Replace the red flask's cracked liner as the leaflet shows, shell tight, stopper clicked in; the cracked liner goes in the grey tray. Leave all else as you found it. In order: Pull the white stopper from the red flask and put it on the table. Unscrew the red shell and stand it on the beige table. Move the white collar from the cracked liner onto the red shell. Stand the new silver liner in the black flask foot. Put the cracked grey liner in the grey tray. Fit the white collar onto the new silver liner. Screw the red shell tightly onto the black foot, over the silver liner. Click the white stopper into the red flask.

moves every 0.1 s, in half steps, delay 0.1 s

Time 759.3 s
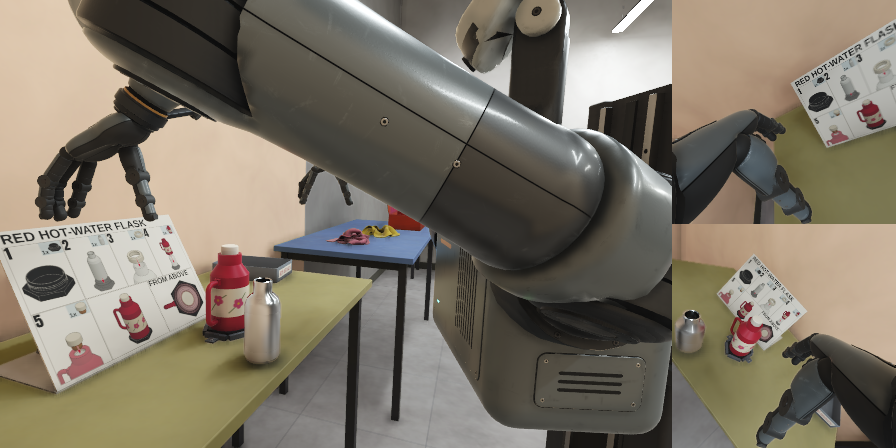C506 R495511496500600501400500504096t517487622i529606624m506607625r482607621e583526492 L422511383500600500600500497096t517513622i529394623m506393625r482393621e484478302

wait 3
Re505496498 Le499494497
Re509492496 Le497488496
R501502498e510492494 L501502498e496486496
Re511492492 Le496486494
R500502500e513488493 Le497482496
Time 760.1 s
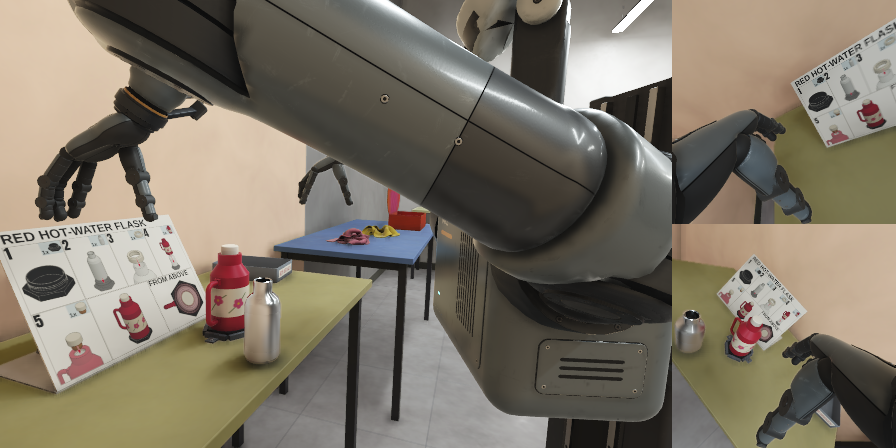C506 R495511496500600501400500504096t517487622i529606624m506607625r482607621e584524491 L422511383500600500600500497096t517513622i529394623m506393625r482393621e484476302

Re513484491 Le497478496
Re514484489 Le496478496
Re515482487 Le494476495
Re518480487 Le496474496
Re518480487 Le495474497
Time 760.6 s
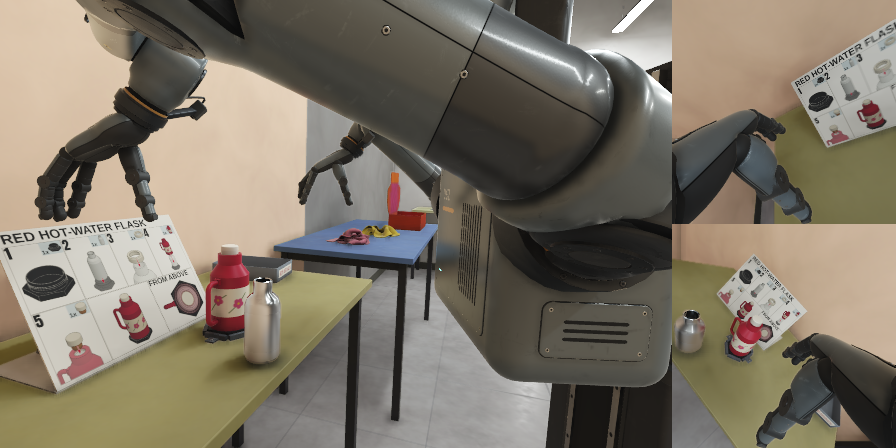C506 R495511496500600501400500504096t517487622i529606623m506607625r482607621e588520489 L422511383500600500600500497096t517513622i529394623m506393625r482393621e482470300

Re516478486 Le495474497
Re516476486 Le495472497
Re517476484 Le495472497
Re517474484 Le495472497
Re517472484 Le494472499
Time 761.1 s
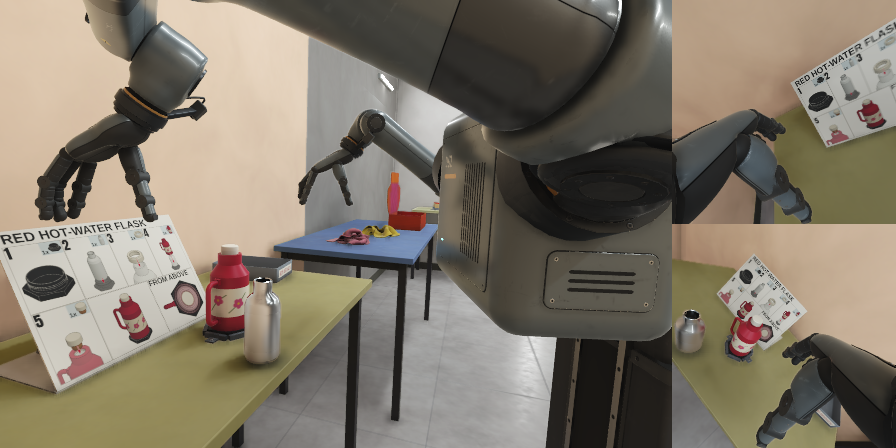C506 R495512496500600501400500504096t517487622i529606624m506607625r482607621e592514485 L422511383500600500600500497096t517513622i529394623m506393625r482393621e481463299

Re517470484 L500500500e496472500
Re516470486 Le496474500
R500498500e514472485 Le496474500
R501498498e513474487 Le496476500
Re513476488 Le497480501
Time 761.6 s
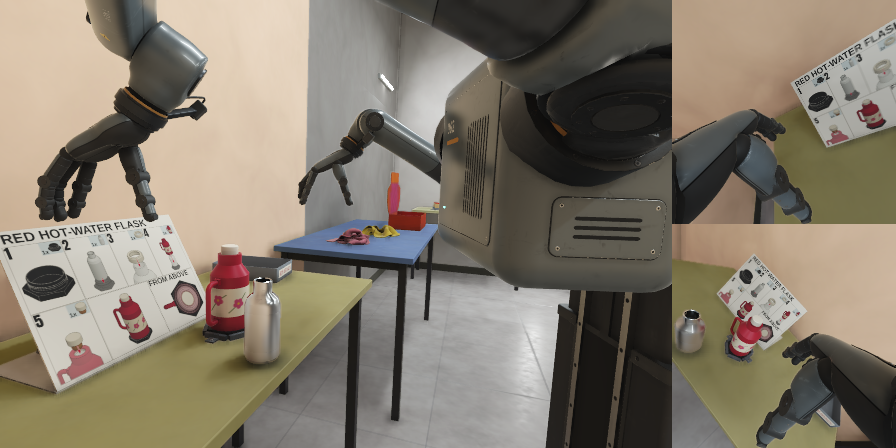C506 R495512496501600501400501504096t517487622i529606623m506607625r482607621e597506481 L422511383500600500600500497096t517513622i529394623m506393625r482393621e480455299

Re509480491 Le497484501
Re506482492 L502498501e497486501
Re506486492 Le497488501
R500498500 L500498500
Re504492497 Le500492500
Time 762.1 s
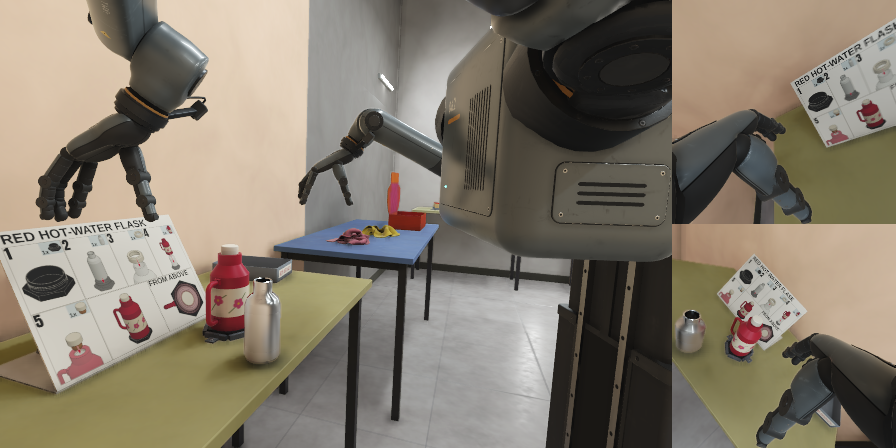C506 R495512496501600501400501504096t517487622i529606623m506607625r482607621e599501479 L422511383500600500600500497096t517513622i529394623m506393625r482393621e479451300

hold
hold
hold
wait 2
B500500495
B500500487
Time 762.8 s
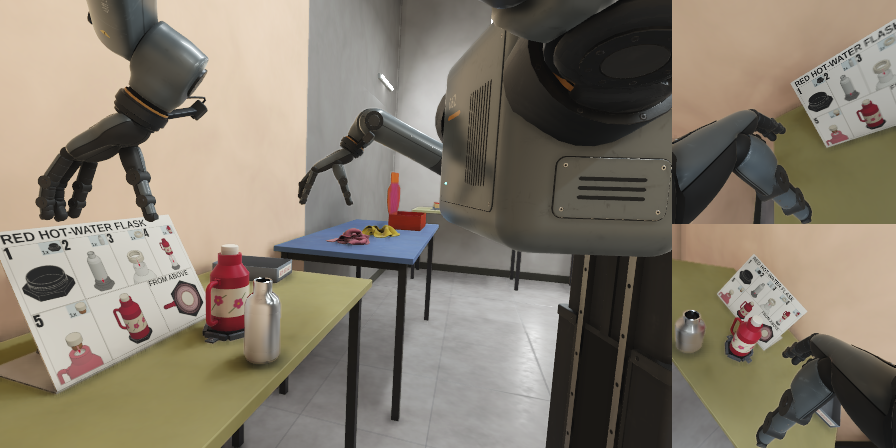C506 R495511496501600501400501504096t517487622i529606623m506607625r482607621e599500479 L422511383500600500600500497096t517513622i529394623m506393625r482393621e479450300

B500500476
R504500502 L501498503 B500500467
B500500459
L503498504 B500500452
R502498501 B500500446
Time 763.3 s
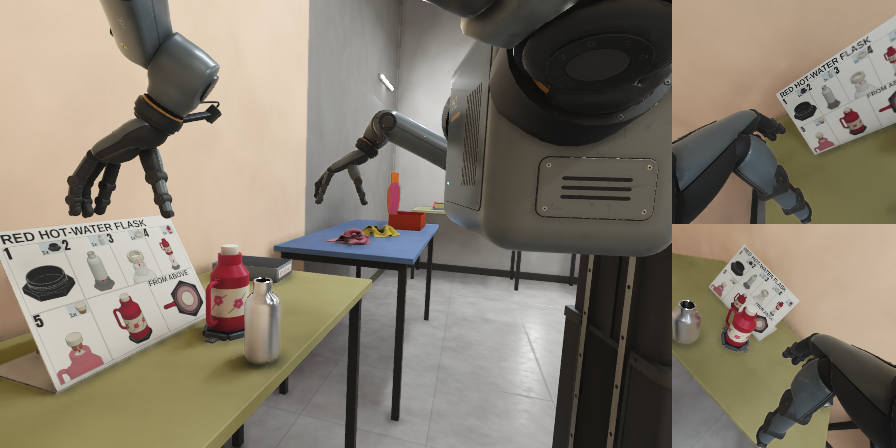C506 R508511502501600501401501513096t517487622i529606623m506607625r482607621e609500475 L424511397500600500599500488096t517513622i529394623m506393625r482393621e473450309

L502500501 B500500439
R502500501 B500500433
B500500427
B500500423
B500500420
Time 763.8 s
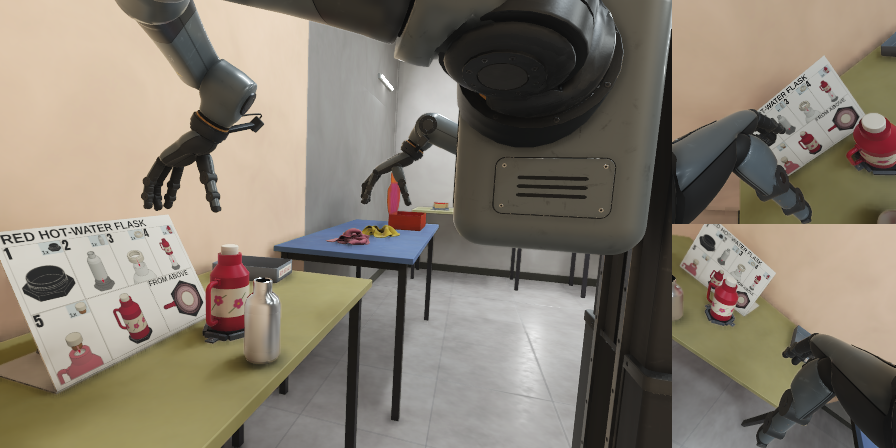C506 R540511514501600501407501536096t517487622i529606623m506607625r482607621e633500464 L434511431500600500594500465096t517513622i529394623m506393625r482393621e462450333

L500498500 B500500418
R501498498500502500500 L500498500 B500500416
B500500416
B500500417
L500500500 B500500418
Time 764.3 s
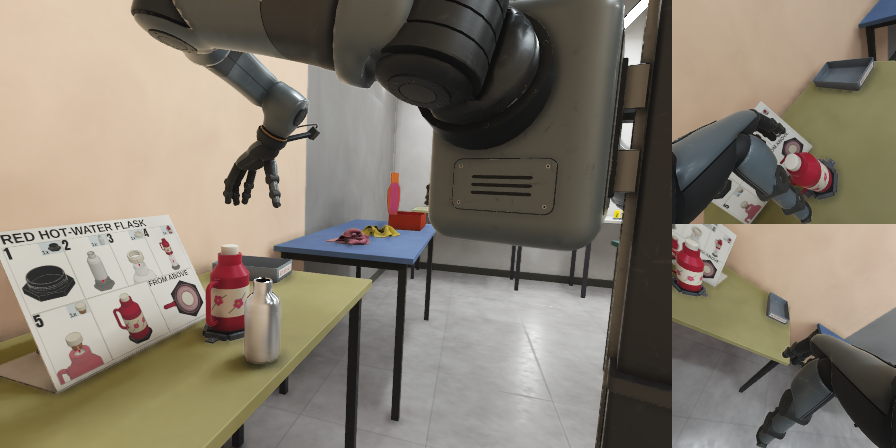C506 R586511517501600500422501563096t517487622i529606623m506607625r482607621e659500441 L460511469500600500579500438096t517513622i529394623m506393625r482393621e457450368

B500500420
B500500425
B500500429
B500500435
B500500440
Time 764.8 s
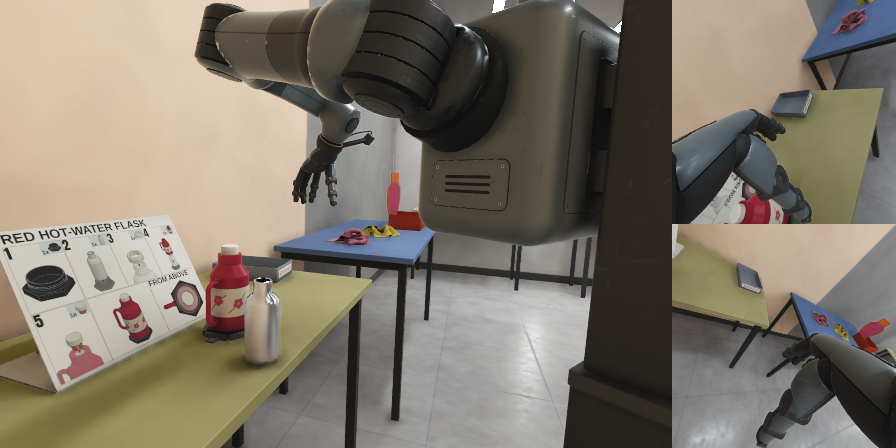C506 R628511506501600500443501582096t517487622i529606623m506607625r482607621e677500413 L494511498500600500558500418096t517513622i529394623m506393625r482393621e462450402

B500500447
L498500499 B500500454
R497500501 L496500498 B500500462
B500500471
B500500480
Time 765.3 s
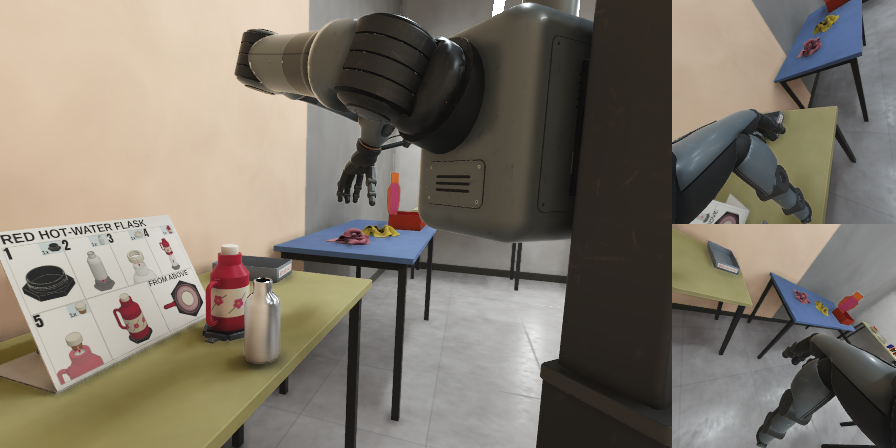C506 R653511493501600500460501592096t517487622i529606623m506607625r482607621e683500393 L520511510500600500541500409096t517513622i529394623m506393625r482393621e470450422

R497498501500498500500 B500500489
L496500498 B502500496
B512500500
R497500501 L497500501 B527500501
B542500501
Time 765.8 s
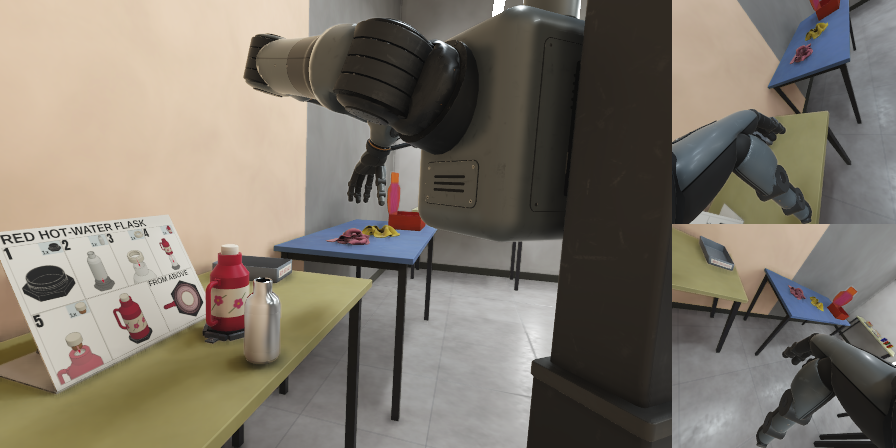C506 R658511491501600500463500593096t517487622i529606623m506607625r482607621e684500390 L525511513500600500538500407096t517513622i529394623m506393625r482393621e471450428

B552500501
B555500501
B553500501
B546500500
B535500500
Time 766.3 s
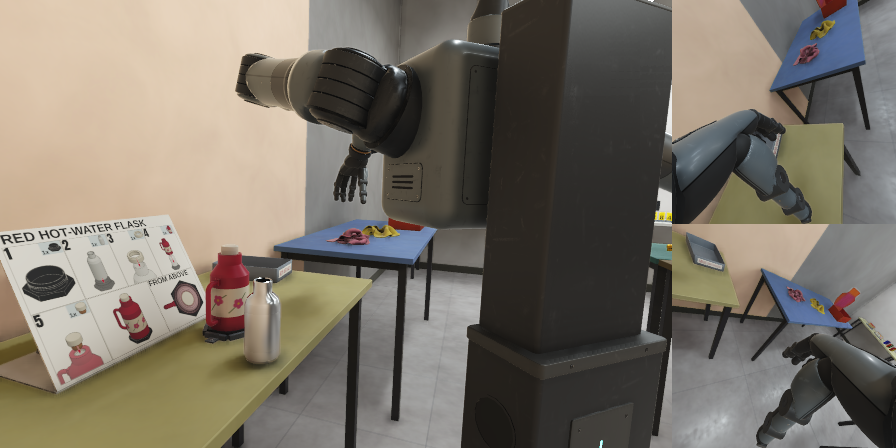C506 R647512518501600499463501593096t517487622i529606623m506607625r482607621e674500415 L514512539500600499538499407096t517513622i529394623m506393625r482393621e461450452

B519500500
B506500502
B500500508
B499500518
B499500530
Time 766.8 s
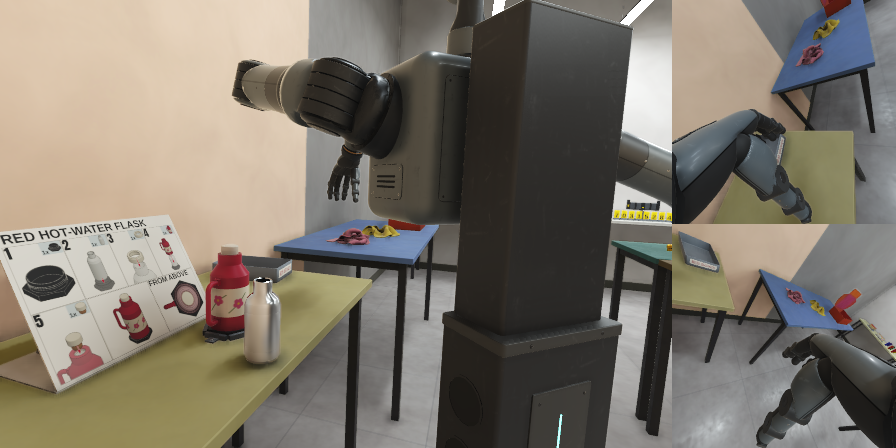C506 R643511526501600500462501593096t517487622i529606623m506607625r482607621e670500425 L510511547500600500538500408096t517513622i529394623m506393625r482393621e457450460

R495500506 L494504504 B500500540
B500500548
R496500500 L496500500 B500500555
B500500561
R499498497 L500496496 B500500568
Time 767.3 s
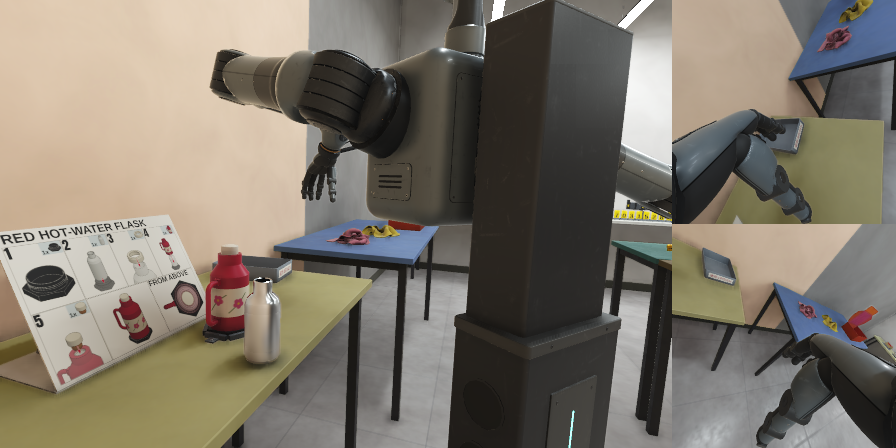C506 R623511538501600500449501586096t517487622i529606623m506607625r482607621e666500441 L488512538500600500552500415096t517513622i529394623m506393625r482393621e450450444

B500500572
B500500578
L498502499 B500500580
B500500583
B500500583
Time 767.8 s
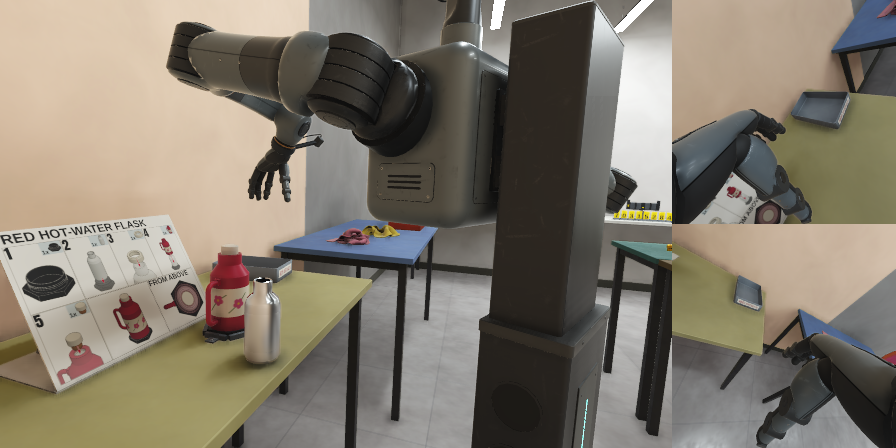C506 R584511550501600500427501569096t517487622i529606623m506607625r482607621e651500469 L454511513500600500573500432096t517513622i529394623m506393625r482393621e443450413

B500500583
R500500500 B500500580
B500500577
B500500573
B500500568
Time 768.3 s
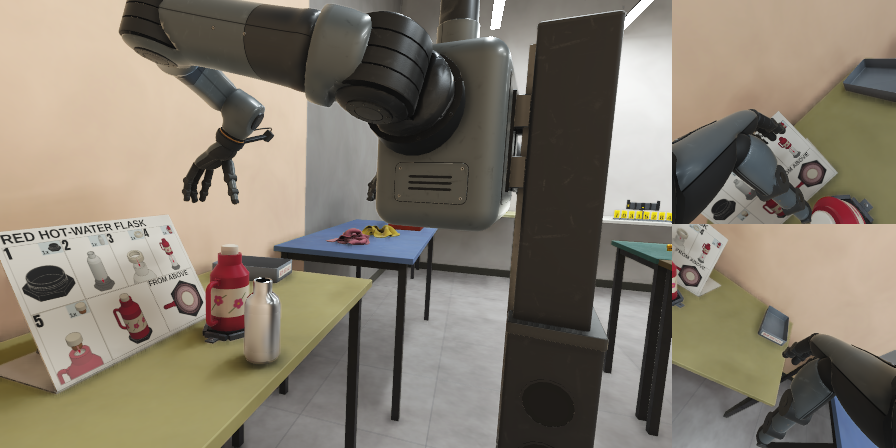C506 R539511551501600500410501544096t517487622i529606623m506607625r482607621e628499494 L426511477500600500590500456096t517513622i529394623m506393625r482393621e445450378

B500500560
R503500499 B500500552
B500500545
R504500502 L501500503 B500500536
B500500527
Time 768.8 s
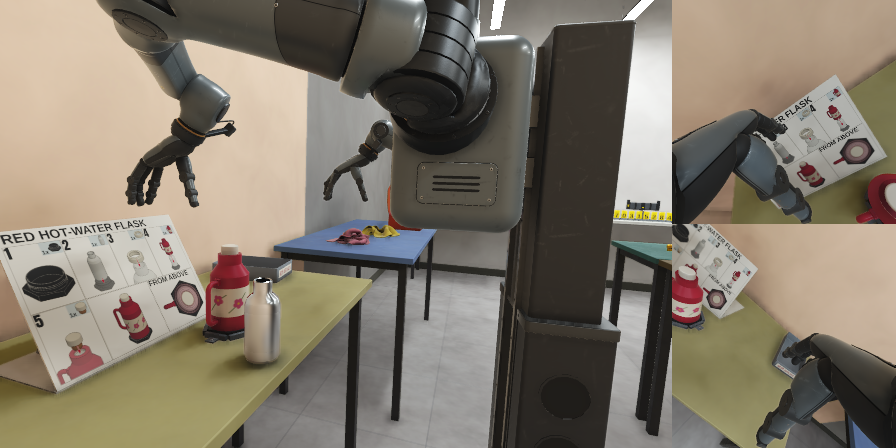C506 R507511543501600501403501524096t517487622i529606623m506607625r482607621e606500506 L413511447500600500597500477096t517513622i529394623m506393625r482393621e453450354

L501498503 B500500518
R504500502 L503498504
hold
hold
L500500500
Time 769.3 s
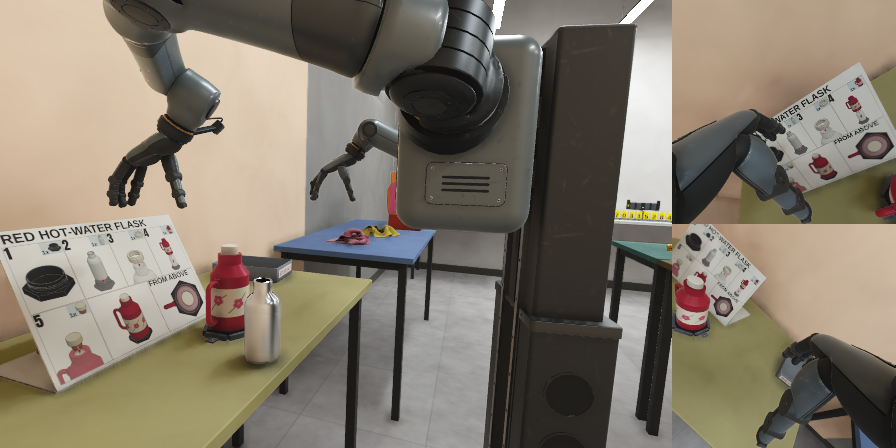C506 R500511540501600501402501518096t517487622i529606623m506607625r482607621e600500509 L411511438500600500599500483096t517513622i529394623m506393625r482393621e456450348

hold
hold
R500484500
R500468500
R500462500
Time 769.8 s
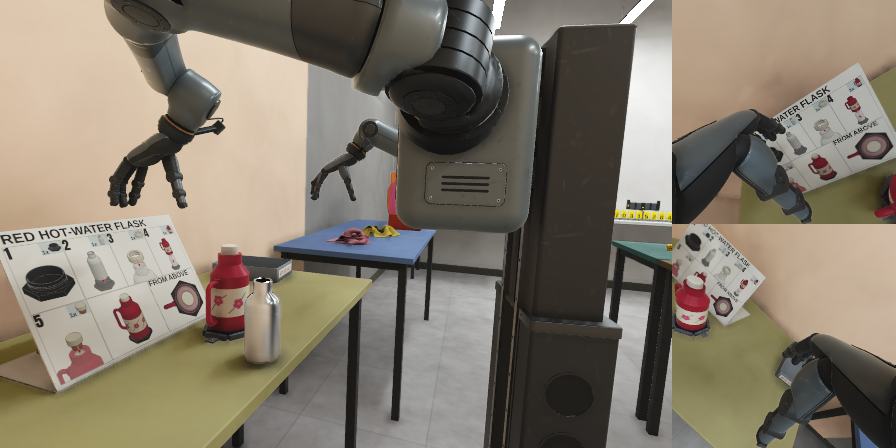C506 R500510540501600501402501518096t517487622i529606623m506607625r482607621e600499509 L411511439500600500599500483096t517513622i529394623m506393625r482393621e456450348

R500466500
R501478498
hold
hold
hold
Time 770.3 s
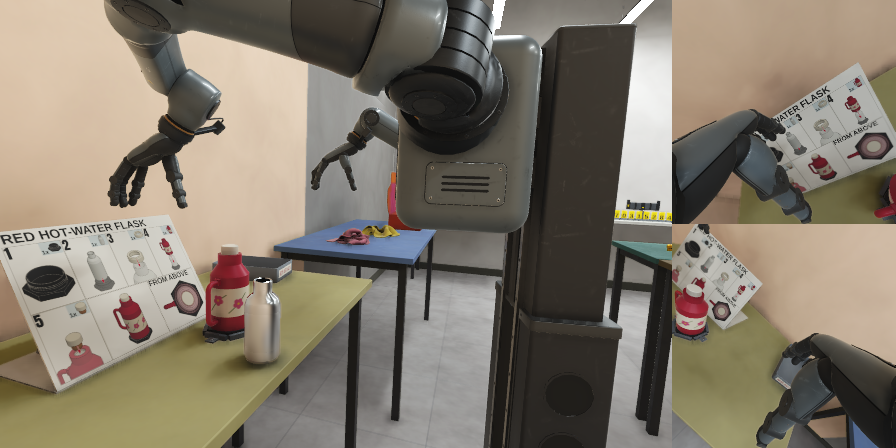C506 R500503540501600501402501518096t517487622i529606623m506607625r482607621e598498512 L411511439500600500599500483096t517513622i529394623m506393625r482393621e456450348

R496500498
R489502495499496502500
R476506486496490503500e481508511
R459510475495484502500e466516519
R442512464494480504500e452520525
R428512453493474505500e441520529
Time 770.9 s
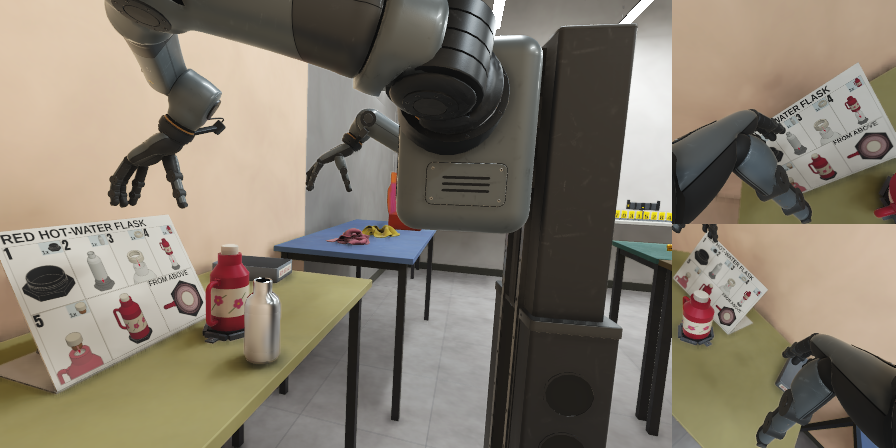C506 R495504537500600498401500511096t517487622i529606623m506607625r482607621e594500514 L411511439500600500599500483096t517513622i529394623m506393625r482393621e456450348

R419510444493468505500e428520531 L500500500
R414506435494466504500e421516532
R414502426496464504500e415510531
R416496422498462504500e413504530
R422494423501462503500e413498526
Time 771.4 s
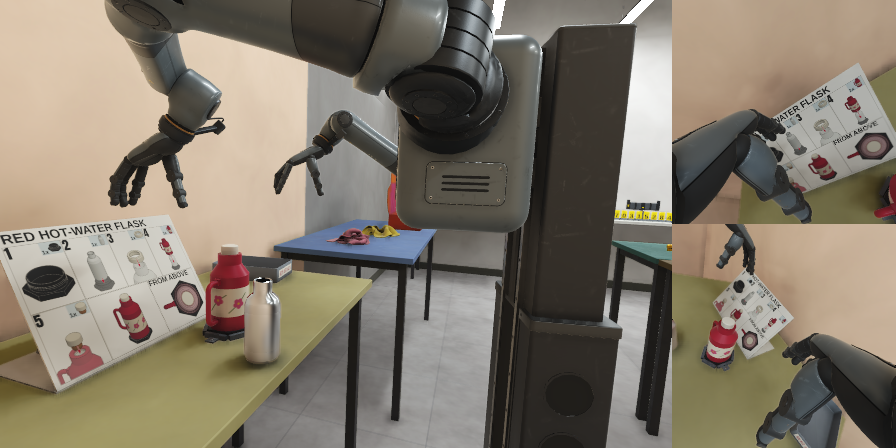C506 R473507521498600492402497482096t517487622i529606623m506607625r482607621e575504522 L411511439500600500599500483096t517513622i529394623m506393625r482393621e456450348

R432490426505464503500e415490522
R443490431506468501500e426486519
R452490440506472501500e435482514
R462490452506478501500e445482511
R471492463506482501500
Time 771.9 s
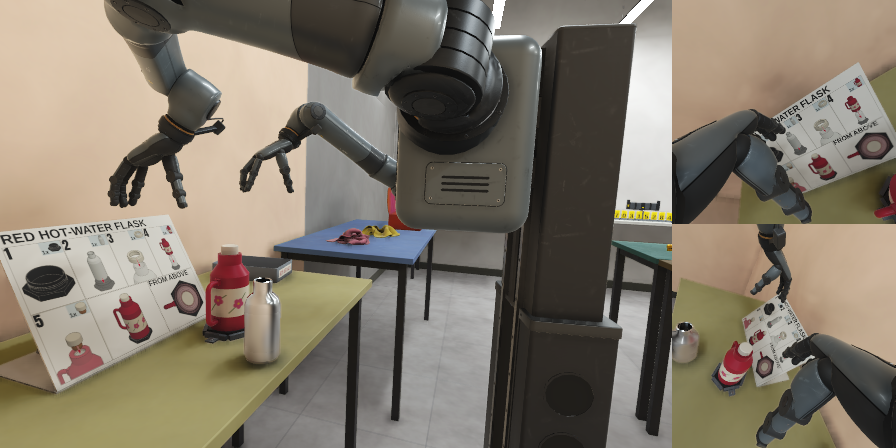C506 R456505502500600496412498452096t517487622i529606623m506607625r482607621e553500528 L411511439500600500599500483096t517513622i529394623m506393625r482393621e456450348

R481494475504488500500
R489496486502494501500
hold
hold
hold
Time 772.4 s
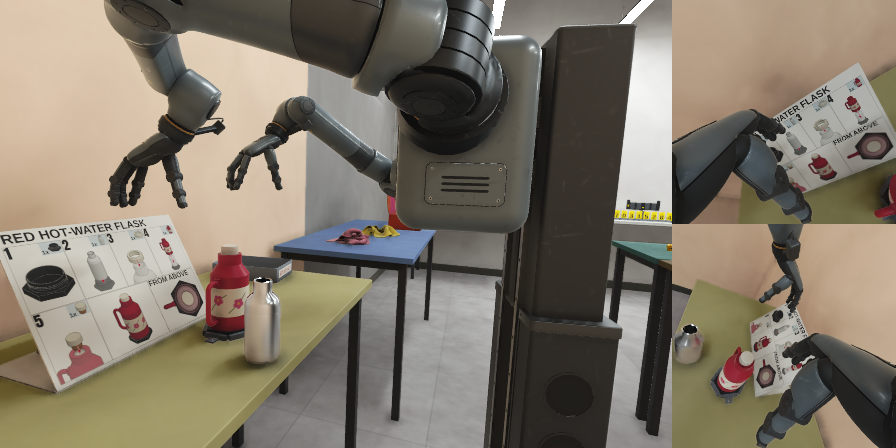C506 R451503496500600500417500444096t517487622i529606623m506607625r482607621e546497529 L411511439500600500599500483096t517513622i529394623m506393625r482393621e456450348

Li500499500
Lt500505498i501493497m500497498r500499500
Lt500514493i502486492m500489494r499493496
Lt500520488i502480487m500483489r499487492
Lt500519487i502483488m500483488r498484489
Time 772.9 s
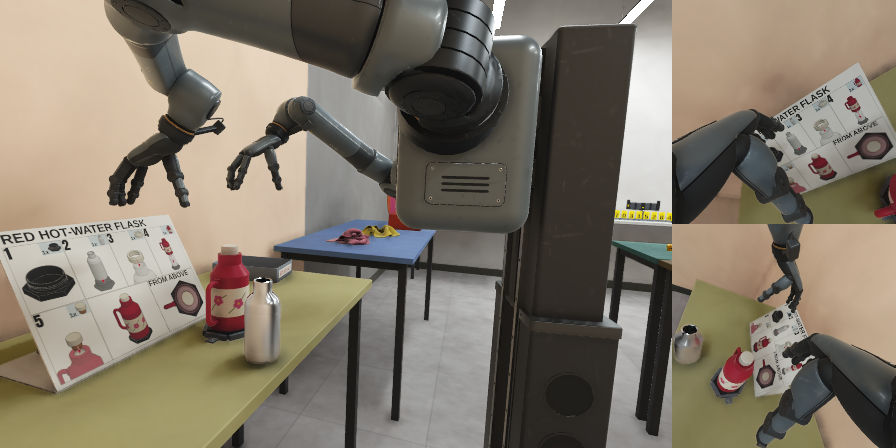C506 R451503496500600500417500444096t517487622i529606623m506607625r482607621e546497529 L411511439500600500599500483096t517521618i530386620m506387621r482389619e456450348

Lt500512490i501488489r498484488
Li501493493m500491493
Li500497496r499493494
hold
R500504496500498500500t500504501i500496501m500496500r500496500 L503502499503500499500t500496503i499508506m500506505r501506505
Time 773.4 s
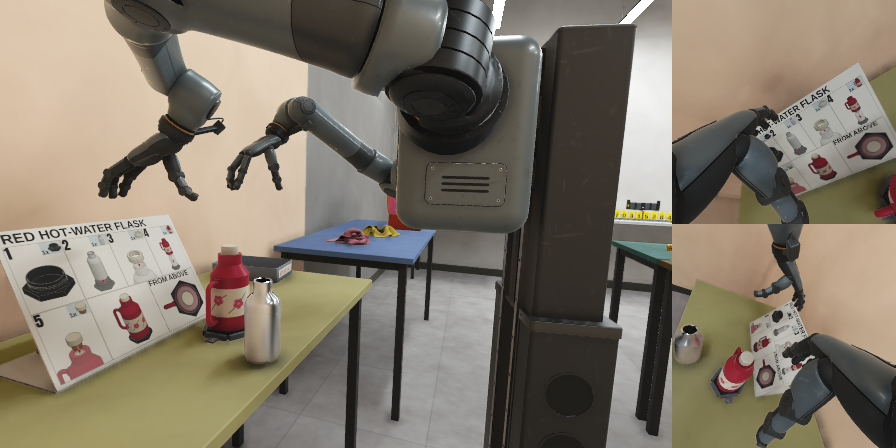C506 R451503496500600500417500444096t517487622i529606623m506607625r482607621e546497529 L411511439500600500599500483096t517536607i532370607m506370609r480371606e456450348

R496512485500492500500t500509502i499491501m500490500r501490500 L506504501505502498500t500493508i499512510m500513510r501513510
R490524470500486500500t500510501i499489501m500488500r501488500 L512510499511504496500t500488509i499512510m500513510r501513510
R484538452500480500500t500512501i499488500m500488500r501489500 L520520501521504495500t500493505i499506504m500506504r501506504
R480552437500472500500t500512500i499488500m500488500r501488500 L525528499526506493500t500497501i499506503m500505503r500505503
R478560428502468501500t500511500i499488500m500488500r501488500 L530530499531508491500i500504502
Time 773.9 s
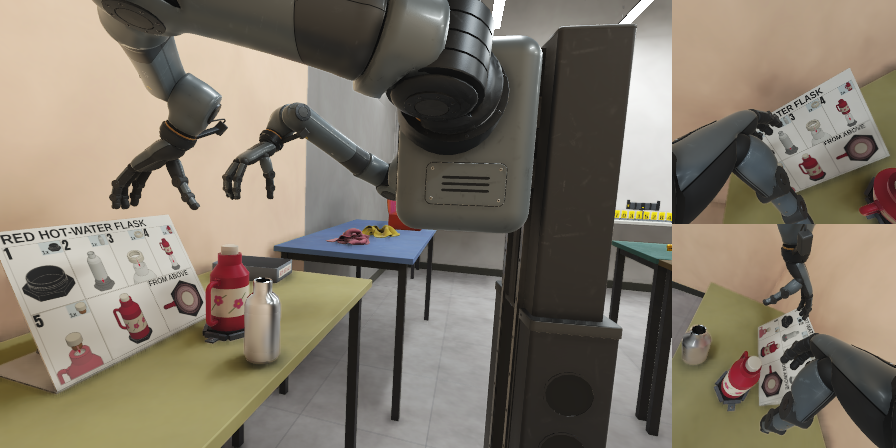C506 R449510488500600500425500434076t517500624i528592625m506593625r483593621e544499528 L415515440503599511598499480096t517526615i530383617m506382618r481382614e456452344

R478562428499468502500t500510500i500495500m500495500r500495500 L531532500534508490500t500499500m500503502
R479558429499468502500t500504500i500496500m500495500r500495500 L533534501534508490500t500497501
R481550439499472502500t500504500i500498500m500497500 L535534502534508490500t500495502i500502501m500502501
R487536455500482500500t500506500i500495500 L535532502531508491500t500499500i500499500m500500501
R493522474500490500500t500499500i500499500 L534534504531508491500t500497501i500501500m500501500
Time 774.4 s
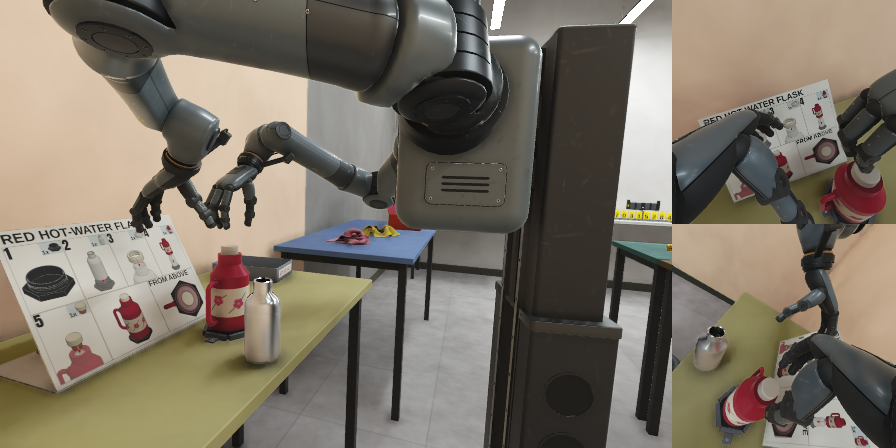C506 R444524472500600500445500416056t517511624i527583625m506583625r484583621e533505524 L423522441512592537596498473096t517522617i530386619m506385620r481385616e458462330

R498510490t500505500i500496500m500498500 L533536505531506491500t500488504i500507502m500504501
R501502498499498502500t500498500i500501500m500499500 L532540512529506492500t500499500i500500501m500500499
Rt500499500 L531546522523506494500t500502499i500498500m500498500
L530552530516504495500
L523556538511502496500t500503499i500499499m500499500
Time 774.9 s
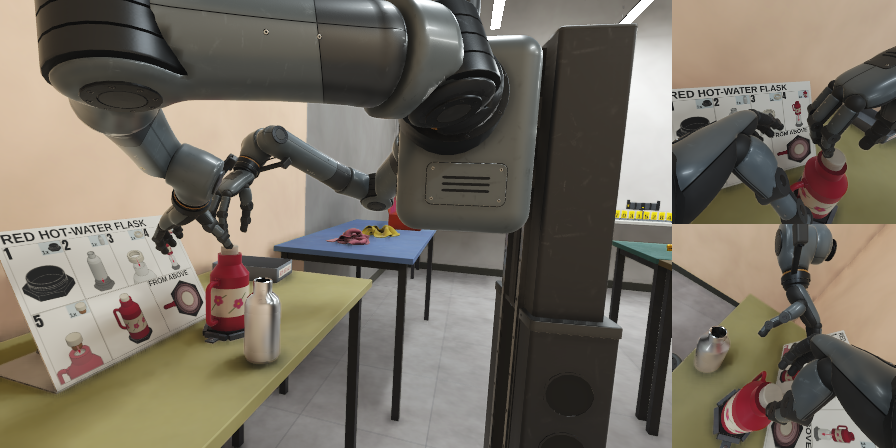C506 R443527468500600500450500414052t517513624i527581625m506581625r484582621e531507522 L433534445521577560594500466096t517519618i530387620m506385620r481385616e461474324

L521552539
L515540532503500499500
L508524520
hold
L500502500
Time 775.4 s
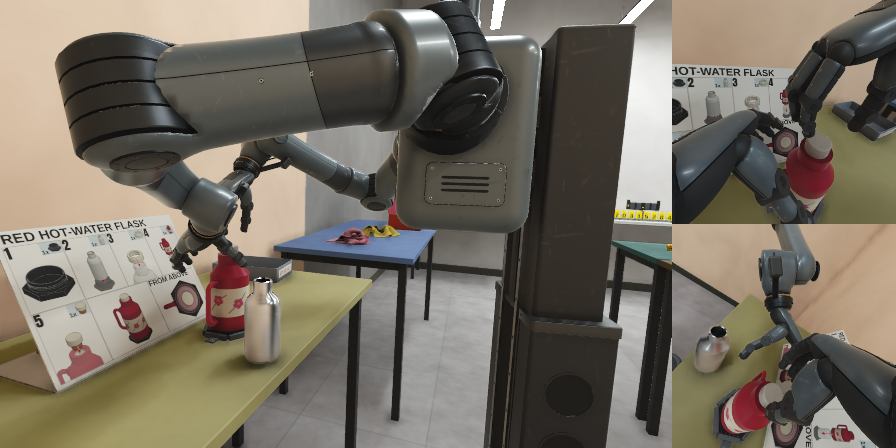C506 R443527468500600500449500414053t517512624i527581625m506581625r484582621e531507522 L437544454523574563594500465096t517521618i530386619m506385620r481385616e460485330

hold
hold
hold
R495512502 L500510509
R490524502 L500522518
R489536504 L501534530
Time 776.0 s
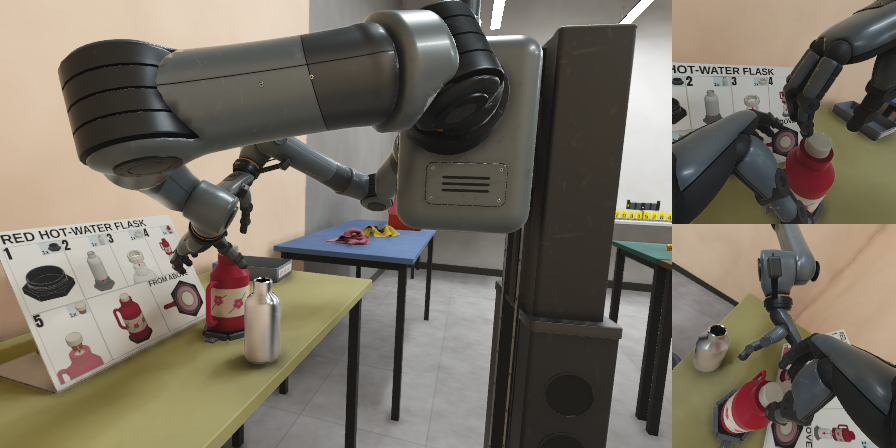C506 R442529468500600500449500414053t517512624i527581625m506581625r484582621e531507522 L437546455523574563594500466096t517521618i530386619m506385620r481385616e460486331

R491540504 L504542536
R495536502 L510546538
R498528499 L513542536
R501516498 L513534529
L510524521
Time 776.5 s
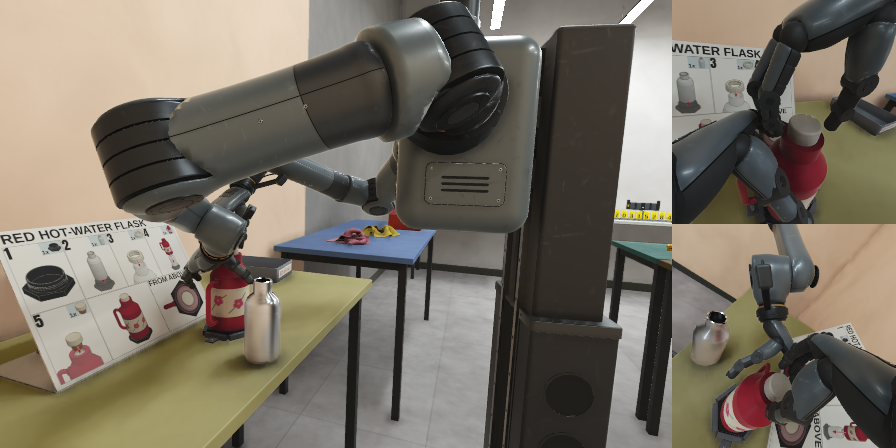C506 R440538469500600500449500414053t517512624i527581625m506581625r484582621e531510521 L439557464523574563594500465096t517521618i530386619m506385620r481385616e460495341

L505512512
R500500500
L500500500
hold
Rt500502500i500497500m500497500r500497500 Lt500497502i500502502m500503502r500502501
R500500500500498500500t500508500i499492500m500491500r501492500 Lt500492505i499508505m500509505r501507505
R500500500500496500500t500512500i499488500m500488500r501488500 Lt500488505i499512506m500512504r501511505
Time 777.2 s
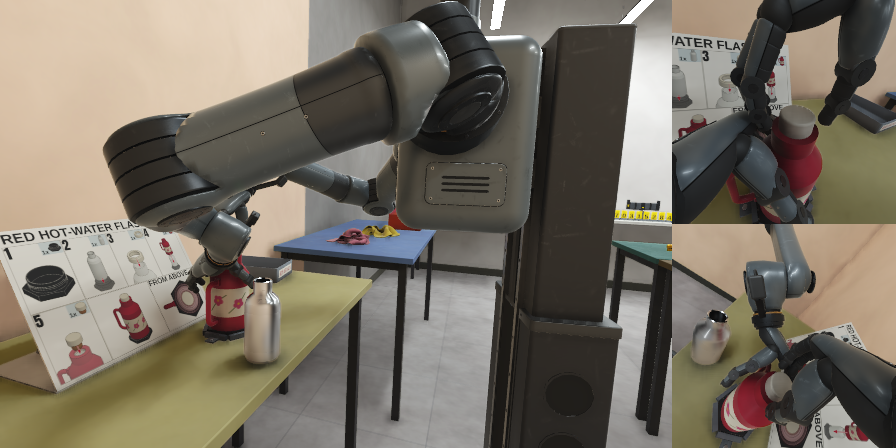C506 R440538469500600500449500414052t517512624i527581625m506581625r484581621e532510521 L439559466523574563594500466096t517520618i530386619m506386621r481386616e461498344

Rt500511500i499488500m500488500r501488500 Lt500495502i498515504m500513502r501511503
Rt500511500i499488500m500489500r501488500 Lt500499500i499512502m500511500r501512501
Rt500498500i500499500m500495500r500494500 Lt500503499i500499500m500512500r501512500
Rt501508498i500494498m500499499r500495500 Lt500496502i500502501m500501501r501506500
Rt502525492i499487495m500495497 Lt500478504i499512502m500503501
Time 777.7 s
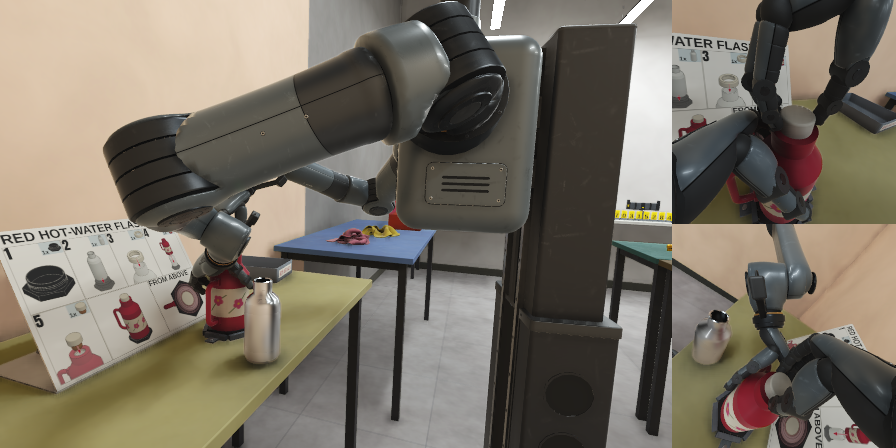C506 R440538469500600500451500413031t517520625i526569626m506567626r486565621e531510521 L439559466523575563594500466094t517513621i528401625m506404624r483403621e461498344

Rt504539485i498479492m500491495 Lt501461503i498524502m500507500
Rt504541484i498477492m500489496 Lt502457502i498526502m500510500
Ri498475491m500488495r500499500 Lt502458501i498529499m500514498r500501500
Rt505539484 Lt502457500i498528498m500516498r501507500
Rm500487495 Lt502457501
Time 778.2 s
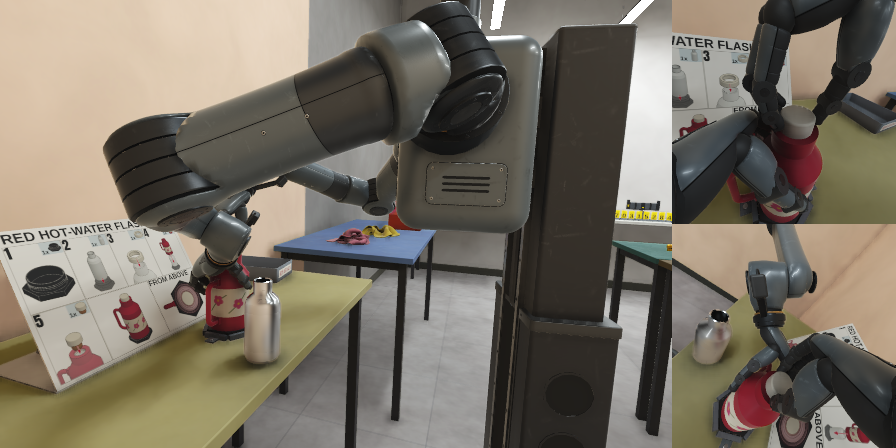C506 R440538469500600500451500413028t516524623i526569625m506568624r486563621e531510521 L439559466523575563594500466083t516505623i528405626m506406625r483405621e461498344

R500494500500502500500 L500502500i498525499
R501488498500504500500 L500504500
R501482498 L499506502t502458500i498526499r500506500
R500478500 L499508502
R499486502t508539484
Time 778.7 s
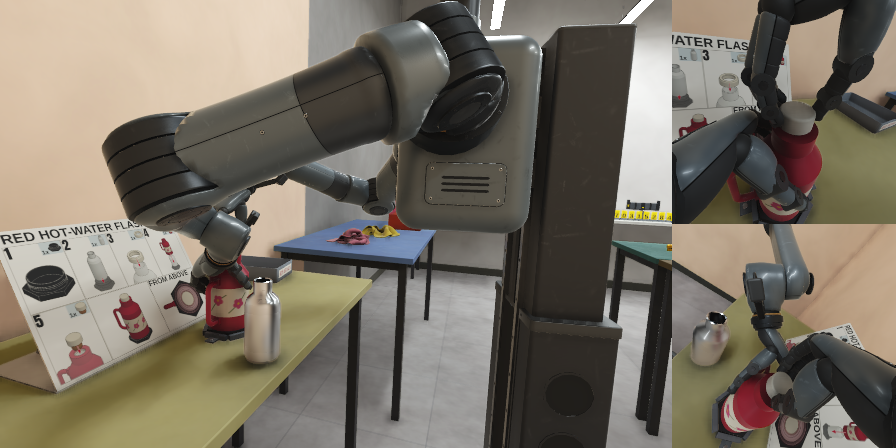C506 R440537469500600500449500414028t515524623i526569625m506568625r486562621e531509521 L440559466523574563594499466082t516504624i528405625m506405624r484411621e461497344

R497490501
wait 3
R499500502
hold
R498500504
hold
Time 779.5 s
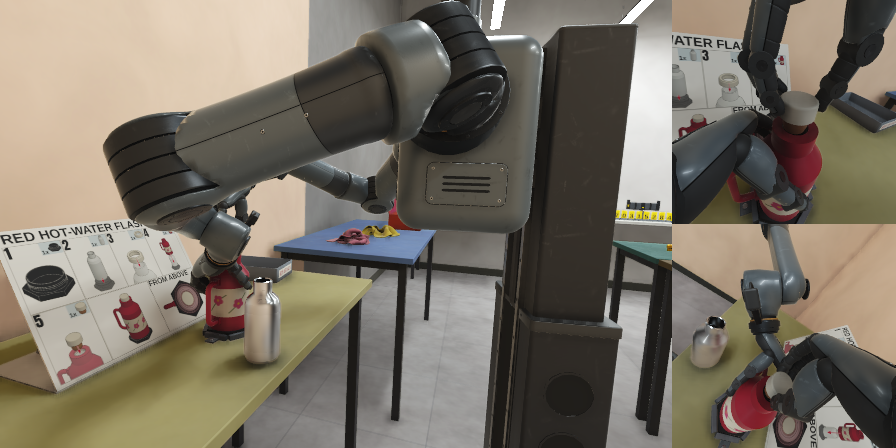C506 R440534469500600500449500414028t515524623i526569625m506568625r486562621e531509521 L440559466523575562594499465082t517504624i528405624m506405624r484412621e460497344

Lt501460500i498527499m500517499r500506500
Rt508539483
hold
R499498502
R499488502
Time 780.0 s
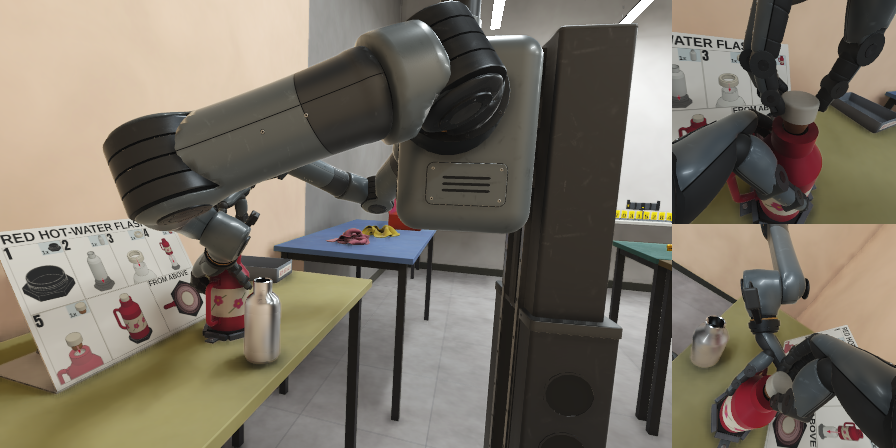C506 R440534469500600500449500414028t516524623i526569625m506568625r486562621e531508521 L440559466523575562594500465082t517504624i528405624m506405624r484412621e460497344

R504476506500502500500
R519476525500508500500
R534482548500516500500
R549492567500522500500 L500504500502496501500
R559500579499526497500 L500500500502494501500
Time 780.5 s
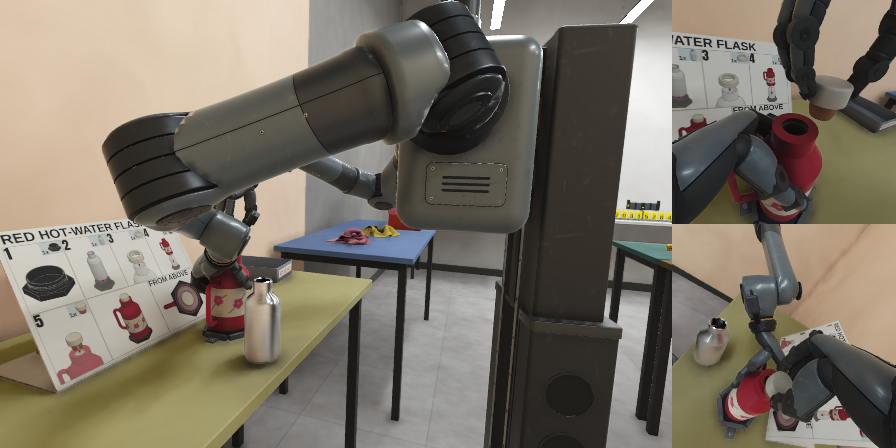C506 R445528476499600500442500418028t516524623i526569625m506568625r486562621e536506524 L440559466523575562594499466082t517504624i528405624m506405624r484412621e460497344

R562504582499528497500 L502500501500490500500
R562506582501528498500e597496497 L502500501502484501500
R560508581500528500500 L500500500501478503500
R560510581500528500500 L500500500501474503500
R555518577501530498500 L500500500501470503500t504461501i499526500r500505500e519538507
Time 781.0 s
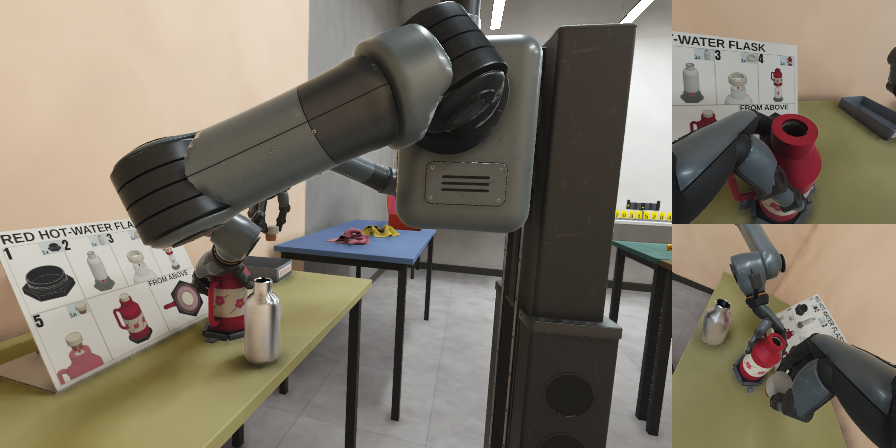C506 R460530496500600499425499434028t516524623i526569625m506568625r486562621e562504525 L440559466517575564597499475082t514504624i528406625m506405624r484412621e463502343

R547526571501530498500t508539484i498474491m500486495 L505500503502468501500e504512520
R537532556501526498500 L510500507502472501500e465436547
R527536545501524498500 L504502502501474503500t505461501i499527499m499518499r500505500e452398561
R522540540501522498500 L500502500499476502500e470428552
R521554539500526500500 L500502500499474502500e489468544
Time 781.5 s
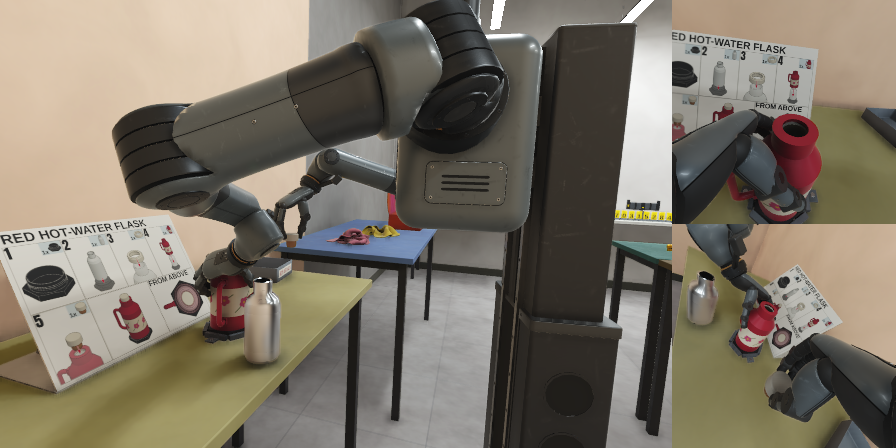C506 R472538514500600500410500457028t518524623i526570625m506567625r486562621e579507519 L440559466501574567600499500082t515504624i528406625m506405625r484411621e459494350

R519570538502532501500 L502502501499472502500t506461501i499527499r499505500e498490539
R515582537500536500500 L502502501499476502500e501496534
R513588533500536500500 L502500501500480500500
R513592533500534500500 L501500503500486500500e501496521
R513590529502532501500 L501500503502490501500i499527499m499517499r499505500e499490520
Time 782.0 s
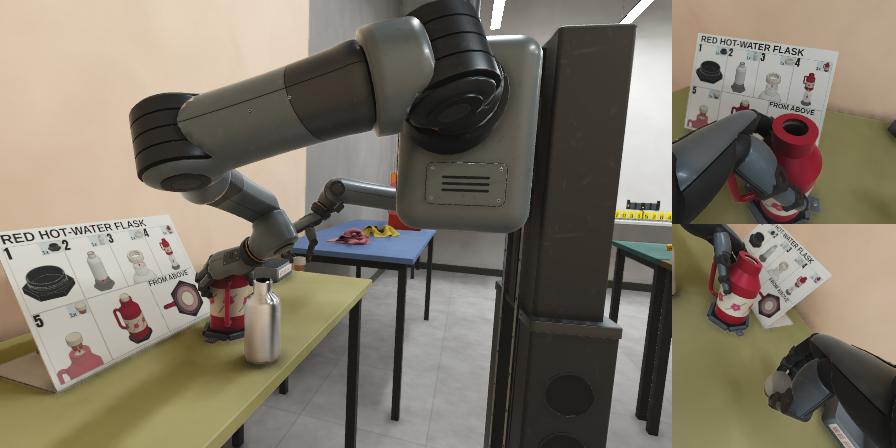C506 R477558524500600499401500486028t518524623i526570625m506567625r486562621e587512511 L440559466487575565598500519082t517504624i528406625m506406625r484412621e457490359

R508586520502522501500
R504580511500512500500t505539484 L499500502500498500500t504462501i499527499m499517499r499505500
R500560504 Li499527499m499517499r499505500
R500538500 Li499527499m499517499r499505500
R498524499 Lt503462501i499527499m499517499r499505500
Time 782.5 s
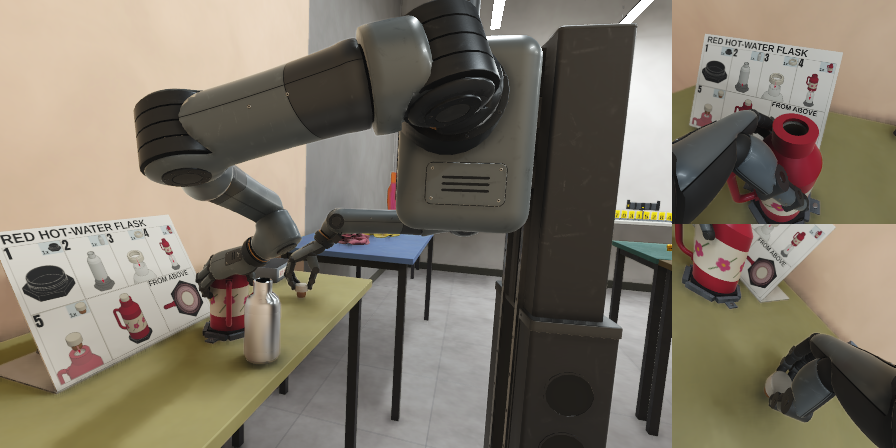C506 R478578528500600499400500500028t518524623i526570625m506568625r486562621e587520503 L440559466485574565598500522082t517504624i528406625m506406625r484412621e457488361

R500516500 Li499527499m499517499r499505500
R500508500 Li499527499m499517499r499505500
Li499527499m499517499r499505500
R502506501501502498500 Li499527499m499517499r499505500
Li499527499m499517499r499505500
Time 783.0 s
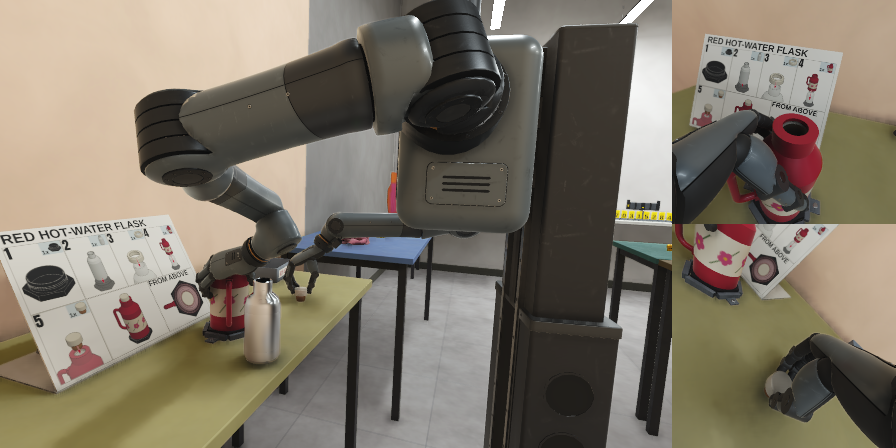C506 R478580528499600500400499500028t518524623i526570625m506568625r486562621e587521503 L440559466485574565598500522082t517504624i528406625m506406625r484412621e457488361

Li499527499m499517499r499505500
R499500502500500500500 Li499527499m499517499r499505500
Lt503463501i499527499m499517499r499505500
Li499527499m499517499r499505500
Rt504538484 Li499527499m499517499r499505500
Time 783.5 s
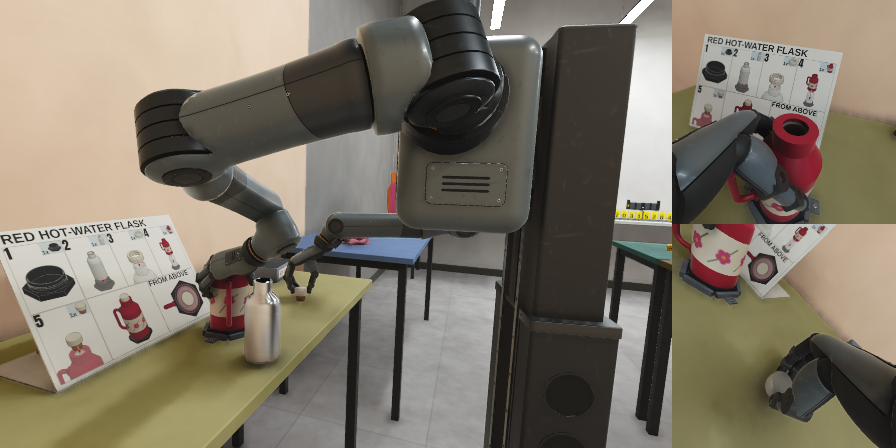C506 R478580528499600501400499501028t518524623i526570625m506568625r486562621e587521502 L440559466485574565598500522082t517504624i528406625m506406625r484412621e457488361

Lt502463501i499527499m499517499r499505500
Li499527499m499517499r499505500
R500502500498500499500e502478523 Li499527499m499517499r499505500
Re504460540 Li499527499m499517499r499505500
Re504454542 Li499527499m499517499r499505500
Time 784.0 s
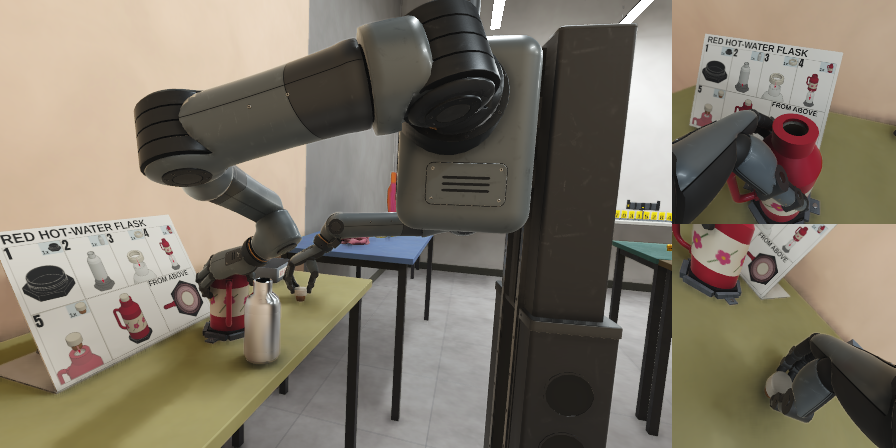C506 R478580528500600500400500501028t516524623i526570625m506568625r486562621e587519504 L440559466485574565598500522082t517504624i528406625m506406625r484412621e457488361

Re501454538 Li499527499m499517499r499505500
R503502499t504528491i498481494m500490496e499458533 Lt502474503i500519501m499512500r499503500
R503504499500496500500t501508498i500494499m500497499 Lt500493501i500505500m500504500r500501500
R503506499t500499500i500501500m500501500r500501500 Lt500501500i500499500m500499500r500499500
Rt500499500m500501500r500502500 Li500499500m500499500r500499500
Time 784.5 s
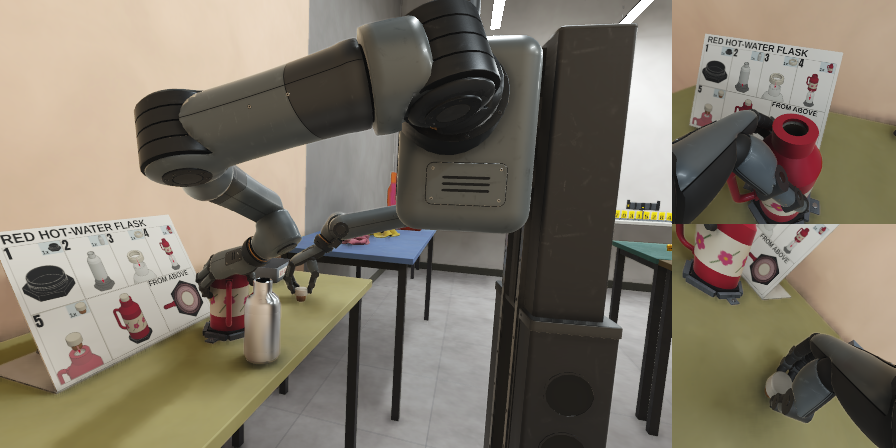C506 R478580528499600500400499500029t516523623i526570625m506568625r486562621e587509513 L440559466485574565598500522084t516506624i528405625m506405625r484412621e457488361

R503506499t500499500i500502500m500502500r500503500 Lt500501500i500498500m500498500r500498500
Rt500499500i500502500m500503500r500503500 Li500498500m500498500r500497500
Rt501494500i501506500m500506500r499508500 Lt501503499i501493500m500492500r499492500
Rt501489500i501512500m500512500r499514500 Lt501510495i501487497m500486498r498480499
R497496501t501486500i501515500m500514500r498519500 L501498498t501518491i502481492m500483495r498477495
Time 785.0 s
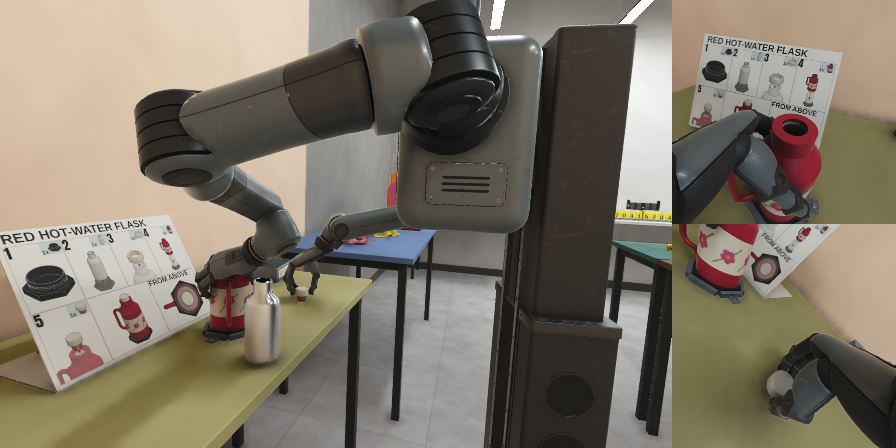C506 R478581528500600500400500499040t516518623i526575625m506574625r486568621e587509513 L440559466485574565598500522096t516511622i529397624m506399625r483405621e457489361

R498484499t500488500i501512500m500513500r499516500 L504488488t501517492i502484492m500486494r498482493
R497466496500504500500t500493500i501505500r499511500 L505474476t500507496i501489493m500492495r499490494
R493444487500514500500 L506458461t500501500i501495496
R487426478500522500500 L508448448t500498501i500498498
R480416468499528497500 L502446438494502499500t500498501i500498498
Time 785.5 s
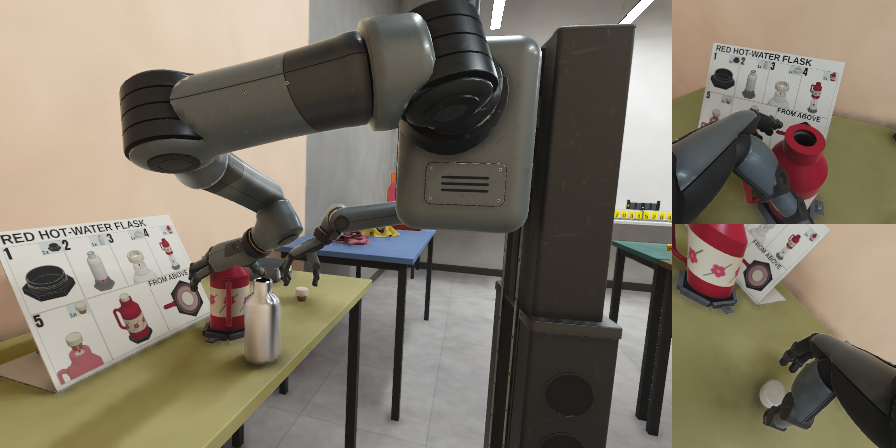C506 R477574527500600500400500504067t517505623i527588625m506588625r484588621e589508513 L441554461485574565598500522096t517526615i530383618m506382618r481383615e456485356

R476412463499534497500 L493450434487506500500i500497497
R474414462500536500500 L479456422479512501500i500496497
R474416462500534500500 L470460413473516500500
R470424456500534500500 L466460407471516499500i500496497
R467432450501534498500 L466460407470516498500
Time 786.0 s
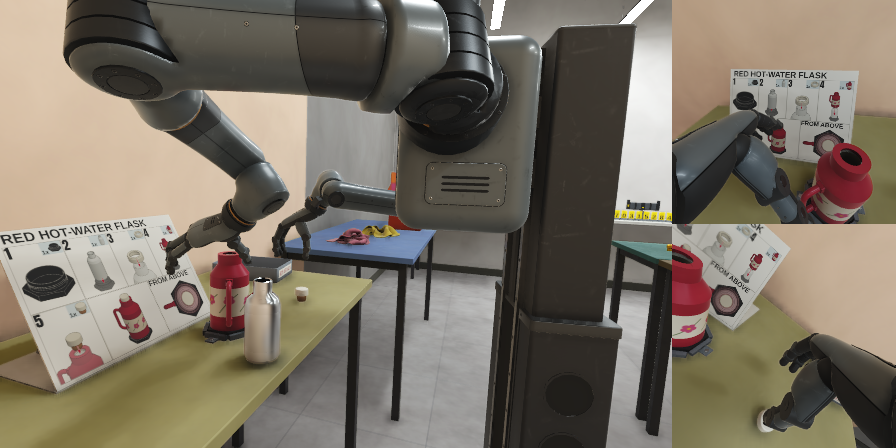C506 R471548516500600500407500537067t517505623i527588625m506589625r484588621e585514511 L438540439490584553599503513096t517524617i530384619m506382618r481382614e456468338

R462446443499534497500 L466460407469516500500
R456456436498536499500 L464460406469516500500
R452470427500536500500 L464462406469516500500
R448478420501534498500 L466460407469516500500
R445486417499534497500e367516489 L465462409470516498500
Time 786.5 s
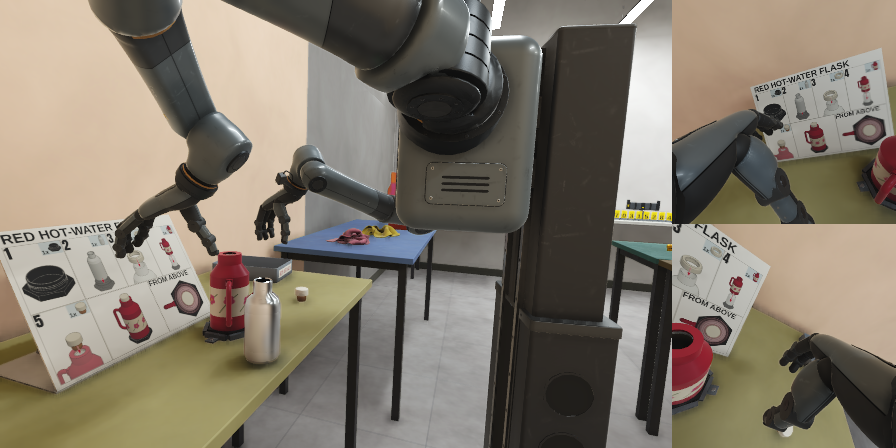C506 R459536499500600500425499566067t517505623i527588625m506589625r484588621e561521514 L429530413497596529600504498096t517524616i530384619m506382618r481382614e465451318

R444490416498532499500e369512477 L466464411471514499500
R448490420498528499500e378476497 L471468423475512501500
R454492426498524499500e380400547 L479474436478512500500
R461496440501526498500e384354563 L482478446480510499500
R465504449499528497500e389362530 L483482458485508499500
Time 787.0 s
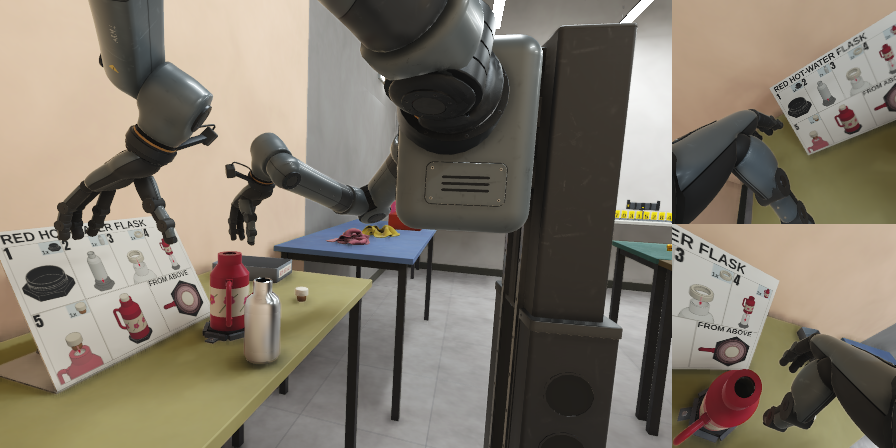C506 R446533477500600501445499584067t517505623i527588625m506589625r484588621e526515515 L422521391500600506599501485096t517524616i530384619m506382618r481382614e477444306

R470514453498528499500e410404497 L488488470491504500500
R481532470498526499500e444450487 L495494484496502500500
R493544487498522499500e472482488
R499542497497518501500e484490492
R502530501497522501500e483484494
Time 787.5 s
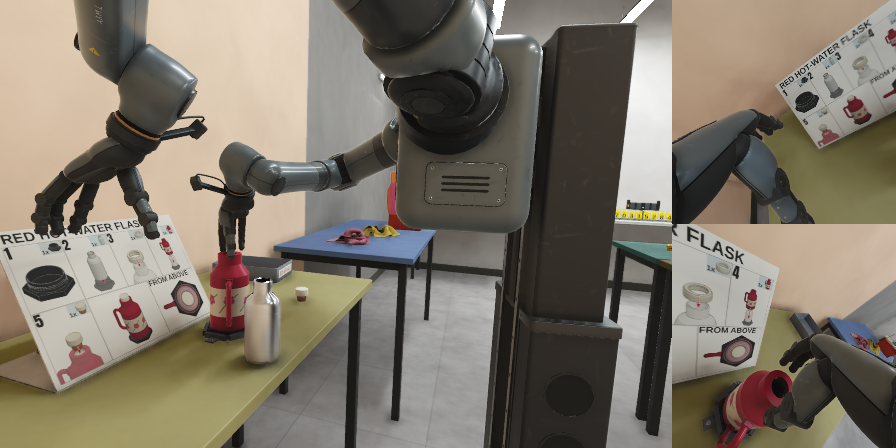C506 R440541469500600501466499594067t517505623i527588625m506589625r484588621e506493516 L420519385500600500598500482096t517524616i530384619m506382618r481382614e480443303

R502516501498540499500e467470486
R500504500501552498500e456452480
R498498499501550498500e461452480
R500496500500536500500e472464484
R502498501500518500500
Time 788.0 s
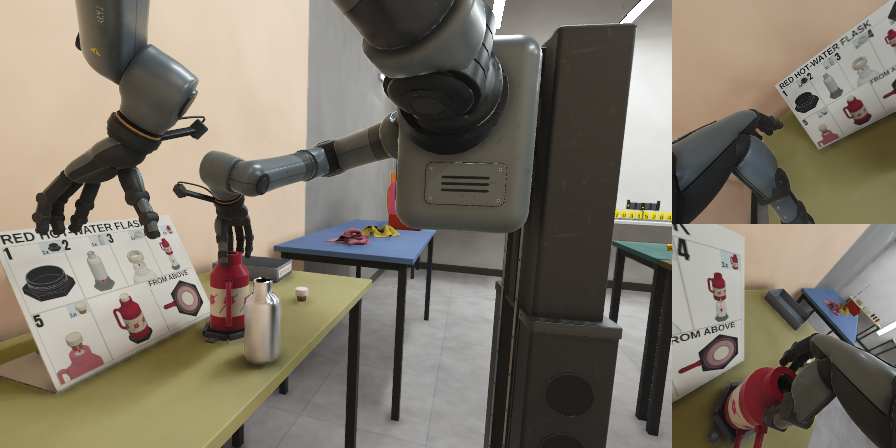C506 R440544469500600500504500600067t517505623i527588625m506589625r484588621e497484512 L420519385500600500598500482096t517524616i530384619m506382618r481382614e480443304

hold
R500500500
hold
R500500500500498500500t500506500i500497500m500496500r500496500
R502500501500496500500t500511500i499492500m500490500r501491500e502486505
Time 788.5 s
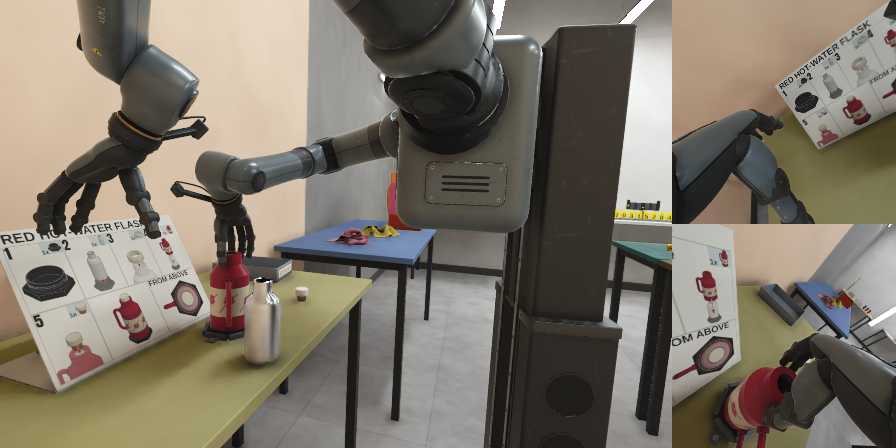C506 R440544469500600500508500600067t517505623i527588625m506589625r484588621e496482511 L420519385500600500598500482096t517524616i530384619m506382618r481382614e480443303

R504500502500496500500t500513500i499490500m500488500r501489500e500482504
Rt500511500i499490500m500488500r501488499
Rt500497500i499488500m500489500r501489499 Li500497497
Rt500510499i500495499m500497499r500496500 Li500497497
Rt502528494i499489497m500495497 Li500497497
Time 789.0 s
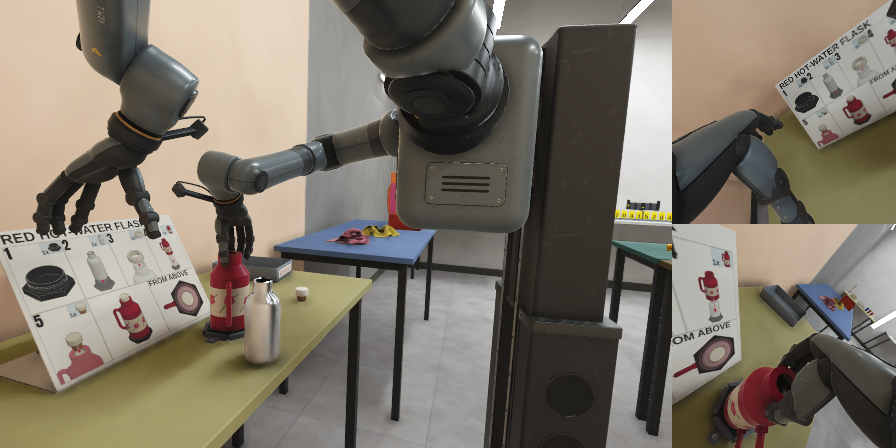C506 R440544469500600500506500600049t517510624i526576625m506575626r485572621e496480512 L420519385500600500598500482096t517524616i530384619m506382618r481382614e480443303

Rt504545487i499483495m500493496 Li500497497
R500500500500490500500i498480495m500490497r500501500e504488506 Li500496497
R501500503500468500500t505541487i498475494m500484496r500499500e511476514 Li500496497
R501498503500444500500r500497500
R501500503499418502500
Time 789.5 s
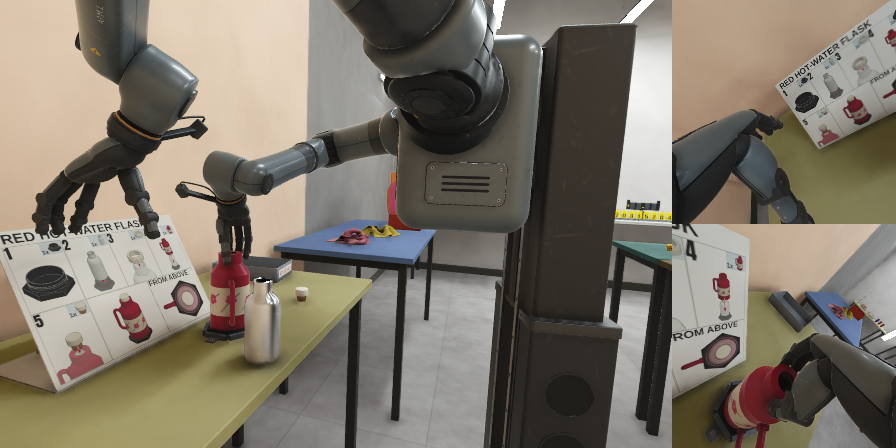C506 R440544469500600500490500599045t516516623i526578625m506578624r485572621e497478513 L420519385500600500598500482096t517524616i530384619m506382618r481382614e480443303

R501500503499400502500
R502498501499392502500
R500498500497392501500
R500498500497392501500
R502498501499392502500
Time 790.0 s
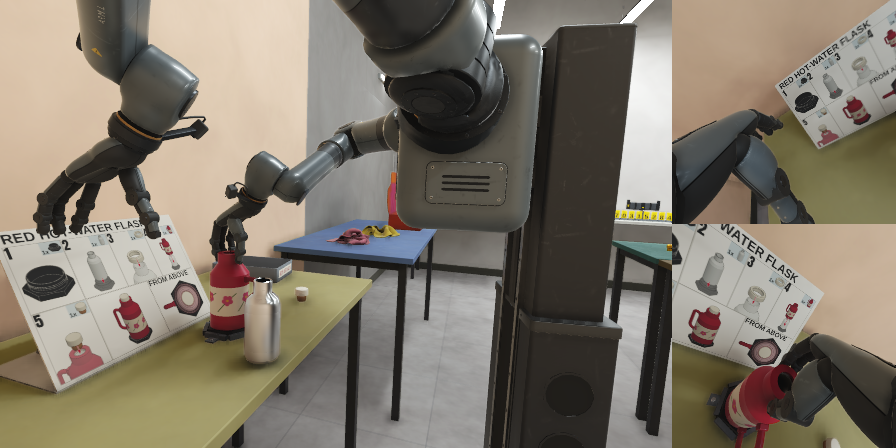C506 R440544469501600500415501553045t517516623i526578625m506578625r485570621e512471525 L420519385500600500598500482096t517524616i530384619m506382618r481382614e480443304

R502498501499392502500e569456523
R502498501496398503500 Li500497497
R500496500496410503500 Li500497497
R500496500497418501500 Li500497497
R499496502499426502500 Li500496497
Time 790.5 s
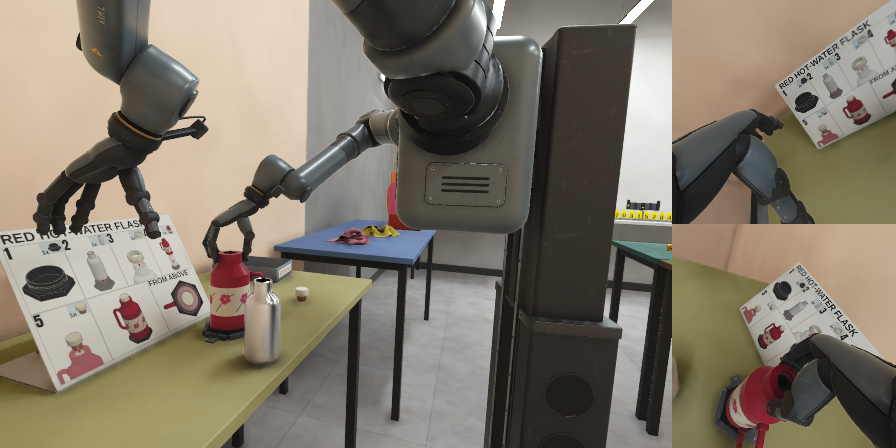C506 R441544469500600500406501465045t517516623i526578625m506578625r485570621e528461531 L420519385500600500598500482096t517524616i530384619m506382618r481382614e480443303

R497496501499436502500
R497496501499444502500
R497496501500446500500
R497498501502438501500e475520496
R499498497500430500500e478546500
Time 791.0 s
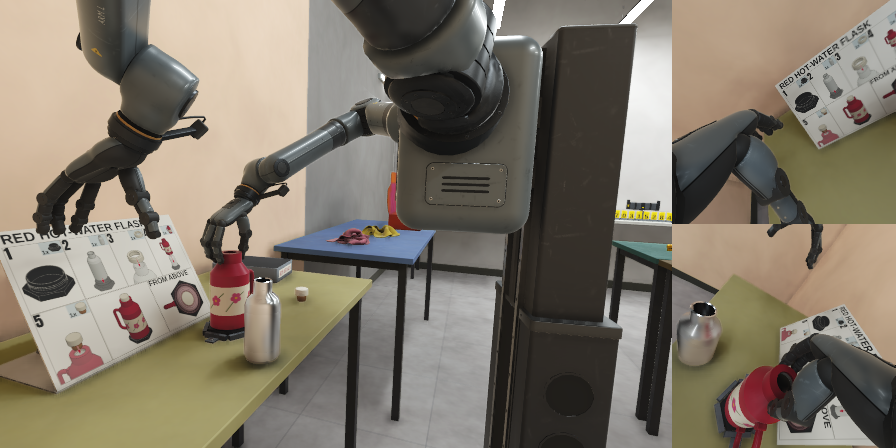C506 R440543469500600500440500420045t516516623i526578625m506578625r485570621e523454528 L420519385500600500598500482096t517524616i530384619m506382618r481382614e480443303

R501498498500424500500
R500498500500412500500
R498498499500400500500
R498500499500394500500
R498500499500392500500e419526453
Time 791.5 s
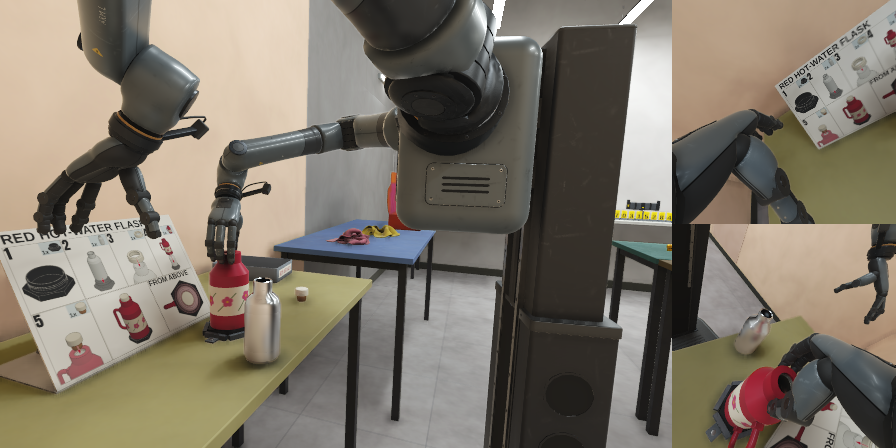C506 R440543469499600500517500401045t517516623i526577625m506578625r485570621e512465525 L420519385500600500598500482096t517524616i530384619m506382618r481382614e480443303

R498500499500394500500
R500500500502394501500e432516444
R500500500502392501500e437504442
R500500500503392499500
R500500500502392501500e460496455 Li500497497
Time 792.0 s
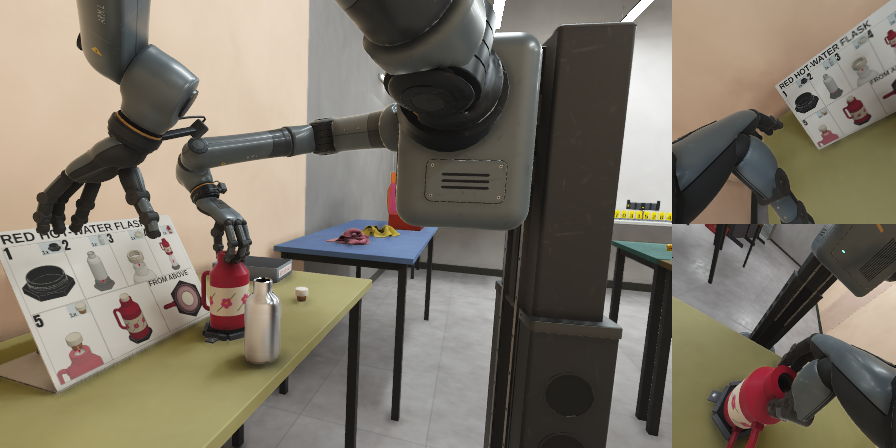C506 R440543469499600499587500451045t517516623i526577625m506578625r485570621e494470511 L420519385500600500598500482096t517524616i530384619m506382618r481382614e480442304

R500500500502392501500 Li500497497
R500500500504394502500e476484472 Li500497497
R500500500502396501500e482472478 Li500496497
R502496501502420501500 Li500496497
R502492501502448501500
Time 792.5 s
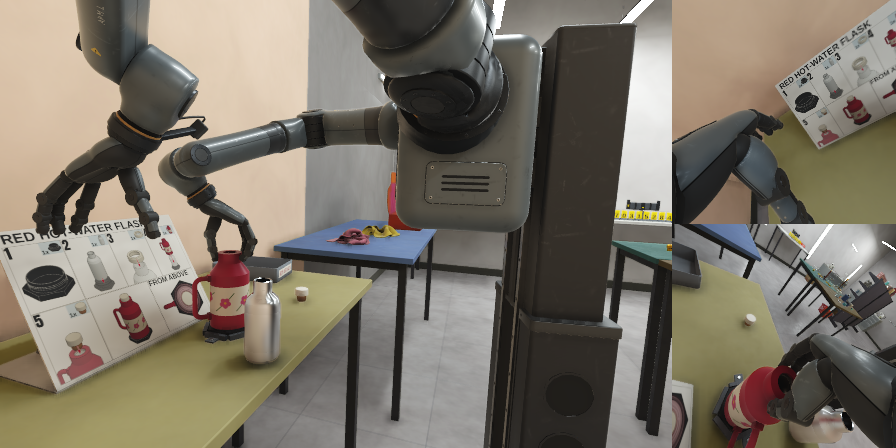C506 R440543469500600499586500551045t517516623i526577625m506578625r485570621e487466502 L420519385500600500598500482096t517524616i530384619m506382618r481382614e480443303

R499492502502474501500
hold
hold
hold
R503500499t502523495i499486498m500491498
R503504499t500502500i500499500m500499500
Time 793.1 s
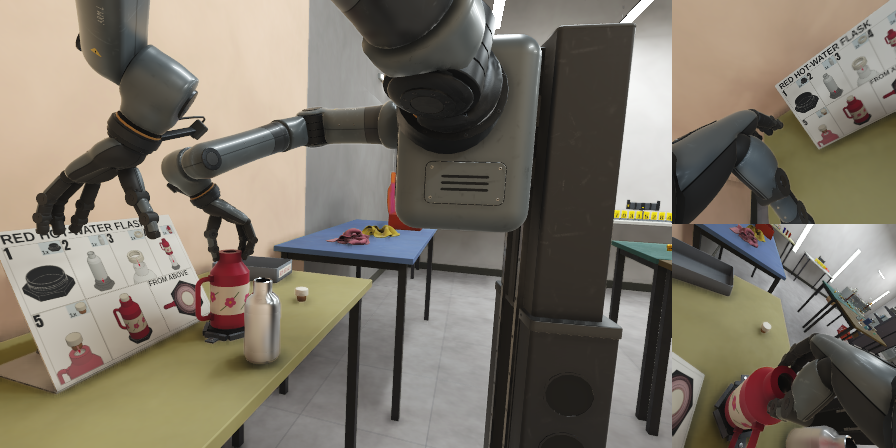C506 R440542469500600500576500565045t517516623i526577625m506578625r485570621e487465502 L420519385500600500598500482096t517524616i530384619m506382618r481382614e480443304

R502504501t500499500i500501500m500501500r500501500
Rt500499500i500502500m500502500r500502500
Rt500499500i500502500m500502500r500503500
R500502500500504500500t500499500i500503500m500503500r500504500
R500500500500526500500t501492500i501507500m500507500r499511500e497500496
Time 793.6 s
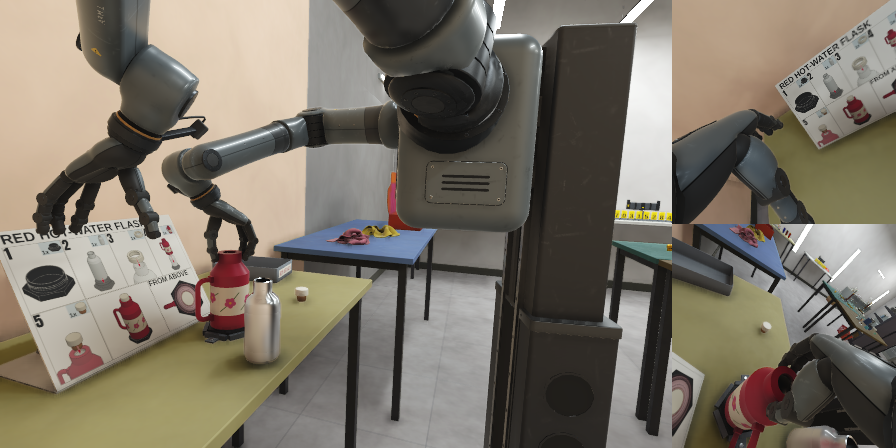C506 R440543469500600500576500565051t516513623i527580625m506580625r485572621e487466502 L420519385500600500598500482096t517524616i530384619m506382618r481382614e480443304

R500500500500552500500t501489500i501510500m500509500r499514500
R500500500500578500500t500492500i501506500m500506500r499512500
R500500500500596500500t500498500i500502500m500502500e508508511
R500498500498604499500t500502500
R500496500498606499500e522498531
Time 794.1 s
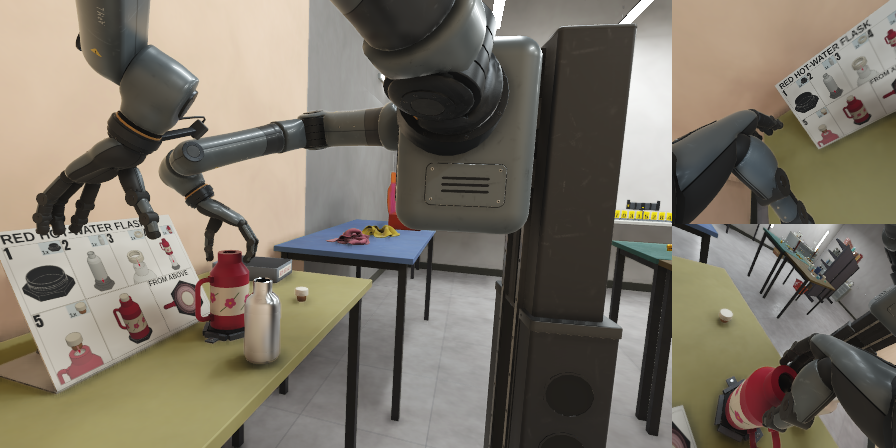C506 R440543469500600501600500506068t517504624i527588625m506588625r484587621e487467503 L420519385500600500598500482096t517524616i530384619m506382618r481382614e480443303

R502498501499606497500
R501500503500606500500
R501500503500606500500e554488554
R500498500498606499500
R500498500498606499500
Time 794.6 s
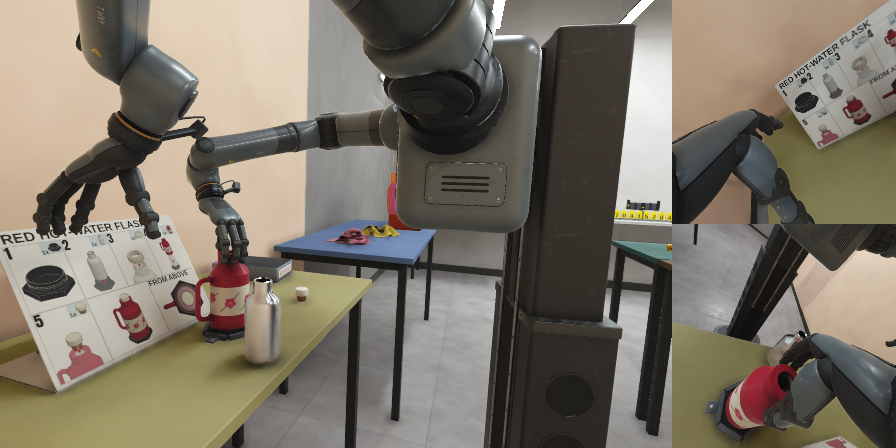C506 R440543469500600501560501420066t517505624i527588625m506588625r484587621e497466514 L420519385500600500598500482096t517524616i530384619m506382618r481382614e480443303

R502498501500606500500e574472548
R504498502500604500500
R502500501499602502500e570458530
R502500501499586502500
R501498498499568502500
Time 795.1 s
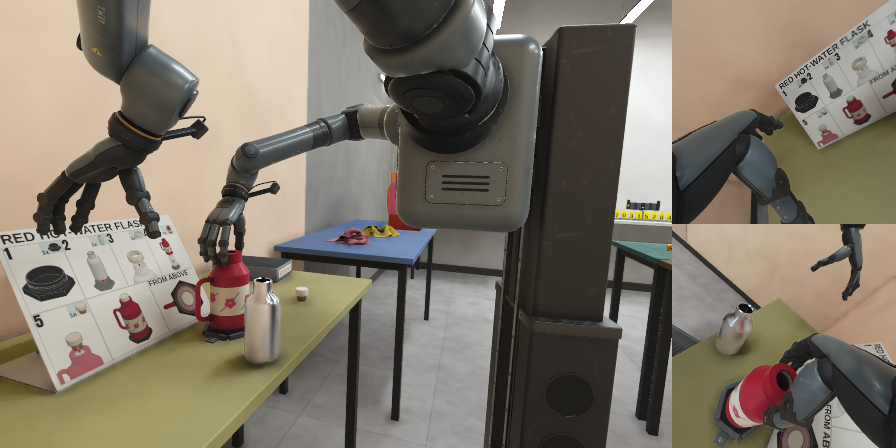C506 R440543470501600501469501405066t517505624i527588625m506588625r484587621e516458526 L420519385500600500598500482096t517524616i530384619m506382618r481382614e480443304

R501500498500558500500e526462502
R503500499500554500500
R503498499500552500500
R504500496498550499500
R504500497498550499500 Li500497497
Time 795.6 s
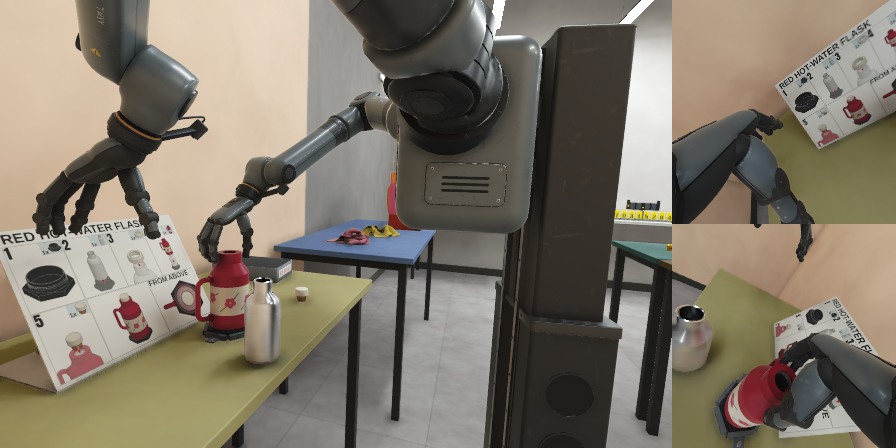C506 R440543469501600501425501434066t517505624i527588625m506588625r484587621e523450527 L420519385500600500598500482096t517524616i530384619m506382618r481382614e480443303

R503502499500554500500 Li500497497
R500500500502568501500 Li500497497
R498500499502580501500e494530504 Li500497497
R498500499500592500500 Li500497497
R498500499500600500500 Li500496497
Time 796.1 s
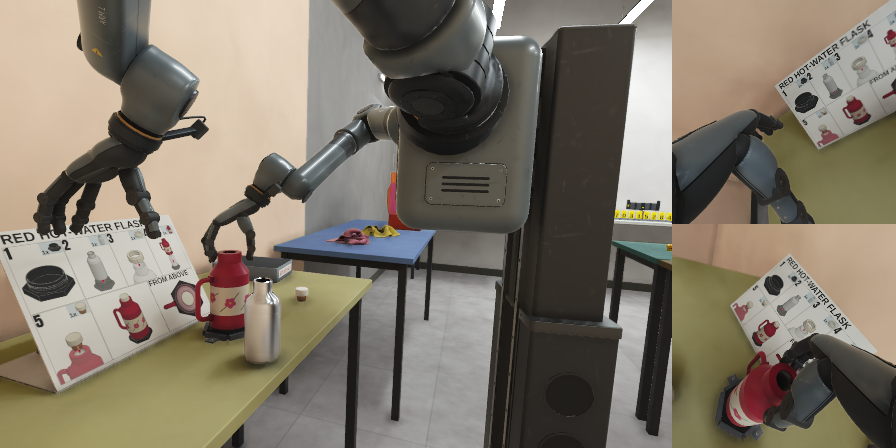C506 R441543469501600500400501491066t517505624i527588625m506588625r484587621e526458530 L420519385500600500598500482096t517524616i530384619m506382618r481382614e480443303

R498500499500604500500e433526478 Li500496497
R497500501503606499500
R497500501504606497500
R501502498502606496500e417524452
R501502498502606496500
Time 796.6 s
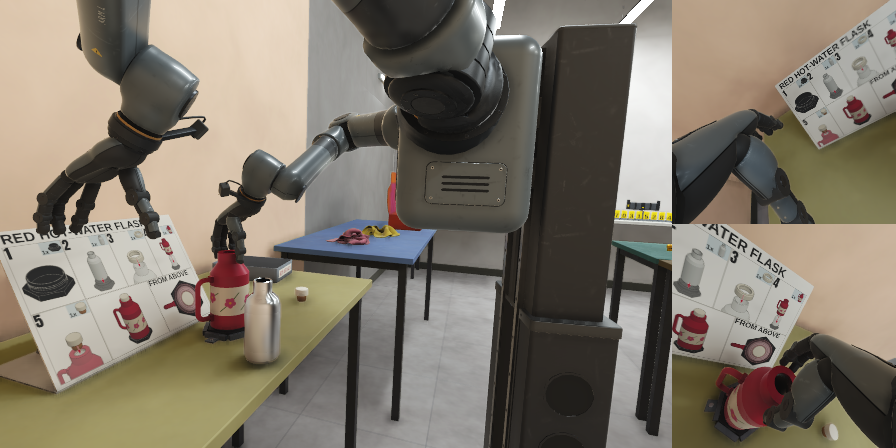C506 R440543470500600499436500577066t517505624i527588625m506588625r484587621e509466523 L420519385500600500598500482096t517524616i530384619m506382618r481382614e480443304

R500500500504606497500
R501500498504586497500e453522459
R503500499501558498500
R503500499501530498500
hold
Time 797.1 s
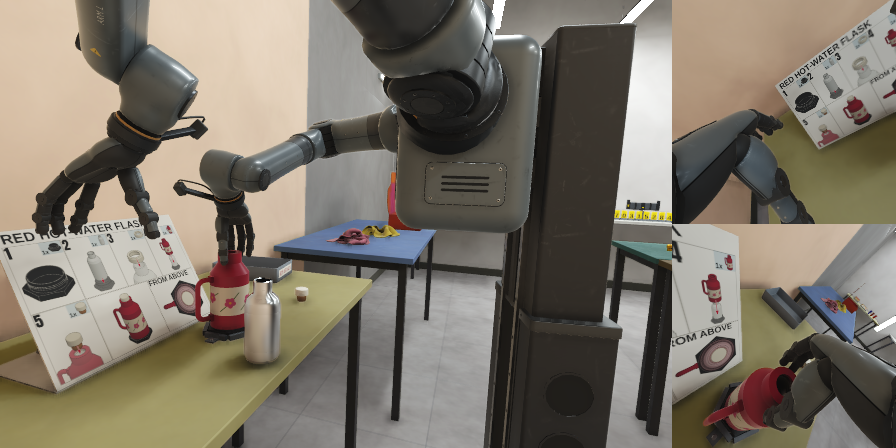C506 R440543469499600500506500600066t517505624i527588625m506588625r484587621e495472512 L420519385500600500598500482096t517524616i530384619m506382618r481382614e480443303

hold
hold
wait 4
R499500497500498500500t500504500i500497500m500496500r500497500
R497500496500496500500t500510500i499491500m500490500r501491500
Rt500512500i499489500m500488500r501489500
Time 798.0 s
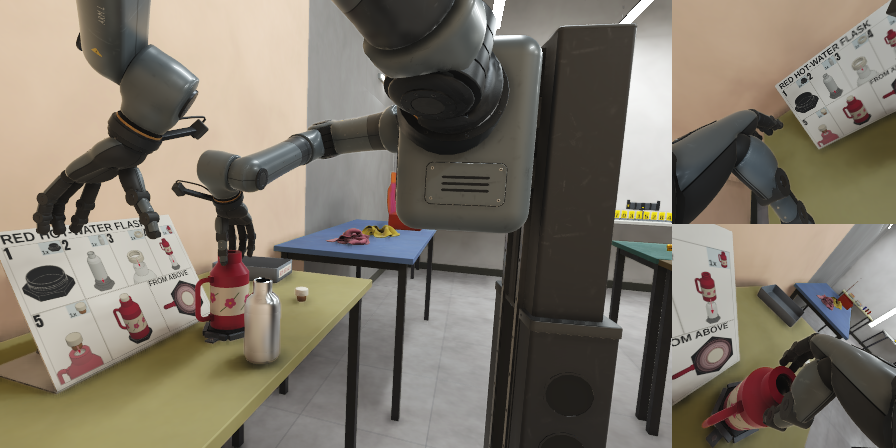C506 R441543469500600500507500600065t517506624i527587625m506587625r484587621e494472511 L420519385500600500598500482096t517524616i530384619m506382618r481382614e480443303

Rt500511500i499489500m500488500r501488500
Rt500498500i499488500r501489500
Rt501513498i500494499m500497498r500497500
Rt502531493i499487497m500493497
R501500498500496500500t504545487i499482495m500491497
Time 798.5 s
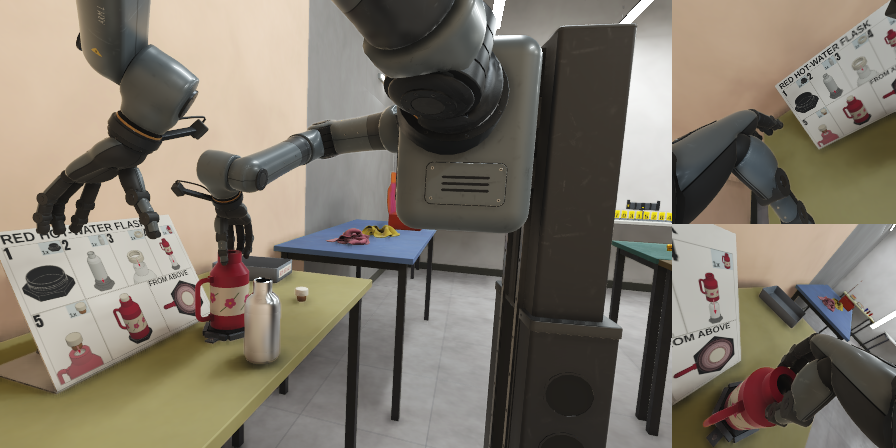C506 R440543469500600501506499600048t517511624i526575625m506576625r485571621e494472511 L420519385500600500598500482096t517524616i530384619m506382618r481382614e480443303

R501498498500476500500t504541488i498480495m500489497
R500498500499452502500t504541487i498475494m500484496r500497500
R501498503497424501500e538472535
R501498503497404501500t505540487
R502498501499394502500
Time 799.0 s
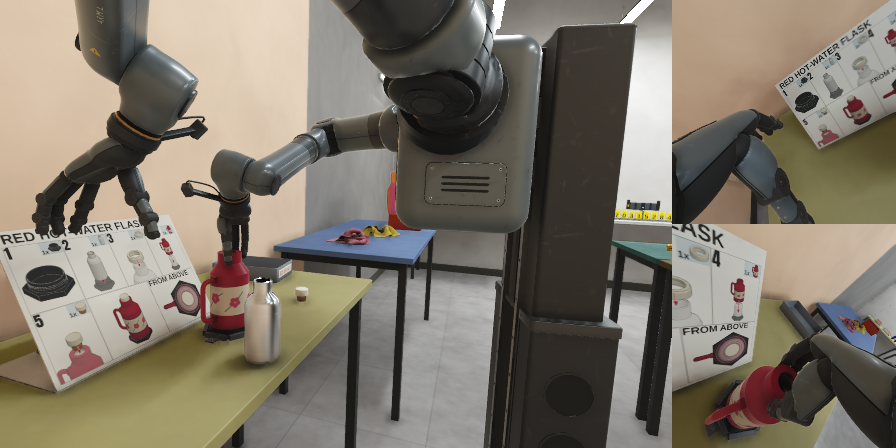C506 R440543468500600500481500598045t516516623i526578625m506578625r485572621e498469515 L420519385500600500598500482096t517524616i530384619m506382618r481382614e480443303

R502498501499394502500e580472551
R502498501497392501500
R500498500497394501500 Li500497497
R501498503497394501500e577468529 Li500497497
R501496503496396503500 Li500497497
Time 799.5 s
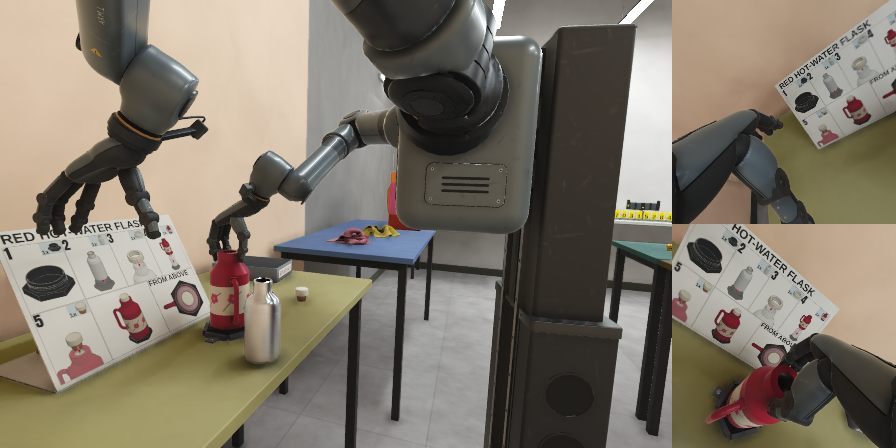C506 R440543469501600500405500531045t517516623i526577625m506578625r485570621e518462527 L420519385500600500598500482096t517524616i530384619m506382618r481382614e480443303

R499496502496408503500 Li500497497
R499496502497418501500e513462497 Li500497497
R497496501499428502500 Li500496497
R497496501499440502500 Li500496497
R496496503499450502500
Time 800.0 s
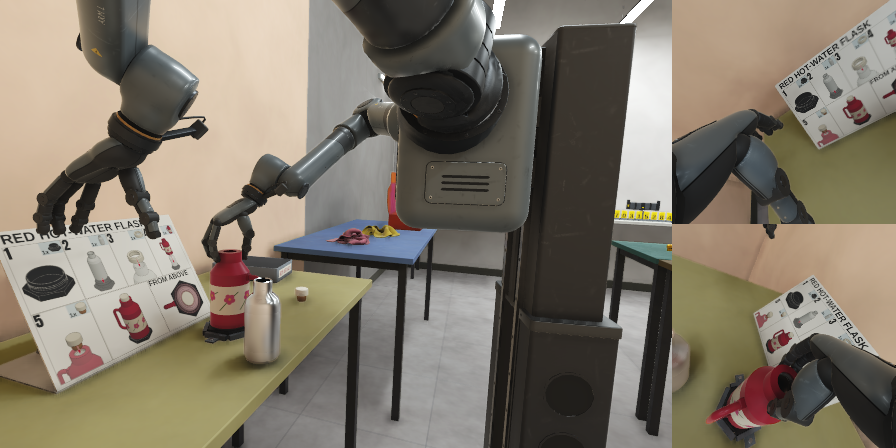C506 R440543469500600501413500451045t517516623i526578625m506578625r485570621e525453529 L420519385500600500598500482096t517524616i530384619m506382618r481382614e480443304

R496496504499456502500e475472483
R496496503502456501500
R500498500502448501500
R500498500500438500500
R500498500498432499500
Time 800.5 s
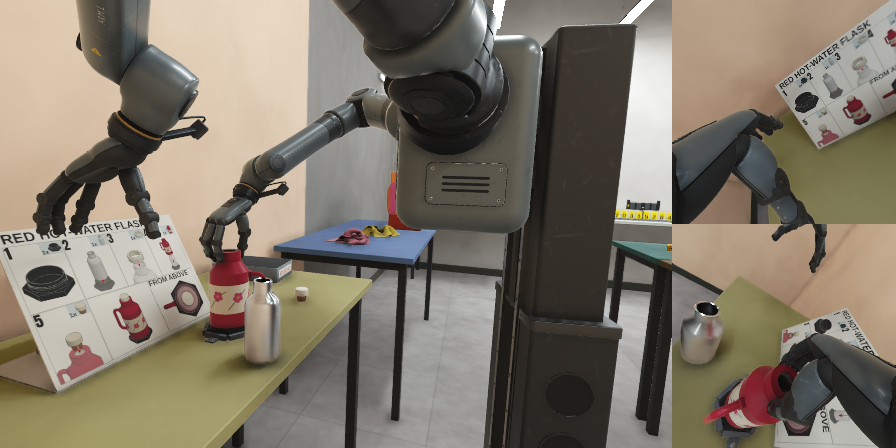C506 R440543469500600501444500417045t517516623i526578625m506578625r485570621e520449526 L420519385500600500598500482096t517524616i530384619m506382618r481382614e480443303

R499496497500420500500e453538487
R499496497500406500500
R499498497500396500500e430534465
R501498498500394500500
R500496500500392500500e425528449
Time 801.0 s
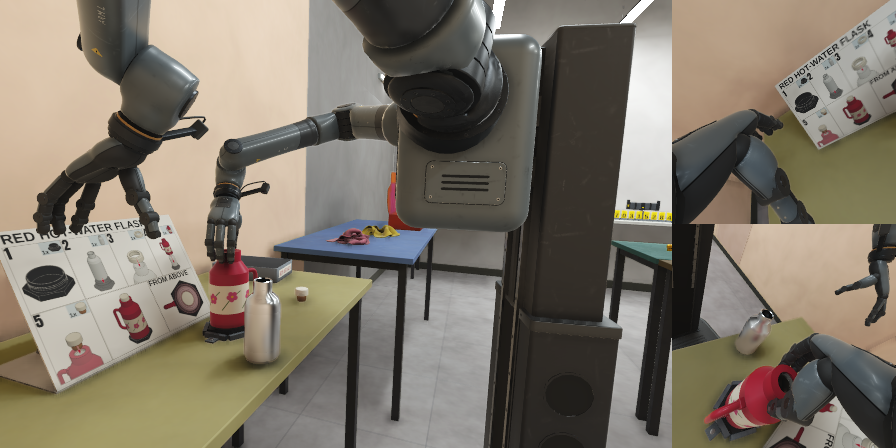C506 R440543469500600500509500400045t517516623i526578625m506578625r485570621e507459521 L420519386500600500598500482096t517524616i530384619m506382618r481382614e480443304

R500496500500392500500
R500498500502392501500e438516445
R500498500503394499500
R502498501503394499500e458500450
R501498503502394501500
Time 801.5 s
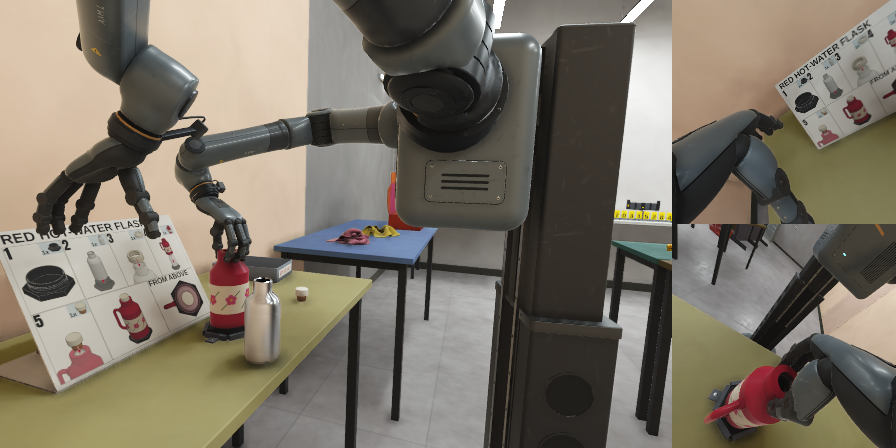C506 R440543469500600499592500461045t517516623i526578625m506578625r485570621e491465508 L420519385500600500598500482096t517524616i530384619m506382618r481382614e480442304

R501498503502392501500
R501498503502394501500t504537489i498477494m500485496e490488484
R501496503502410501500t505540486i498475493m500484495
R502492501502438501500t505538488i498476494m500484496
R500490500500464500500t505539488
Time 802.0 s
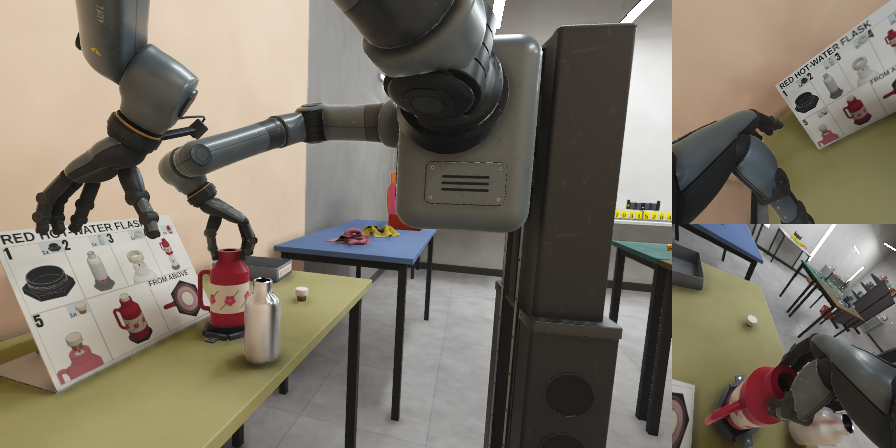C506 R440542469500600500585500552045t517516623i526578625m506578625r485570621e486463501 L420519385500600500598500482096t517524616i530384619m506382618r481382614e480443303

R500490500500486500500t505541487i498475494
hold
hold
hold
R502500501t502522496i499487498m500492498
R502506501t500499500i500499500m500499500
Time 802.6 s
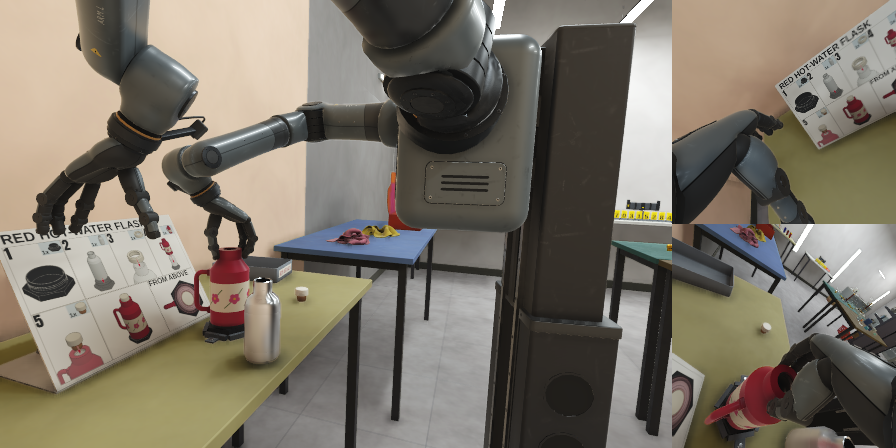C506 R440541469500600500576500565045t517516624i526578625m506578625r485570621e487462502 L420519385500600500598500482096t517524616i530384619m506382618r481382614e480443304

Ri500501500m500501500r500501500 Li500497497
Rt500499500i500502500m500502500r500502500 Li500497497
Rt500500499i500503500m500503500r500503500 Li500497497
R500500500500504500500t500499500i500503500m500503500r500504500 Li500497497
R500500500500526500500t501492500i501508500m500507500r499512500 Li500496497
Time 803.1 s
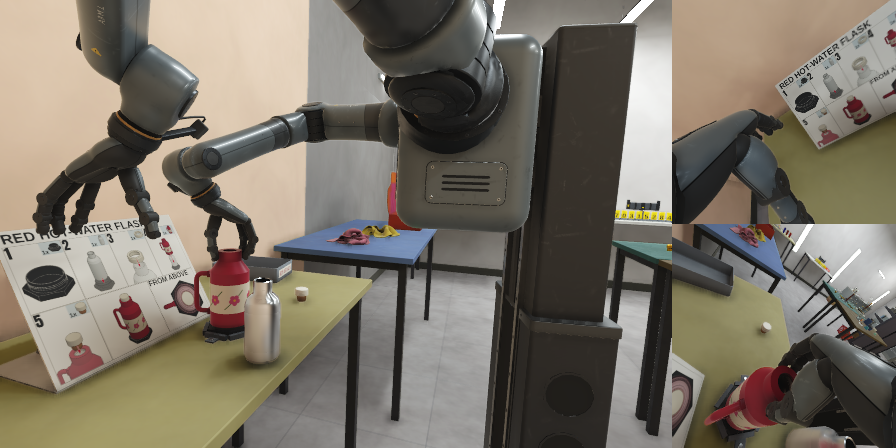C506 R440542469500600500576500565051t517513624i527580625m506580625r485572621e486462502 L420519385500600500598500482096t517524616i530384619m506382618r481382614e480443304

R500500500500554500500t501489500i501509500m500509500r499514500e496504496 Li500496497
R500500500500582500500t500493500i501506500m500506500r499512500
R500500500500600500500t500498500i500501500m500502499
R500500500501606498500t500502500e514508521
R500498500499608497500
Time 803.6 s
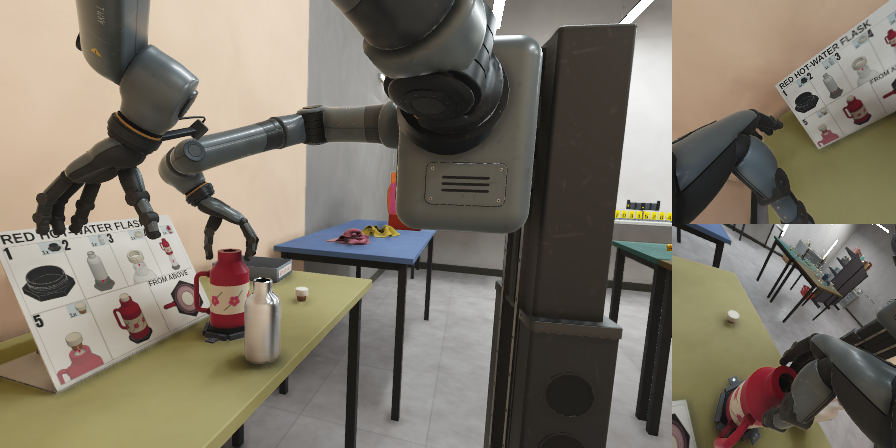C506 R440542469499600500599501514069t517503623i527589625m506588625r484587622e487464503 L420519385500600500598500482096t517524616i530384619m506382618r481382614e480443303

R500498500498608499500e537496543
R502498501500608500500
R502498501500610500500e557484555
R500498500498610499500
R500498500498608499500e572474552
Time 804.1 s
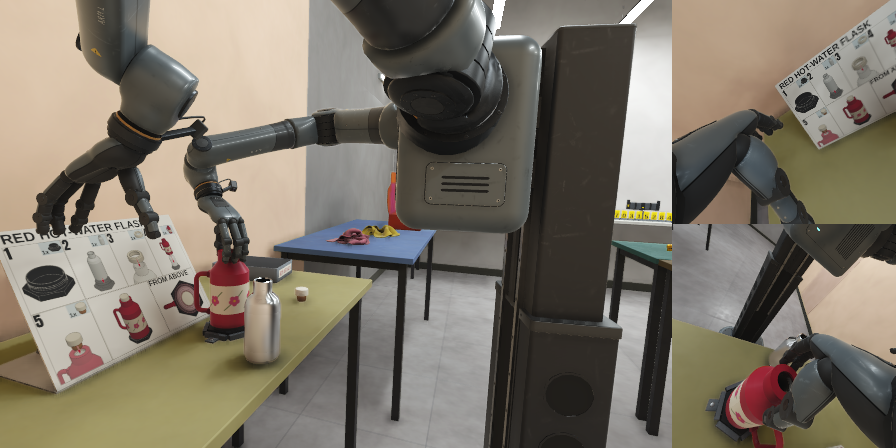C506 R440542469500600501564501424066t517505623i527588625m506588624r484588622e497463514 L420519385500600500598500482096t517524616i530384619m506382618r481382614e480443303

R503500499500608500500
R503500499500610500500e577460538
R503500499499606502500
R503498499499582502500
R502498496499556502500
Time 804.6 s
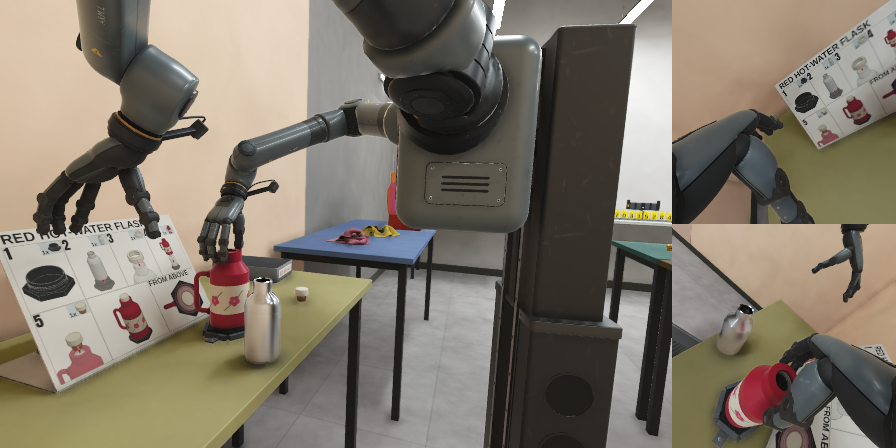C506 R440542470501600501469501405066t517505623i527588625m506588624r484588622e516454525 L420519385500600500598500482096t517524616i530384619m506382618r481382614e480443303

R501500498499546502500e515464496 Li500497497
R500500500500544500500 Li500497497
R501498498500542500500e513480500 Li500497497
R504500496498542499500e521510511 Li500496497
R504500496498542499500e530536521 Li500496497
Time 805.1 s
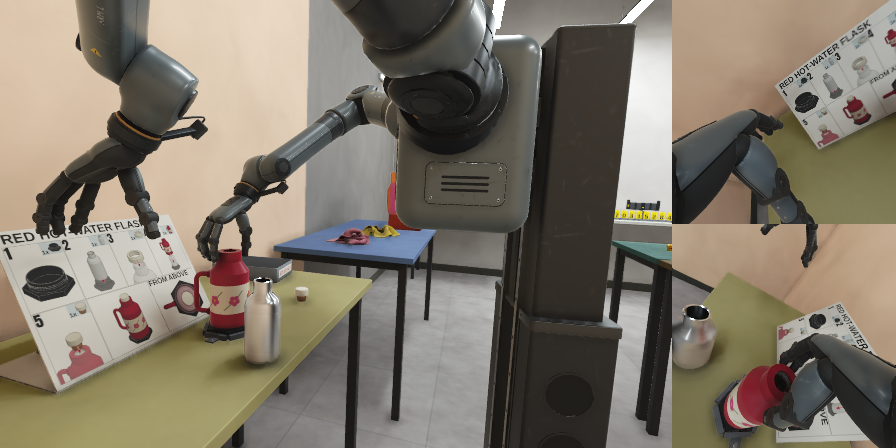C506 R440542469500600501430501429066t517505623i527588625m506588624r484588622e521446525 L420519385500600500598500482096t517524616i530384619m506382618r481382614e480443304

R503500499500544500500
R499500502500546500500e521546515
R498500499500552500500e516550513
R499500497500576500500
R500500500502598501500
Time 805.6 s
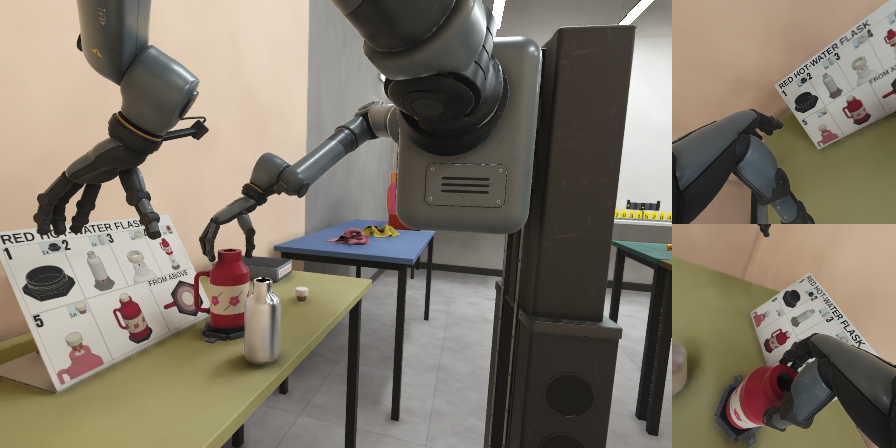C506 R440542469501600500406501465066t517505623i527588625m506588624r484588622e527457530 L420519385500600500598500482096t517524616i530384619m506382618r481382614e480443303

R498500499502606501500
R498500499501600498500
R498500499501574498500
R501500498503544499500
R501500498503520499500
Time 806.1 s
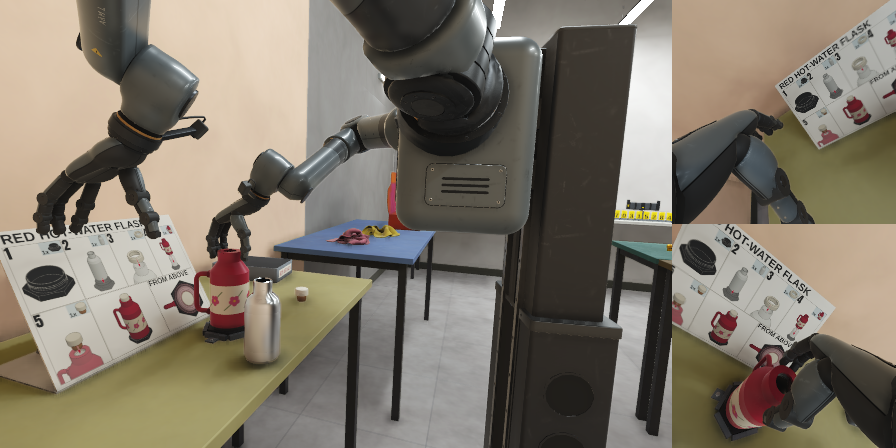C506 R440542469500600499412500547066t517505623i527588625m506588624r484588622e516467527 L420519385500600500598500482096t517524616i530384619m506382618r481382614e480443303

hold
R502500501500500500500
hold
Rt499505500i500498500m500496500r500497499
R498500499500496500500t499510500i499492499m500490500r501491499
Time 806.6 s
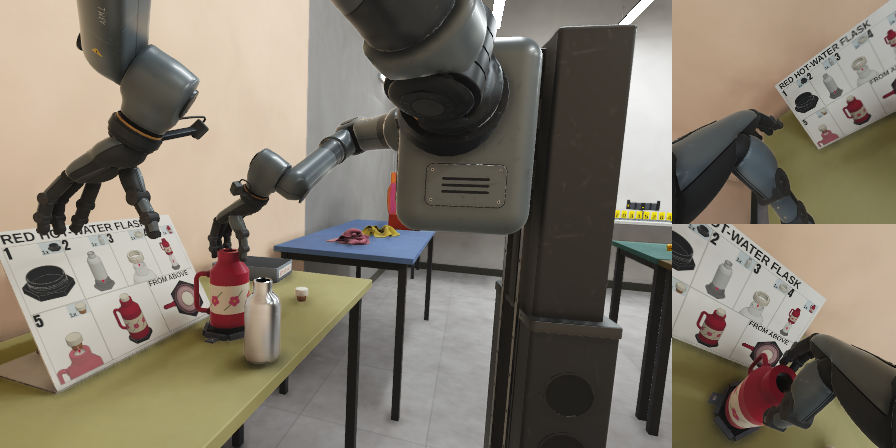C506 R440542469500600500417500555066t517505623i527588625m506588624r484588622e514468526 L420519385500600500598500482096t517524616i530384619m506382618r481382614e480443303

R499500502t500512500i499490499m500488500r501489500
Rt500511500i499489500m500488500r501488500
Rt500498500i499488500m500489500r501489500
Rt501509499i500496500m500498499r500497500
Rt502527495i499489498m500496498
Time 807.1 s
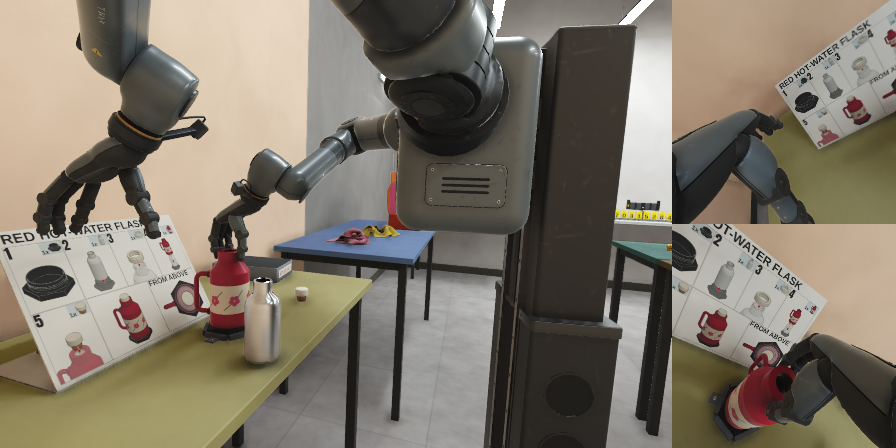C506 R440542469500600500416500554048t517512624i526577625m506576625r485573621e514468526 L420519385500600500598500482096t517524616i530384619m506382618r481382614e480443303

Rt504543488i499484496m500493497
R501500498500492500500t504541488i498480495m500490497
R500500500500470500500t504541487i498475494m500484496r500498500
R499500502498444499500r500497500
R499500502497418501500
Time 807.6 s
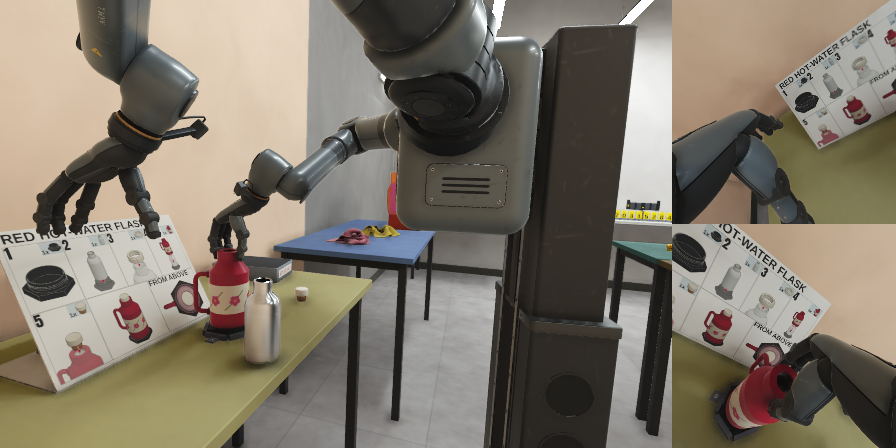C506 R440542469500600500411500545045t516517623i526578625m506578625r485573621e516467527 L420519385500600500598500482096t517524616i530384619m506382618r481382614e480443303

R499500502499402502500
R499498502499404502500e538462508
R499498502497412501500
R499498502497424501500
R499498502499436502500e487460489
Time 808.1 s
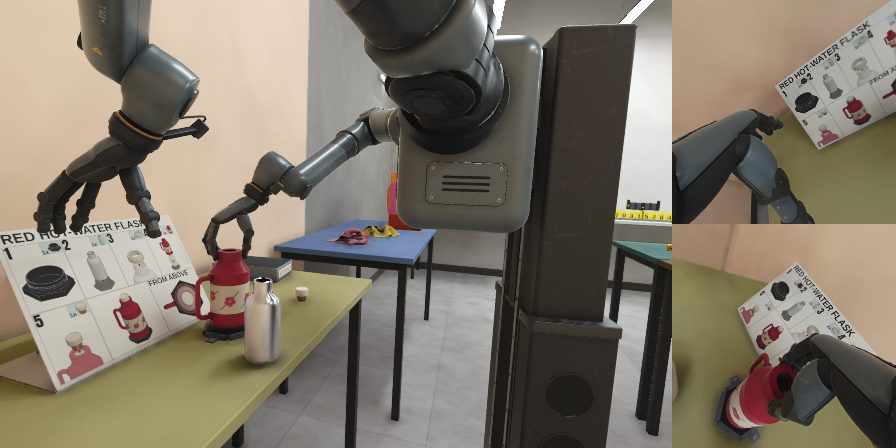C506 R440542469501600500406501467045t516517623i526578625m506578625r485571621e527459530 L420519385500600500598500482096t517524616i530384619m506382618r481382614e480443304

R496498503499444502500
R496498503499446502500 Li500497497
R496498503502444501500e477500493 Li500497497
R497498501502440501500e479526498 Li500497497
R500498500498436499500e479544501 Li500497497
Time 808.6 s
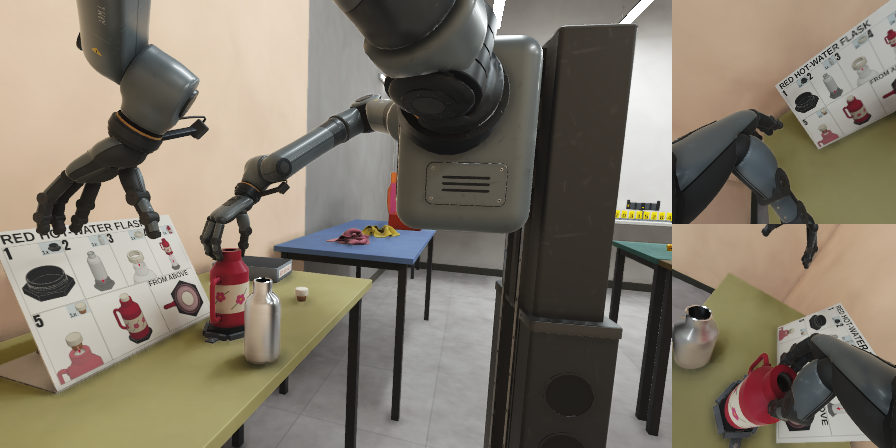C506 R440542470500600501437501422045t516517623i526578625m506578625r485571621e523452528 L420519385500600500598500482096t517524616i530384619m506382618r481382614e480443304

R500498500498428499500 Li500497497
R498498499500412500500 Li500496497
R499498497500398500500 Li500496497
R499500497498392499500
R500498500500390500500e421528452
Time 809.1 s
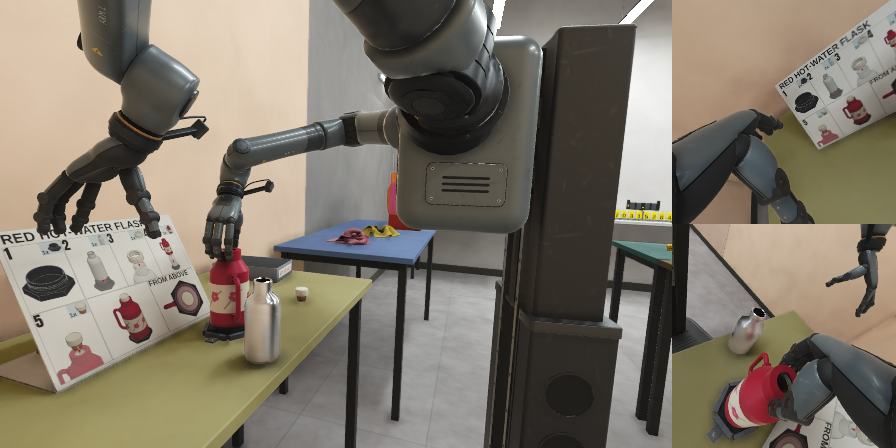C506 R440542469500600501507501400045t516517623i526578625m506578625r485571621e512464524 L420519385500600500598500482096t517524616i530384619m506382618r481382614e480443303

R500498500500388500500
R500498500500390500500t506540487e429514440
R501498498502390501500e436498444
R501498498502390501500
R500498500502390501500e462498456
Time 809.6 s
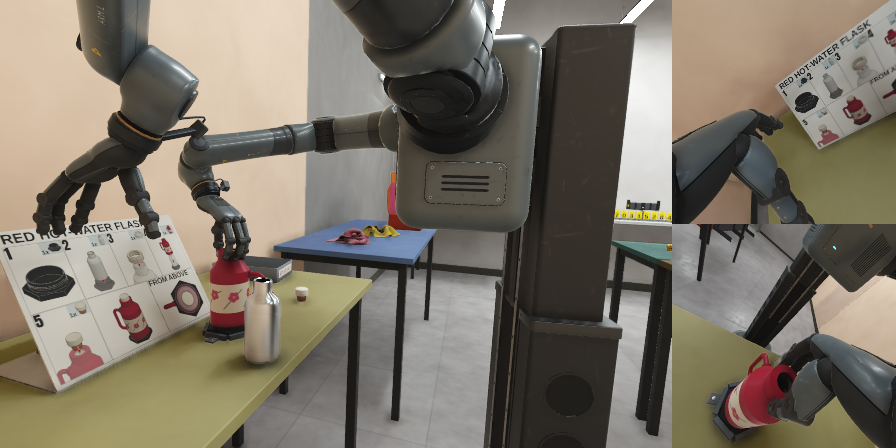C506 R440542469499600499588500453045t516517623i526578625m506578625r485571621e493468511 L420519385500600500598500482096t517524616i530384619m506382618r481382614e480443304

R499500502502392501500
R502500501502390501500e481482475
R502498501502398501500e486462479
R500494500502428501500
R500490500500456500500
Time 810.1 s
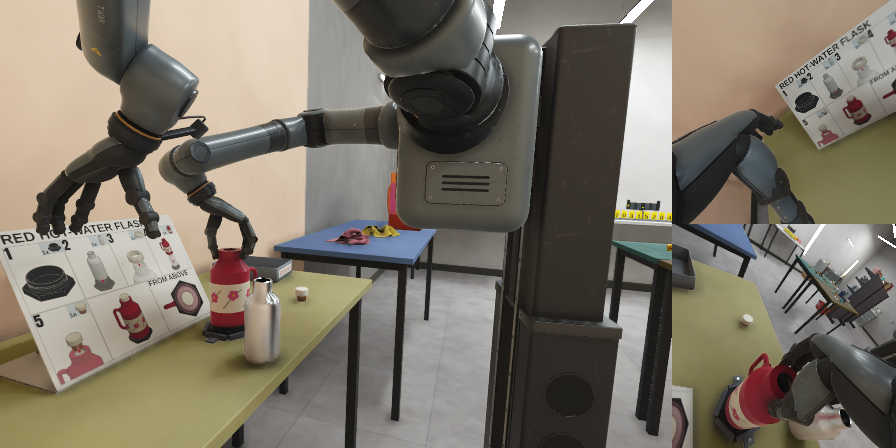C506 R440541469500600500587500549045t516517623i526578625m506578625r485571621e487464502 L420519385500600500598500482096t517524616i530384619m506382618r481382614e480443304

R501490503500480500500
hold
hold
Rt507540487
R501494498 Lt500497501i499511505m500503503r500503502
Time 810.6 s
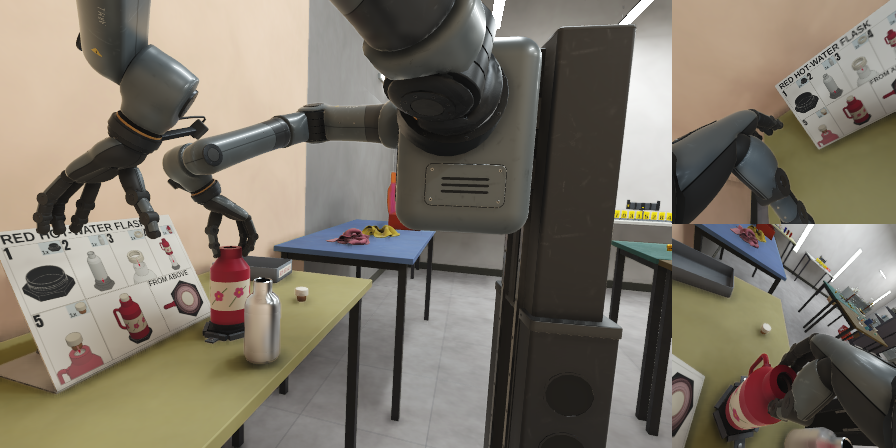C506 R440540470500600500576501565045t516517623i526578625m506578625r485571621e487463503 L420519385500600500598500482096t517524616i530384619m506382618r481382614e480443303

R501484498 Lt500491504i498519506m500509506r501509506
R500466500501502498500e501478498 Lt500489505i498519504m500512506r501511506
R502448501501510498500e501456494 Li499510502m500513504r501512505
R500430500502520501500e506450496 Li499507500m500512502r501512502
R500410500502530501500e511454501 Lt500499501i499510500m500511501r501511501
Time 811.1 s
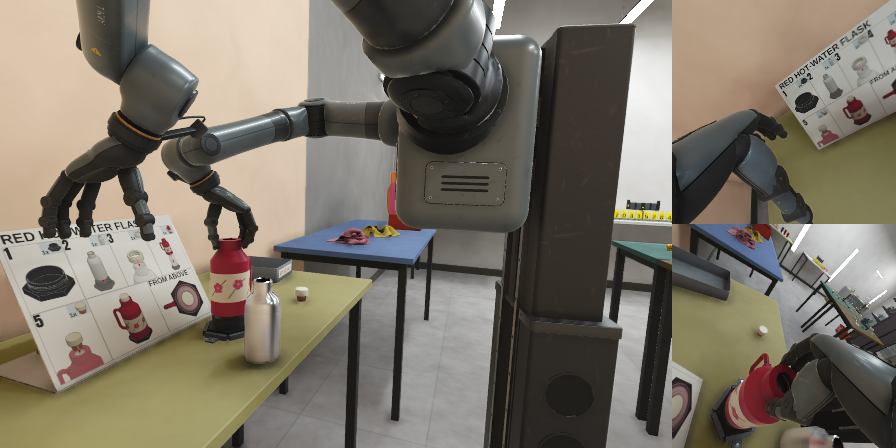C506 R440534470500600500578500563045t517516624i526578625m506578625r485571621e487458502 L420519386500600500598500482096t517514621i528404625m506394624r482393620e480443304

R500396500500536500500e512450499 Lt500495502i499511500m500512500r501512500
R500390500499538497500e513436491 Lt500491502i499511500m500511500r501511500
R501390503501538498500e515442492 Lt500490502i500504500m500511500r501511500
R505396507500538500500e520446496 Lt500491501i500504500m500511500r501511500
R515416519500538500500e530446504 Lt499490500m500505500r500505500
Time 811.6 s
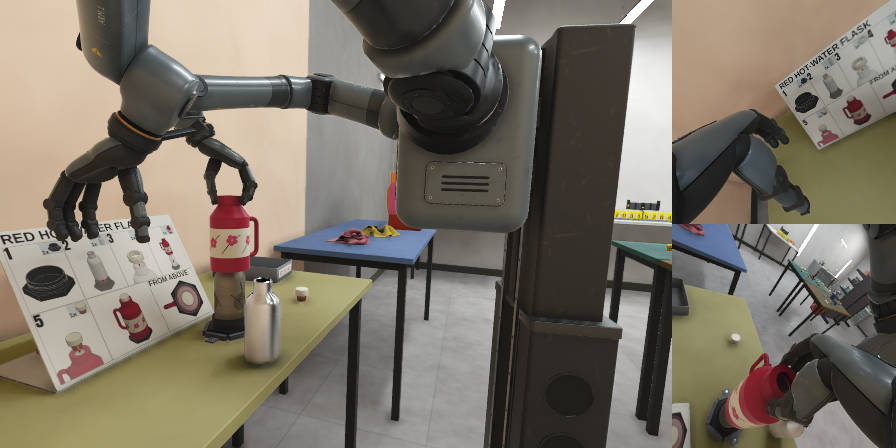C506 R440507470500600500594500535045t518516624i526578625m506578625r485571621e491443501 L420519385500600500598500482074t517505624i527418625m506411625r484411621e480443304

R534452544501536498500e545462527 Lt499490500m500505500r500505500
R551486568501536498500e559484552 Lt500490500
R559502579500538500500e568498561 Lt500491500
R560504581498538499500e573502559 Lt500496500i500504499m500503499
R560508577499536497500e574506553 Lt500502500i500501500m500500499
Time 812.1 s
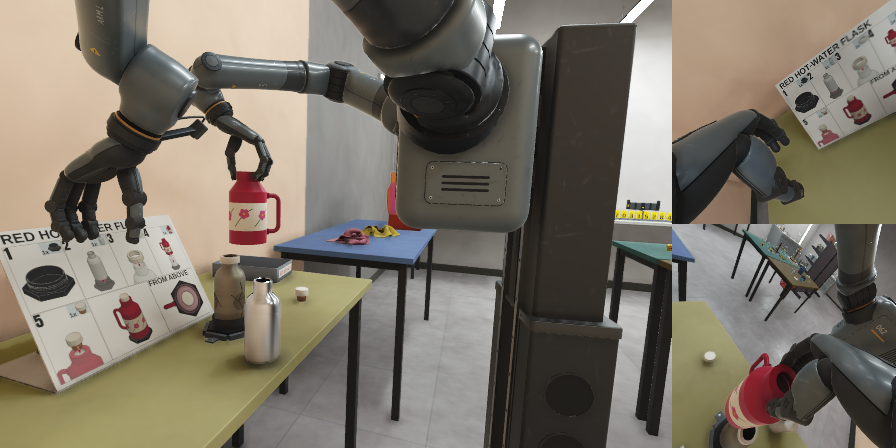C506 R450496483499600500600501500045t518516624i526578625m506578625r485571621e504435511 L420519385500600500598500482055t517491624i527419625m506420625r484419621e480443303

R556514571501536498500e572508545 Lt500498500
R548526560501538498500 Lt501488499i500505500m500502500
R538542548501538498500 Lt500501500i500499500m500500501
R527562536501536498500t504540487 Lt500500499
R517576524500534500500
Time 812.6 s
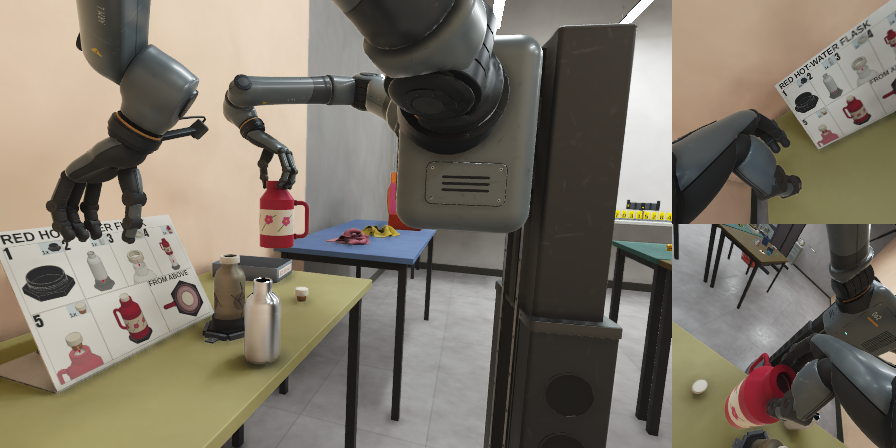C506 R463503501500600500594500466045t518516624i526578625m506578625r485571621e522439523 L420519385500600500598500482045t517484624i526424625m506421624r484419621e480443304

R508590511500534500500 Lm500499500
R504600502500534500500
R500604500500534500500
R500602500500534500500
R501592498500530500500e486524502
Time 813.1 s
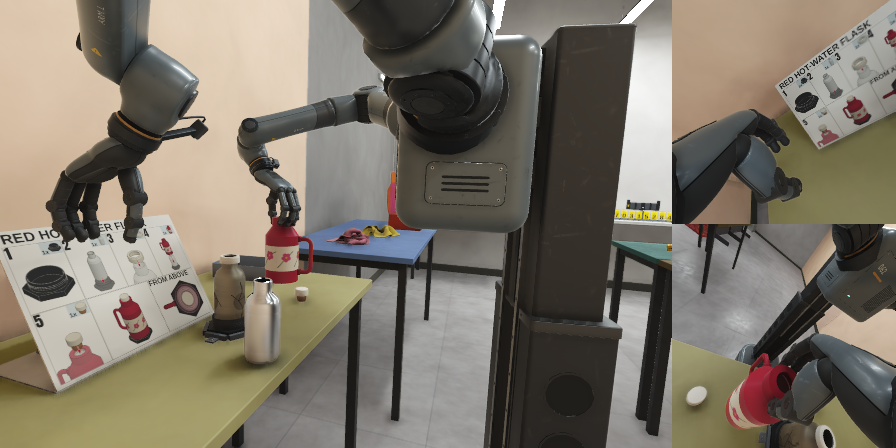C506 R466528504500600500578500438045t517516624i526578625m506578625r485571621e523447526 L420519385500600500598500482051t517487623i527420625m506420625r484420621e480443303

R503572499502524501500e487516500
R501546498502514501500
R501526498499506502500
R500516500
R500510500
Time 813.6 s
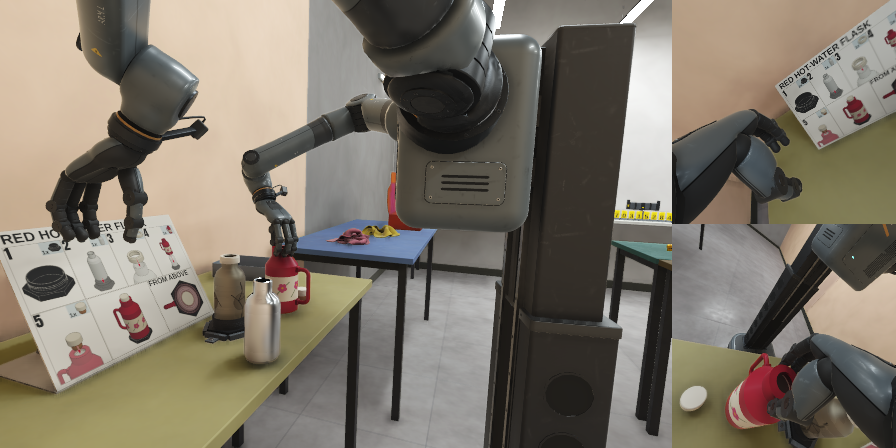C506 R466546504501600500566500424045t517516624i526578625m506578625r485571621e520452526 L420519385500600500598500482051t517487623i527420625m506420625r484420621e480443304

R500504500
hold
R502502501
hold
Rt503527494i499483497m500489498
R499502502500504500500t501507500i500496500m500497500
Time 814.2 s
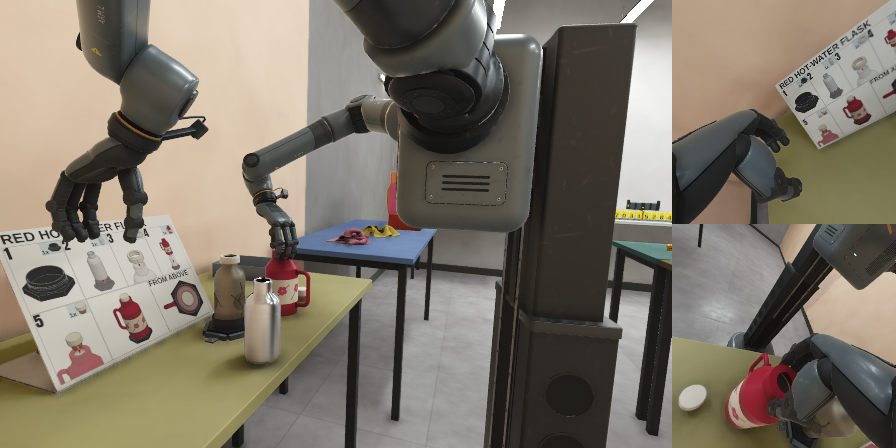C506 R466547504500600500565500424045t517516624i526578625m506578625r485571621e519452526 L420519385500600500598500482051t517487623i527420625m506420625r484420621e480443304

Rt500499500i500501500m500501500r500501500
Rt500499500i500501500m500501500r500502500
Rt500499500i500502500m500502500r500503500
R500502500t500498500i500502500m500502500r500503500
R500500500500502500500t501492500i501506500m500506500r499509500
R500490500500504500500t501489499i501510499m500510499r499514500
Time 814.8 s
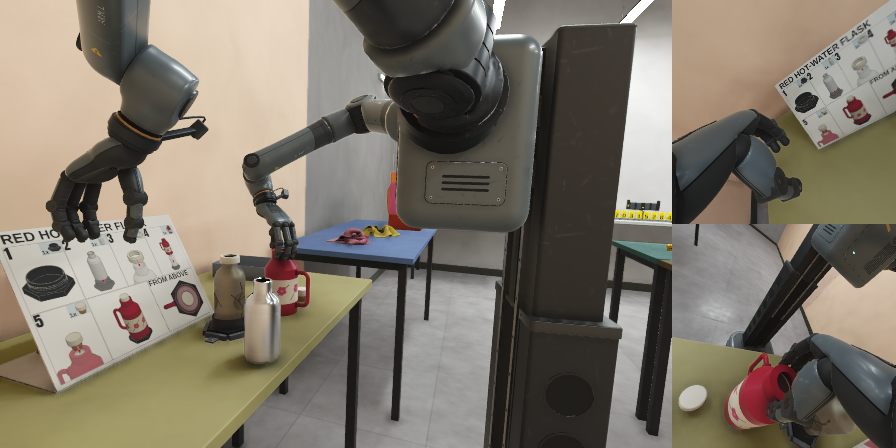C506 R466548504500600500564500423051t516513624i527581625m506581625r485573621e520452527 L420519385500600500598500482051t517487623i527420625m506420625r484420621e480443304

R501476498500508500500t500493500i501506500m500506500
R501460498500518500500t500498500i500501500
R499452497500528500500m500499500
R495450493500532500500
R489460486500534500500t500501500
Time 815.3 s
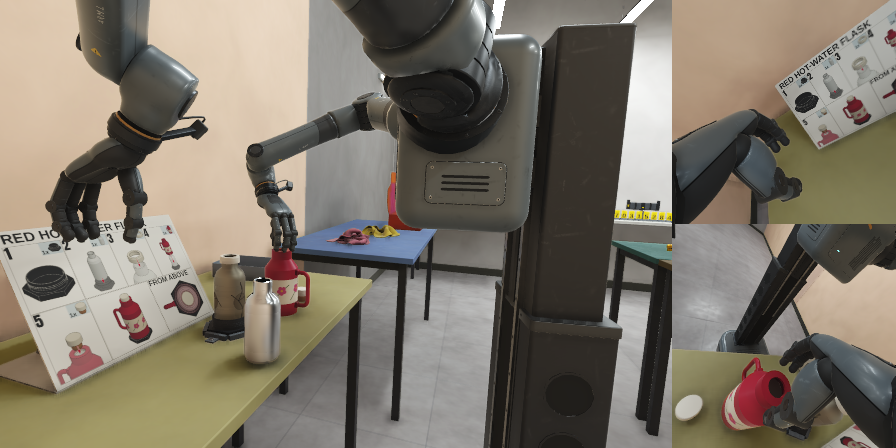C506 R466540504500600500553500415066t517505624i527588625m506588625r484587621e525450528 L420519385500600500598500482051t517487623i527420625m506420625r484420621e480443304

R479476471498536499500e510486498
R472490462498536499500
R468496457500534500500
R468498457500534500500
R468498457500534500500
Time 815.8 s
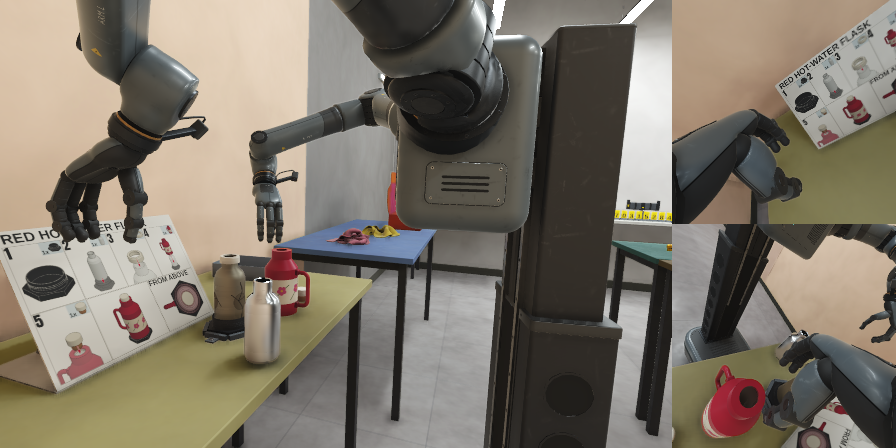C506 R460535496500600500523500403065t517506624i527587625m506588625r484587621e528447528 L420519385500600500598500482051t517487623i527420625m506420625r484420621e480443304

R470498456500534500500
R470496458500536500500
R470498458499536502500
R468498457499534502500e490488493
R469496455500534500500
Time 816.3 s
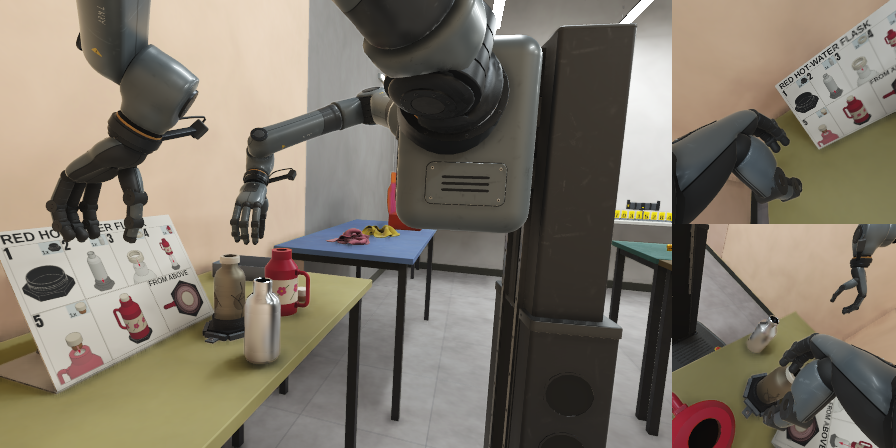C506 R452534485501600500493501400065t517506624i527587625m506588625r484587621e526446527 L420519385500600500598500482051t517487623i527420625m506420625r484420621e480443304

R469496455500534500500
R470498458500534500500
R472498462500532500500
R475498465499528502500
R483500476499522502500
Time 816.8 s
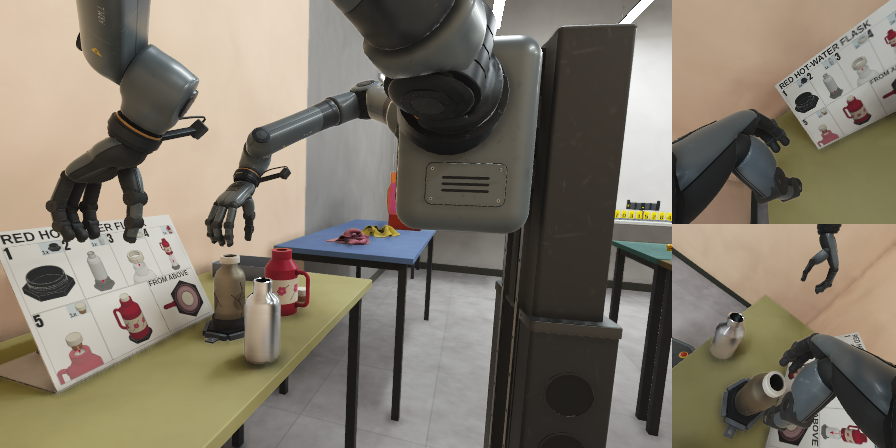C506 R443533473501600500459501409065t517506624i527587625m506588625r484587621e522442524 L420519385500600500598500482051t517487623i527420625m506420625r484420621e480443304

R490500484499514502500
hold
hold
hold
hold
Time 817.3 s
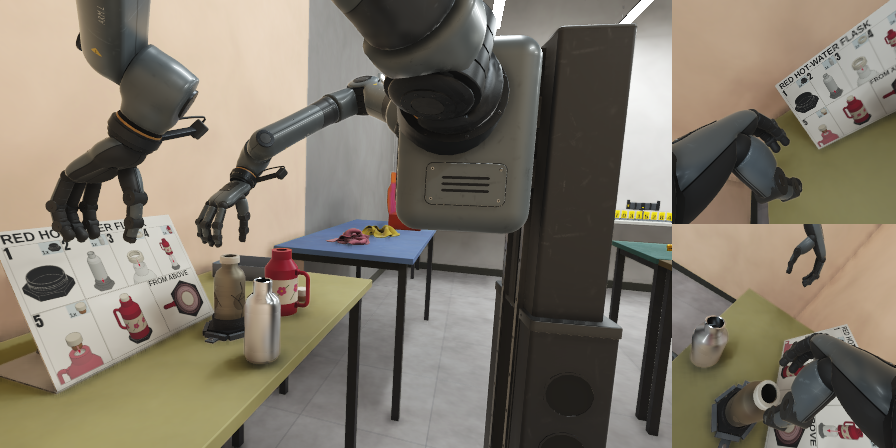C506 R440533469500600500449500414065t517506624i527587625m506588625r484587621e520440523 L420519385500600500598500482051t517487623i527420625m506420625r484420621e480443304

hold
R500512500t500504500i500497500m500496500r500497500
R499526502t500505500m500498500e485502495
R500538504501500498500t501519499i499490500m500495499
R498542504t500503500i500499500m500499500
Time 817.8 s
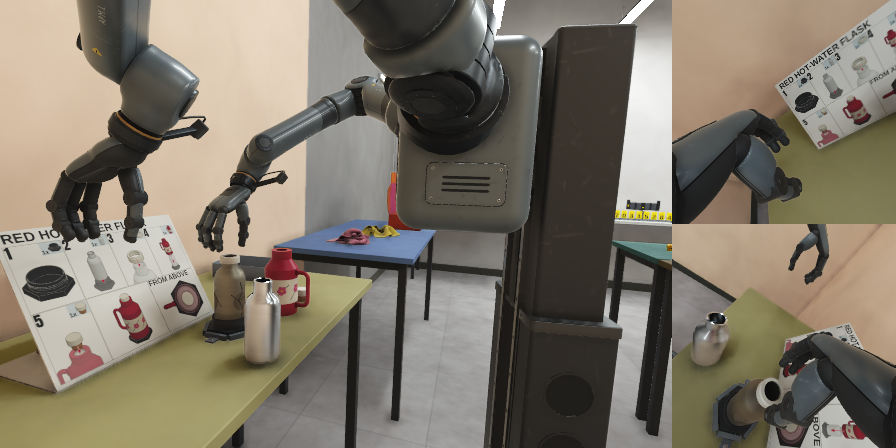C506 R440537469500600500450500414059t517510624i527585625m506585625r484585621e518441522 L420519385500600500598500482051t517487623i527420625m506420625r484420621e480443304

R501540503t500497500m500499500r500499500
R500530500i500503500
R501516498
hold
hold
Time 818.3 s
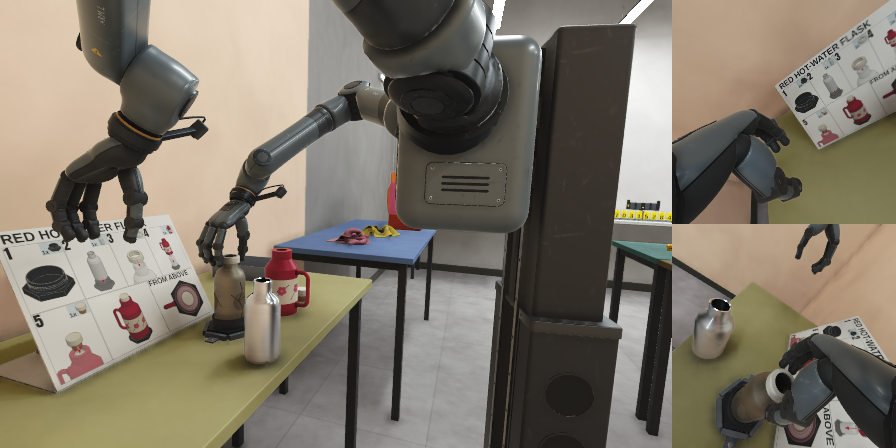C506 R440545469500600500450500414057t517510624i527583625m506584625r484584621e514444522 L420519385500600500598500482051t517487623i527420625m506420625r484420621e480443304

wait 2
R499498502500498500500t500506500i500495500m500494500r501494500 L509504509500502500500
R499498502500496500500t500512500i499489500m500489500r501489500 L521508521500506500500
R502500501t500512500i499488500m500488500r501488500 L538514539500510500500
Rt500511500i499488500m500488500r501488500 L552518553500514500500
Rt500498500i500500499m500495500r500495500 L563522563500516500500
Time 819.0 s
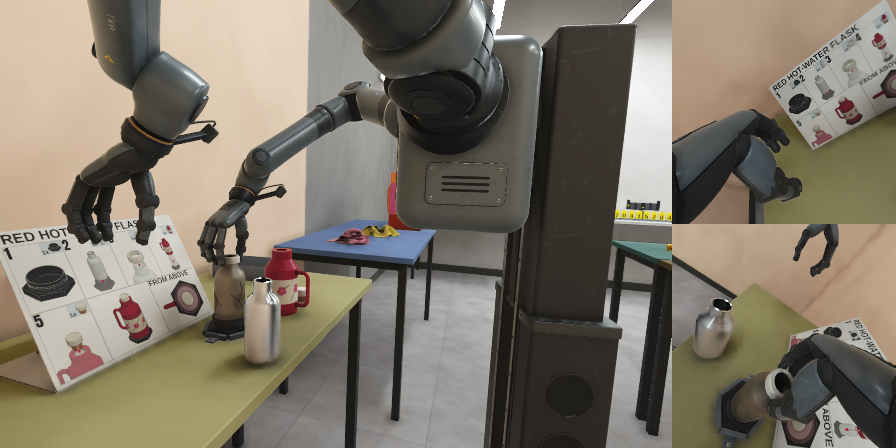C506 R440545469500600500451500413040t517518624i526575625m506574625r485574621e514445522 L424521390500600500598500478051t517487623i527420625m506420625r484420621e478443305

Rt501504499i500497499m500500499r500497500 L564526568500518500500e465498543
Rt501511498i500495499m500500499 L568526570500518500500
R499500502t501512498 L570526571500518500500
R500490500500502500500t501511498i499492499m500497499r500498500 L568526570500518500500
R500476500500504500500m500496499 L568524570500520500500
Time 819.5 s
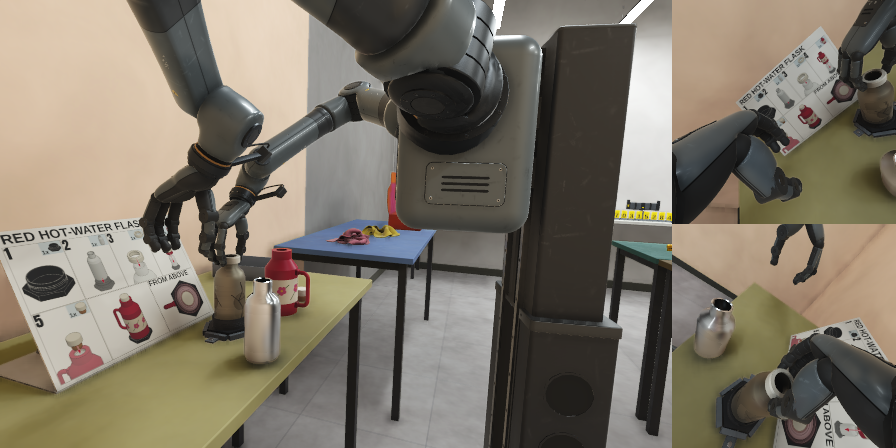C506 R440545469500600500451500413039t517519623i526575625m506573625r486568621e515445522 L442527408500600500593500463051t517487623i527420625m506420625r484420621e469444317

R500464500 L568524570500520500500
R506460505 L567526567500518500500
R524470532e547488514 L564524565501516498500
R544482560e569500523 L558520558501516498500e479512570
R560494577e584512529 L543514544502512501500
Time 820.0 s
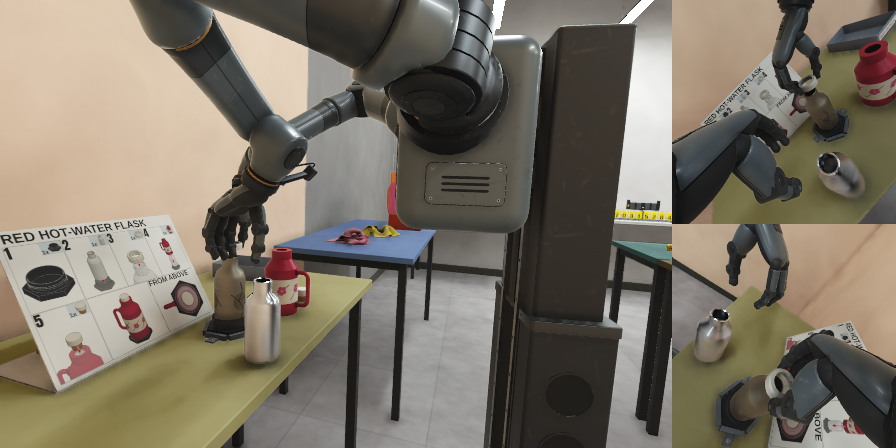C506 R442537472500600500450500414038t517519623i526574625m506572625r486567621e521441524 L459534427500600499585500447051t517487623i527420625m506420625r484420621e459448336

R565500584t501512498i499491498e592514526 L528510530502508501500
R567502585500500500500t501513498i499490498m500496499e589516518 L513504513
R564502583t501515498m500495499 L504500502
R557506578i499490498
R547514566
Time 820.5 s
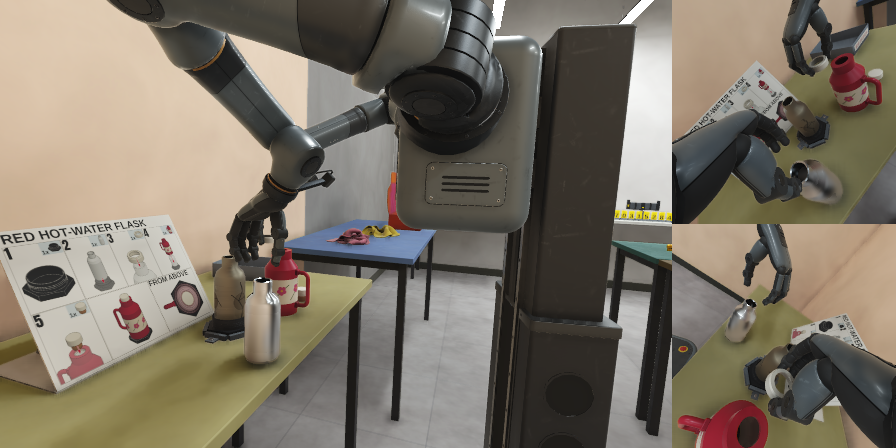C506 R459536495499600500449500414038t516519623i526574625m506572625r486566621e545445530 L466537434500600500581500442051t517487623i527420625m506420625r484420621e457449344

R529526541t502515497 L500500500
R510534516
R501530503
R498520499
hold
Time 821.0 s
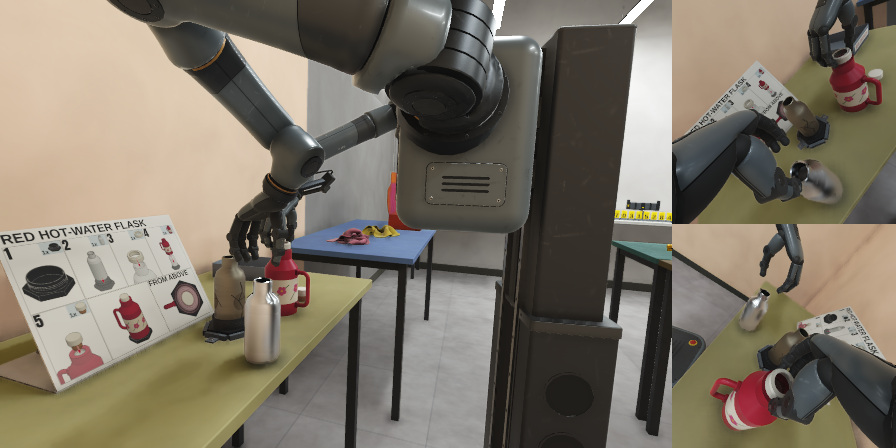C506 R466542504500600500450500414037t516519623i526574625m506571624r486566621e550448530 L466536434500600500581500442051t517487623i527420625m506420625r484420621e457449344

R502510501
Rm500498500
hold
hold
hold
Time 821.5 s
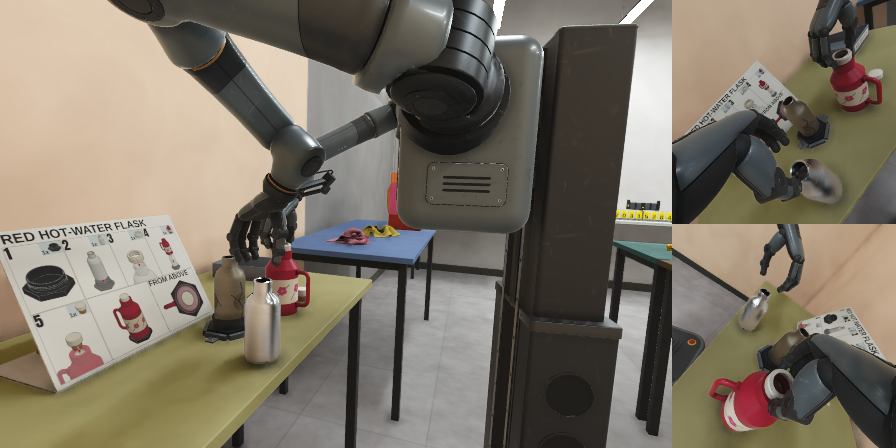C506 R466543504499600500450499414037t516518623i526573625m506571623r486566621e549448530 L466536434500600500581500442051t517487623i527420625m506420625r484420621e457449344

L497500501
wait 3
R498504499501498498500t501508499i500495499m500499501
R498500499t500501500i500499500m500499500
R498500499t500499500i500501500m500501500r500501500
R500500500500498500500t500499500i500502500m500502500r500502500
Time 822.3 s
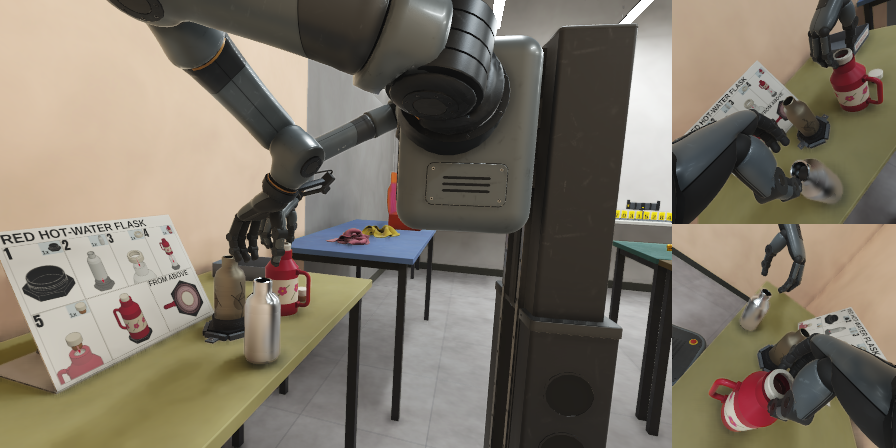C506 R466543504500600500451500413039t516517624i526573625m506571623r486566621e549448530 L466536434500600500581500442051t517487623i527420625m506420625r484420621e457449344

Rt500499500i500503500m500503500r500503500
R500498500t500498500i500503500m500503500r500504500 L500500500
R500492500500502500500t500493500i501508500m500510501r499512500
R498482499500506500500t500494500r499513500
R495462493500506500500t500497500m500507501r499511500
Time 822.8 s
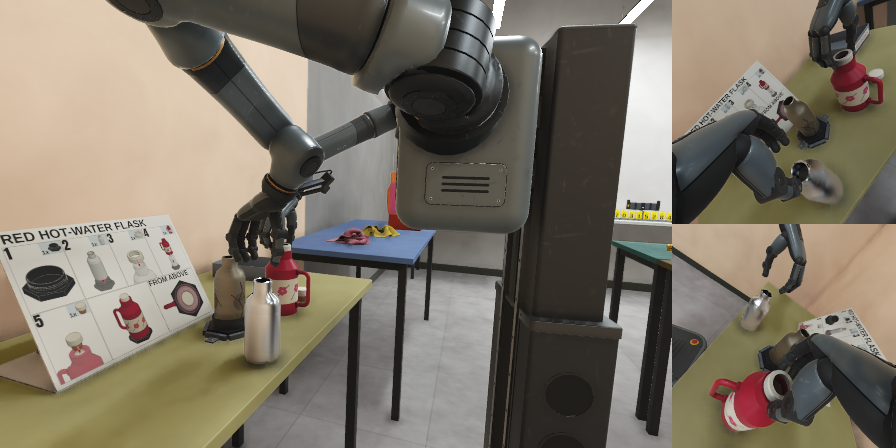C506 R466542504500600500451500413047t516513624i526578625m506576623r485572621e550448530 L466536434500600500581500442051t517487623i527420625m506420625r484420621e457449344

R488450483500508500500
R472462462498516499500
R456482440499524497500
R445496430501530498500m500501500
R443500427500534500500e448484496
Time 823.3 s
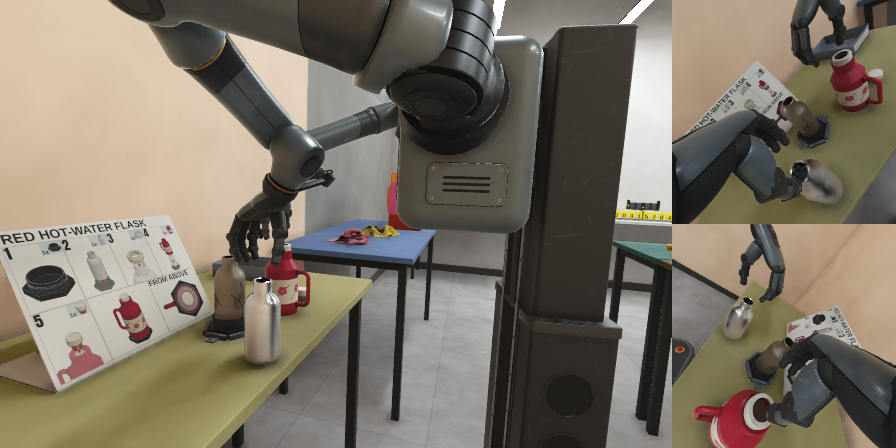C506 R460533496500600500440500420056t516510624i527583625m506582624r484583621e551447530 L466536434500600500581500442051t517487623i527420625m506420625r484420621e457449344

R444502425499534502500e440484495
R446498424499532502500e438494494
R452500427500528500500e440502495
R456500436499526502500e442504491
R465502454499520502500e456506494
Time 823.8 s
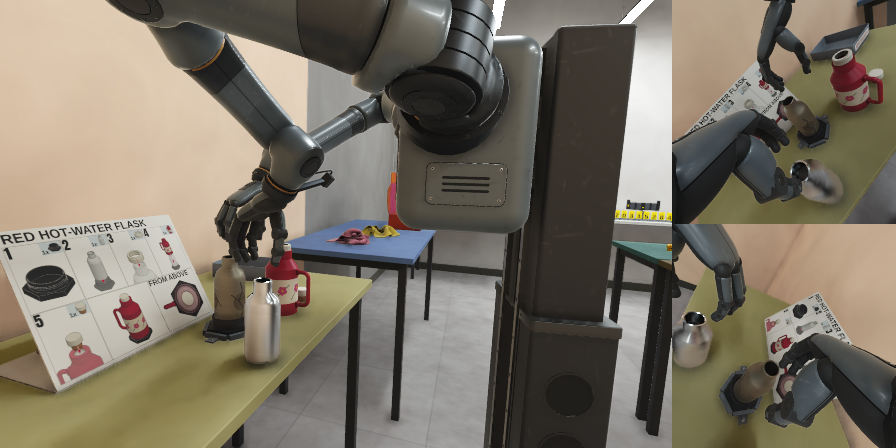C506 R445533477501600501419501441056t516510624i527583625m506583624r484583621e535444528 L466537434500600500581500442051t517487623i527420625m506420625r484420621e457449344

R478502469499514502500
R489500486
hold
hold
hold
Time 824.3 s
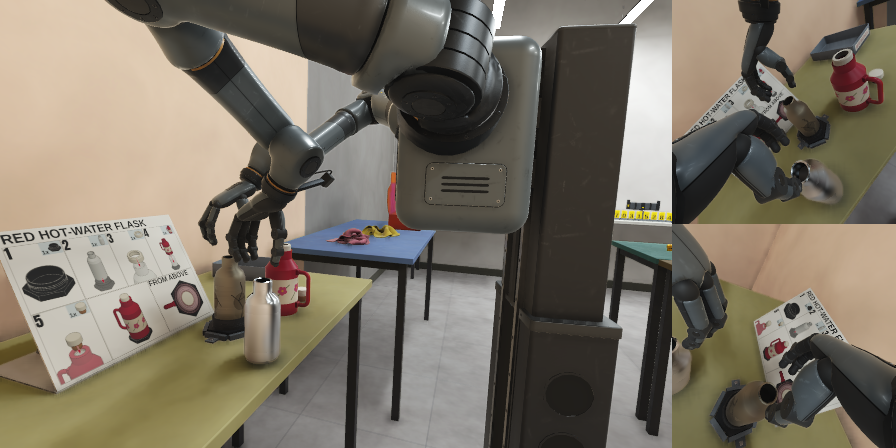C506 R440533469500600500413500451056t516510624i527583625m506583624r484583621e527446527 L466537434500600500581500442051t517487623i527420625m506420625r484420621e457449344

hold
R500516500t501503500i500497500m500498500r500497500 L499514497
R500530500i500498500m500499500 L502530496
R499542502t501508500i500496500m500498500 L502544496
R498548504t500501500i500499500m500500501 L502548496
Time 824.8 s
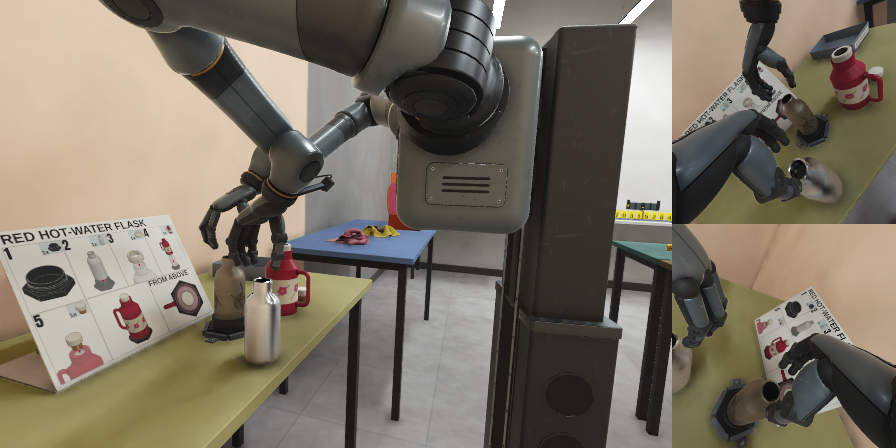C506 R440536469500600500413500451053t517512624i527581625m506582624r484581621e526447527 L466540433500600500581500442051t517487623i527420625m506420625r484420621e456451344

R499544502t500506499i500496499m500498500 L502544496
R500534500t500498500i500501500m500499500 L501534498
R503518499i500501500 L500518500
R503506499
hold
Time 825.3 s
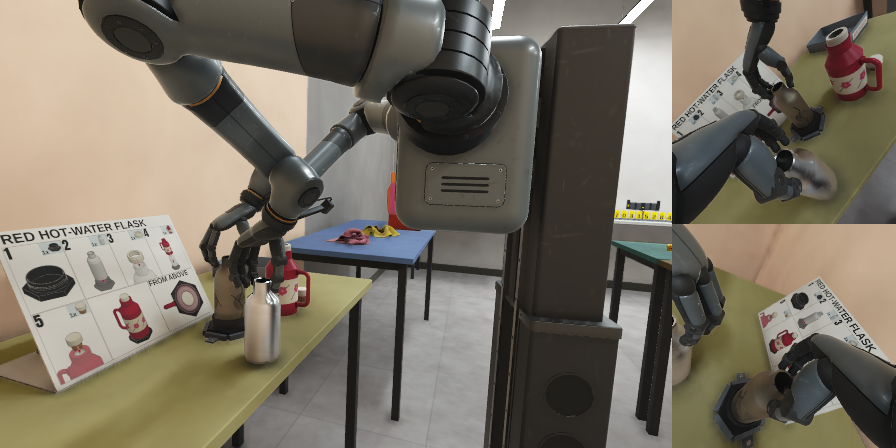C506 R440546470500600500413500451049t517515624i527580625m506581624r484580621e523453528 L466549433500600500581500442051t517487623i527420625m506420625r484420621e455457347

hold
hold
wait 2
L503498499
hold
hold
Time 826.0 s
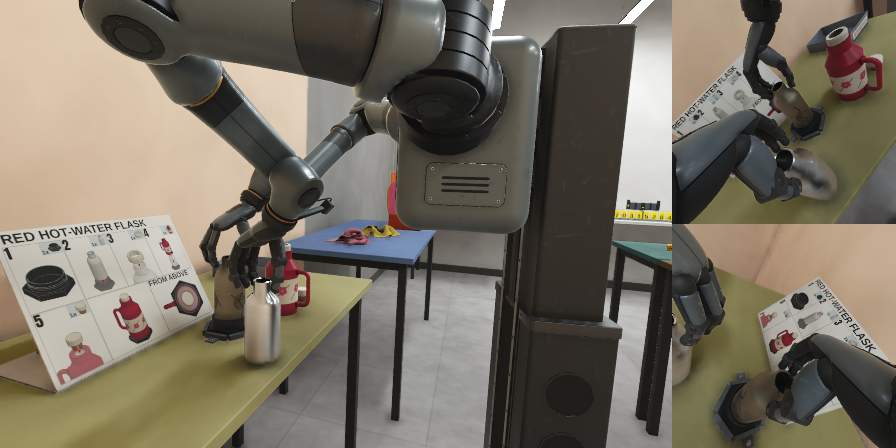C506 R440546470500600500413500451050t517514624i527580625m506581624r484580621e523453528 L466549433500600500581500442051t517487623i527420625m506420625r484420621e455457347

hold
R500500500500498500500t500505500i499495500m500495500r501494500 L500500500500498500500t500494501i499506500m500506500r501506500
R500500500500496500500t500511500i499489500m500489500r501489500 L500500500500496500500t500488501i499511500m500512500r501511500
Rt500512500i499488500m500488500r501488500 Lt500488500i499512500m500512500r501512500
Rt500511500i499488500m500488500r501487500 Lt500489500i499513500m500513500r501513500
Rt500499500i500499500m500499500r500496500 Lt500502500i500501500m500503500r501506500
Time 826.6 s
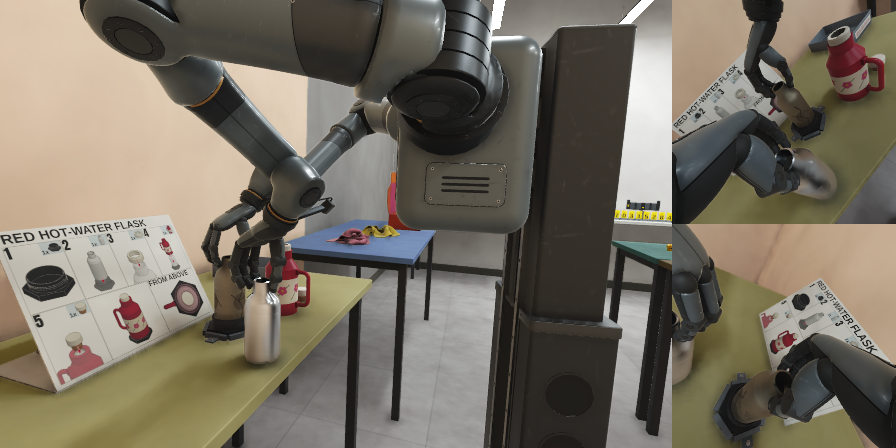C506 R440546470500600500414500449033t517522624i526571625m506571624r485571621e523453528 L466549433500600500582500443032t517478624i526429625m506430625r485429621e455458347

Rt501506499i500497499 Lt501493499i500503499m500501499r500504500
Rt501514496i500494498m500501499 Lt501484496i500505498m500501498
R500498500t502518495i499491497m500498498 Lt502479494i499509497m500503498
R500486500500502500500i499490498m500497499 Li499510497m500505498
R500472500500504500500t502516496i499485497m500494499r500497500 Li499513497m500508498r500502500
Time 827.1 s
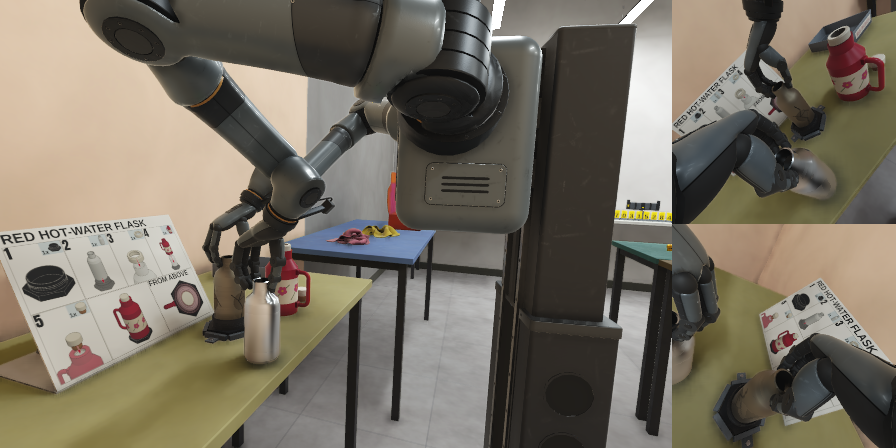C506 R440546470500600500414500449029t516525623i526572625m506570624r486567621e523452528 L466549433500600500582500443029t517476623i526430625m506430625r486436621e455458347

R501460498 Lt502483496
R502454501
R499444511500502500500
R499442524500506500500e530466497
R497460559500516500500
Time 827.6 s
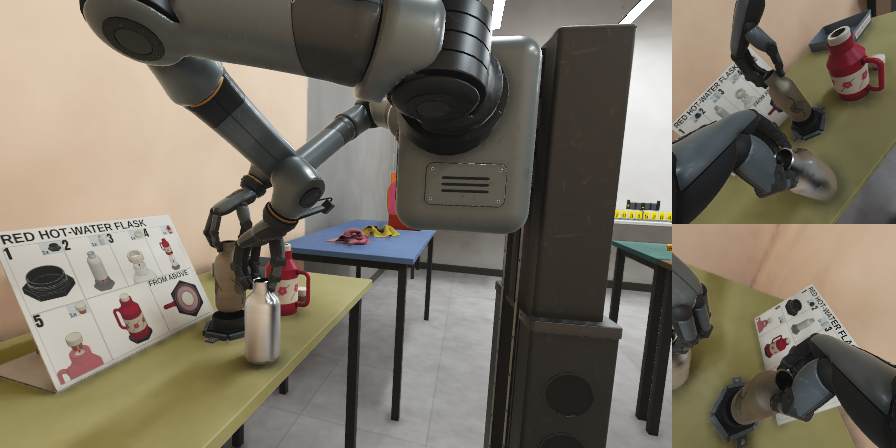C506 R440536471500600500413500451028t516525623i526571625m506568624r486564621e528447528 L466549433500600500582500443029t517477623i526431625m506431625r486438621e455458347

R497484590500524500500
R497498608501528498500
R497500613501528498500
R496498610500528500500t504517496
R496498610502528501500
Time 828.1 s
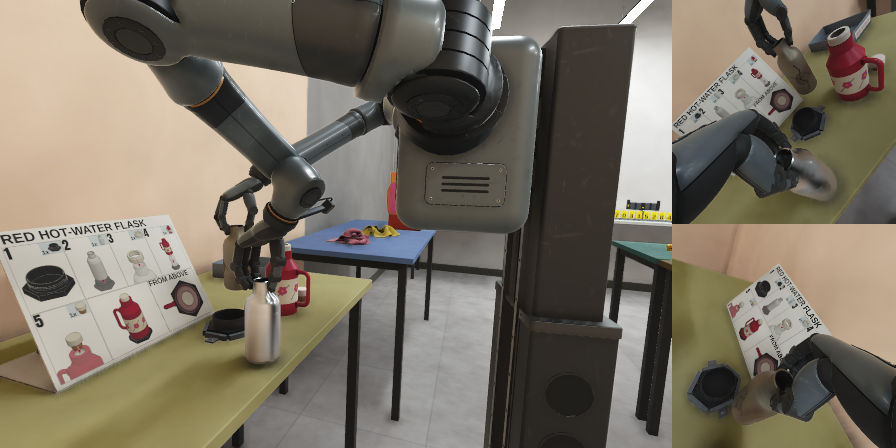C506 R439531494500600500405500470028t516525623i526571625m506568624r486564621e539446529 L466549433500600500582500443029t516477623i526431625m506431625r486438621e455458347

R496498610502528501500
R499498609500528500500
R496498610500528500500e507496499
R496500610503528499500 L500498500
R496498610503528499500 L500484500500502500500
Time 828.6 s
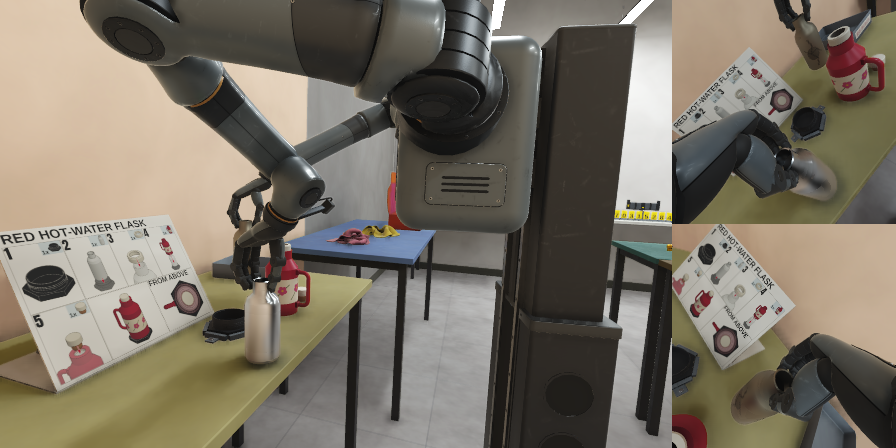C506 R438531524500600499400500496029t517524623i526571625m506568624r486564621e545447530 L466549433500600500582500443029t516477623i526431625m506431625r486438621e455458347

R498498611500528500500 L496468503500504500500
R497496608502528501500 L485450521
R496498610502528501500 L472440542
R498500611502528501500 L458442562
R497498613500528500500 L447448574
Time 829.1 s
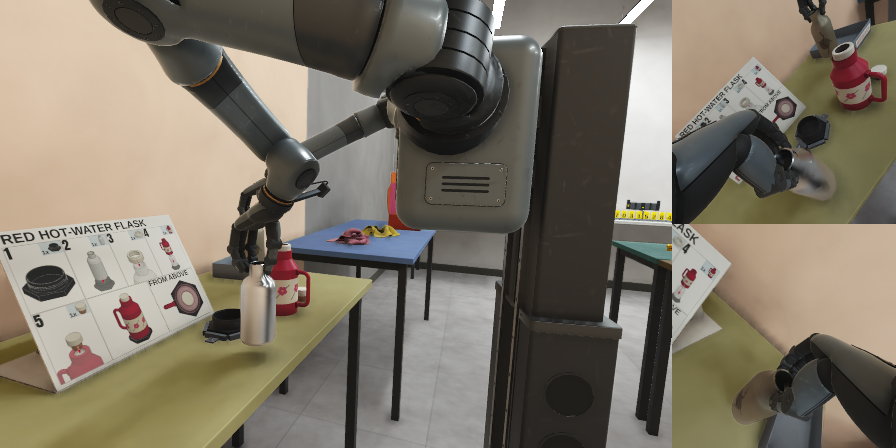C506 R437531554500600500403500522029t517524623i526571625m506568624r486564621e541448530 L463540437500600500581500442029t516477623i526431625m506431625r486438621e456452347

R496498612500528500500 L442458581
R496498610503528499500 L440470584
R497498604503528499500 L439484586
R498498597502526501500 L444496581
R499498573502518501500 L459512560
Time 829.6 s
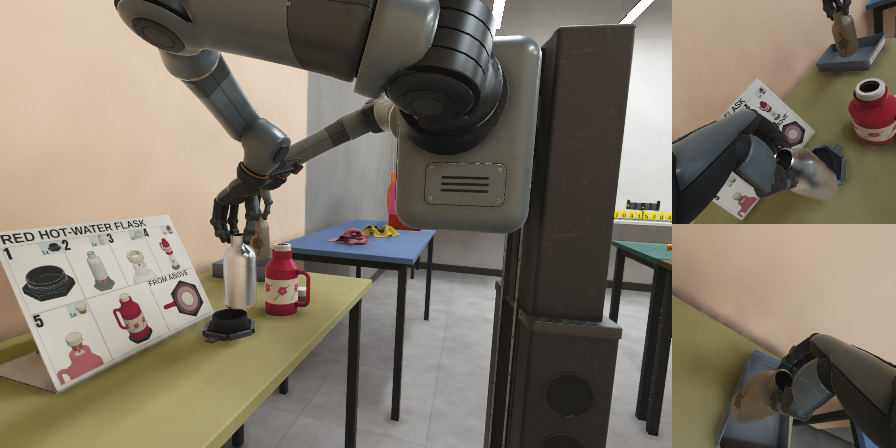C506 R436531583500600499412501547029t517524623i526571625m506568624r486564621e530451529 L447530459500600500581499442029t516477623i526431625m506431625r486438621e456452361

R498498548503512499500 L476526535
R500496522503506499500 L490534511
L498530499t503481495
L503518495
hold
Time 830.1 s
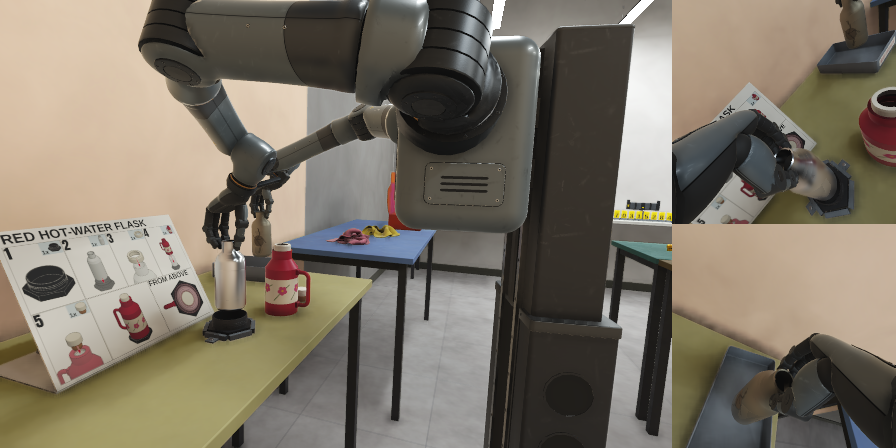C506 R435531595500600500417500556029t517524623i526571625m506568624r486564621e523456528 L440537468500600500581500442029t517477623i526431625m506431625r486438621e456458370

hold
hold
hold
L501498498
hold
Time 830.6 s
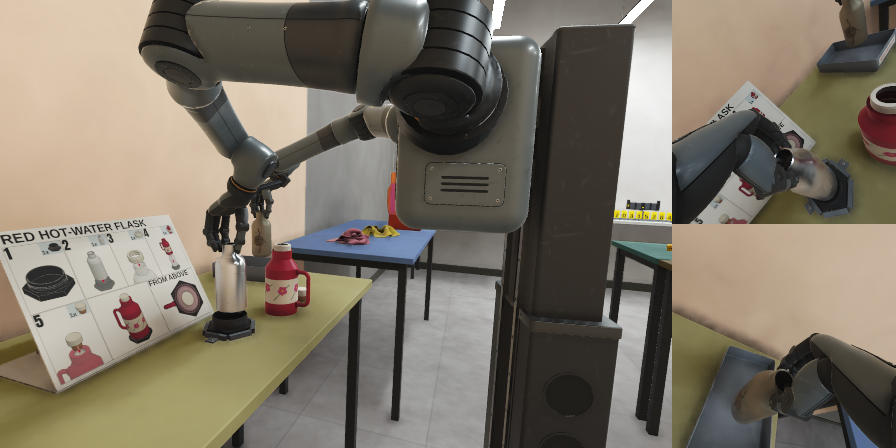C506 R435531595500600500417500555029t517524623i526571625m506568624r486564621e523456528 L441538468500600500581500442029t517477623i526431625m506431625r486438621e456459369

hold
hold
hold
R501496498
Rt501517496i499486496m500497499
R503496499
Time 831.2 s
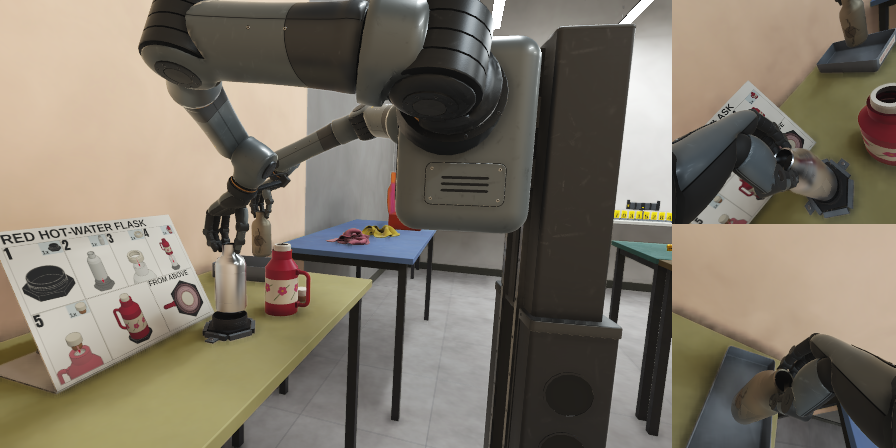C506 R435531595500600500417500555029t517524623i526571625m506568624r486564621e523456528 L441538468500600500581500442029t517476623i526431625m506431625r486438621e456459370

hold
hold
hold
R500508500 L501506498
R501524498t504517496 L499516497
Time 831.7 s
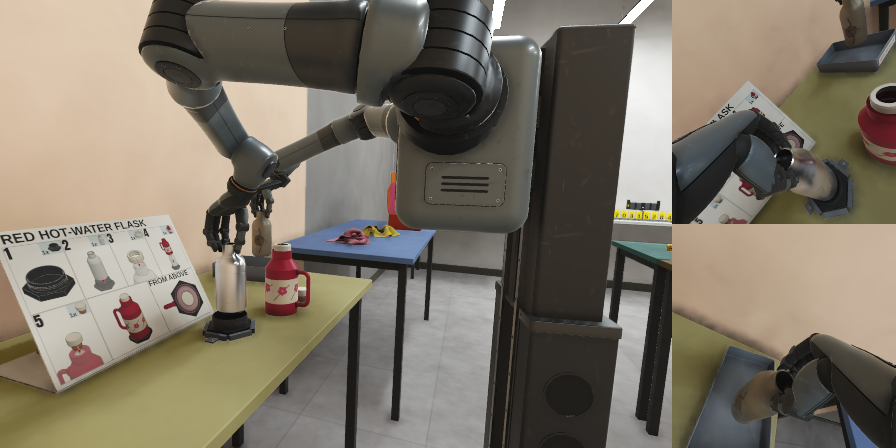C506 R436531595500600500417500555029t516524623i526570625m506568624r486564621e523456529 L441538468500600500581500442029t517476623i526431625m506431625r486438621e456459370

R501546498e482514496 L499522497
R499560497 L500522500
R500560500 L500522500
R500548500 L501518498
R501532498 L503514499
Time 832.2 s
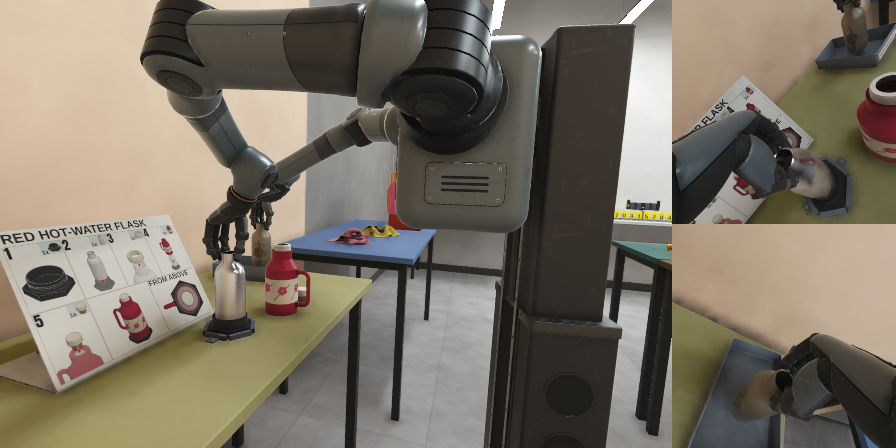C506 R436543595500600500417500555029t517524624i526570625m506568624r486564621e519462528 L440544468500600500581500442029t517476623i526431625m506431625r486438621e456461371

R501516498 L503510499
R503510499 L501506498
R500510500
hold
hold
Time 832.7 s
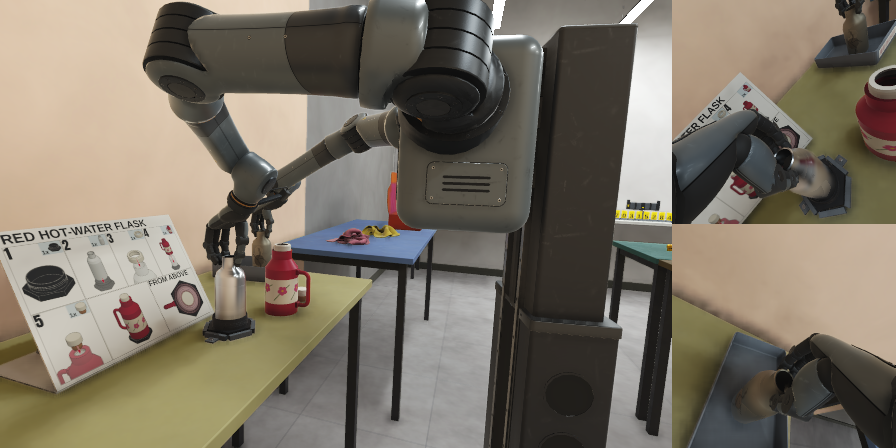C506 R436549595500600500417500555029t517524624i526570625m506568624r486564621e517466527 L441546468500600500581500442029t517476623i526431625m506431625r486438621e456463371

R500506500
L500504500
hold
R499500502500500500500 L499500502
hold
hold
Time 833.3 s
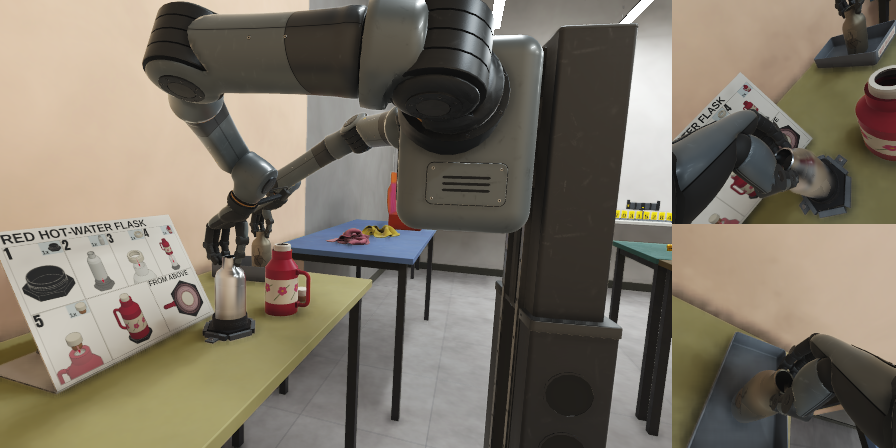C506 R436549595500600500417499555029t517524624i526570625m506568624r486564621e517466527 L440546468500600500581500442029t517476623i526431625m506431625r486438621e456463371

hold
hold
R500498500 L500498500
hold
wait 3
R501504498500498500500t502511498i499492498m500498499 L501504498500498500500t502489498i499507498m500505498
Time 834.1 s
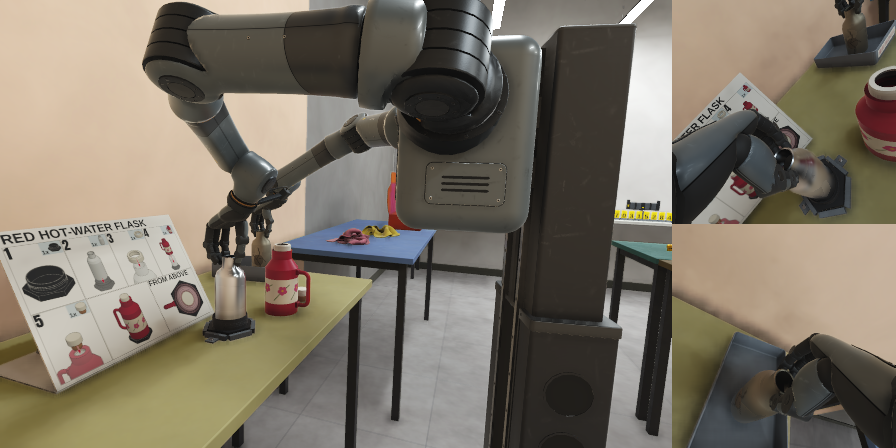C506 R435549595500600500417500555029t517524624i526570625m506568624r486564621e517465527 L440545468500600500581500442029t517476623i526431625m506431625r486438621e456462371

R501506498t500502500i500499500m500499500 L501506498500496500500t500498500i500501500m500501500
R503506499498498499500t500499500i500501500m500501500r500501500 L501506498t500501500i500499500m500499500r500499500
Rt500499500i500501500m500502500r500502500 Lt500501500i500498500m500498500r500498500
Rt500498500i500502500m500503500r500503500 Lt500501500i500498500m500497500r500497500
R500504500t500497500i500502500m500503500r500503500 L500502500t500502500i500497500m500497500r500497500
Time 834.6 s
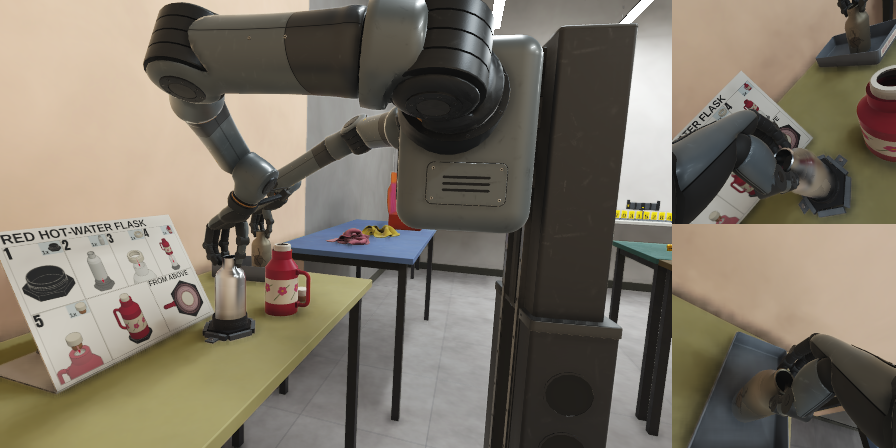C506 R436549595500600500416500554032t517522624i526572625m506569624r486565621e517466527 L441546468500600500582500443033t517479624i526429625m506430625r486437621e456463371

R501488498500502500500t500492500i501507500m500507500r499510500 L500486500t500507500i501493500m500493500r499490500
R501466498t500488500i501512500m500512500r499515500 L499466497500502500500t501510500i501491500m500491500r499489500
R502442492i501509500m500511500r499515500 L498442490t500507500r499489500
R506432479500496500500 L496430478500498500500t500502500i500497500r499491500
R515446452500484500500t500498500 L487440449500494500500
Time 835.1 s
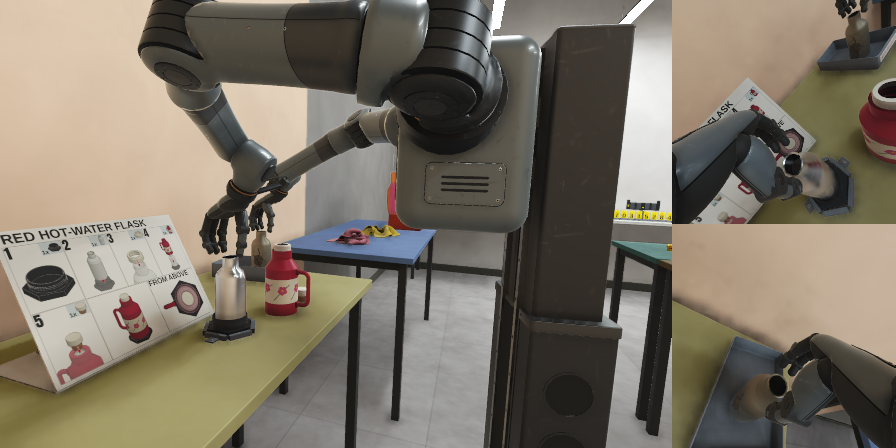C506 R436541594500600500416500555056t516511624i527584625m506582624r484581621e520462528 L440538467500600500582500443051t517488624i527420625m506420625r485424621e456459369

R525470423500474500500 L479462420500488500500
R532486404500468500500 L475476403500486500500
R532490395500466500500e576470504 L473480397498484499500
R533494394500464500500 L472482394498484499500
R532496395498464499500 L471482396500484500500
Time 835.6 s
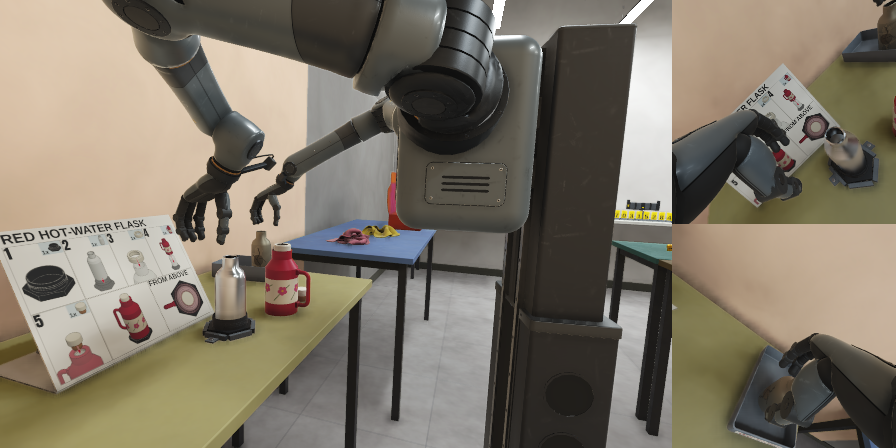C506 R443535572500600501405500532058t516509624i527584625m506583624r484584621e539450531 L435528444500600500588500453051t517487624i527420625m506419625r484420621e456450350

R534498396498464499500 L473484397500484500500
R532496395498464499500 L473484397498484499500
R534496396498464499500 L472484394498484499500
R533494398498464499500 L473482397498484499500
R534496396498464499500 L473482397498484499500
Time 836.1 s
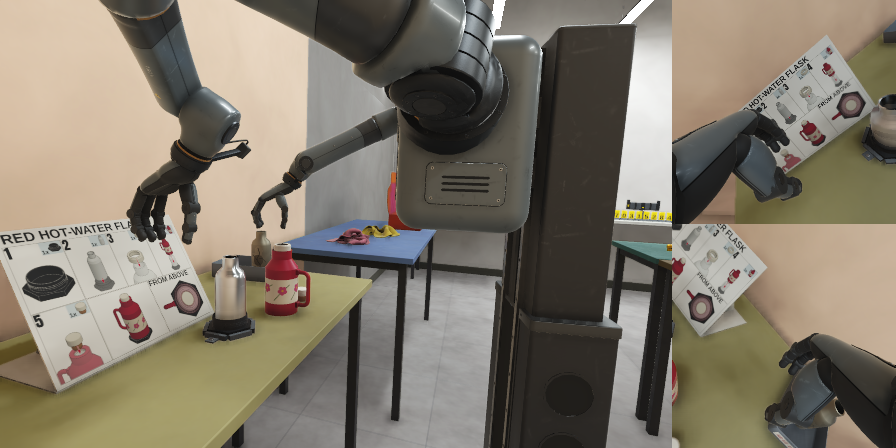C506 R451534547500600501400500502058t516509624i527584625m506583624r484584621e555449530 L428524418500600501594500465051t517487624i527420625m506419625r484420621e463446326

R534496396498466499500 L473482397498484499500
R534496396500466500500 L474484400498486499500
R534496396500464500500 L477486408500486500500e551492443
R531496402498466499500e522506496 L481488430500488500500
R528496413498470499500e515508496 L488492456
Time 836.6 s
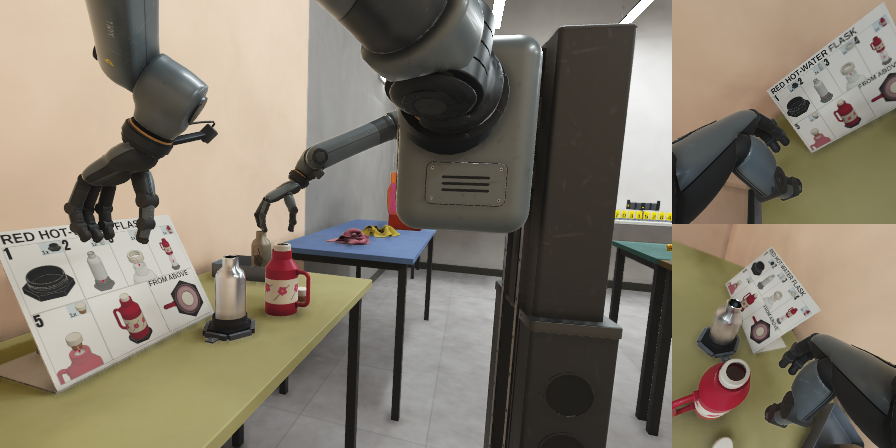C506 R462532517500600501406500467058t516509624i527584625m506583624r484584621e565449528 L421519389500600501598500480051t517487624i527420625m506419625r484420621e477444306

R520498434497476501500 L495498479
R514502458498484499500 L497500496498498499500
R505500480
hold
R500500500
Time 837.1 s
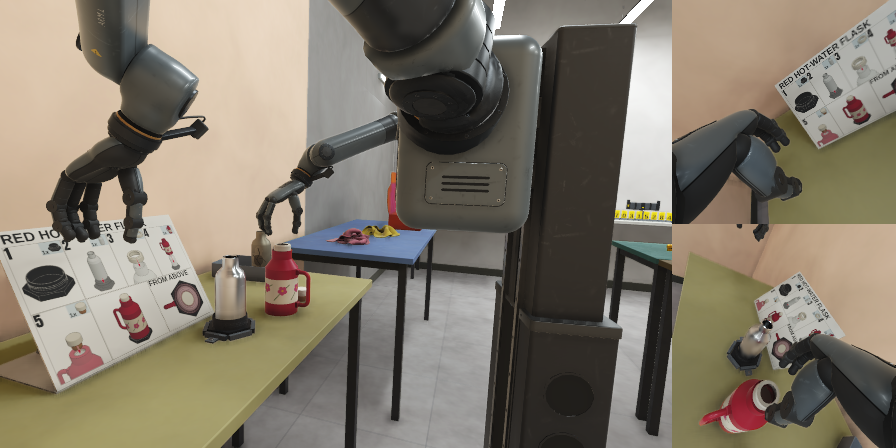C506 R466532504500600500412500453058t516509624i527584625m506583624r484584621e568450527 L420519385500600500598500482051t517487624i527420625m506419625r484420621e480444303

hold
hold
R502512501
R504524502
R504534502
R504538502
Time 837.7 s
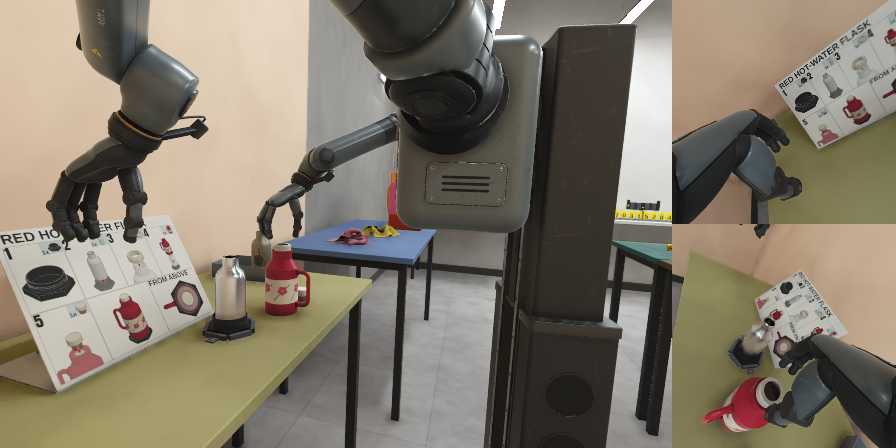C506 R466535504500600500412500453058t516509624i527584625m506583624r484584621e567450528 L420519385500600500598500482051t517487624i527420625m506419625r484420621e480444303

R504536502
R502528501
R500514500
R500504500
hold
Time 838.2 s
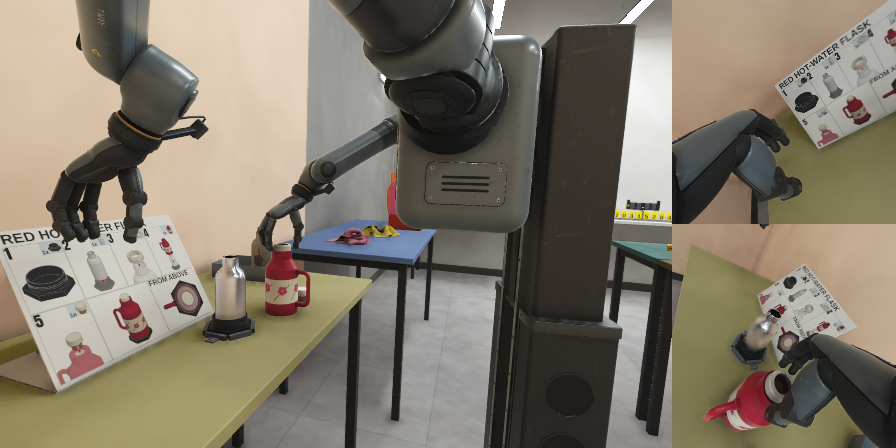C506 R466542504500600500412500453058t516509624i527584625m506583624r484584621e563449529 L420519385500600500598500482051t517487624i527420625m506419625r484420621e480444303

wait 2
R500500500500498500500t500506500i500495500m500495501r500495500
R500500500500496500500t500511500i499489500m500489501r501489500
Rt500512500i499489500m500488500r501488500
Rt500511500i499488500m500488500r501488499
Rt501499499i500499499m500499499r500494499
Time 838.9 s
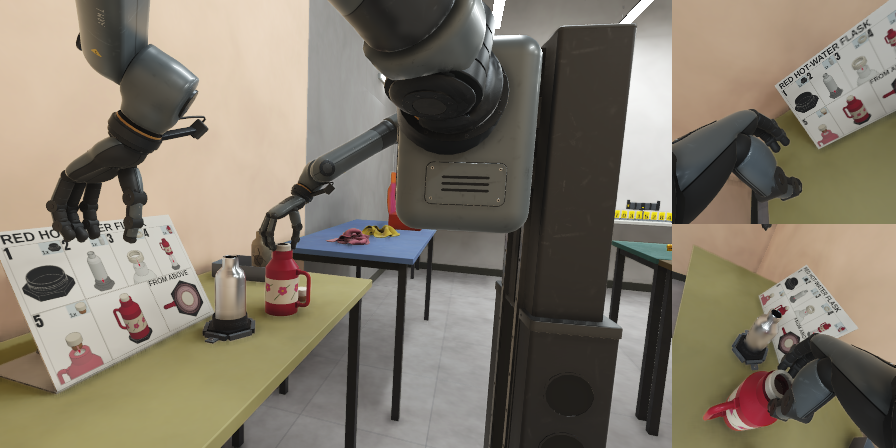C506 R466542505500600500413500451040t516518624i526575625m506574625r485573621e563449529 L420519385500600500598500482051t517487624i527420625m506419625r484420621e480444303

Rt501505499i500497499m500499499
R500500500t502512497i500495498m500499498
R500498500t501515498i499493499m500497499
R500484500i499492499
R496470494t501513498i499490499m500494499r500499500
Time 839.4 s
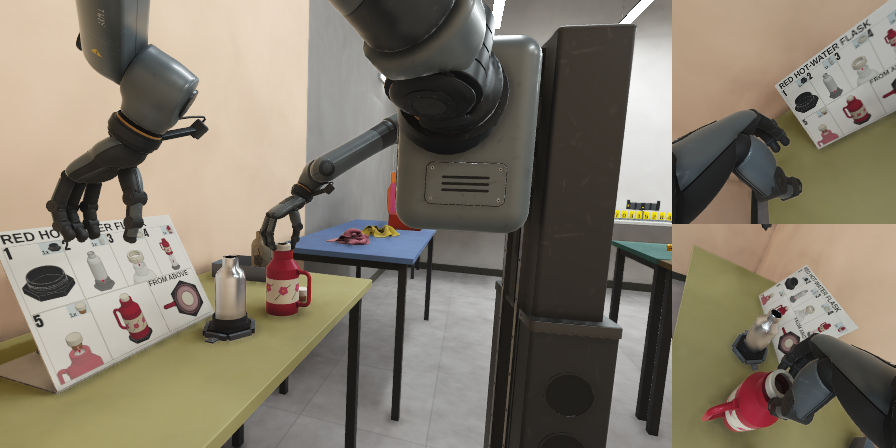C506 R466542505500600500413500451038t517519623i526575625m506574624r486568621e563449529 L420519385500600500598500482051t517487624i527420625m506419625r484420621e480444303

R483462476500494500500
R468462457500482500500i499490498
R451472437500472500500m500495499
R439484425500466500500
R436490417500462500500
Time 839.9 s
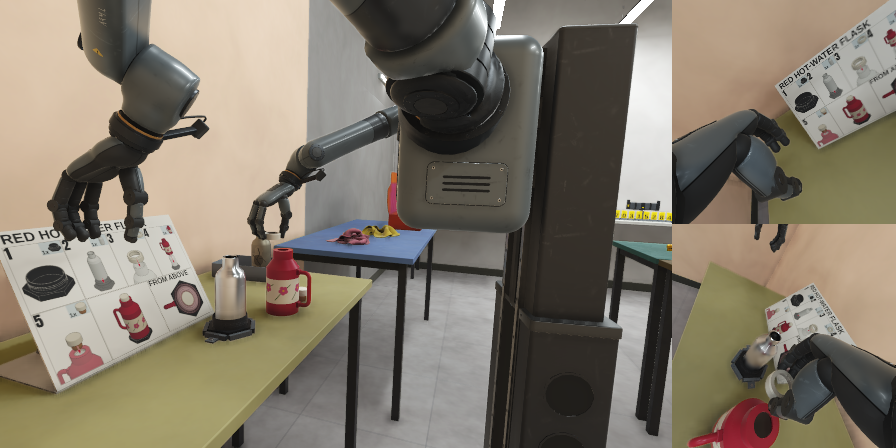C506 R459534494500600500421500439038t516519623i526574625m506573625r486567620e557448530 L421519385500600500598500482051t517487624i527420625m506419625r484420621e480444303

R436490417500462500500e391484495
R439490420500464500500e391486486
R445490428499468502500e404490481
R461494445499476502500
R475496465500484500500
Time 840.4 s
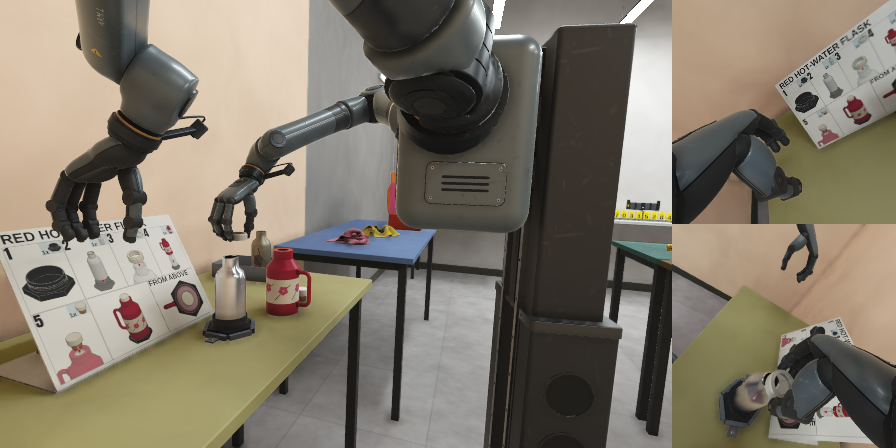C506 R442531473500600500445500416038t516519623i526574625m506573625r486567620e529445527 L420519385500600500598500482051t517487624i527420625m506419625r484420621e480444303

R488496483
R496498494499498502500
R502500501
hold
hold
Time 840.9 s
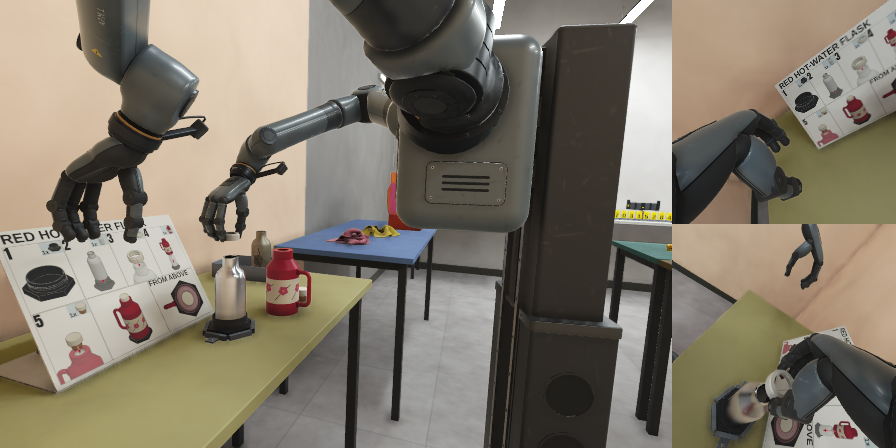C506 R440531469500600500449500414038t516519623i526574625m506573625r486567620e523445526 L420519385500600500598500482051t517487624i527420625m506419625r484420621e480444303

hold
R500500500
hold
R499506497504500497500
R498514495510500494500
R497526492517500488500
R496532491522500487500
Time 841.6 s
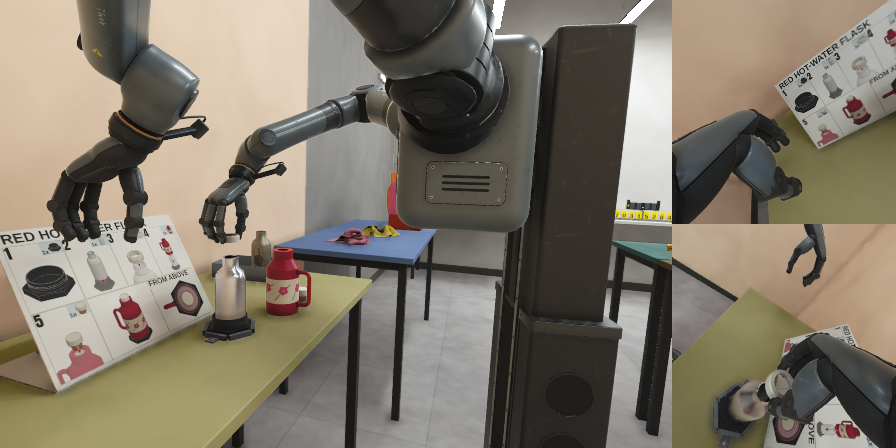C506 R440532469502600503449504414038t516519623i526574625m506573625r486567620e521445525 L420519386500600500598500482051t517487624i527420625m506419625r484420621e480444303

R496530491521500488500
R497526492516500490500
R500520496509500496500
R502514501e488498492
R503510504
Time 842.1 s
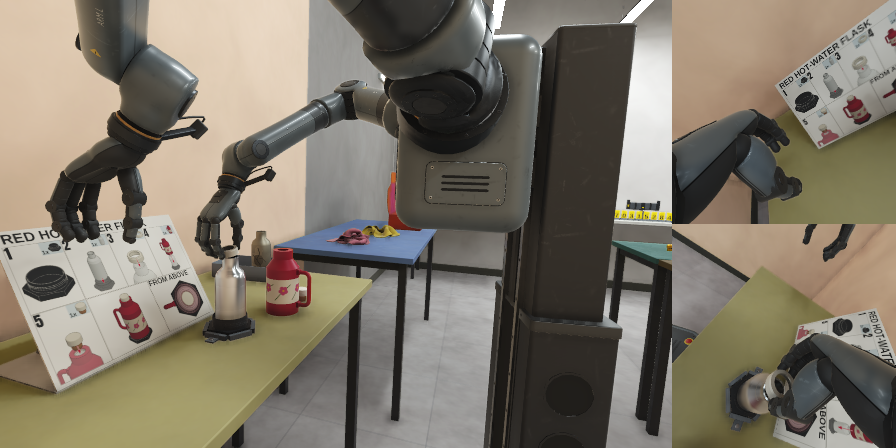C506 R439540467511597519450522416038t516519623i526574625m506573625r486567620e511444520 L420519385500600500598500482051t517487624i527420625m506419625r484420621e480444303

R503506504
R504504504
R504502506
R502504505495500502500
R503504504490500506500
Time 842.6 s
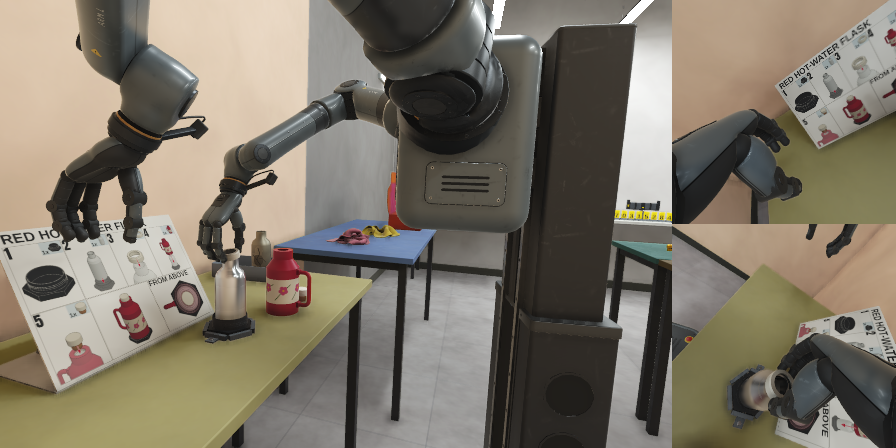C506 R440541469511597519450522416038t516519623i526574625m506573625r486567620e511444520 L420519385500600500598500482051t517487624i527420625m506419625r484420621e480444303

R502504505486500511500
R502504505481500511500
R503506504482500509500
R502508501487500509500
R502510501490500506500
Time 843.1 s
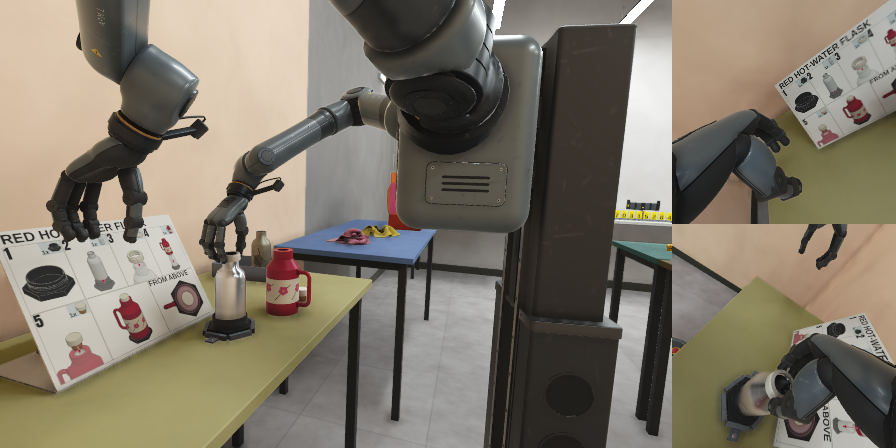C506 R440543469504600506450507414038t516519623i526574625m506573625r486567620e516448524 L420519385500600500598500482051t517487624i527420625m506419625r484420621e480444303

R500510500493500505500
hold
R502504501498502499500
L500500500
hold
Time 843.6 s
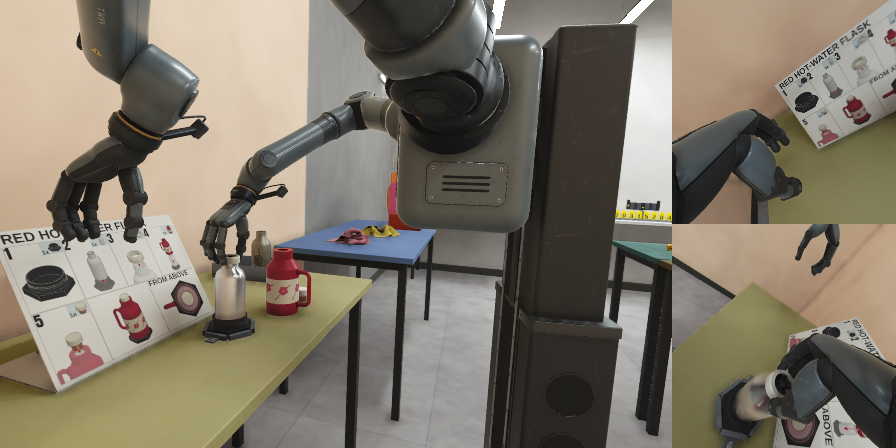C506 R440544469500600500449500414038t516519623i526574625m506573625r486567620e518450525 L420519385500600500598500482051t517487624i527420625m506419625r484420621e480444303

Rt501510498i500493499m500497499
R500504500500498500500t500504500i500498500m500499500
R500504500500496500500t500499500i500501500m500501500r500501500
R500504500500496500500t500499500i500501500m500502500r500502500
Rt500499500i500502500m500502500r500503500
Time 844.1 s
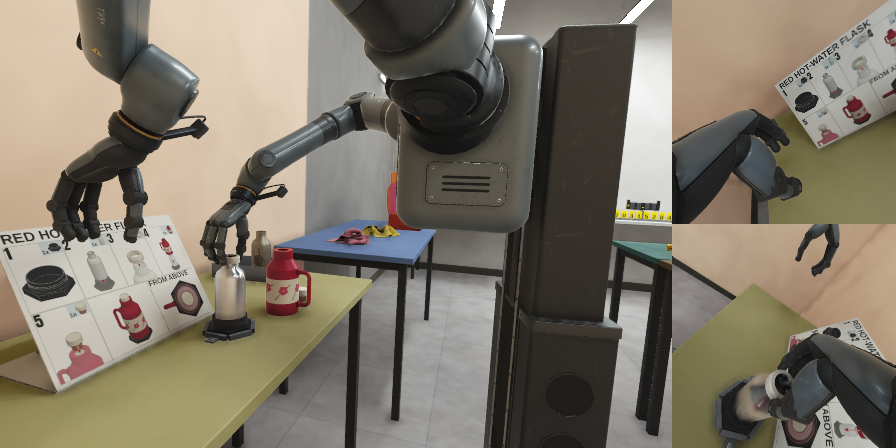C506 R440544469500600500451500413040t516517624i526575625m506574625r486568621e518451525 L420519385500600500598500482051t517487624i527420625m506419625r484420621e480444303

Rt500498500i500502500m500503500r500503500
R502500501t500495500i501506500m500506500r499507500
R502488501500498500500t501490500i501511500m500511500r499514501
R502472501500494500500t501489500i501511500m500512500r499515501
R504458506500486500500r499513500
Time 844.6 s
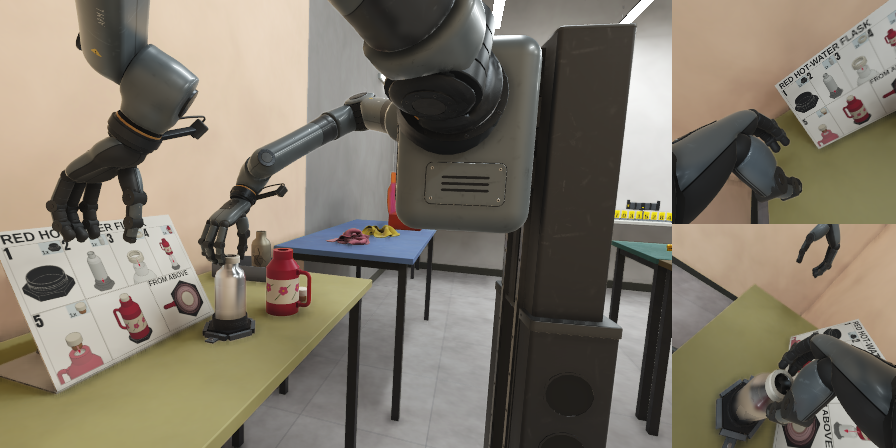C506 R441543469500600500452500412056t516510624i527584625m506583625r485579621e519451526 L420519385500600500598500482051t517487624i527420625m506419625r484420621e480444303

R509452513500476500500e516490504
R522466531500470500500e521494506
R535488546500468500500
R542502559500468500500
R546504561501466498500
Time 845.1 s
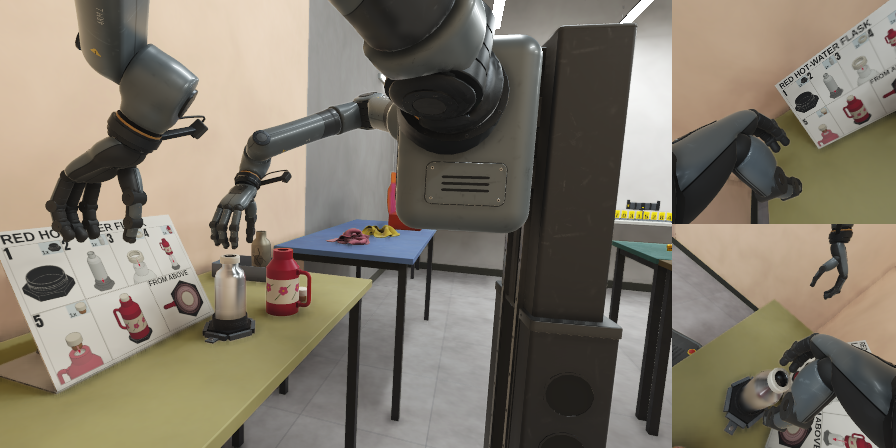C506 R446535477499600500475500403068t517504623i527588625m506589625r484589621e524450527 L420519385500600500598500482051t517487624i527420625m506419625r484420621e480444303

R546504561501466498500
R544504560500466500500
R544506560500468500500
R544506560501468498500
R541504556501470498500e511496501
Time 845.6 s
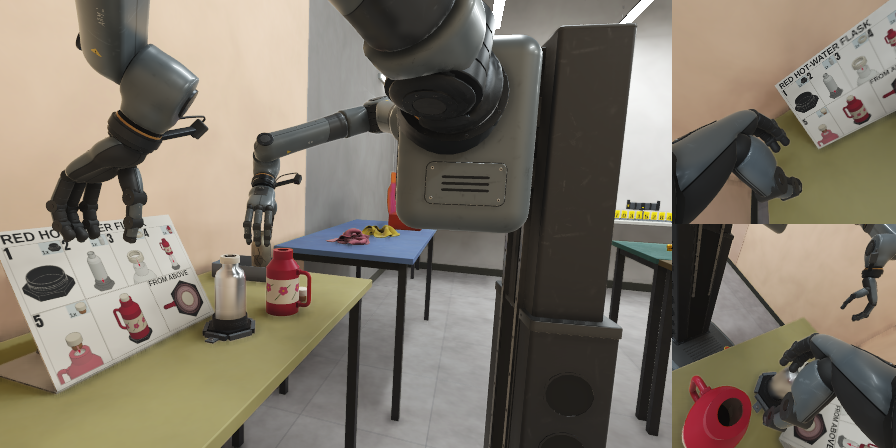C506 R458536494499600500505500400068t517504623i527588625m506589625r484589621e532452530 L420519385500600500598500482051t517487624i527420625m506419625r484420621e480444303

R536504549501472498500
R527502536502478501500
R517502524502486501500
R508502511
hold
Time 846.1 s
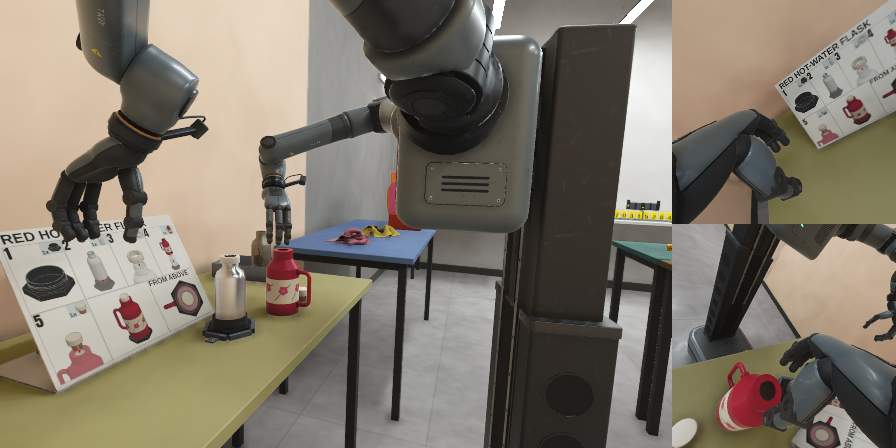C506 R466537504499600500525500403068t517504623i527588625m506589625r484589621e535451530 L420519385500600500598500482051t517487624i527420625m506419625r484420621e480444303

R500500500
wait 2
R504510502
R505524503
R504534504
R503536504
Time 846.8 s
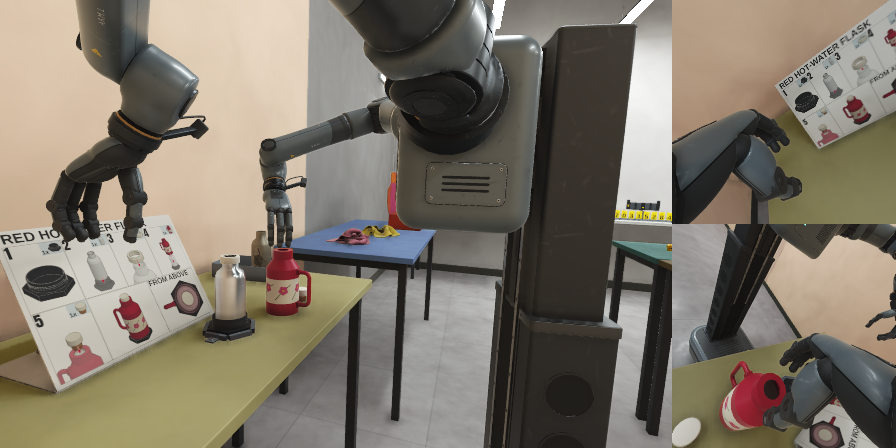C506 R466540504500600500525500403068t517504623i527588625m506589625r484589621e534452531 L420519385500600500598500482051t517487624i527420625m506419625r484420621e480444303

R504534502
R502526501
R500514500
R500504500
hold
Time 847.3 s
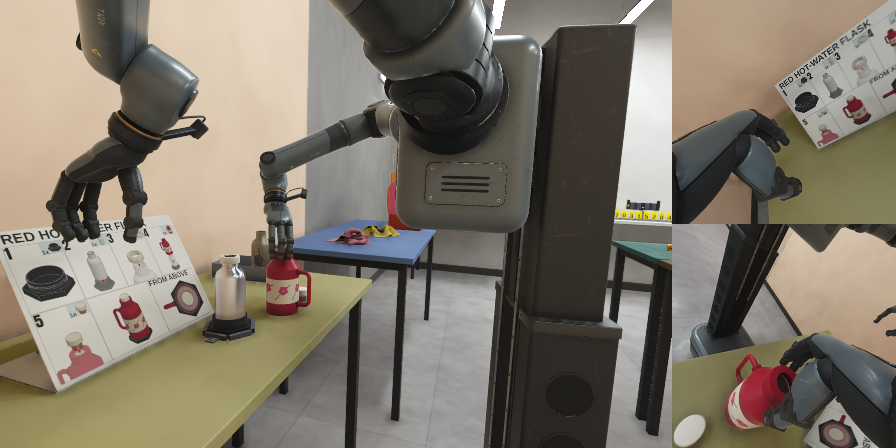C506 R467547505500600500525500403068t517504623i527588625m506589625r484589621e532455531 L420519385500600500598500482051t517487624i527420625m506419625r484420621e480444303

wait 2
R500500500500498500500t500507500i499495500m500494500r501494500
R500500500500496500500t500512500i499489500m500489500r501489500
Rt500513500i499488500m500488500r501488500
Rt500511500i499488500m500488500r501488500
Rt500499500i500499500m500498500r500495500
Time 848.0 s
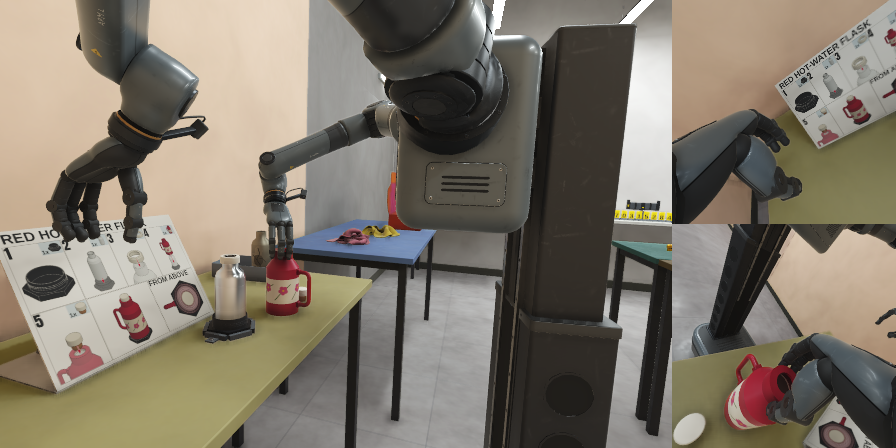C506 R467547505500600500527500404049t517514624i526579625m506579625r485578621e532455531 L420519385500600500598500482051t517487624i527420625m506419625r484420621e480444303

Rt501514498i500493499m500497499r500498500
R500500500t503531493i499485497m500494497
R500498500t504542487i498478495m500489496
R501486498500496500500t504539488
R501470498500492500500t505540487i498474494m500484497r500497500
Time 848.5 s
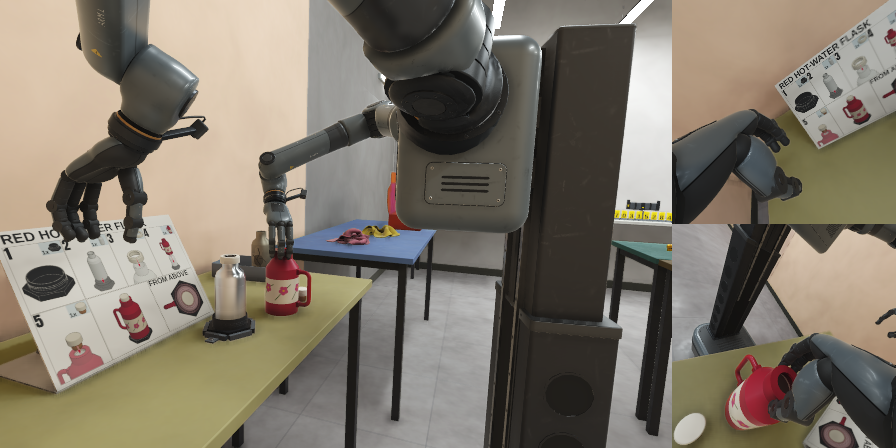C506 R467547505500600500527500404045t515517623i526578625m506579624r485574621e532455531 L420519385500600500598500482051t517487624i527420625m506419625r484420621e480444303

R500446500500482500500m500484496
R500426500500472500500t507540487r500497500
R499414497500466500500e496476494
R498410499500464500500
R500408500501462498500
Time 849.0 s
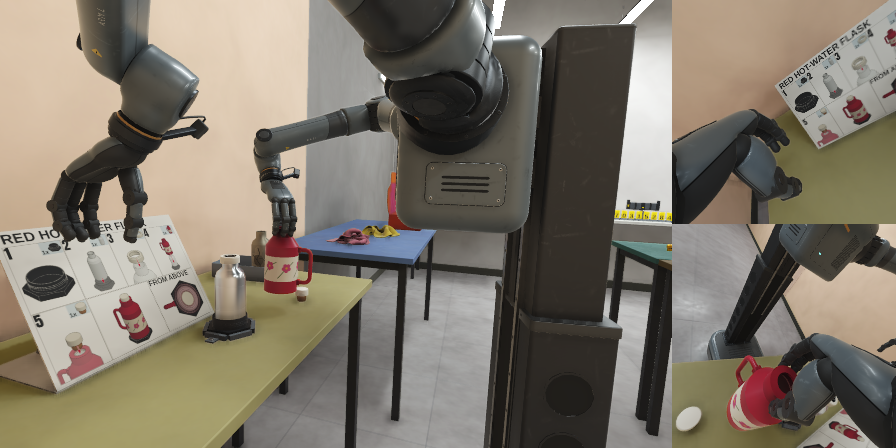C506 R467530505499600500548500412045t515517623i526578625m506579625r485571621e533451530 L420519385500600500598500482051t517487624i527420625m506419625r484420621e480444303

R500408500501462498500
R499412497500462500500
R496416494500464500500
R491426487501464498500
R484438479501464498500e465480485
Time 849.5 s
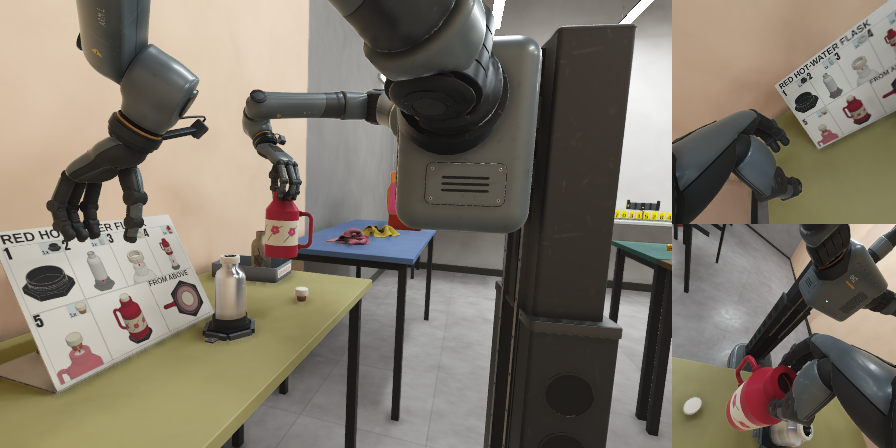C506 R466506504499600500575501434045t515517623i526578625m506579625r485571621e531446528 L420519385500600500598500482051t517487624i527420625m506419625r484420621e480444303

R476454468500464500500t508540486
R470466458500462500500
R462480450500462500500
R457490443500464500500
R456494440500464500500
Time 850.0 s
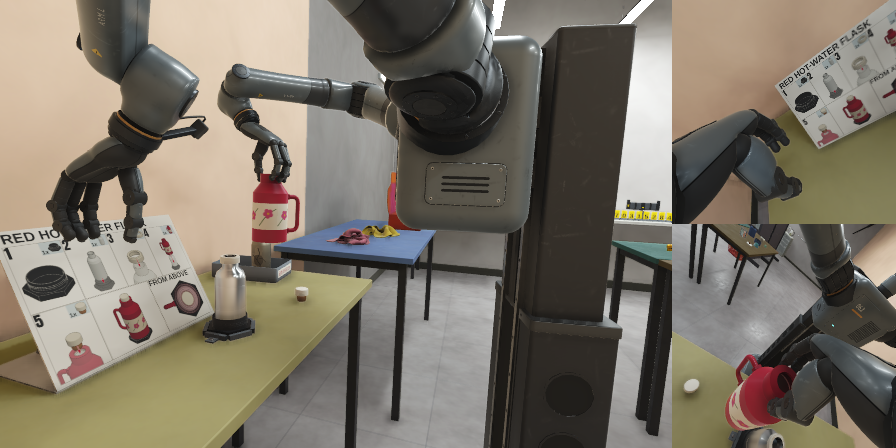C506 R458497494500600500593500464045t517517623i526579625m506579625r485571621e519443523 L420519385500600500598500482051t517487624i527420625m506419625r484420621e480444303

R454494439500464500500e431496459
R454494439500464500500e436484450
R454494439500464500500e440474441
R456494440500462500500e445472437
R459500444499464502500e451476437
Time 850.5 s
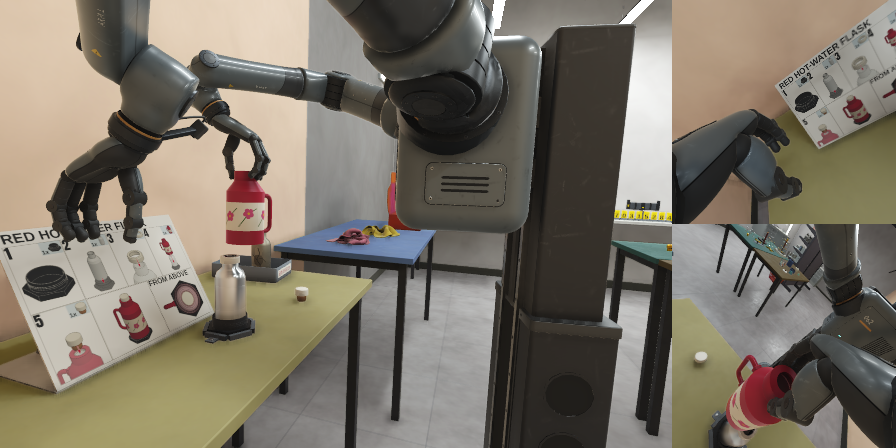C506 R446496477501600500600499497045t517517623i526579625m506579625r485571621e501440511 L420519385500600500598500482051t517487624i527420625m506419625r484420621e480444303

R470522458499464502500e462492452
R483544476501464503500e474512476
R494564490501464503500e480522490
R501574498500466500500e486526497
R504578502500466500500e488528501
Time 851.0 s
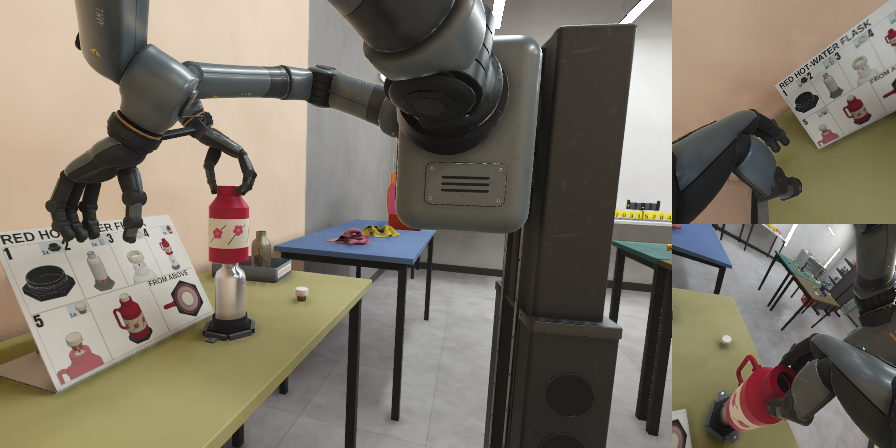C506 R440504469500600500596500528045t517517623i526579625m506579625r485571621e491440500 L420519385500600500598500482051t517487624i527420625m506419625r484420621e480444303

R502578501499464502500e487530500
R501576498499464502500e488530501
R503572499500466500500e489530499
R502564501500472500500e490526497
R502550501500480500500
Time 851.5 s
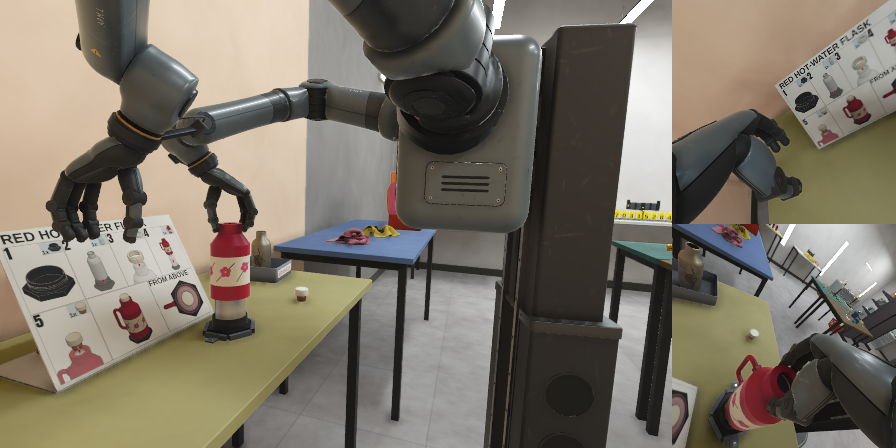C506 R440528469501600500580499560045t517517623i526579625m506579625r485571621e488449500 L420519385500600500598500482051t517487624i527420625m506419625r484420621e480444303

R500536500499490502500
R503528499
R501514498
R500504500
hold
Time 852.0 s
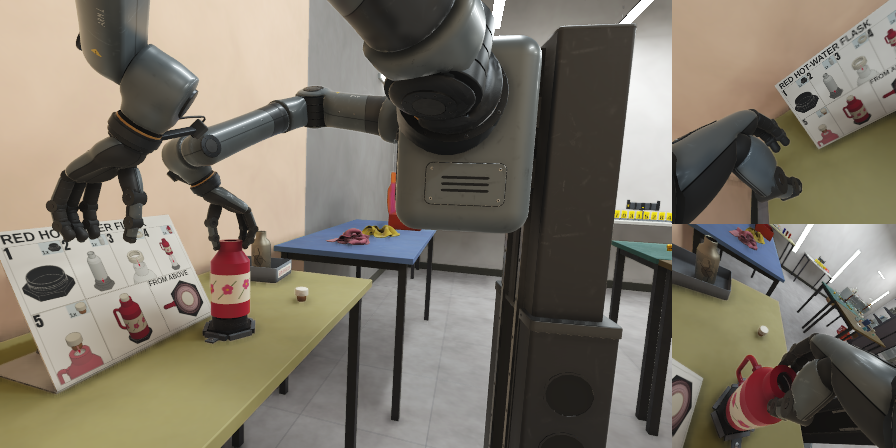C506 R440536469500600500576500565045t517517623i526579625m506579625r485571621e486453500 L420519385500600500598500482051t517487624i527420625m506419625r484420621e480444303

hold
hold
R500502500503500499500
R496506498504500500500
R496508498504500500500
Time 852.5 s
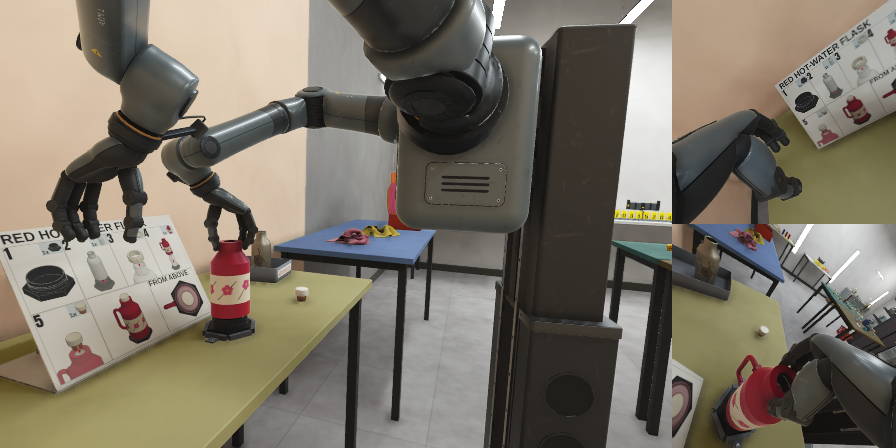C506 R440536469500600501576499565045t517517623i526579625m506579625r485571621e486454499 L420519385500600500598500482051t517487624i527420625m506419625r484420621e480444303

R499508497
R501510498
R500510500
R502508501
R502508501
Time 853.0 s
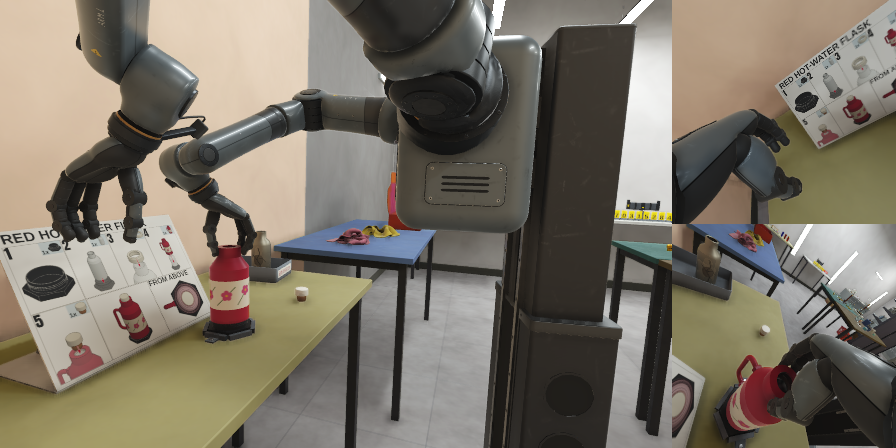C506 R439539469500600502576498565045t517517623i526579625m506579625r485571621e485455498 L420519385500600500598500482051t517487624i527420625m506419625r484420621e480444303

R500510500
R500510500
R500508500
R500498500
hold
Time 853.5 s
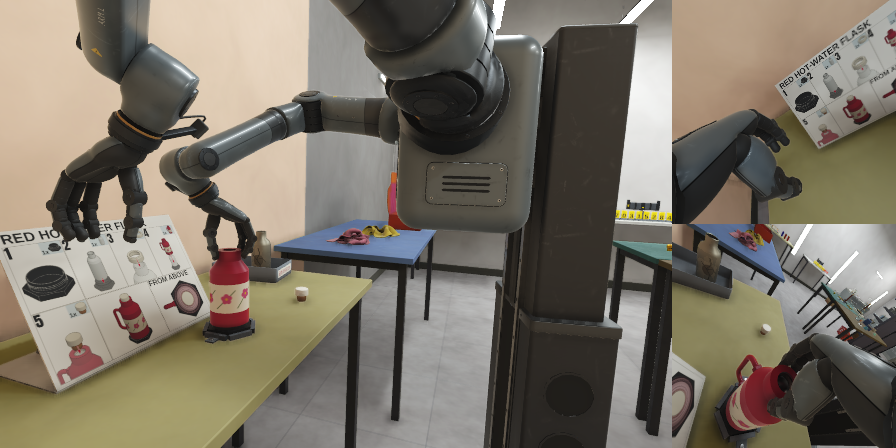C506 R439541469500600502576498565045t517517623i526579625m506579625r485571621e485457498 L420519385500600500598500482051t517487624i527420625m506419625r484420621e480444303

hold
hold
hold
Rt505539487i498473493m500484496
hold
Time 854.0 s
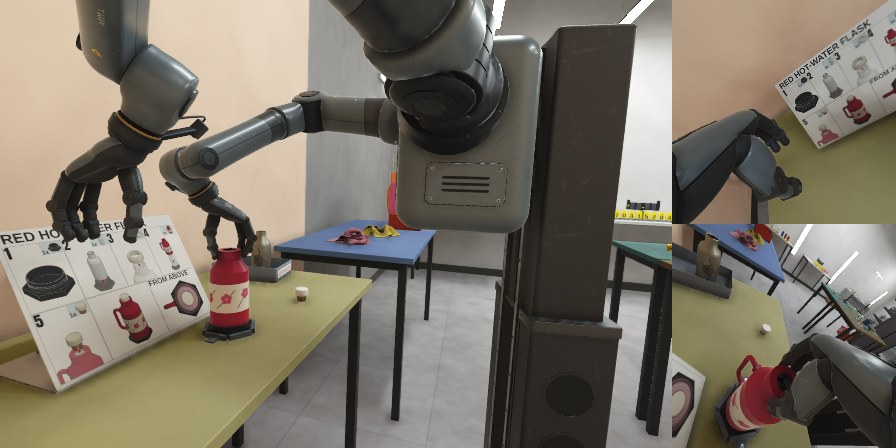C506 R439541469500600502576498565045t517517623i526579625m506579625r485571621e485457498 L420519385500600500598500482051t517487624i527420625m506419625r484420621e480444303

R502498501500518500500
R502498501500544500500
R499498502500570500500
R500498500500590500500e500508504
R500498500500600500500
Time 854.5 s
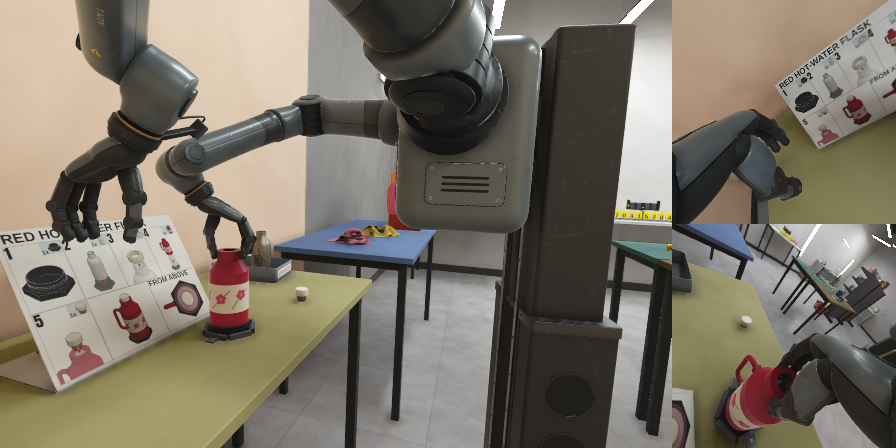C506 R439541469501600502595499532045t516517623i526579625m506579625r485571621e485459498 L420519385500600500598500482051t517487624i527420625m506419625r484420621e480444303

R500498500500604500500
R500498500498604499500e526502538
R500496500498604499500
R500496500500604500500e546488552
R500498500500604500500
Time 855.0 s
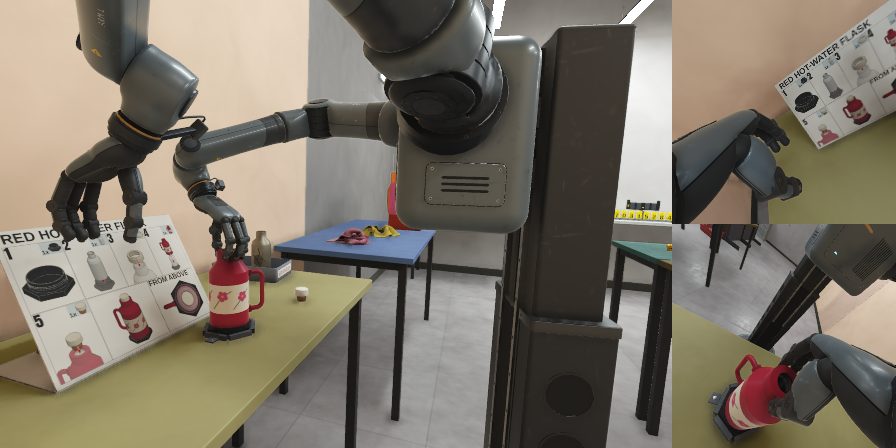C506 R440541469502600501581499441045t516517623i526579625m506579625r485571621e490459506 L420519385500600500598500482051t517487624i527420625m506419625r484420621e480444303

R502496501500604500500e563474554
R502498501499604502500
R500498500499602502500e572462543
R502498501500602500500
R500498500500596500500
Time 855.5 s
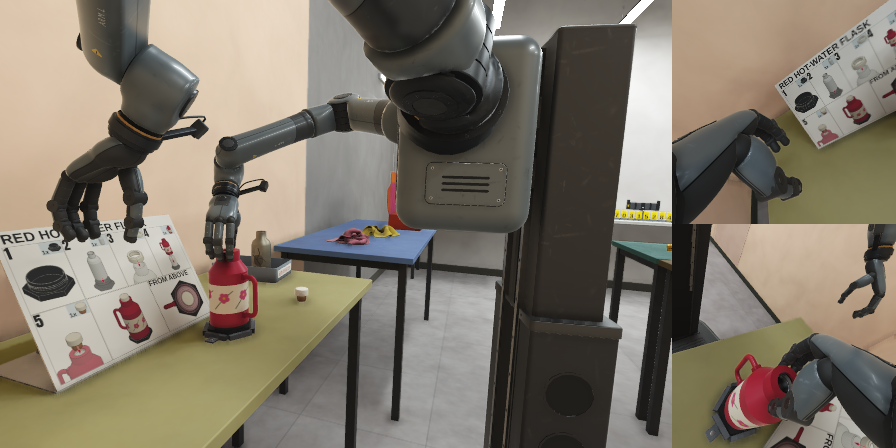C506 R440542469501600500507500400045t516517623i526579625m506579625r485571621e506453520 L420519385500600500598500482051t517487624i527420625m506419625r484420621e480444303

R500498500501586503500e544448506
R501498498501574503500
R501498498499552502500
R501498498498528499500
R500498500498518499500e496476487
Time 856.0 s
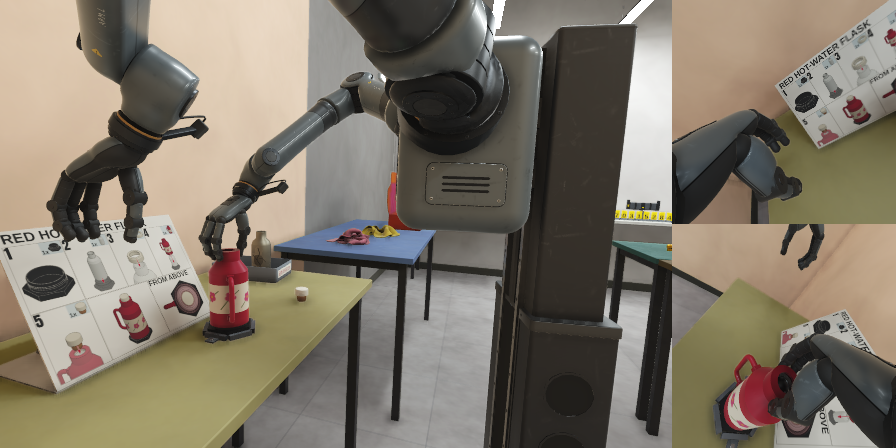C506 R440542469500600499438500422045t516517623i526578625m506579625r485571621e516439520 L420519385500600500598500482051t517487624i527420625m506419625r484420621e480444303

R500498500500516500500t507539487e493474483
R497498505502516501500e495476484
R498498504501516503500e501488494
R504500493498514499500
R508500488496514498500
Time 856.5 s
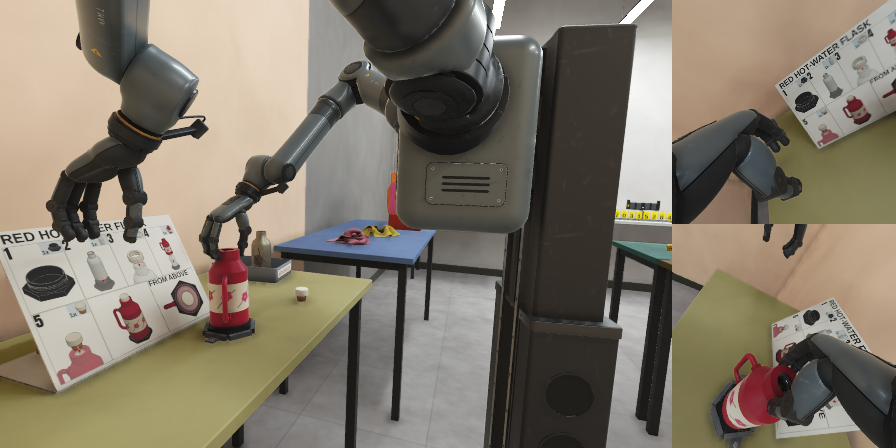C506 R439542470500600500428500431045t517517623i526579625m506579625r485571621e515433517 L420519385500600500598500482051t517487624i527420625m506419625r484420621e480444303

R500496500497516501500
R500496504499516502500
R499496502499516502500
R498496499500516500500
R499496497500518500500
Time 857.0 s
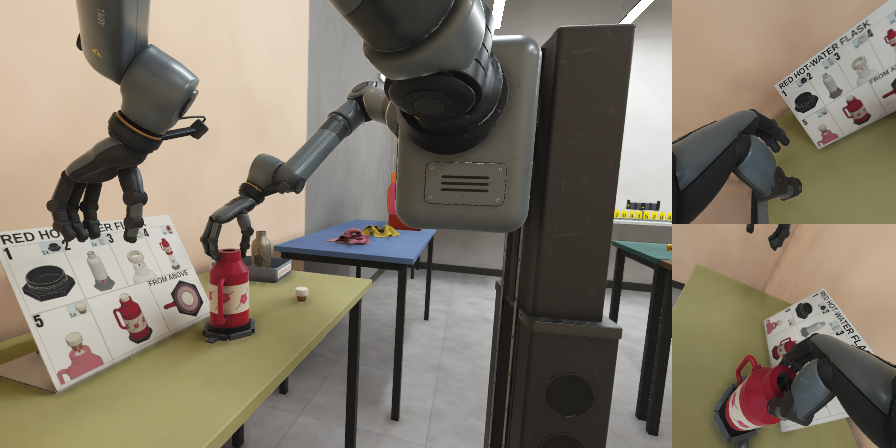C506 R440542469500600499418500443045t517517623i526579625m506579625r485571621e521444525 L420519385500600500598500482051t517487624i527420625m506419625r484420621e480444303

R502498496500540500500
R503500499500566500500
R501498503500584500500
R500498500500594500500
R499500497501600498500e445520484
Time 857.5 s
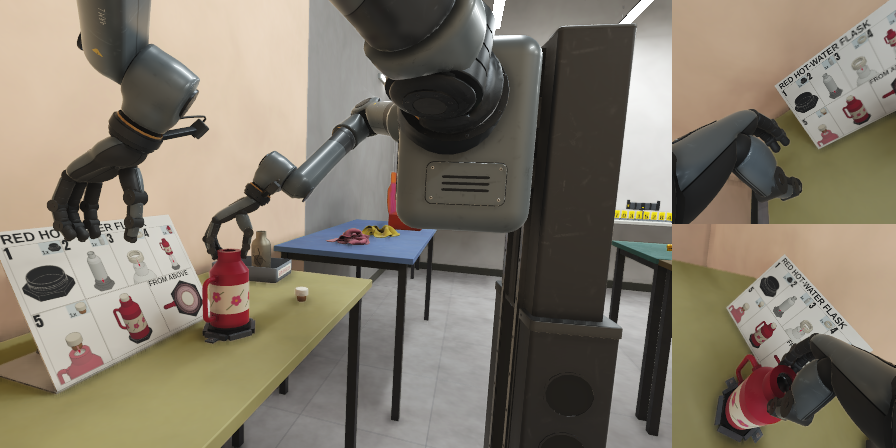C506 R440542469500600499400500494045t517517623i526579625m506579625r485571621e524454528 L420519386500600500598500482051t517487624i527420625m506419625r484420621e480444303

R499500497501604498500
R501500498501604498500e417512461
R502502501502604496500
R502500501502604496500
R501502498502604496500e422512441
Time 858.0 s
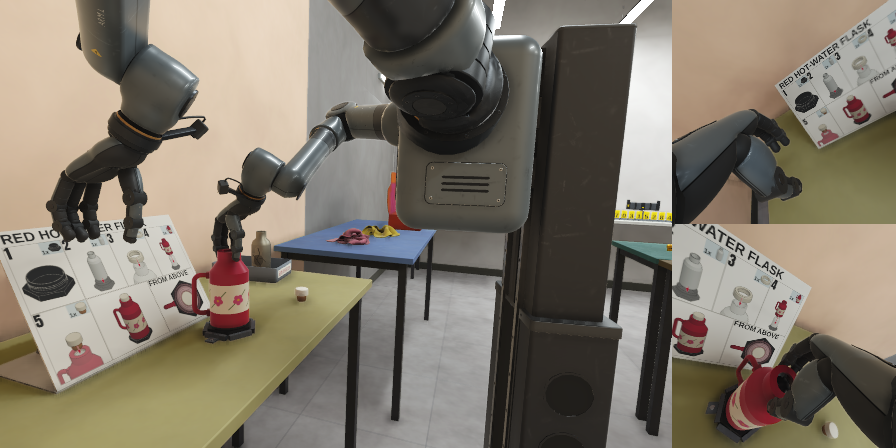C506 R440542469499600499438500578045t517517623i526579625m506579625r485571621e506459521 L420519385500600500598500482051t517487624i527420625m506419625r484420621e480444303

R501502498502590496500
R503500499502564496500e459504462
R503500499502536496500
R502500501501516498500
hold
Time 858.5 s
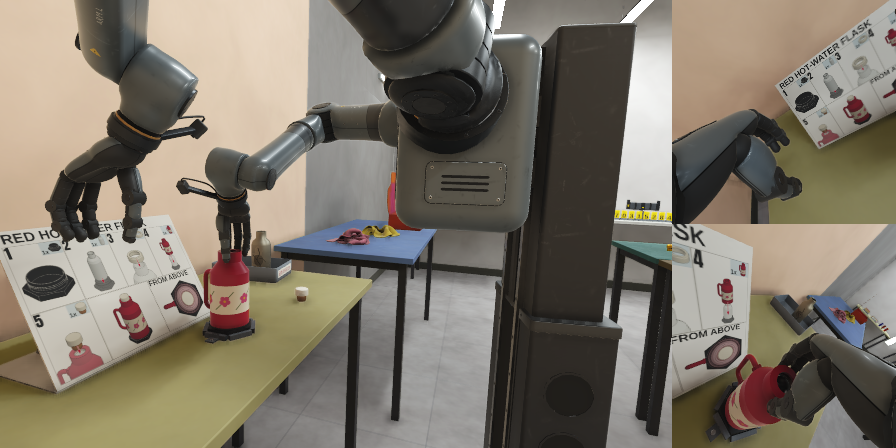C506 R440542469499600501493499600045t517517623i526578625m506579625r485571621e493461510 L420519385500600500598500482051t517487624i527420625m506419625r484420621e480444303

hold
hold
R500500500498498499500t502523495i499485497m500491498
R500500500498496499500t500502500i500499500m500499500
R502500501500496500500t500499500i500501500m500501500r500501500
Rt500499500i500502500m500502500r500502500
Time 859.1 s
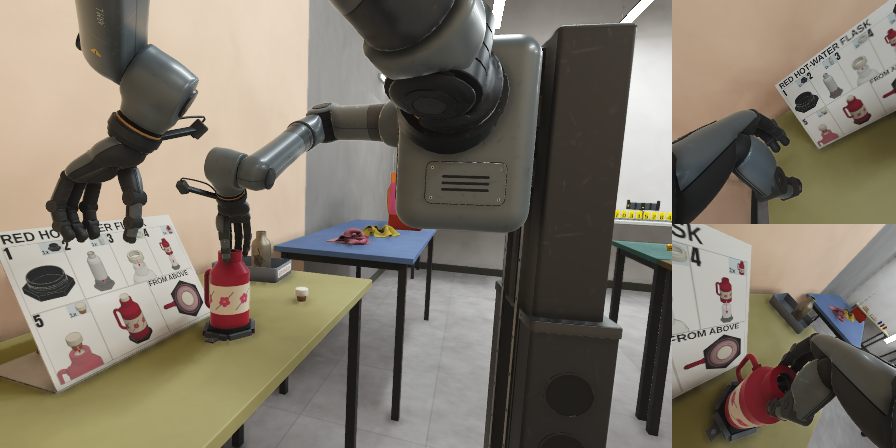C506 R440542469500600500493500600047t517516624i526579625m506579625r485571621e493461510 L420519385500600500598500482051t517487624i527420625m506419625r484420621e480444303

Ri500502500m500503500r500503500
R500500500500496500500t500499500i500503500m500503500r500504500
R500500500500476500500t500492499i501507500m500507500r499512500
R502500501498452499500t500488499i501509500m500509500r499514500
R501500503497426501500t499491500i501506500m500506500e540480531
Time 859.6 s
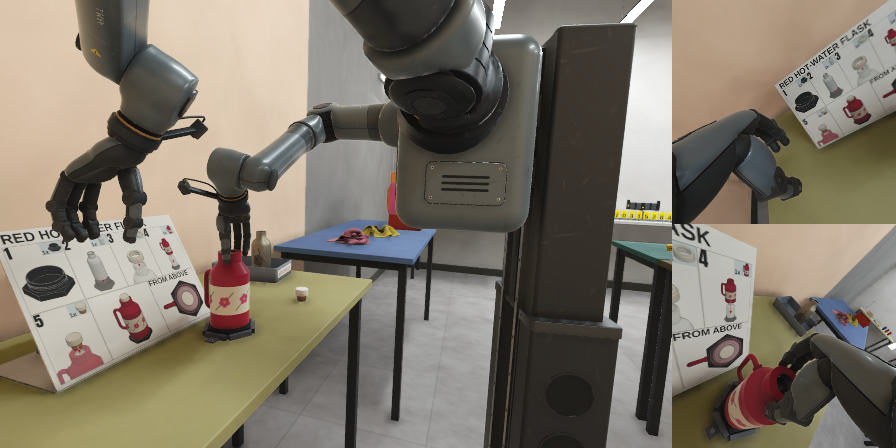C506 R440542469500600500485500599055t518511624i527583625m506583625r485577621e494461511 L420519385500600500598500482051t517487624i527420625m506419625r484420621e480444303

R501500503499408502500t499497501i500501500m500501500
R503498499499398502500t500502501
R501498498497396501500t500503500e581484549
R500500500497396501500
R500500500496398503500
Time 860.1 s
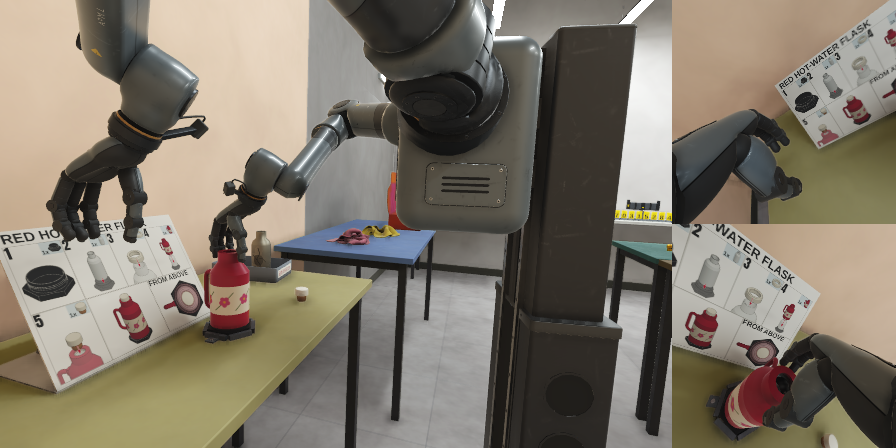C506 R440542469500600500417500555067t517505624i527588625m506588625r484588621e510456522 L420519385500600500598500482051t517487624i527420625m506419625r484420621e480444303

R502500501496396503500e567482522
R502498501498398504500
R500496500499412502500
R497498501497428501500
R496498500497436501500
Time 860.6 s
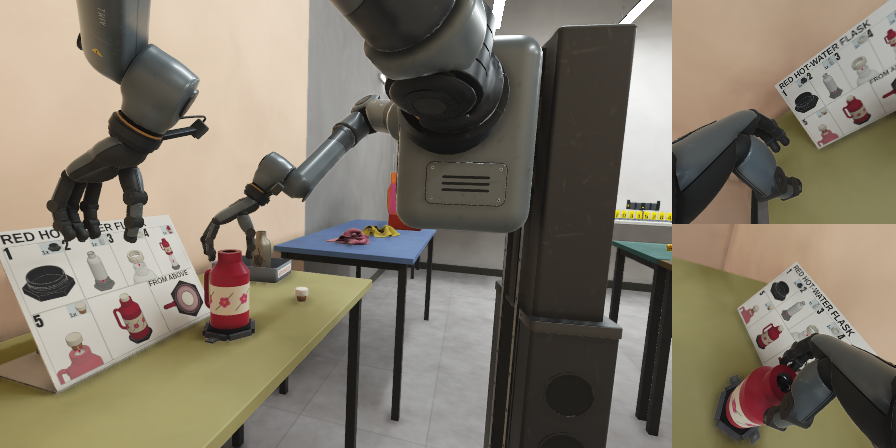C506 R441542469500600501405501468066t517506624i527588625m506588625r484588621e524451528 L420519385500600500598500482051t517487624i527420625m506419625r484420621e480444303

R497498501499450502500e467440468
R498498504499466502500
R498500504502474501500e468452466
R498498504502476501500
R500500500501476498500e497516505
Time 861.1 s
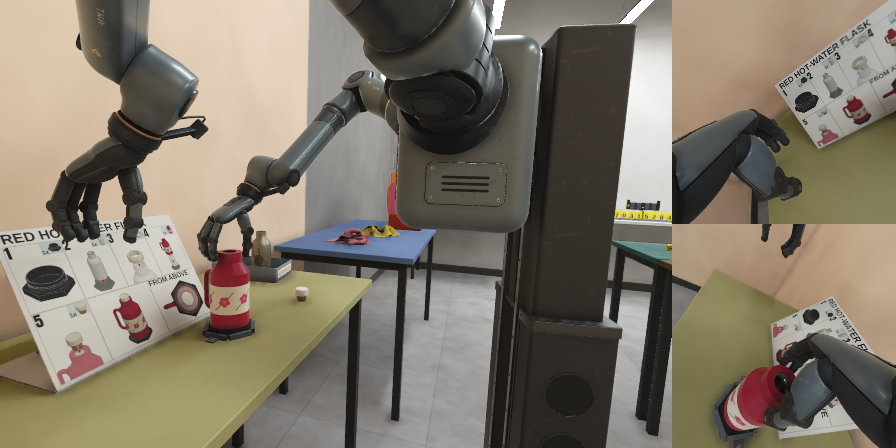C506 R440542469499600500427499431066t517506624i527588625m506588625r484588621e517437520 L420519385500600500598500482051t517487624i527420625m506419625r484420621e480444303

R503502499501474498500
R503500499500474500500
R502500501500474500500
R500500500502456501500e489536508
R500500500500430500500
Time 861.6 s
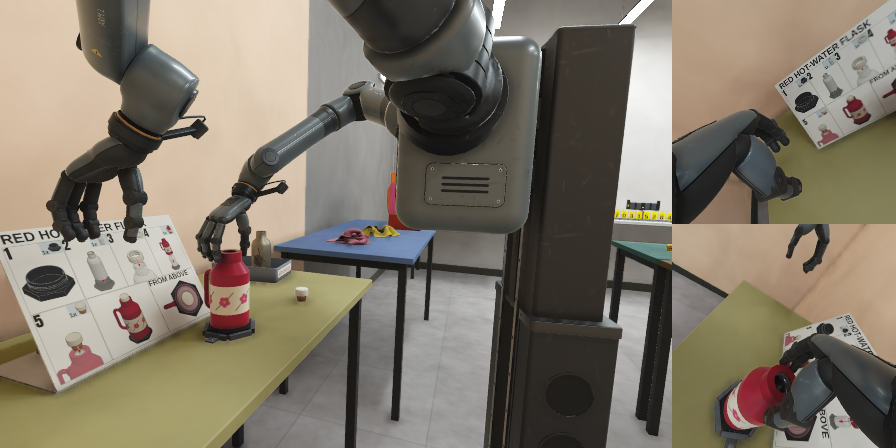C506 R440542469500600500446500416066t517506624i527588625m506588625r484588621e517445523 L420519385500600500598500482051t517487624i527420625m506419625r484420621e480444303

R498500499500412500500
R497500501500404500500
R498500499500398500500e432536466
R501502498500396500500
R501502498500396500500e431526450
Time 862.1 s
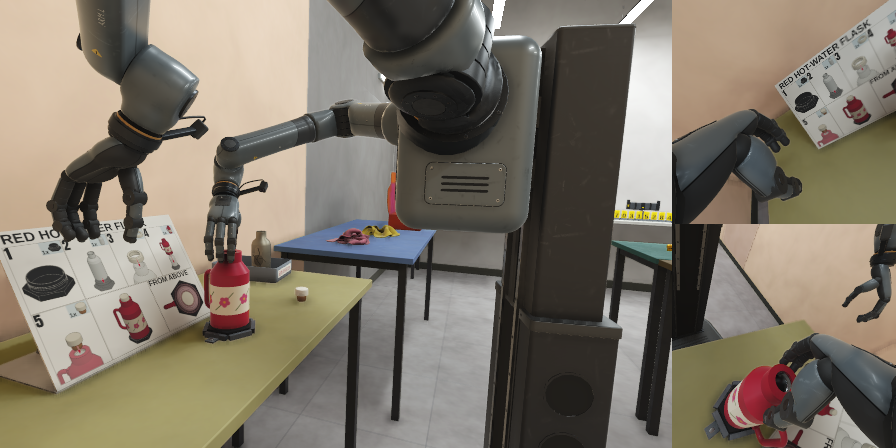C506 R440542469500600500522500402066t517506624i527588625m506588625r484588621e506457520 L420519386500600500598500482051t517487624i527420625m506419625r484420621e480444303

R500502500502396501500
R499500502502396501500e443512445
R501502503502396501500e451502446
R498502504504398502500e462494452
R499500502504396502500e470490458
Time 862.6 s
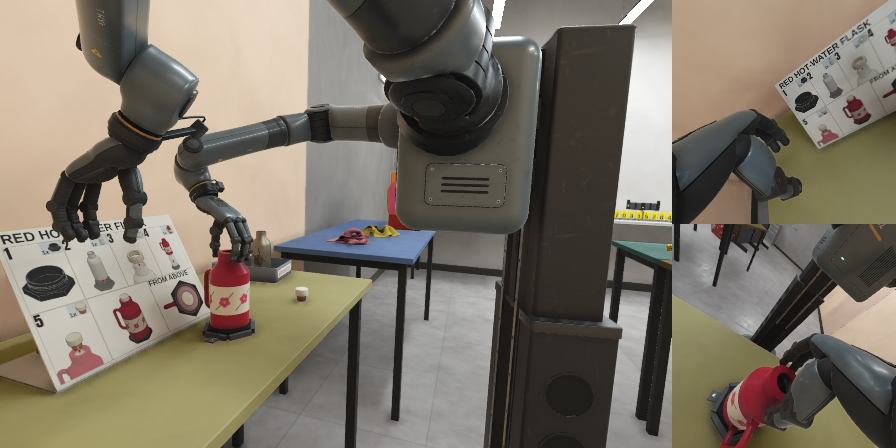C506 R440542469500600498589499454066t517506624i527588625m506588625r484588621e490462507 L420519385500600500598500482051t517487624i527420625m506419625r484420621e480444303

R499500502504396502500
R501500503503396504500e489484481
R501500503501408503500
R499500502502434501500
R499502502502464501500
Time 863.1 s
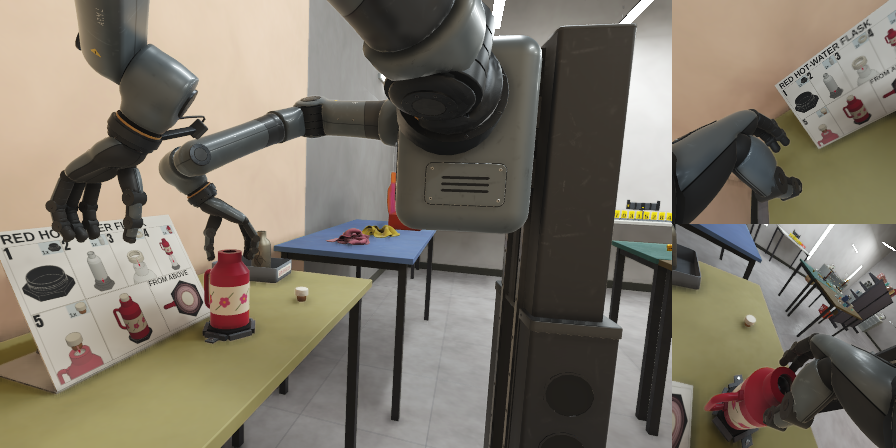C506 R440542469500600499586500552066t517506624i527588625m506588625r484588621e486459500 L420519385500600500598500482051t517487624i527420625m506419625r484420621e480444303

R499500502502486501500
hold
R500500500
hold
hold
R502500496500502500500t500502500i500499500m500498500r500498500
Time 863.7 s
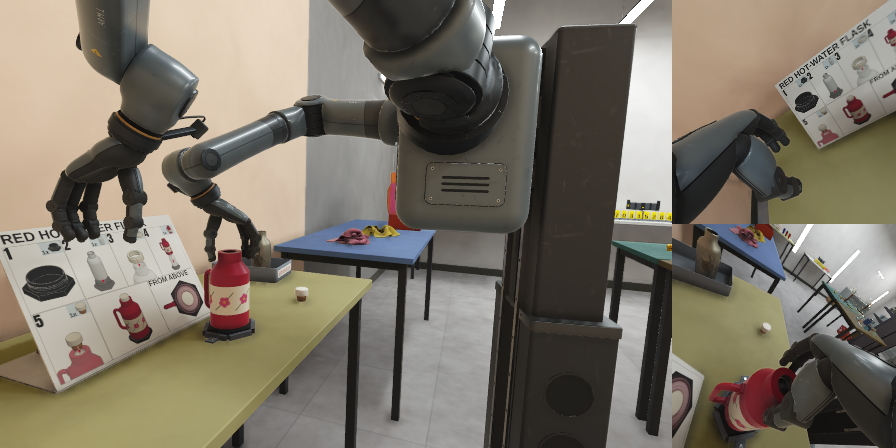C506 R440542469500600500576500565066t517506624i527588625m506588625r484588621e486459500 L420519385500600500598500482051t517487624i527420625m506419625r484420621e480444303

R503500495500504500500t500508500i499494500m500492500r501492500
Rt500512500i499489500m500488500r501488500
Rt500512500i499489500m500488500r501488500
Rt500506500i499489499m500488499r501488500
Rt500505500i500497500m500498499r500496500
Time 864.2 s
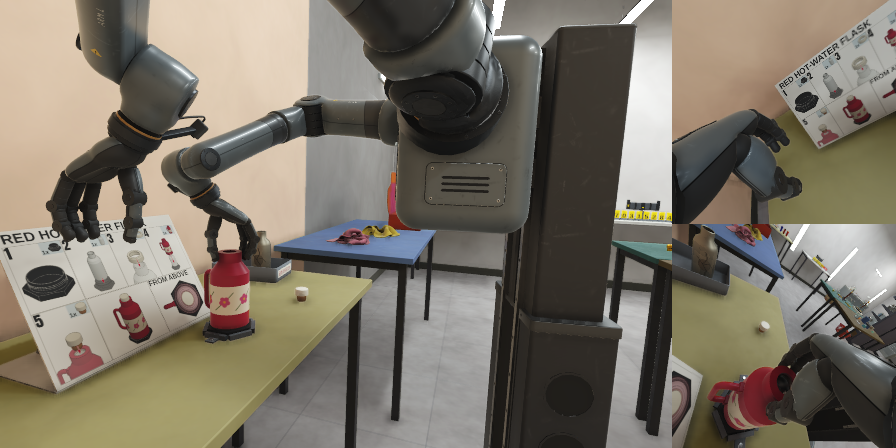C506 R440542469500600500577500563048t517514624i526578625m506578625r485575621e485459500 L420519385500600500598500482051t517487624i527420625m506419625r484420621e480444303

Rt501522496i499490498m500494498
R500500500500504500500t503538490i499483496m500491497
R500500500500524500500t504542487i498479495m500488496
R500498500500548500500t505542487i498476494m500484496r500499500e498506499
R500500500500574500500i498475494r500497500
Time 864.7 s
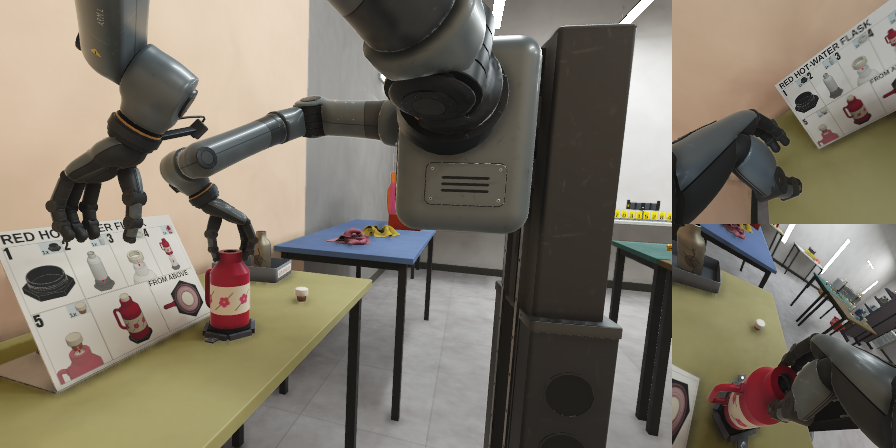C506 R440542469500600500584500554045t515516623i526578625m506578625r485573621e485459500 L420519385500600500598500482051t517487624i527420625m506419625r484420621e480444303

R500500500500592500500e506506510
R500498500500600500500t507541486m500483495
R501498498500602500500
R500498500500604500500e531498540
R500498500500604500500
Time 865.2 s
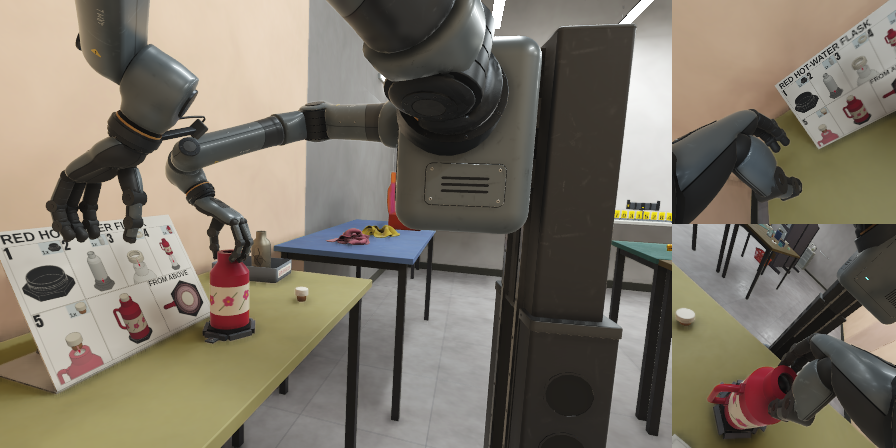C506 R440542469500600500595500470045t515517623i526578625m506578625r485570621e488462504 L420519385500600500598500482051t517487624i527420625m506419625r484420621e480444303

R500498500498602499500e549484549
R502498501498602499500
R500498500500604500500
R500498500500604500500e569468546
R502498501500602500500
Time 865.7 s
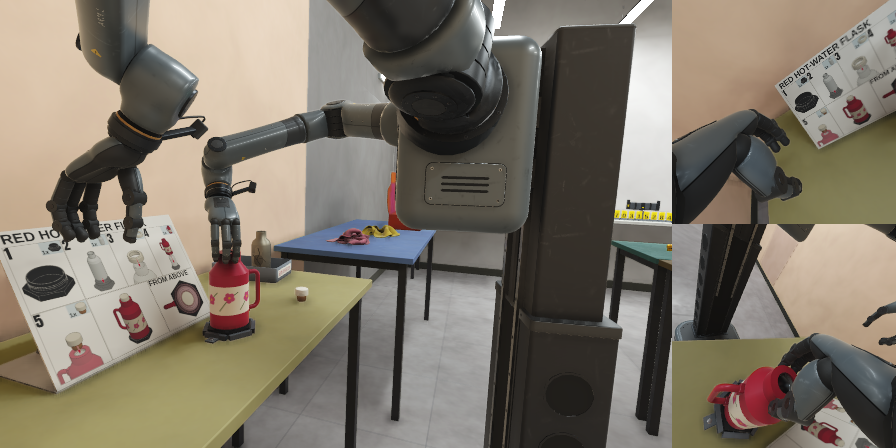C506 R440543469500600501529501404045t515517623i526578625m506578625r485570621e502458517 L420519385500600500598500482051t517487624i527420625m506419625r484420621e480444303

R500498500500600500500
R500498500500590500500t508540486e552458517
R499498502500578500500
R500498500500566500500
R501498498497546501500e503448481
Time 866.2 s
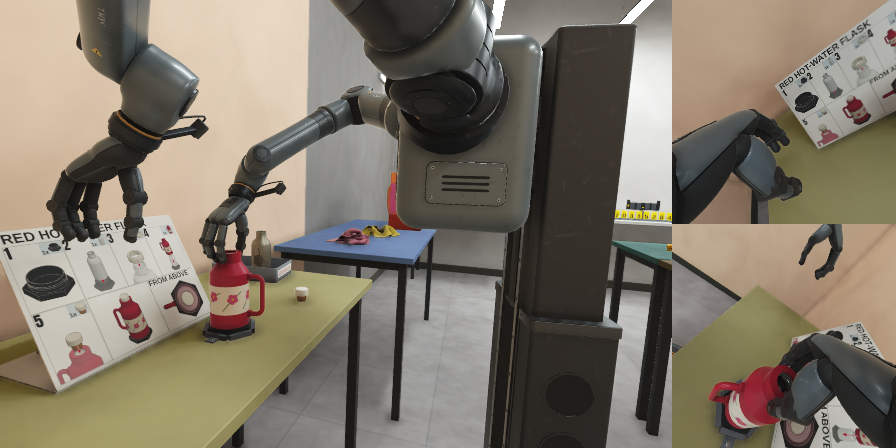C506 R440543469500600501454501411045t517517624i526578625m506578625r485570621e516447523 L420519385500600500598500482051t517487624i527420625m506419625r484420621e480444303

R499498497499528502500e495458479
R497498501500518500500
R499498502500518500500e493472483
R496496504502518501500e494476486
R502498496498516499500e501494498
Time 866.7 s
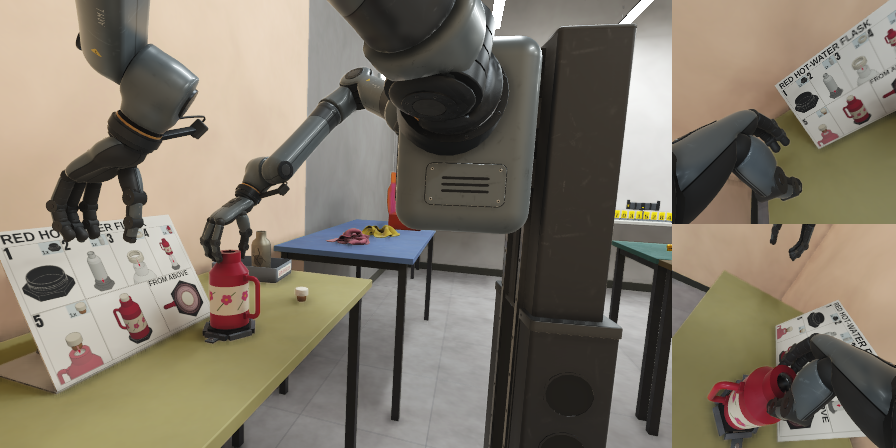C506 R440543469500600500429500429045t518517623i526578625m506578625r485570621e516437519 L420519385500600500598500482051t517487624i527420625m506419625r484420621e480444303

R506500492496516498500
R504498497498516499500
R501498503500518500500
R499498502500518500500
R500496500500518500500
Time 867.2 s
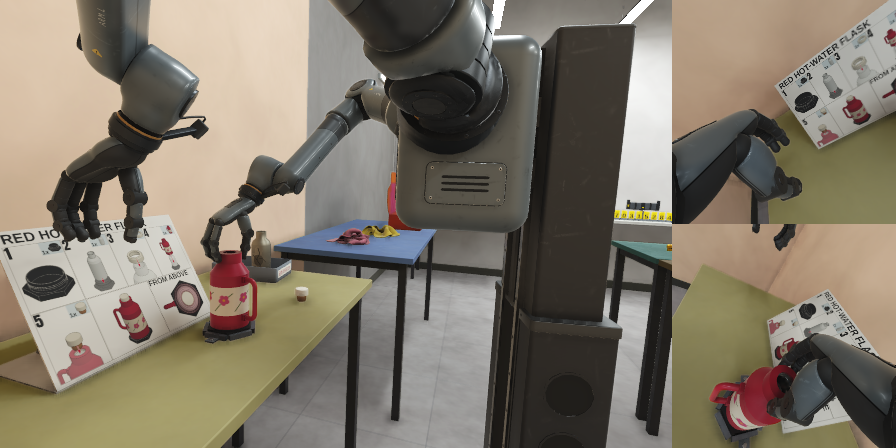C506 R440543469501600500419500441045t517517623i526578625m506578625r485570621e520443524 L420519386500600500598500482051t517487624i527420625m506419625r484420621e480444303

R501498498500526500500
R501500498501550498500
R502498501501574498500
R500500500502590501500e484530501
R500500500502600501500
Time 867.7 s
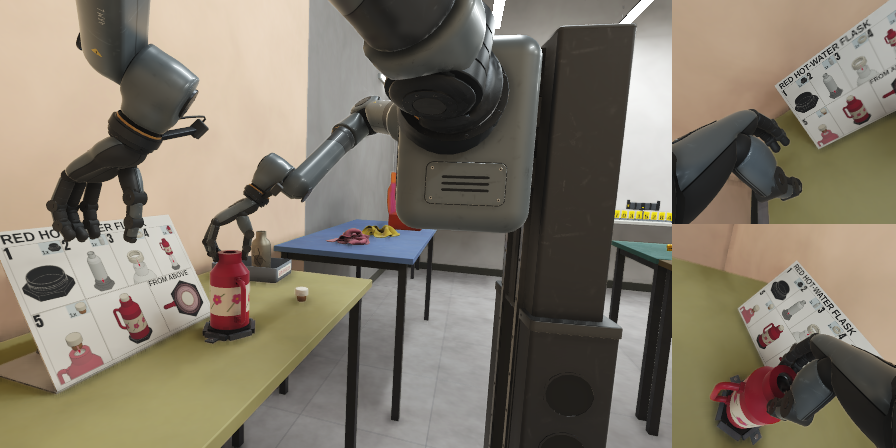C506 R440543469500600500402500483045t518517623i526578625m506578625r485570621e524453528 L420519385500600500598500482051t517487624i527420625m506419625r484420621e480444303

R501500498501604498500
R500500500501604498500e421514465
R500502500502604496500t504540487
R500502500502604496500
R502502501502602496500e424518446
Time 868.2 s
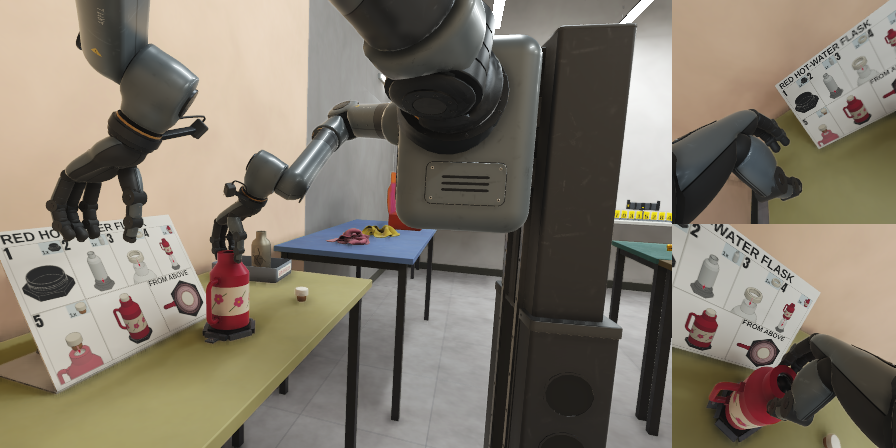C506 R440543469499600499429500570045t517516623i526578625m506578625r485570621e508458522 L420519385500600500598500482051t517487624i527420625m506419625r484420621e480444303

R502502501502602496500e430506443
R502502501502580496500
R502500501501552498500
R502500501501528498500
hold
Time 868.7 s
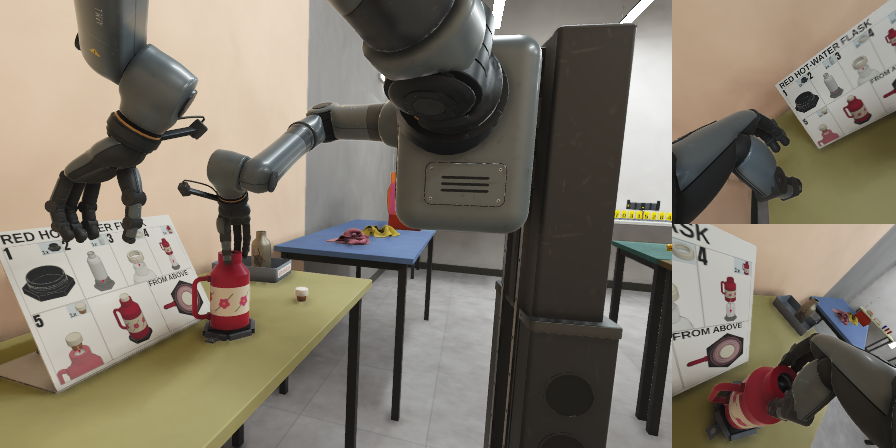C506 R440543469499600500489500599045t516516623i526578625m506578625r485570621e494461510 L420519385500600500598500482051t517487624i527420625m506419625r484420621e480444303

hold
hold
R502500501500498500500t504526494i499484497m500490498
R502500501500496500500t501504500i500497500m500498500
Rt500499500i500501500m500501500r500501500
Rt499499500i500502500m500502500r500502500
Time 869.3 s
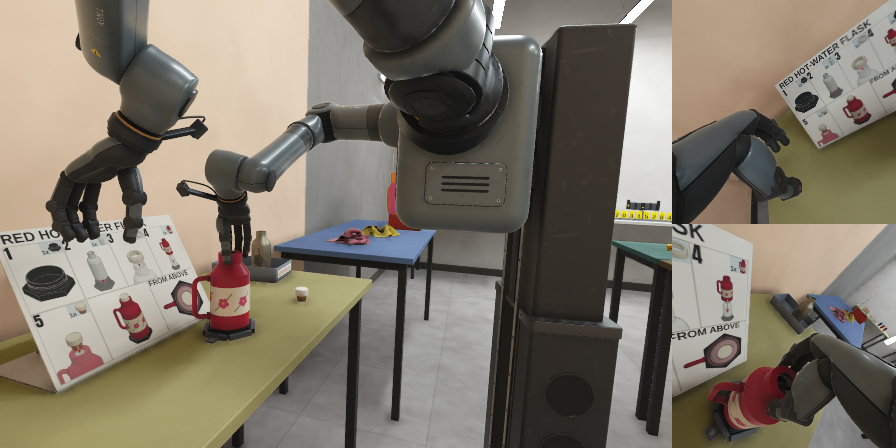C506 R440543469500600501492499600047t517514624i526578625m506578625r485570621e493461510 L420519385500600500598500482051t517487624i527420625m506419625r484420621e480444303

Rt499500500i500502500m500503500r500503500
R500500500500496500500t500499500i500503500m500503500r500503500
R500500500500476500500t500493499i501507500m500507500r499510500
R501500503497452501500t500489499i501510500m500510500r499514500e522484518
R502500501497426501500t500491500i501507500m500507500r499513500
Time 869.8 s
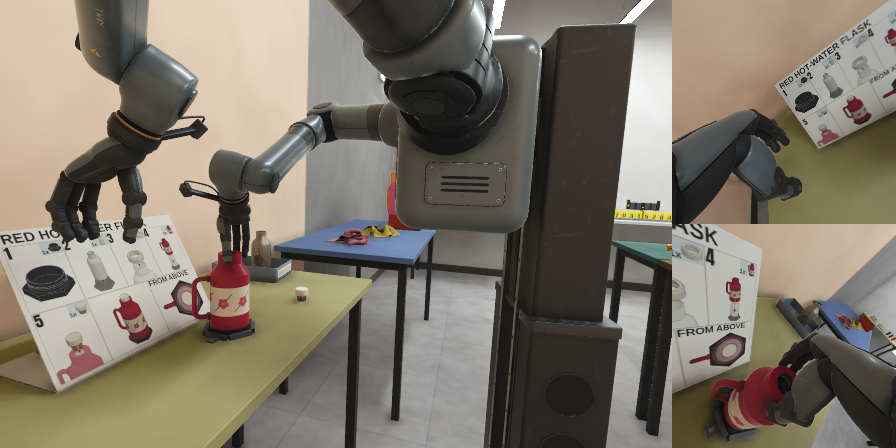C506 R440543469500600501480500598058t517509623i527584625m506584625r485577621e494461511 L420519385500600500598500482051t517487624i527420625m506419625r484420621e480444303

R502500501497408501500t500497500i500502499m500502499
R503500499499398502500t500502500e572482552
R503498499499396502500i500499500
R501498498497398501500
R500498500497398501500e577484534
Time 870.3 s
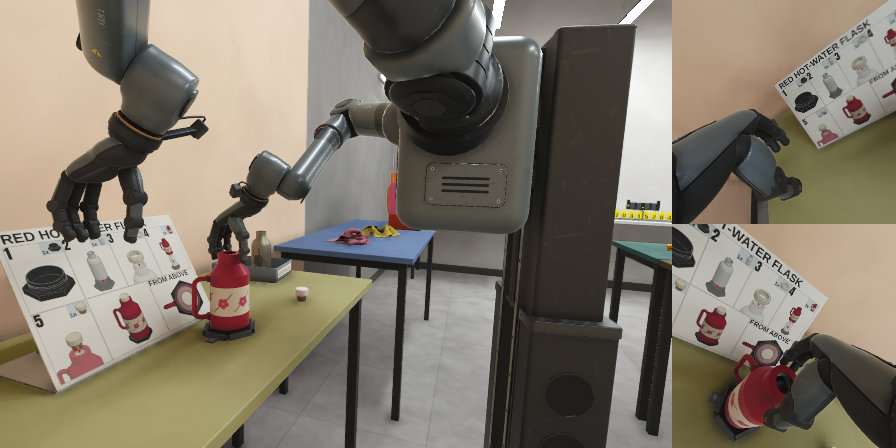C506 R440543469500600500417500555067t517505623i527588624m506588624r484587621e509456522 L420519385500600500598500482051t517487624i527420625m506419625r484420621e480444303

R500498500496396503500
R500498500496398503500
R500498500496410503500e522470500
R497498501497422501500
R497498501499434502500
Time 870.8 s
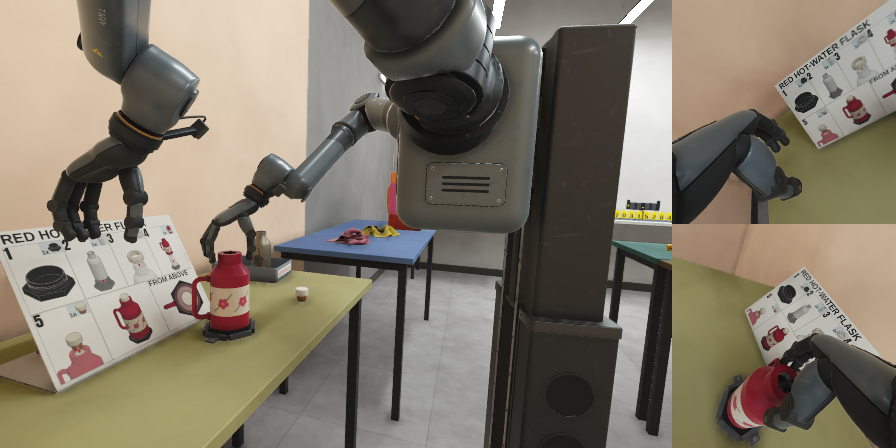C506 R441543469500600500406501467066t517505623i527588625m506588624r484587621e524451527 L420519385500600500598500482051t517487624i527420625m506419625r484420621e480444303

R498498499499456502500
R497496501499476502500
R500500500500484500500e470456467
R502500501500486500500e468454462
R498504495502486501500e480484481
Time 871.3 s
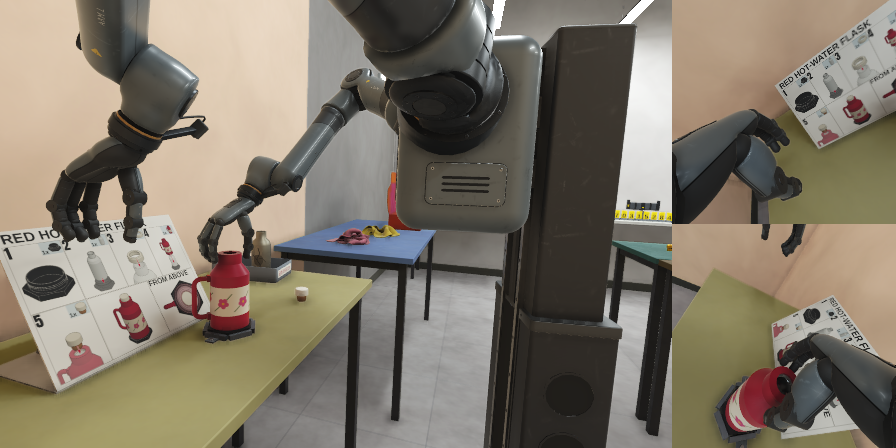C506 R441543468500600499426500433066t517505623i527588625m506588624r484587621e516437520 L420519385500600500598500482051t517487624i527420625m506419625r484420621e480444303

R495504488502486501500e513546529
R501498503500486500500e538578553
R502494519500486500500e533554537
R504496511500486500500e513528515
R500498500500486500500e501520507
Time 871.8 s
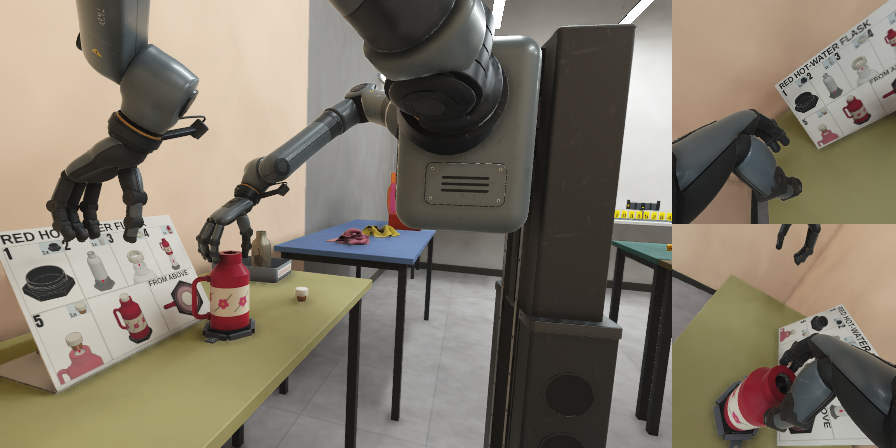C506 R440543469500600499436500423066t517505623i527588625m506588624r484587621e519445524 L420519386500600500598500482051t517487624i527420625m506419625r484420621e480444303

R497500496502486501500
R499502497502484501500
R500500500500484500500
R501500503500478500500e497528505
R502500501501452498500
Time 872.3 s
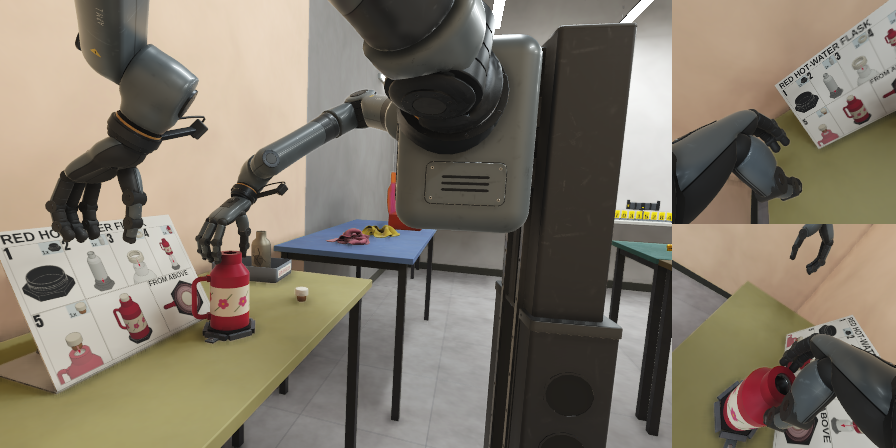C506 R440543469500600500448500415066t517505623i527588625m506588624r484587621e519449525 L420519385500600500598500482051t517487624i527420625m506419625r484420621e480444303

R500500500500426500500
R497498496499408502500
R499500497500402500500
R499500497500398500500
R500500500500396500500e426524452
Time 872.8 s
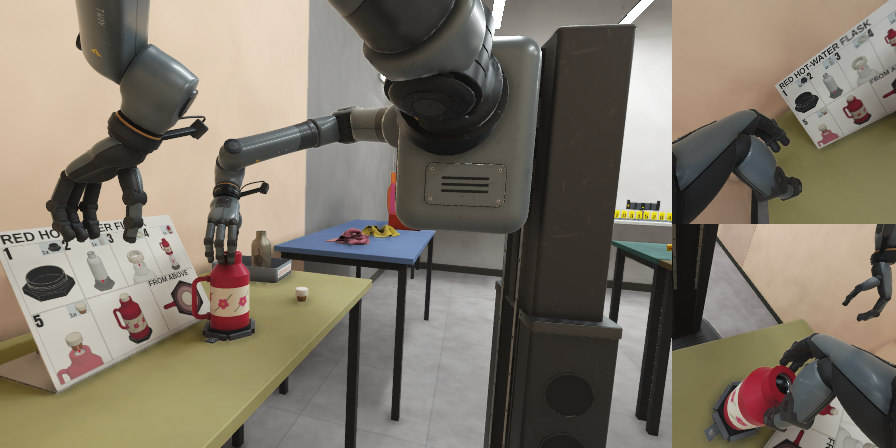C506 R440543469500600500511500401066t517505623i527588625m506588624r484587621e509460523 L420519385500600500598500482051t517487624i527420625m506419625r484420621e480444303

R500502500500396500500
R498500499502396501500
R500502500504396502500e445506445
R500500500504396502500e453494447
R499500502504396502500e461492454
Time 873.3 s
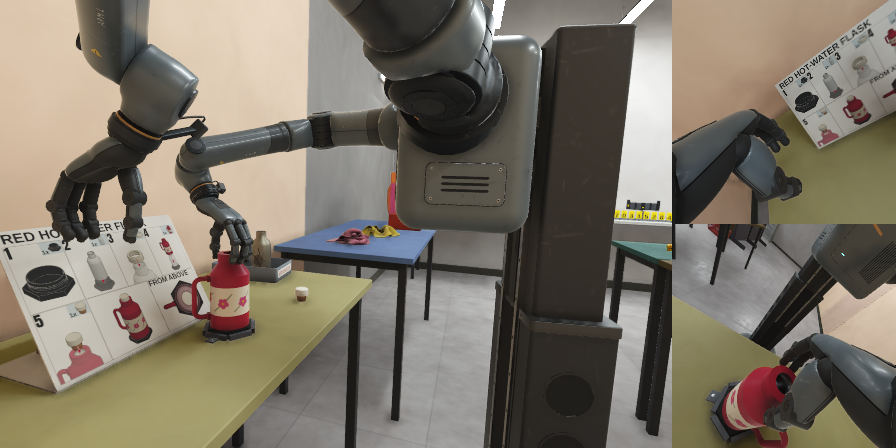C506 R440543468500600499592500461066t517505623i527588625m506588624r484587621e493466510 L420519385500600500598500482051t517487624i527420625m506419625r484420621e480444303

R501500503504398502500
R501500503502398501500e483492476
R501502503502398501500
R500498500502420501500e494486490
R501498498502446501500
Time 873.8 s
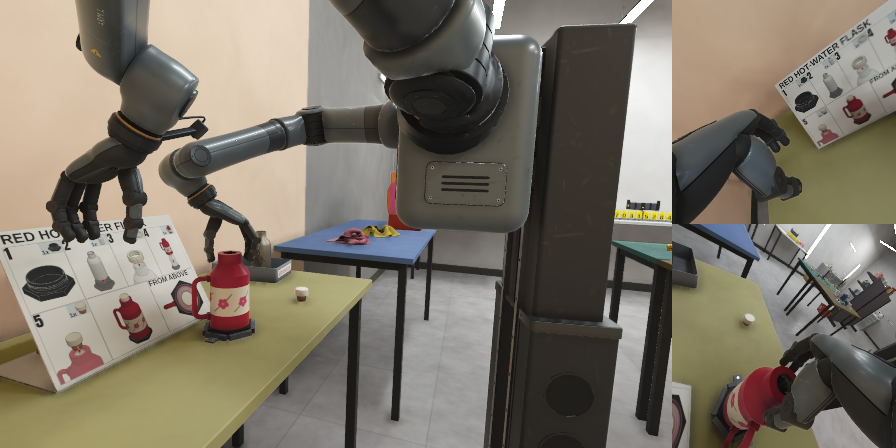C506 R441543469501600499586500550066t517505623i527588625m506588624r484587621e486465502 L420519385500600500598500482051t517487624i527420625m506419625r484420621e480444303

R500500500501472503500
hold
R499500502
hold
hold
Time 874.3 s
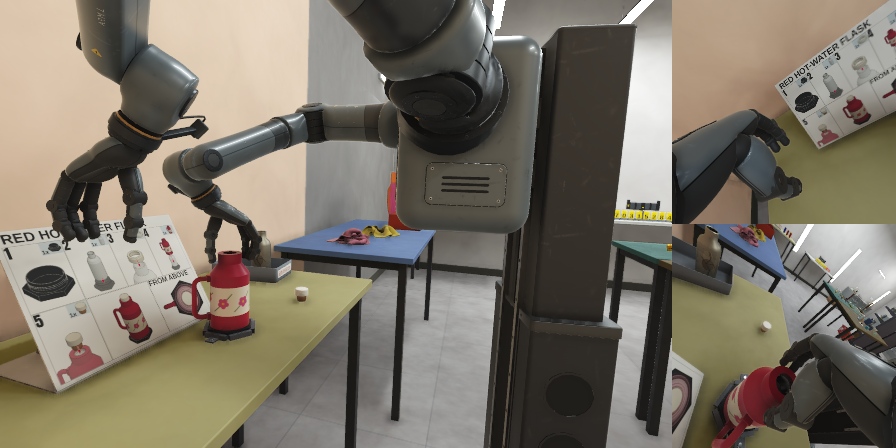C506 R440543469500600500576500565066t517505623i527588625m506588624r484587621e486463502 L420519385500600500598500482051t517487624i527420625m506419625r484420621e480444303

hold
R500500500500502500500t500506500i500496500m500496500r500496500
R499500502500504500500t500512500i499490500m500490500r501490500
Rt500513500i499488500m500488500r501488500
Rt500512500i499488500m500488500r501488500
R500500500t500499500r500495500
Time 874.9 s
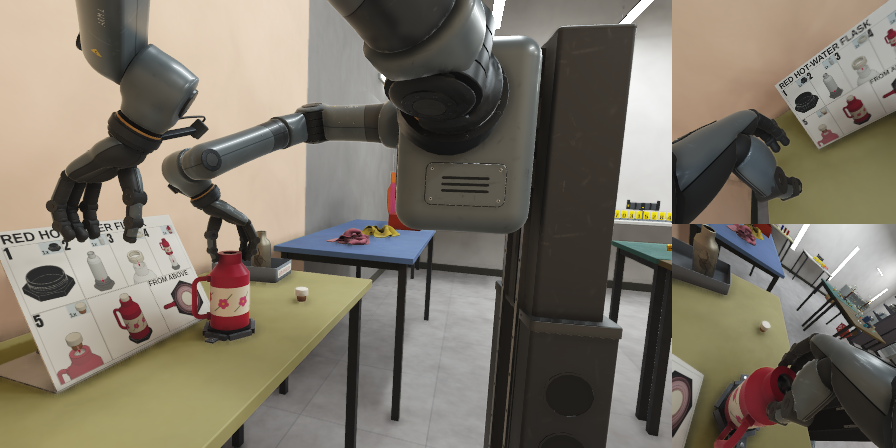C506 R440543469500600500577500564048t516514623i526578625m506579624r485577621e486463501 L420519385500600500598500482051t517487624i527420625m506419625r484420621e480444303

Rt501514498i500494499m500498499
Rt503531493i499486497m500494498
R498500499500504500500t504544487i498480495m500491497
R500500500500524500500t504540488i498479495m500489497
R503500499500548500500t505541487i498475494m500485497r500497500
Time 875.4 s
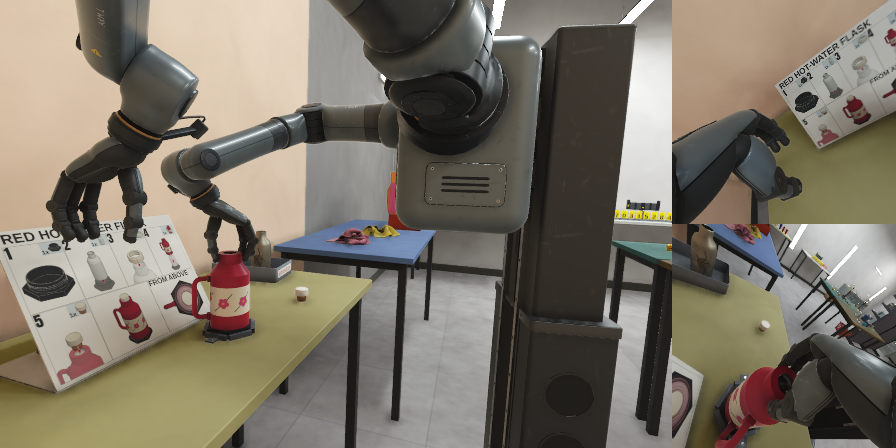C506 R440543469500600500579500561045t515517623i526578625m506579624r485574621e486463501 L420519385500600500598500482051t517487624i527420625m506419625r484420621e480444303

R503500499500574500500m500484496e499508502
R500500500501592498500
R500500500501602498500t508541486
R500500500500602500500e522504531
R500500500500602500500
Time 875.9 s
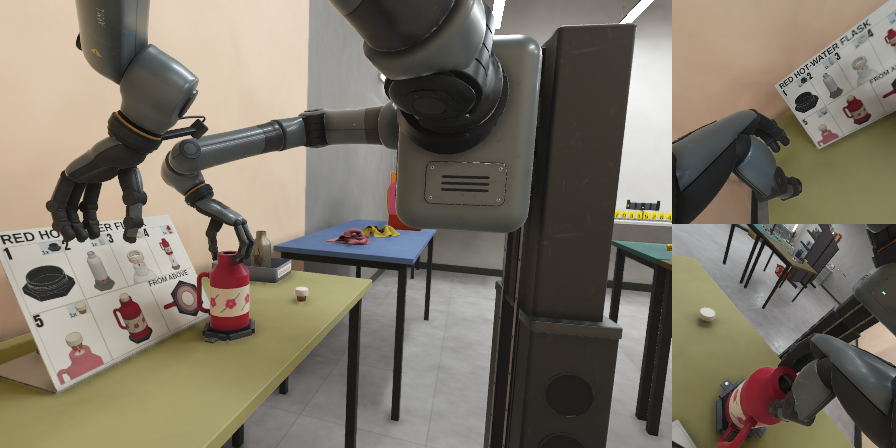C506 R440543469500600501599500488045t514517623i526577625m506579625r485571621e488466504 L420519385500600500598500482051t517487624i527420625m506419625r484420621e480444303

R500500500498602499500e538492544
R500500500498602499500
R500498500500604500500
R500500500500602500500e566476551
R500500500498602499500
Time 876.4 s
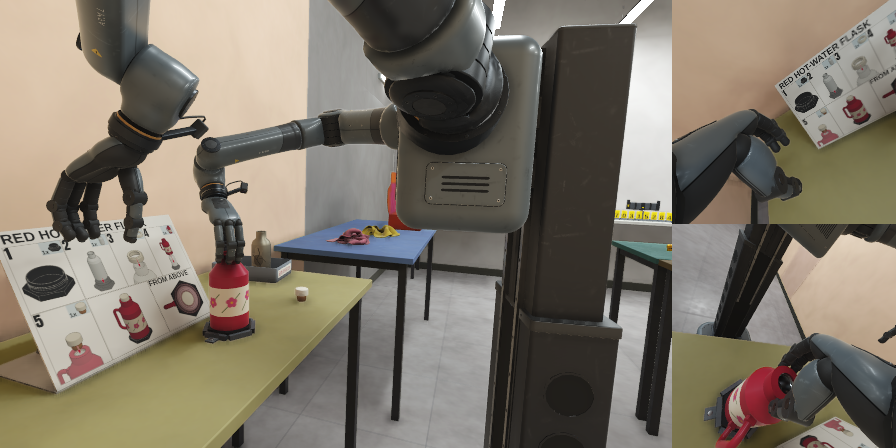C506 R440543469500600501547501412045t515517623i526578625m506579625r485571621e500464516 L420519385500600500598500482051t517487624i527420625m506419625r484420621e480444303

R500498500498602499500
R500500500500600500500e565462530
R498500499500588500500
R497500501500574500500
R497500501500566500500
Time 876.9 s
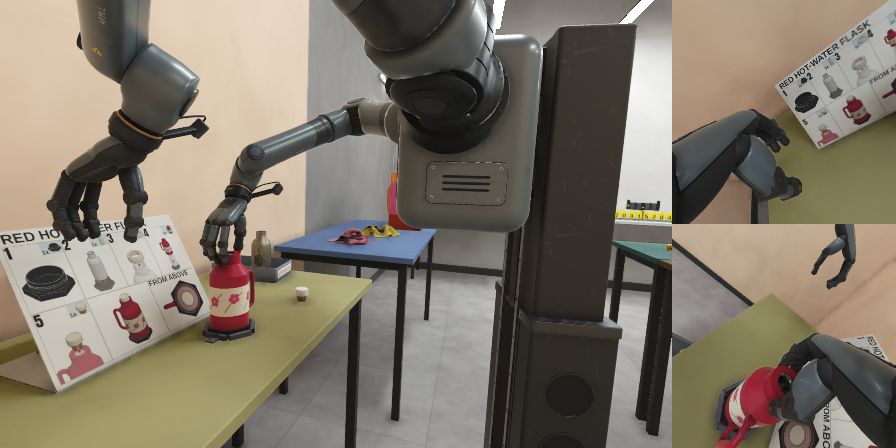C506 R440543469500600501462501408045t515517623i526578625m506579625r485571621e516454525 L421519385500600500598500482051t517487624i527420625m506419625r484420621e480444303

R500500500500558500500
R500500500497550501500t508540486i498474493e514474498
R500500500498546499500
R501500498498544499500
R501500498500542500500t511540487
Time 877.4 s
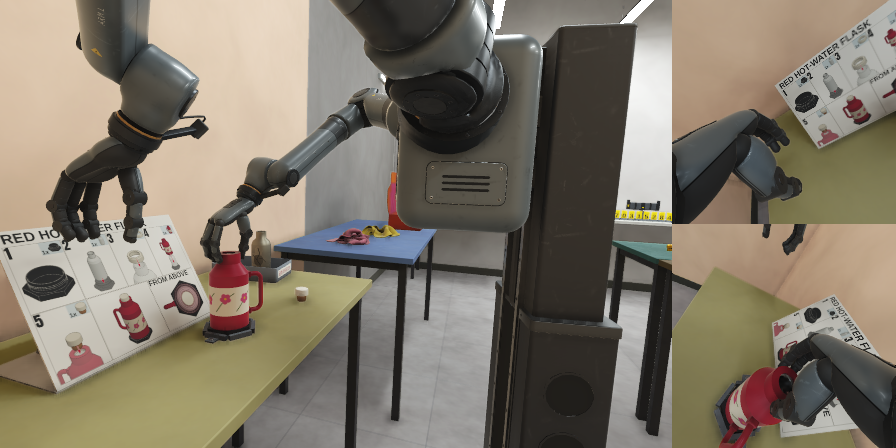C506 R440543469501600500423501436045t513517623i526577625m506579625r485571621e522448526 L420519385500600500598500482051t517487624i527420625m506419625r484420621e480444303

R499500502500494500500
hold
hold
hold
hold
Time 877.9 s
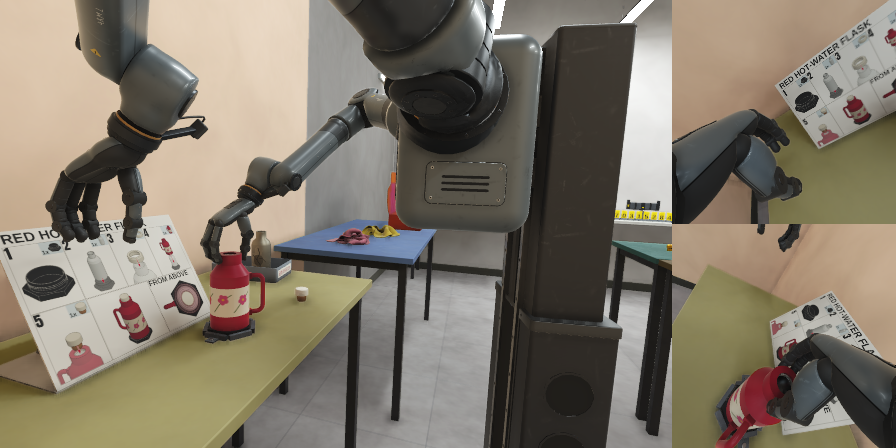C506 R441544469501600500422501437045t518516624i526577625m506578624r485571621e522448526 L420519385500600500598500482051t517487624i527420625m506419625r484420621e480444303

R499498502500508500500
R500498500500512500500
R500498500500514500500
R499498502500514500500
R499498502500514500500
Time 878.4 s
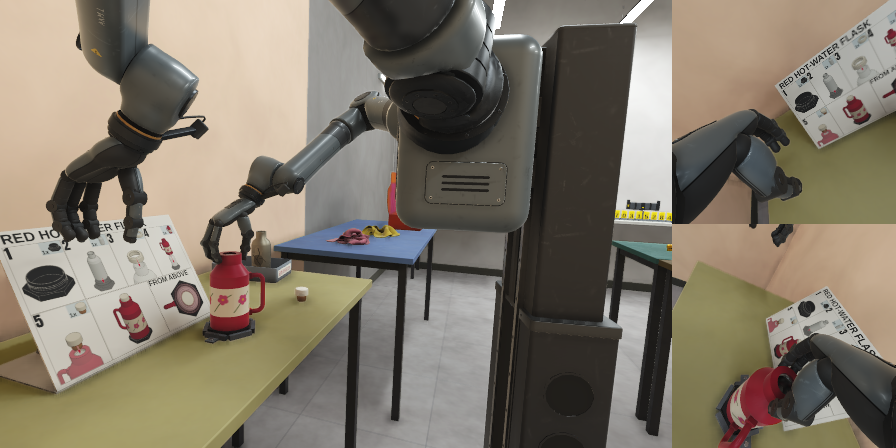C506 R441543469501600500418501443045t515517623i526577625m506579625r485571621e523450527 L420519385500600500598500482051t517487624i527420625m506419625r484420621e480444303

R499498502500516500500
R497498501500516500500
R496498503500516500500t512541486i498475494
R498498504500514500500
R498498504500510500500
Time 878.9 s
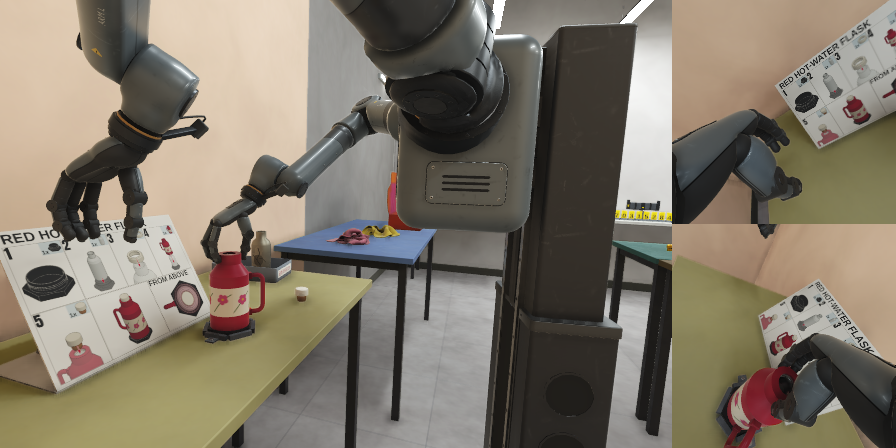C506 R441543468501600500413501451044t511517623i526577625m506579625r485571621e524453528 L420519385500600500598500482051t517487624i527420625m506419625r484420621e480444303

R498498504500510500500t516541486
R500500500500500500500
hold
R499500502
hold
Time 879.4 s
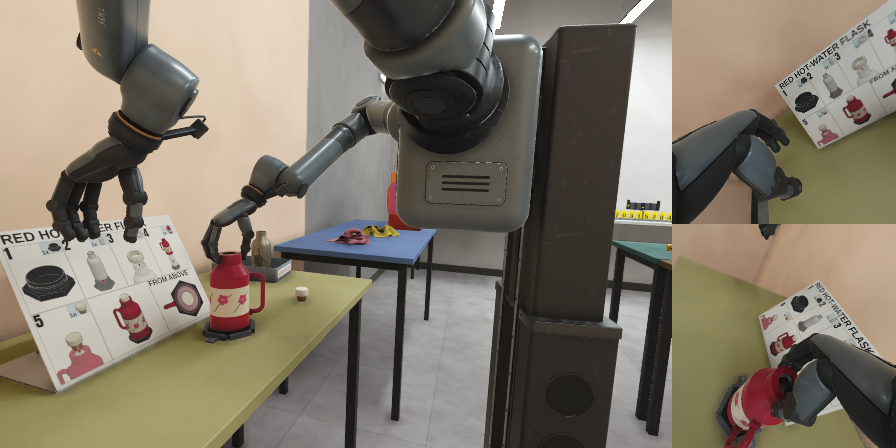C506 R441543468501600500413501451045t512517623i526577625m506579625r485571621e525453528 L420519385500600500598500482051t517487624i527420625m506419625r484420621e480444303

Rt517541486m499484496
R499500502500504500500t509522496i499487498m499492498
R499500502500502500500t499500500i500499500m500499500
R499500502500502500500t500499500i500501500m500501500r500501500
Rt500499500i500502500m500501500r500502500
Rt501499500i500502500m500502500r500503500
Rt501498500i500502500m500503500r500504500
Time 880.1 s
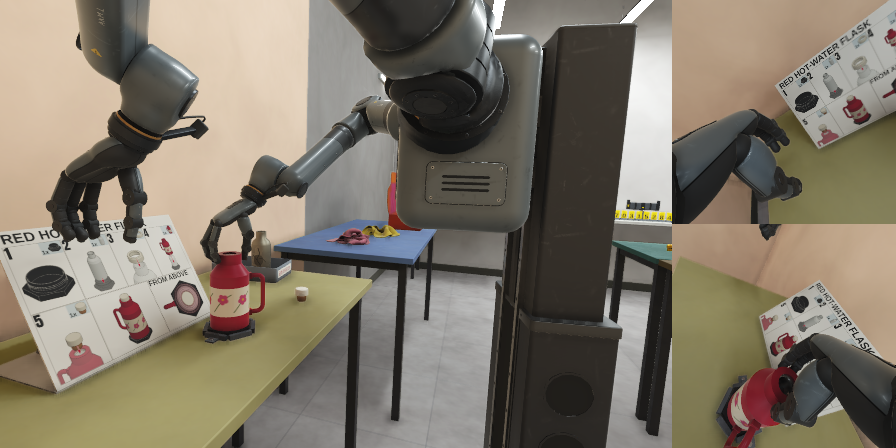C506 R441544468501600500413501450049t511514623i526579625m506581625r485572621e525453528 L420519385500600500598500482051t517487624i527420625m506419625r484420621e480444303

R500492500500500500500t503491500i501508500m500508500r499512500
R500478500t504489500i501513499m500510500r499514500
R505466507t504493500i501509499m500507500
R514460521t503498500i500502500m500501500
R530468544500498500500i500497500m500497500
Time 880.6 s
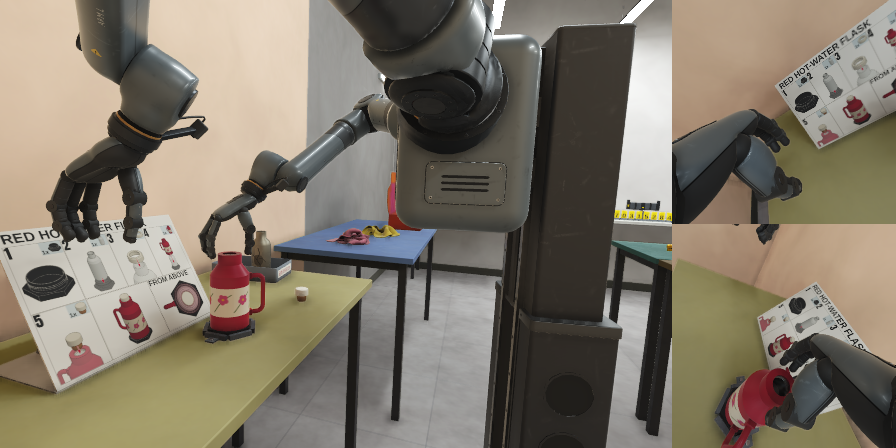C506 R441540469501600500413500451070t515505623i528590624m506591625r484586621e527451529 L420519385500600500598500482051t517487624i527420625m506419625r484420621e480444303

R545490567500496500500
R553504582500496500500
R555510586500496500500
R555510588500496500500
R554512585503494499500
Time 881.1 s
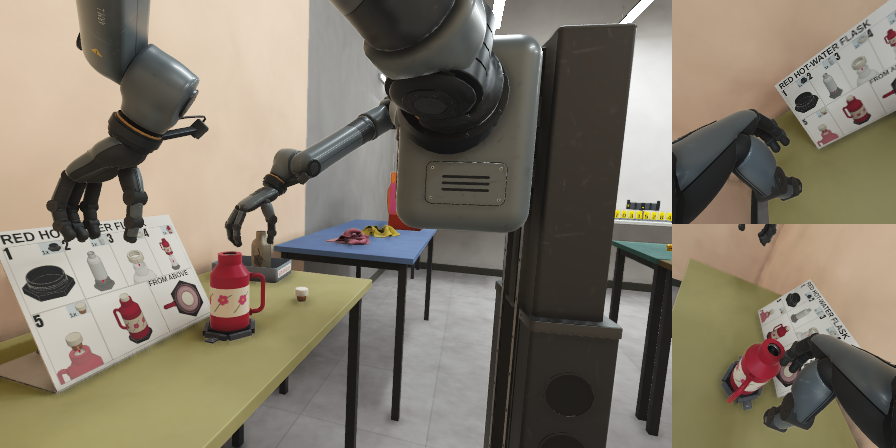C506 R453537487500600500414500448066t516505623i527587624m506588625r484588621e546448531 L420519385500600500598500482051t517487624i527420625m506419625r484420621e480444303

R552516584503494499500
R549526580501494498500
R547538575
R542548568500494500500
R538560562502494501500
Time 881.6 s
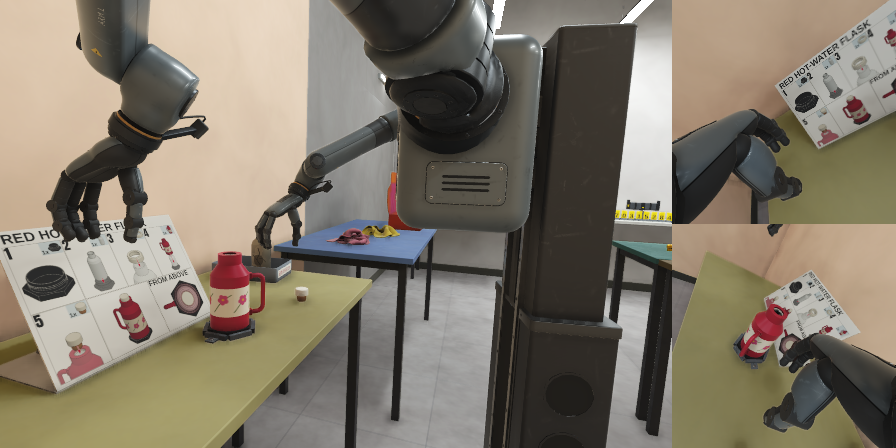C506 R466543509501600500417500445066t516505623i527587624m506588625r484588621e561449529 L420519385500600500598500482051t517487624i527420625m506419625r484420621e480444303

R535572555503494499500
R533576550501494498500
R529576546501492498500
R523566538
R516546526502496501500
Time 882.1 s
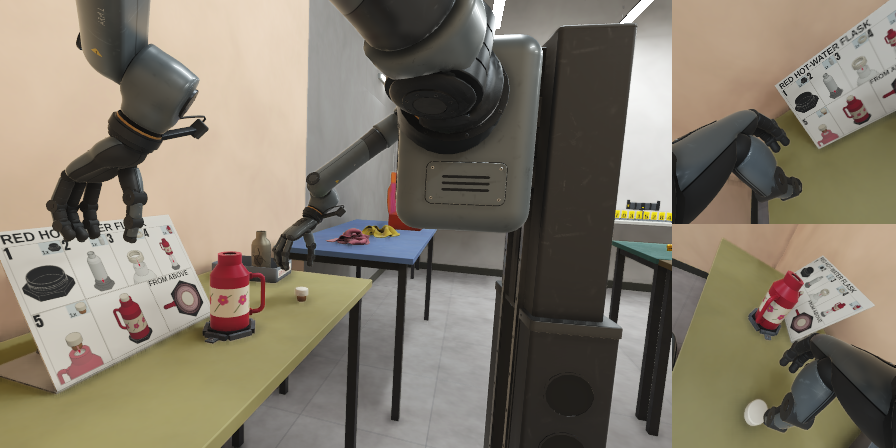C506 R476561524501600500420501439066t516505623i527587624m506588625r484588621e553450531 L420519385500600500598500482051t517487624i527420625m506419625r484420621e480444303

R509526513
R504510504
hold
hold
hold
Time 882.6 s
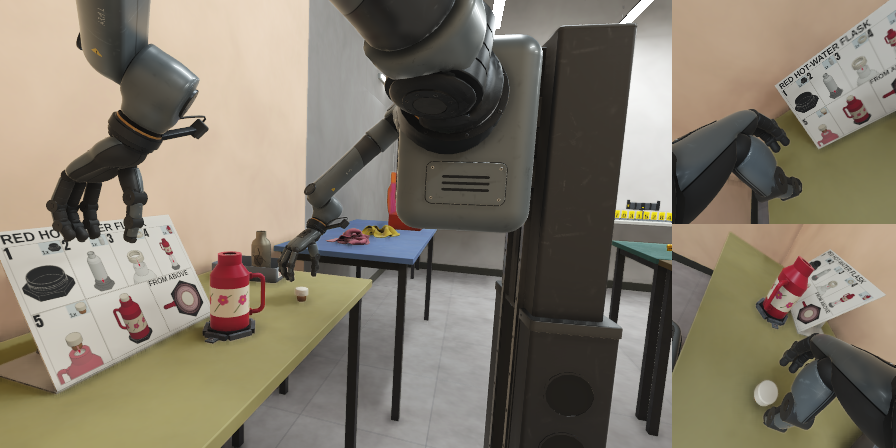C506 R478568527500600500422501438066t516505623i527587624m506588625r484588621e549452532 L420519385500600500598500482051t517487624i527420625m506419625r484420621e480444303

hold
R500512500t501506500i499494500m500495500r500496500
R500526500e487518504
R498536499t500506500m500495500r500496500e484524505
R499542497t500505500i500498500m500499499r500496500e479526505
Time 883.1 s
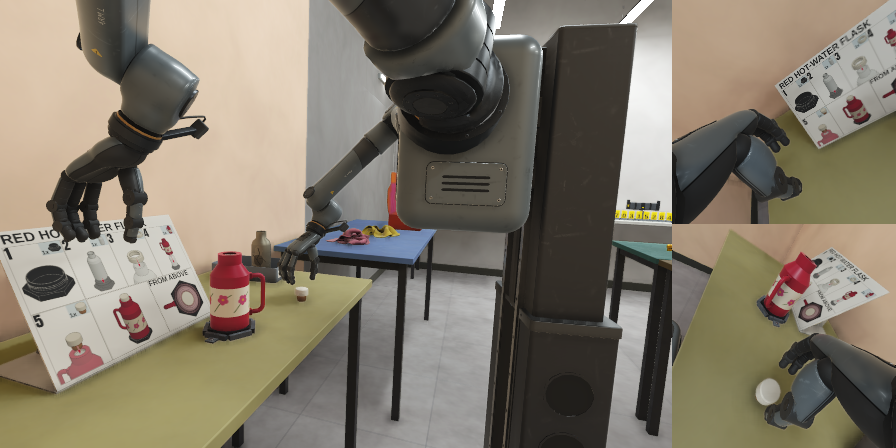C506 R478572527501600500422501438057t517510623i527582624m506584625r484584621e547454532 L420519385500600500598500482051t517487624i527420625m506419625r484420621e480444303

R498538499t501516499i499492500m500496499e482524504
R500530500t500503500i500498500m500499500
R501516498500500500500t500497500i500501500
hold
hold
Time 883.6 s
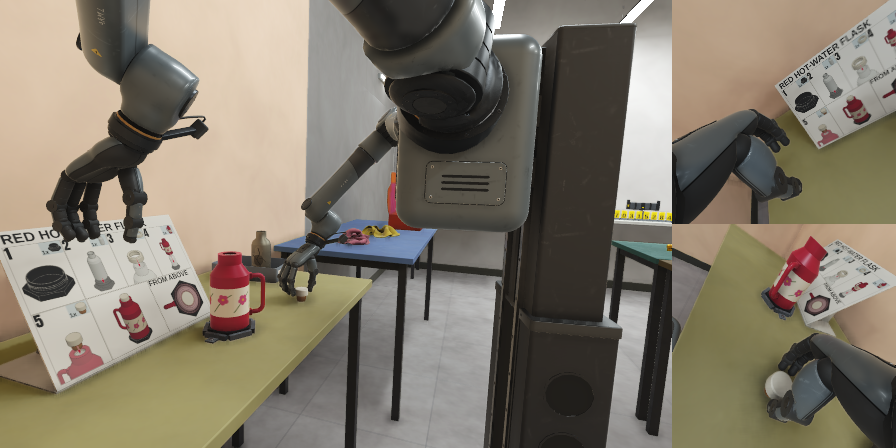C506 R477580527501600500422501438049t517515623i527580625m506581624r484581621e543459533 L420519385500600500598500482051t517487624i527420625m506419625r484420621e480444303

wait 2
R500500500500498500500t500506500i499494500m500494500r501494500
R500500500500496500500t500512500i499489500m500489500r501489500
Rt500512500i499488500m500488500r501488500
Rt500510500i499488500m500488500r501487500
Rt500499500i500498500m500496500r500495500
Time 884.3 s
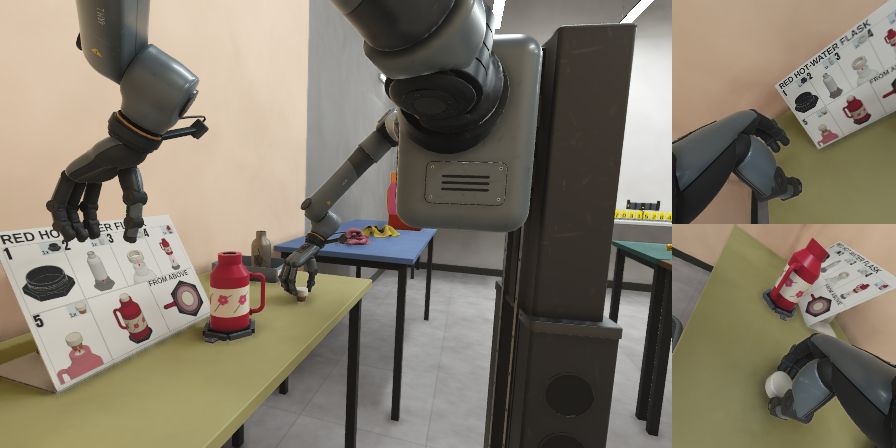C506 R477579527501600500423501437034t517521623i526572625m506572625r485572621e543460533 L420519385500600500598500482051t517487624i527420625m506419625r484420621e480444303

Rt501513497i499493498m500499499
Rt503528491i499486495m500497497
R500498500t503528491m500496497
R500484500500502500500t504527492i499482495m500491498r500498500e516492499
R500466500i498481495m500490498r500497500e526482497
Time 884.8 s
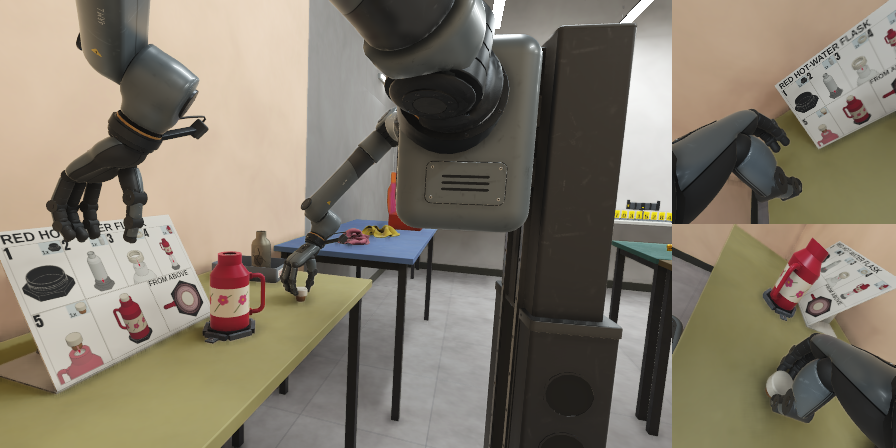C506 R477579527501600500423501437029t516525622i526571625m506570624r486567621e543459533 L420519385500600500598500482051t517487624i527420625m506419625r484420621e480444303

R496442491500500500500e534472495
R489422481500496500500
R484408474500492500500
R479404470500490500500
R477404466498490499500t505530490i498479494m500490497
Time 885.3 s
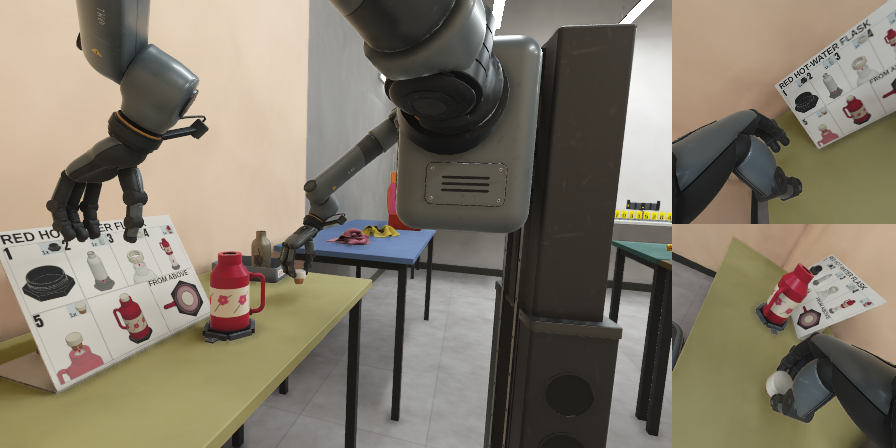C506 R476563524501600501424501435029t516525623i526571625m506569625r486564621e553452531 L420519385500600500598500482051t517487624i527420625m506419625r484420621e480444303

R476404463498488499500t506533488i498477493m500489496
R476408463500488500500t506537485i498475491m500487495
R473414460500490500500
R469426451498490499500t506534487i498476492m500488496
R465440445498488499500t506527491i498480494m500491497
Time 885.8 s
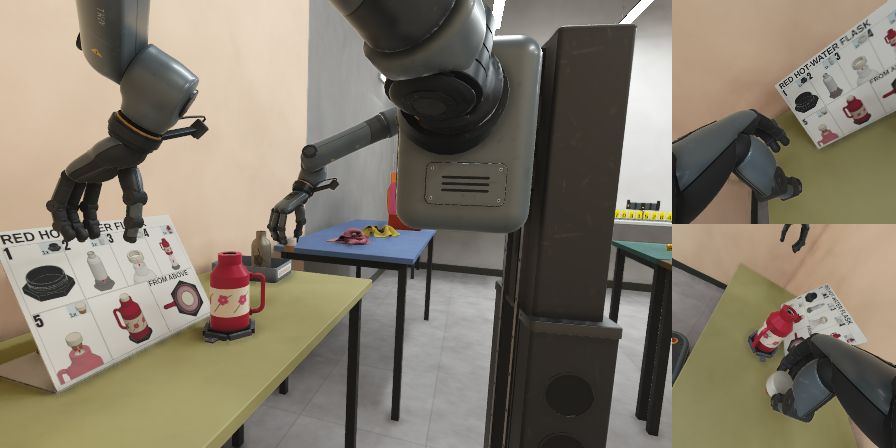C506 R469538514501600501431501428028t516525623i526571625m506569625r486564621e561447529 L420519385500600500598500482051t517487624i527420625m506419625r484420621e480444303

R458458437497488501500t506526492i498481495
R452470427499488502500
R447484418500490500500
R445492414500490500500
R445496412500490500500t504528491i498480494
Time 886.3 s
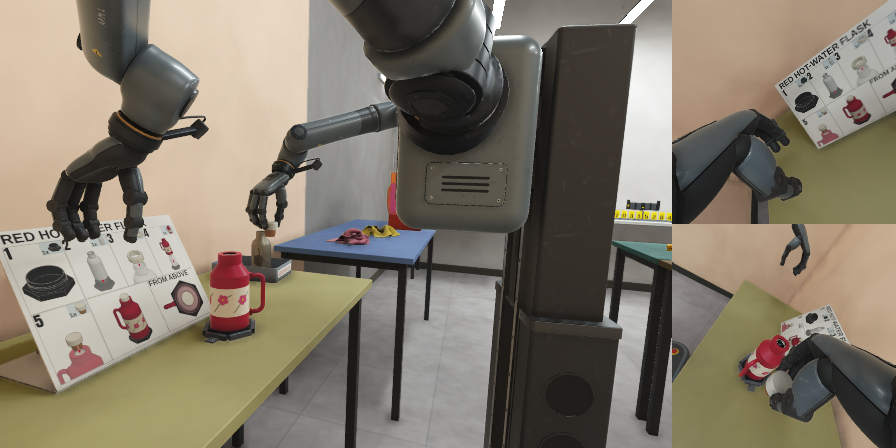C506 R457527496501600501438501421029t517525623i526571625m506569625r486564621e552448530 L420519385500600500598500482051t517487624i527420625m506419625r484420621e480444303

R445498414499490502500t504526491i498481494e420506498
R445500417499490502500
R451500424500490500500t504530489i498479493m500490496
R467508445500494500500t505534487i498477492m500489496
R482516469499496502500t505533488i498477493
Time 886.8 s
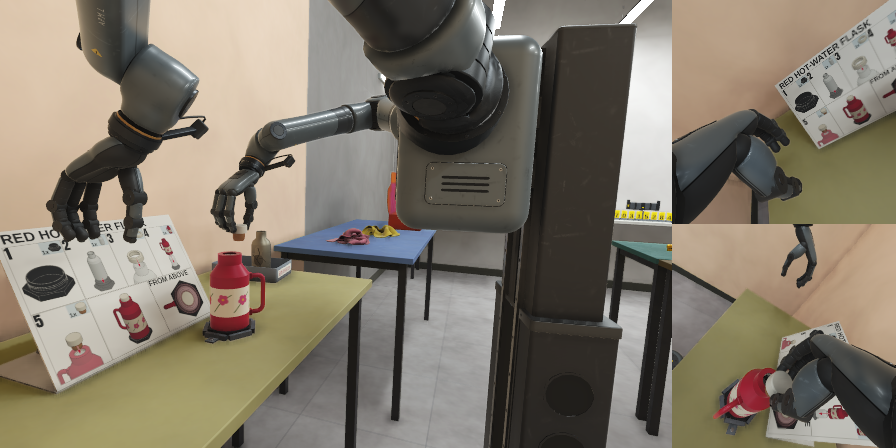C506 R443527473501600501446502416029t517525623i526571625m506569624r486564621e530451529 L420519385500600500598500482051t517487624i527420625m506419625r484420621e480444303

R494522486t504529490i498480494m500491497
R497524496t504526491i498481494m500492497
R500516500
hold
hold
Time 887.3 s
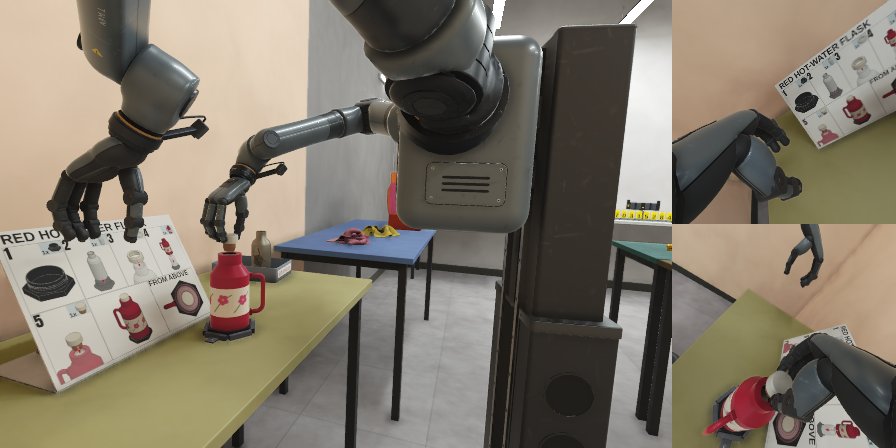C506 R440532469501600501448501415029t516524623i526570625m506569624r486564621e525453528 L420519385500600500598500482051t517487624i527420625m506419625r484420621e480444303

hold
hold
hold
R501504503
R501508503
R501510503
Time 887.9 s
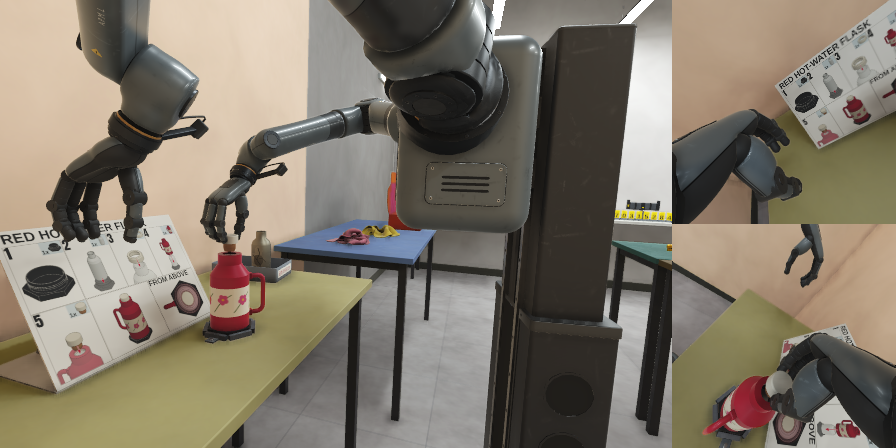C506 R440532469501600501448501415029t516524623i526570625m506569624r486564621e525453529 L420519385500600500598500482051t517487624i527420625m506419625r484420621e480444303

R501510503
R500510500
R500510500
R500510500
R500510500
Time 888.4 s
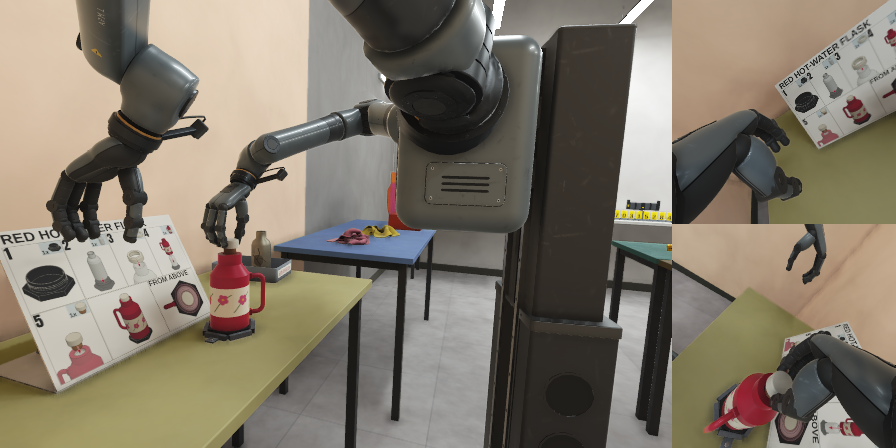C506 R440535469501600501448501415029t516524623i526570625m506569624r486564621e524454529 L420519385500600500598500482051t517487624i527420625m506419625r484420621e480444303

R501510498
R501510498
R500510500
R500510500
R502510501
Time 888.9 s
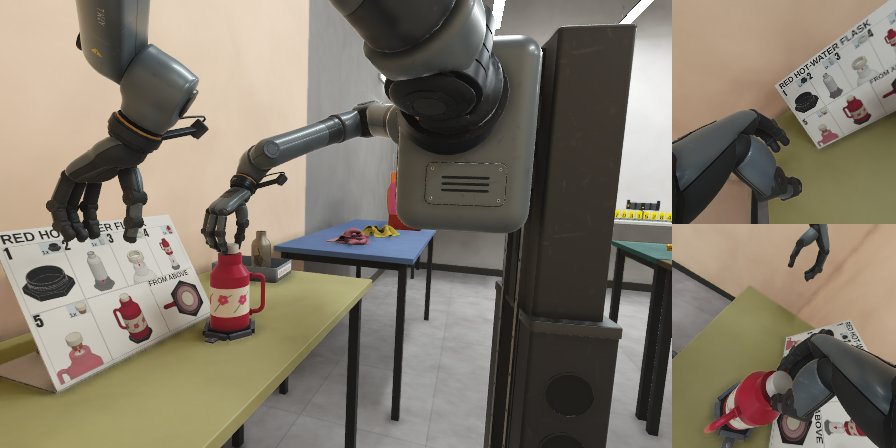C506 R440538469501600500448501415029t516524623i526570625m506569624r486564621e523455528 L420519385500600500598500482051t517487624i527420625m506419625r484420621e480444303

R502512501t506531489i498479493m500491497
R500500500t506534487i498477493m500490497
hold
hold
Ri498477492
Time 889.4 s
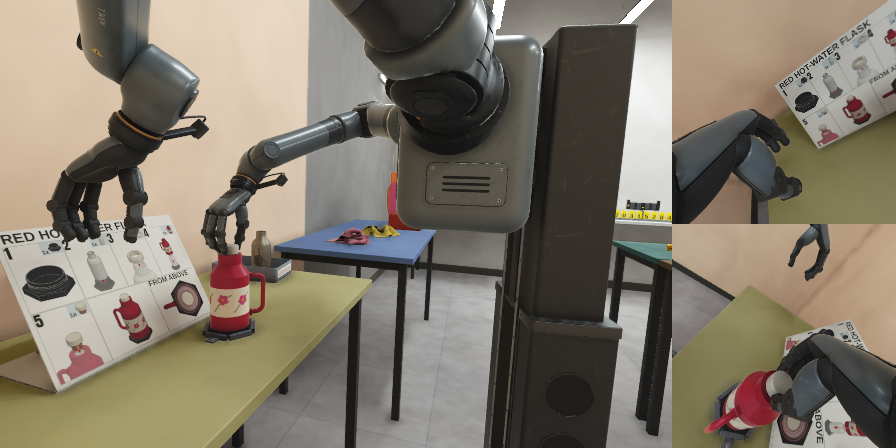C506 R440538469501600501448501415028t517525623i526570625m506569624r486564621e523456529 L420519385500600500598500482051t517487624i527420625m506419625r484420621e480444303

hold
hold
R502506501t505527491i498480494m500492497
R502514501t505528491m500491497
R502520501t505532489i498478493m500490497
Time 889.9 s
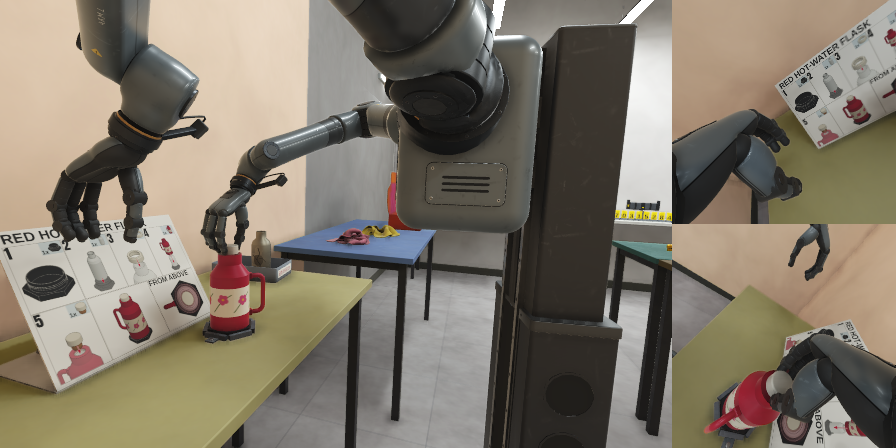C506 R440538469500600500448501415028t517525623i526570625m506569624r486564621e523456529 L420519385500600500598500482051t517487624i527420625m506419625r484420621e480444303

R502526501t506536486i498476492m500489496
R502530501t506537485i498475491
R504534502t505538484i498476492
R503534504
hold
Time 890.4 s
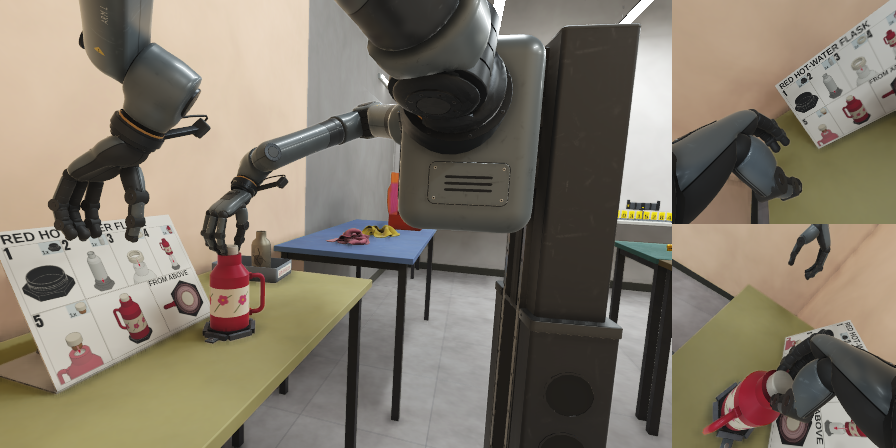C506 R440539469499600500448500415028t516524623i526570624m506568624r486564621e523456529 L421518385500600500598500482051t517487624i527420625m506419625r484420621e480444303

R503524504
R503514504
R501504503
R501494503
R502494501
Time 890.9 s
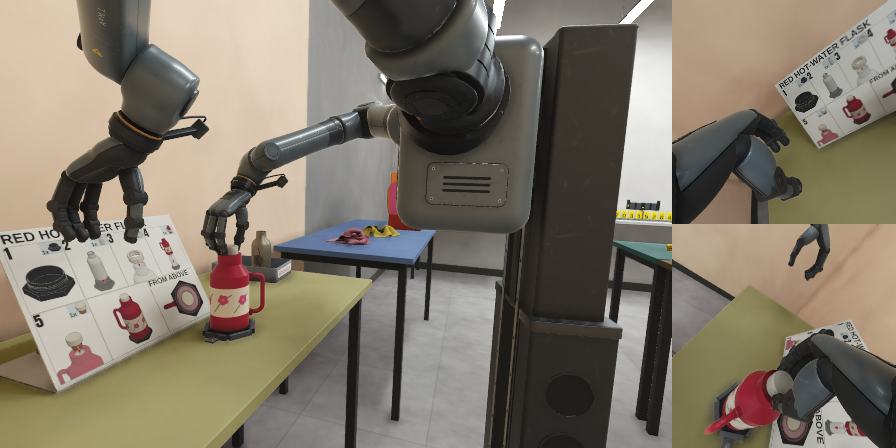C506 R440538469500600500448500415028t516525623i526570625m506569624r486564621e524456529 L420519385500600500598500482051t517487624i527420625m506419625r484420621e480444303

hold
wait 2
R500498500t504529490i498481495m500491497
Rt501510498i499494499m500497499
Rt500499500i500501500m500501500r500501500
R500500500t500499500i500501500m500501500r500502500
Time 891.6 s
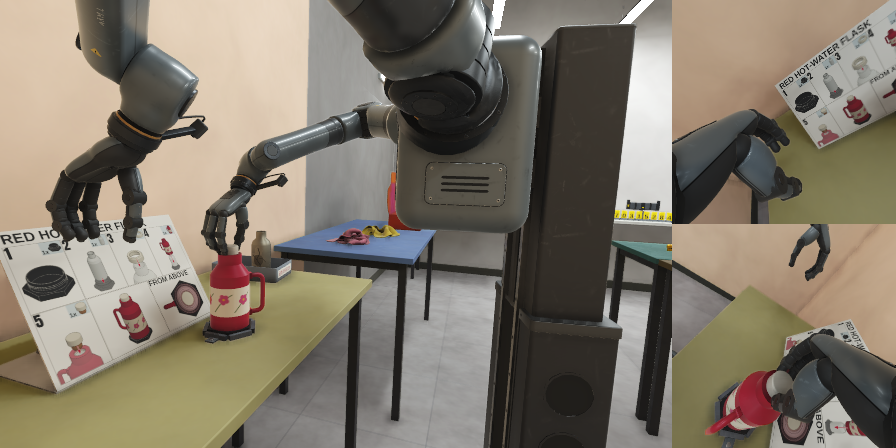C506 R440538469501600500448501415029t515525623i526571625m506570624r486564621e524456529 L420519385500600500598500482051t517487624i527420625m506419625r484420621e480444303

R500500500t500499500i500502500m500502500r500503500
Rt500498500i500502500m500502500r500503500
Rt501494500i501505500m500506500r499507500
R500498500t501489500i501510500m500511500r499511500
R500484500t501485500i501514500m500515500r498517500
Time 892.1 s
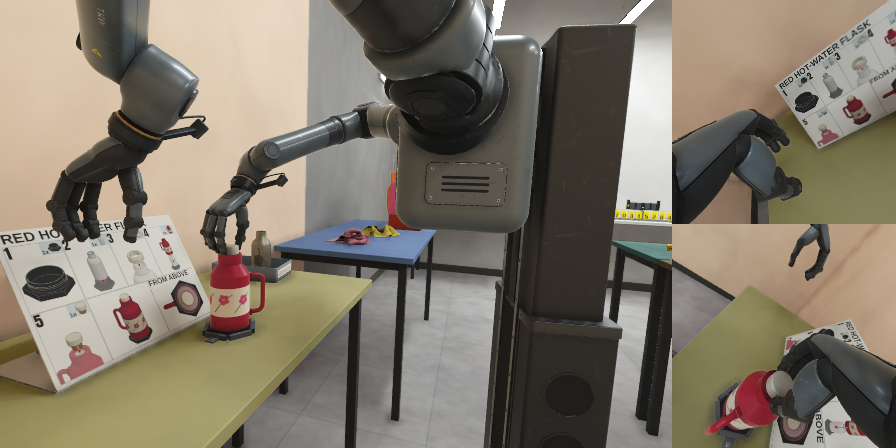C506 R440538469501600501448501415037t515521623i526575625m506573625r486568621e524456529 L420519385500600500598500482051t517487624i527420625m506419625r484420621e480444303

R501468503i501510500m500510500r499515500
R504448511i500504500
R506434528t501498501
R511438559
R516452584
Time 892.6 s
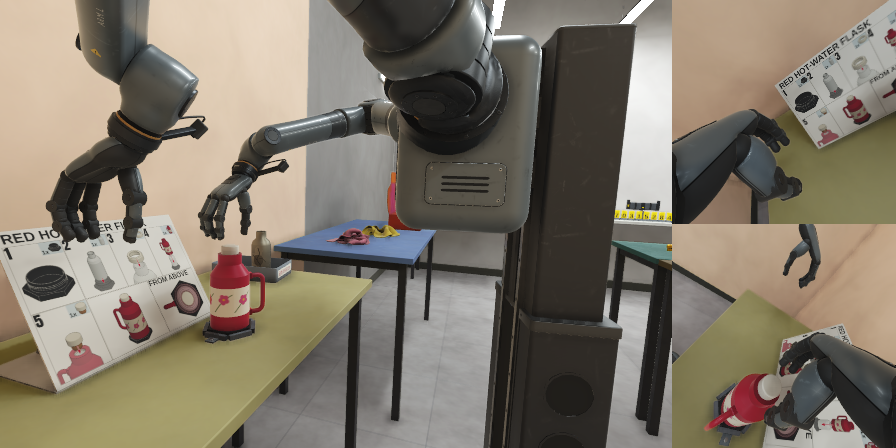C506 R441527472500600501448501415064t516506623i527587625m506587625r484586621e528453529 L420519385500600500598500482051t517487624i527420625m506419625r484420621e480444303

R518464594t500501500e547482504
R515468586
R512474566
R508484542
R504492520
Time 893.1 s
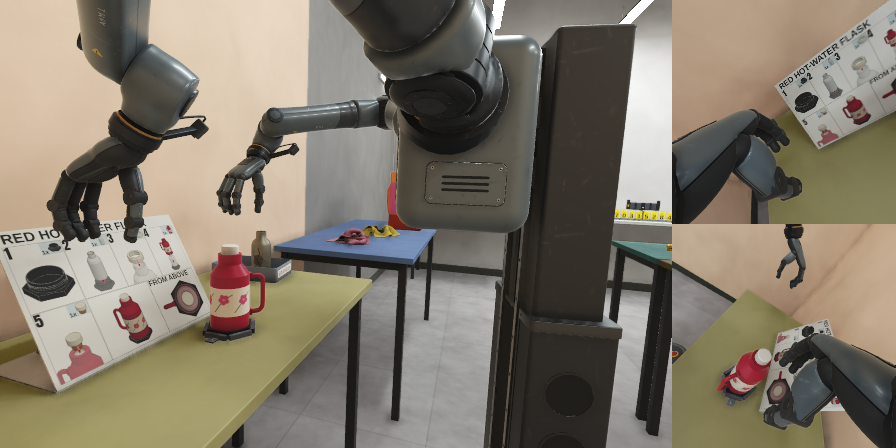C506 R445517494500600500448500415063t517507624i527587625m506587625r484587621e540449531 L420519386500600500598500482051t517487624i527420625m506419625r484420621e480444303

hold
R500500500
hold
R500500500
hold
hold
R500502500
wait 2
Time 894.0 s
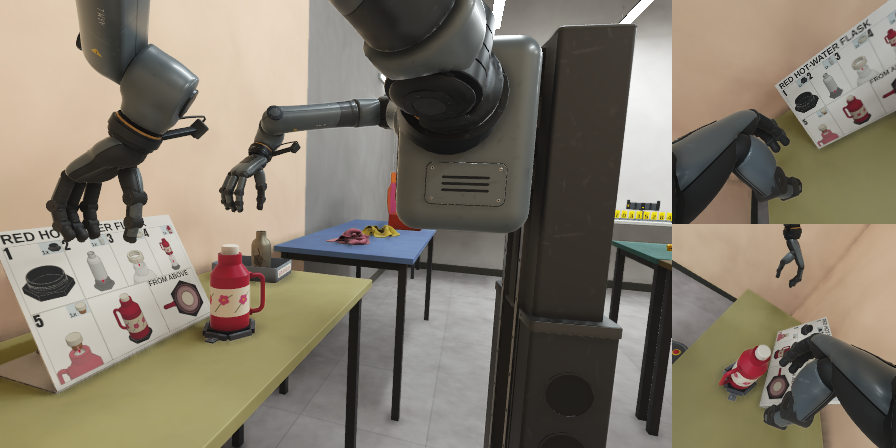C506 R445516496501600500448501415063t517507624i527587625m506587625r484587621e540449531 L420519385500600500598500482051t517487624i527420625m506419625r484420621e480444303

hold
hold
hold
hold
hold
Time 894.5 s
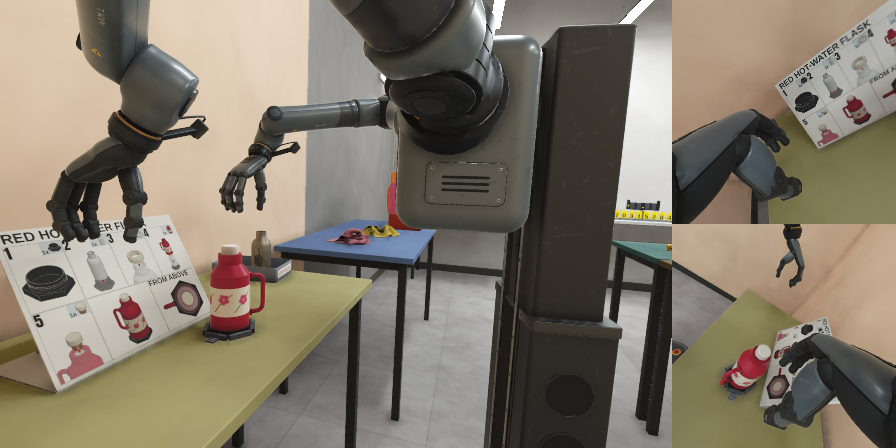C506 R445516496501600500448501415063t517507624i527587625m506587625r484587621e540449531 L420519385500600500598500482051t517487624i527420625m506419625r484420621e480444303

hold
hold
hold
hold
hold
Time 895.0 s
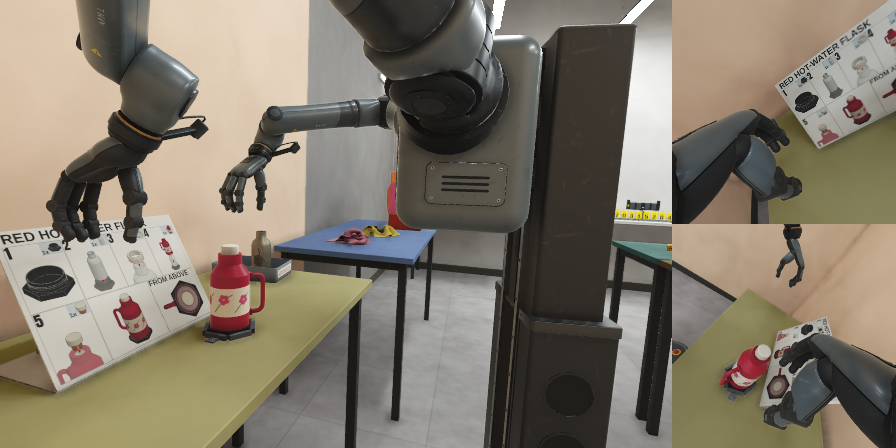C506 R445516496501600500448501415063t517507624i527587625m506587625r484587621e540449531 L420519385500600500598500482051t517487624i527420625m506419625r484420621e480444303

done
